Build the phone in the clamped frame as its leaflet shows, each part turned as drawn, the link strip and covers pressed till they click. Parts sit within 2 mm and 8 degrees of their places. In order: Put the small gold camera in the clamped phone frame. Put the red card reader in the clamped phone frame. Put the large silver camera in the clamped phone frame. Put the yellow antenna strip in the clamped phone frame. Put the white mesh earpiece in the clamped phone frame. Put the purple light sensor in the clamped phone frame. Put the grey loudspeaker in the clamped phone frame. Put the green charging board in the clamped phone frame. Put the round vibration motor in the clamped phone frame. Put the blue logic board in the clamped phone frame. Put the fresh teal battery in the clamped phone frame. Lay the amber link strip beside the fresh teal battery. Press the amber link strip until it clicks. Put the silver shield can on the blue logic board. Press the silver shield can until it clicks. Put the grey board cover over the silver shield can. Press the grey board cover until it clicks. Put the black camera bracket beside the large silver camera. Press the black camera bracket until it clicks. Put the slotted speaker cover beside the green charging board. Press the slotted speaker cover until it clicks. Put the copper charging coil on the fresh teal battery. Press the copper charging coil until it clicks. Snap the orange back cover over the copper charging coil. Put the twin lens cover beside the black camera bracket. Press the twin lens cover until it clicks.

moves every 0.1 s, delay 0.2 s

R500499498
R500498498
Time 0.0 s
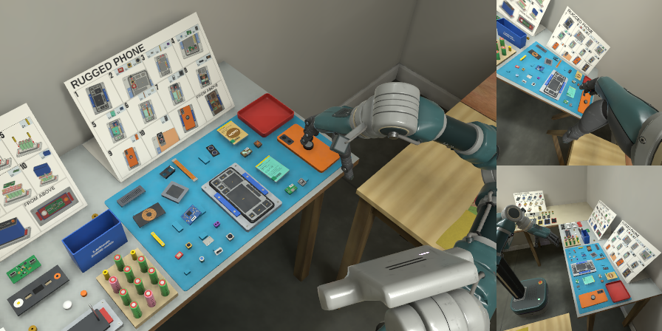C551 R543692405500600500436500577096t515488623i521606624m504606625r487607622l472604602e630686392

R500493499e502495499
R500487499e502488498
R499481498e502483499
R500477498e501481499
R499474498e500479500
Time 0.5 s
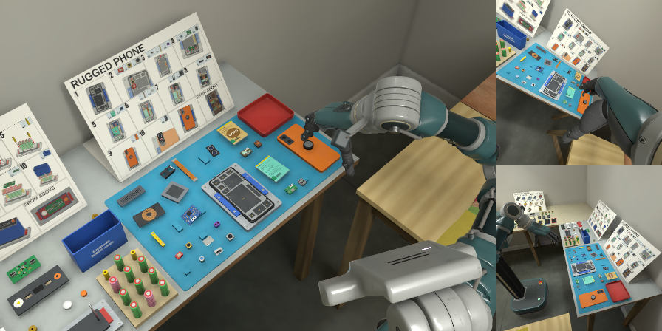C551 R543688406500600500436500577096t515488623i521606624m504606625r487607622l472604602e630683392

R500480498e501482499
R500480498e502482499
R500479499e503480499
R499475498e502477499
R499476498e502478499
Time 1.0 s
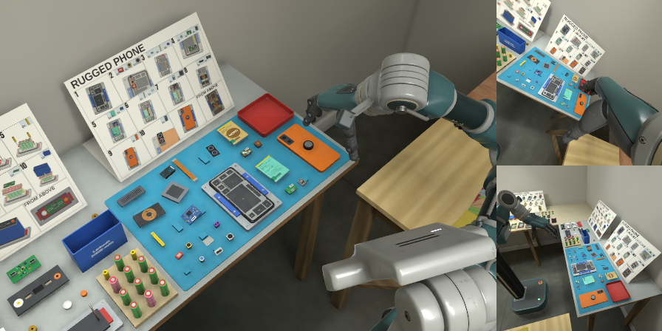C551 R543677405500600500436500577096t515488623i521606624m504606625r487607622l472604602e629673393

R500476498e503478498
R500479498e503480498
R500480498e503481498
R499480498e502482499
R499482498e503483499
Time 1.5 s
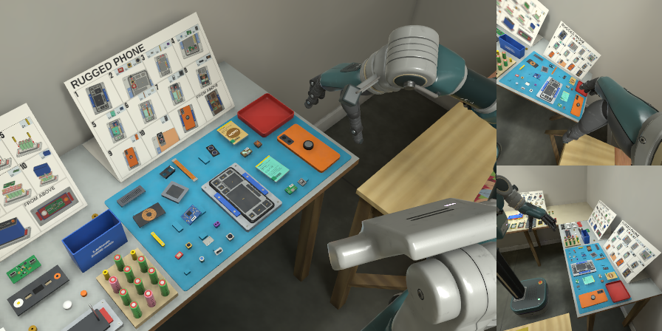C551 R543665405500600500436500577096t515488623i521606624m504606625r487607622l472604602e629661393

R500479498e502481499
R500476498e502479499
R500477498e503478498
R500478498e503478498
R500480499e505479497
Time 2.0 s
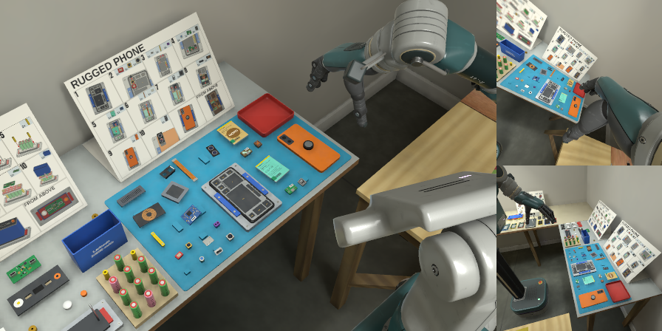C551 R543654405500600500436500577096t515488623i521606624m504606625r487607622l472604602e629651393

R500484498e506481496
R500491498e504489497
R500496498e503497498
hold
hold
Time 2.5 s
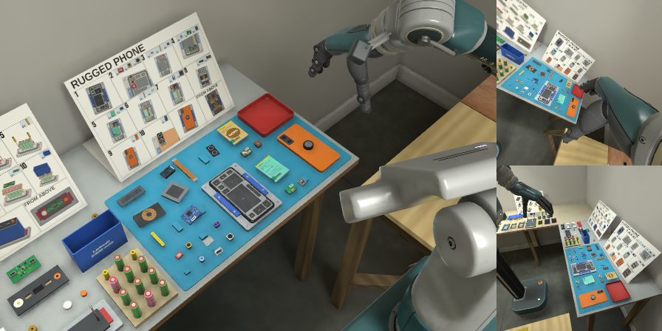C551 R543647405500600500436500577096t515488623i521606624m504606625r487607622l472604602e630641392

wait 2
B504498500
B512495500
B523490500
B534486500
B542482500
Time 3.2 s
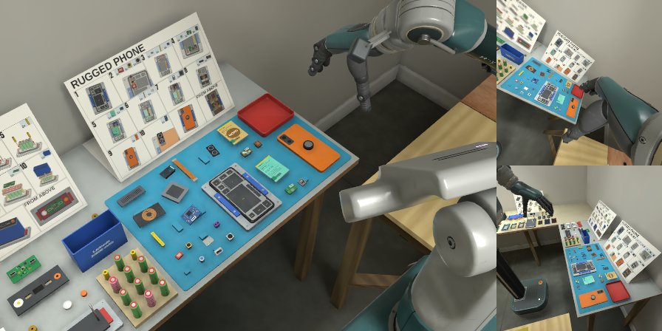C551 R543646406500600500436500577096t515488623i521606624m504606625r487607622l472604602e629641394

B548480501
B552478501
B553477500
B552478500
B549480500
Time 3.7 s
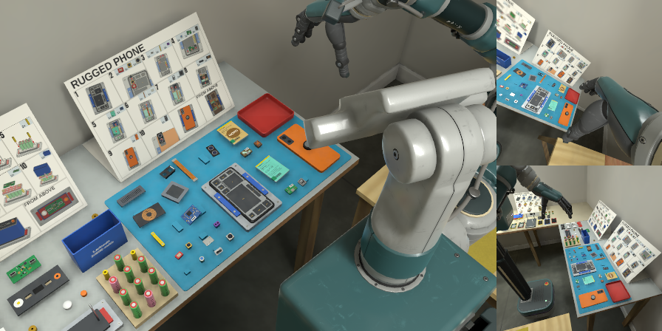C551 R536647430500600500436500577096t515488623i521606624m504606625r487607622l472604602e623641416

B544482500
B536484500
B527488500
B517493500
hold
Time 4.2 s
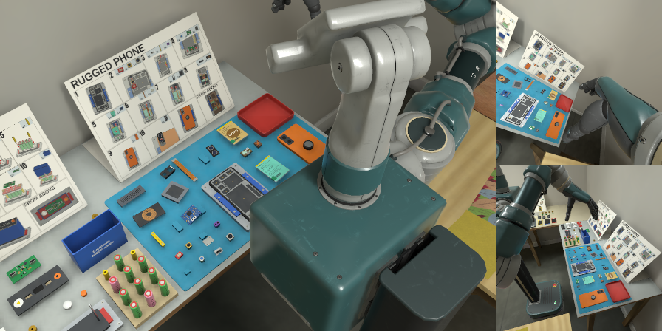C551 R528647455500600500436500576096t515488623i521606624m504606625r487607622l472604602e615641442

hold
hold
hold
hold
hold
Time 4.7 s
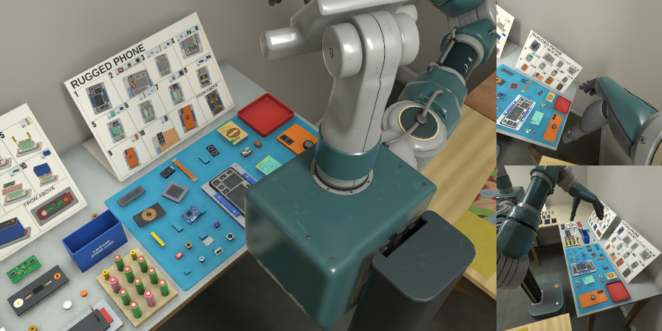C551 R527646458500600500436500576096t515488623i521606624m504606625r487607622l472604602e614641446

hold
hold
R500499497
Rm500498500
Ri498500500m500481499r500489501l500498501
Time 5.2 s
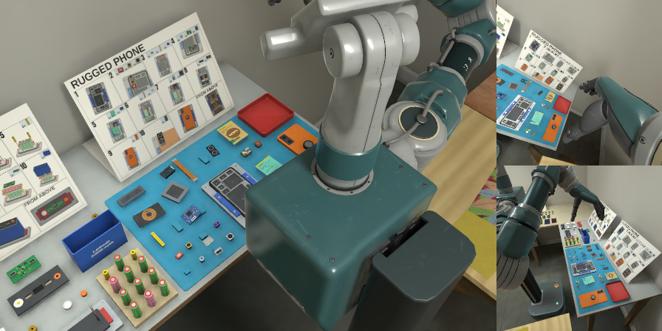C551 R527647459500600500436500577096t515488623i521606624m504606625r487607622l472604602e614641446

Ri496500500m500456485r500458494l502476507
Ri495500500m502445462r502436467l506446496
Rm502458456r503449447l507439468
Ri498500500m502482468r502476456l504462454
Rl502488463
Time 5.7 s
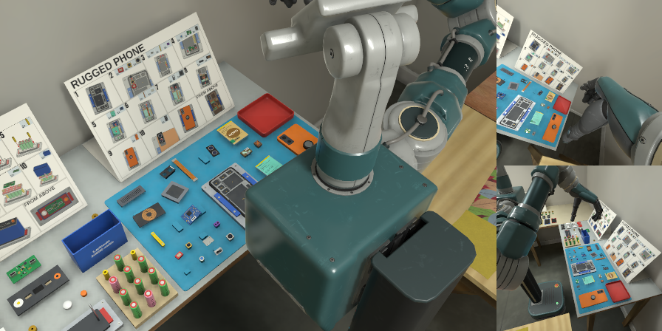C551 R527647459500600500436500577081t515488623i517606624m504562610r488563614l474578609e614641446

Rm500499494l500500483
Rm500500496r500501495l501500494
Rr500500498
R498500497498500501500r500500498
R495502494496501503500r500500499
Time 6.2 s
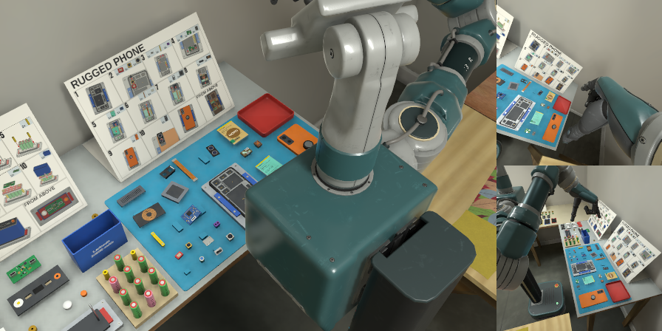C551 R527647459500600500436500577072t515488623i516605624m506544577r490539570l478539561e614641446

R491503491494502505500
R488504488491502507500
R486505486487503508500
R483505483484505510500
R481505480481506511500
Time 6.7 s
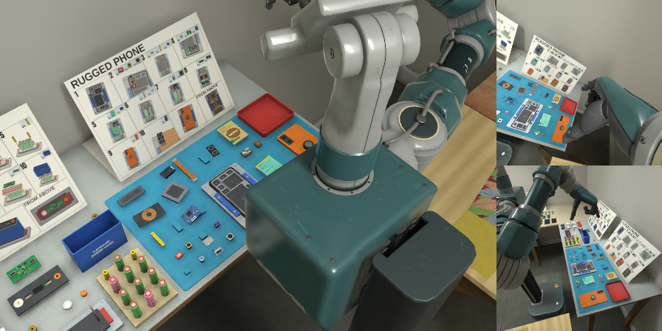C551 R524648456494599491437503578072t515488623i516605624m506544575r490540567l479539559e614642446

R479504477478507512500
R478502475474508513500
R477499473469510514500
R477496472465512513500e502509499
R477492473462514512500e501511500
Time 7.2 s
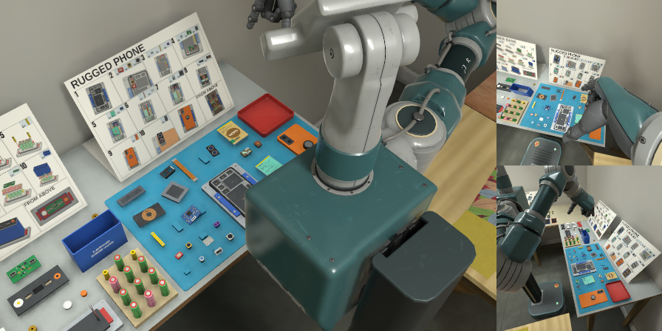C551 R513650445473587459444520580072t515488623i516605624m506544575r490540567l479539559e613644446

R477489475458515510500e501510500
R478485478453516509500e504508498
R479482482449517507500e504509496
R481479488446518504500e503510497
R482478495443518502500e504511497
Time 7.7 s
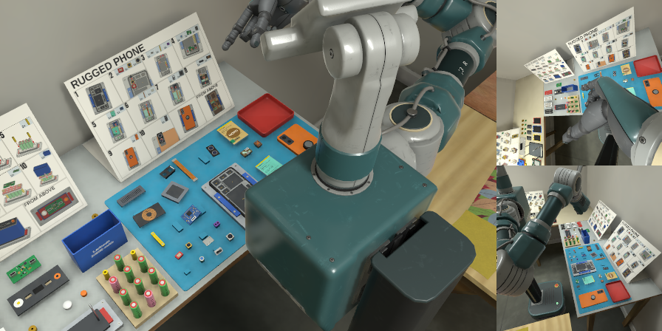C551 R500644431444535425455564563072t515488623i516606624m506544575r490540567l479539559e613648447

R483479503439518500500e503512497
R485481511436518497500
R487484519434517495500
R488490526431515494500e504511496
R488498532426514494500e504513496
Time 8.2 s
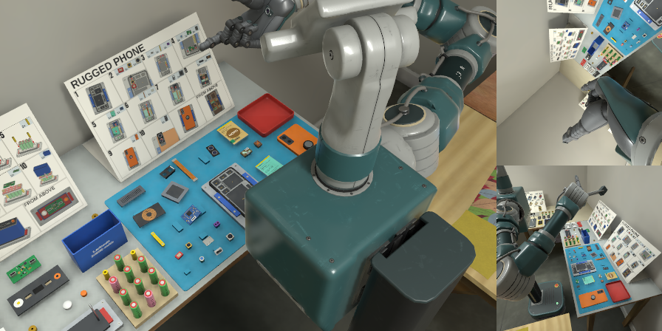C551 R491630432421463452464592488072t515488623i516606624m506544575r490540567l479539559e614654446

R487507537424513495500e502514497
R486517539428513497500
R485528536436514498500
R484540531444515496500
R485551525451514493500
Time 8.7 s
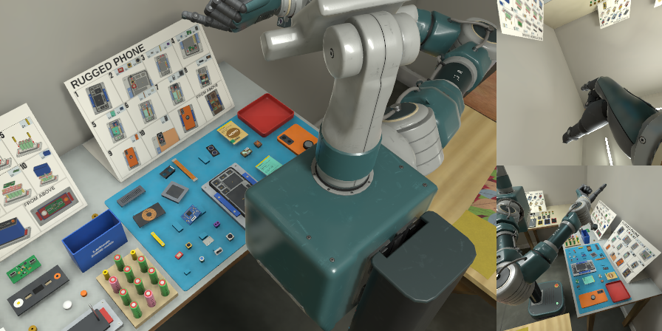C551 R484631453414462533457522412072t515488623i516606624m506544575r490540567l479539559e614660445

R488562517454514489500e492516501
R492572510456513485500e494519499
R496581501458512481500
R501583496460512479500e493520498
R507579492463512478500e494520497
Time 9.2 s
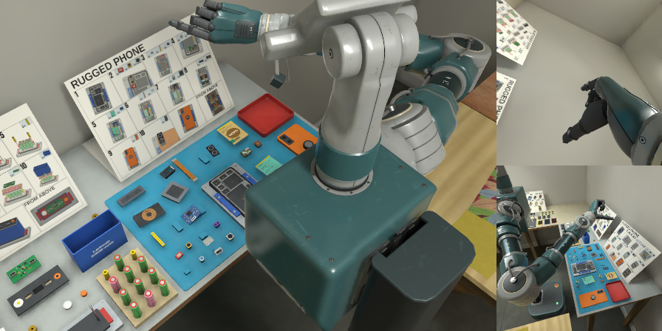C551 R478662467426522564434458438072t515488623i516606624m506544575r490540567l479539559e610669446

R512572489468511478500e494519496
R515564486472510479500e495516496
R517556484475509480500e496517495
R518549483477508482500e496517494
R519543482480507483500e497515494
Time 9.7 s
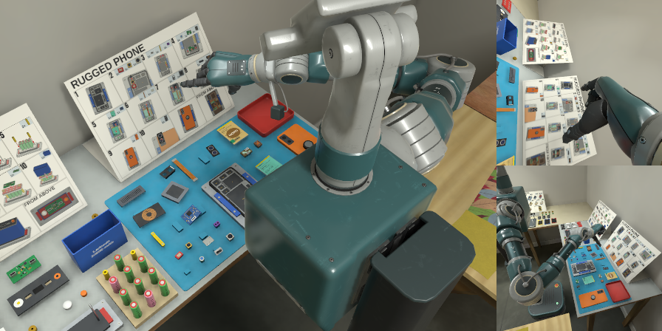C551 R483703463458580543409463481072t515488623i516606624m506544575r490540567l479539559e607680444

R518536481482505484500e498513494
R516530480484504486500e498511495
R514524482487503488500e499509496
R513519484490502490500e499508496
R510514487492502493500e500506496
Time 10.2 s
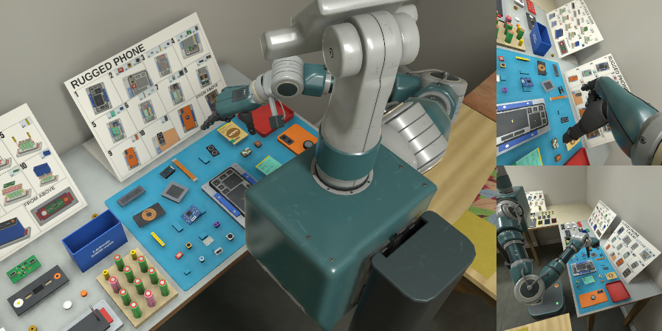C551 R494725453488598513401488500072t515488623i516606624m506544575r490540567l479539559e605687441

R507509490494501495500e500504497
R504505494496500497500
hold
R500500498
hold
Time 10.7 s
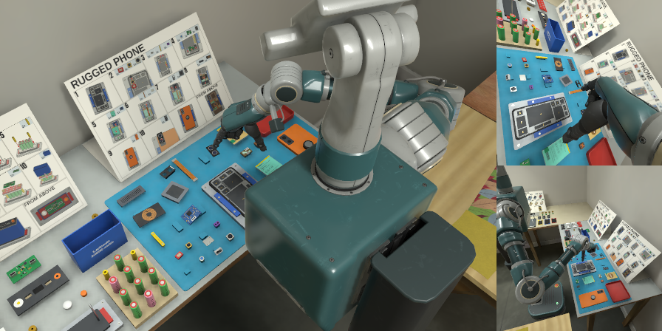C551 R499732447500600500400500504072t515488623i516606624m506544575r490540567l479539559e605690439

hold
hold
hold
R500499498
R499499497
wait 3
R500505498t500505501i500496501
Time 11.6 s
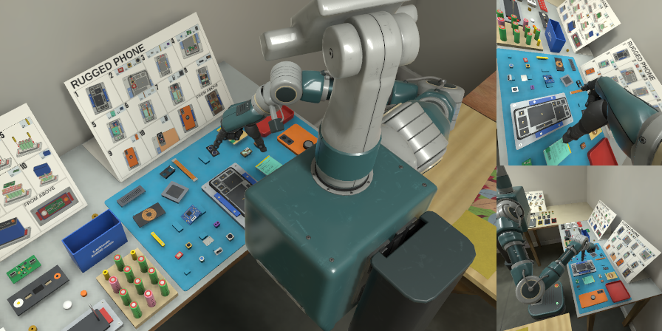C551 R499732446500600500400500504072t515488623i516606624m506544575r490540567l479539559e604691439

R500510498t500510501i500490501
R501513498t500512501i500489501
R500513499t500511500i499487497
R500514499t500511494i500487488
R500514498t500512487i501486483
R501513498t500511483i501489486
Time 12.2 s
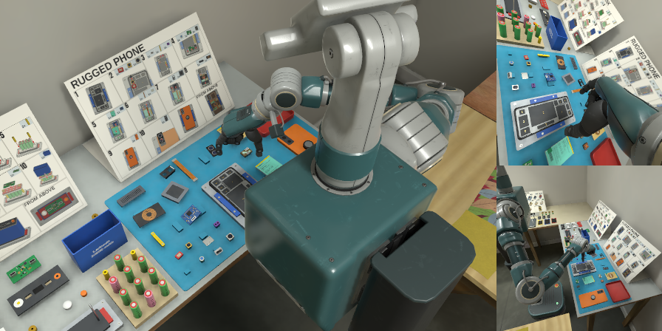C551 R499737446500600500400500504053t515500624i515592625m506544575r490540567l479539559e605692438

R500513499501501499500t501509487i501490493
R500513499t501511493i501490498
R500513498t501511498i500495500
R500513499t500505499i500495500
R500513499t500501500i500497500
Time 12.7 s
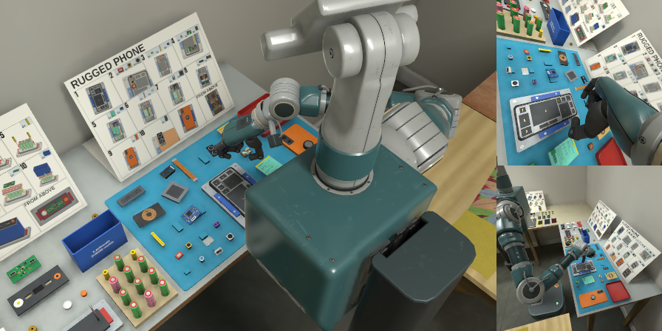C551 R499744446501600500400501505025t516518607i517572607m506544575r490540567l479539559e604695436

R500513499
R501513498t500501500
R500513498t501504500
R500513498t500502499i500497499m500500499r500500499
R500513499t501507498i502492497m500500497r500500497l500501498
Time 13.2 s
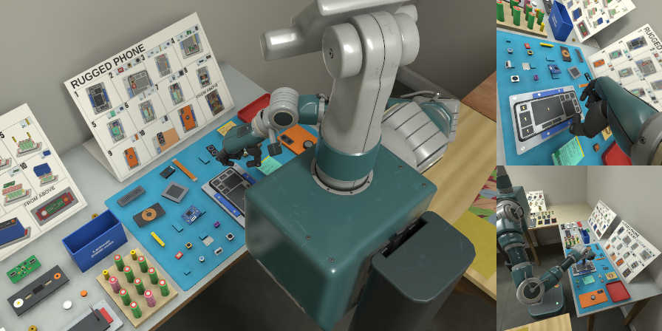C551 R499751446501600500400501505017t517523606i517567608m506544574r490540567l479539559e604697435

R500511499t500500499i500499500m501500500r500500499l500501500
R500507499t501505499i501496499m500500499r500501498l500500499
Rt500499502i499504502m500500502r500500501l500500501
Rt500499501
R500499498l500500501
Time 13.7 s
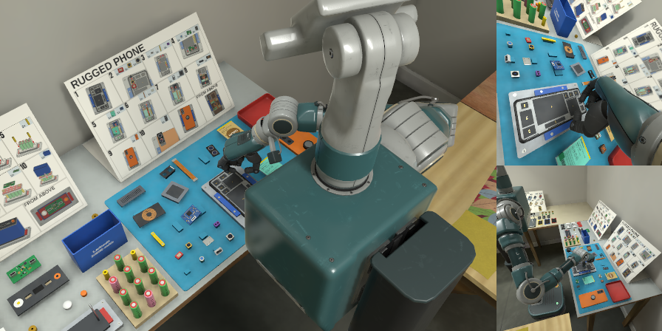C551 R499757446501600500400501505010t517528605i518563607m507544573r490540565l479539559e603699433

hold
hold
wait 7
R494500491500496500500t500501500i500498499
R488501482500491500500t501506498i501493497m500500498r500501498l501500499
R479502470500485500500t500501500i500498500m500500499r500501500l501500500
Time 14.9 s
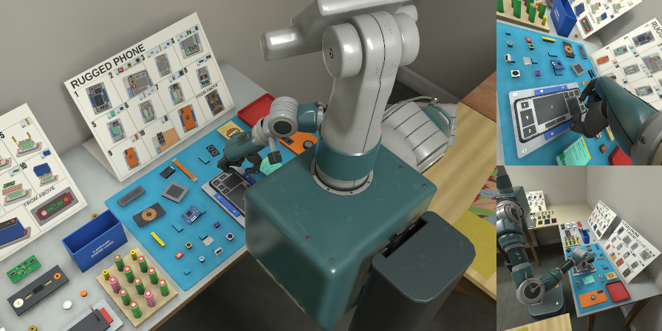C551 R500757446501600500400501504012t517527606i518566608m506544574r490540566l478539559e604699433

R474502462500481500500t501507498i501494498m500500498r500501498l501500499
R469502456500478500500t500499502i500502502m500500501r500500501l500500501
R468502454499477500500t500499501
R468502453499477501500m500500502
R468503453499477501500
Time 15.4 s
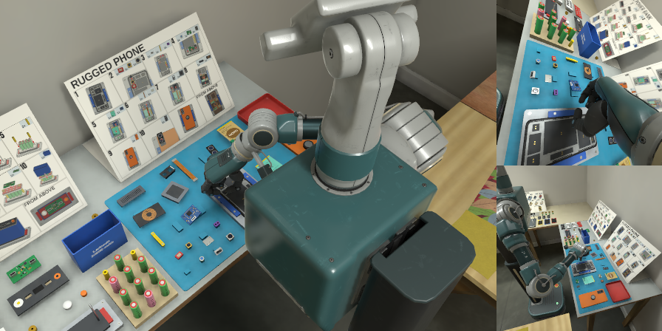C551 R487759429501600500404501473005t518532606i518562607m506543573r490540565l479539559e593704434

R469503454500476500500
R470505457500476500500
R476512465500481500500
R483519474499488500500
R491520485
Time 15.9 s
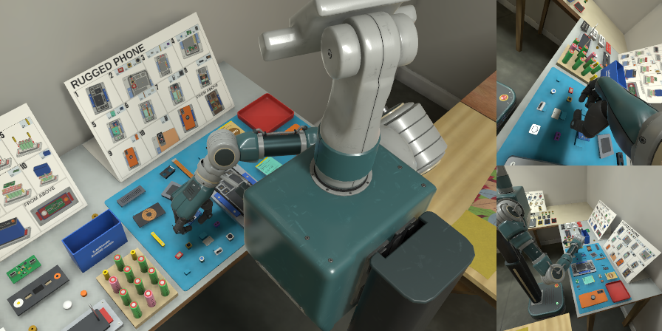C551 R472761406500600500423500436008t518530606i518564608m506543574r490540566l479539560e571711434

R497518493500498501500
R500511497
R500504499500500500500
hold
hold
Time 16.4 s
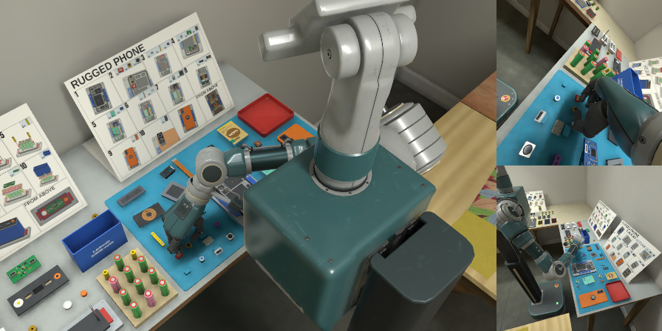C551 R468769401500600499428499430008t518530606i518564608m506543574r490540566l479539560e564714430

hold
R499503500501501500500
R499507502
R499509501
R500507500
R500504499
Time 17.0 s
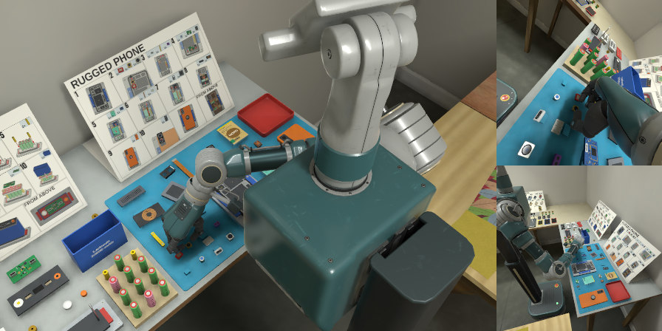C551 R468770402500600500427500431008t518530606i518564608m506543574r490540566l479539560e564715430

hold
hold
hold
Rt500505500i500495500
hold
Ri500495500
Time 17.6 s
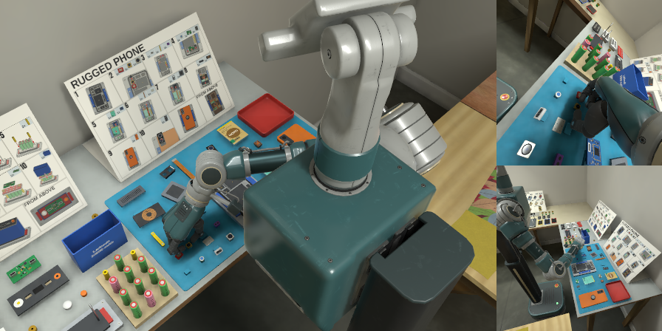C551 R468772402500600500427500431008t518530606i518564608m506543574r490540566l479539560e564715429

Ri501495500
Rt500501500i501495500
Rt500498499i500498498
Rt500502498i500497497m500500498r500500498l500500498
Rt501505496i501496496m500500497r500500497
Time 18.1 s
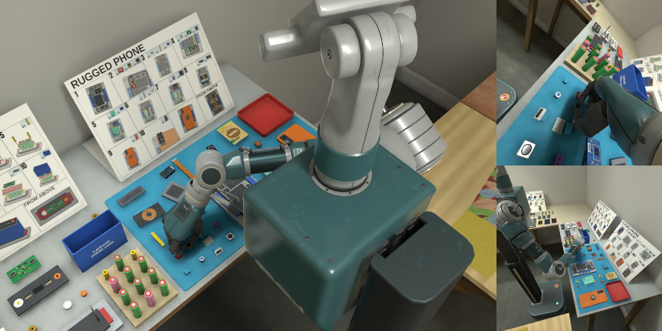C551 R468772402500600500427500431002t518534607i519558609m506543574r490540566l479539560e564715429

Ri501496498m500500497l501500497
Rt501506497i501494498m500500497r500500497
Rm500500497r500500497l501501498
Ri501493497m500500497l501501498
Rm500500497r500500497l500500498
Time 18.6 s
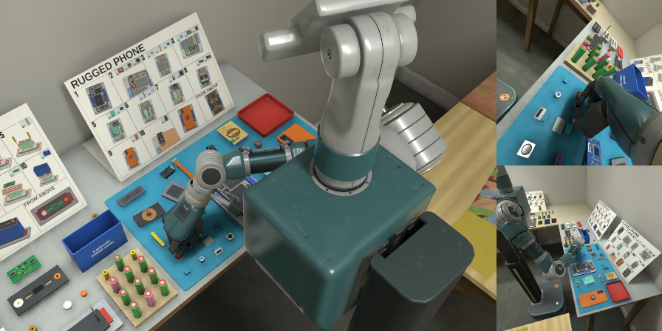C551 R468772402500600500427500431002t518534606i519558608m506544571r490540562l479539556e564715429

R500495499m500500497l500500498
R500485500
R504478509m500500497r500501497l500501498
R511478524
R517484539
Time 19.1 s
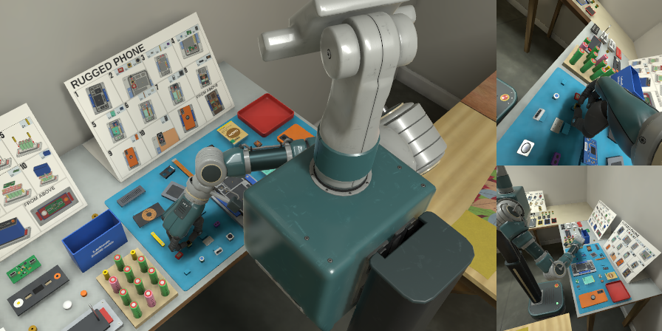C551 R468770402500600500427500431002t518534606i519558608m506544566r490540559l479540554e564714430

R522492548m500501498r500501499l500501499
R523498552
R524500553
R523501551i501493496r499501499l500500499
R522502548500501500500
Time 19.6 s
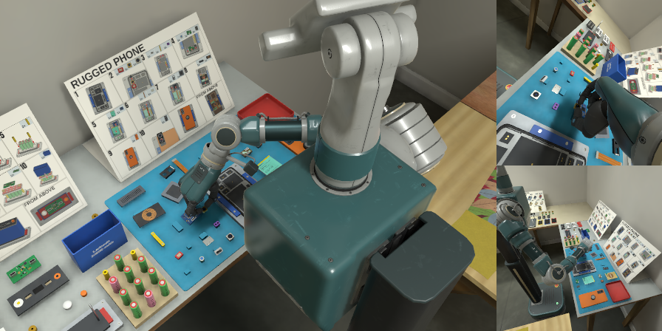C551 R478763425500600500427500431002t518534606i519558608m506545563r490542557l478542552e573707437

R517506537
R510513521
R504514507
hold
R500501499
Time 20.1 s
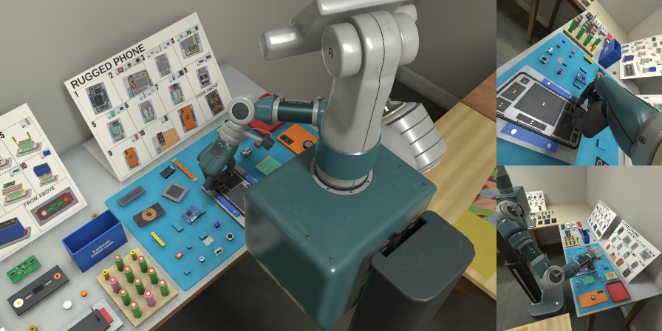C551 R486766444500600499427499432002t518534606i518558608m506545563r490542556l478542551e578703440

hold
hold
R500500499
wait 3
R500501499500497500500
R500503500500495500500
R499503500
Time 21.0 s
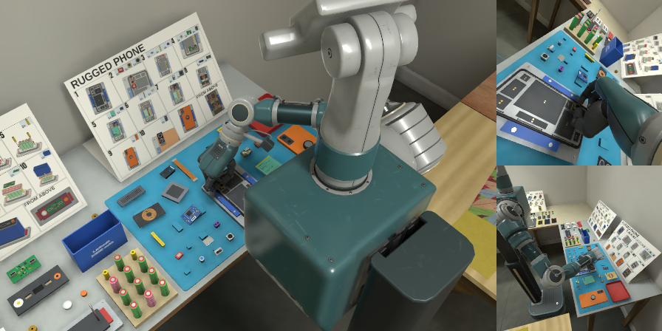C551 R486768444500600499427500432002t518534606i518558608m506545563r490542556l478542551e578704440

R499503500
R500503499
R500503498
hold
hold
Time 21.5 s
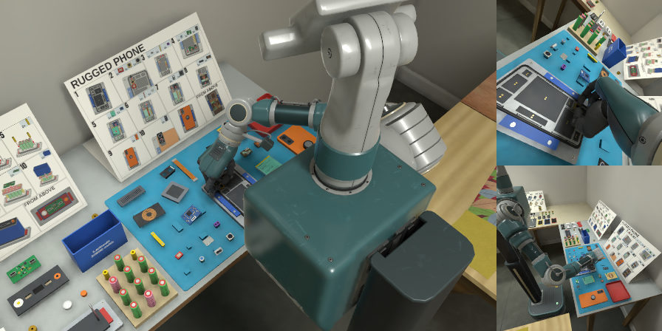C551 R486770445500600499430500429002t518534606i518558608m506545563r490542556l478542551e576704440

hold
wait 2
Rt500503499i501496498
Rt501500500i500499500
Rt500499500i500501500
Rt500498500i500502500
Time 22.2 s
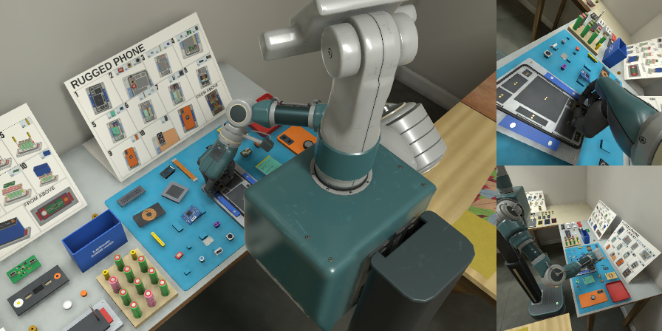C551 R486770445500600499430499429002t518534606i518557608m506545563r490542556l478542551e576704440

Rt500497500i500503500
Rt500497500i499504500
Rt499494501i498510500m500499504r500500503l500499503
Rt499496500i498510500m500498507r500499504
Rt499498500i499509500m500499509r500498507l501498506
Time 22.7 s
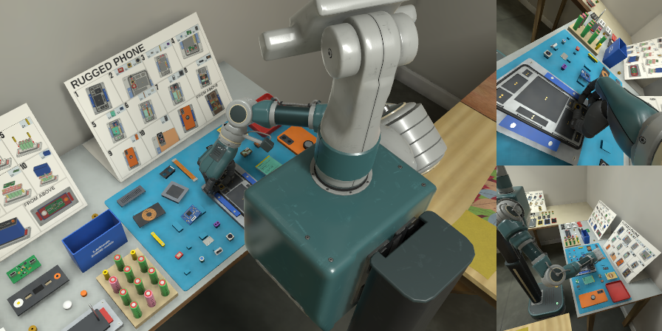C551 R486770444500600499430500429007t518530606i518561608m506545563r490542556l478542551e576704439

Ri500502500l501499504
R500494499i500498500m500501504r500500504l500500503
R500485498r500500502l500500502
R495479489501499499500i500498500m500500502r500500502
R487481474501498499500i500499500r500500502
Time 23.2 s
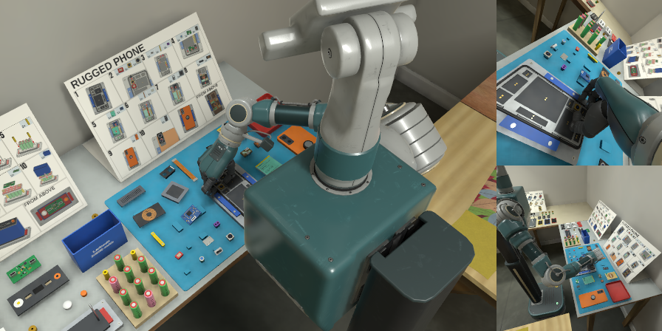C551 R486769445500600499430500429014t517527606i517568608m506544573r490541563l478540557e576704440

R479488459501497499500r500500502l501500501
R475495450500497499500
R474498447501496500500l501500501
R474499446501496500500
R475500446501496499500
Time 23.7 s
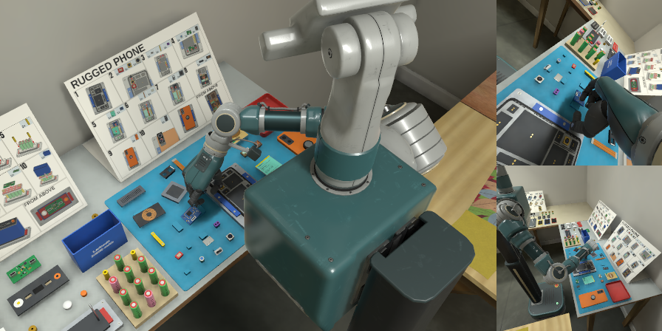C551 R478763428502600501433502426013t517527606i517567608m506543574r490541566l479540559e572705439

R475500447501496499500
R476504451501497500500e472509488
R479511457500497500500
R486517470
R493519484500499500500
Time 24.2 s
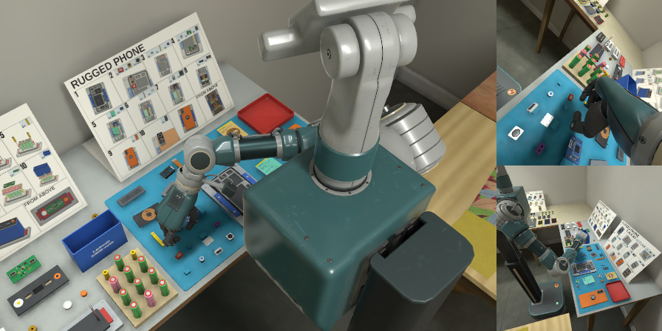C551 R465764402502600503438504422013t517527606i517567608m506543574r490541566l479539559e558711433

R499516494
hold
hold
R499499499
hold
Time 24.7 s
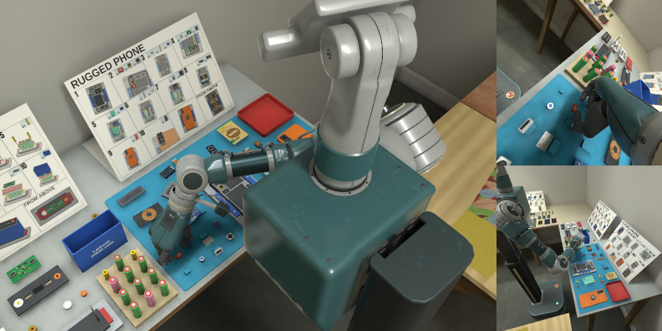C551 R462771396503600503439504421013t517527606i517567608m506543574r490541566l479539559e553714429

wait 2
R500504499
R500508499
R500510499500499500500
R500508499
R500505499
hold
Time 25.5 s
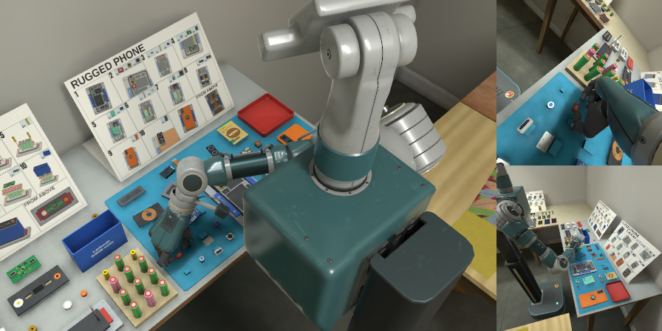C551 R462773396502600503439504420013t517527606i517567608m506543574r490541566l479539559e553715428

hold
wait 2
Rt500505500i501495500
hold
Ri501495500
Ri500495500
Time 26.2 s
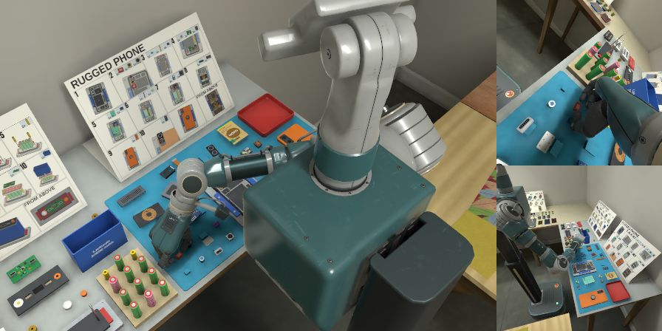C551 R462774396502600503440504420010t517529607i518565608m506543574r490541566l479539559e553715428

Rt500501500i500495500
Rt500497500i500499500
Rt500500498i500498498m500500499r500500499
Rt501503497i501496497m500500497r500500497l500500497
Rt501507498i501493497
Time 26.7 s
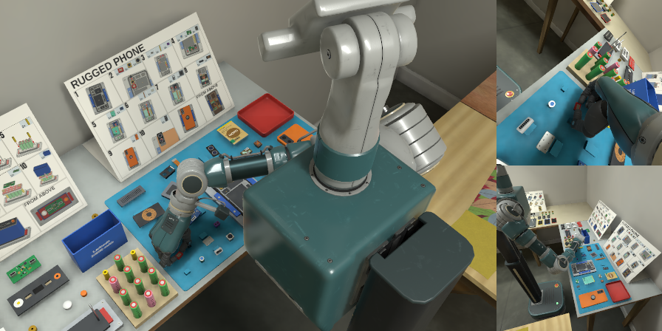C551 R462774396502600502440503420006t517531607i518560609m507543574r490541566l479539559e553715428

Rm500500497r500500497
Rm500500497r500500497l501501498
Rt500506497m500500497l501501498
Rm500500497r500500497l501501498
Rm500500497r500500497l500500498
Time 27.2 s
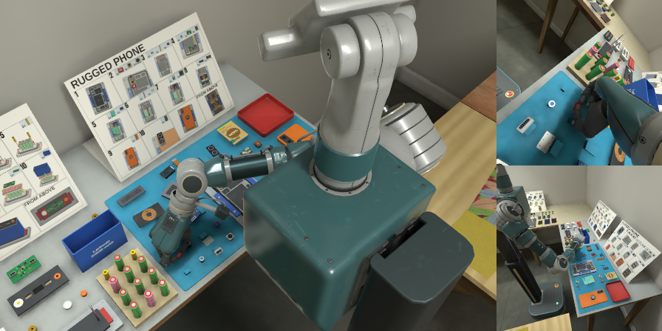C551 R462774396502600503440503420005t518531607i518560608m507543570r490541562l479540556e553715428

hold
R500495499m500500497r500501497l500500498
R500486499
R503477505500501500500
R509472514m500501498r500501498l500501499
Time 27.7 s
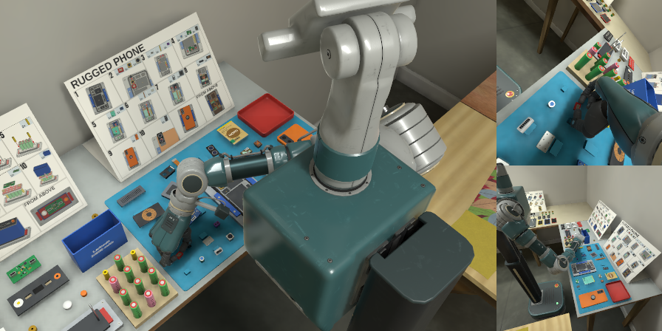C551 R462773396502600503440503420005t518532607i518560609m507544565r490541558l479541553e553715428

R517476527500503500500
R524487539500504500500
R528496546500505500500
R529500547500505500500
R530500547500505499500
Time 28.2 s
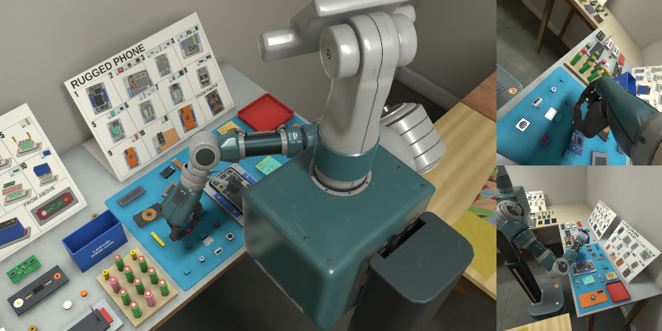C551 R468763407502600503437503423006t518532607i518560609m507544563r490542556l478542551e561710435

R530500548500505499500
R528501547500505500500
R526504543500505500500
R520509532501504500500
R512514517
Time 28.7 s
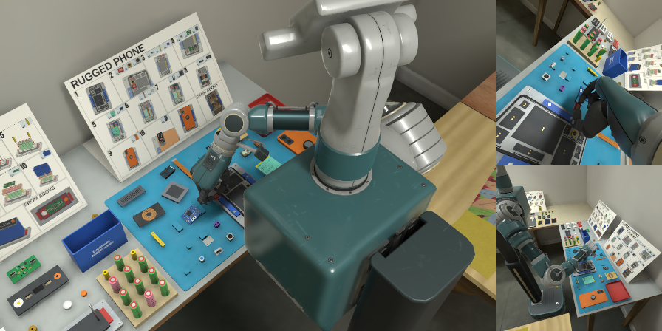C551 R485764434502600502429503429006t518532607i518560609m507544563r490542556l478542551e577704440

R505514505
R501507500500500499500
hold
hold
hold
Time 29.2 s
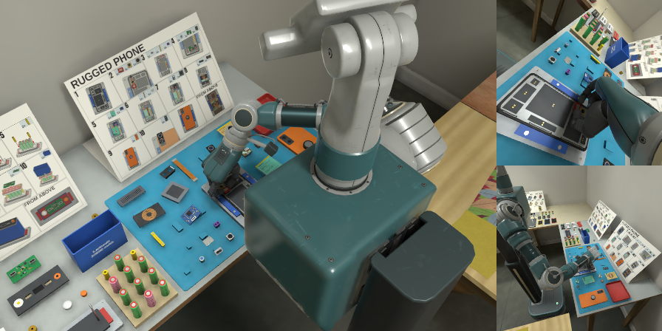C551 R489769441503600502428503431006t518532607i518560609m507544563r490542556l478542551e580703440

hold
R499501500499503502500
R499502501498504503500
R500503501499503502500
R500503499
R500503498
R500502498
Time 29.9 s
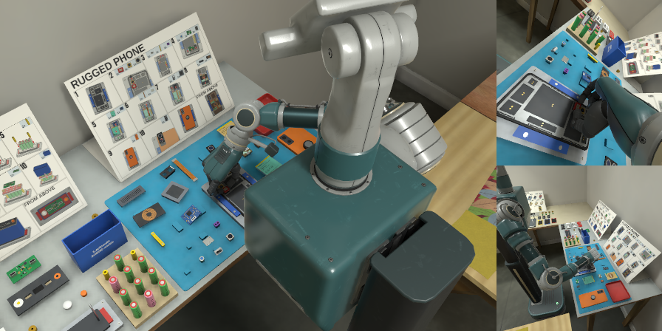C551 R489769442501600500425500434006t518532607i518560609m507544563r490542556l478542551e581704439

hold
hold
Rt499506497m500501500r500501500
hold
hold
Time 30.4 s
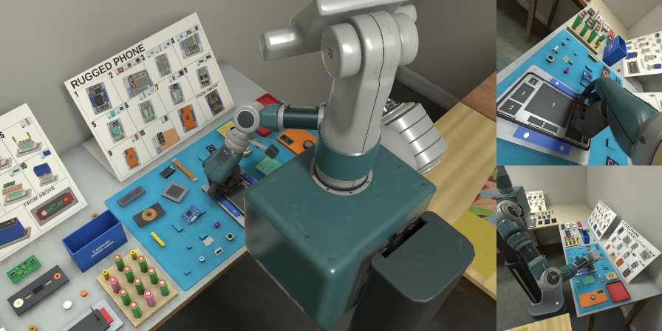C551 R489770442501600500425501434006t518532607i518560609m507544563r490542556l478542551e581704439

Rt500503498i501496498
Rt501500500i500499500m500499500r500499500
Rt500499500i500501500
Rt500498500i500502500
Rt500497500i500503500
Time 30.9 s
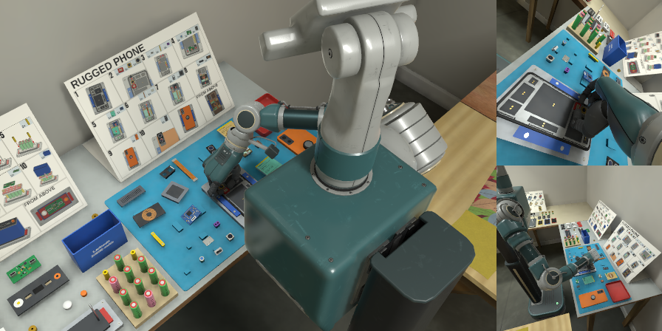C551 R489770442501600500425501434006t518532607i518560609m507545563r490543556l478542551e581704439

Rt500496500i500504500
Rt500498500i499505500
hold
Ri499503500
Rm500500503r500499502l500499501
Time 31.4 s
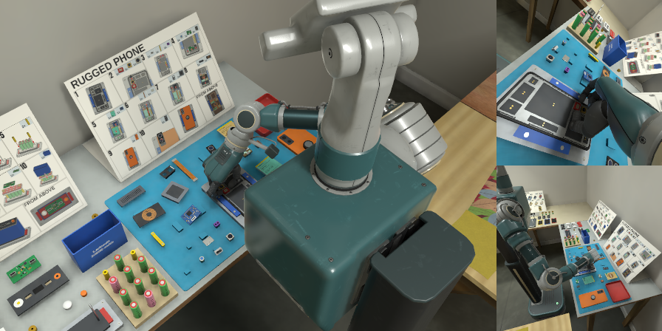C551 R489770442501600500425501434012t518527607i518564608m507544563r490542556l478542551e581704439

R500495498t499500500i500500499m500500506r500499504l501497503
R500485497l500498505
R501481487i500499500m500500506r500499506l500499503
R503485469t500501499m500499505l500500502
R505493452499499500500m500499505r500500504l501500502
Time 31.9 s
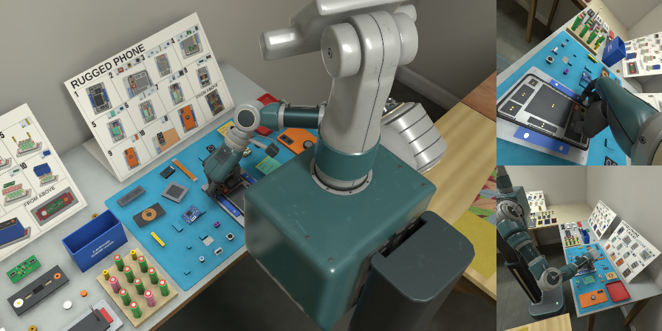C551 R489768441501600500425501434013t518528607i517566608m507544568r490541560l479539554e582703439

R505497444500498500500r500500502
R505500444500498500500r500500502
R505503447500498500500l500500502e506507492
R504507459
R503513476
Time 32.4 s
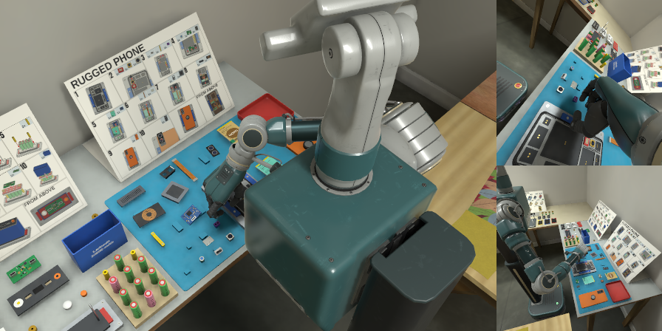C551 R492764419501600500426501433011t517529606i517566608m507543574r491540565l479539557e588705436

R501512490l500500501
R500508497
hold
hold
R500499499
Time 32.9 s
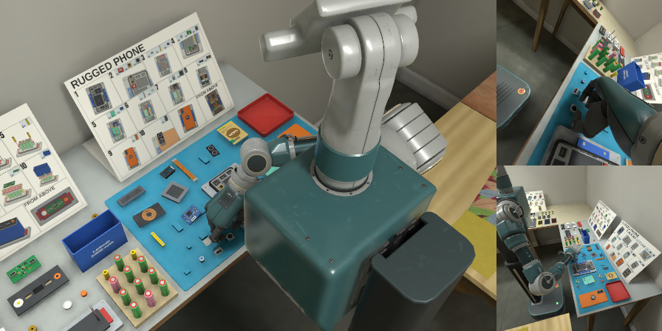C551 R493769408501600500427500432011t517529606i517566608m507543574r491540566l479539559e588708433

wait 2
R500504499
R501508499500499500500
R501509498
R500507499
R500504498
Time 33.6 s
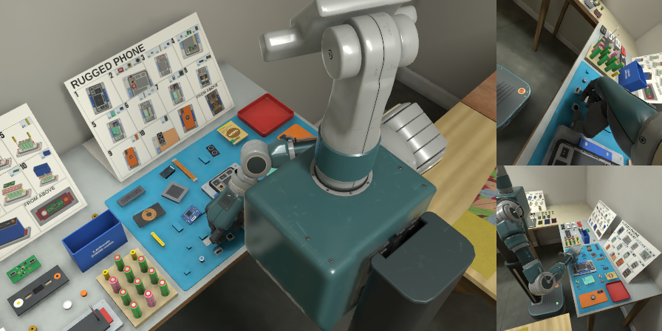C551 R493771408500600500427500431011t517529606i517566608m507543574r491540566l479539560e588708433

R500502498
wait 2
Rt500502501i500497500
Rt500505501i501495500
Rt500504500i501495500
Rt500503500i501495500
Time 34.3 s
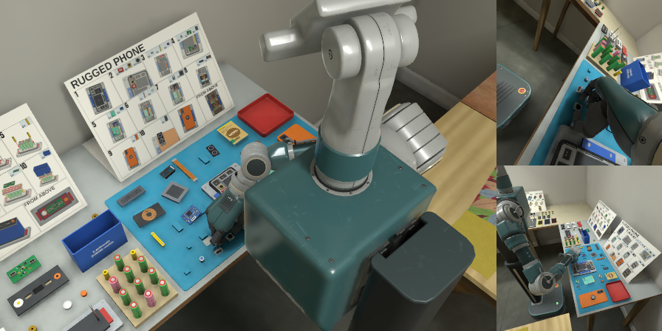C551 R493772408500600500427500431011t517529606i517566608m507543574r491540566l479539560e588709432

Ri500495500
Rt500501500i500495500
Rt500499499i500498499
Rt501502497i501497497m500500498r500501498l500500499
Rt501505496i501495496m500500497r500500497l501500497
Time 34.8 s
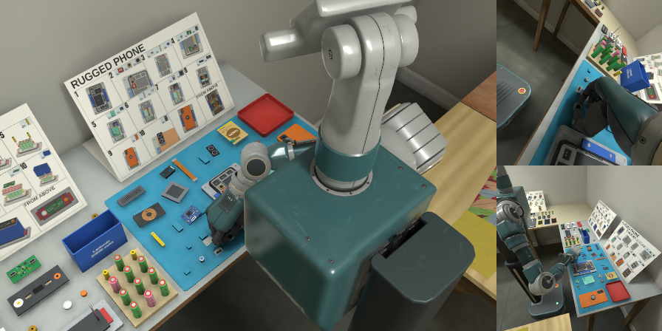C551 R493772408500600500427500431004t517532607i518559609m507543574r491540566l479539560e588709432

Rm500500497
Rt500506498i501493497m500500497r500500497l501501497
Rm500500497r499500497l501500497
Rm500500497
Rm500500497r500500497l500500498
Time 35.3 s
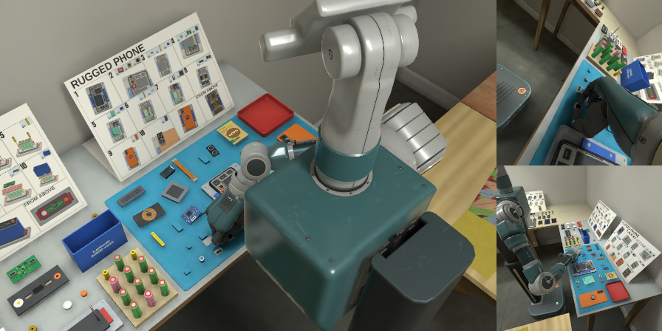C551 R493772408500600500427500431004t518533606i518559608m507543570r491540562l479539556e588709432

hold
R500498499m500500497r500501497l500500498
R499491500
R498482503t499506496m500500497l500501498
R495478515
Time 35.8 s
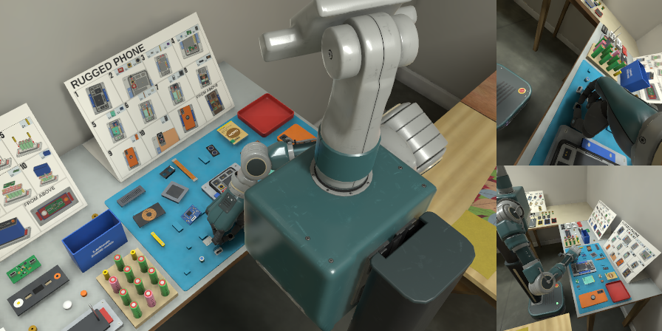C551 R493772408501600500427500431004t518532607i518559608m507543566r490540558l479539553e588709432

R492480529m500501498r500501499
R490488542
R488495549m500501499r500501499l500501499
R486499552
R486500551
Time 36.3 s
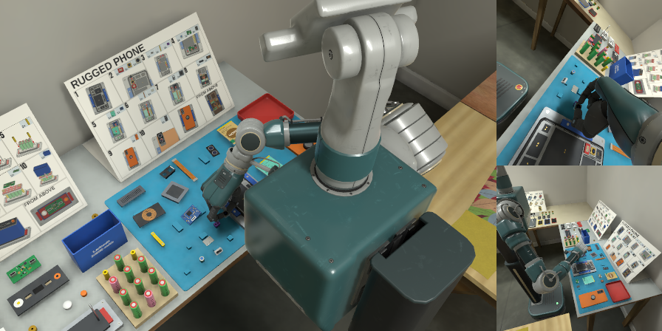C551 R490764422500600500427500431004t517533607i518559609m507544563r490542557l478540551e586705437

R487501547t500505497r499501499
R490504542
R493509527
R497513513
R499510502
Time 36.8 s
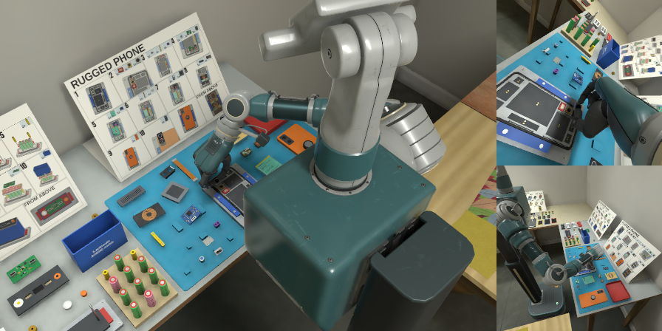C551 R483765446500600499427500431004t517533607i518559609m507545563r490543556l478541551e575703441

hold
hold
hold
hold
R501501498500501500500
R501502498500502500500
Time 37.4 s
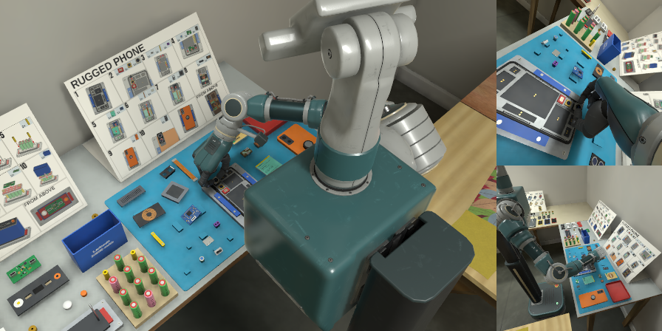C551 R483768448500600500427500431004t517533607i518559609m507545562r490543556l478541551e573704441

R501503498
R500502499
R500503499
R500502498
R500501498
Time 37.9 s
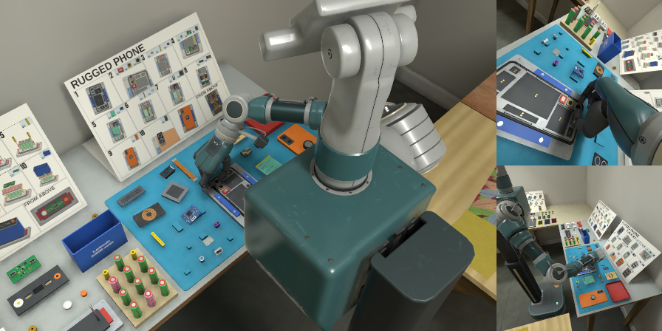C551 R483770448500600500426500432004t517533607i518559609m507545562r490543556l478541551e573704440

hold
hold
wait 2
Rt500503498i501496498
Rt501500500i500499500
Rt500499500i500501500
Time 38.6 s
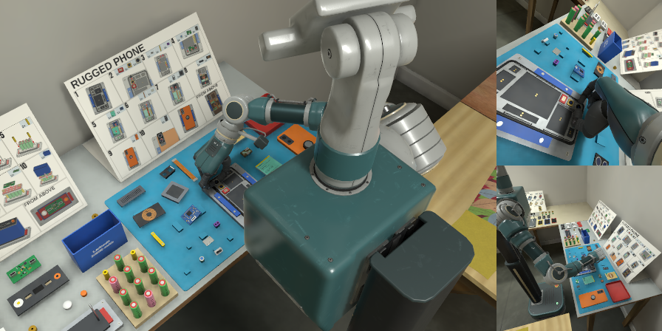C551 R483770448500600500426500432004t517533607i518559609m507545562r490543556l478541551e573704440

Rt500498500i500502500
Rt500497501i500503500
Rt500497500i499505500m500499505r500498503l500499501
Ri499504499m500499506r500498506l501498505
Rm500500506r500499504l500499504
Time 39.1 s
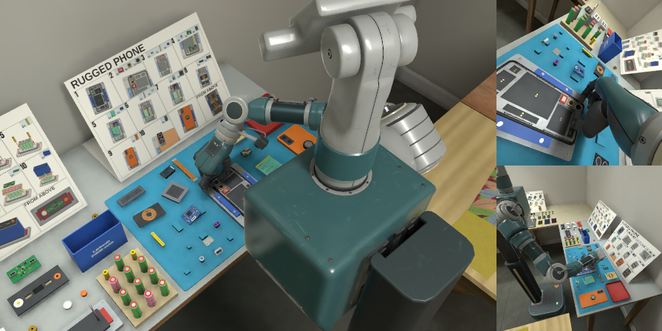C551 R483770448500600500426500432008t517530607i518562609m507545563r490543556l478541551e573704440

Rm499500506r500500503l501498504
Rm499500505r500501504l501499504
R500495499m500500504
R499486498m500500502l500501503
R493480491r500500502l500500501
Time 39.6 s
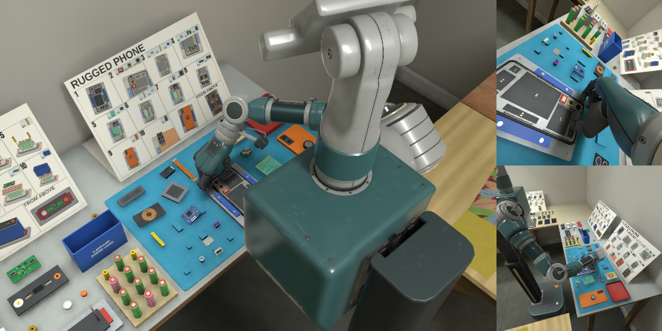C551 R483770448500600500426500432010t518529607i517565608m506543572r490541563l479538557e573704440

R483481478m500500501l500500501
R473488466499500501500r500499501
R466494459r500499501
R464499456e473508493
R463500455
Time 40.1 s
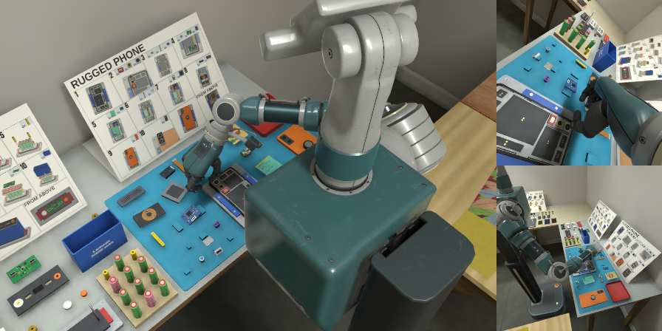C551 R475763439500600499426499432011t518529607i517565608m506543574r490541565l478539559e571704441

R464500456499499501500
R464499456
R466502458
R469506461500500501500
R477511470
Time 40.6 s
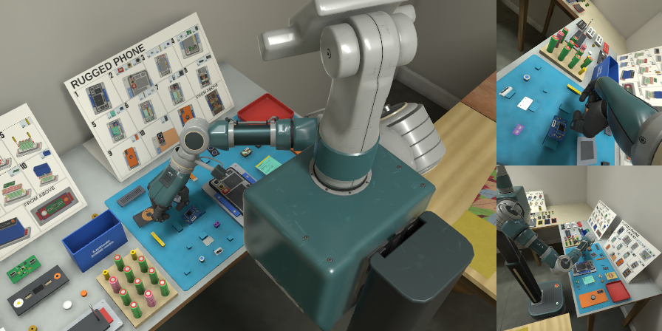C551 R456763416499600498427498432011t518529607i517565608m506543574r490540566l478539559e555709435

R488515483
R496514494500500501500
hold
hold
hold
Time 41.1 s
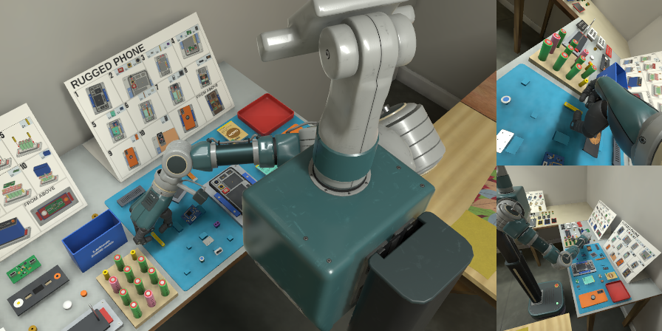C551 R448769406498600498427497432011t518529607i517565608m506543574r490540566l478539559e546712429

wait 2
R501504498
R501508498
R501510498
R500508499
R500505499
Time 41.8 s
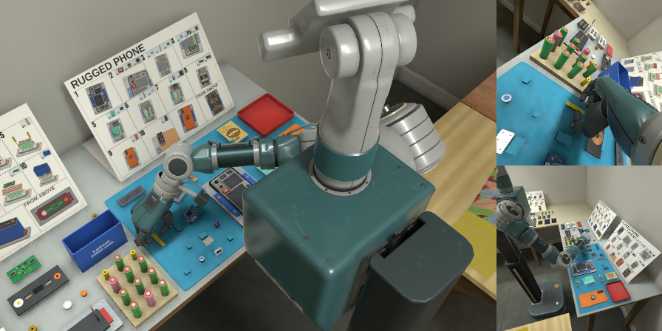C551 R449771406498600498427497432011t518529607i517565608m506543574r490540566l478539559e546713428

hold
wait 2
Rt500505500i501495500
hold
Ri501495500
Rt500502500i500495500
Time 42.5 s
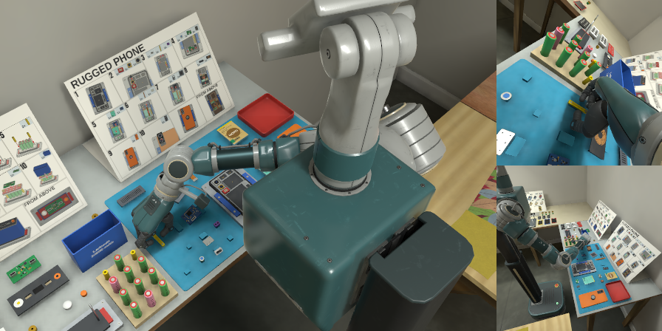C551 R449773406498600497427497432009t518530607i518564608m506543574r490540566l478539559e546714427

Ri500495500
Rt500501500i500495500
Rt500503500i501495500
Rt500503500i501495500
Rt500504500
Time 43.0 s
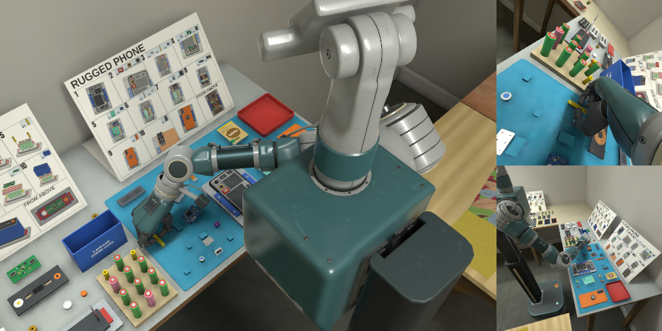C551 R449773406498600497427497432001t518534607i518556608m506543574r490540566l478539559e546714427

Rt500501498i500498498
Rt500503497i500496497m500500498r500500498l501501498
Rm500500497r500500497
Rt501505497i501495497m500500497l501500497
Rt501506497i501494497m500500497r500500497l500500498
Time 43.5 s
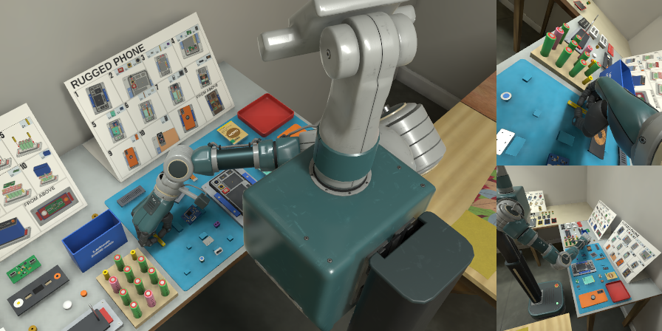C551 R449772406498600498427497432000t517535607i519554608m506543574r490540566l478539559e546713427

hold
Rt501507497i501493497m500500497r500500497l500500498
hold
R500494499m500500497r500500497l501501498
R501485499
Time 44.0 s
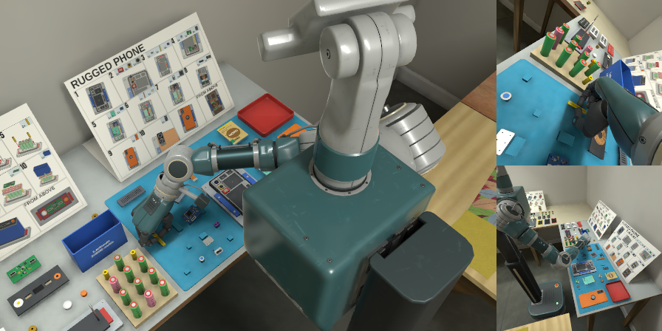C551 R449772406498600497427497432000t517535606i519553608m507544569r490540561l479539555e546713427

R508478504t501508496m500500497r500501497l500501498
R521477512
R535482520m500500497l500501498
R544491526
R549498529i501493495m500501498r500501499l500501499
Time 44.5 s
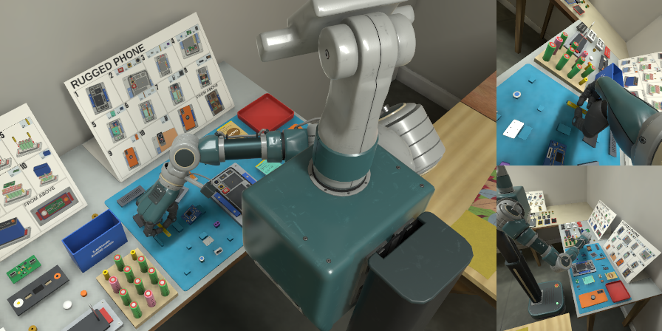C551 R454764410498600498427497432000t517535607i519553609m507544565r490541557l478541552e551712431

R550500529e546488513
R550500529
R550500529t501507497r500501499
R550500529
R550499529
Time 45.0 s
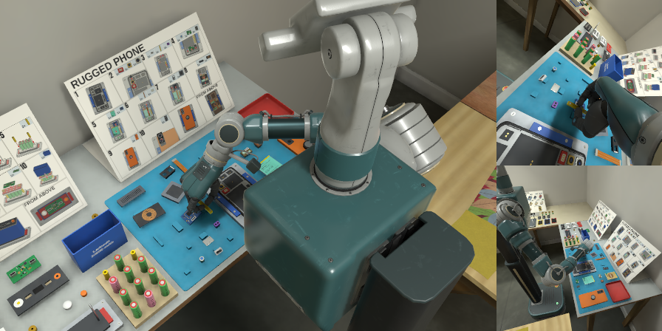C551 R479763425497600498427496432000t517535607i519553609m507545563r490542556l478542551e574706438

R548501529
R545504527
R534508520t501508495i501495497
R520514511
R508514503
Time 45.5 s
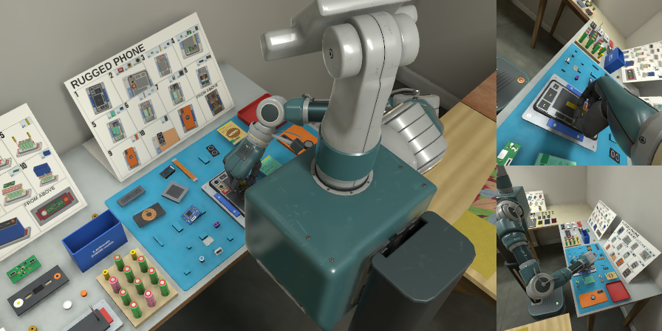C551 R504764440497600497427496432000t518534608i519552607m507545563r490543556l478542551e595698439

hold
R499501499
hold
hold
hold
R498501498502502492500t501509495i501496499
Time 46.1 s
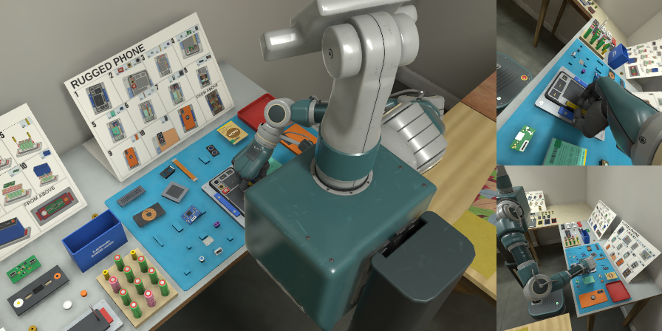C551 R507768442498600497427496432000t518534608i519552607m507545563r490543556l478542551e597698438

R496503497503504485500
R495504496502503488500
R498504497
R501503499500500499500
R501503499
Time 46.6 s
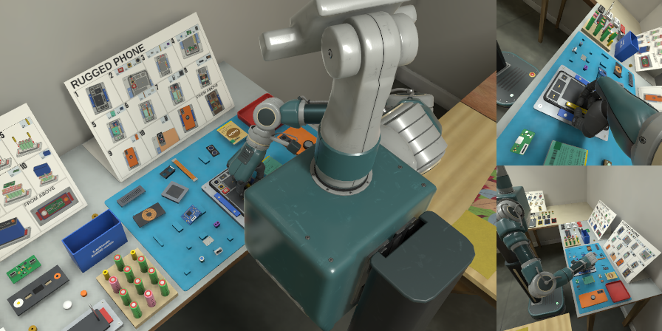C551 R506769442511599500425508434000t518535607i520553608m507545563r490543556l478542551e593699440

hold
hold
hold
hold
hold
R500499498
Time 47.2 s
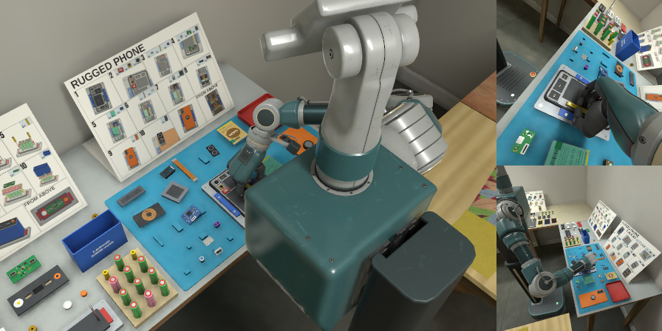C551 R507770442512599499425509434000t518535606i520553609m507545563r490543556l478542551e592699440

R500497498
Ri500493496
R500498499
hold
hold
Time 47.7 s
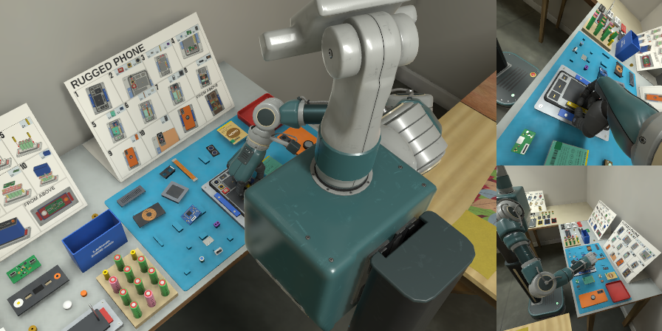C551 R507770441512599499425509434000t517536606i519554609m507545563r490543556l478542551e592699440

hold
R502499500496500503500
R503500501492499505500
R503502501493499504500
R501504499
hold
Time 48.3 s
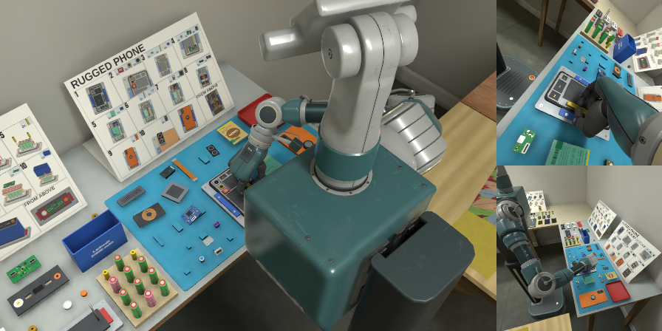C551 R507769442509599494425503434000t517536606i519554609m507545563r490543556l478542551e593699439

hold
Rt502506497i502492494
hold
hold
hold
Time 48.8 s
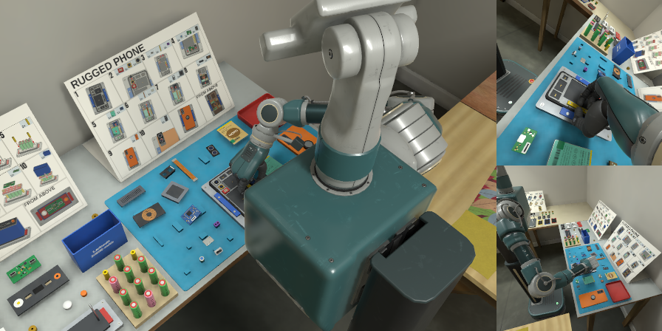C551 R507770442507599491426500433000t518536606i519554609m507545563r490543556l478542551e593699439

Rt500503499i500496498
Rt499500500i499500500
Rt500499500i500501500
Rt500498500i500502500
Rt500497500i500503500
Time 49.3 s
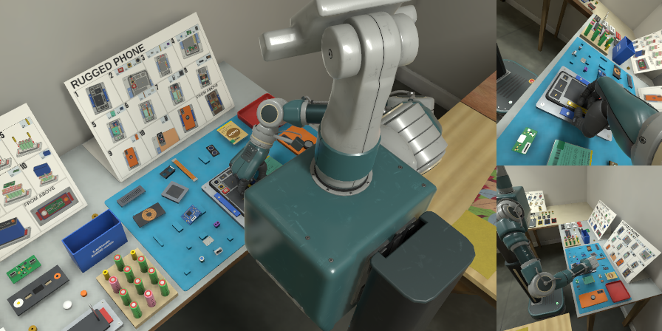C551 R507770442507599491426500433000t518535606i519554609m507545563r490543556l478542551e593699439

Rt500496500i500503500
R499499498t500498500i499505500m500499502r500499502l500499501
Rt500501500i499504499m500499506r500499504l501498503
R499497498m500498507l501498506
R500494499m500499507r500499506l500500504
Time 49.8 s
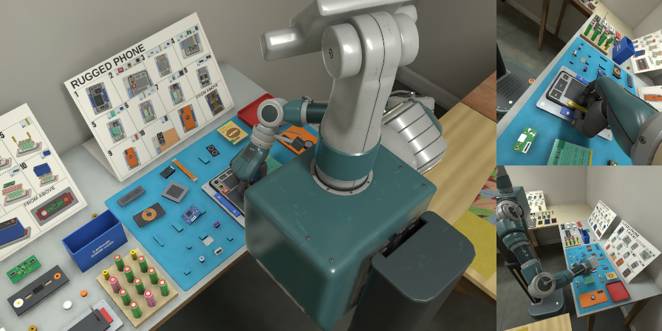C551 R507770442507599491426500433005t518532606i518559609m507544564r490542557l478541552e593699439

R500493499m500500506l500499503
Rm500500502r500499505l500500502
Rm500500502r500500502
Rm499501502r500500502l500500502
hold
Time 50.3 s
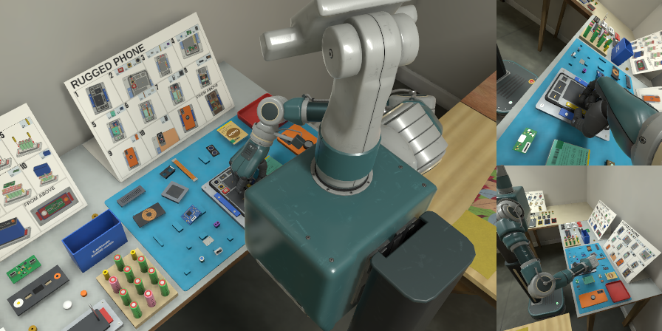C551 R507769442507599491426500433003t518533606i518561608m507543572r490540564l478539557e593699439

hold
R499491498t499494502i499505500
R498483494501500500500t499492501i499507500
R493483484506499504500e510491502
R488490470512498509500t500497499
R483495458517497513500t500499499
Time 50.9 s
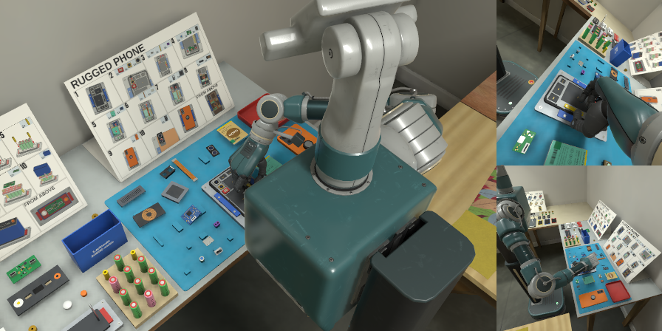C551 R507765441507599492426500433010t517529607i517565608m506544574r490540566l478539559e594698440

R480499451520496514500
R478500448521496515500
R477501447521496516500
R478501448521496516500
R478502450521496516500
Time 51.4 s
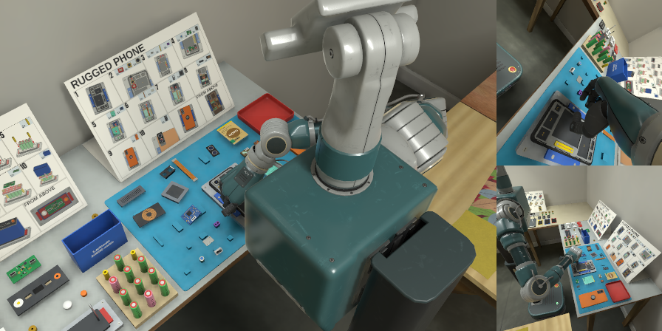C551 R498763422486597521429505430015t517526606i517568608m506544574r490540566l478539559e599700435

R482506458519497514500
R487511468515498511500
R493515482509499506500
R497516492
R499511498
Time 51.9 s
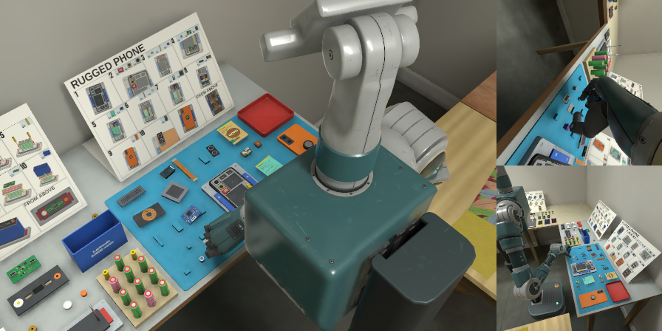C551 R487764402463580547430510429015t517526606i517568608m506544574r490540566l478539559e599716416

hold
hold
hold
hold
R500503498500502504500
R501506497500504508500
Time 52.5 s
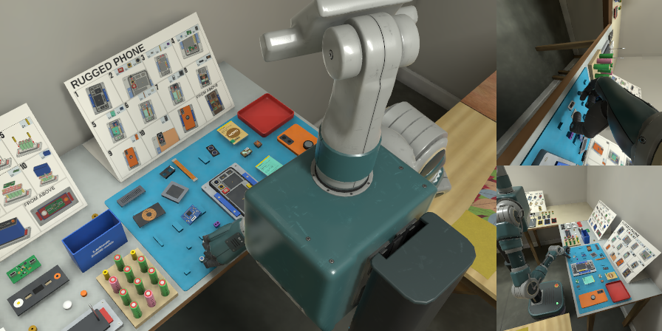C551 R486769399460577551430511429015t517526606i517568608m506544574r490540566l478539559e599718413

R502508496500506510500
R501508497500505509500
R499508500500503506500
R497506502
hold
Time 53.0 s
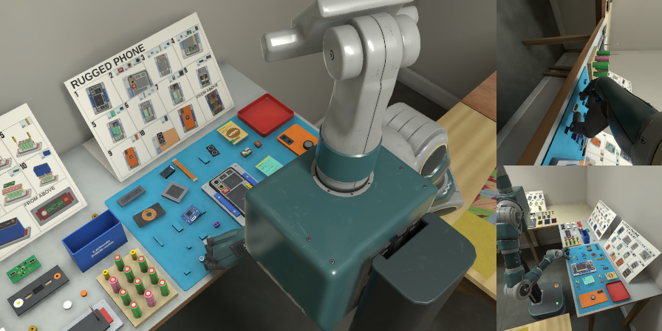C551 R486772398455571553425501434015t517526606i517568608m506544574r490540566l478539559e604720404

hold
hold
Rt500503500i500497500
R500500500t501505500i501495500
Ri501495500
Rt500503500i501494500
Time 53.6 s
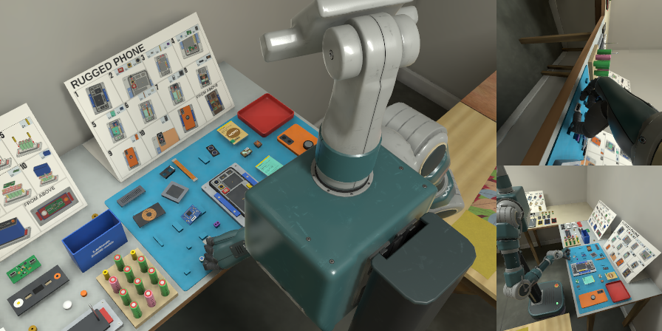C551 R485773399454571553424500435013t517527606i517567608m506544574r490540566l478539559e604720403

Ri501494500
Rt500501500i501494500
Rt500498500i500499499
Rt500502498i500497497m500500498r500500499l501500499
Rt500505497i500496496m501500497r500500497l501500497
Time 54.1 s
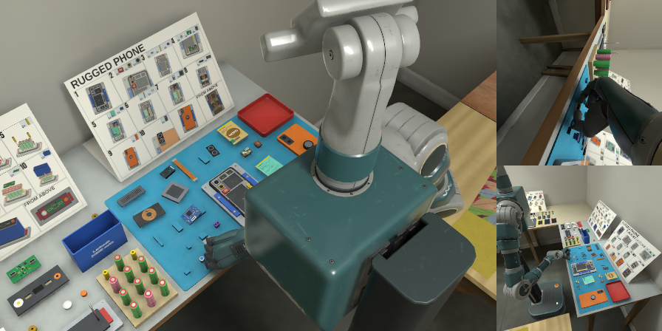C551 R485773399454571553424500435007t517530607i519561609m506544574r490540566l478539559e604720403

Rt501506497i501495497
Rt501506497i501493497m500500497r500500497
Rm500500497r500500497l501500498
Rm500500497l501501498
Rm500500497r500500497l500501498
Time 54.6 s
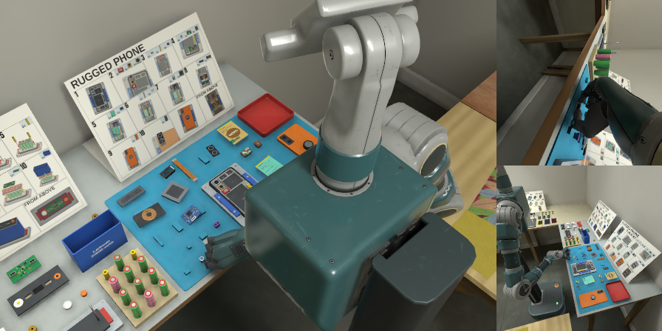C551 R485773399454571553424500435007t518531606i518562608m506544571r491540562l479539556e604720403

Rm500500497r499500497l500500498
hold
Rt500505497m500500497r500501498l500501498
R499501499
hold
Rm500501498r499501499l500501499
hold
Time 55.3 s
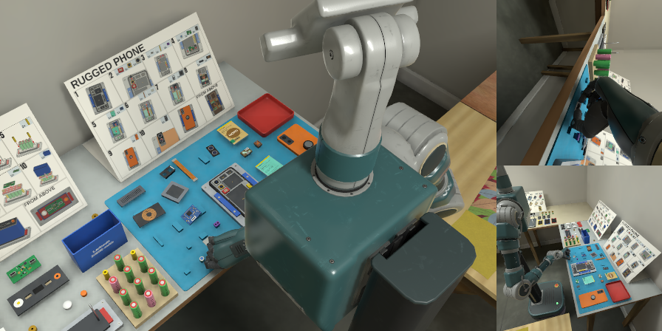C551 R485773399454571553424500435007t518531606i518562608m506544565r490541558l479541552e604720403

hold
R499491500r500501499
R499480503499500499500
R499475514495500496500
R499479526490500491500e491483545
R499486539485500487500
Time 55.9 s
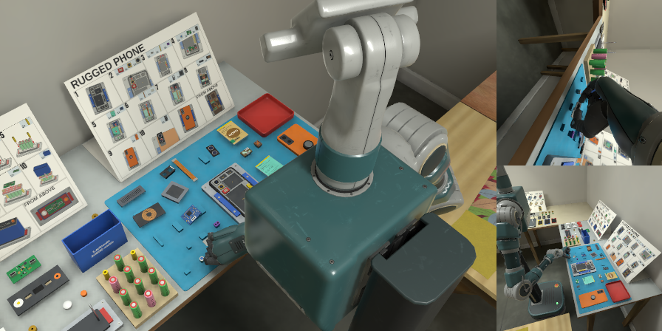C551 R485768400455572552424500435007t518531607i518562608m506545563r490542556l478542551e604719405

R499493547482499483500
R499497553480499482500
R499498554479500481500e474469544
R499498555479500481500e472483527
R499497557477499480500e463491520
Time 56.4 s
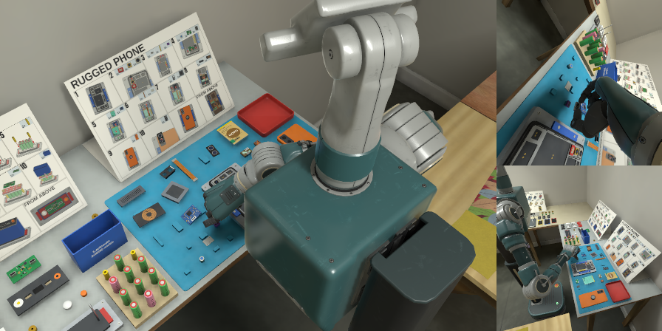C551 R486764421476593528425501433007t518531606i518561608m506545563r490542556l478542551e595706432

R499498558476499480500
R498500552477499481500
R498505540482499484500
R500511523490500491500
R501514510
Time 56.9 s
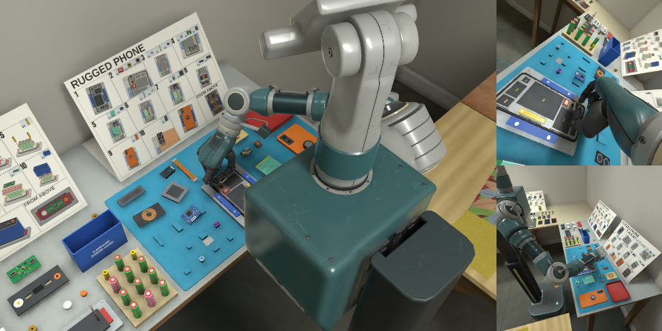C551 R487765449509599490427500432007t518531606i518561608m506545563r490542556l478542551e574700443

R502510502i501493497r500501499
Rt499502498i501495498
Rt499501499i501496499m500500501r500500501l500499501
Rm500500502r500499502
R500500498m500499503r500499503l501499502
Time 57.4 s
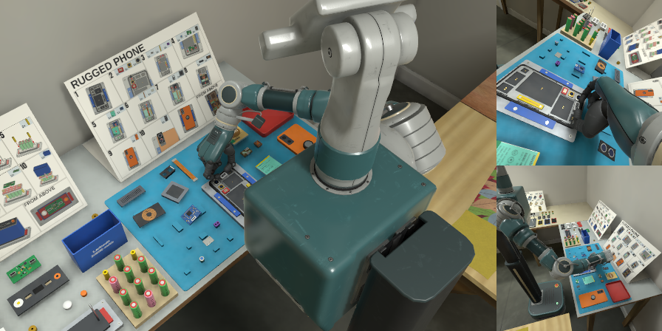C551 R487769453514598484427500432007t518531606i518561608m506545563r490543556l478542551e565700444

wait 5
R500499499
hold
hold
R500500501503507503500
R500501502506513506500
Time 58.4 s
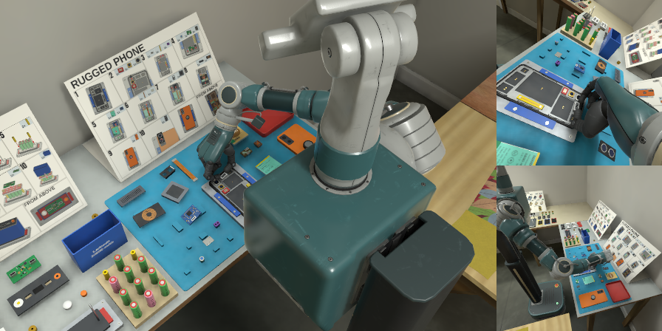C551 R487769453514598485427500432006t518531606i518561609m506544566r490542559l479541553e565700444

R501502501505510505500i501495498m500500501l500500501
R500501499503504502500i501496498
R499502498
R499502498
R500501499
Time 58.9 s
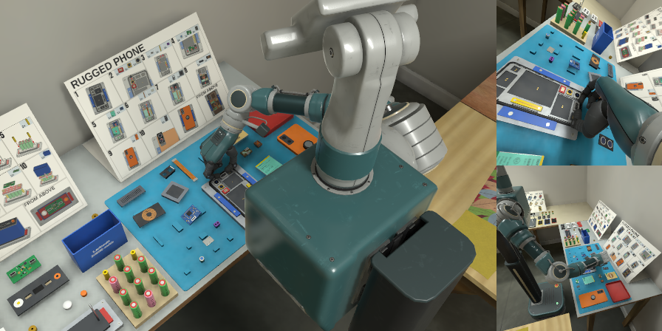C551 R487770454507599489419500441006t518531607i519561609m506544567r490542559l478541554e572701443

Rt500502498i500496498
Rt500503498i500495498m500500499r500500499l500500499
Ri500494497m500501498
Rt500504498r500501498l500501498
Rt500505497i501493496m500501498
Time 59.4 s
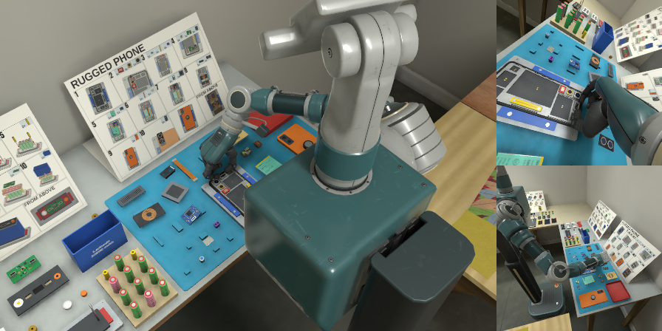C551 R487770454507599489419500441006t518531607i518561608m506544566r490542559l478541553e572701443

Rm500500498r500501498l500501498
hold
Rt500504498i501494498m500500499
Rt500501499i500498499m500500501r500500501l500500501
Rt500499500i500501500
Rt500498500
Rt500497500i500502500
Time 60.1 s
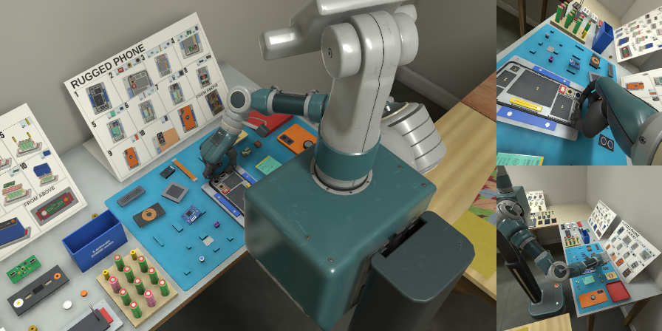C551 R487770454507599489419500441007t518531607i518561608m506545563r490543556l478542551e572701443

Rt500497500i500504500
Rt500497500i499505500
Ri499505501
R500499498i499504501
R500496498
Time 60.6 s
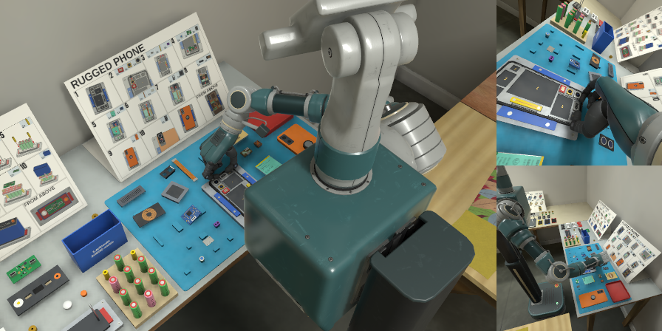C551 R487770454507599489419500441012t518528606i518564607m506545564r490543557l478542552e572701443

R500493499
Rm500500502r500499502l500500501
R500497499t500501500i500499500m500499505r500498503l501497503
Ri500499499m500499507r500499503l501498503
Rm500499507r500497504
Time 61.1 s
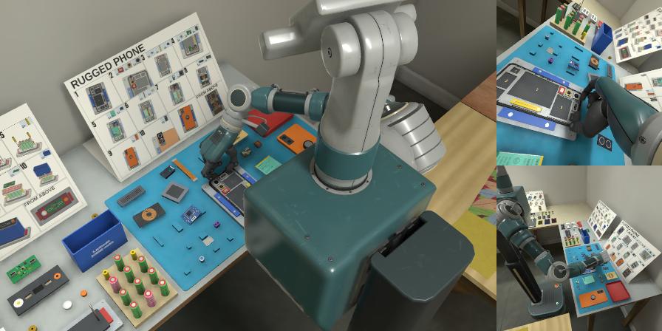C551 R487768454507599489419500441015t518527606i517568608m506545565r490543558l478542552e572701443

Rr500498504l501499503
Rm500500503
Rr500500502l501499503
Rr500500502l500500502
Rt500499500r500501501
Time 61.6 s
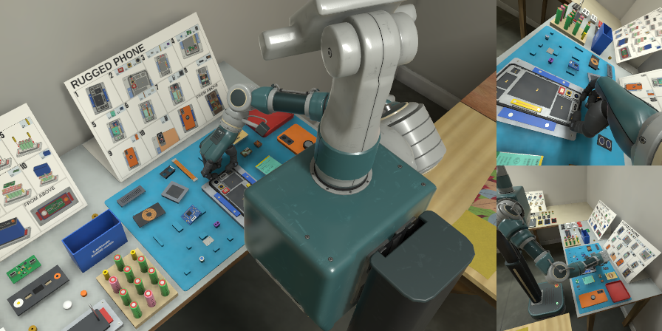C551 R487768454507599489419500441012t518528606i517567608m506543574r490539564l479539557e572701443

R501501497504496503500r500501501
R502502496507493506500l500500501
R502504496507493506500
R501505497505495504500
R500504498503497502500
hold
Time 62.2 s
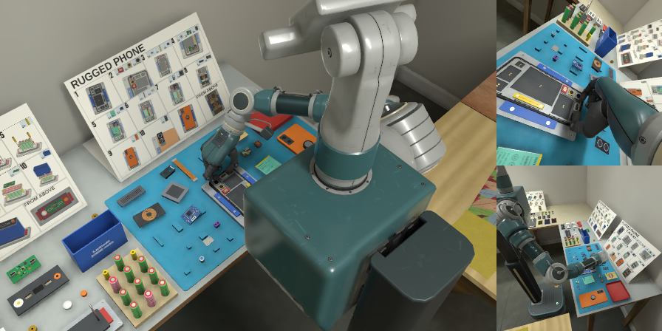C551 R487769453502600497424499436013t518527606i517567608m506543574r490540566l479539559e575701442

Ri500501501
hold
Rt500503500i500498501
Rt500505500i500496501
hold
Rt500503500i501496501
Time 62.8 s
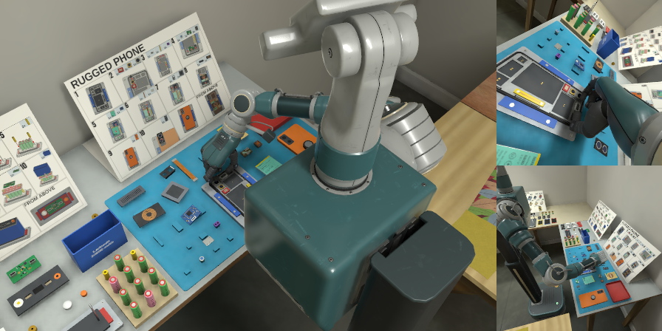C551 R487770453500600499425499434013t518527606i518566607m506543574r490540566l479539560e575701442

Rt500502500i501495501
hold
Rt500502500i500495500
Rt500502500i500495500
Rt500503500i500495500
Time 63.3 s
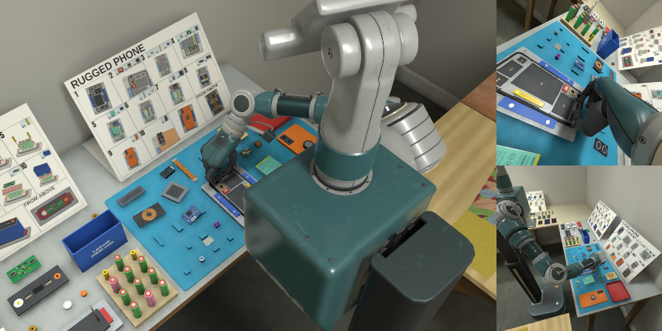C551 R487770453500600499425499434004t518533607i519560608m506543574r490540566l479539560e575701442

Rt500503500i500496501
Rt500503500i501496500
Rt500503500
Rt500503500i500498500
Rt500504500
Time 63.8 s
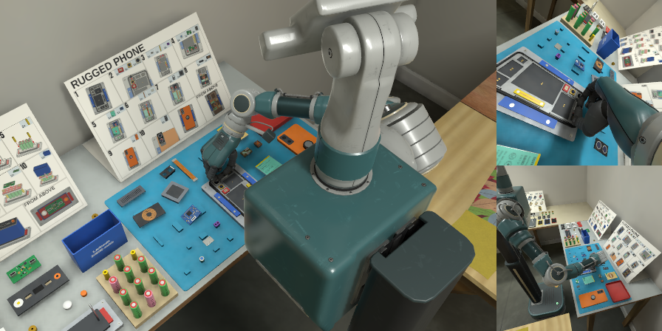C551 R487770453500600499425499434000t518537607i519553608m507543574r490540566l479539560e575701442

Rt500504500
Rt500504500
Rt500502498i500498499
Rt501504497i501495498m500500497r500500498l500501498
Rt501506496i501493497r500500497l501500497
Ri501494497m500500497l501501497
Rm500500497r500500497l501501497
Rm500500497r500500497
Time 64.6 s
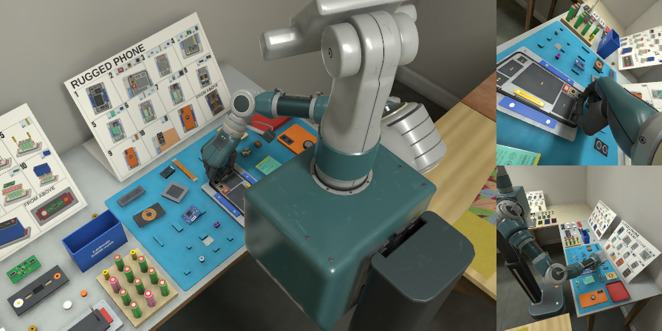C551 R487770453500600499425499434000t517540606i519551607m507544572r490540564l479539558e575702442

Rm500500497l500500498
Rm500500497r500500497l500500498
Rm500500497l500500498
Rm500500497r499501497l500501498
R501498499m500500497l500501498
R501496499
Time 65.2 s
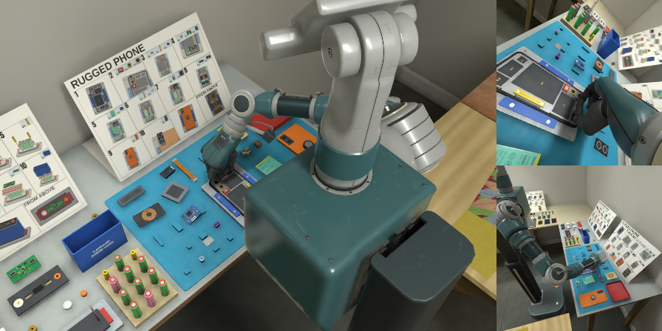C551 R487770453500600499425499434000t517540606i519551607m507544567r491540559l479540553e575702442

R500496499m500501498r500501499l500501499
Rl500501499
Rr500501499
Rr500501499
Rr500502499
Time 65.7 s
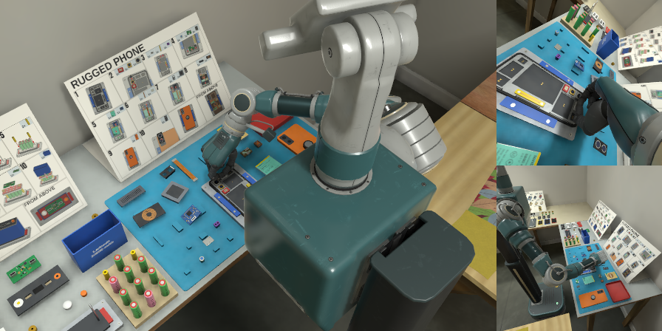C551 R487769453500600499425499434000t517540606i519551607m507545563r490542556l478542551e576701442

hold
Rt500502499i500498499
Rt500501499i500499499m500500502r500499502l500499501
R500500499499500499500m500499503r500499503l501499502
R498501499494498496500m500499504r500499503l501499503
R496501499489496493500r500499502
R495501499491496495500r500499502l500499502
R498501498m500500501
R501501498
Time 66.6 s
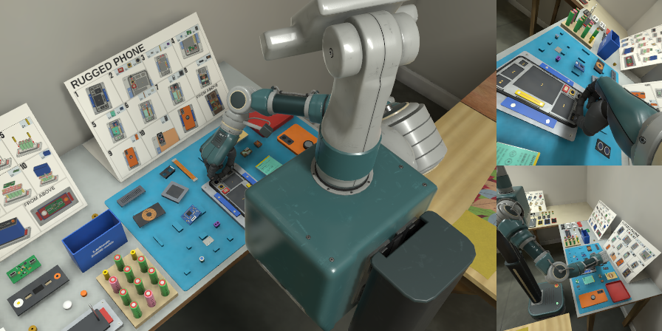C551 R487770453504600494426498432000t517540606i519551607m507544566r490542559l479541553e570701443

R502501498
R500501499
Rt501501499
Rt501502499i501498499m499500501
Rt501505498i501495498m499500500r500500499
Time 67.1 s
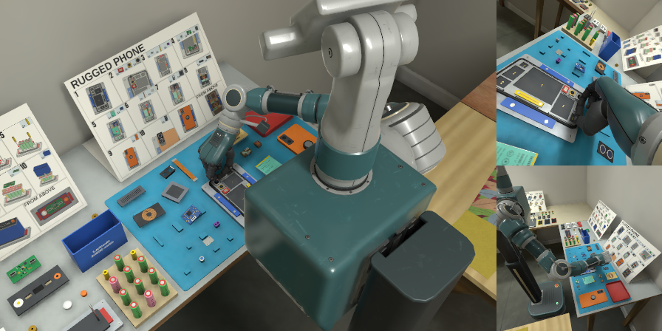C551 R487770453507599488428497431000t517540606i519551607m507544567r490541560l478540555e568702443

Rt501506497i501495497m500501498r500501498l500501498
Ri501494497m500500497r500501497l501501498
Rm500500497l501501498
Rm500501497r499501498l500501498
Rt501506498m500501498
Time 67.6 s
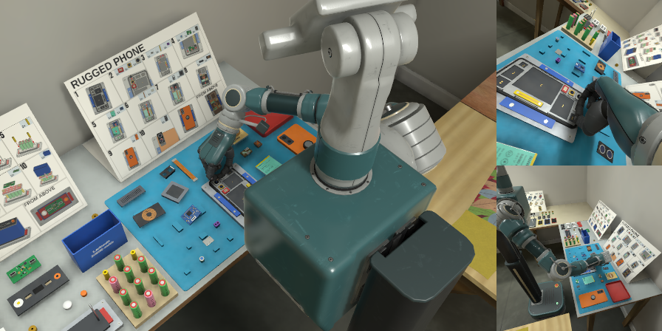C551 R486770453507599488428497431000t518540605i520550607m506544566r490542558l478541553e567702443

Rt500502499i499500499m500500502r500500501l500500501
Rt500494501i498508501m500499507l501498504
Rt500488501i497515501m500500508r500499505l501498506
Rt500487502i498514501m500500506r500499504l500499503
Rt499488503i498510501m500500505l500500502
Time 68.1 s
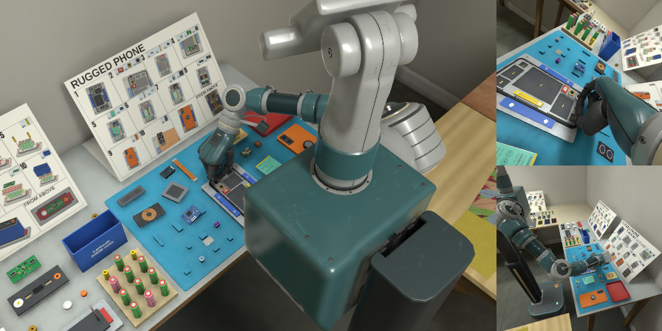C551 R486770453507599488428497431000t518539605i520552607m506544566r490542558l478541553e568702443

Rt500492501i498508501r500500502l500500502
Ri498508502r500500502
R498499497t500500499i498508502r500500502
R498495497t500502500i498508503r500500502l500500501
R497492497t500503500i498509503
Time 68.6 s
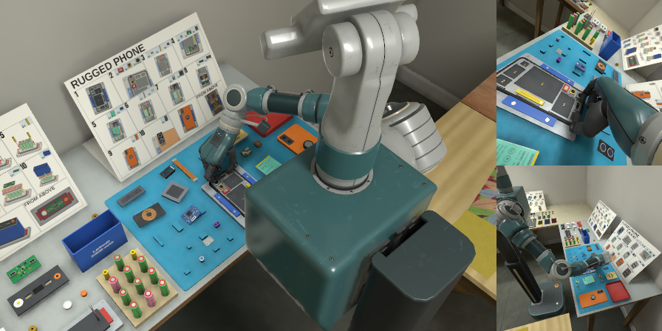C551 R487771454507599488428497431014t517524607i518563606m506544574r490541563l478540558e568701443

R497493497i498509503r500499501
Ri498508503r500499501
hold
Ri498505503
Rr500500501
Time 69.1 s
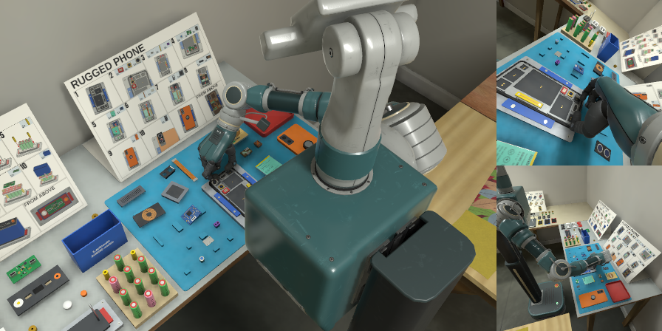C551 R487768453507599488428496431013t517527607i517568607m506544574r490541565l478540559e568701443

hold
Ri498504504
hold
Ri498503504
Ri498504503
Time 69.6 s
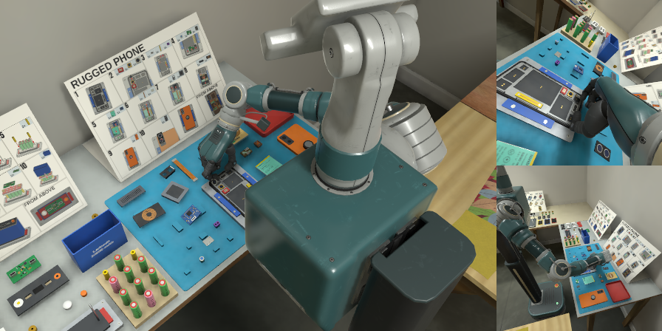C551 R487768453506599488428496431014t517527607i517568607m506544574r490540566l478540559e568701443

hold
Ri498505502
hold
Rt500501500i499500501
R498494495i500498499
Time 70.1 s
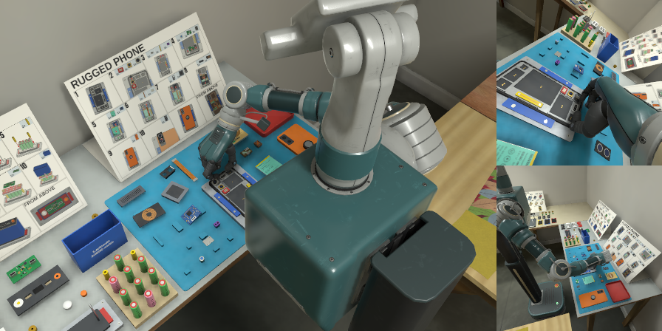C551 R487768453507599488428496431012t517527607i517566609m506544574r490540566l478540559e568701443

R498486492t500507498i501493497m500500498r500500498l501500499e507494505
R500485488501510499500t501513494i502487493m500500497r500500497l501500497
R501491486503522499500t502515493i503486492m500500497r500500497
R501497481503530499500t500496502i499504502m500500502r500500501l500499502
R500499477503532500500t499492504m500500502l500500502
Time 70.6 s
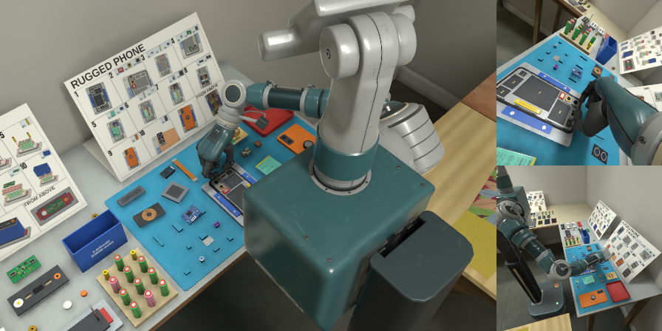C551 R486764451507599488425497434003t518534605i519559605m506544572r490540565l479540558e572699444

R500500474503533500500m500500502l500500502
R499500473503533499500m500500501r500500501l500500501
R499500472503533499500t500499501
R499500472503533499500
R499500473504533500500
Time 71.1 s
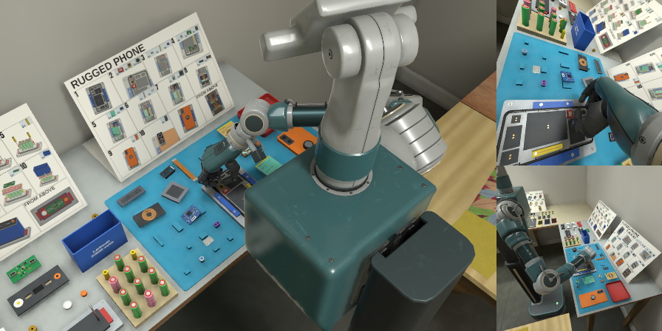C551 R486764440503600491401501484007t517531606i518563607m506544574r490540566l479539559e588701440

R499500474504533500500
R499500474504533499500
R499501475503533499500
R499503478503532499500
R500506482503529498500
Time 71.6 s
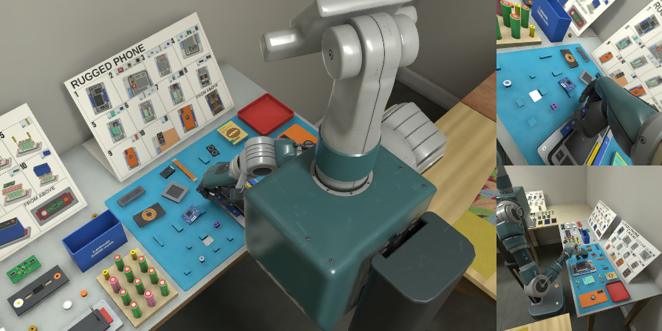C551 R486764427500600496409501541007t517531607i518563607m506544574r490540566l479539560e591714425

R500511486503519498500
R500516491
R501514495
hold
R500501498
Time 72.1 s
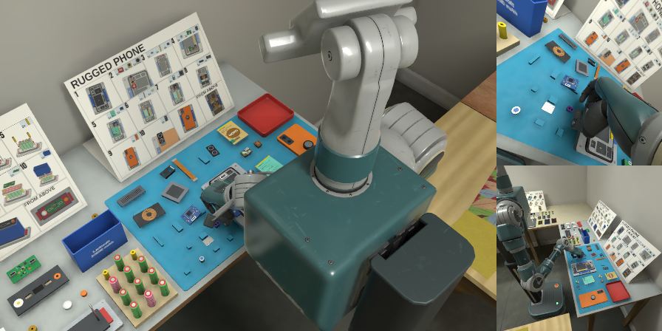C551 R486767419500600500432500573007t517531607i518563607m506544574r490540566l479539560e586725408

hold
hold
hold
R499504497
R498507496499501500500
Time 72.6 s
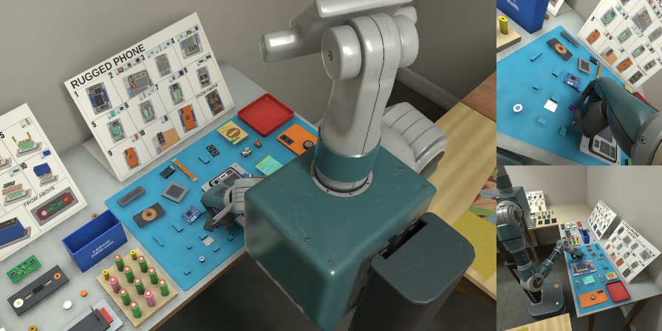C551 R486769419500600500431500573007t517531607i518563607m506544574r490540566l479539560e586725408

R498509496
R499507498
R500504499
R500501499
hold
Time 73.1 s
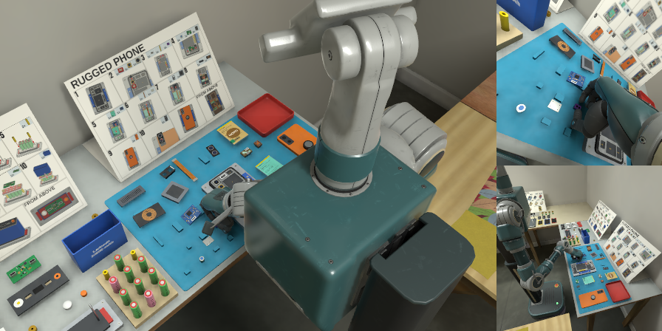C551 R485772418500600499432501573007t517531607i518563607m506544574r490540566l479539560e585726406

hold
Rt500505500i500495501
hold
R500500499i501495500
Ri501494500
Rt500501500i501494500
Rt500497499i500499499
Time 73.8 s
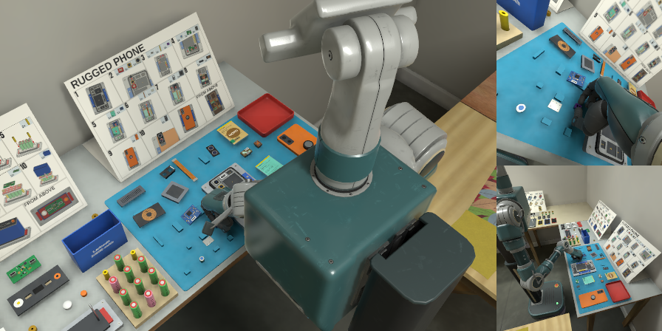C551 R485772418500600499432501573001t517535607i518558608m506544574r490540566l479539560e585726406

Rt500501498i500498497m500500499r500500499l500500499
Rt501504496i501496496m500500497r500500497l501500497
Rt501507497i501494497
Rm500500497r500500497l501501497
Rm500500497r500500497l501501497
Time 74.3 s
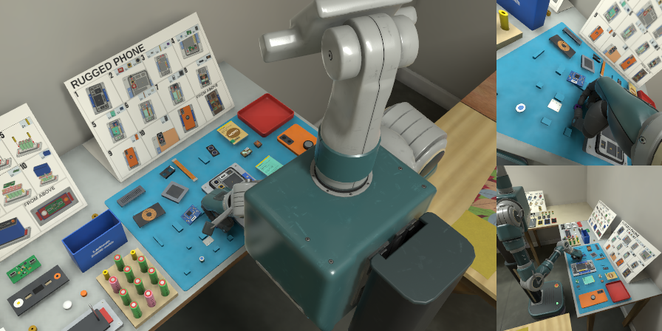C551 R485772418500600499432501573001t518534606i519556608m507544572r490540564l479539558e586726406

Rm500500497r500500497
Rm500500497r500500497l500500498
R500495499m500500497r500500497l500500498
R500486500
R501480508m500500497r500501498l500501498
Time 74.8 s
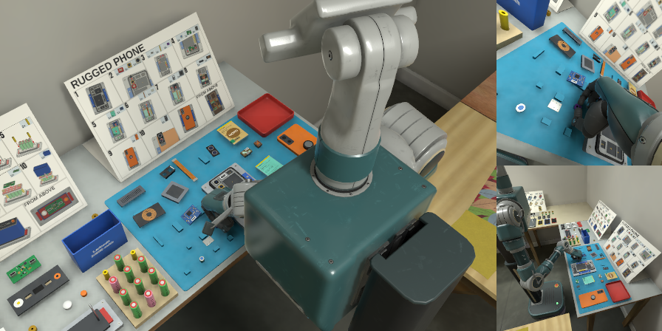C551 R485772418500600499432501573001t518534606i519556608m507544568r490540560l479540554e586726406

R503479522
R506484536m500500497r499501498
R509491547
R510497552t500506497m500501498r499501499l500501499
R510499553e511481526
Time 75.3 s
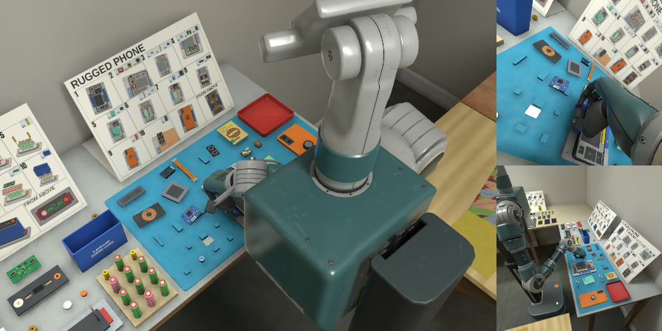C551 R487764426500600499432501573001t518534606i519556608m507544564r490541557l479541552e587723412

R509500550
R509502547r500502499
R507506535
R504511520
R502511506
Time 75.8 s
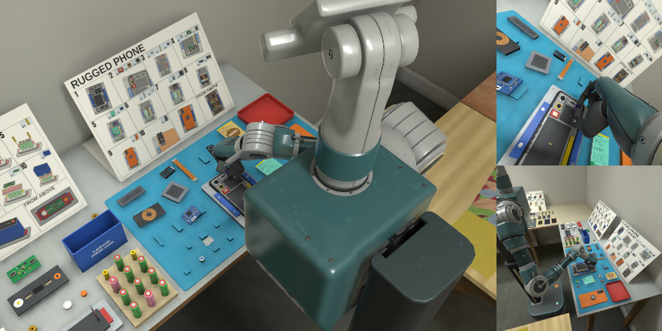C551 R491765453501600499432501573001t517534606i519556608m507545562r490542556l478542551e591715423

R500506500501500500500
hold
hold
hold
hold
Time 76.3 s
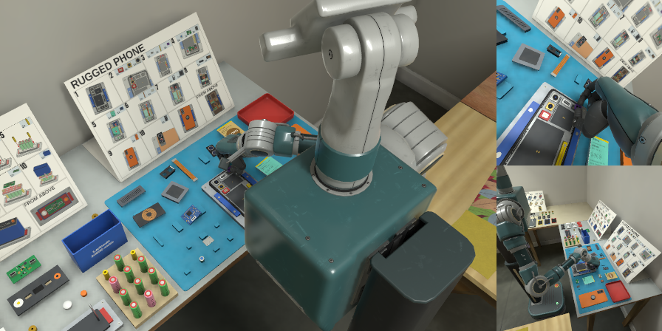C551 R492768458500600499432501573001t517534606i519556608m507545562r490543556l478542551e591714424

R500501497500503501500
R499503497500506501500
R499504497500505500500
R499503498
R500503499
R500503499
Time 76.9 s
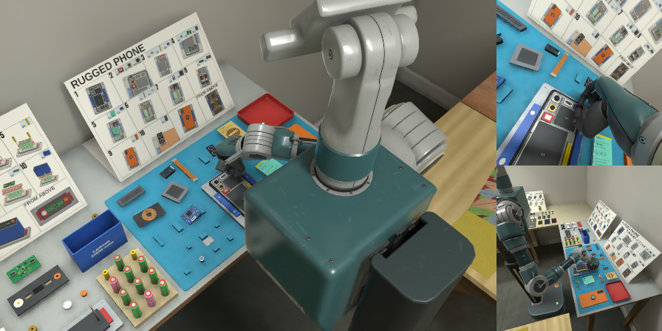C551 R492770458500600499436501577001t517534606i519556608m507545562r490543556l478542551e590716422

hold
hold
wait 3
Rt500503498i501497498
Rt499500500i500499500
Rt500499500i500501500
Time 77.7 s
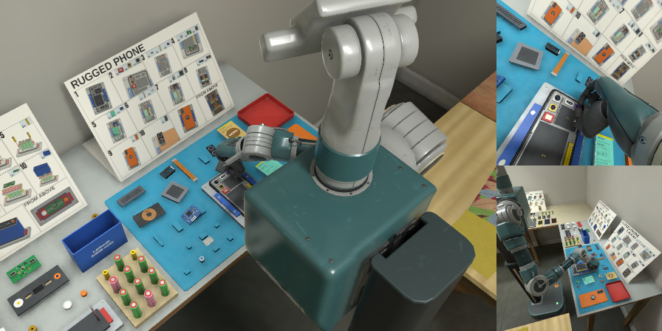C551 R492770458500600499436501577001t517534606i519556608m507545562r490543556l478542551e590716422

Rt500498500i500502500
Rt500497500i499503500
Rt500496500i499504500
Rt500499500i499504501
Ri499504501
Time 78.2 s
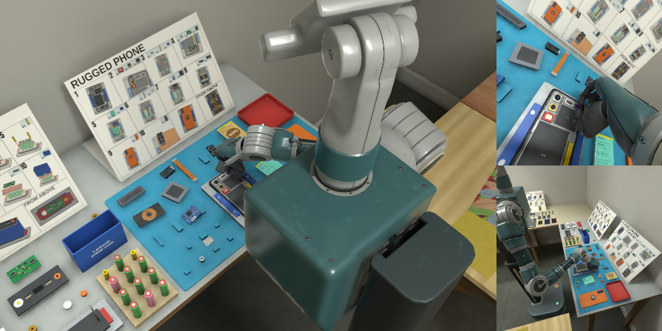C551 R492771458500600499436501577003t517532606i519557607m507545562r490543556l478542551e590716422

R499497498
R499494498
R499493499m500500501r500499501l500500501
R500495499m500499505r500498504l500498504
Rm500499506r500499503l500499503
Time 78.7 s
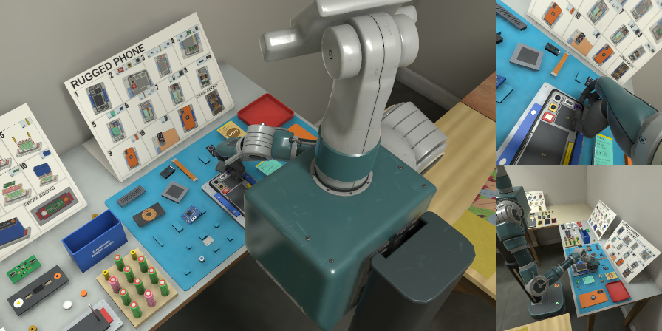C551 R492770458500600499436501577007t517531606i518562608m507545562r490543556l478542551e590716422

Rm500500506r500498506l501498505
Rm500500506r500500504l500500503
Rm500500506r500500504l500500503
Rm500499504r500500502l500500502
Rm499500502r500500502
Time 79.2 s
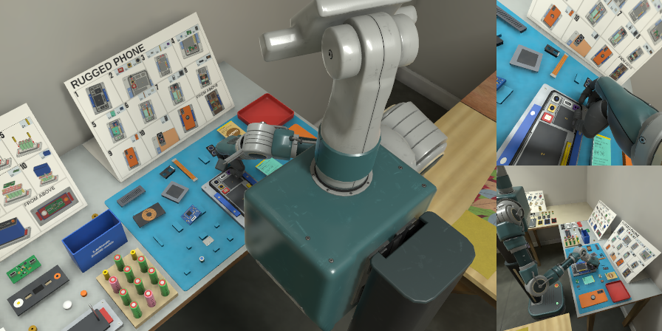C551 R492769458500600499436501577007t517531606i518562608m507544570r490541562l478540556e590716422

Rr500500502l501500501
R500495499t500495500i499505499r500500502l501500501
R501487499
R511483498r500499501
R527485496l500499501
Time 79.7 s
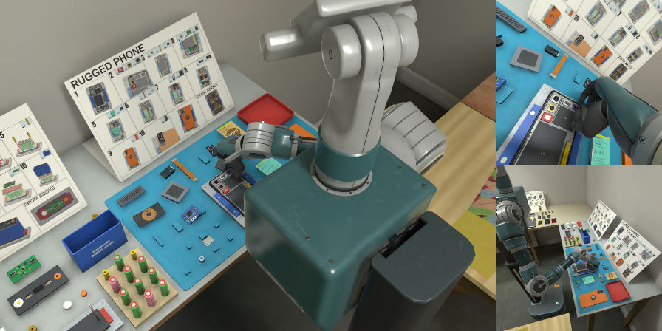C551 R492768457500600499436501577008t517530606i518563608m506544574r490541565l479540558e590716423

R541491494500499500500
R549496493500498500500e549471500
R551499494500497500500
R551500494
R551499493500498500500
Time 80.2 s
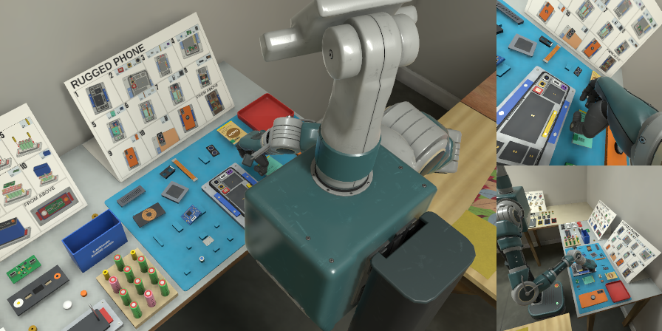C551 R510762456500600499435500576014t517526606i517567608m506544574r490540566l479539560e605708423

R552499493500498500500
R548503494500498500500
R540511494500498499500
R527516495
R514517498
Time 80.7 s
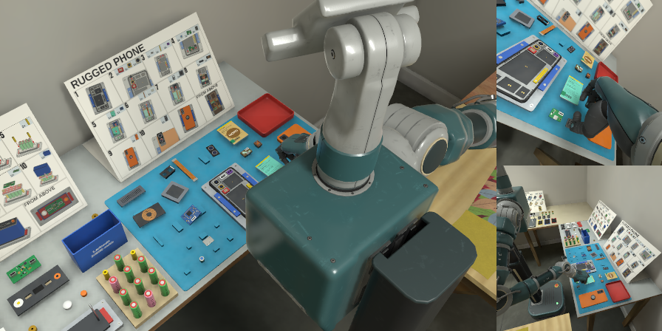C551 R536763453499600499432500574014t517526606i517567608m506544574r490540566l479539560e627686422

R505513499
hold
hold
R500500499
hold
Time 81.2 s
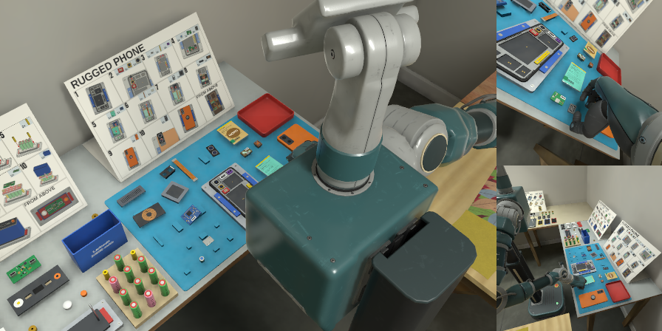C551 R541770452500600499432501573014t517526606i517567608m506544574r490540566l479539560e630683420

hold
R499505498502500501500
R500510496503500503500
R500512495
R500510497
R499506499
hold
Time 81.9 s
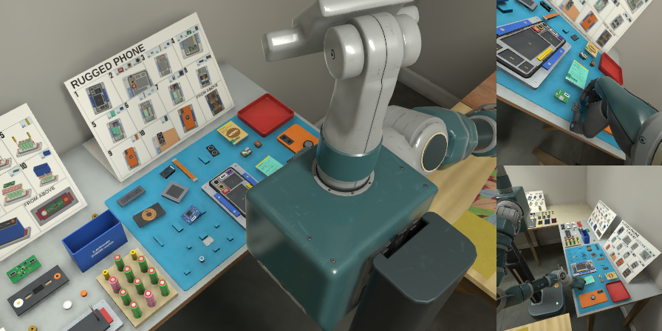C551 R541773451498600502432497573014t517526606i517567608m506544574r490540566l479539560e631686416

hold
hold
Rt500505500i500495500
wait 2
Ri500495500
Rt500501500i500495500
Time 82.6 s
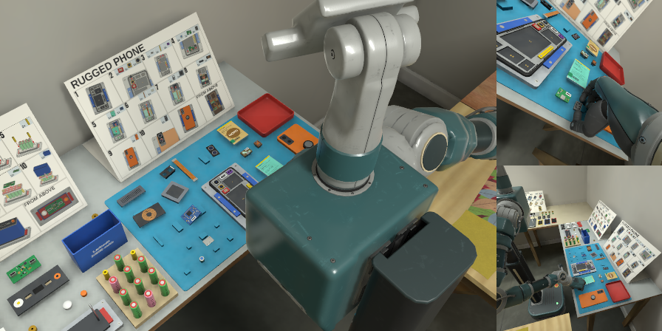C551 R541774452498600502432497573009t517530606i518564608m506543574r490540566l479539560e630688416

Ri500497500
Rt500500499i500498498r500500499
Rt501503498i501497497m500500497r500500497l500501498
Rt501505497i501495496l501500497
Ri501495498m501500497r500500497l501501497
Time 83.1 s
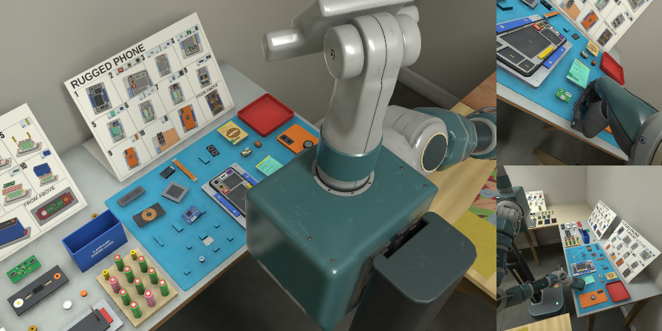C551 R541774452498600502432497573007t517530607i518561608m506543574r490540566l479539560e630688416

Rt500506498i501493498m501500497r500500497l501501497
Rm500500497r500500497
Ri501493497m500500497r500500497l500500498
Rm500500497r500500497l500500498
hold
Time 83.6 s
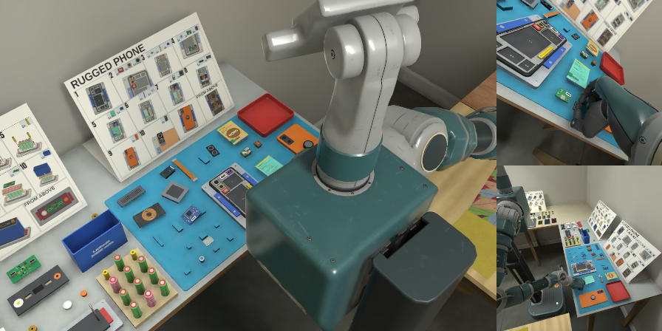C551 R541774452498600502432497573006t518531607i518562608m506544569r490540561l479540555e630688416

R499495499m500500497r500501497l500501498
R499486499
R492478494e502487509
R482476485t500506497m500501498r500501499l500501499
R471481476
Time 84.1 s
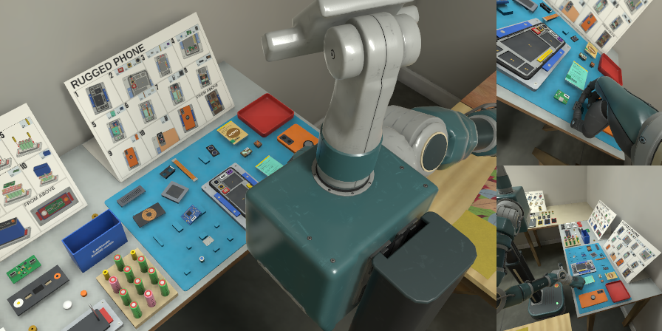C551 R541771452498600502432497573006t518531607i518562608m507544565r490541557l478541552e631686416

R462490468
R458498465r499501499l500500499
R459501466
R468505474
R481510484
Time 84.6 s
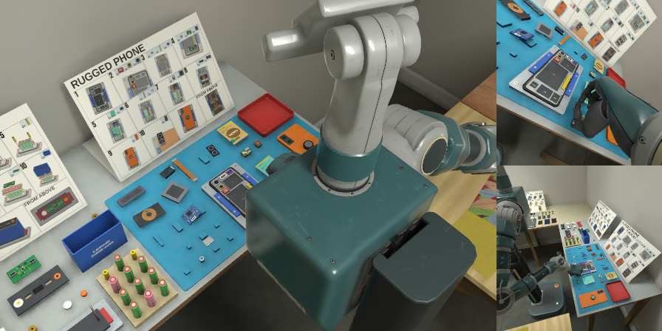C551 R524765438498600502432497573007t518531607i518562608m507545563r490542556l478542551e625697414

R492511492
R498506497
R499502499
hold
hold
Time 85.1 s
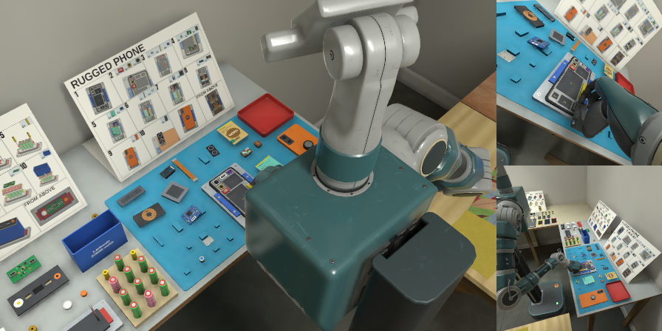C551 R517768432498600502432497573007t518531607i518562608m507545563r490542556l478542551e617708408

hold
R500501499499499499500
R500503499497498498500
R500504499
R500503499499500499500
R500503499
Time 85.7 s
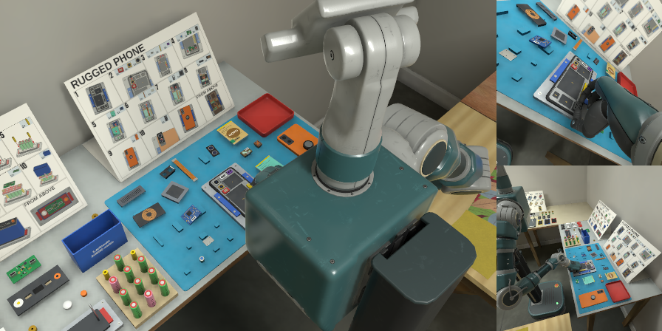C551 R517769432499600500431499572007t518531607i518562608m507545563r490542556l478542551e617708409

R499503499
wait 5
Rt500503498i501496498
Rt500499500i500499500
Ri500501500
Rt500498500i500502500
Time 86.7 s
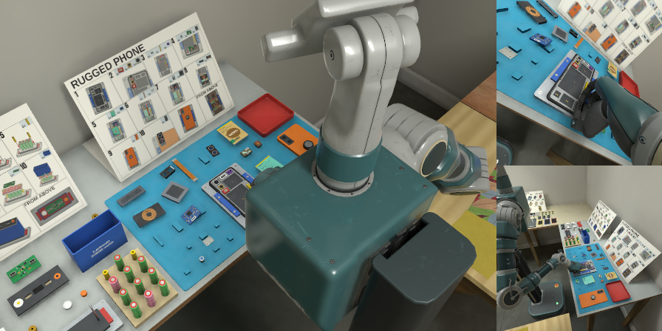C551 R517770432500600499431500572007t518531607i518562608m507545563r490542556l478542551e616709409

Rt500497500i500503500
Rt500497500i500504500
Rt500497500i499505500
Ri499505500
Ri499504500
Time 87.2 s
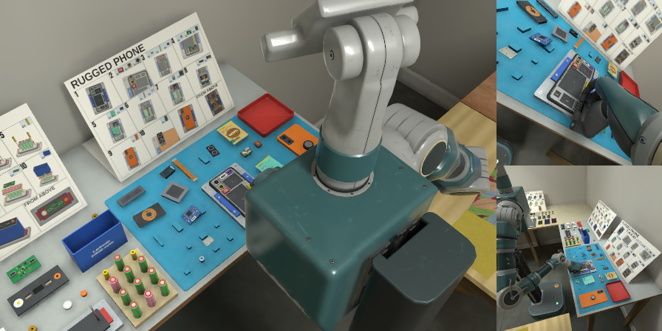C551 R517771432500600499431500572012t518527607i518565608m507545563r490542556l478542551e616709409

Ri499503501
R500495500e502495506
R501487500
R509483507m500499503r500499502l500499501
R522488517501501501500i500499499m500499506r500498506l501497503
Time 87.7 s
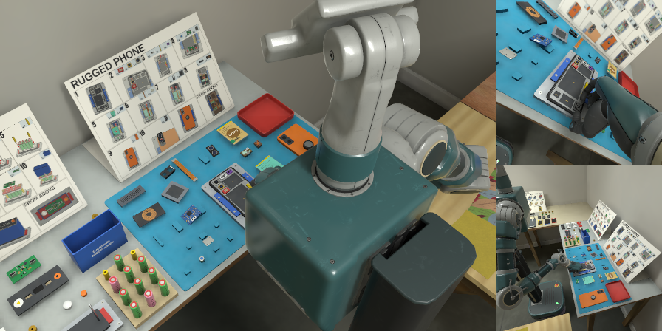C551 R517769432500600499431500572016t518526607i517569608m507545563r490542556l478542551e617708410

R533495525502501501500t499500500i500498499m500500507r500500505l501498505
R537500527502501501500m500500506r500499503
R530505522502501501500i500499500m500500505r500500502
R517511513m500500504r500500502l500501503
R506511504r500500502
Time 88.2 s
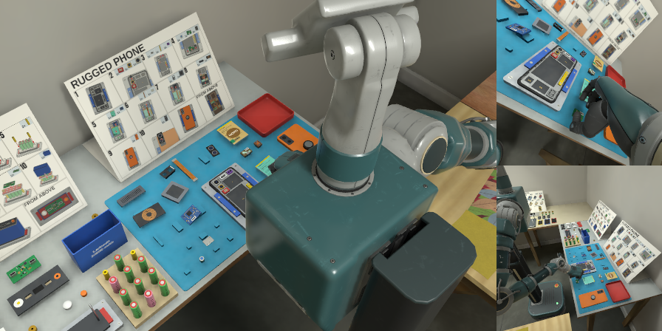C551 R531766443498600501432498573015t517526607i517568608m507544571r490541561l478539555e626695415

R501506500r500500502l500500502
R500502499r500500502l500500501
Rr500500502
Rl501500501
hold
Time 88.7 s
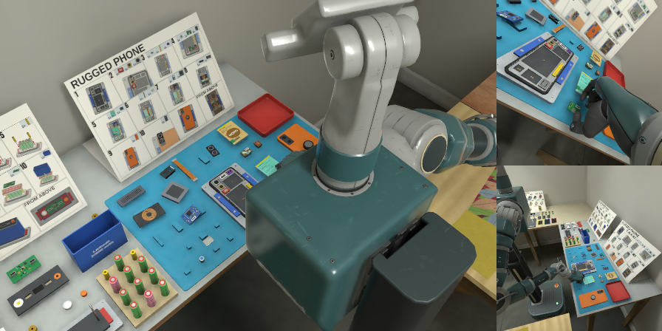C551 R533769445498600502432497573015t517526607i517568608m507544574r490541564l478540558e628692415

Rr500500501
Rl500499501
hold
R499502499
R499506499
R499508499
R499508499
R499506499500500501500
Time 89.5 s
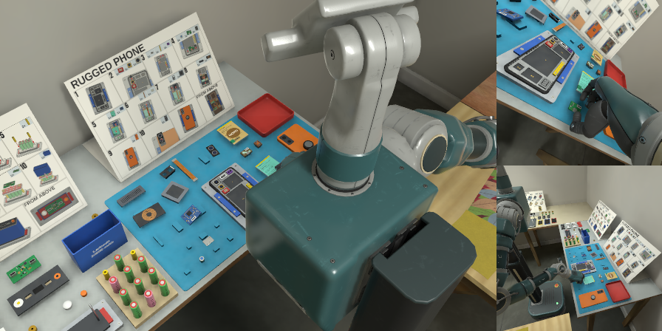C551 R533771445498600502432497573015t517526607i517568608m507544574r490541566l478539560e628693414

hold
hold
hold
Rt501505500i501495500
hold
Ri501495500
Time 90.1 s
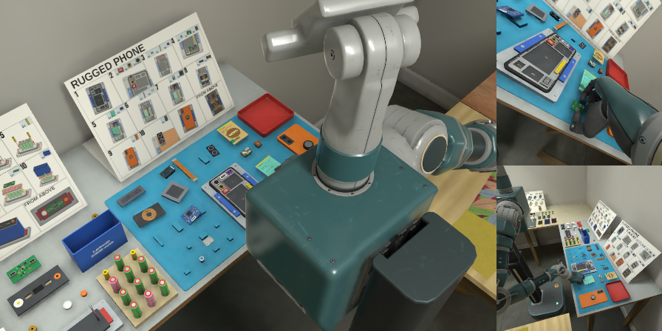C551 R533773445497600502432497573015t517526607i517568608m507544574r490541566l478539560e627695413

Ri500495500
Rt500501500i500495500
Rt500499500i500499500
Rt500500498i501498498r500500499l501500499
Rt500503497i501496497m500500497r500500497l501500497
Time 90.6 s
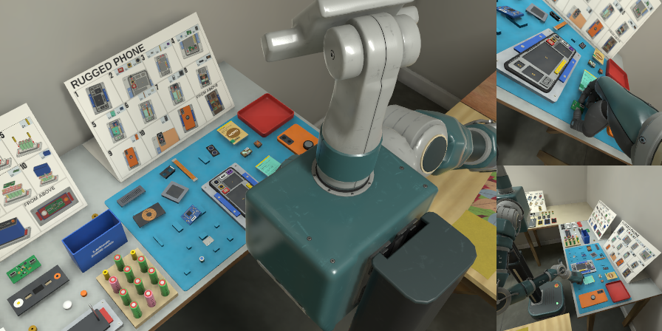C551 R533773445497600502432497573007t518530607i518561609m507544574r490541566l478539560e627695413

Rt500505497i501495497
Rm500500497r500500497l501500497
Rt500505498i501493497m500500497r500500497l501501497
Ri501492497m500500497
Rm500500497r500500497l500500498
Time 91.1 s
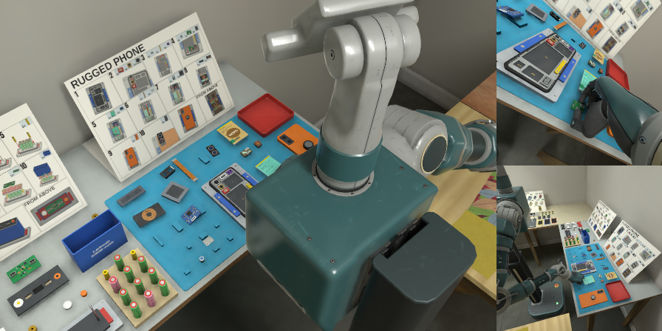C551 R533773445497600502432497573007t518531606i518562608m507544571r490540563l479539556e627695413

Rm500500497r500501497l500500498
hold
R499496499m500500497r500501497l500501498
R499488499
R493482494
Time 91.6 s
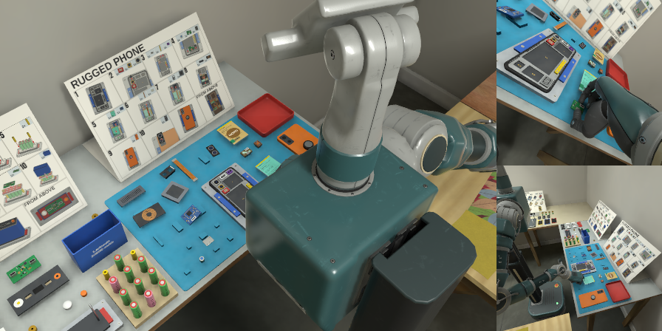C551 R533773445497600502432497573007t518531607i518561608m507544566r490541559l479540553e627695413

R483481485m500501498r500501499l500501499e495503504
R472486476
R465493470500500499500
R463499469
R465501471
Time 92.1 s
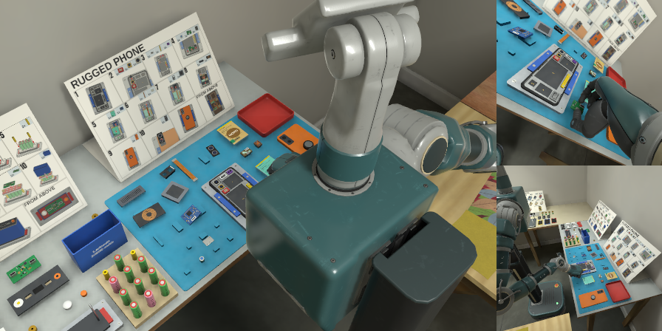C551 R525765439497600502432497573007t518531607i518561608m507545563r490542557l478541551e625696414

R474505478
R486510486
R495510494
R499506498
hold
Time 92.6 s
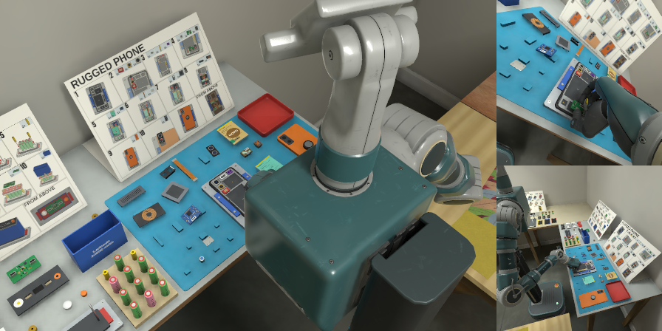C551 R512768428498600502432497573007t518531607i518561608m507545563r490542556l478541551e614712406

hold
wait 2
R499501499498498499500
R499502499497497498500
R498502499498497498500
R499503498
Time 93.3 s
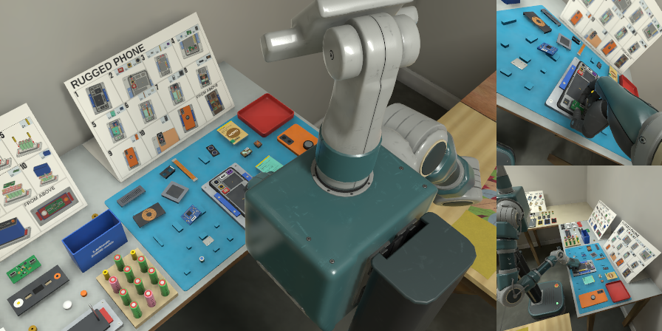C551 R512769427498600501431498573007t518531607i518561608m507545563r490542556l478541551e613713406

R500503498
R500502499
hold
R499500499
hold
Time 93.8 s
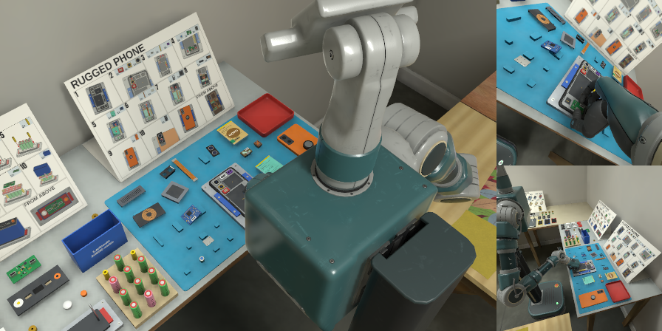C551 R512770427500600499429501571007t518531607i518561608m507545563r490542556l478541551e612713407

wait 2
Rt500503498i501496498
Rt501500500i500499500
Rt500499500i500501500
Rt500498500i500502500
Rt500497501i500503500
Rt499496500i499505500m500500502r500499501l500499501
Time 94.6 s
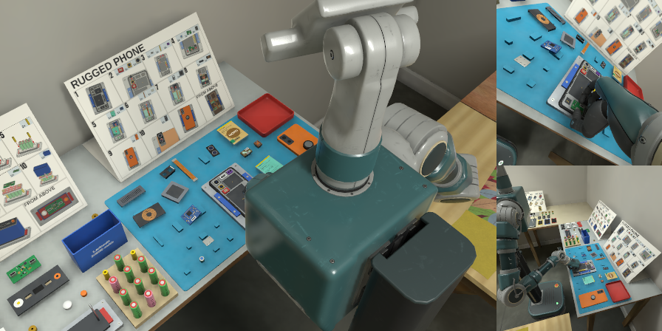C551 R512770427500600499429501571008t519530607i518561608m507545563r490542556l478541551e612713407

R500500499m500499504r500499502l500499502
hold
Rr500500502
Rl501500501
R500495499
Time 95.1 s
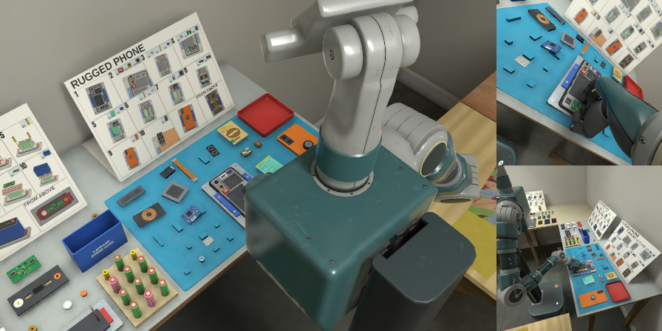C551 R512770427500600499429501571014t518526607i517567608m507544567r490541559l478540553e612713407

R499487498
R493482493500501500500t500501500m500500502r500500502l500500502
R484482484500502500500m500500505l500499504
R474487474500503500500i500500499m500500506e474522488
R467494466501504500500r500500502l501499503e465527481
R463499463501504499500m500500503l500500502
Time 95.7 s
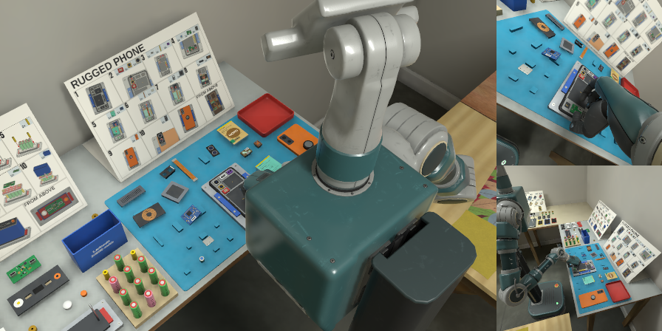C551 R510765426500600499430501571014t518526607i517567608m507544568r490541560l479540555e610715407

R463500462500504499500r500500502l500500502
R463500462500504500500r500500502
R463500462500504500500
R465503464500504500500r500500502
R469507469501503500500e466509479
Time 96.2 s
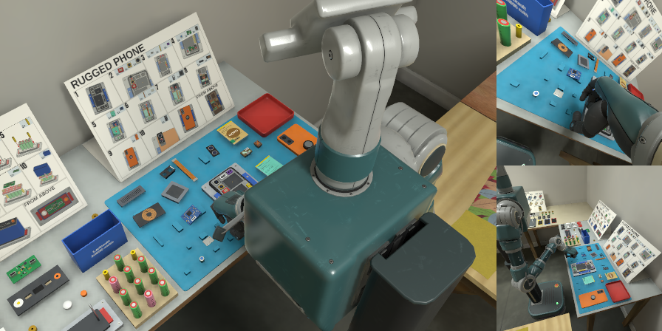C551 R491763407500600499436501577013t518527607i517567607m507544574r490541564l478539559e589728394

R478512477501502500500r500499501e478505486
R488515488500501500500e490502493
R497513495
R500507498
hold
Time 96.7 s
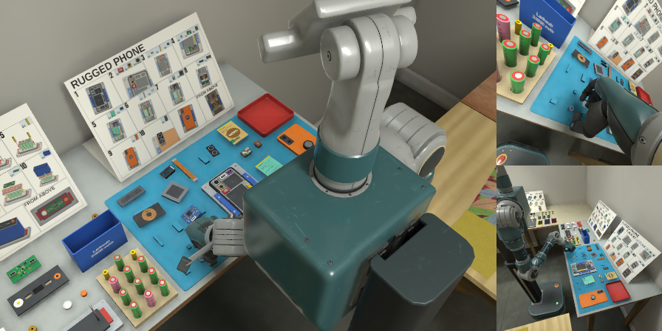C551 R478767394500600500439501580013t518527607i517567607m507544574r490540566l478539560e575733384

hold
hold
hold
R499504500
R499507500
R499508500501500501500
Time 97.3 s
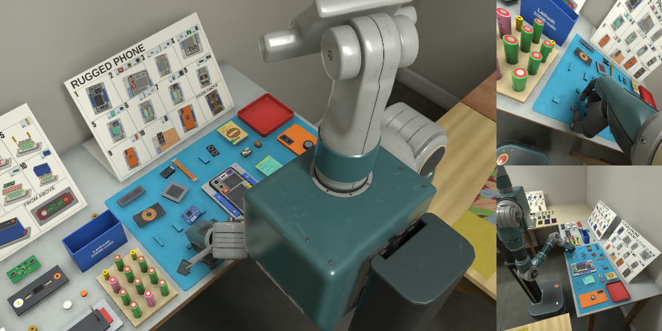C551 R478769393500600499439501580013t518527607i517567607m507544574r490540566l478539560e575733384

R499507499
R500505499500500500500
hold
hold
hold
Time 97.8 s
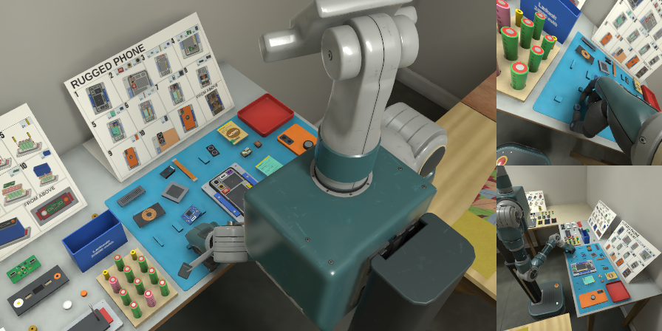C551 R477772394500600499439500580013t518527607i517567607m507544574r490540566l478539560e576733384

Rt500505499i501495500
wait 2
Rt500502500i500495500
Ri500495500
Rt500501500
Rt500503500i501495500
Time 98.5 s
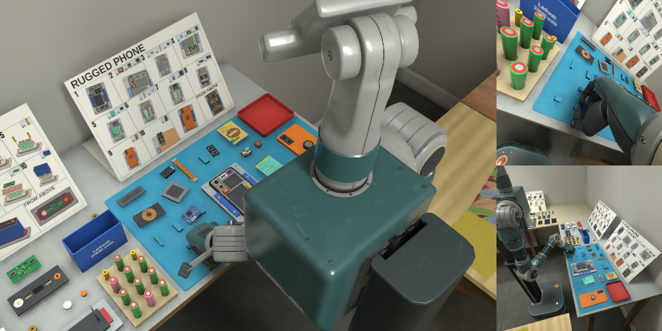C551 R477772394500600499440500580005t518532606i518561608m507544574r490540566l478539560e576733384

Rt500504500i501495500
Ri501495500
Rt500500499i500499499
Rt500503497i500497497m500500499r500500499l501500499
Rt501505496i501495496m500500497r500500497l501500497
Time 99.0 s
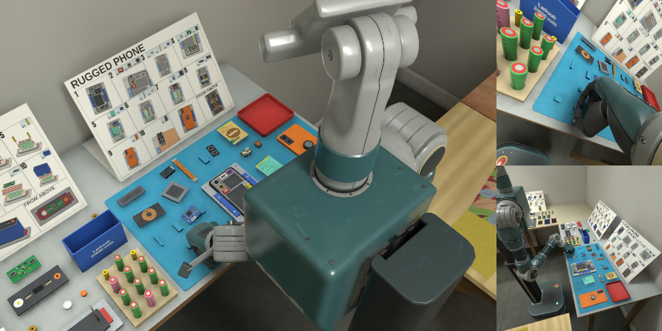C551 R477772394500600499440500580001t518534607i519556609m507544574r490540566l478539560e576733384

Rt501506497
Rt500506497i501494497m500500497r500500497l501500497
Rm500500497r500500497l500500498
Rt500506497m500500497l500500498
Rm500500497r499500497l500500498
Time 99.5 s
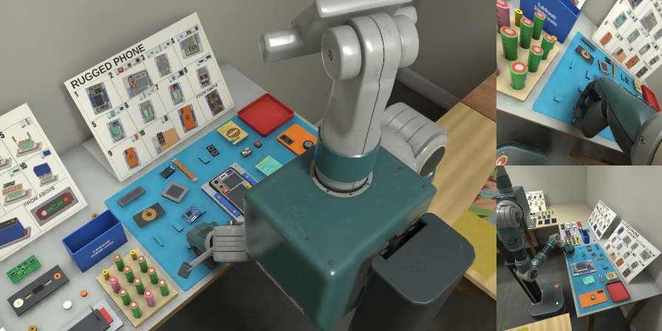C551 R477772394500600499440500580001t518534606i519556608m507544571r491540563l479539557e576733384

R500495499
R500486499m500500497r500501497l500501498
R506480505
R516479516500498500500m500500497r500501498l500501498
R528485527500497500500e528492524
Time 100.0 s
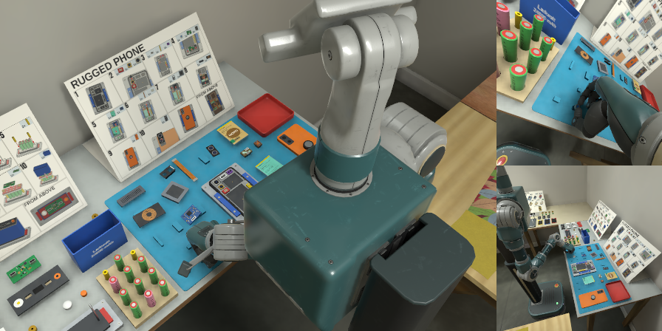C551 R478770394500600499440500580001t518534606i519556608m507544567r490540559l479540554e575733384

R535492534500497500500e538488530
R538498537500497500500m500501498r500501499l500501499e544483531
R539500538500496500500
R538501536500496500500
R535502534500496500500r499502499
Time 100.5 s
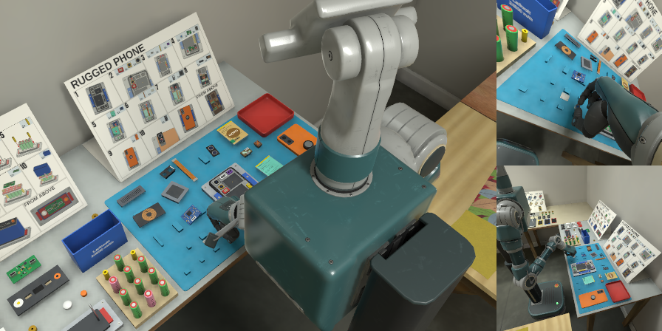C551 R491764408499600499436500577001t518534606i519556608m507544564r490541557l478541552e590728395

R527506526
R515512514
R506512504
R501507500
hold
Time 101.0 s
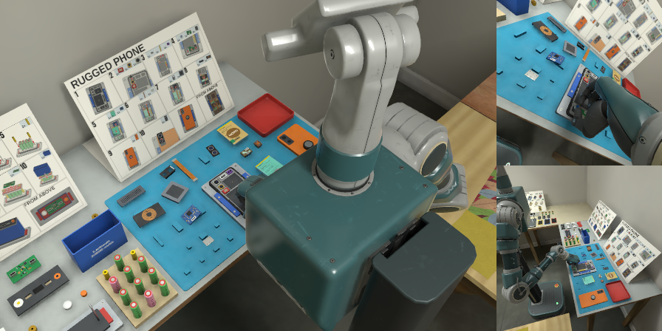C551 R507767423499600499432500574001t518534606i519556608m507545562r490543556l478542551e607717405

hold
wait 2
R500501499
R500503500500500499500
R500504500
R500503499
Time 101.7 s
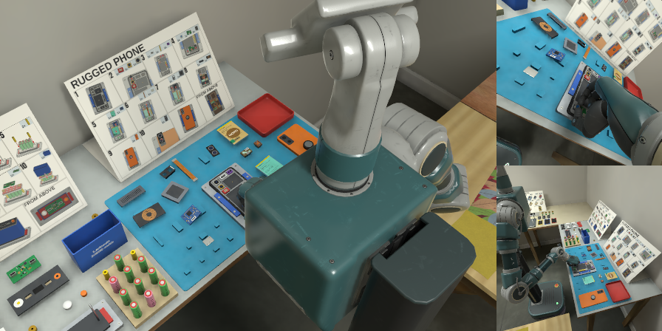C551 R507768423499600499432500574001t518534606i519556608m507545562r490543556l478542551e608717404

R500502499
R500502499
hold
hold
hold
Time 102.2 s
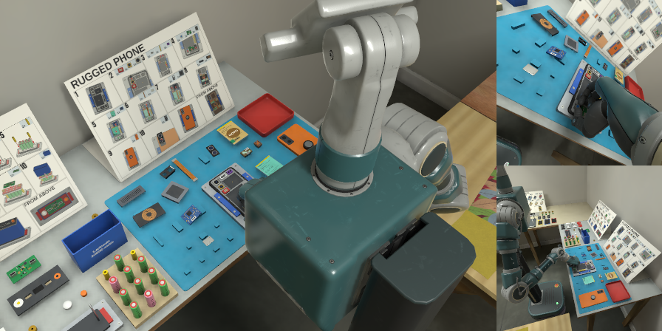C551 R507770424500600499432501574001t518534606i519556608m507545562r490543556l478542551e607717404

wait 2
Rt500503499i500497499
Rt500500499i500499500
Rt500499500i500501500
Rt500498500i500502500
Rt500497500i500503499
Rt500497500i499506500m500499505r500499502l500499501
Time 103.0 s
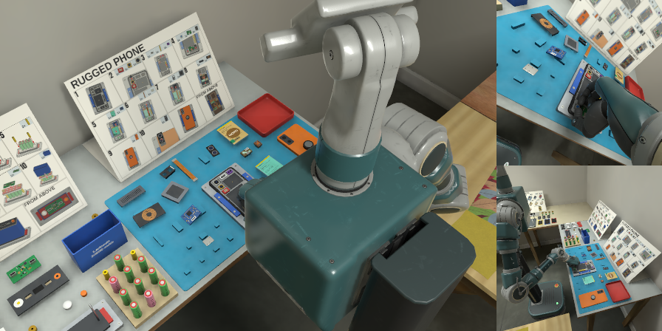C551 R507770424500600499432501574001t518534606i519556608m507545562r490543556l478542551e607717404

Rt500499500m500498507r500498506l501498505
Rm500498508r500498504l500499504
R500498499m499500506r500499507l500499503
R500495499m499501505r500499505l501498503
R499493499m500500502r500499505l501499503
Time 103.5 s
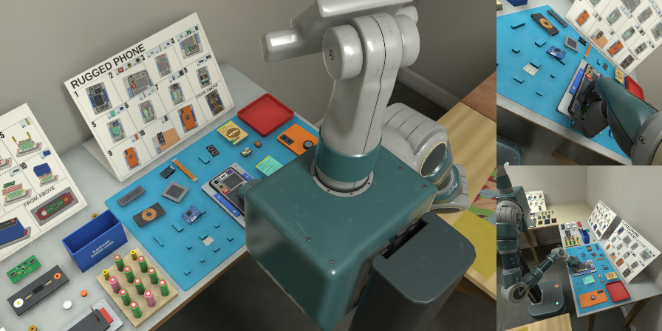C551 R507770424500600499432501574007t518531606i518562608m507543569r490541560l478540555e607717404

Rm500500502r500500502
Rr500500501l500500502
hold
Rl500500501
hold
hold
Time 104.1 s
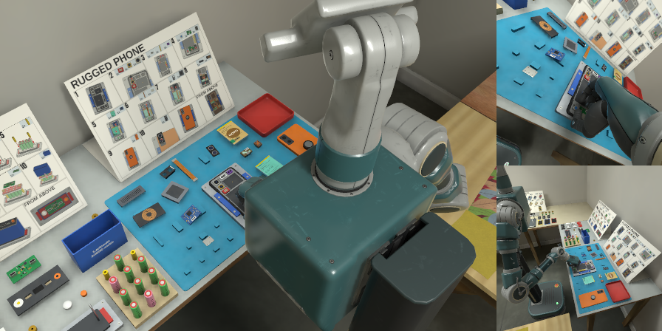C551 R507768424500600499432501574007t518531606i518563608m506543574r490540566l478538559e607717405

R499492499t499494500i499505499
R495485499t499489501i499511499
R480485500503499497500t499489500i499512499e478509507
R465491500506499494500t499492500i499508500e457519505
R452496500507499492500
R448499499507499492500
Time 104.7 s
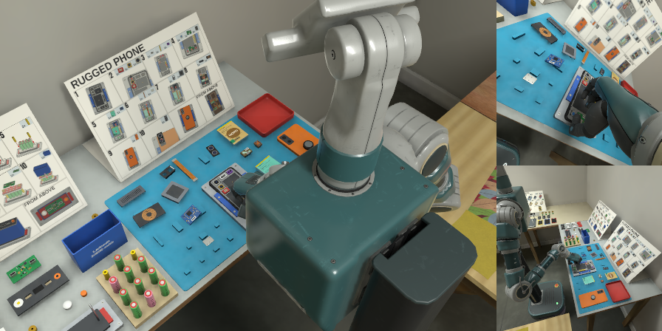C551 R502764424503600502432501573023t517520606i517574607m506543574r490540566l478539559e604719406

R447500500508498492500
R449501500508498492500
R454504500507498493500
R462509499506499494500
R477513499504499496500
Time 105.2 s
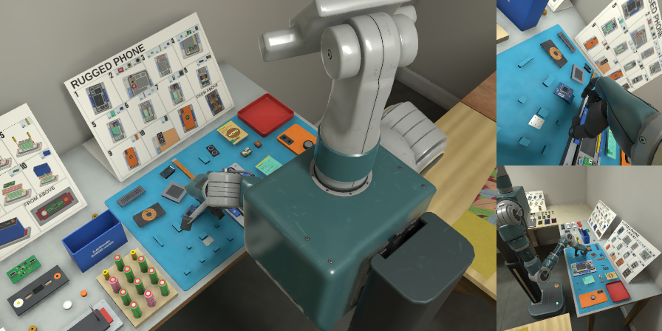C551 R479764425516598514430501572026t516518606i516576607m506543574r490540566l478539559e572728406

R490514499
R498509500
R500504499
hold
hold
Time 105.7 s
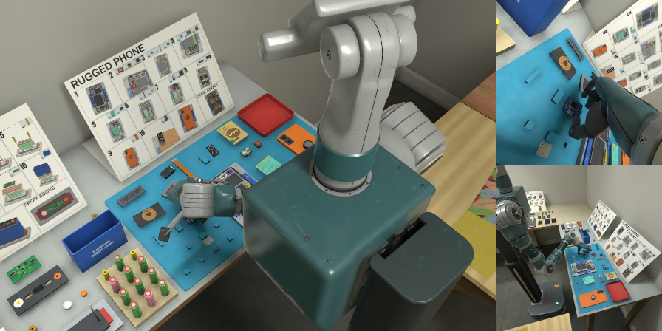C551 R468769425521596519429502571026t516518606i516576607m506543574r490540566l478539559e559729404

hold
R500504498500501501500
R500508498
R500510499e502500502
R501508500
R501504500501500500500
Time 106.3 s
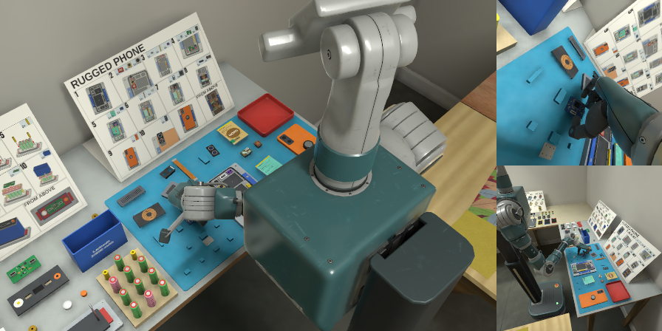C551 R468771425521596519430501571026t516518606i516576607m506543574r490540566l478539559e559729403

hold
hold
Rt500502500i500497500
R500500499t501505500i501495500
hold
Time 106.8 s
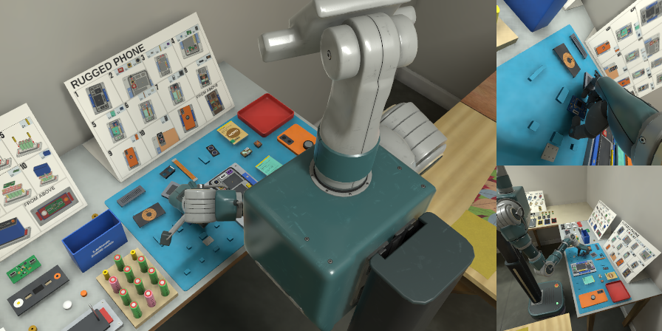C551 R469773425521596520430500571026t516518606i516575607m506543574r490540566l478539559e560729404

Ri501495500
Ri500495500
Rt500497500i500498500
Rt500499499
Rt500502499i501498499m500500498r500500498l501501498
Rm500500497r500500497
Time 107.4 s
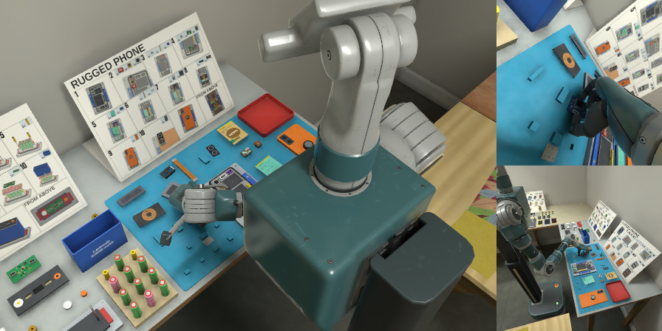C551 R469773425521596520430500571020t517521606i517569608m506543574r490540566l478539559e560729404

Rt500504500i500496499m500500497l501501497
Ri500495499m500500497r500500497
Rt500504499i501494498m500500497r500500497l500500498
Rt500505499i501493498m500500497l500500498
R500499499t500505498i501492497m500500497r500500497l500501498
R501490500
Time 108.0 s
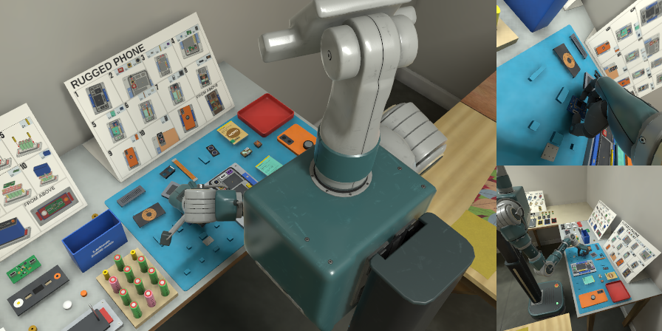C551 R469773425521596520430500571019t517523607i517569608m506543570r490540562l479540556e560729404

R504481503499500501500m500500497r500501497l500501498
R515478515497500504500
R529483527494501507500
R540490537491501509500m500501498r500501498l500501498
R543496540490501510500e556484521
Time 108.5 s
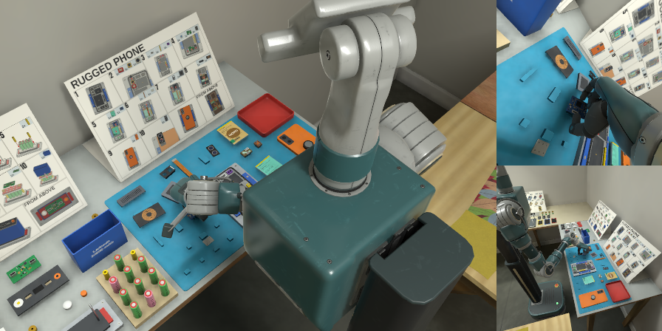C551 R471767428519597518430500571018t517523607i517569608m506543565r490541558l478541553e563728406

R542499540490502510500e555479520
R538502536491502510500m500501499r500502499e549478516
R526507524494501507500
R514512512
R504510503
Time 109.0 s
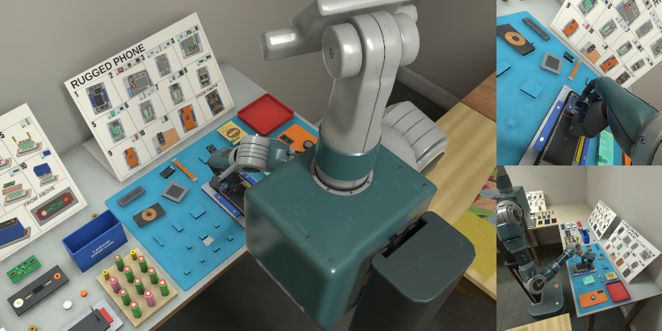C551 R491765447502600501432501573019t517523607i517569608m506545563r490542556l478542551e589720416

hold
hold
hold
hold
R501501499494500507500
R501503499488499513500
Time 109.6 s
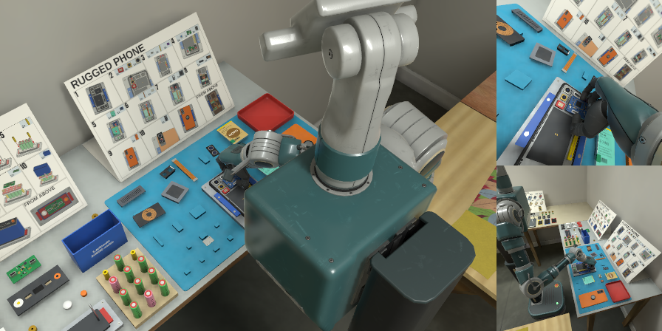C551 R495769450499600499432500573019t517523607i517569608m506545563r490543556l478542551e593718416

R502503500490500511500
hold
R499501498499500501500
R499502499
hold
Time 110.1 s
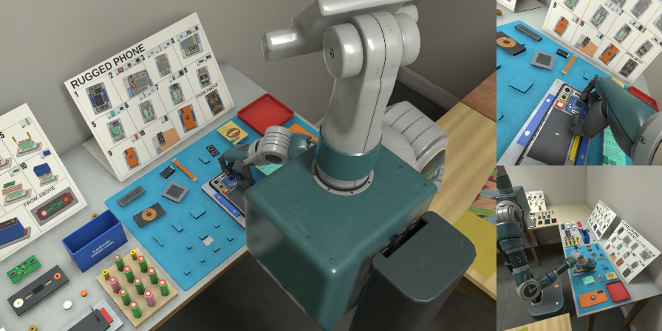C551 R495770450487598487431500573019t517523607i517569608m506545563r490543556l478542551e598716416

hold
R500501499500500500500
hold
hold
hold
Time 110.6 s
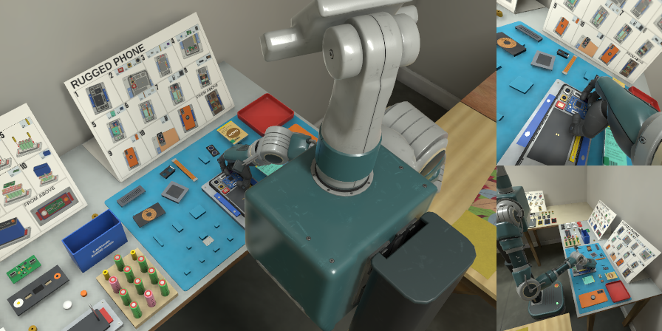C551 R494770450486598487431500573019t517522607i517569608m506545563r490543556l478542551e598716416

Rt500503498i501496499
Rt500499500i500499500
Ri500501500
Rt500498500i500502500
Rt499497500i499503500
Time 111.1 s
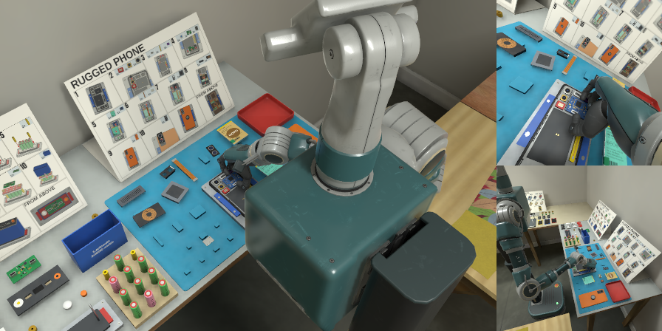C551 R494770450486598487431500573020t517522607i517568607m506545563r490543556l478542551e598716416

Rt499497500i499504501
Ri499505501
Rt500499500i499505501
R500501499i499505501
hold
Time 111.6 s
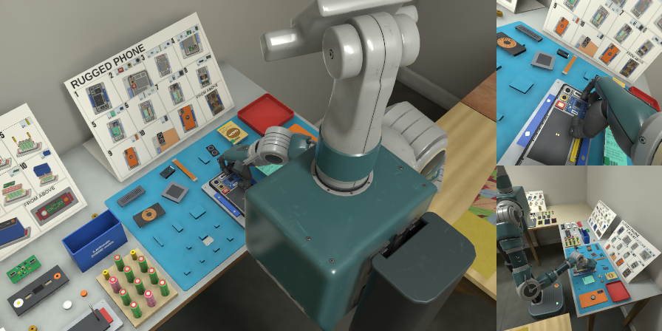C551 R494770450486598487431500573025t516518607i517571607m506545563r490543556l478542551e598716416

R500499499i499504501
R500495499
R500494499
R500495499i500500501m500499502r500499502l500499501
Rt500501500i500498500m500499506r500498504l500498504
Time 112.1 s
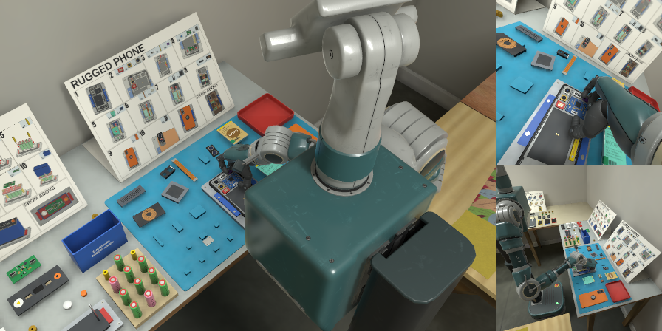C551 R494770450486598487431500573027t517518607i516576608m506545563r490543556l478542551e598716416

Rr500497505l501497504
Rm500500506r500498506l501499505
Rm500500506r500500504
Rt499500499r500500504l500500502
Rl500500502
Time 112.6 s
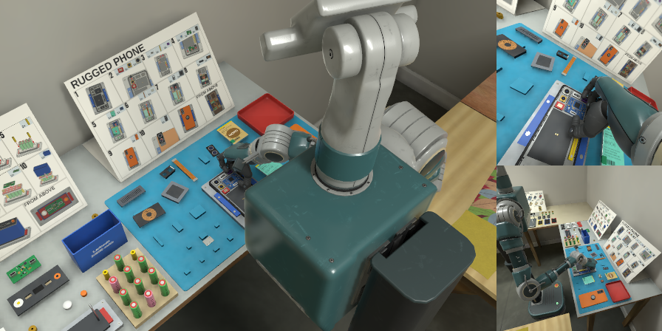C551 R494769450486598487431500573025t517519607i516575608m506544570r490540562l479539556e598716417

Rm500500501r500500502
R501494499t499494503i499506503r500500502l500500502
R502485500t499491508i499509508
R505481501501494500500
R508485503502483500500l501500501
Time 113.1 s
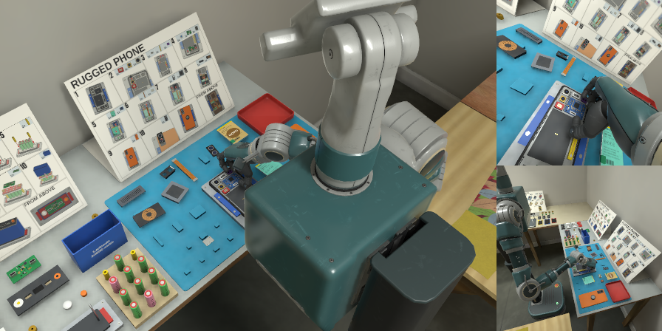C551 R495767450486598487431500573029t516516608i516578610m506544574r490540566l478539559e598716417

R512493505503474500500
R515497506504469500500
R517498507504467500500
R518498507504466500500
R518499508504467500500
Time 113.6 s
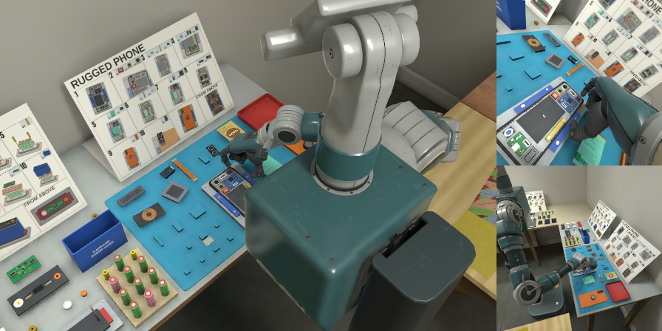C551 R501762452492599488409498542039t515510614i515584616m506544574r490540566l479539560e605704427

R518499507504467500500
R518499507504466501500
R518499506504466501500
R518499506504466500500
R518499506504466499500
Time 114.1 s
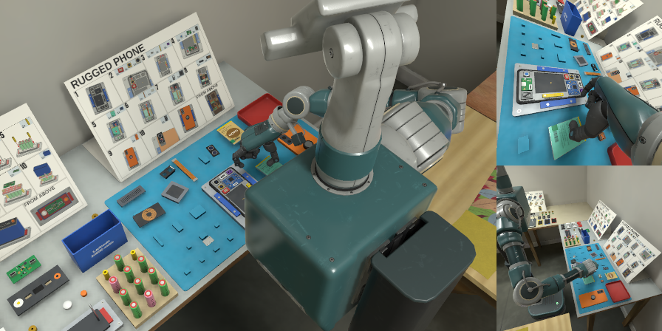C551 R509762456497600491401497489039t515510614i515584616m506544574r490540566l479539560e607692437

R516499505504467499500
R513500503504467500500
R510504502503474500500
R509510502502486499500
R507511501
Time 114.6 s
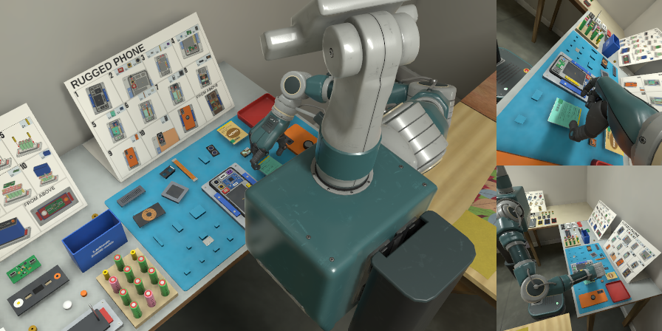C551 R519762460500600499427499431039t515510614i515584616m506544574r490540566l479539560e602692440

R504506500
hold
hold
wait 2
R500504499
R500509499
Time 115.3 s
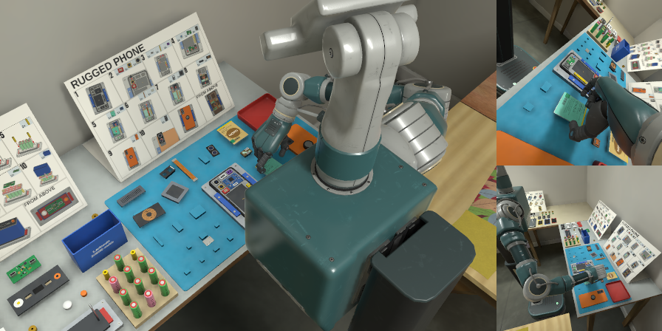C551 R521766461501600500432500427039t515510614i515584616m506544574r490540566l479539560e599693440

R500513498500501501500
R499513498
R500511499500500500500
R500508499
R500504499500500500500
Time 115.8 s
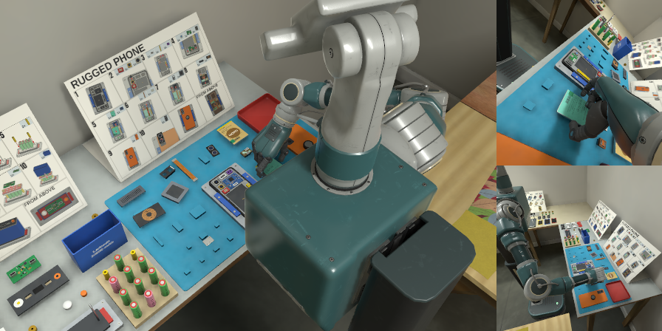C551 R521771461500600500432500427039t515510614i515584616m506544574r490540566l479539560e598695439

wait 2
Rt500502497i500497496
Rt501505493i501495493
Rt501505493i501496492
Rt500501500i500500501
Rt499501503i499497503r500500499l500500499
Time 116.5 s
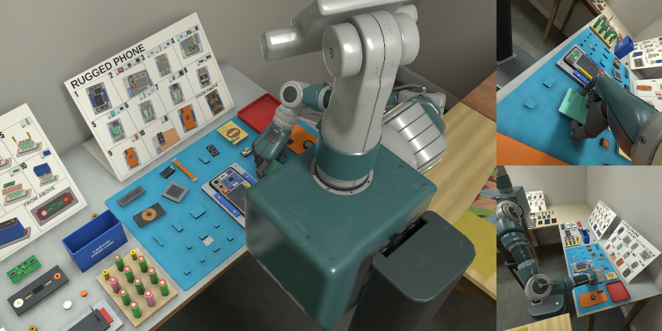C551 R521773461500600499432500427035t515512611i515581612m506544574r490540566l479539560e597696439

Rt499502504i500495503m500500497r500500497l500500497
Rt500504501
Rt501506499i501494498m500500497r500500497
Rt501507499i501494498m500500497r500500497l500500498
Rt500507499i501493498m500500497l501501498
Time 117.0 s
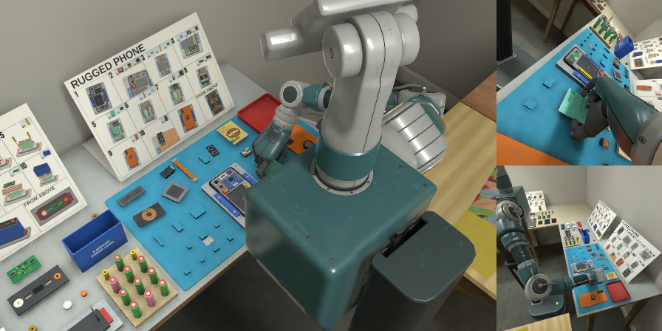C551 R521773461500600499432500427034t515513612i515580613m506544571r490540564l479539557e597696439

Rm500500497r500500497l501501498
R499498498m500500497r500500497l500501498
R499490498
R497481496m500500497r500501497l500500498
R490476486502501501500m500500497l500501498
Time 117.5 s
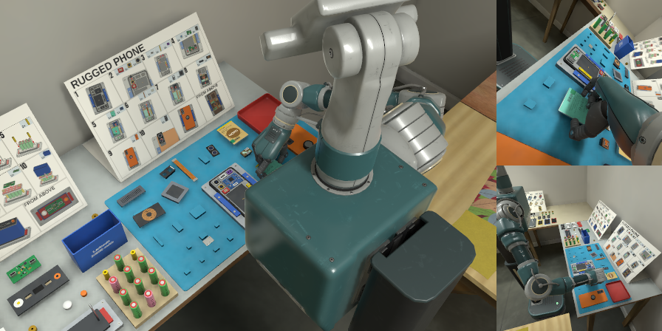C551 R521773461500600499432500427033t515514611i516580612m506544567r491540560l479540554e597696439

R481477474503502502500
R473486462504502502500m500501498r499501499l500501498
R468495457505503502500r499501499
R467500456506504503500
R470502460506503503500
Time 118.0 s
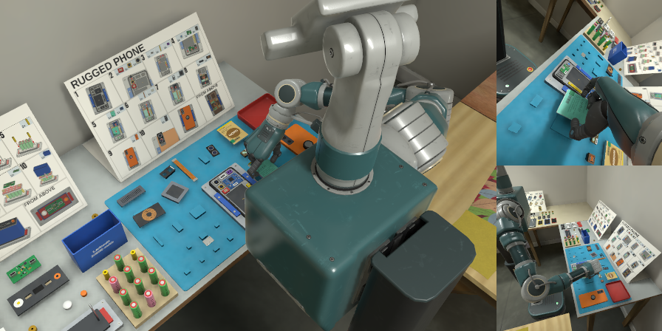C551 R514763452499600503430501429032t515515611i516578612m506544563r490541557l478542552e601694439

R481507472t501506499r500501499
R490511484501501501500
R497509495
hold
R500500499
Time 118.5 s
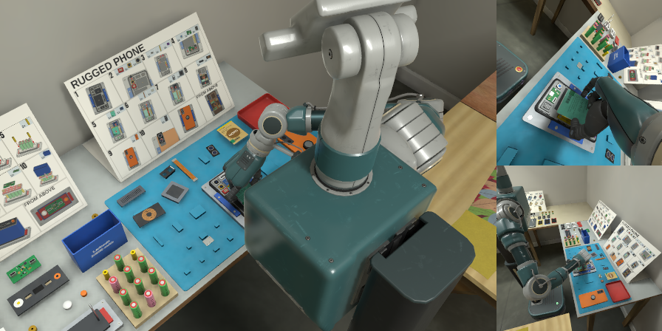C551 R502766437496599511427504432032t515515612i516578612m506545563r490542556l478542551e597700436

hold
hold
R499500497503501494500
R498502496505503488500
R497502497504502490500
R498502498502501496500
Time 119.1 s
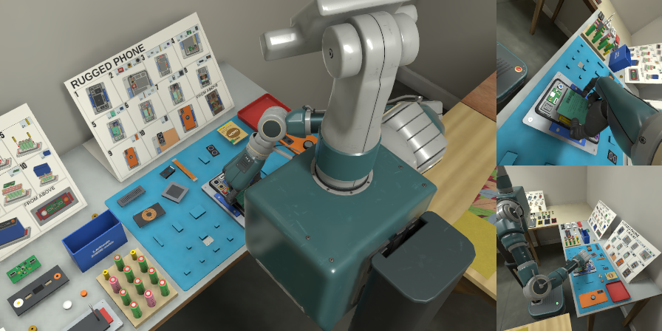C551 R502767436498599512426507433032t515515612i516578612m506545562r490543556l478542551e596700436

hold
R501500497
hold
R500500497
hold
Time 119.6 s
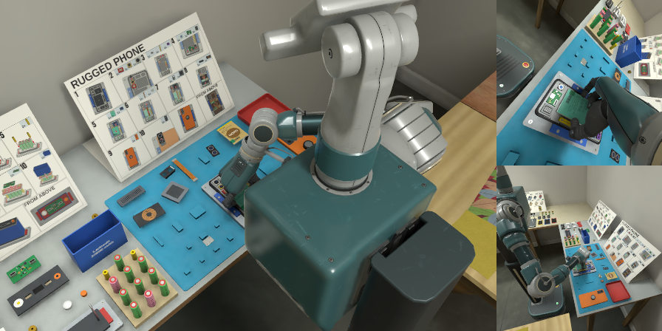C551 R501768436507599516426516435032t515515612i516578612m506545562r490543556l478542551e593701437

hold
Rt502507498i500495499
hold
hold
Rt501503500i501498500
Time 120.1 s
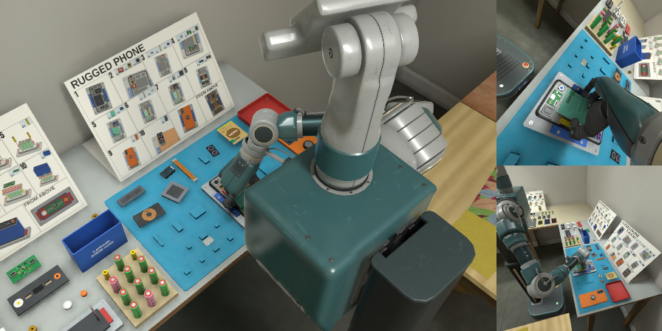C551 R501768435507599516426516435032t515514611i515578611m506545562r490543556l478542551e593701437

Rt500500501i501500500
Rt500499502i500501502
Rt500498503i500502503
Rt500498503i500502504
Rt500499502
Ri500503503
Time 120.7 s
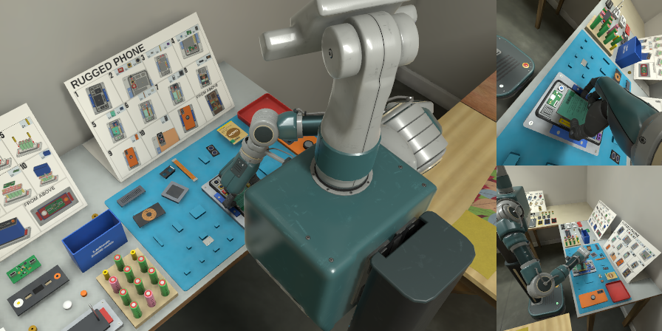C551 R501768435507599515426516434033t515513613i516578612m506545562r490543556l478542551e593701437

Ri499504502
R500501499i499505502
R500499499i499506502
R500497499
R500495499i499506501
R499495499
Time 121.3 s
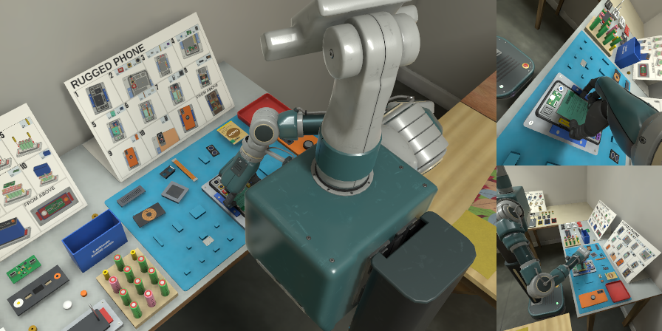C551 R501767435507599515426515434035t515512615i515579616m506545562r490543556l478542551e593701437

Rt500499500i500501500m500499504r500498502l500499501
Rt500498500m500499506r500498506l500498505
Ri501500499m500500506r500500505l500499504
Ri500500499m500500506r500499504l500500504
Rm500500505r500500502l501499504
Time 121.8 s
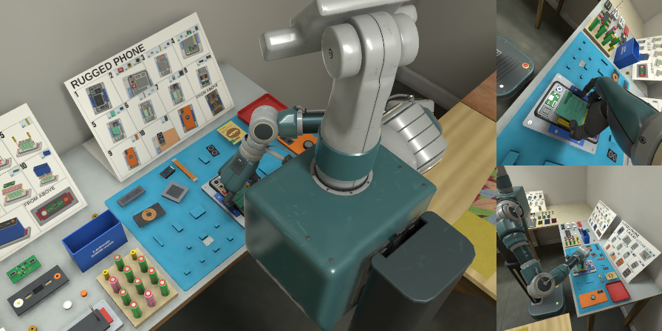C551 R501766435507599516426516435038t515511615i515584616m506544567r490541560l478540554e593701438

Rm500499505r500500502
Rr500500502l501499503
Rr500500502
R500495499t501505492i501495492r500499503
R498487500t501510491i501489492
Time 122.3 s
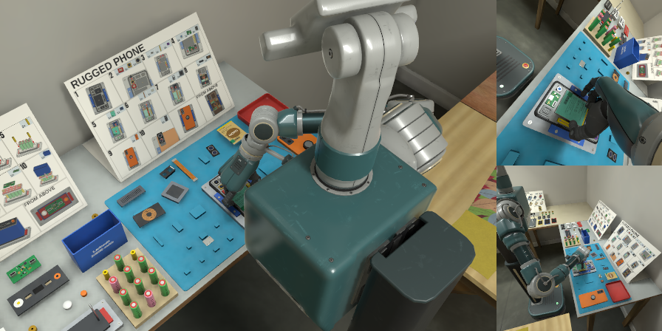C551 R501766435507599516426516435038t515510615i515584615m506543574r490541564l479539559e593701438

R490483506500500501500t501511493i501489494
R476487516500499503500t501509497i501490498
R465494524500499504500t502510499i501495500
R459498528500499505500t501507500i501495500
R457499530500499506500t500501500i500499500
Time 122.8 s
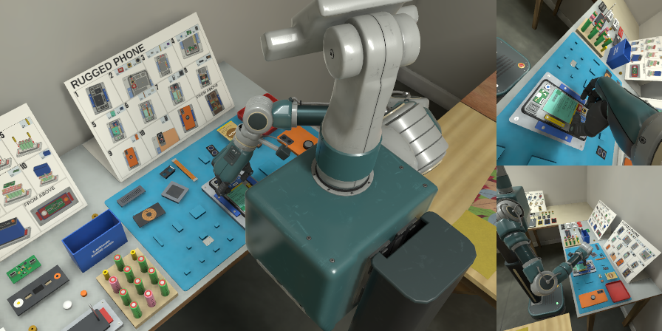C551 R495760440504599515426514434019t517523607i517570608m506543574r490540566l479539559e590700439

R457499530500499506500t499500498i501492497m500500499r500501499l500500499
R457499529501499506500t499496500i500498500m500501500r500501500l500500501
R457499529501499505500t500502500
R458499530501499506500t501509498i501493498m500500499r500500499l500500499
R458500529500499506500t501501500i500500501m500500501r500499500l501500500
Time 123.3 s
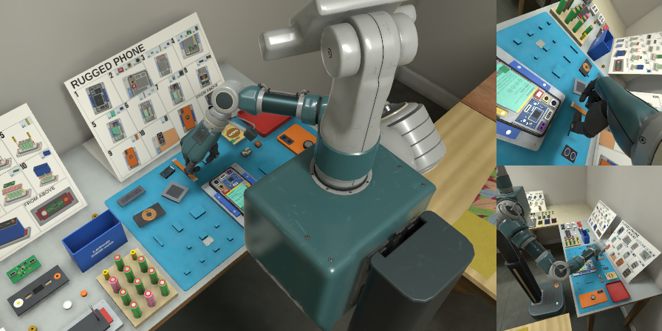C551 R472760456495599515426506433013t517526606i518564607m506544574r490541566l479539559e569703442

R464506525500499506500t501502499i501497499m500499500l500500499
R471515519t500498502i499504502m500500501r500500501l500500501
R483521512501500502500
R492519505t500499501
R499514501i500501500
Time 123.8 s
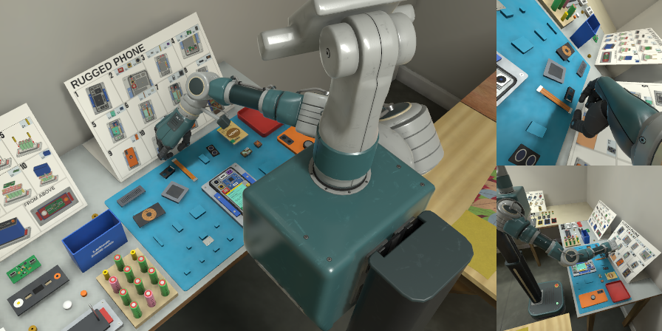C551 R453765469487598514427500431008t518530606i518563607m506543574r490540566l479539559e545700440

R500506499
hold
hold
hold
hold
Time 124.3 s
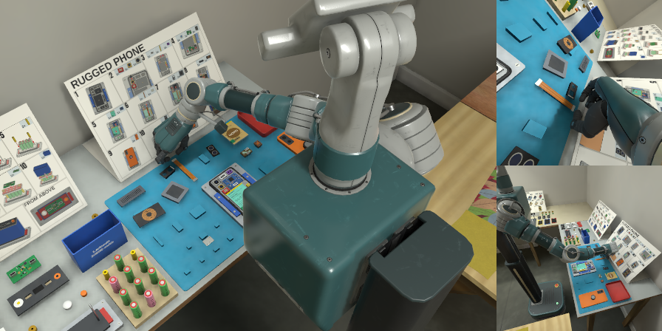C551 R452769470486598514427500431010t518529607i518565608m506543574r490540566l479539560e539700438

R501505498
R501509498501500500500
R501511498
R500508499
R500505499
hold
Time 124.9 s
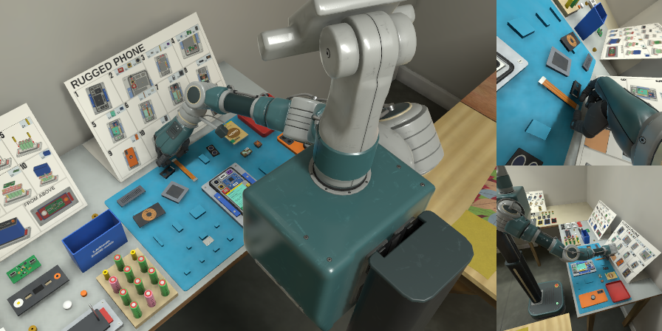C551 R452773470486598515427500431010t518529607i518565608m506543574r490540566l479539560e538701437

hold
hold
Rt500505500i500495500
hold
hold
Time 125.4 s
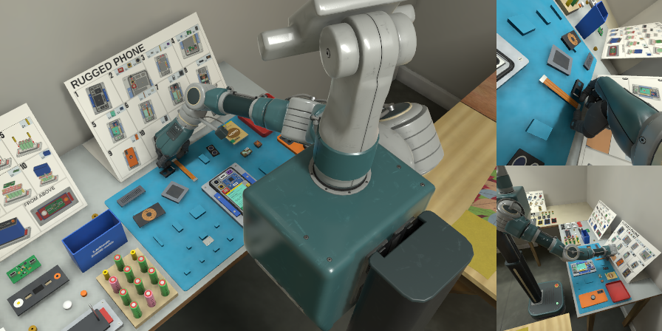C551 R452774470486598515427500431009t518529607i518564608m506543574r490540566l479539560e537701437

Rt500502500i501495500
Ri501495500
Rt500499500i500499500
Rt500500498i500499498m500500499r500500499l500500499
Rt500503497i500497497m500500497r500500497l501500497
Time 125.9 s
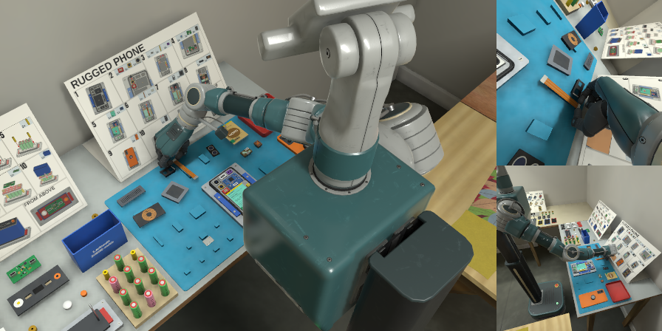C551 R452774470486598515427500431002t518533607i519558609m506543574r490540566l479539560e537701437

Rt501505497i501495497
Rt501503498i501496498m500500497r500500497
Rt500502499i501496499m500500497r500500497l501500497
Ri500497499m500500497
Rm500500497r500500497
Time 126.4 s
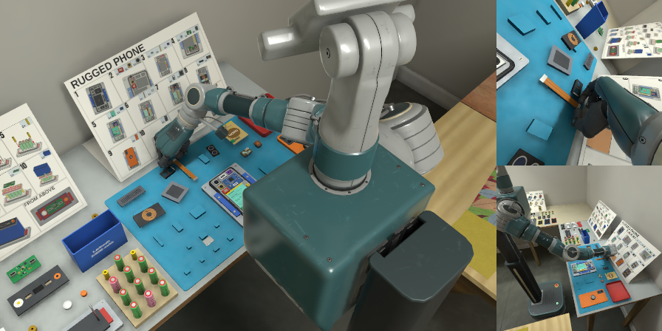C551 R452774470486598515427500431002t518534606i519558607m506544571r490540563l479539557e537701437

Rm500500497r499501498l500501499
hold
R500494498
R500485498
R505476496e518497511
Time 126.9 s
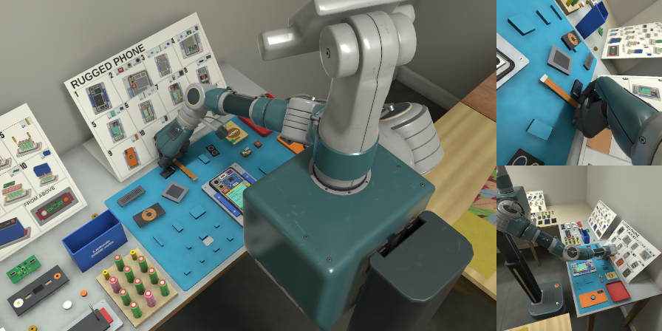C551 R452774470486598515427500431002t518533606i518558608m506544566r490541560l479540554e537701437

R512469493
R523471487r500501500
R535480480t500503499i501496498r500501499l500501499
R544491475t500503498i501495498m500501499
R548497473t500504498m500501498r500501498l500501498
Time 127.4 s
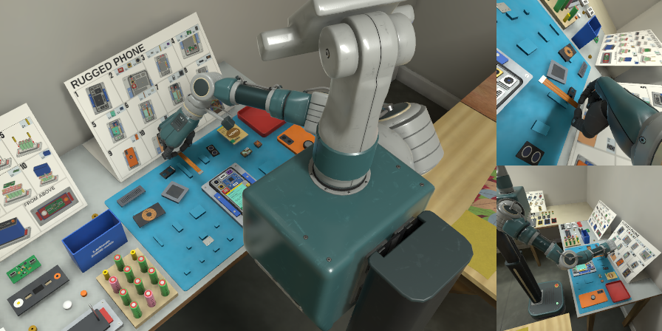C551 R459761467486598516427501431002t518533606i518558608m506544566r490541560l479540554e550701442

R549499472t500505497i501494497m500501498r500501498
R550500472m500501498r500501498l500500498
R548502473r500501498
R544507475m500500499
R533511481e532493493
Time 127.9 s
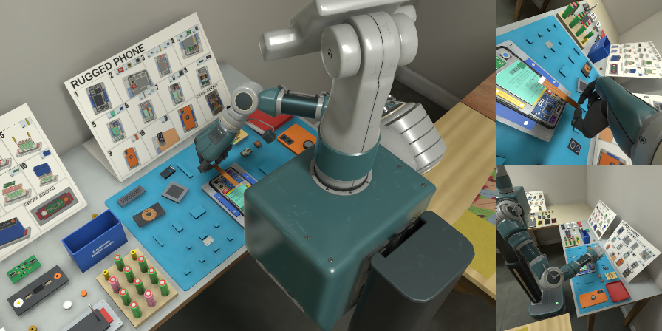C551 R484760453486598516427500432003t518533606i518558608m506545564r490542557l478541552e580703440

R518516489
R506514496t500503498i501496497l500501500
R500508498t500502499i501497498m500500501r500500501l500500501
Rm500499502r500499502l501500502
Ri500497499m500499503l501499502
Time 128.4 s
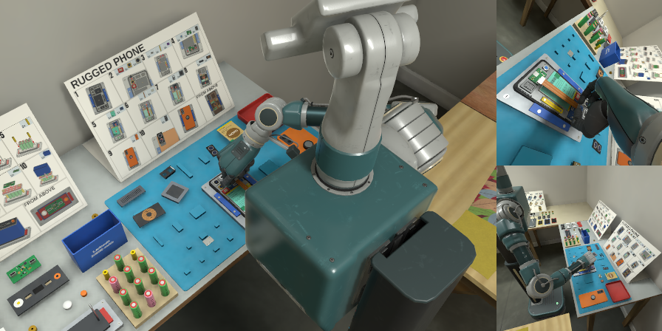C551 R496766447486598515427500432003t518533606i519558608m506545563r490543556l478542551e594701437

Rr500499502
hold
hold
R500502499499503496500
R500505498499506493500
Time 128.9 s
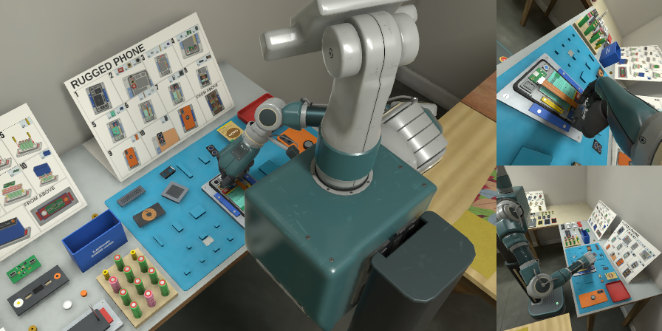C551 R495766447486598515427500431003t518533607i518558608m506544566r490542559l479541553e594701436

R499506498500505494500
R499505498
R500504499
R501504499500500500500
hold
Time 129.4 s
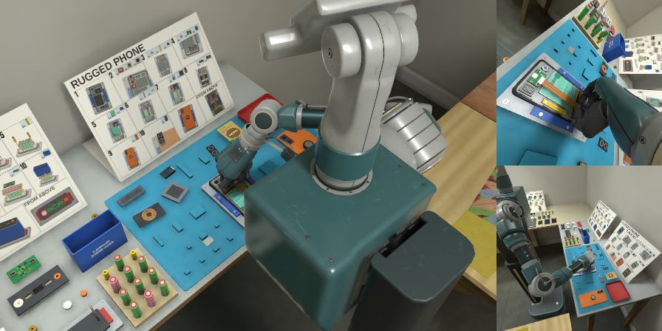C551 R496769447494599515424505436003t518533607i518558608m506544566r490542559l479541553e592702437

hold
hold
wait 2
R499500498499499501500
R499500498498497502500
hold
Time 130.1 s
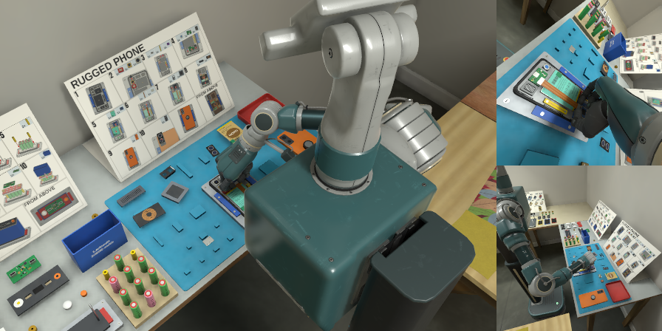C551 R496770447494599515423505436003t518533607i518558608m506544566r490542559l479541553e592703437

hold
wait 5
Rt500501499i500498499
Rt499500500i500499500
Rt500499500i500501500
Rt500498500i500502500
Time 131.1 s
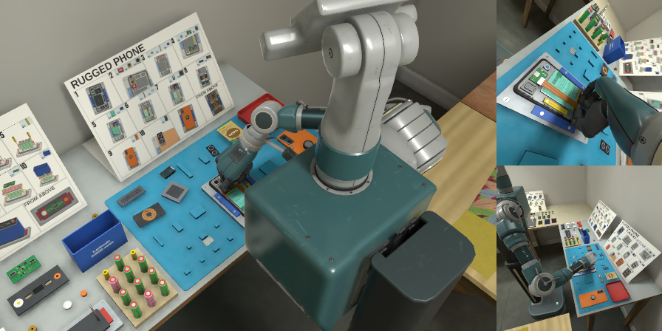C551 R495770446492599513425502434003t518533607i518558608m506544566r490542559l479541553e591703436

Rt500497500i499503500
Rt500497500i499505500m500500504r500500502l500500502
Rm500500506r500500503
Rm500500506r500500504l501498503
R500497499m500500504l501498503
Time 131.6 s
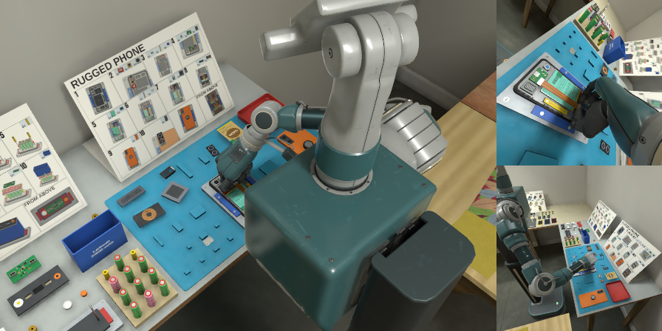C551 R495770446492599513425502434007t517530607i518561608m506544567r490541559l478541553e591703436

R500494499t500501500l500499504
R500493499r500500502
Rm500500501
hold
Rr500499501
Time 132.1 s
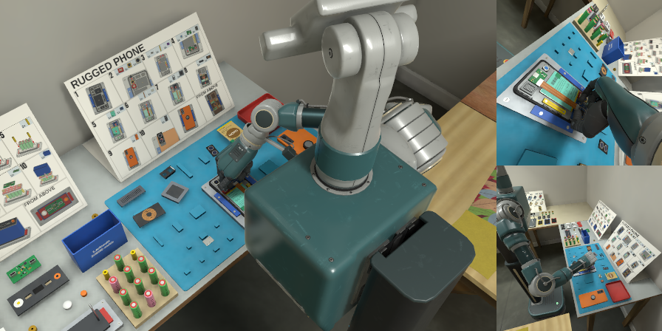C551 R496768447492599513425502434009t517530607i518564608m506544573r490541564l478539559e592702437

hold
Rr500499501
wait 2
R502499497499511501500i500499500
R504499495498522501500
R506499493497529501500
R506499493497531501500
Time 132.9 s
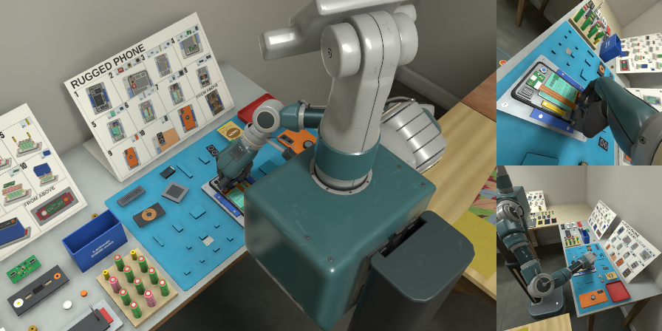C551 R496768446492599512419501441008t517531607i518564608m507543574r490540566l478539559e593702436

R506499493497532502500
R506500493497533502500
R506500493497533502500
R506499493497533501500
R506499493496532501500
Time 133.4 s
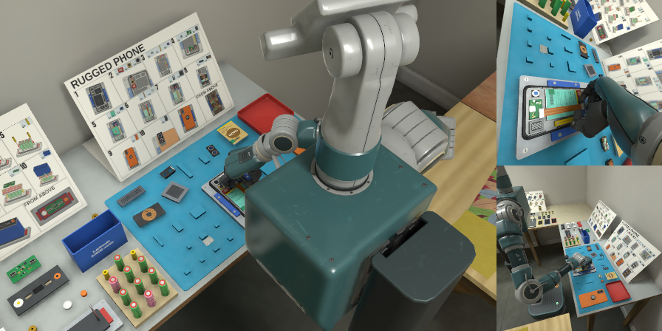C551 R499768443496599509400497494008t517531606i518563608m507543574r490540566l478539559e603704428

R506500494497532501500
R506501494497533501500
R506500493497533501500
R506500493497529501500
R505501494498524500500
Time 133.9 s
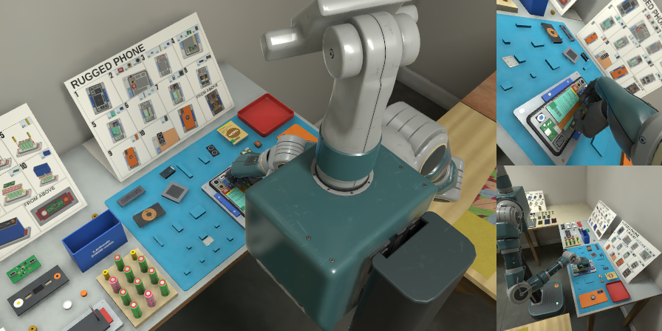C551 R503767441498600504413496550008t517531606i518563608m507543574r490540566l478539559e606716410

R503503496499515500500
R501504498
R500504499
R499503499
R499502499
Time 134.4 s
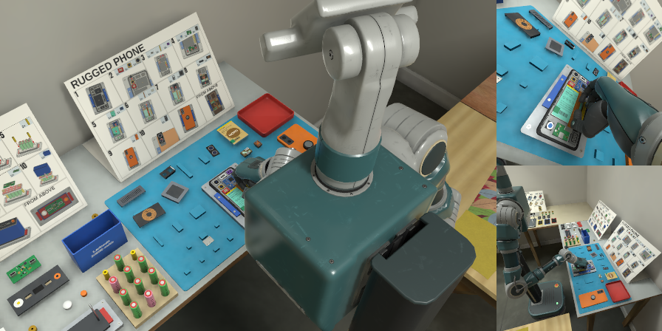C551 R505768439498600502431497573008t517531606i518563608m507543574r490540566l478539559e602723395

hold
hold
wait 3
Ri500500499
hold
hold
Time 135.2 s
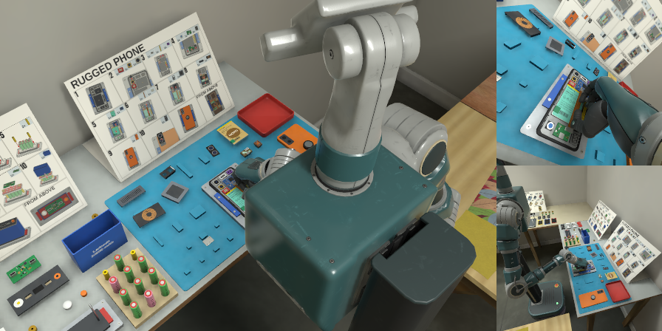C551 R504769439498600502431497572008t517531606i518563608m507543574r490540566l478539559e602723395

Rt500501500
hold
Ri500500501
hold
hold
Rt501500500
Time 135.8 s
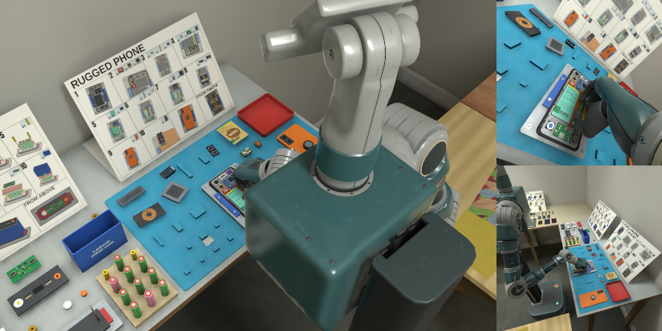C551 R504769439498600502431497572007t517531606i518563607m507544574r490540566l478539559e602723395

hold
R500501499500501500500
R500502498500502500500
R500503498
R500505498t500499501
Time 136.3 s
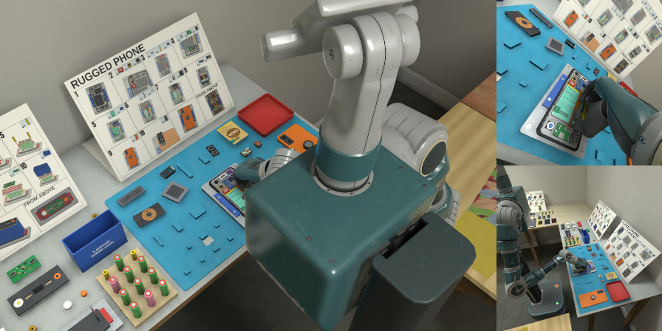C551 R504769439498600502431497573007t518531606i518563608m507544574r490540566l478539559e602723395

R500507499
R500509499
R500510499t500499501
R500512499
Ri499500502
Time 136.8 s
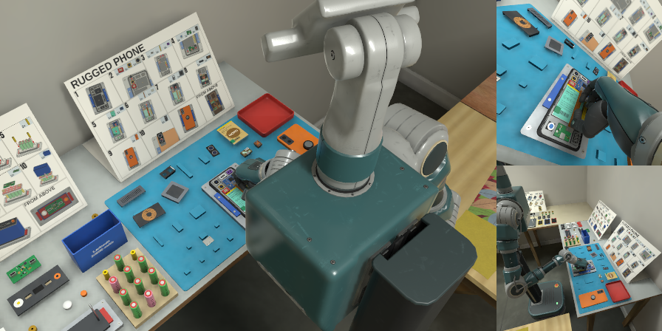C551 R504770439497600502432496573007t518531606i518563607m507544574r490540566l478539559e601724394

hold
R500508499
R500504499t499498503
R500499499
R500496498i499501502
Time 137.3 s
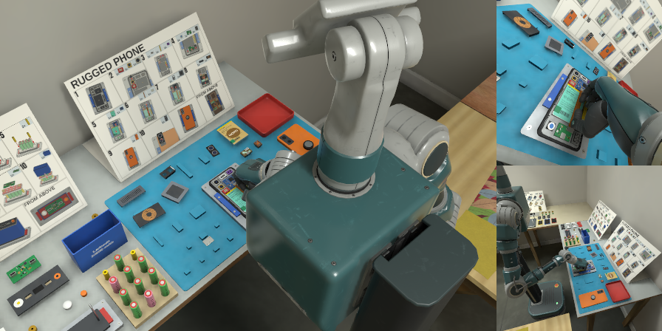C551 R504770439497600502432496573007t518531605i518563607m507544574r490540566l478539559e601724394

R499494499t500498502
R499492499t501500500
Rt501501499i500500499
hold
Rt500501499
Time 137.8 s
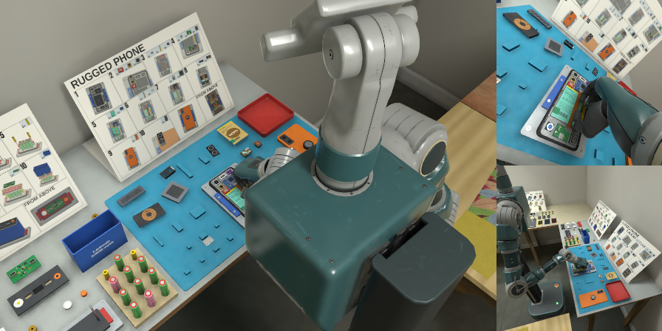C551 R504768439498600502432497573009t517530608i517563609m507544574r490540566l478539559e601724395

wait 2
R499491497t499495500i499505500
R497483495500499500500t499494500i499506500
R493483491500490499500
R489491486500479499500i500502499
R486497482500472499500t500499500
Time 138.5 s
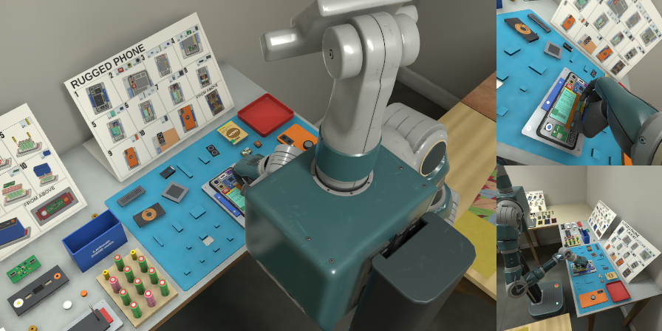C551 R504764438498600502432497573013t517527607i517567608m507544574r490540566l478539559e601724395

R484499479500469500500
R483500477500468500500
R482500477499468499500
R482500477499468499500
R482500477499468500500
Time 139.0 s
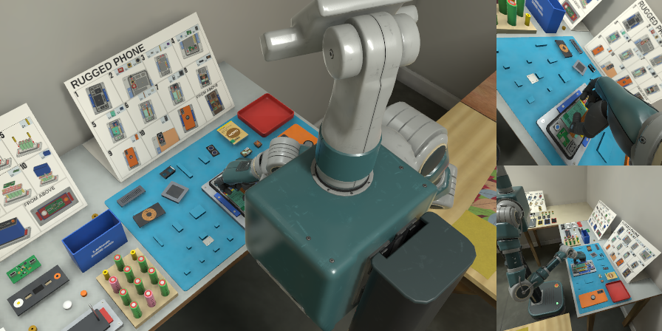C551 R497762429498600502406498534017t517525607i517569607m506544574r490540566l478539559e602718409

R482500476499468500500
R482500476499468500500
R483500477500468500500
R484500478500468499500e471499516
R487501482499468499500
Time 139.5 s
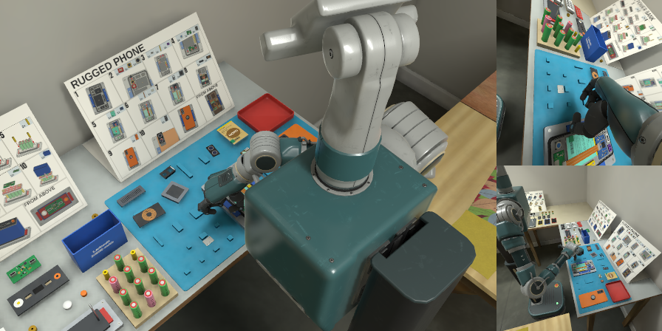C551 R488762418499600500402499478017t517525607i517569607m506544574r490540566l478539559e593714424

R489504485499469499500
R489512486499479500500
R489519485500489500500
R493522488
R497519494500499500500
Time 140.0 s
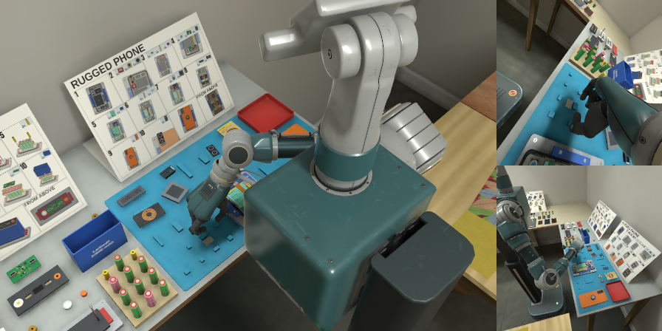C551 R481764410500600500426500433017t517525607i517569607m506544574r490540566l478539559e578713430

R499512498
R500504499
hold
hold
hold
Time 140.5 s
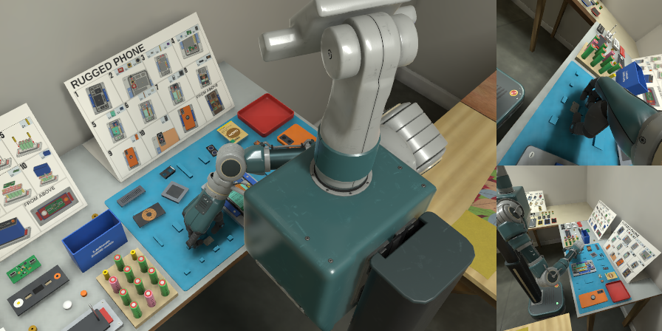C551 R479772407500600500428500430017t517525607i517569607m506544574r490540566l478539559e575716428

R499504499
R499508498
R500509497
R500507498
R500504499
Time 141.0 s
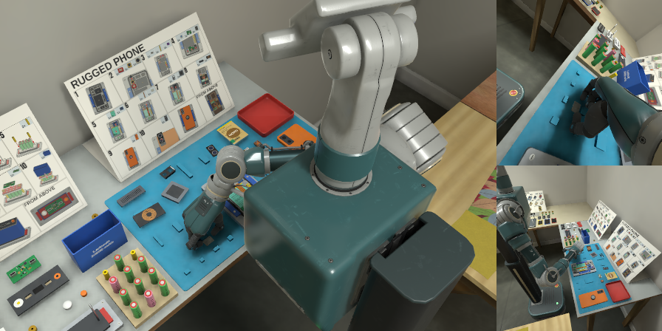C551 R479774406500600500428500430017t517525607i517569607m506544574r490540566l478539559e575716427

hold
hold
Rt500503500i500498501
Rt501505500i501496501
Ri501495501
Ri500495500
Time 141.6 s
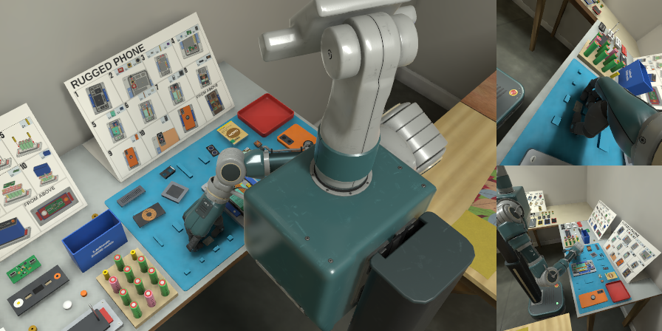C551 R479775406500600500428500430015t517526607i517568608m506544574r490540566l478539559e575717427

Rt500502500i500495500
Ri500495500
Rt500499499i501498499
Rt500501498i501496498m500500497r500500497l501500498
Rt500502498
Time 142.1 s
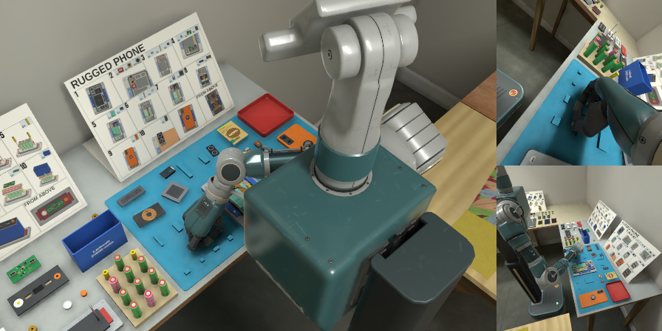C551 R479775406500600500428500430010t518529607i518564609m507544574r490540566l478539559e575717427

Rt500505498i500496498m500500497r500500497l501500497
Rm500500497r500500497
Rt500503498i501495498m500500497l500500498
Rm500500497r500500497l500500498
R500499498
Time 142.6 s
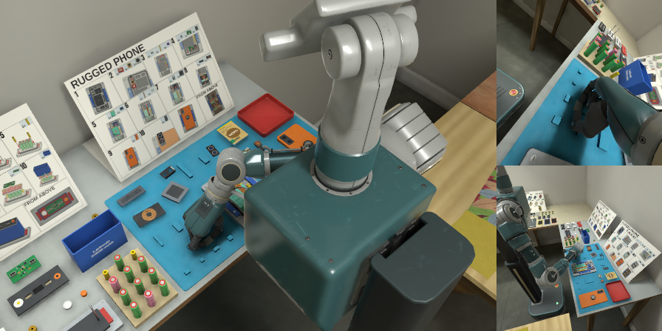C551 R479775406500600500428500430010t518529606i518564608m507544570r490540562l479539556e575717427

R500492498m500500497r500501498l500501498
R500482500
R501473508
R504471516t500503499m500501499r499501499l500501499
R509478530500501500500
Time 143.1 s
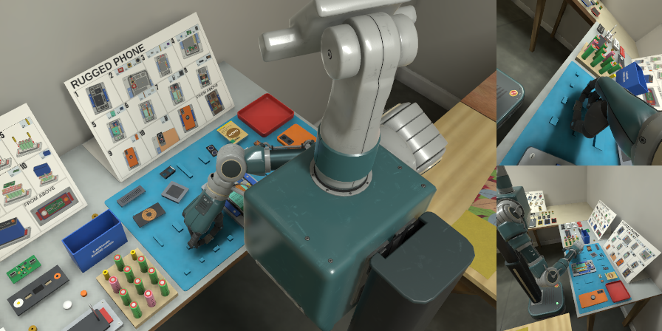C551 R480770407500600500428500430010t518529606i518564608m507544566r491541559l479540553e575716428

R513488540
R515495548
R515498550
R515499551
R515500550
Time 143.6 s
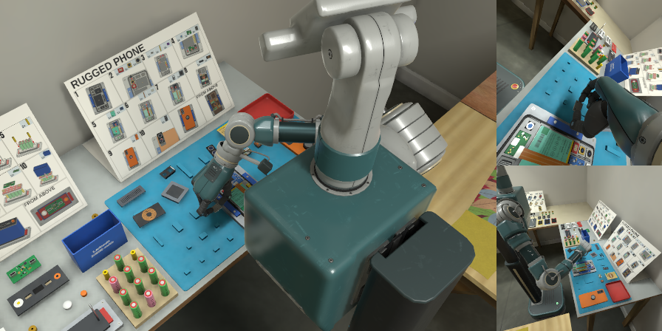C551 R485763426500600500428500431010t518529607i518564608m507545565r490542558l478541553e580709434

R515503546500501499500
R513505539
R508510524
R503512511501500500500
R501510502
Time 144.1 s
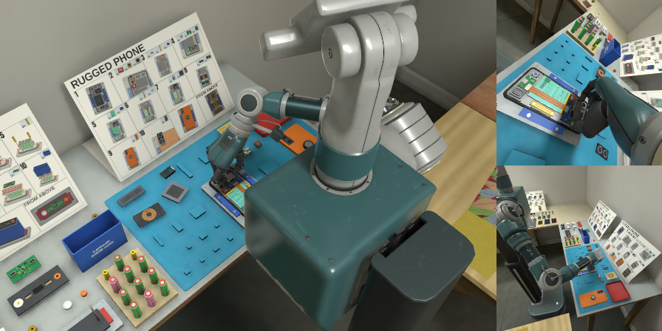C551 R492764449501600499427500432010t518529607i518563608m507545565r490542558l478541553e582704439

hold
hold
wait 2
R500501498500502500500
R499503498500503501500
R500503498
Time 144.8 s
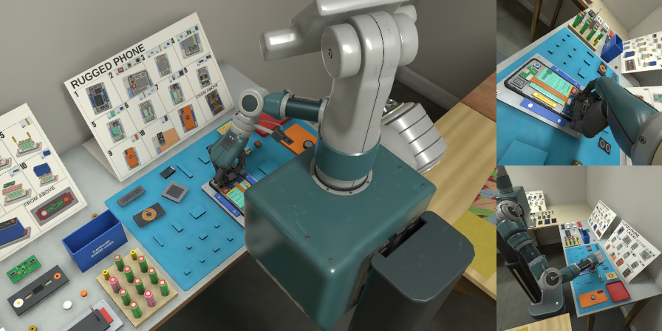C551 R493768451501600500427500431010t518529607i518563608m507545565r490542558l478541553e581704439

R500503499
R500503499
R500503498
R500501498
hold
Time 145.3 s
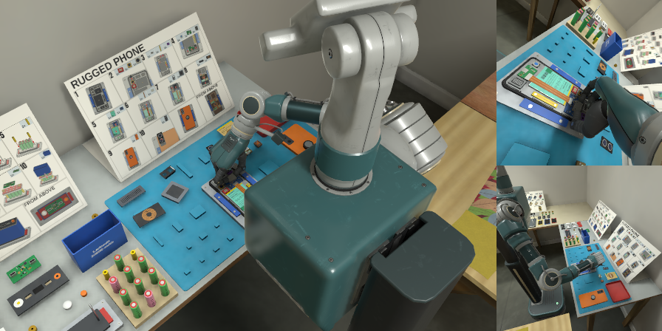C551 R493769451500600499425499433010t518529607i518563608m507545565r490542558l478541553e581705438

hold
hold
hold
Rt500502499i500497499
Rt499500500i500499500
Rt500499500i500501500
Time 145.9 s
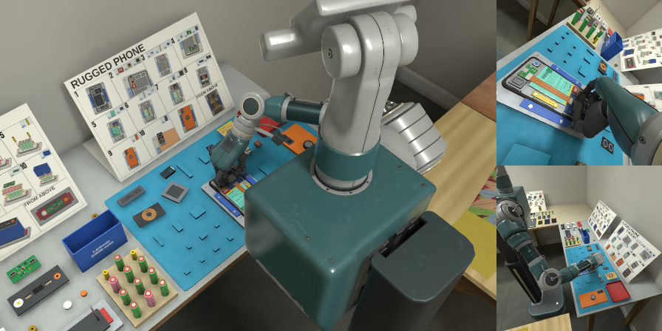C551 R493770451500600499425499433010t518529607i518564608m507545565r490542558l478541553e581705438

Rt500498500i500502500
Rt500497500i500503500
Rt499497500i499504500m500499504r500500502l500500502
Rm500500506r500500504
Rm500499507r500499503l501498503
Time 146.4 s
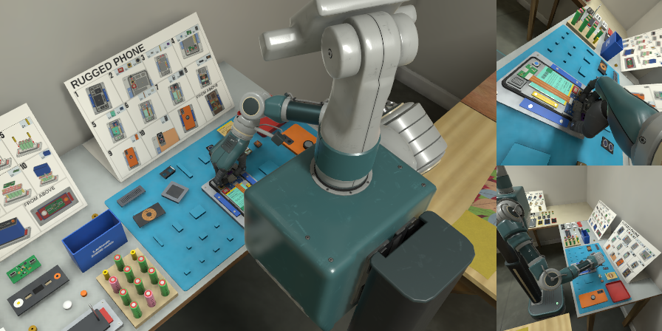C551 R493770451500600499425499433013t518527607i518565608m507545565r490542558l478541553e581705438

R500498499m500500505r500500502l501498503
R500494499r500500502l500500503
R500493499m500500502r500500502l500500503
R500495498r500500502
Rr500500502
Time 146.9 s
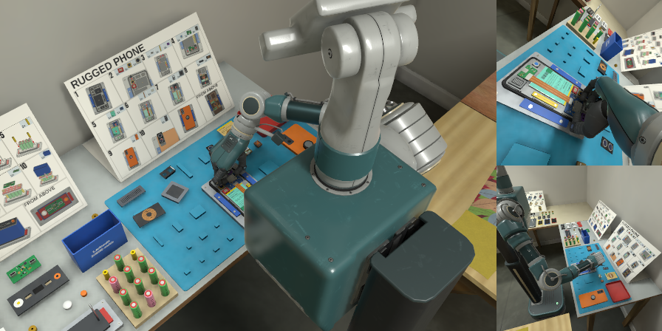C551 R493769451500600499425499433016t517525607i517568608m507544573r490541562l479539557e581705438

Rr500500502
R500500499l500500501
Rr500499501
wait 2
R500499499499498501500t501506500i501495500
R500499499498497503500t501511500
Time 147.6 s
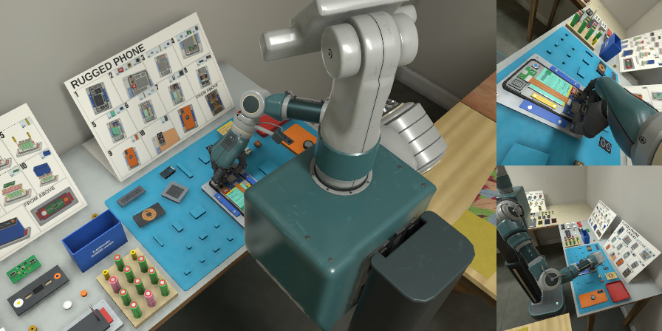C551 R493768451500600499425499433016t517525607i517568608m507544574r490540566l478539560e582705438

R500499500498498503500i501495500
Rt500501500i500495500
Ri500495500
Rt500498500
Rt500502499
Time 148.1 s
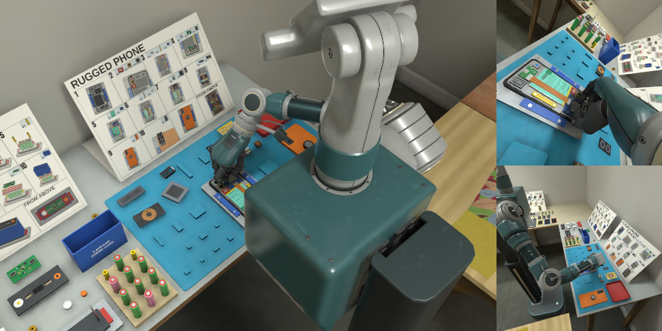C551 R493768451497600497427495431004t518534607i518561608m507544574r490540566l478539560e581705438

Rt500502499i500499499
Rt500502498i501496498m500500499r500500499l501500499
R500500498t500501500i500499500m499500500r500500501l501500500
R500502498i500499500r500501500
R500503499t500502499i500498499m500500498r500501498l500500498
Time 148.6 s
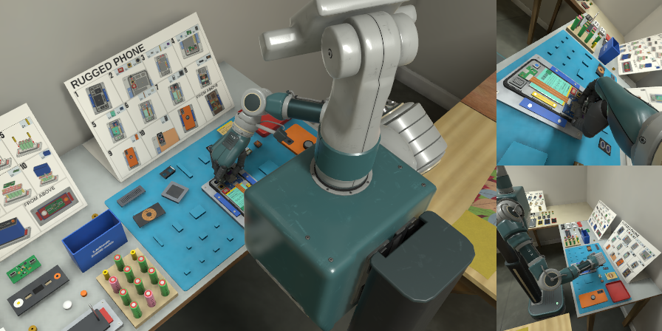C551 R493768451497600497427495431001t518534606i519557607m507544574r490540565l479539559e581705438

R500504499t500499500i500501500m500500501r501500500l500499500
R500503499t500501500r500500501
R500502498l500500501
hold
hold
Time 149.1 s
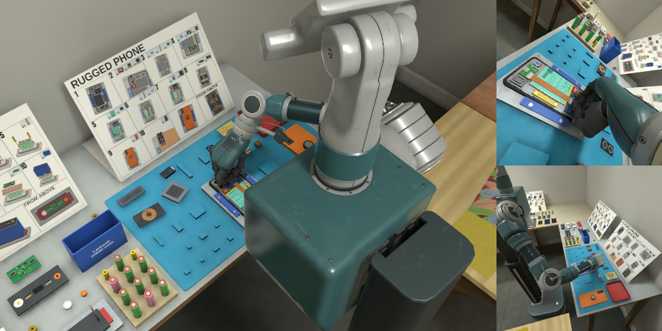C551 R493769451497600497427495431001t518535606i519557607m506543574r491540566l479539559e581706437

Rt500500501
hold
hold
hold
R500501499500501500500
R500502499500502500500
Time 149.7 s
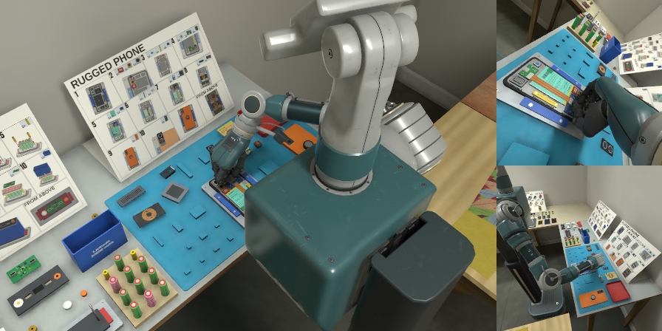C551 R493769451497600497427495431000t518536606i519558607m506543575r490541566l479539559e581706437

R500503499
R500505499t499500501
R500507499
R501508499i499501501
R501510499t500500501i500500501m500500499r500500499
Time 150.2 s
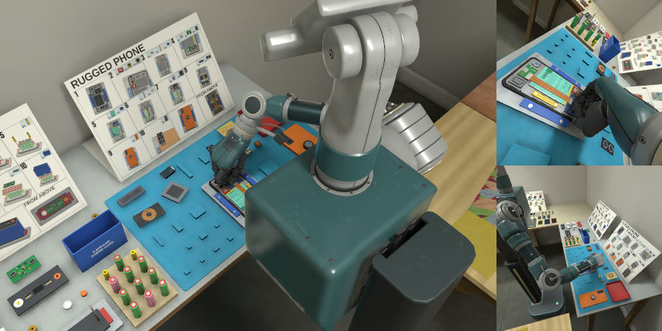C551 R492770451496600497426495433000t518536606i519558607m506543575r490541566l479539559e581706437

R501511499500500499500t501500500i500499500m500500497r500500497l500500498
R501511499l501500497
R501509499m500500497r500500497
R502505499t500499502m500500497r500500497l501501498
R502501499m500500497r500500497l500500498
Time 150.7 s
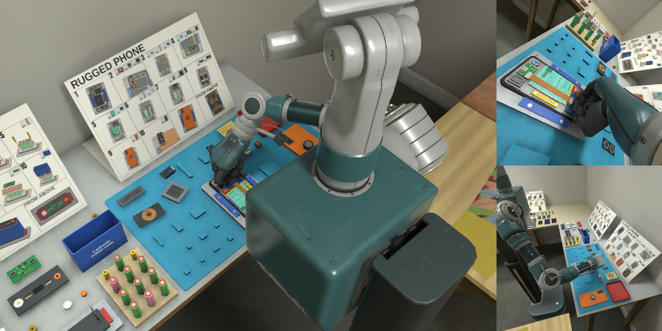C551 R492771451496600497426495433000t518539603i519556604m506544572r490541564l479539558e580706437

R502497499
R502493499i500500502m500500497r500501498l500501498
R501491499t500500501i500499501
R500491498t499498502i499502502m500499504r500498504l501498503
Rm500500504r500498504l501498504
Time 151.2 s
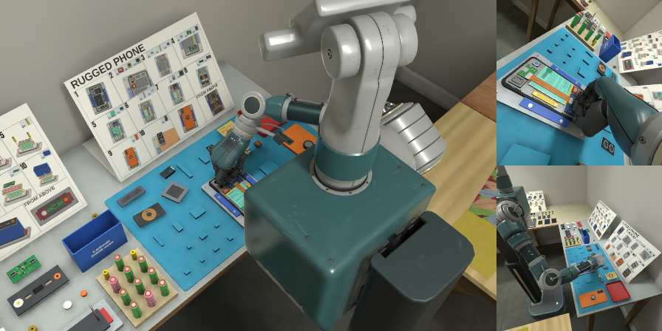C551 R493770451497600497426496433000t518538605i519556606m506544568r490541560l479540555e581706437

Rt500498501
Rm500500502r500500502
Rm500500502l500500501
Rm500500502l500500501
Rm500500502r500501501l500500501
Rm500501502
Rl500501501
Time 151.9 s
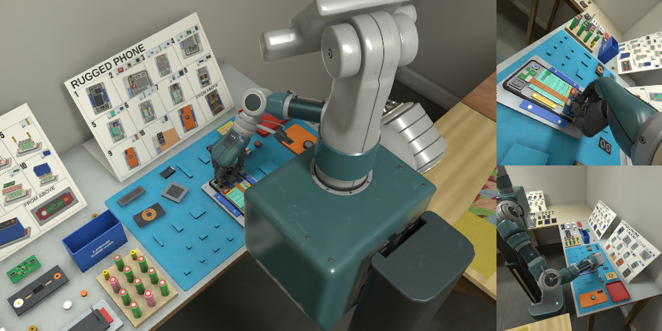C551 R493767451497600497426496433000t518536606i518558608m506543573r490540565l479538559e582705438

R499498499t500497500i500503499
R497490498t500491501i499508500
R491483497500499500500t499486500i499513499
R474485493501493499500t498484501i498516500
R456493488501487499500t497487504i497516505
R443498485502484499500t498489505i498511505
R441500485502484499500
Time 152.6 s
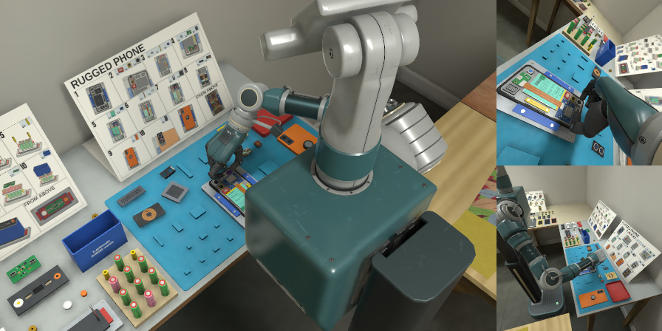C551 R490763451497600497427496432016t517525607i517568608m506544574r490540566l479539560e578705439

R445501485502484499500
R452504487502486499500
R468510491501491499500
R484514495
R496511498
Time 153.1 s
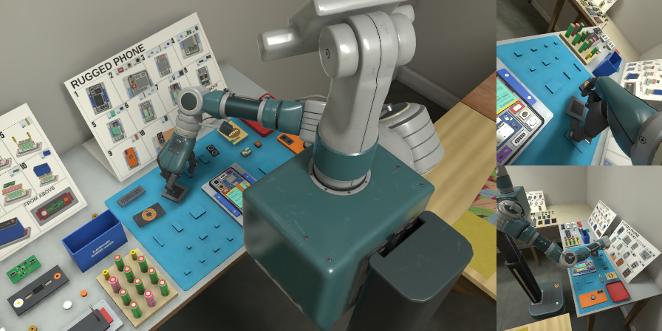C551 R460763443500600499451499413036t515512612i515582613m506544574r490540566l479539560e544703438

R500504499
hold
R500500498501500500500
hold
hold
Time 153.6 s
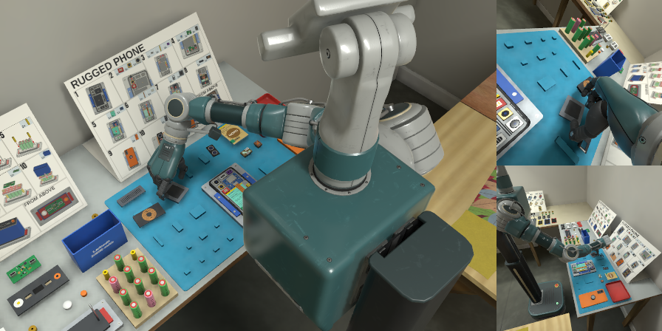C551 R456768443500600499453500412036t515512612i515582613m506544574r490540566l479539560e537702436

hold
R500504499
R500509500
R500512500
R500512499
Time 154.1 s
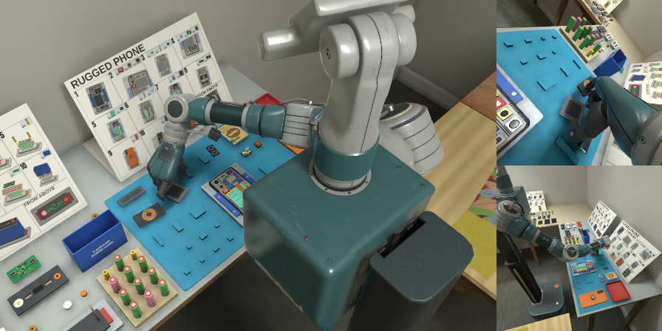C551 R456769443500600500453500412036t515512612i515582613m506544574r490540566l479539560e537703435

R500511498
R500508499
R500504499
hold
hold
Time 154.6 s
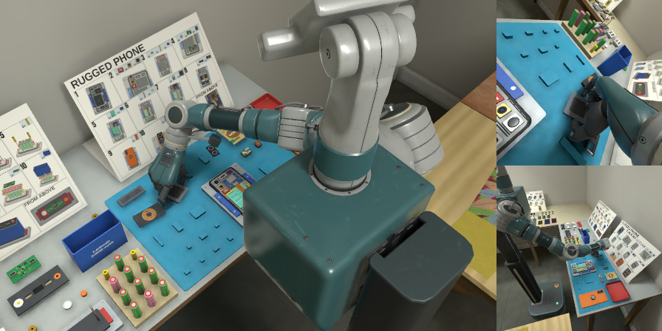C551 R456774443500600500453500412036t515512612i515582612m506544574r490540566l479539560e534703433

Rt501505495i501495495
hold
Rt501505496i501495496
Rt499500501i500499500
Rt499501502i500497500m500500497r500500498l500500498
Rr500500497
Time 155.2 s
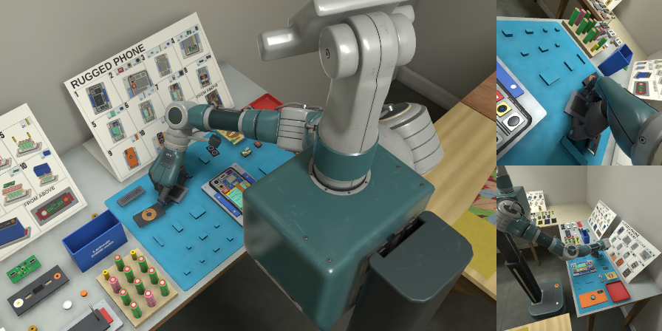C551 R456775443501600500453500412030t516516607i516579608m506544574r490540566l479539560e534703433

Rt500503500i500496499m500500497l501500497
Rt500504499m500500497r500500497
Ri500497499m500500497r500500497l500500498
Rm500500497l500500498
Rm500500497r500501498
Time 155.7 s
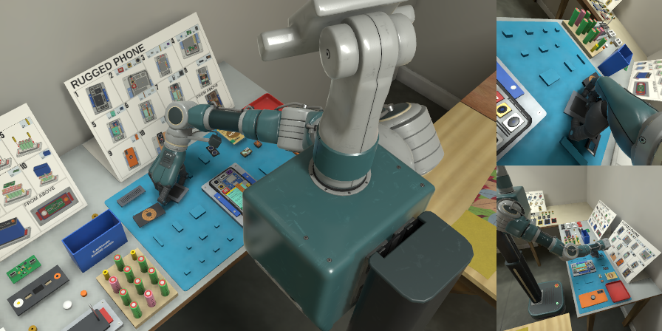C551 R456774443500600500453500412031t515515609i516578608m506544571r490540563l479539557e534703433

R500495499l500501498
R501486499
R506478500500501500500t501504498r499501499e515496511
R516473502500503500500
R529477506500507500500
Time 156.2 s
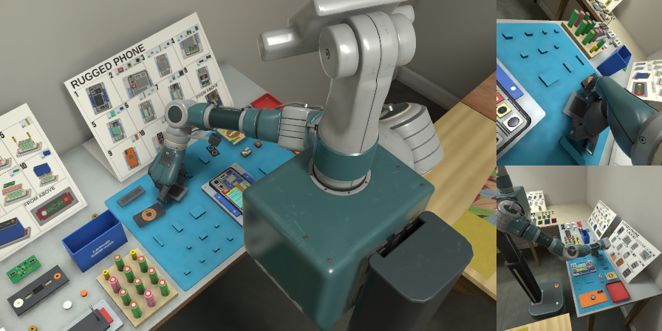C551 R456772443501600500453500412030t515516609i516577608m506544567r491541560l479540554e535703434

R542487509500511500500
R550496510500514500500
R553499511500514500500
R550501510499513500500
R546502509499513500500
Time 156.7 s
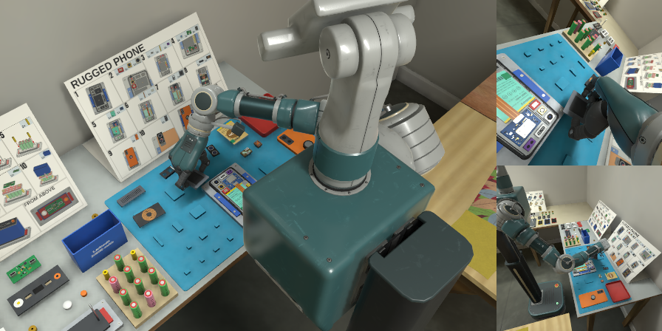C551 R472764447500600500441501419029t516516607i516577608m506544567r490542559l478540554e559704440

R535506507500510500500
R520511504
R507512501
R501507499
hold
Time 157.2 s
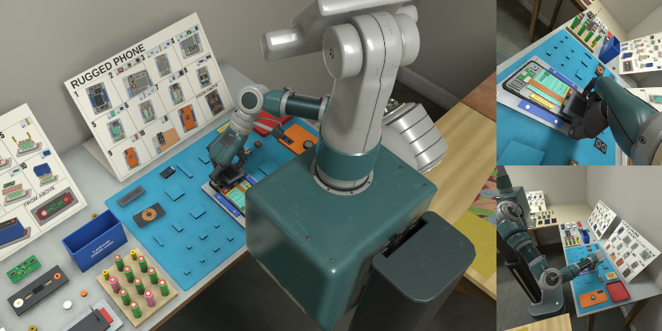C551 R493766451500600500427500432029t516516607i516577608m506544567r490542559l478540554e581704439

hold
hold
hold
R500501499502500498500
R499502499504499497500
R499502498504499497500
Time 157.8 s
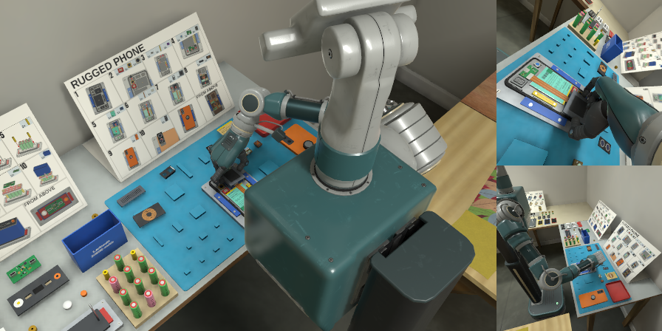C551 R493768451500600500427500431029t516516607i516577608m506544567r490542559l478540554e581705438

R499502498
R500502499
R500502499
hold
hold
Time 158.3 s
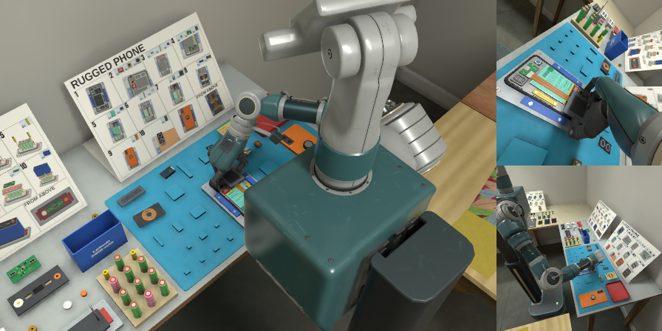C551 R493769451504600504428505431029t516516607i516577608m506544567r490542559l478540554e580705438

hold
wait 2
R500500499500500500500t500501500i500499500
Rt500499500i500499500
Ri500501500
Rt500498500i500502501
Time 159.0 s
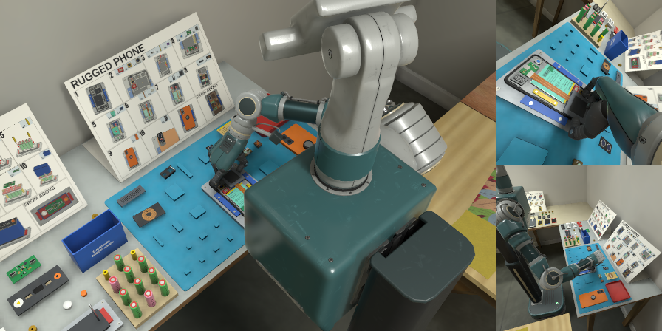C551 R493770452503600504428505431029t516516607i516577607m506544567r490542559l478540554e580705438

Rt499497501i499503503
Rt499497503i499504505
Rt499497504i499505507
Ri499506506
Ri499507505
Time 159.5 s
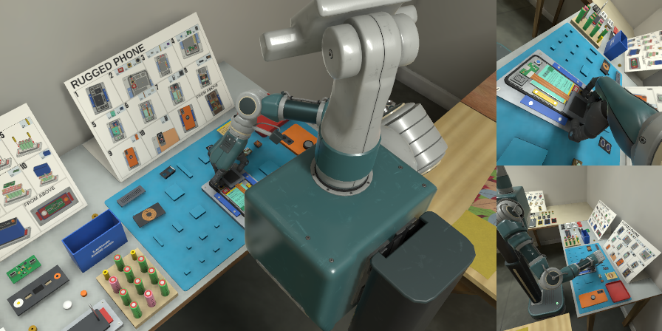C551 R493769452503600504428505431033t515513609i516578610m506544567r490542559l478540554e580705438

Ri498508504
R500504498i498509504
R500502498i498510504
R500500498i498511503
R500499498i498511502
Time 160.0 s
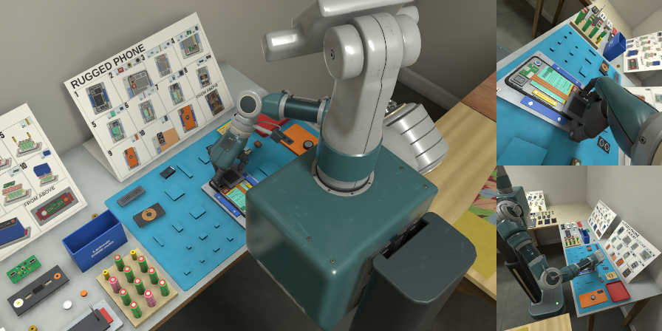C551 R493768452502600503428504431035t515511612i516578614m506544567r490542559l478540554e580705439

Ri498511501
R499500497
Ri499509500
hold
Ri500503499
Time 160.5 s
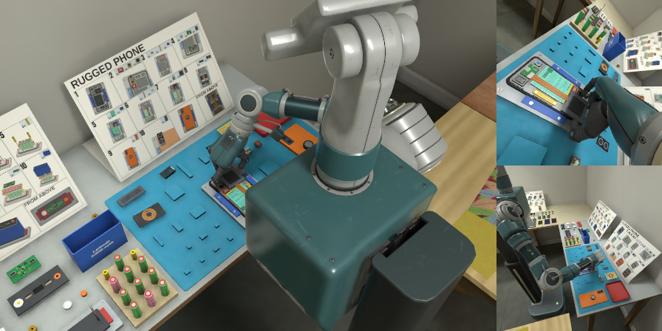C551 R493767452503600503428505431039t515511612i514586615m506544567r490542559l478540554e581704439

Ri500501499
Ri500499499
Ri500497500
Ri501496500
Ri501496500
Ri501496500
Ri501496500
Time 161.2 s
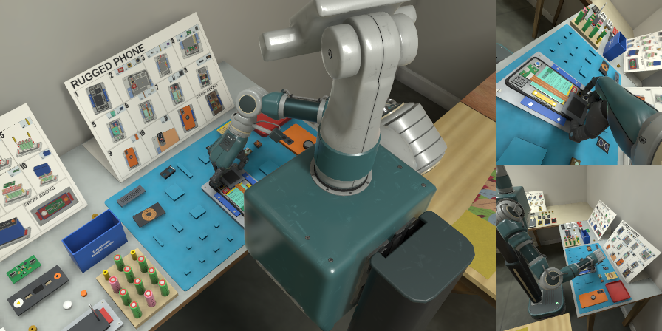C551 R493767451503600504428505431039t515511612i514587614m506544567r490542559l478540554e580704439

hold
Ri500498500
hold
hold
R500499499497504503500t501506495i501495494m500500508r500499507l501499506
R500499500494507505500t502512495i502490494
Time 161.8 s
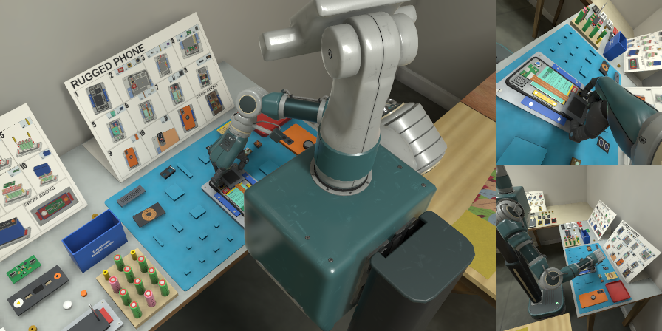C551 R493768451503600504428505431037t515511612i515582614m506544567r490542559l478540554e580704439

R501499500495506504500t502512496i502490495m500500506l500499505
Rt501510499i501491499
Rt500501499i500499499m500500499r500500499l500500499
Rt499496500i500498500m500499500r500499500l501500500
Rt500498500i500498500m500500501
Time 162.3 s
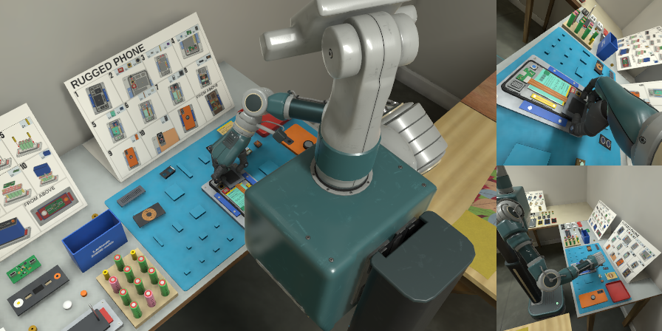C551 R493767452499600498423497436018t517524607i517571608m506544574r490540566l478539560e583705437

Rt500503500m500500501r500500501l500500501
R500502499
R500503499t500502499i500498499m500500499
R499504498t500502499i500497499m500500497r500500497l500500497
R499503498t500499500i500499500m499500500r500500499l501500500
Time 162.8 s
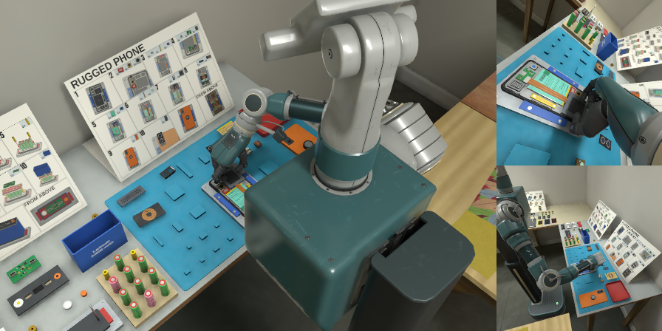C551 R493768452499600498423497436016t517525607i517568608m506544575r490540566l479539560e582705437

Rt501501500i500501500m500500501r500500501
R500500499501499501500r500500502l500500501
R500500499500494501500i500501500
R500500498500489500500
R500500498500491500500t500500501
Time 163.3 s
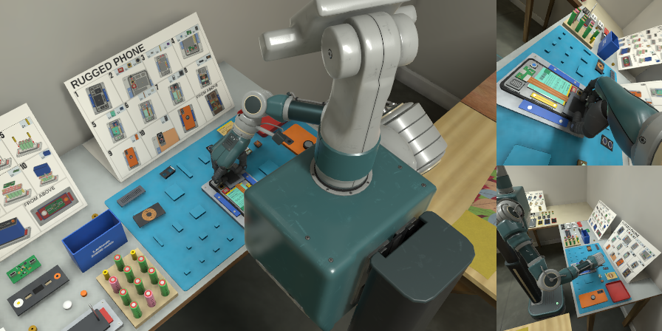C551 R493769451499600498423498436014t517526606i517567607m506543574r490540566l479539559e582706437

hold
R500500499
R500501499t500499501
R500503499
R500505499
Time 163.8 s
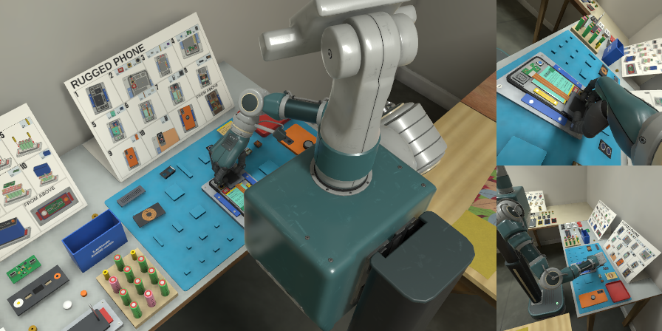C551 R493769451498600498431497428013t517527606i517567607m506543574r490540566l478539559e580706438

R500506499t499499501
R500508499
R500510499i499501501e498500501
R500511499i499501502
R500511499500500499500
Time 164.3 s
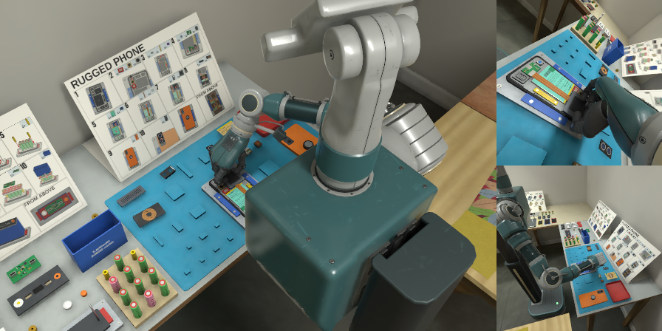C551 R493769451498600498431497428014t518527606i518567606m506543574r490540566l478539559e579706438

R500510498i499501503
R500507498t498498503
R500503499
R501499499i499502503
R500495499
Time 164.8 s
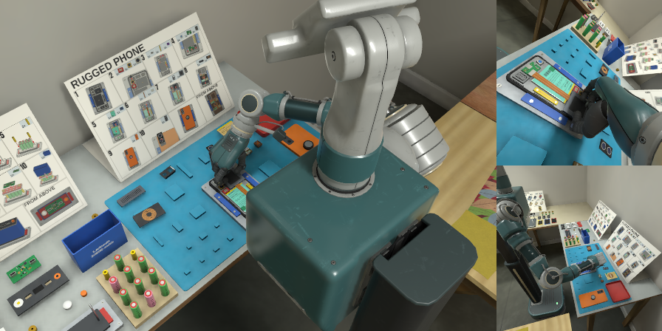C551 R493769451498600498431498428013t518527605i517567607m506543574r490540566l478539559e579705439

R500493499t499498502
R500492498t501500500
Rt501501499i500500499
Rt501501498i500499498
hold
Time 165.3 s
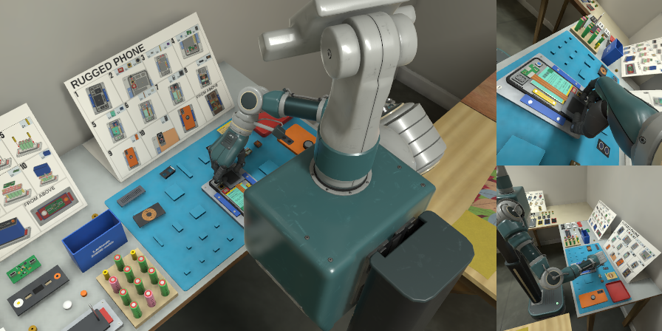C551 R493767452499600498431498428016t516525608i517569610m506544574r490540566l478539559e580704439

hold
hold
R497490499t500499500i500502500
R494481500500502500500
R487483502500512501500i500501500
R480492503500523501500
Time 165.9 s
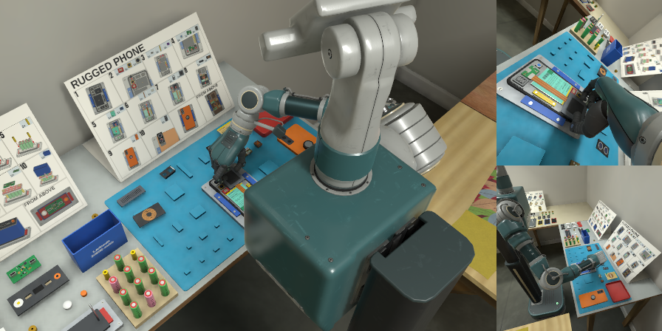C551 R492766451499600498431497428015t517526606i517568608m506544574r490540566l478539559e580704439

R473497504500530501500
R469498506500532501500
R467499506501533501500
R466500506501534502500
R466500505501534502500
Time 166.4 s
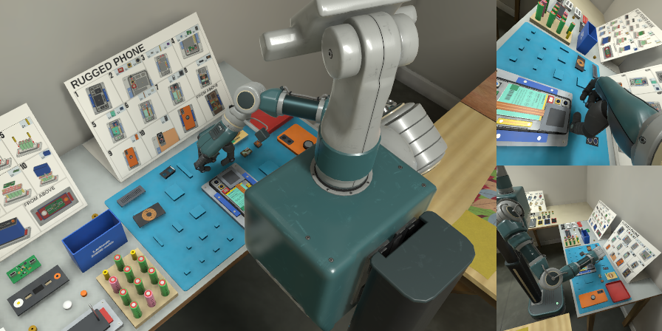C551 R482761454497600498409497460016t517525606i517569608m506544574r490540566l478539559e579705438

R466500505501534502500
R466500505501534501500
R467500505501534501500
R471501505501534501500
R476504504501533501500
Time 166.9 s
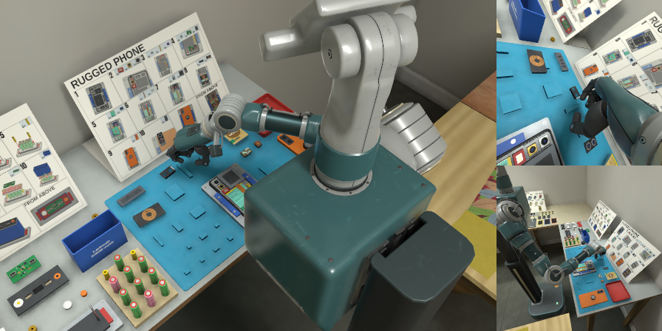C551 R464761458495600501402495518016t517525606i517569608m506544574r490540566l478539559e570713432

R479510503501526501500
R480517503501517500500
R486521502501508500500
R493519501
R499512499
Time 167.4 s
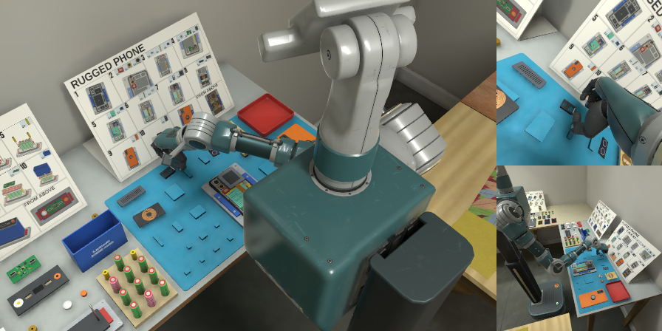C551 R451765460494600503422494562016t517525606i517569608m506544574r490540566l478539559e553720421

hold
R500500498
hold
hold
R500504498500503499500
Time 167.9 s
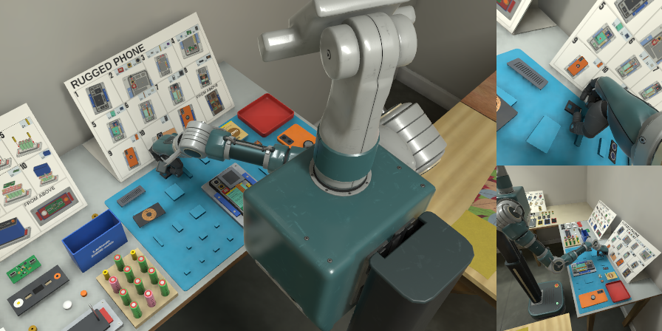C551 R450770461494600504424493564016t517525606i517569608m506544574r490540566l478539559e551721419

R500508497500505500500
R500510497
R500509498
hold
hold
hold
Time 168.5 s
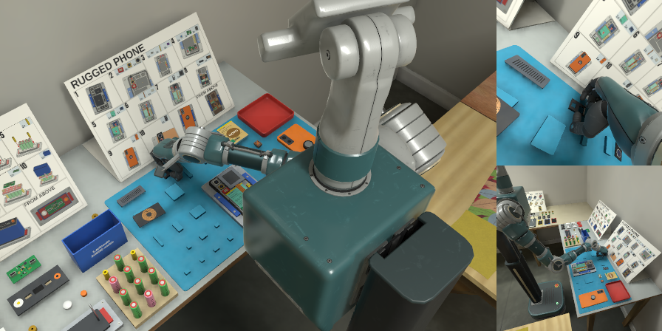C551 R449773460494600504426493567016t517525606i517569608m506544574r490540566l478539559e550722417

Rt500503500i500497500
Rt501505500i501495500
Ri501495500
Ri500495500
Ri500495500
Rt499498499i500499499
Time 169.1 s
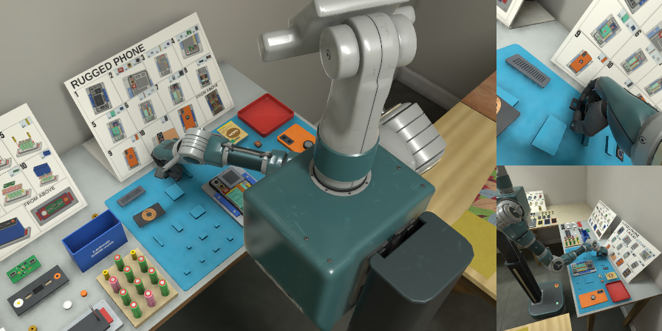C551 R449774460494600504426493567010t518529606i518565608m506544574r490540566l478539559e550722417

Rt500501499i501497498m500500498r500500498l501500499
Rt500502498m500500497r500500497l501500497
Rt500504499i500496499m500500497
R500500499i500494498m500500497r500500497
Rt500504499i501493498m500500497r500500497l500500498
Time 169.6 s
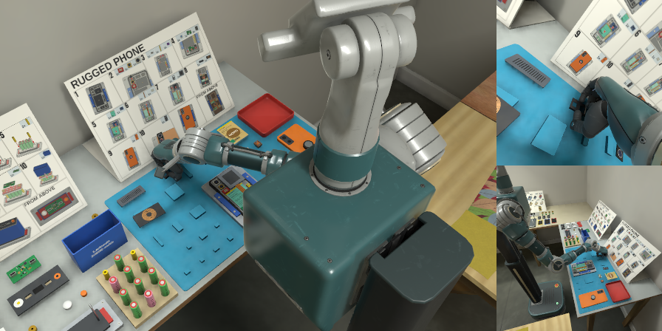C551 R449774460494600504426493567009t518529606i518563608m506544573r490540565l479539558e550722417

Rt500505498i501493497m500500497l500500498
Rm500500497r500500497l501501498
R500499499m500500497l501501498
R501491499m500500497r500501497l500501498
R503481498
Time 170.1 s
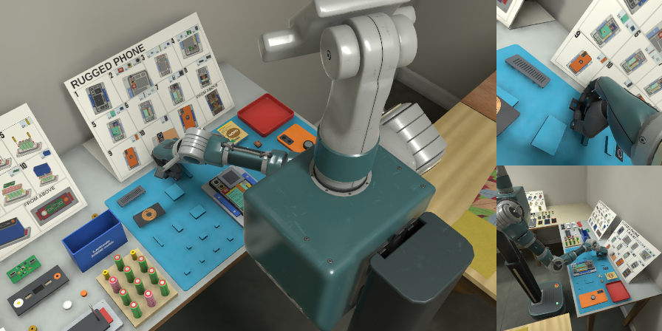C551 R449774460494600504426493567009t517529607i518563608m506544567r490540560l479540554e550722417

R509474495500496500500i501493497m500500497r500501498l500501498
R515475492500490500500
R517482492501480499500
R516491492500472499500t500506497m500501499r500501499l500501499
R519496492500467500500
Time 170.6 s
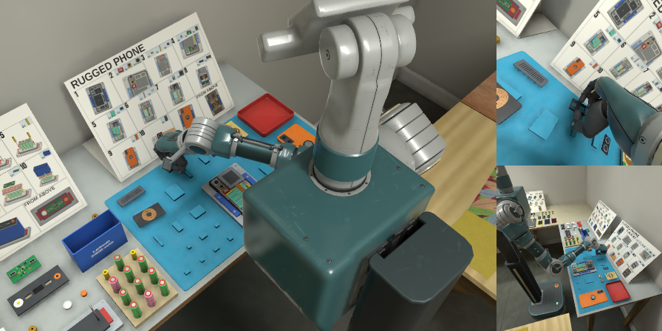C551 R454765459494600504420493560009t517529607i518563608m507544563r490541557l479541552e555721419

R523498490499466500500
R526499489499466500500r499501499
R526499489499466500500
R526500488499466501500
R526499489499466501500
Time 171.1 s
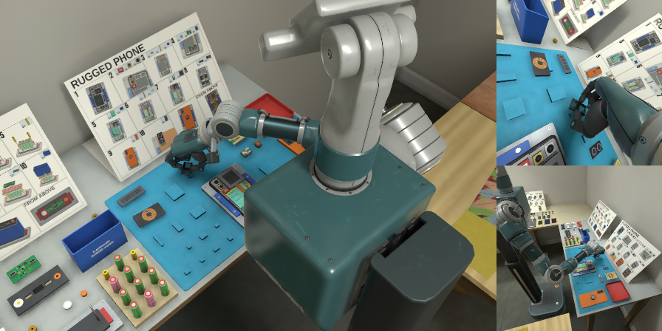C551 R465763454494600501400494507009t517529607i518563608m507545563r490542556l478542551e570713432

R526500488500466500500
R525499489500466500500
R522501490499467500500
R518502492499471500500
R512508493499481499500
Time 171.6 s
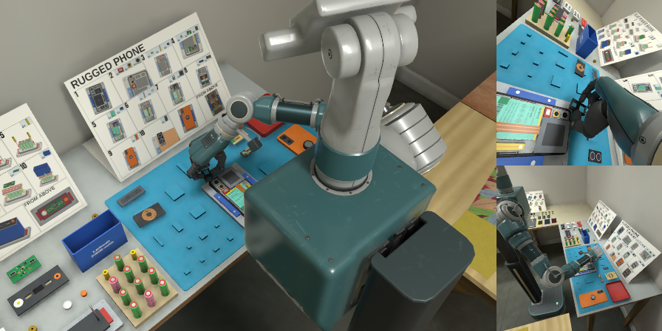C551 R479763448494600497414493449009t517529607i518563608m507545563r490542556l478542551e577706439

R509513495
R505510497
R502504498
hold
hold
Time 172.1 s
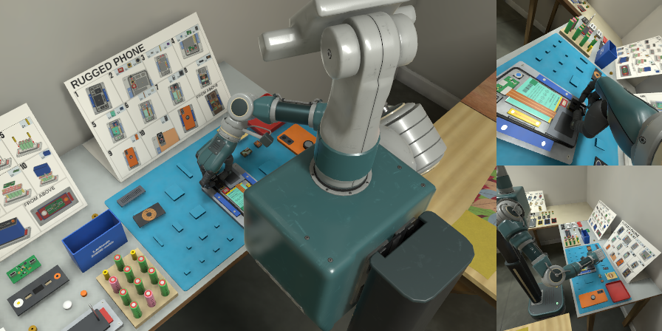C551 R484767446495600495427493432009t517529607i518563608m507545563r490542556l478542551e576705439

hold
R500500499500499497500
R500501499499498495500
R499501499
R500501499
R501501499
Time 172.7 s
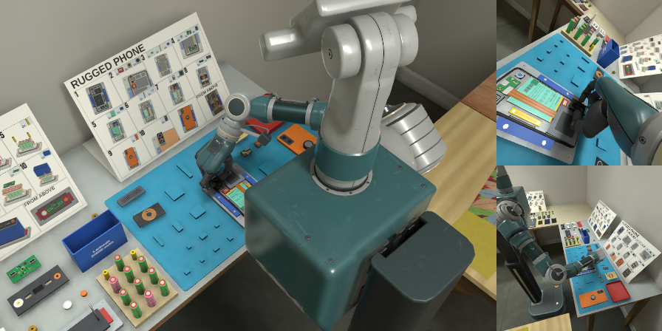C551 R484768446500600494428495431009t517529607i518563608m507545563r490542556l478542551e574705439

R501501499
R500501499
R500502499
hold
hold
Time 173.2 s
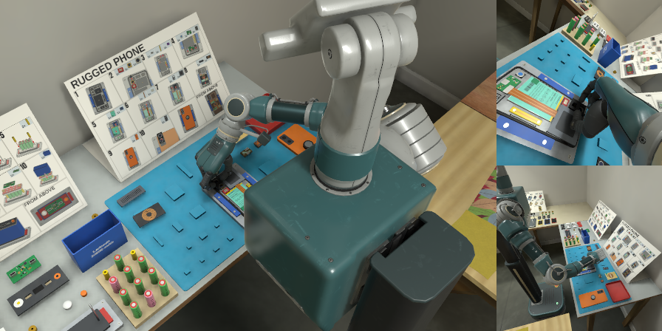C551 R484769446500600493428495431009t517529607i518563608m507545563r490542556l478542551e573705439

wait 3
Rt500503498i501496498
Rt500499500i500499500
Ri500501500
Rt500498500i500502500
Rt500497500i500503500
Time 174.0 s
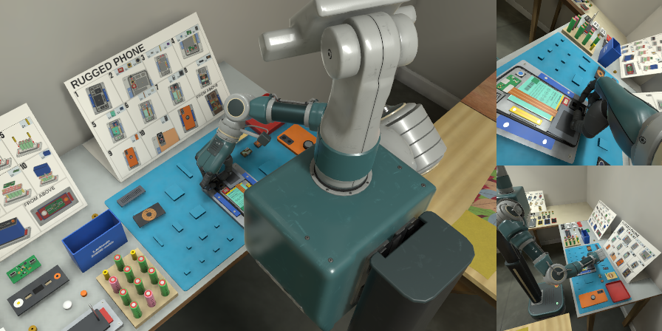C551 R484769446500600494428496431010t518529607i518563608m507545563r490542556l478542551e573705439

Rt500496501i500504500
Rt499495501i499503500
hold
R500498499
R500495499t500497501
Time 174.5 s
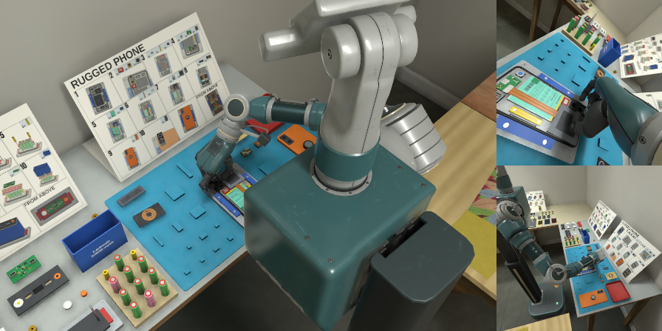C551 R484769446500600494428495431016t517525607i517568609m507545563r490542556l478542551e573705439

R500493499t500499500i500501500m500500501r500500501l500500501
Rt500502499m500499506r500500503l500498504
Ri500500499m500498507r500499504l500499503
Rm500499507r500498507l501498505
Rt500501500m500500506r500500504l500500503
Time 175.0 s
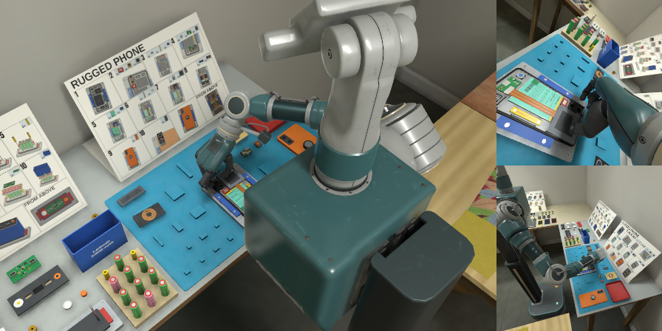C551 R484767446500600494428496431017t517524607i517569609m507544566r490542558l478541553e574705440

Rr500500504l500500503
Rr500500502l500500502
Rm500500501r500499503
hold
R500499499500506500500t501503500i500499500m500500501l501499502
R500499499501517499500t500503499i500497499m500500499r500500499l501499500
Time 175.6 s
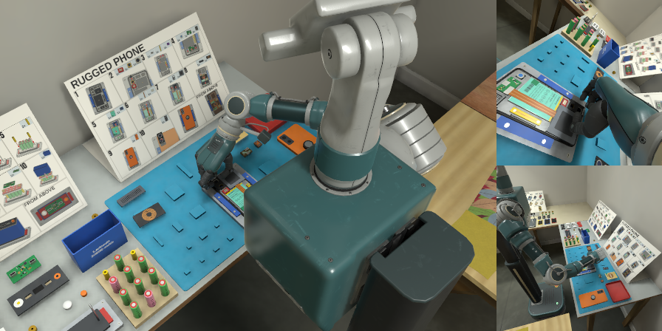C551 R484767446500600494428495431015t517525606i517568608m507543573r490541564l478540558e574705440

R501500499501526499500t500502500i500498500m500500501r500500501l501499501
R502500499502531500500r501500500
R501500499502533500500t500502499i500498499m500500498r500500498l500500499
R500499499502534500500t501501500i500500501m500501500r500501500l500500501
R500499499501534500500i500498499m500500499r500500499l500500499
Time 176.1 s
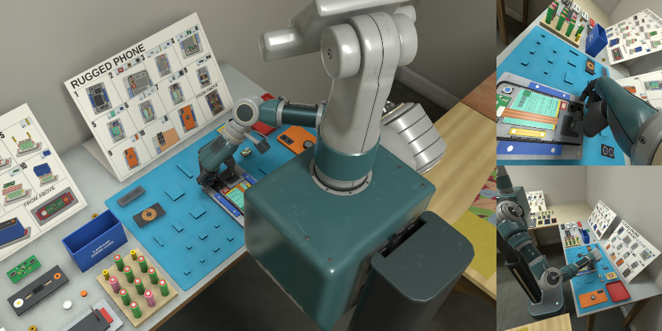C551 R485767446499600495410497457012t517528606i517566608m507543574r490540566l479539559e582706437

R500500499501533500500t500500501i500499501m500500502r500500501l500500501
R501500499501533500500t500501499i500498499m499500500
R501500499502534500500t500501500i500500501m500500501
R501500499502534499500
R500500499502534499500
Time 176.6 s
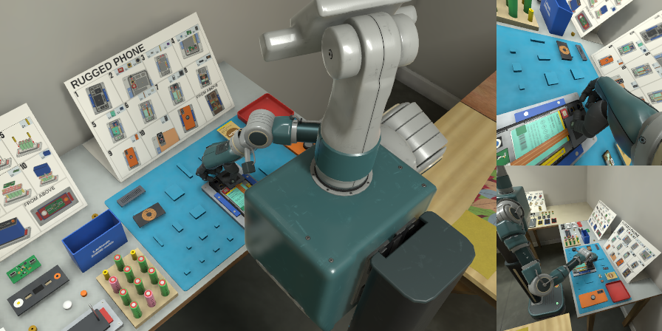C551 R485767447498600498401498515009t517529606i518564608m506543574r490540566l478539559e590710430

R500500499501532499500
R500501498501529499500
R501502499501521499500
R500503499501511499500
R500504499
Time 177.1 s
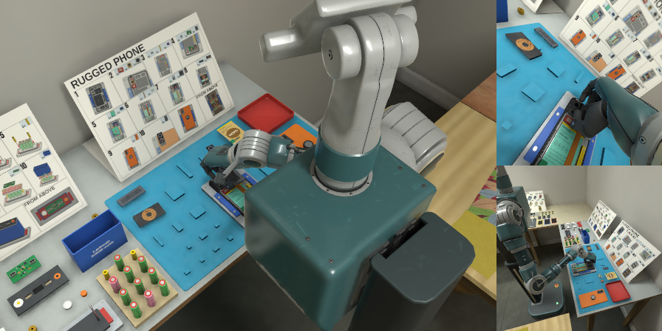C551 R485767447498600501425498566009t518530606i518565608m507543574r490540566l478539560e586722414

R500504499
R500503498
R500502498
R500503498
R500505498t500499500
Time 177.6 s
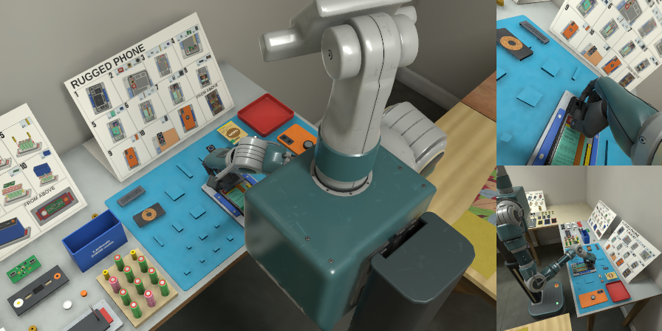C551 R485769448498600502432498573009t518530606i518565608m507543574r490540566l478539560e584724411

R500506498
R500508498
R500510498
R501511498
R501512498
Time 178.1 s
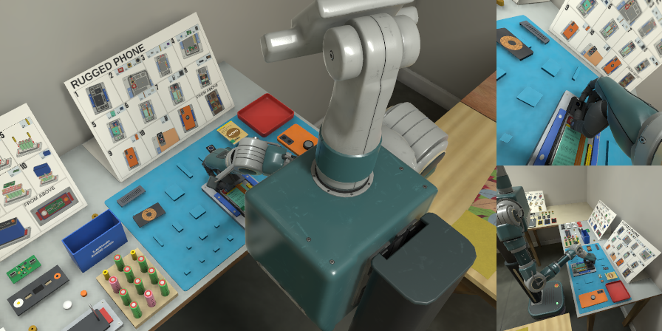C551 R485769448498600502432497573009t517530605i518564607m507543574r490540566l478539560e584724411

hold
R500509498t501500502i500499501
R500505498t500502501i500498500m500500497r500500497l501501498
R500501498
R500497498i500498500m500500497r500500497l501500497
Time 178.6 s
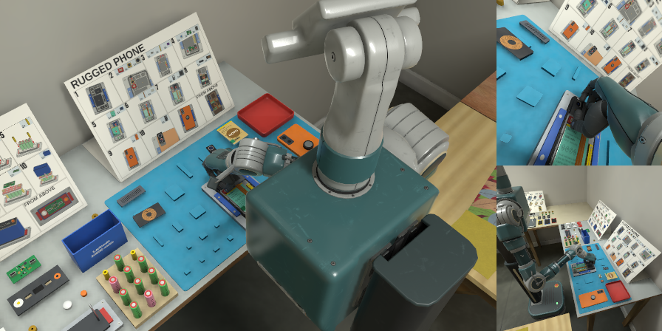C551 R485769448498600502432497573009t517530605i518564607m507543574r490540566l478539560e584724411

R500493499t501502500i500498500m500500497r500500497l500500498
R500491499t501498501i500502501m500500502r500500502l500500502
R500493499t500498501l500500502
Rm500500502r500501503l500499502
Rm500500502r500500502l500500501
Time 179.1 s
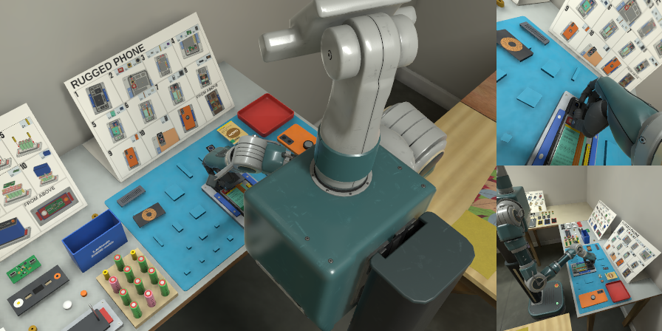C551 R485768448499600501432498573005t517532605i518562607m507543570r490540562l479540556e584724411

Rl500500501
hold
hold
R499491498t500494500i499506500
R495483497t500493500
R480482496
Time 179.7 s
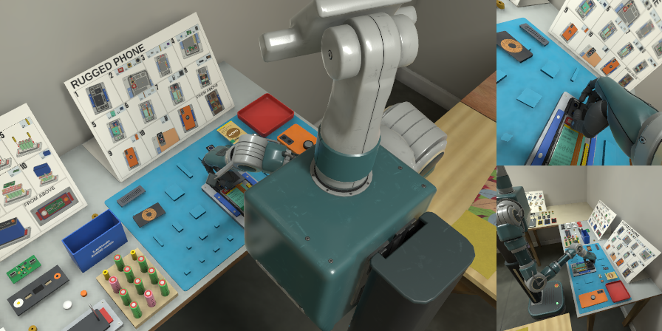C551 R485767447499600501432498573009t517530606i518565608m507543574r490540566l479539560e584724411

R464489493
R452495492
R447498492
R446499491501500501500
R447499490e452493506
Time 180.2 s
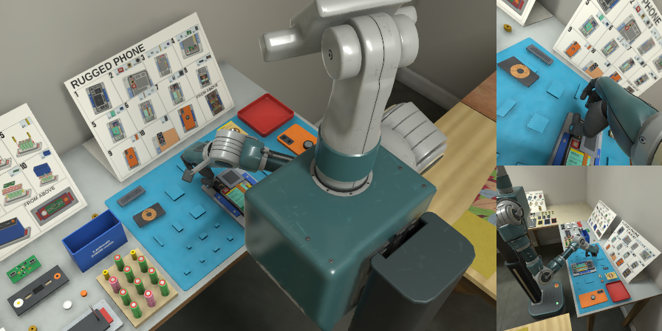C551 R470761445499600501431498573018t517523606i517570608m507543574r490540566l479539560e571726412

R447499491e453487511
R447499493e451486506
R448501492e451488496
R451504491e453487492
R461512492e463488491
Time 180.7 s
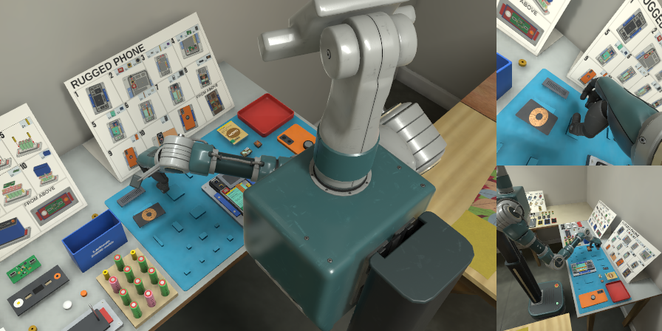C551 R442761442498600502432497573018t517523606i517570608m507543574r490540566l479539560e545722414

R473520494e474489496
R487522497500501501500e487492503
R495518499e495495504
R500510500
R501503499
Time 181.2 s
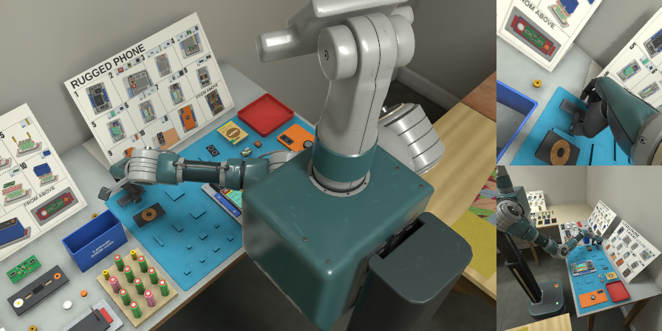C551 R427768439498600502432497573019t517523606i517570608m507543574r490540566l479539560e528716412

hold
hold
hold
R500504499
R500508499e499497503
R500510499e498496505
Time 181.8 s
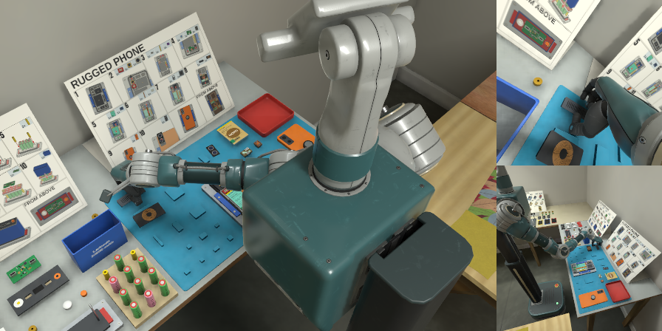C551 R427770439498600502432497573019t517523606i517570608m507543574r490540566l479539560e528716412

R500508500e499496506
Re499498503
R501501499
hold
hold
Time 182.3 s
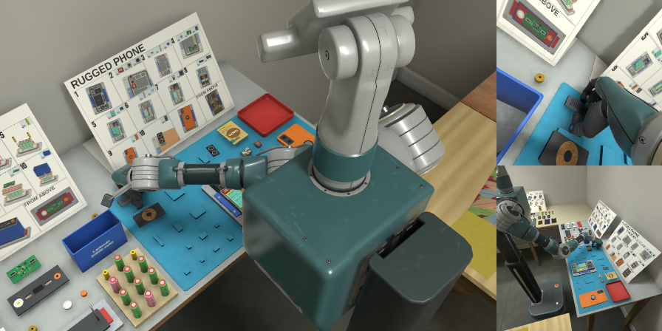C551 R427774439498600502432497573019t517523606i517570608m507543574r490540566l479539560e528715414

Rt500503500i500497500
Rt500505500i500495500
hold
Rt500503500i501495500
Rt500502500i501495500
Rt499498500i500499500
Rt500500499i500498499m500500498r500500499l500500499
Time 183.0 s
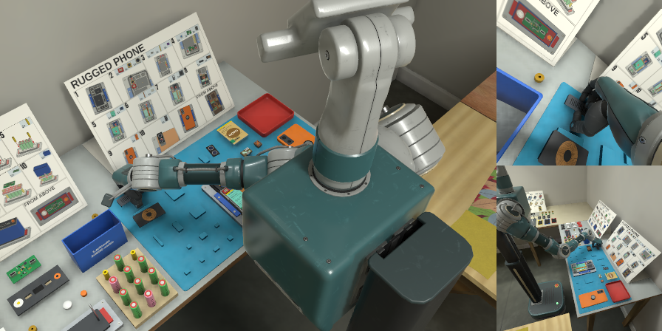C551 R427774439498600502432497573011t517528606i518565608m507543574r490540566l479539560e528715414

Rt500502498i500498498m500500497r500500497l501500497
Rt501504499i501495498m500500497
Rt500504499m500500497r500500497
Ri501494498m500500497r500500497l500500498
Rm500500497l500500498
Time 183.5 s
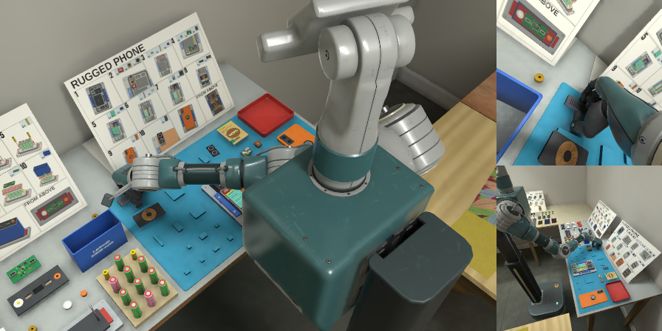C551 R427774439498600502432497573011t517528606i518564608m507543571r490540563l479539557e528715414

Rt500502499i501495498m500500497r500500497l500500498
R500498499m500500497l500501498
R501491499
R502482498t500501500m500501498r499501499
R510473497
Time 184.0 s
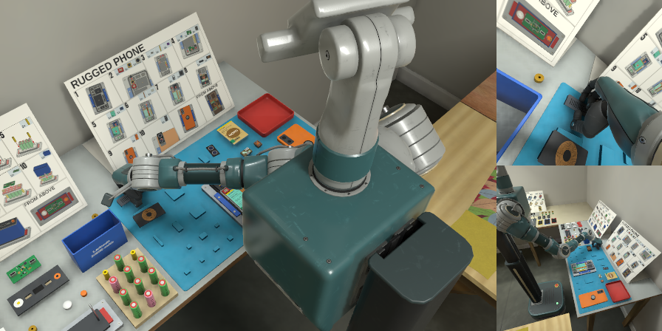C551 R427774439498600502432497573009t517529606i518564608m507543567r491540560l479540554e528715414

R521471495
R536480494t500502499i500495499r500502499
R547490492
R554497491e552511507
R555499490
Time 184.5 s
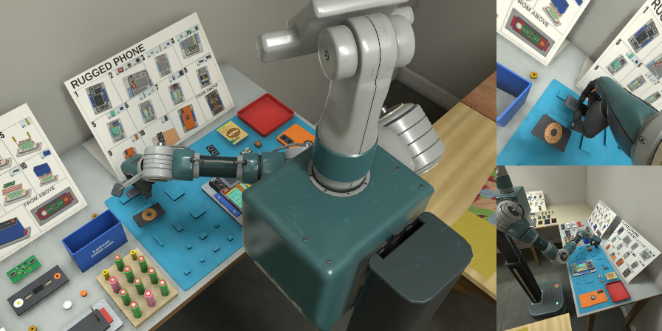C551 R437762437497600502432497573010t517529607i518563608m507544565r490542559l479540553e537718417

R556501490
R555501490
R555501491
R555501491e555494502
R556501490e555490502
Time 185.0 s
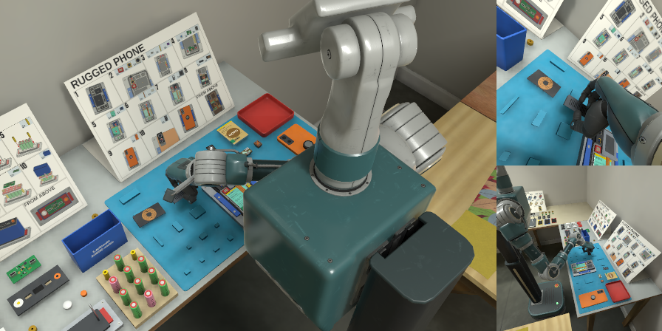C551 R466762433497600502432496573010t517529607i518563608m507544565r490542558l479540553e565722419

R555500490
R555500490
R554500491
R550503491
R544507492
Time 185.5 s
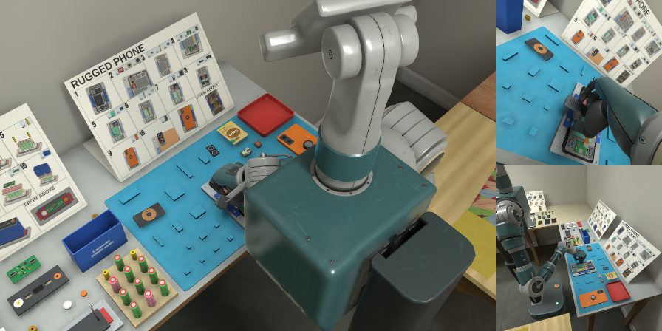C551 R495762429497600502432497573010t517529607i518563608m507544565r490542558l479540553e593717419

R528512495
R513514497
R503510498
hold
R500501499
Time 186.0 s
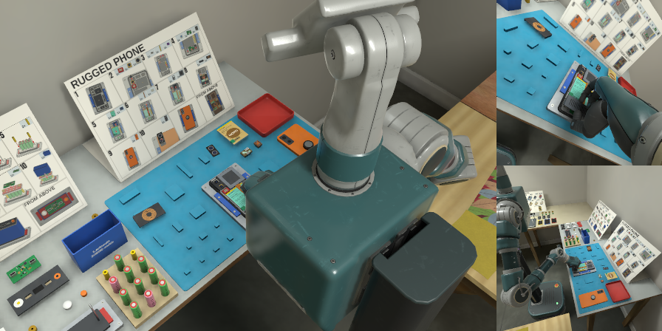C551 R510767427497600502432497574010t517529607i518563608m507544565r490542558l479540553e611709416

hold
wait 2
R500501499499499498500
R501502500498499497500
R501503500
R500503499e500497504
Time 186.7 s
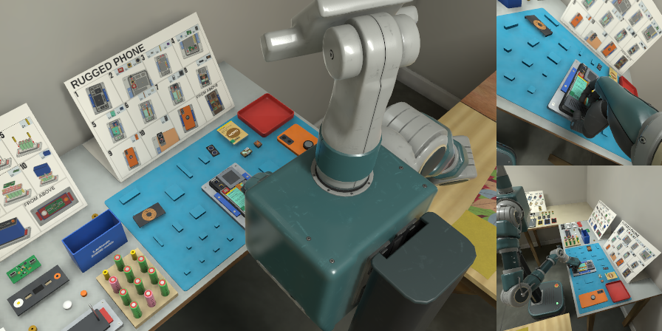C551 R511768426498600501432498573010t517529607i518563608m507544565r490542558l479540553e611709416

R500503498
R500502499
hold
hold
hold
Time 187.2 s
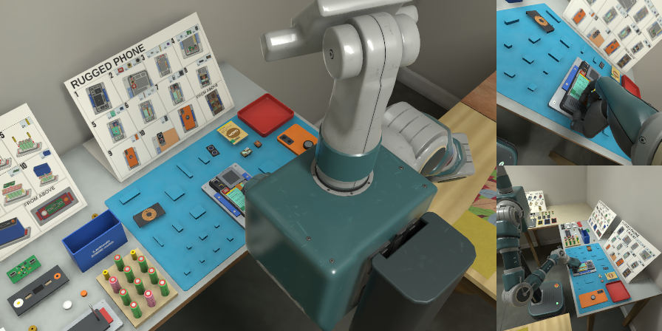C551 R511769427500600500432500573010t518529607i518563608m507544565r490542558l479540553e610708418

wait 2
Rt500501499i501498499
Rt501500500i500499500
Rt500499500i500501500
Rt500498500i500502500
Rt500497500i500503500
Rt499496500i499504500
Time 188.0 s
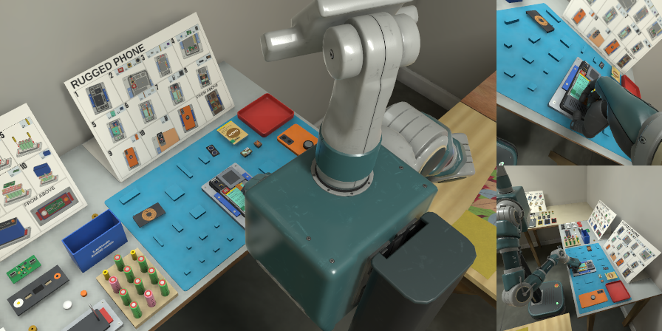C551 R511769427500600500432500573010t517529607i518563608m507544565r490542558l479540553e610708417

Rt499494501i499505500m500499503r500499502l500500502
Rt499498500m500500506r500498503l500500503
Rm500500506r500499503l500500503
Rm500500505l500500503
R499498499i500500499m500500504r500500502
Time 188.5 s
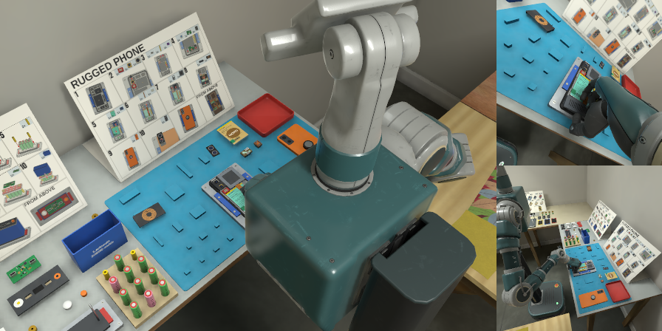C551 R511769427500600500432500573018t516523607i517569608m507544569r490541561l478540556e610708417

R500494499r500500502
R500493499r500500502
Rr500500502l501499501
R499498499r500500502
hold
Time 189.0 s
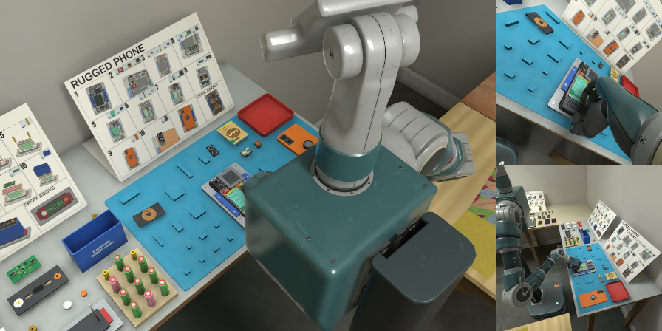C551 R511768427500600500432500573018t516524607i517570607m507544574r490541563l478540558e610708418

Rr500500502l500500501
R500500499
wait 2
R500500499500488500500t500495499i499505500
R500499499500476500500
R500499500500469501500t500496500
R500499499500467501500
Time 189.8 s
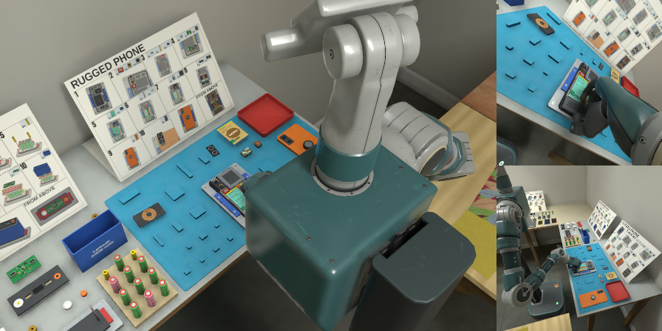C551 R511768426500600500428500569019t516523607i517571607m507544574r490541566l478539560e611707419

R500500498499465501500
R500499498499465501500
R500499499500465501500
R501499499500465501500
R501499500500466500500
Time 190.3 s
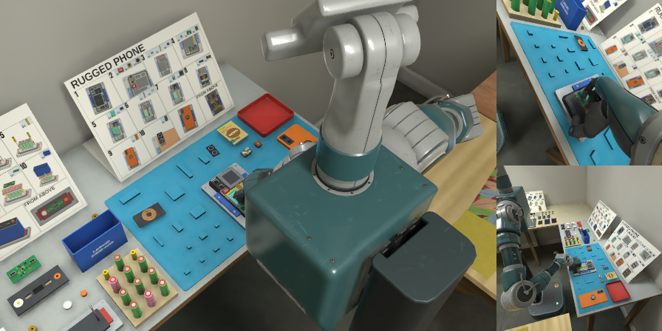C551 R511768426500600499403500523025t516519607i516575607m507544574r490541566l478539560e612692433

R500499500500467500500
R500499499499467500500
R500499499499467501500
R499499498499468501500
R499499497499472501500
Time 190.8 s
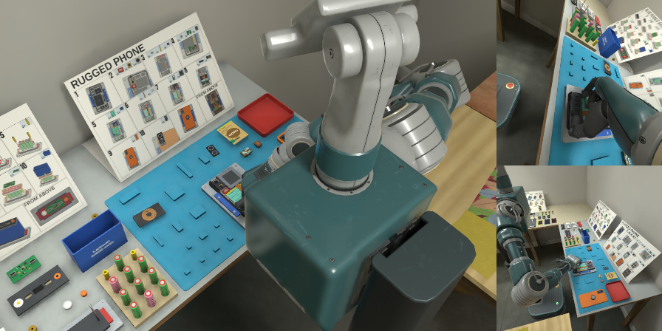C551 R511768426499600499409499459025t516519607i516575607m507544574r490541566l478539560e604681444

R499500498500482500500
R500503499
R501504499
R501504498
hold
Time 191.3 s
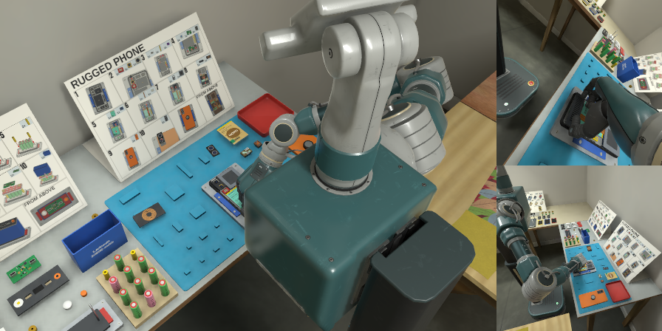C551 R511768426499600498431498427025t516519607i516575607m507544574r490541566l478539560e598683447

R499501498500501500500
R499500499500506500500
R500500499500511500500
R500500499500509500500
R500500498
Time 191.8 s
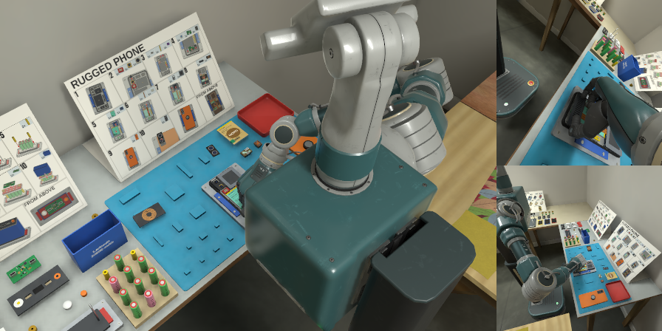C551 R511769426499600498429498430025t516519606i516574607m507544574r490541566l478539560e598683447

hold
R500501498
R500503499
R500504499
R500506498
R500508498
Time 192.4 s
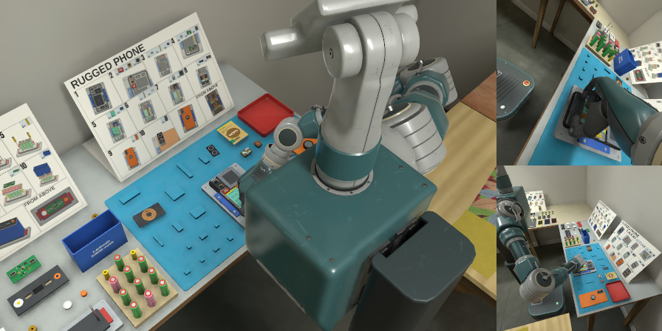C551 R511769426499600498424498435025t516519606i516574607m507544574r490541566l478539560e600683446

R501510498i500500501
R501511498
R501511498i500500502
hold
R501508498499500500500
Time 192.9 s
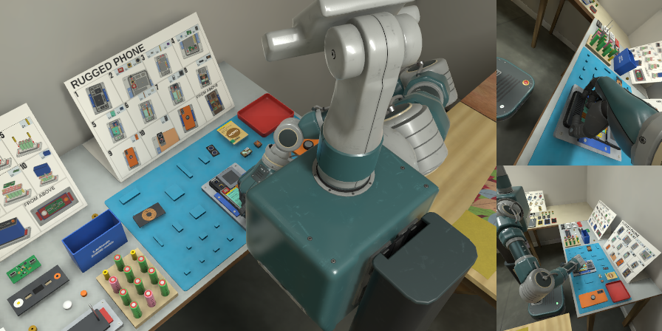C551 R511769426498600499424498436025t516519606i516575606m507544574r490541566l478539560e600683446

R501503498
R500499498
R500495498
R500493498
R500492498
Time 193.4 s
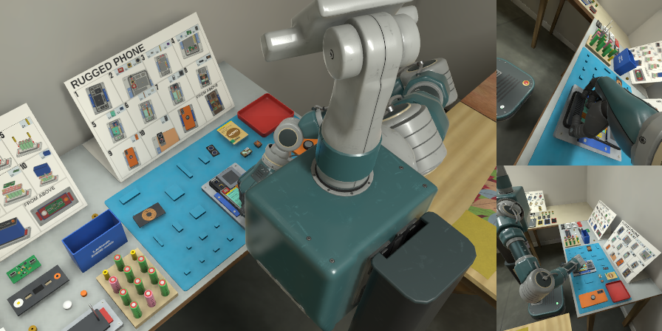C551 R511769426499600498424498436025t516519606i517574608m507544574r490541566l478539560e600683446

Ri500500499
R500498499
hold
hold
hold
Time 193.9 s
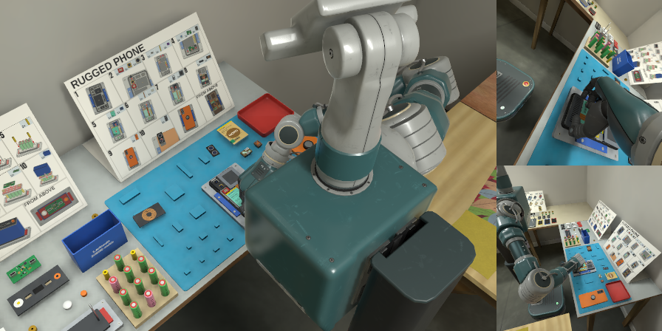C551 R511767426498600498424497436025t516519607i516575608m507544574r490541566l478539560e601682446

R498490499t500497500i500503500
R494481499500502500500
R484482499500510500500
R475490499500520499500
R465496500500527499500
R458498501500531500500
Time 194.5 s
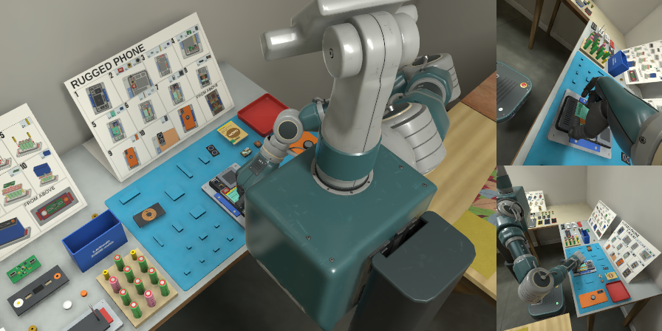C551 R509762427498600498420497440029t516517607i516577607m507544574r490541566l478539560e601680447

R455499500500532500500
R455499500500533500500
R455499500501533500500
R455500501501534500500
R455500501501534500500
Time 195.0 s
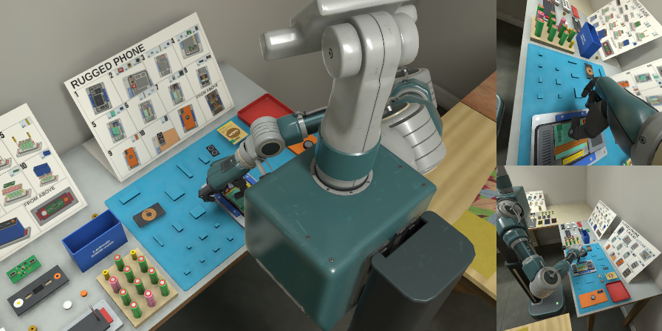C551 R488760428499600498401499488029t516516607i516577607m507544574r490541566l478539560e590691446

R456500501501533500500e455535479
R456500501501533499500e449530478
R457501501501533499500e446526475
R463502500501533499500
R470504500501532499500
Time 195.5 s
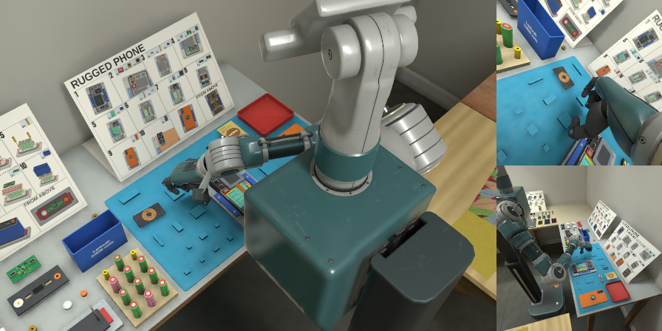C551 R467760429499600499408499540029t516516607i516577607m507544574r490541566l478539560e569710435

R475512500501523499500
R478520500501512499500
R486523500
R494519499500501500500
R499512499
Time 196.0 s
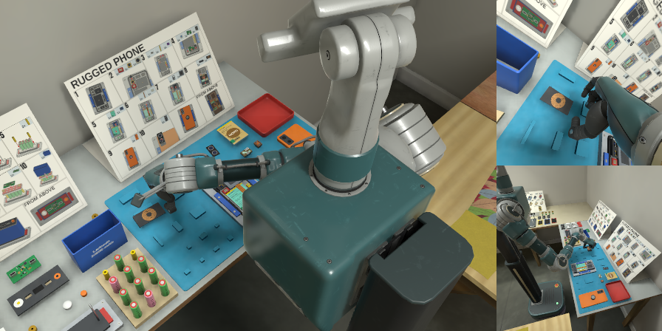C551 R449765430500600499439500579029t516516607i516577607m507544574r490541566l478539560e548718423

hold
hold
hold
hold
R500504498
R500508497
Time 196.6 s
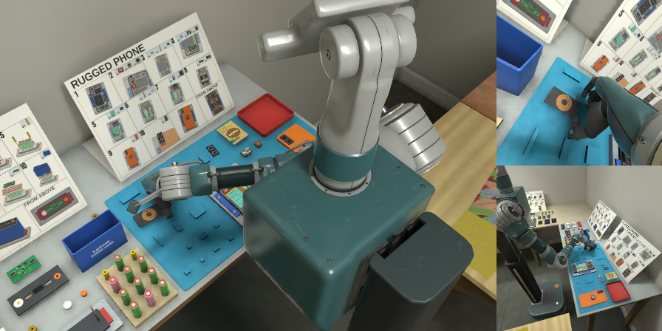C551 R447770430500600499440500580029t516516607i516577607m507544574r490541566l478539560e546718421

R500510497
R500508498
R500505499
Re499498503
hold
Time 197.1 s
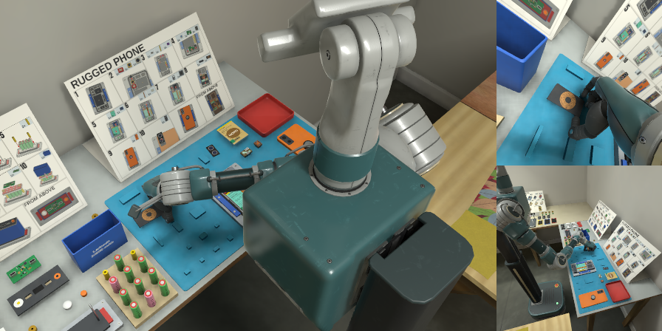C551 R447774429500600499440501580029t516516607i516577607m507544574r490541566l478539560e546719420

hold
Rt500502500i500497500
Rt500505500i500495500
Ri500495500
Rt500504500i500495500
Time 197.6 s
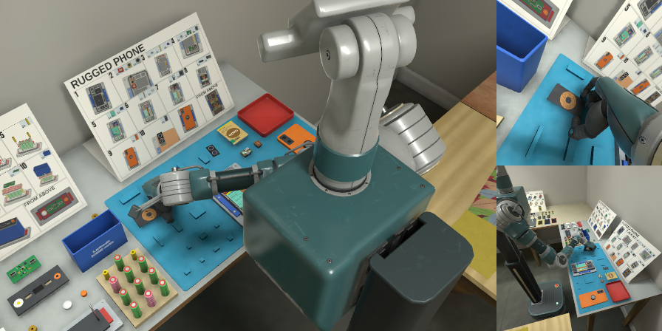C551 R447774429500600499440500580028t516517607i516576608m507544574r490541566l478539560e546719420

Ri501495500
Rt500498500i500499500
Rt500500499i500498499m500500499r500500499l501500499
Rt500502499i500498499m500500497r500500497l501500497
Ri500497499
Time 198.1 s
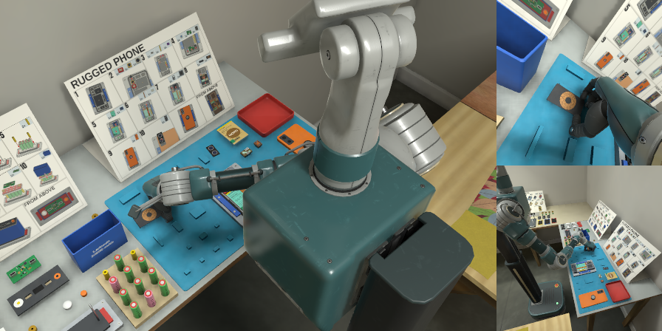C551 R447774429500600499440500580022t516520607i517571608m507544574r490541566l478539560e546719420

Rt501505499i501495499m500500497r500500497
Rm500500497r500500497l500500498
Rm500500497l500500498
Rm500500497r500500497l500500498
R500499499t500503499m500500497r500500497l500501498
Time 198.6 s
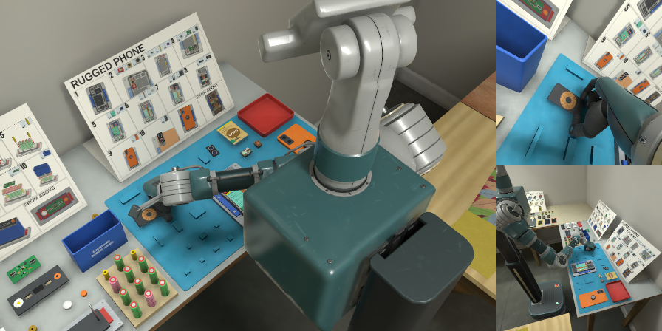C551 R447774429500600499440500580020t517521606i517570607m507544570r490541563l479540557e546719420

R500491499m500500497r500501498
R502481499
R509472501
R519470503
R533477506500498500500
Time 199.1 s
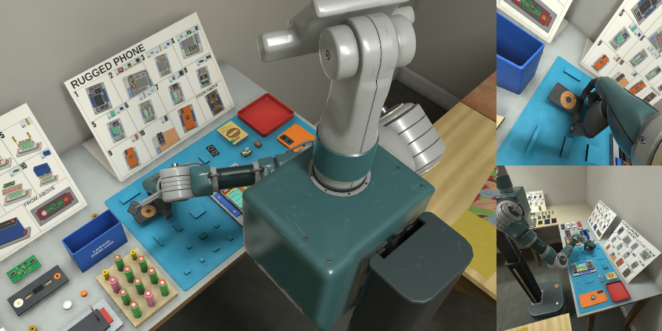C551 R448771429500600499440500580020t517522607i517570608m507544566r490541559l479541554e546718421

R545488508500497500500e545494517
R553495511500497500500e553492516
R555498511500497500500e556489513
R555500510500497499500e557486511
R555500510500497499500e557481509
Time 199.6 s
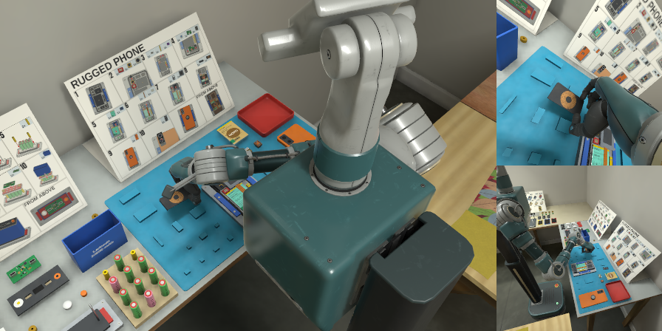C551 R469761434499600499437500578020t517522607i517570608m507544565r490541559l479541554e565716428

R555500511500497499500e557477508
R555500511500497500500e556472506
R551503510e551470504
R545506508500498500500
R529511505
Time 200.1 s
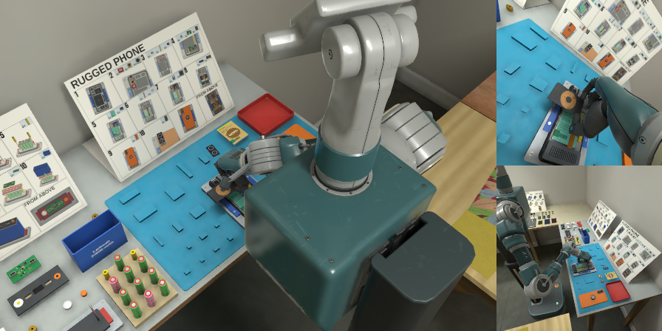C551 R497761440500600500433500574020t517522607i517570608m507544565r490541559l479541554e594706433

R513514502
R503510500
hold
hold
hold
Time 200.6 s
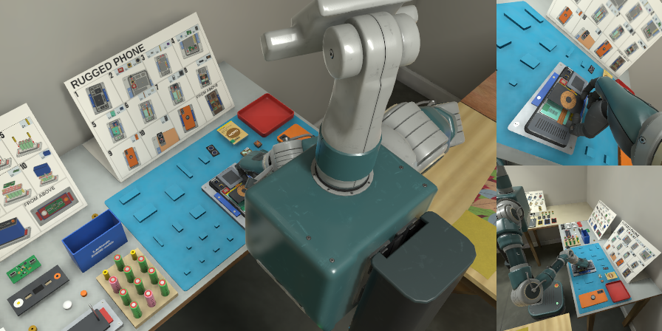C551 R508766442500600499432500573020t517522607i517570608m507544565r490541559l479541554e606699432

hold
R501503497502500496500
R501505496504500494500
R500505496
R500504498502501498500
R501504499
R500504499500500500500
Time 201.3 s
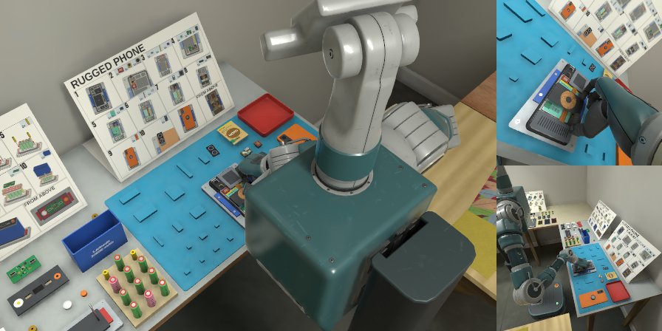C551 R508768442505600503432501574020t517522607i517570608m507544565r490541559l479541554e604701431

hold
R500501498
hold
hold
hold
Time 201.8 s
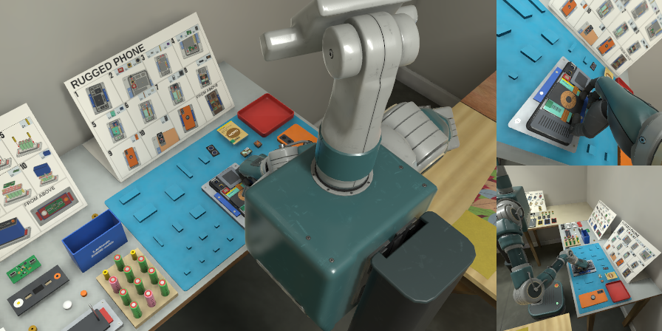C551 R508769442505600503433501574019t517522607i517570608m507544565r490541559l479541554e604702431

Rt500501499i500498499
Rt500499500i500499500
Ri500501500
Rt500498500i500502500
Rt500497500i500503500
Rt500496500i500504500
Rt499496500i499505500
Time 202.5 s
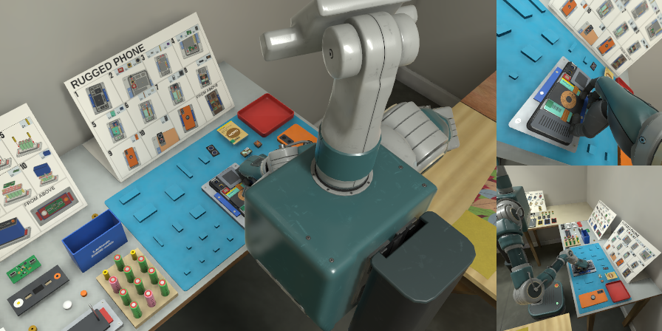C551 R508770442505600503433501574021t517521606i517571607m507544565r490541559l479541554e604702431

Ri499505500
hold
Ri500501500m500500504r500500502l500500502
R499497499i500499500m500500506
R499493499i500499500m500500506
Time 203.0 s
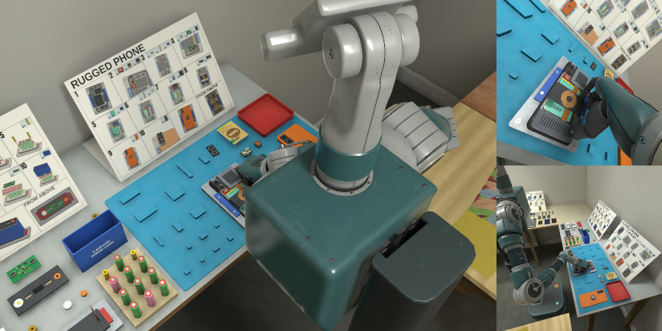C551 R508770442505600503433501574028t516517607i516577607m507544565r490541559l479541554e604702431

R500493499m499500505r500500502l500500502
R500496499
Rr500500502
Rm500500501r500500502l500500502
hold
Rr500500502
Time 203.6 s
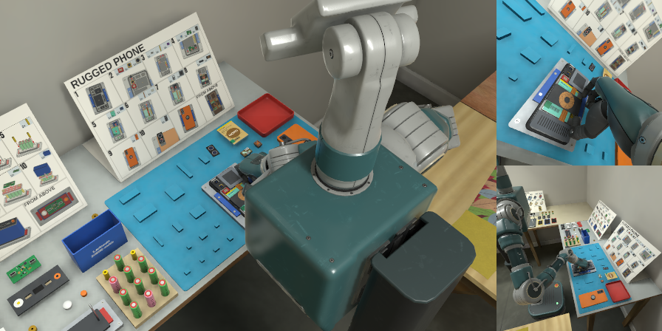C551 R508767442505600503433501574028t516517607i516576607m506544574r490541563l478540557e604701431

Rl500499501
Rr500499502l501499501
Rl501499501
R499499498500494500500t500501500i500499500
R498499496499483500500t500503499i500497499m500500498r500500498l500500498
R497499496499473500500t500502500i500499500m501500500r499500500l500499500
R496499496499468501500t500503500i500497500m500500499r500500499l500500499
R496499495498466501500t500500501i500500501m500500501r500500501l500500501
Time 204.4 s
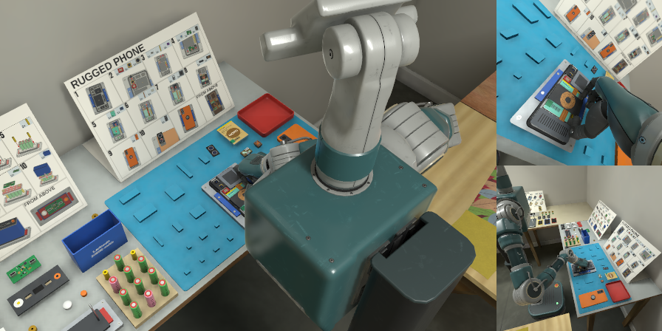C551 R508767441505600503425502566026t516518606i516575607m506544574r490540566l479539559e605699432

R496499494498466501500
R495499495498466501500m500500501
R495499495498466501500
R495499496498467502500e483473524
R496499496498468501500e479474523
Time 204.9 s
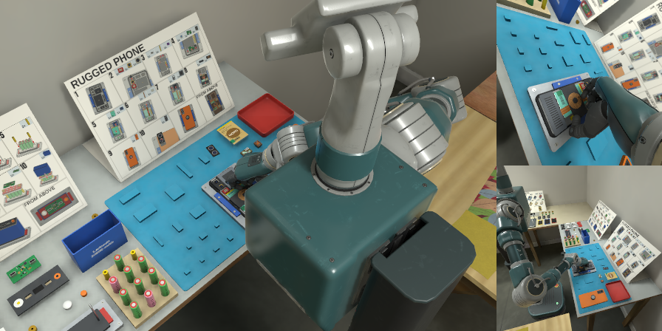C551 R506768439502600503401502513025t516519607i516574608m506544574r490540566l479539559e605688441

R496499497498469501500
R495499495498468501500
R495499494498468501500
R495498494498470501500
R496499495498476501500
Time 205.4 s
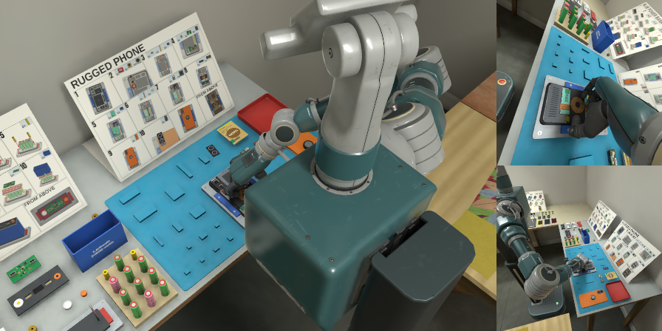C551 R504768437500600500409500458025t516519607i516574608m506544574r490540566l479539559e595678450

R498501496499486500500
R499503498
R500504499
R500503498
R500502498
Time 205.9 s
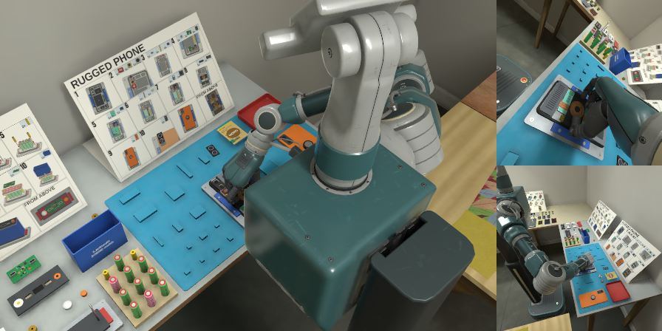C551 R502768436499600498429497430025t516519607i516574608m506544574r490540566l479539559e589681451

R500501499500502500500
R500500499500505500500t501500500
R500500499500507500500
R501500498500505500500t501500500
hold
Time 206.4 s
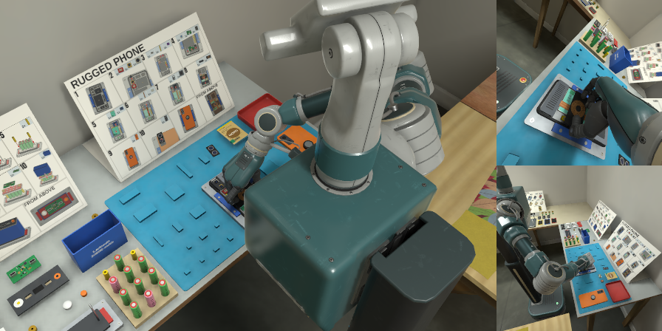C551 R502769436499600497427497432025t516519607i516574608m506544574r490540566l479539559e589682451

R500501499501501500500
hold
R500503499t501500500
R500505499
R500507499
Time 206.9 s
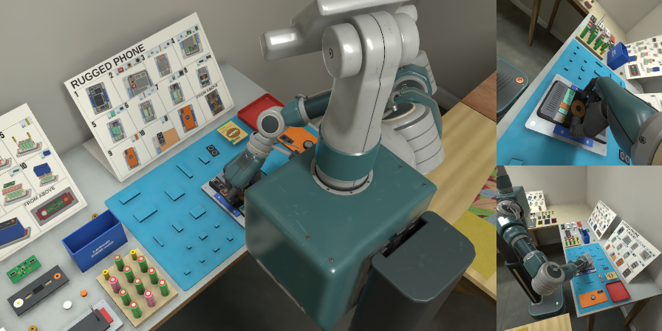C551 R502769436499600498423498436024t517519606i517574608m506544574r490540566l479539559e590681451

R500508499
R500510498
R501512498t500499500
R501512498
R501511498
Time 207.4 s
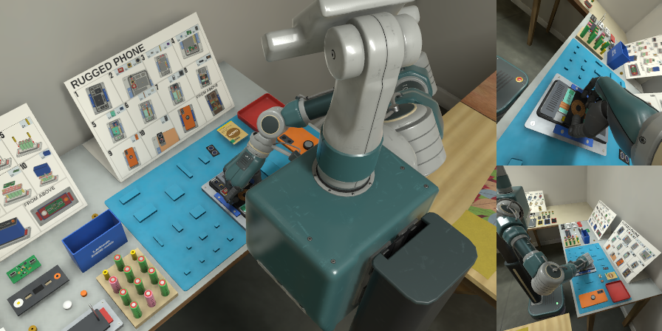C551 R502769436499600499423498436024t517520606i517574607m506544574r490540566l479539559e590682451

R501507498t500498501i499501502
R501503498t500500501i500499501
R501498499t500502500i500498500m500500497r500500497l500500498
R501495499i500497500l501500497
R500492498i500498500m500500497r500500497
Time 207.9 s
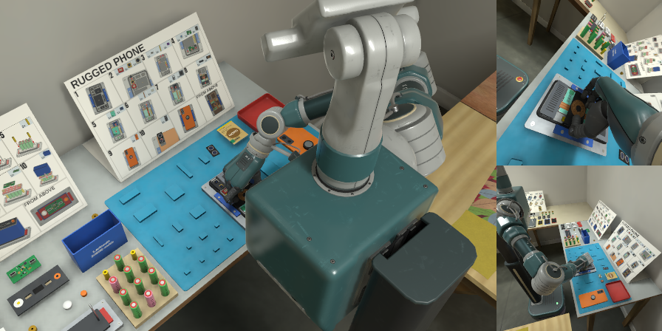C551 R502769436499600499423498436024t517519606i517574607m506544574r490540566l479539559e590682451

R500492498t500499501i500502501m500500502r500500502l500500502
Rt500498501m500500503r500500502l500500502
hold
Rr500500501l500500501
hold
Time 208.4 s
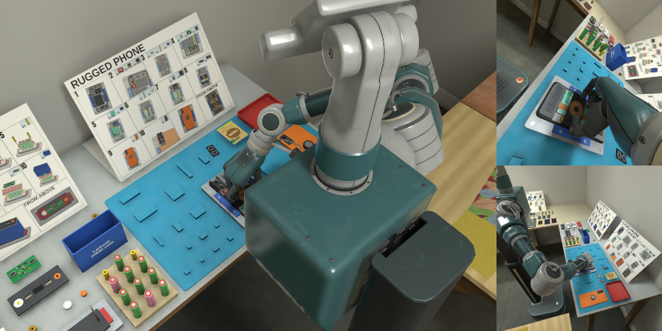C551 R502767436499600498423498436023t517520606i517573608m506544573r490540565l479539559e591681451

hold
R500501499
R500503501500499500500
R500504501
R500504500
R500503498
R500503498e498499501
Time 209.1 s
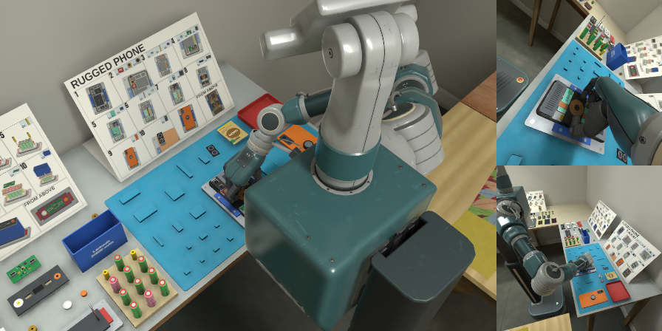C551 R502768437499600498424498435024t517519607i517574608m506544574r490540566l478539560e591681451

hold
R500501500500499500500
R500501499500495500500
R500501499500491500500
R500501498500492500500i499500500
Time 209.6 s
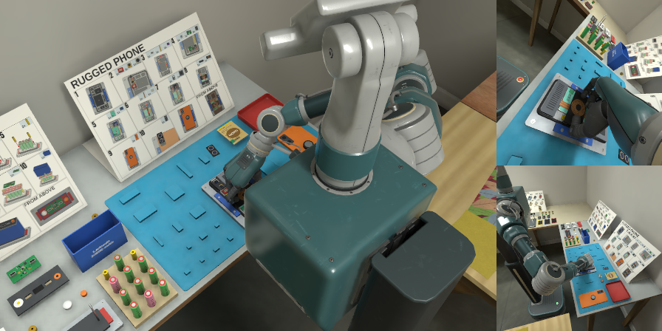C551 R502769436499600498424498435025t517519606i517574608m506544574r490540566l478539560e590681451

hold
hold
hold
R500503499
R500505499
R500507499
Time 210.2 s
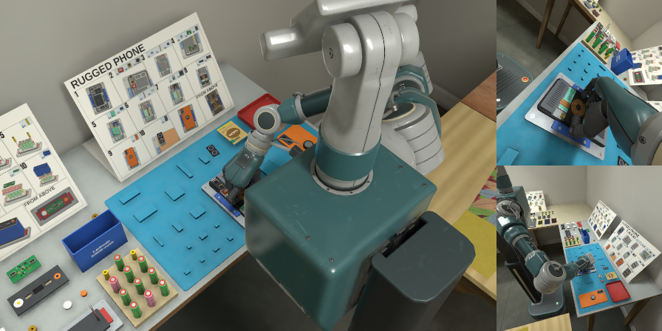C551 R502769436499600498430497428025t517519606i516574608m506544574r490540566l478539560e588682451

R501509499
R501512498
R501516498t499499501
R501516498
R501514498
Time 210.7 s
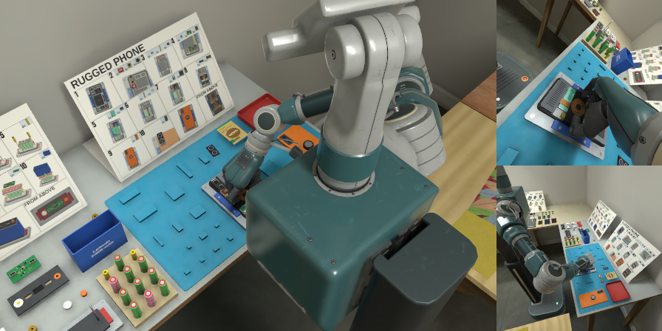C551 R502769437499600499430498428024t517520606i516574607m506544574r490540566l478539560e588682451

R501509498
R501504498i499501502
R501499498
R500495498t498498501
R500493498
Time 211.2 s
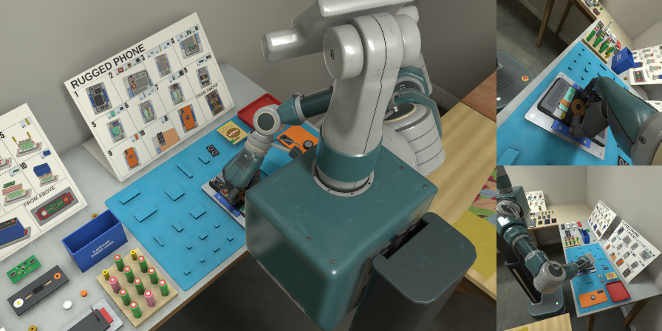C551 R502769437499600498430498428024t517520606i516574607m506544574r490540566l478539560e588682451

R500492498t499500500
Rt500501499i500499499
hold
R500499498t501501500
hold
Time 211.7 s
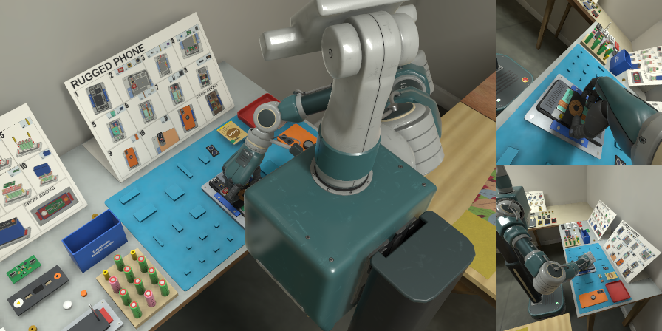C551 R502767437499600498430497428025t516519606i516575608m506544574r490540566l478539560e589681451

hold
hold
R500491500i500499500
R503483502t500504499i501495499m500500499r500500499l500500499
R514482513t500501500i500498500m500500501r499500500l501500500e513487501
R526489525t500504499i501495499m500500499l500500499e519485499
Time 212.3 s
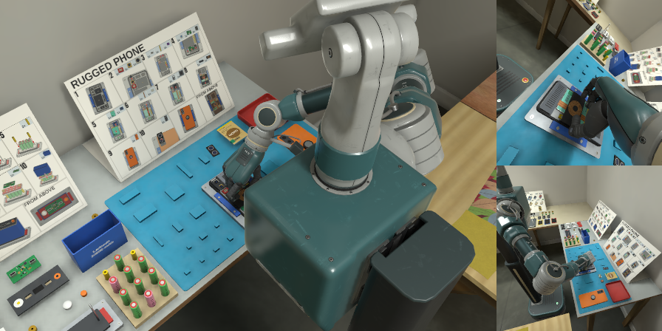C551 R502765437499600498431497428024t517520607i516574608m506544574r490540566l478539560e589681451

R534495534501501499500t501509498i502491497m500500497r500500498l500500498
R536497537t500499500i500501500m500500501r500500501l500500501
R538499537t500497501m500500501l501500501
R538499537m500500502
R538500537501501499500
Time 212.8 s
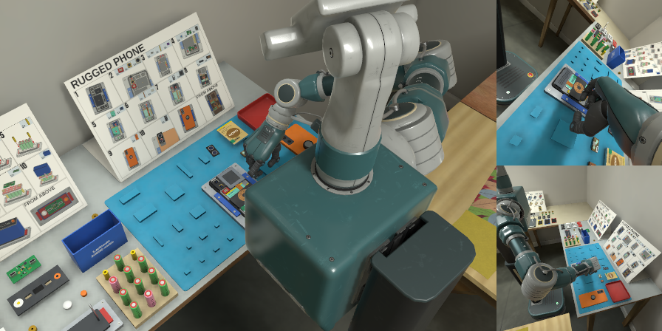C551 R515760450499600498430498429013t517527605i518566605m506544572r490540565l478539558e599674450

R537500538
R537500538501501499500e506496498
R536500537e502496500
R533505532e498501501
R527512526e493507501
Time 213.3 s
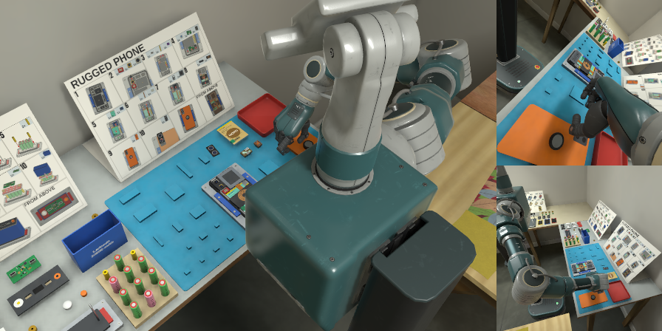C551 R536761472500600499429499430021t517522606i517572607m506544574r490540566l479539560e605672448

R517516515500501499500
R507516506
R501510500
hold
hold
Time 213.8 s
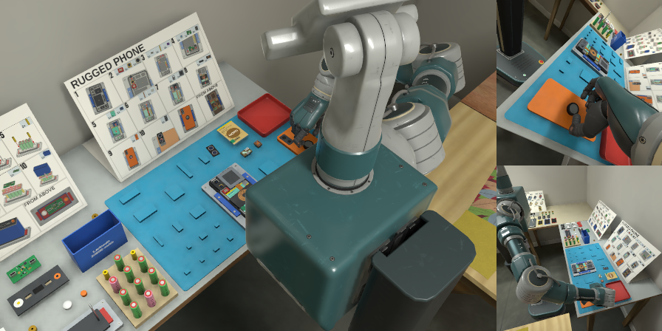C551 R546767482500600499428499430021t517521606i517572607m506544574r490540566l479539560e603674448

R500499498501500500500
hold
hold
hold
R500505499
R500510499
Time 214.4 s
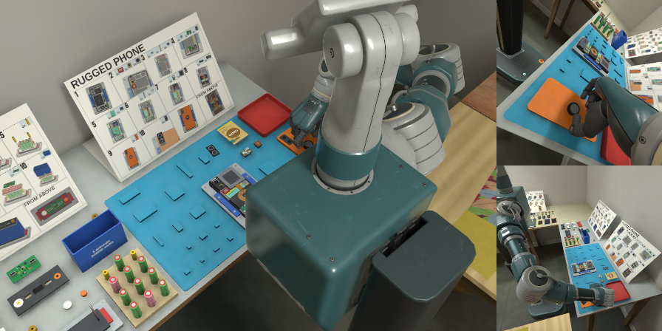C551 R546767482500600500428500430021t517521606i517572607m506544574r490540566l479539560e603675448

R500512498
R500510499501499500500
hold
hold
hold
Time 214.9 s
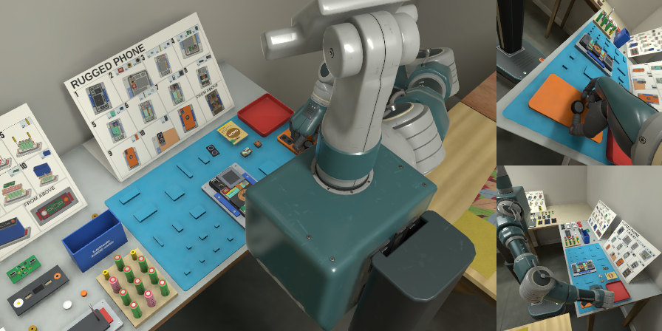C551 R546772482500600500429500430021t517521606i517572607m506544574r490540566l479539560e601677448

Rt500503500i500498501
Rt500505500i500496501
Ri500495500
Rt501503500i501495500
Rt501501500i501495500
Rt500499499i500498499r500500499
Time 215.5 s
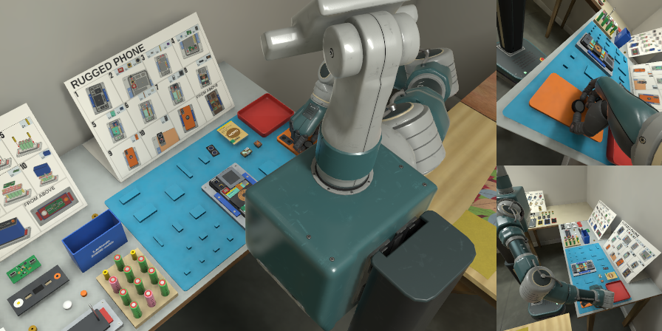C551 R546772482500600500429500430015t517526607i517568608m506544574r490540566l479539560e600678448

Rt500503498i501495497m500500497r500500497l500500498
Rt500508497i501493496l500500497
R500500498i501493497m500500497r500500497
Rt500509497i501491497m500500497r500500497l501501497
Rt501509497m500500497r500500497
Rm500500497r500500497l501501498
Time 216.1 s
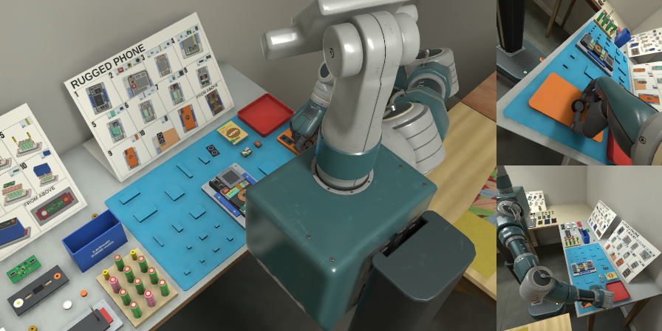C551 R546772482500600500429500430014t517526606i517566607m506544571r490540563l479539557e600678448

Ri502490496m500500497r500500497l500500498
R500498498
R499490498m500500497r500501497l500500498
R498480497
R492471492m500500497l500501498
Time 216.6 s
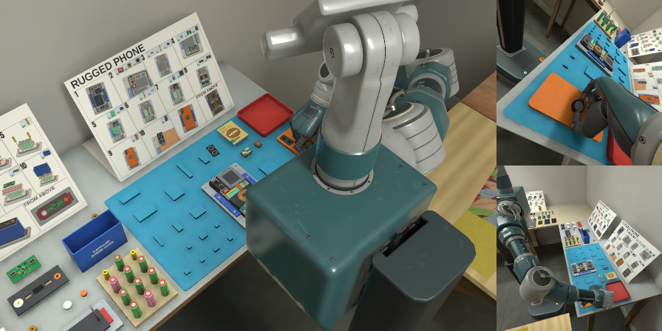C551 R546772482500600500429500430013t517527606i518566608m506544567r490540559l479540554e601677448

R484470484
R472477475500501500500m500501498r500501499e505488501
R463488467e498494503
R458495463
R457498461r499502499l500501499
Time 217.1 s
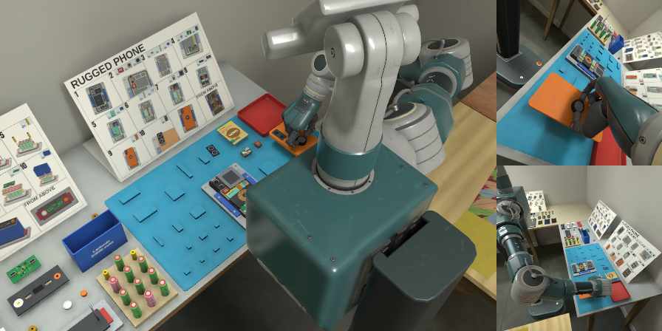C551 R538760474500600500428501430014t517526607i518566608m506544563r490541557l478541551e606671448

R457499460499501500500
R457500459
R457499460e480506507
R457499461500500501500
R459501464
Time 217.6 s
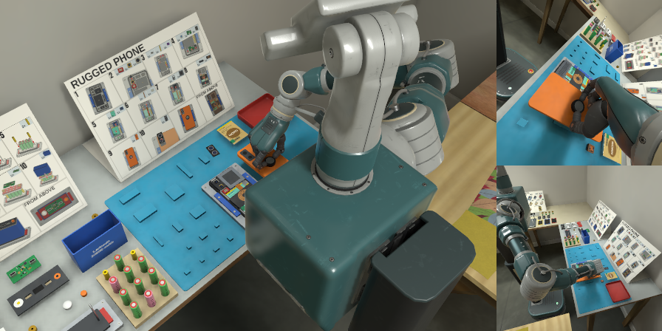C551 R518760457501600500428501431014t517526607i518566608m506545563r490543556l478542550e600673450

R465506466500501501500
R477511477
R490514489
R498510497
hold
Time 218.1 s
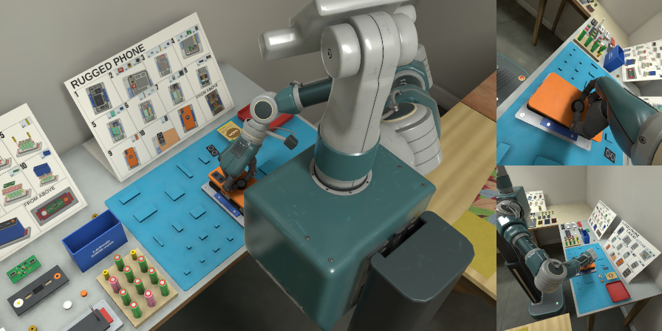C551 R499763440500600500427500432014t517526607i518566608m506545563r489543556l478542550e588678453

hold
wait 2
R500502499501499499500
R501504499502499498500
R501504499
R500503499
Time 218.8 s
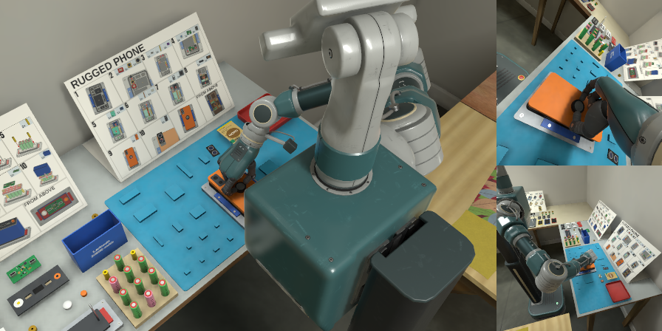C551 R499765440500600500427500431014t517526607i518566608m506545563r489543556l478542550e587680452

R500503499
R500503499
hold
hold
hold
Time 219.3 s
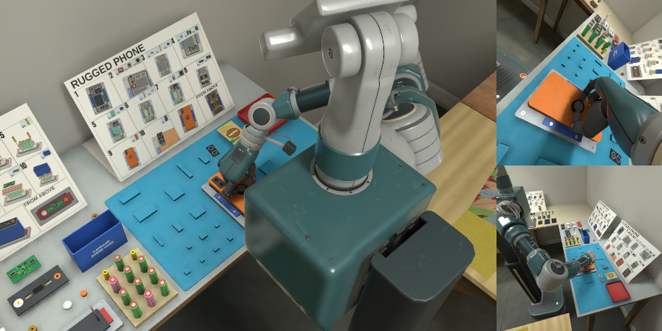C551 R500767440502600501428502431014t517527607i518566608m506545563r489543556l478542550e586681452

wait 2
R500502498
R500504498
R500505498
R500508498
R500510498
R501512498
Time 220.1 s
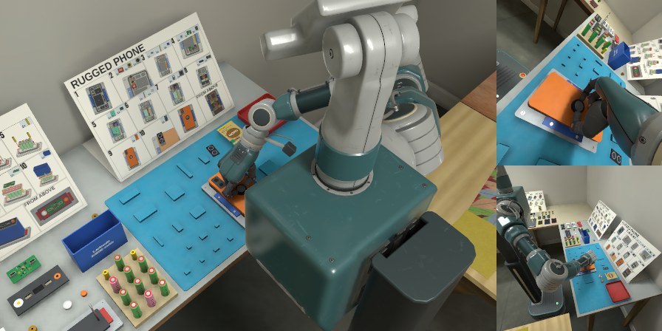C551 R500767440501600501428502431014t518527606i518566608m506545563r489543556l478542550e586681452

R501512498
R501511498
hold
R501509498
R501505498
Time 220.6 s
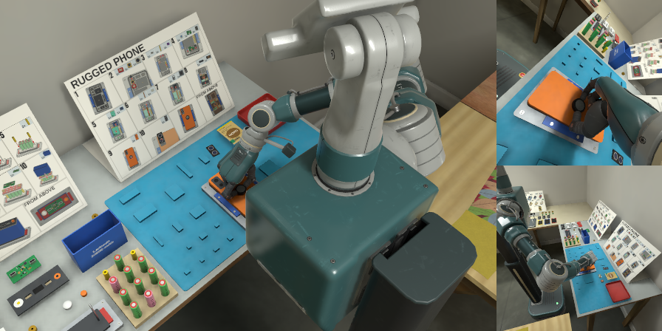C551 R499769440501600501428502431014t518526606i518566606m506545563r489543556l478542550e585682452

R501500498e501495502
R501496498
R501492498
hold
hold
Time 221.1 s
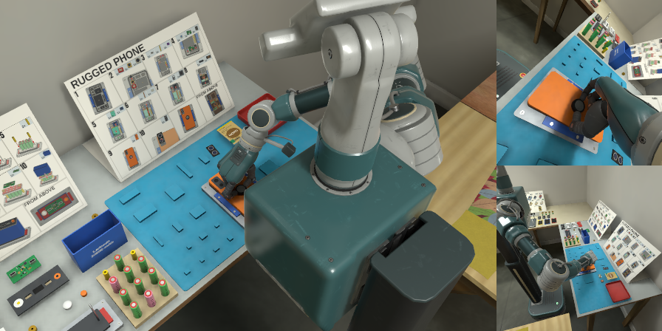C551 R499768440502600501428502431014t518526607i518566608m506545563r489543556l478542550e585681452

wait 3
Rt501504498i501495497
Rt500500499i500499500
Rt500499500i500501500
Rt500498500i500502500
Rt500497500i500503500
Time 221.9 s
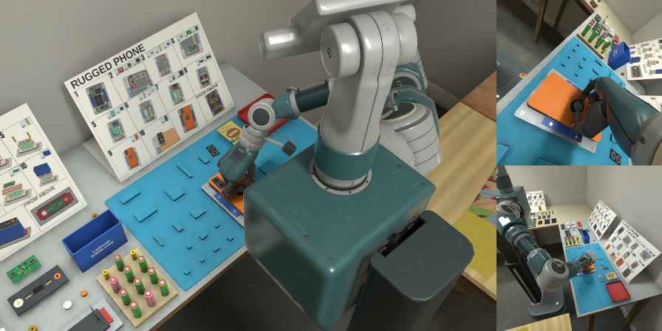C551 R499767440502600501428502431014t517527607i518566608m506545563r489543556l478542550e586680453

Rt500496500i500503500
Ri499504500m500499504r500499502l500499501
Rm500498507r500498506l501498505
Ri499502499m500499509r500499504l500498504
Rr501497504l501498506
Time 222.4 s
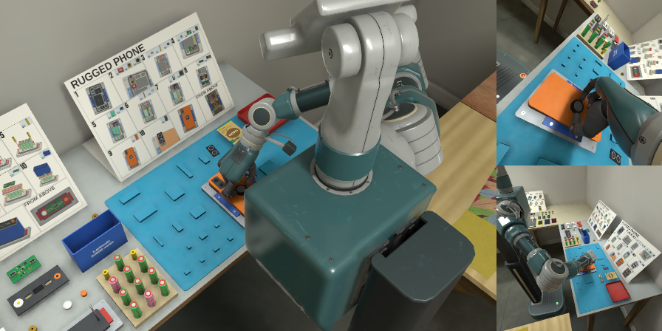C551 R500767440502600501428502431020t517522607i517570608m506544563r490543556l478542551e586680453

R500496498m500501504r501498504l500500503
R500490498m500500503l500501503
R500489499m500500502r500500502l501500502
Rr499501503l501499502
hold
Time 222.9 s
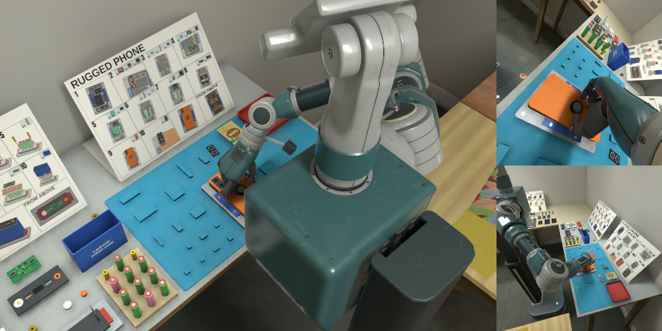C551 R500765440502600501428502431021t517522607i517572608m506544573r491539563l478540557e586679453

hold
hold
hold
R499493500500502500500t499495500i499505500
R497488503500506500500t498494500i499506500
R493490511500515500500t499495500
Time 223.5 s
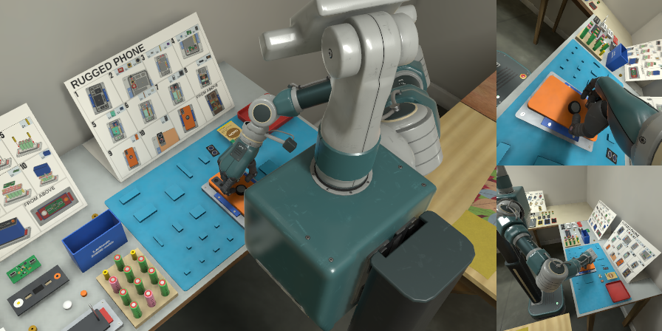C551 R500764440502600501428502431021t517522607i517572607m506543574r490540566l479539559e587679453

R490496517500524500500
R489499522500530501500i500501500
R488500524500532501500
R488500524501532501500
R487499523501532501500
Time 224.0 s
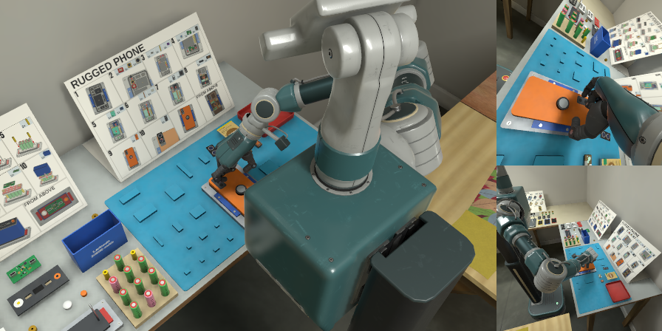C551 R496761447502600500410502456029t516516607i516578607m506543574r490540566l479539559e589677453

R487499522500532501500
R487499523500532501500
R487499524501533500500
R487499524501533500500e491516496
R487500523501533500500
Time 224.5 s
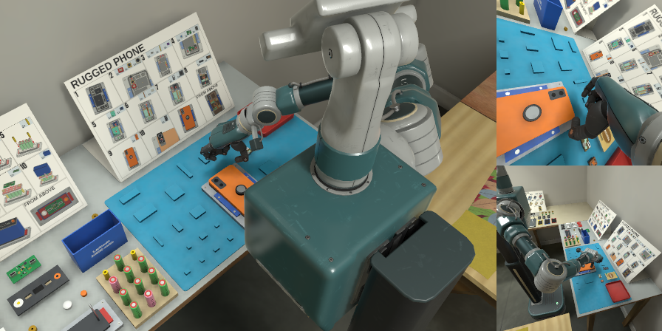C551 R490761458501600499400501506030t516516607i516578607m506543574r490540566l479539559e588679452

R488500523501533500500
R490501520501533500500
R491502517501532500500
R492508515501525500500
R492515514501517500500
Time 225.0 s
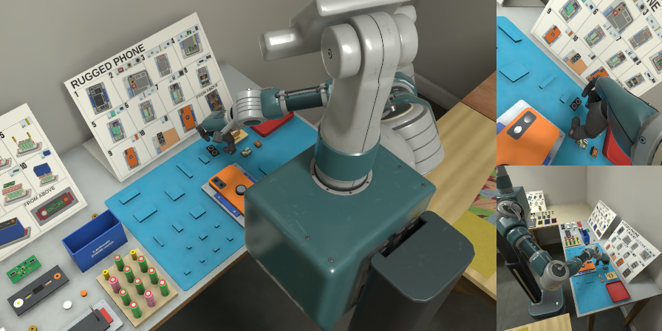C551 R483761472500600499424501565030t516516607i516578607m506543574r490540566l479539559e582688450

R495518510501509500500
R497518504
R499511500
R500504499500500500500e497498501
hold
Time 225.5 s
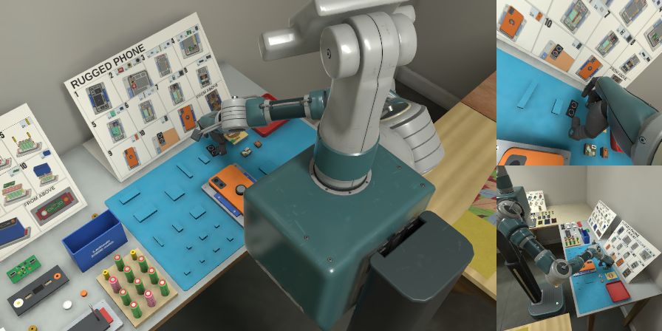C551 R480768479500600499444500583030t516516607i516578607m506543574r490540566l479539559e573695447

hold
hold
hold
R500504500
R500509501
R500512501500499500500
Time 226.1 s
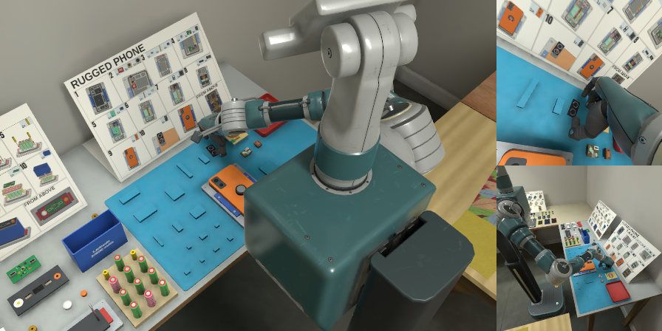C551 R480769479500600499444500583030t516516607i516578607m506543574r490540566l479539559e573695447

R500511501
R500510501
R500508500
R500505499
hold
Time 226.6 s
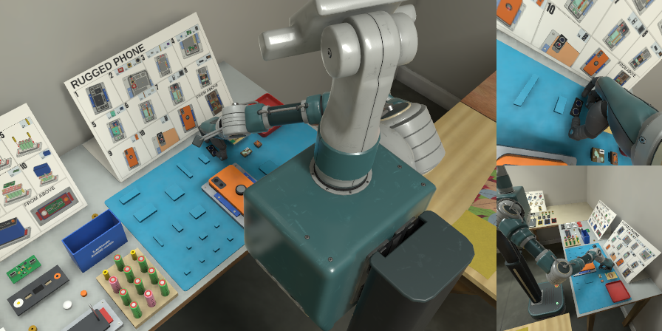C551 R480774480500600499443501582030t516516607i516578607m506543574r490540566l479539559e571697446

Rt500499500
hold
Rt500502500i500497500
Rt501505499i501495500
hold
Rt501505500i501495501
Ri500495500
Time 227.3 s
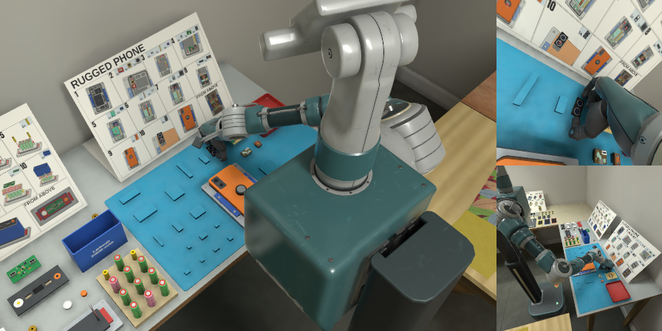C551 R480776480500600499443501582027t516517607i516576607m506543574r490540566l479539559e571697446

hold
Rt500499499i500498499r500500499
Rt500502499i501496499m500500497r500500497l500500498
Rt500503499l501500497
Rt500504499i501496499m500500497r500500497
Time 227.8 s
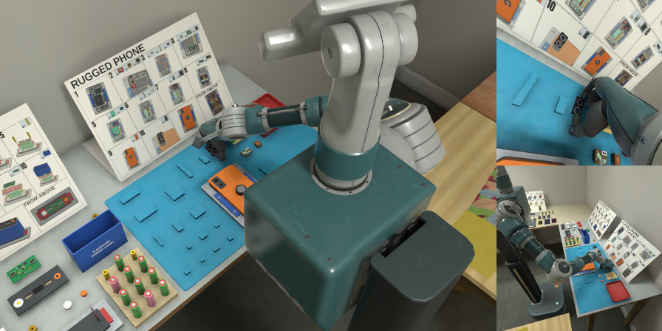C551 R479776480500600499443500582023t517520606i517573607m506543574r490540566l479539559e571697446

Rt500505499i501495499m500500497r500500497l501501497
Rm500500497
Rm500500497r500500497l500500498
R500499498m500500497r500501497l500500498
R500492498
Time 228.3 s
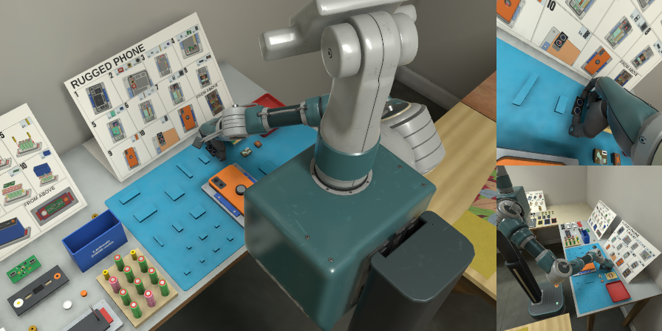C551 R480776480500600499443500582022t517521606i517573607m506544569r490540561l479540555e571697446

R500483497m500500497r500501497l500501498
R501472493
R502469485
R504474472500497500500m500501498r500501499l500501499
R505483460500494500500e515494502
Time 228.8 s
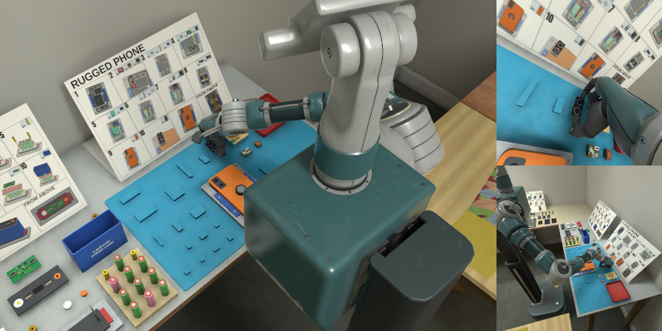C551 R480768478500600499443500582022t517521607i517573608m506544565r490541557l478541552e573695447

R507492451500493499500
R508497449500493500500m500501499r500501499
R508502451500493500500
R507504457500494500500
R504508470500496499500
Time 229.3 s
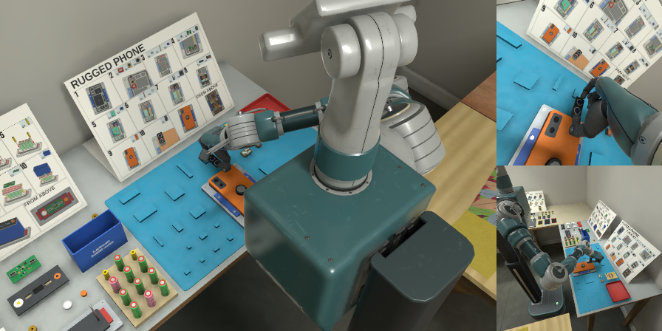C551 R484762457499600500435500576023t517521607i517573608m506545563r490542556l478541551e581694447

R501512484
R500509495
hold
hold
hold
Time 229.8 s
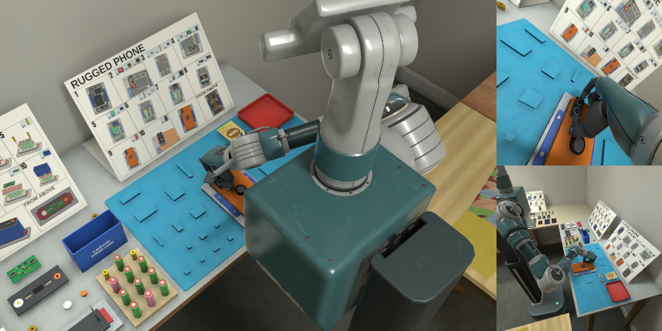C551 R485766447500600500432500573023t517521607i517573608m506545562r490542556l478541551e582698444

hold
R501501498499502501500
R502503498498505502500
R502504499498504502500
R501503499
R501503499
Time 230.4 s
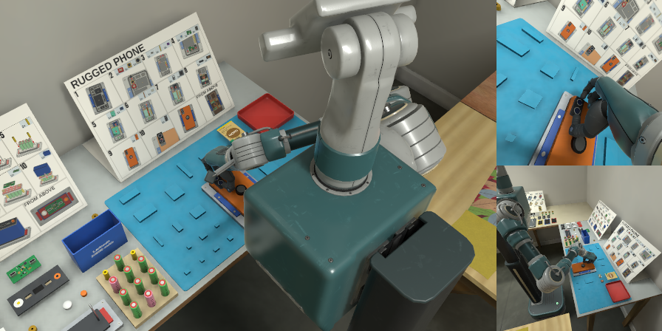C551 R486767447498600498435501576023t517521607i517573608m506545562r490542556l478541551e583698443

R500502498
R500501498
hold
R500500499
hold
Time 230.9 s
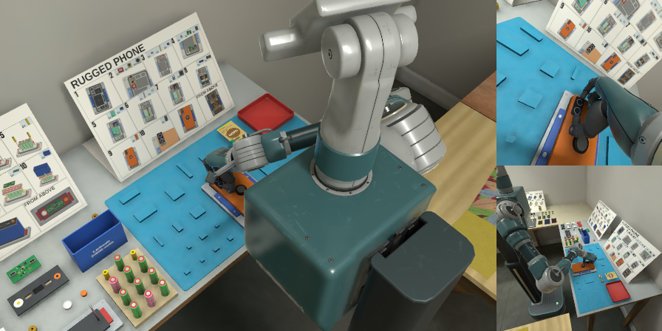C551 R486768447498600497435501576023t517521607i517573608m506545562r490542556l478541551e583699443

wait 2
Rt500502499i500497499
Rt500500499i500499500
Rt500499500i500501500
Rt500498500i500502500
Rt498497501i500503500
Rt499496501i499504500m500499505r500498503l500499503
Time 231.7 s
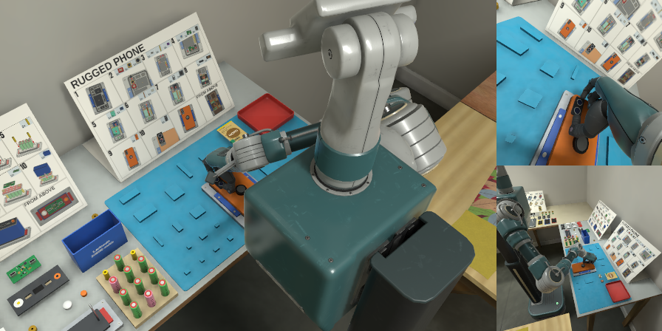C551 R486768447498600497435501576024t517520606i517573608m506545562r490542556l478541551e583699442

Rm500499506r500498506
Rm500500506r500498506l501497504
R500497499m500500506r500500503l501499505
R500494499m500499505r500500502e500495504
R500493499m500499504r500500502
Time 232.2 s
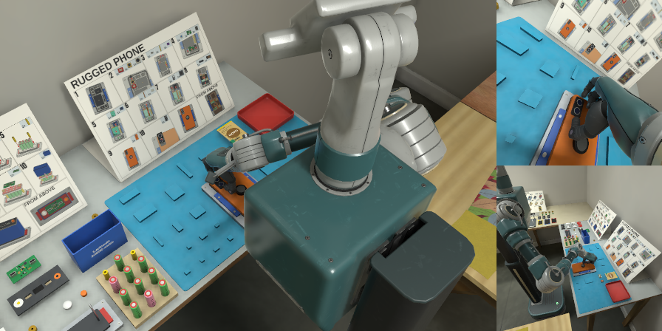C551 R486768447498600497435501576030t516516607i516577608m506544568r490540561l478540555e583699442

Rt500501500l500500502
Rm500500501r500500502
Rm500500501r500500502
hold
hold
R499499498503498500500t501507499i500494500
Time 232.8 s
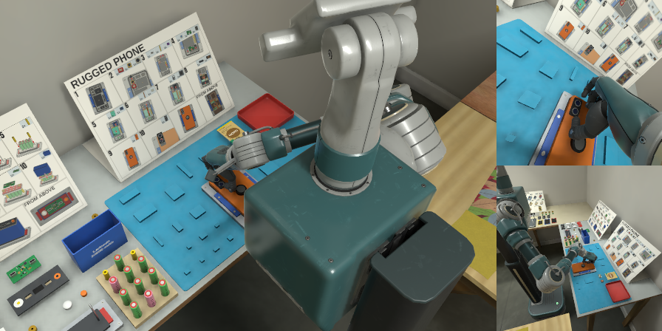C551 R486766447498600497435501576029t516517607i516577608m506543574r490540565l478539560e583698444

R498499497505496500500t502512499i501489500
Rt502512499i502488500
Ri501495500
Ri500495500
Rt500502500i500497500
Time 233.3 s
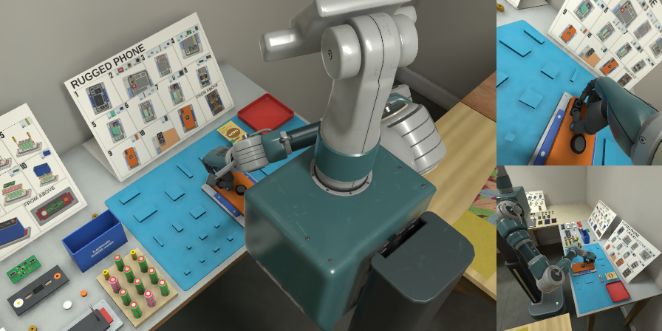C551 R485766446498600502433498574014t517527606i517568608m506543574r490540566l478539560e583698443

Rt499494500i500497499
Rt500498499i501496498m500500497r500500498l500500498
R500501499t500501500i500499500m499500500r500500501l501500500
R500503499t500503500i500499500m500500499r499500500
R500504498t500503500i500498500m500500498r500501498l500500498
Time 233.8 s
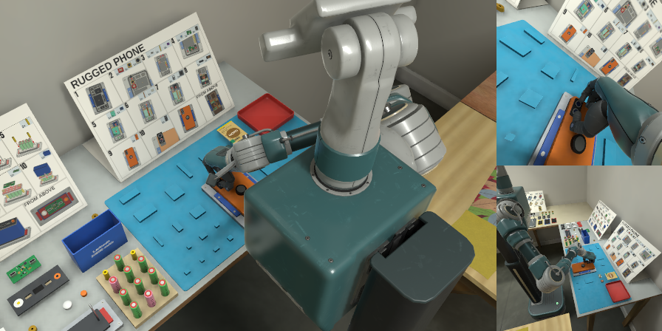C551 R485766446498600501433498574010t517527606i518562607m506543573r490540565l478539559e583698443

R500503498t500499500i500501500m500500501r500500501l500500501
R500502499500499500500t500501500r500500501l500500501
R500502499
R500502499
R500504499
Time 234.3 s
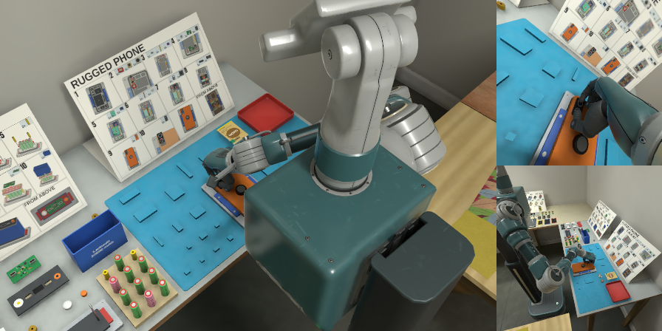C551 R485768446498600501432498573008t517530606i518563607m506543574r490540566l479539560e583699443

R500506499
R500507499i499500501
R501509499
R501510499t500499502i499501502
R501510499
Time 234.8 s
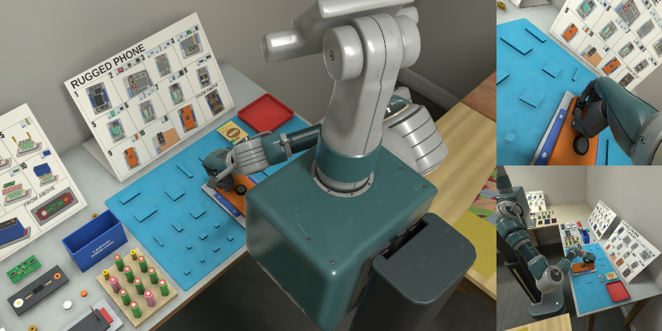C551 R485768446497600502432497573006t517531605i518562606m506543574r490540566l479539560e583699443

R501509499
R501506499t501498503i499501503
R501502499i499502503
R501498499t501498503
R501494499
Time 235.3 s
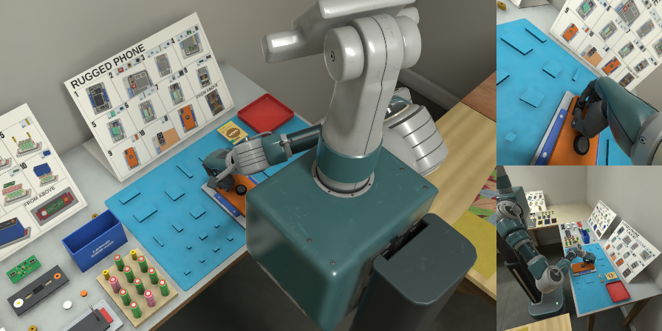C551 R485768446497600501432497573006t517532606i518562607m506543574r490540566l479539560e583699443

R501492499
R500492499t500500499i500500499
hold
Ri500499498
Ri500499499
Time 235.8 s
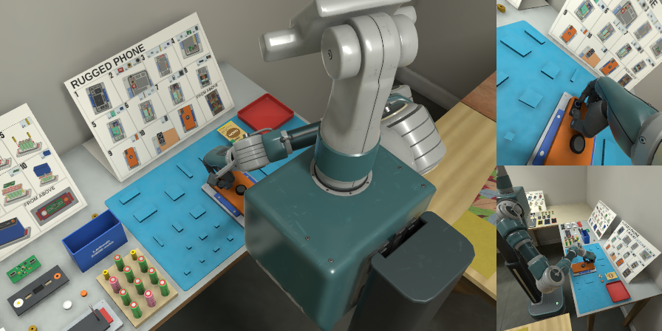C551 R485766447498600501432498573008t518530607i517564609m506543574r490540566l479539560e583698443

hold
R500499498
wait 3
R500490499t499495500i499506500
R500480499t499489501i499511500e502490506
R504470501t498485501i498515501e507484508
R511468503t498489501e514481508
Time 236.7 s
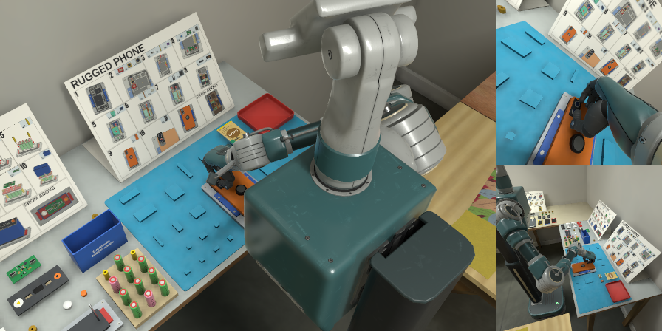C551 R486764446498600501432498573009t518529607i518564608m506543574r490540566l479539560e584698443

R526469508e528476506
R540475513e541470503
R549479516e549464498
R550480517e549460494
R548482516
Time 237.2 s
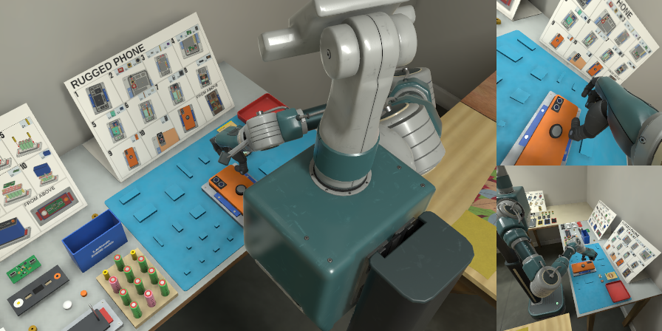C551 R493751449498600501432498573031t515515608i516579609m506543574r490540566l479539560e594687447

R543484514
R533488510
R522492507
R511496503
hold
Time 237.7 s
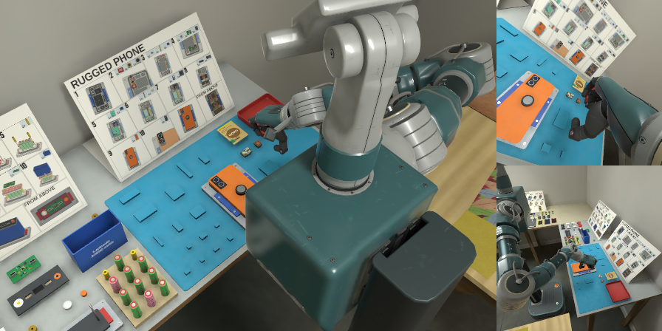C551 R518741458498600501432497573031t515515608i516579609m506543574r490540566l479539560e616668442

hold
hold
hold
hold
hold
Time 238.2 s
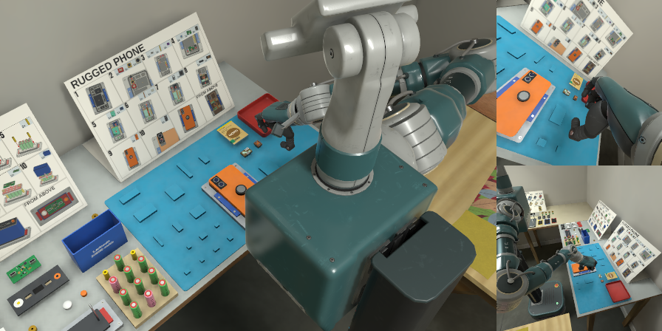C551 R521740459498600501432498573031t515515608i516579609m506543574r490540566l479539560e618666441

hold
hold
hold
hold
hold
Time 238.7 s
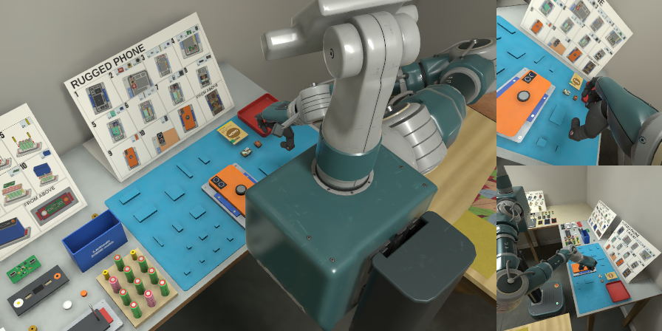C551 R521740459498600501432498573031t515515608i516579609m506543574r490540566l479539560e618666441

done
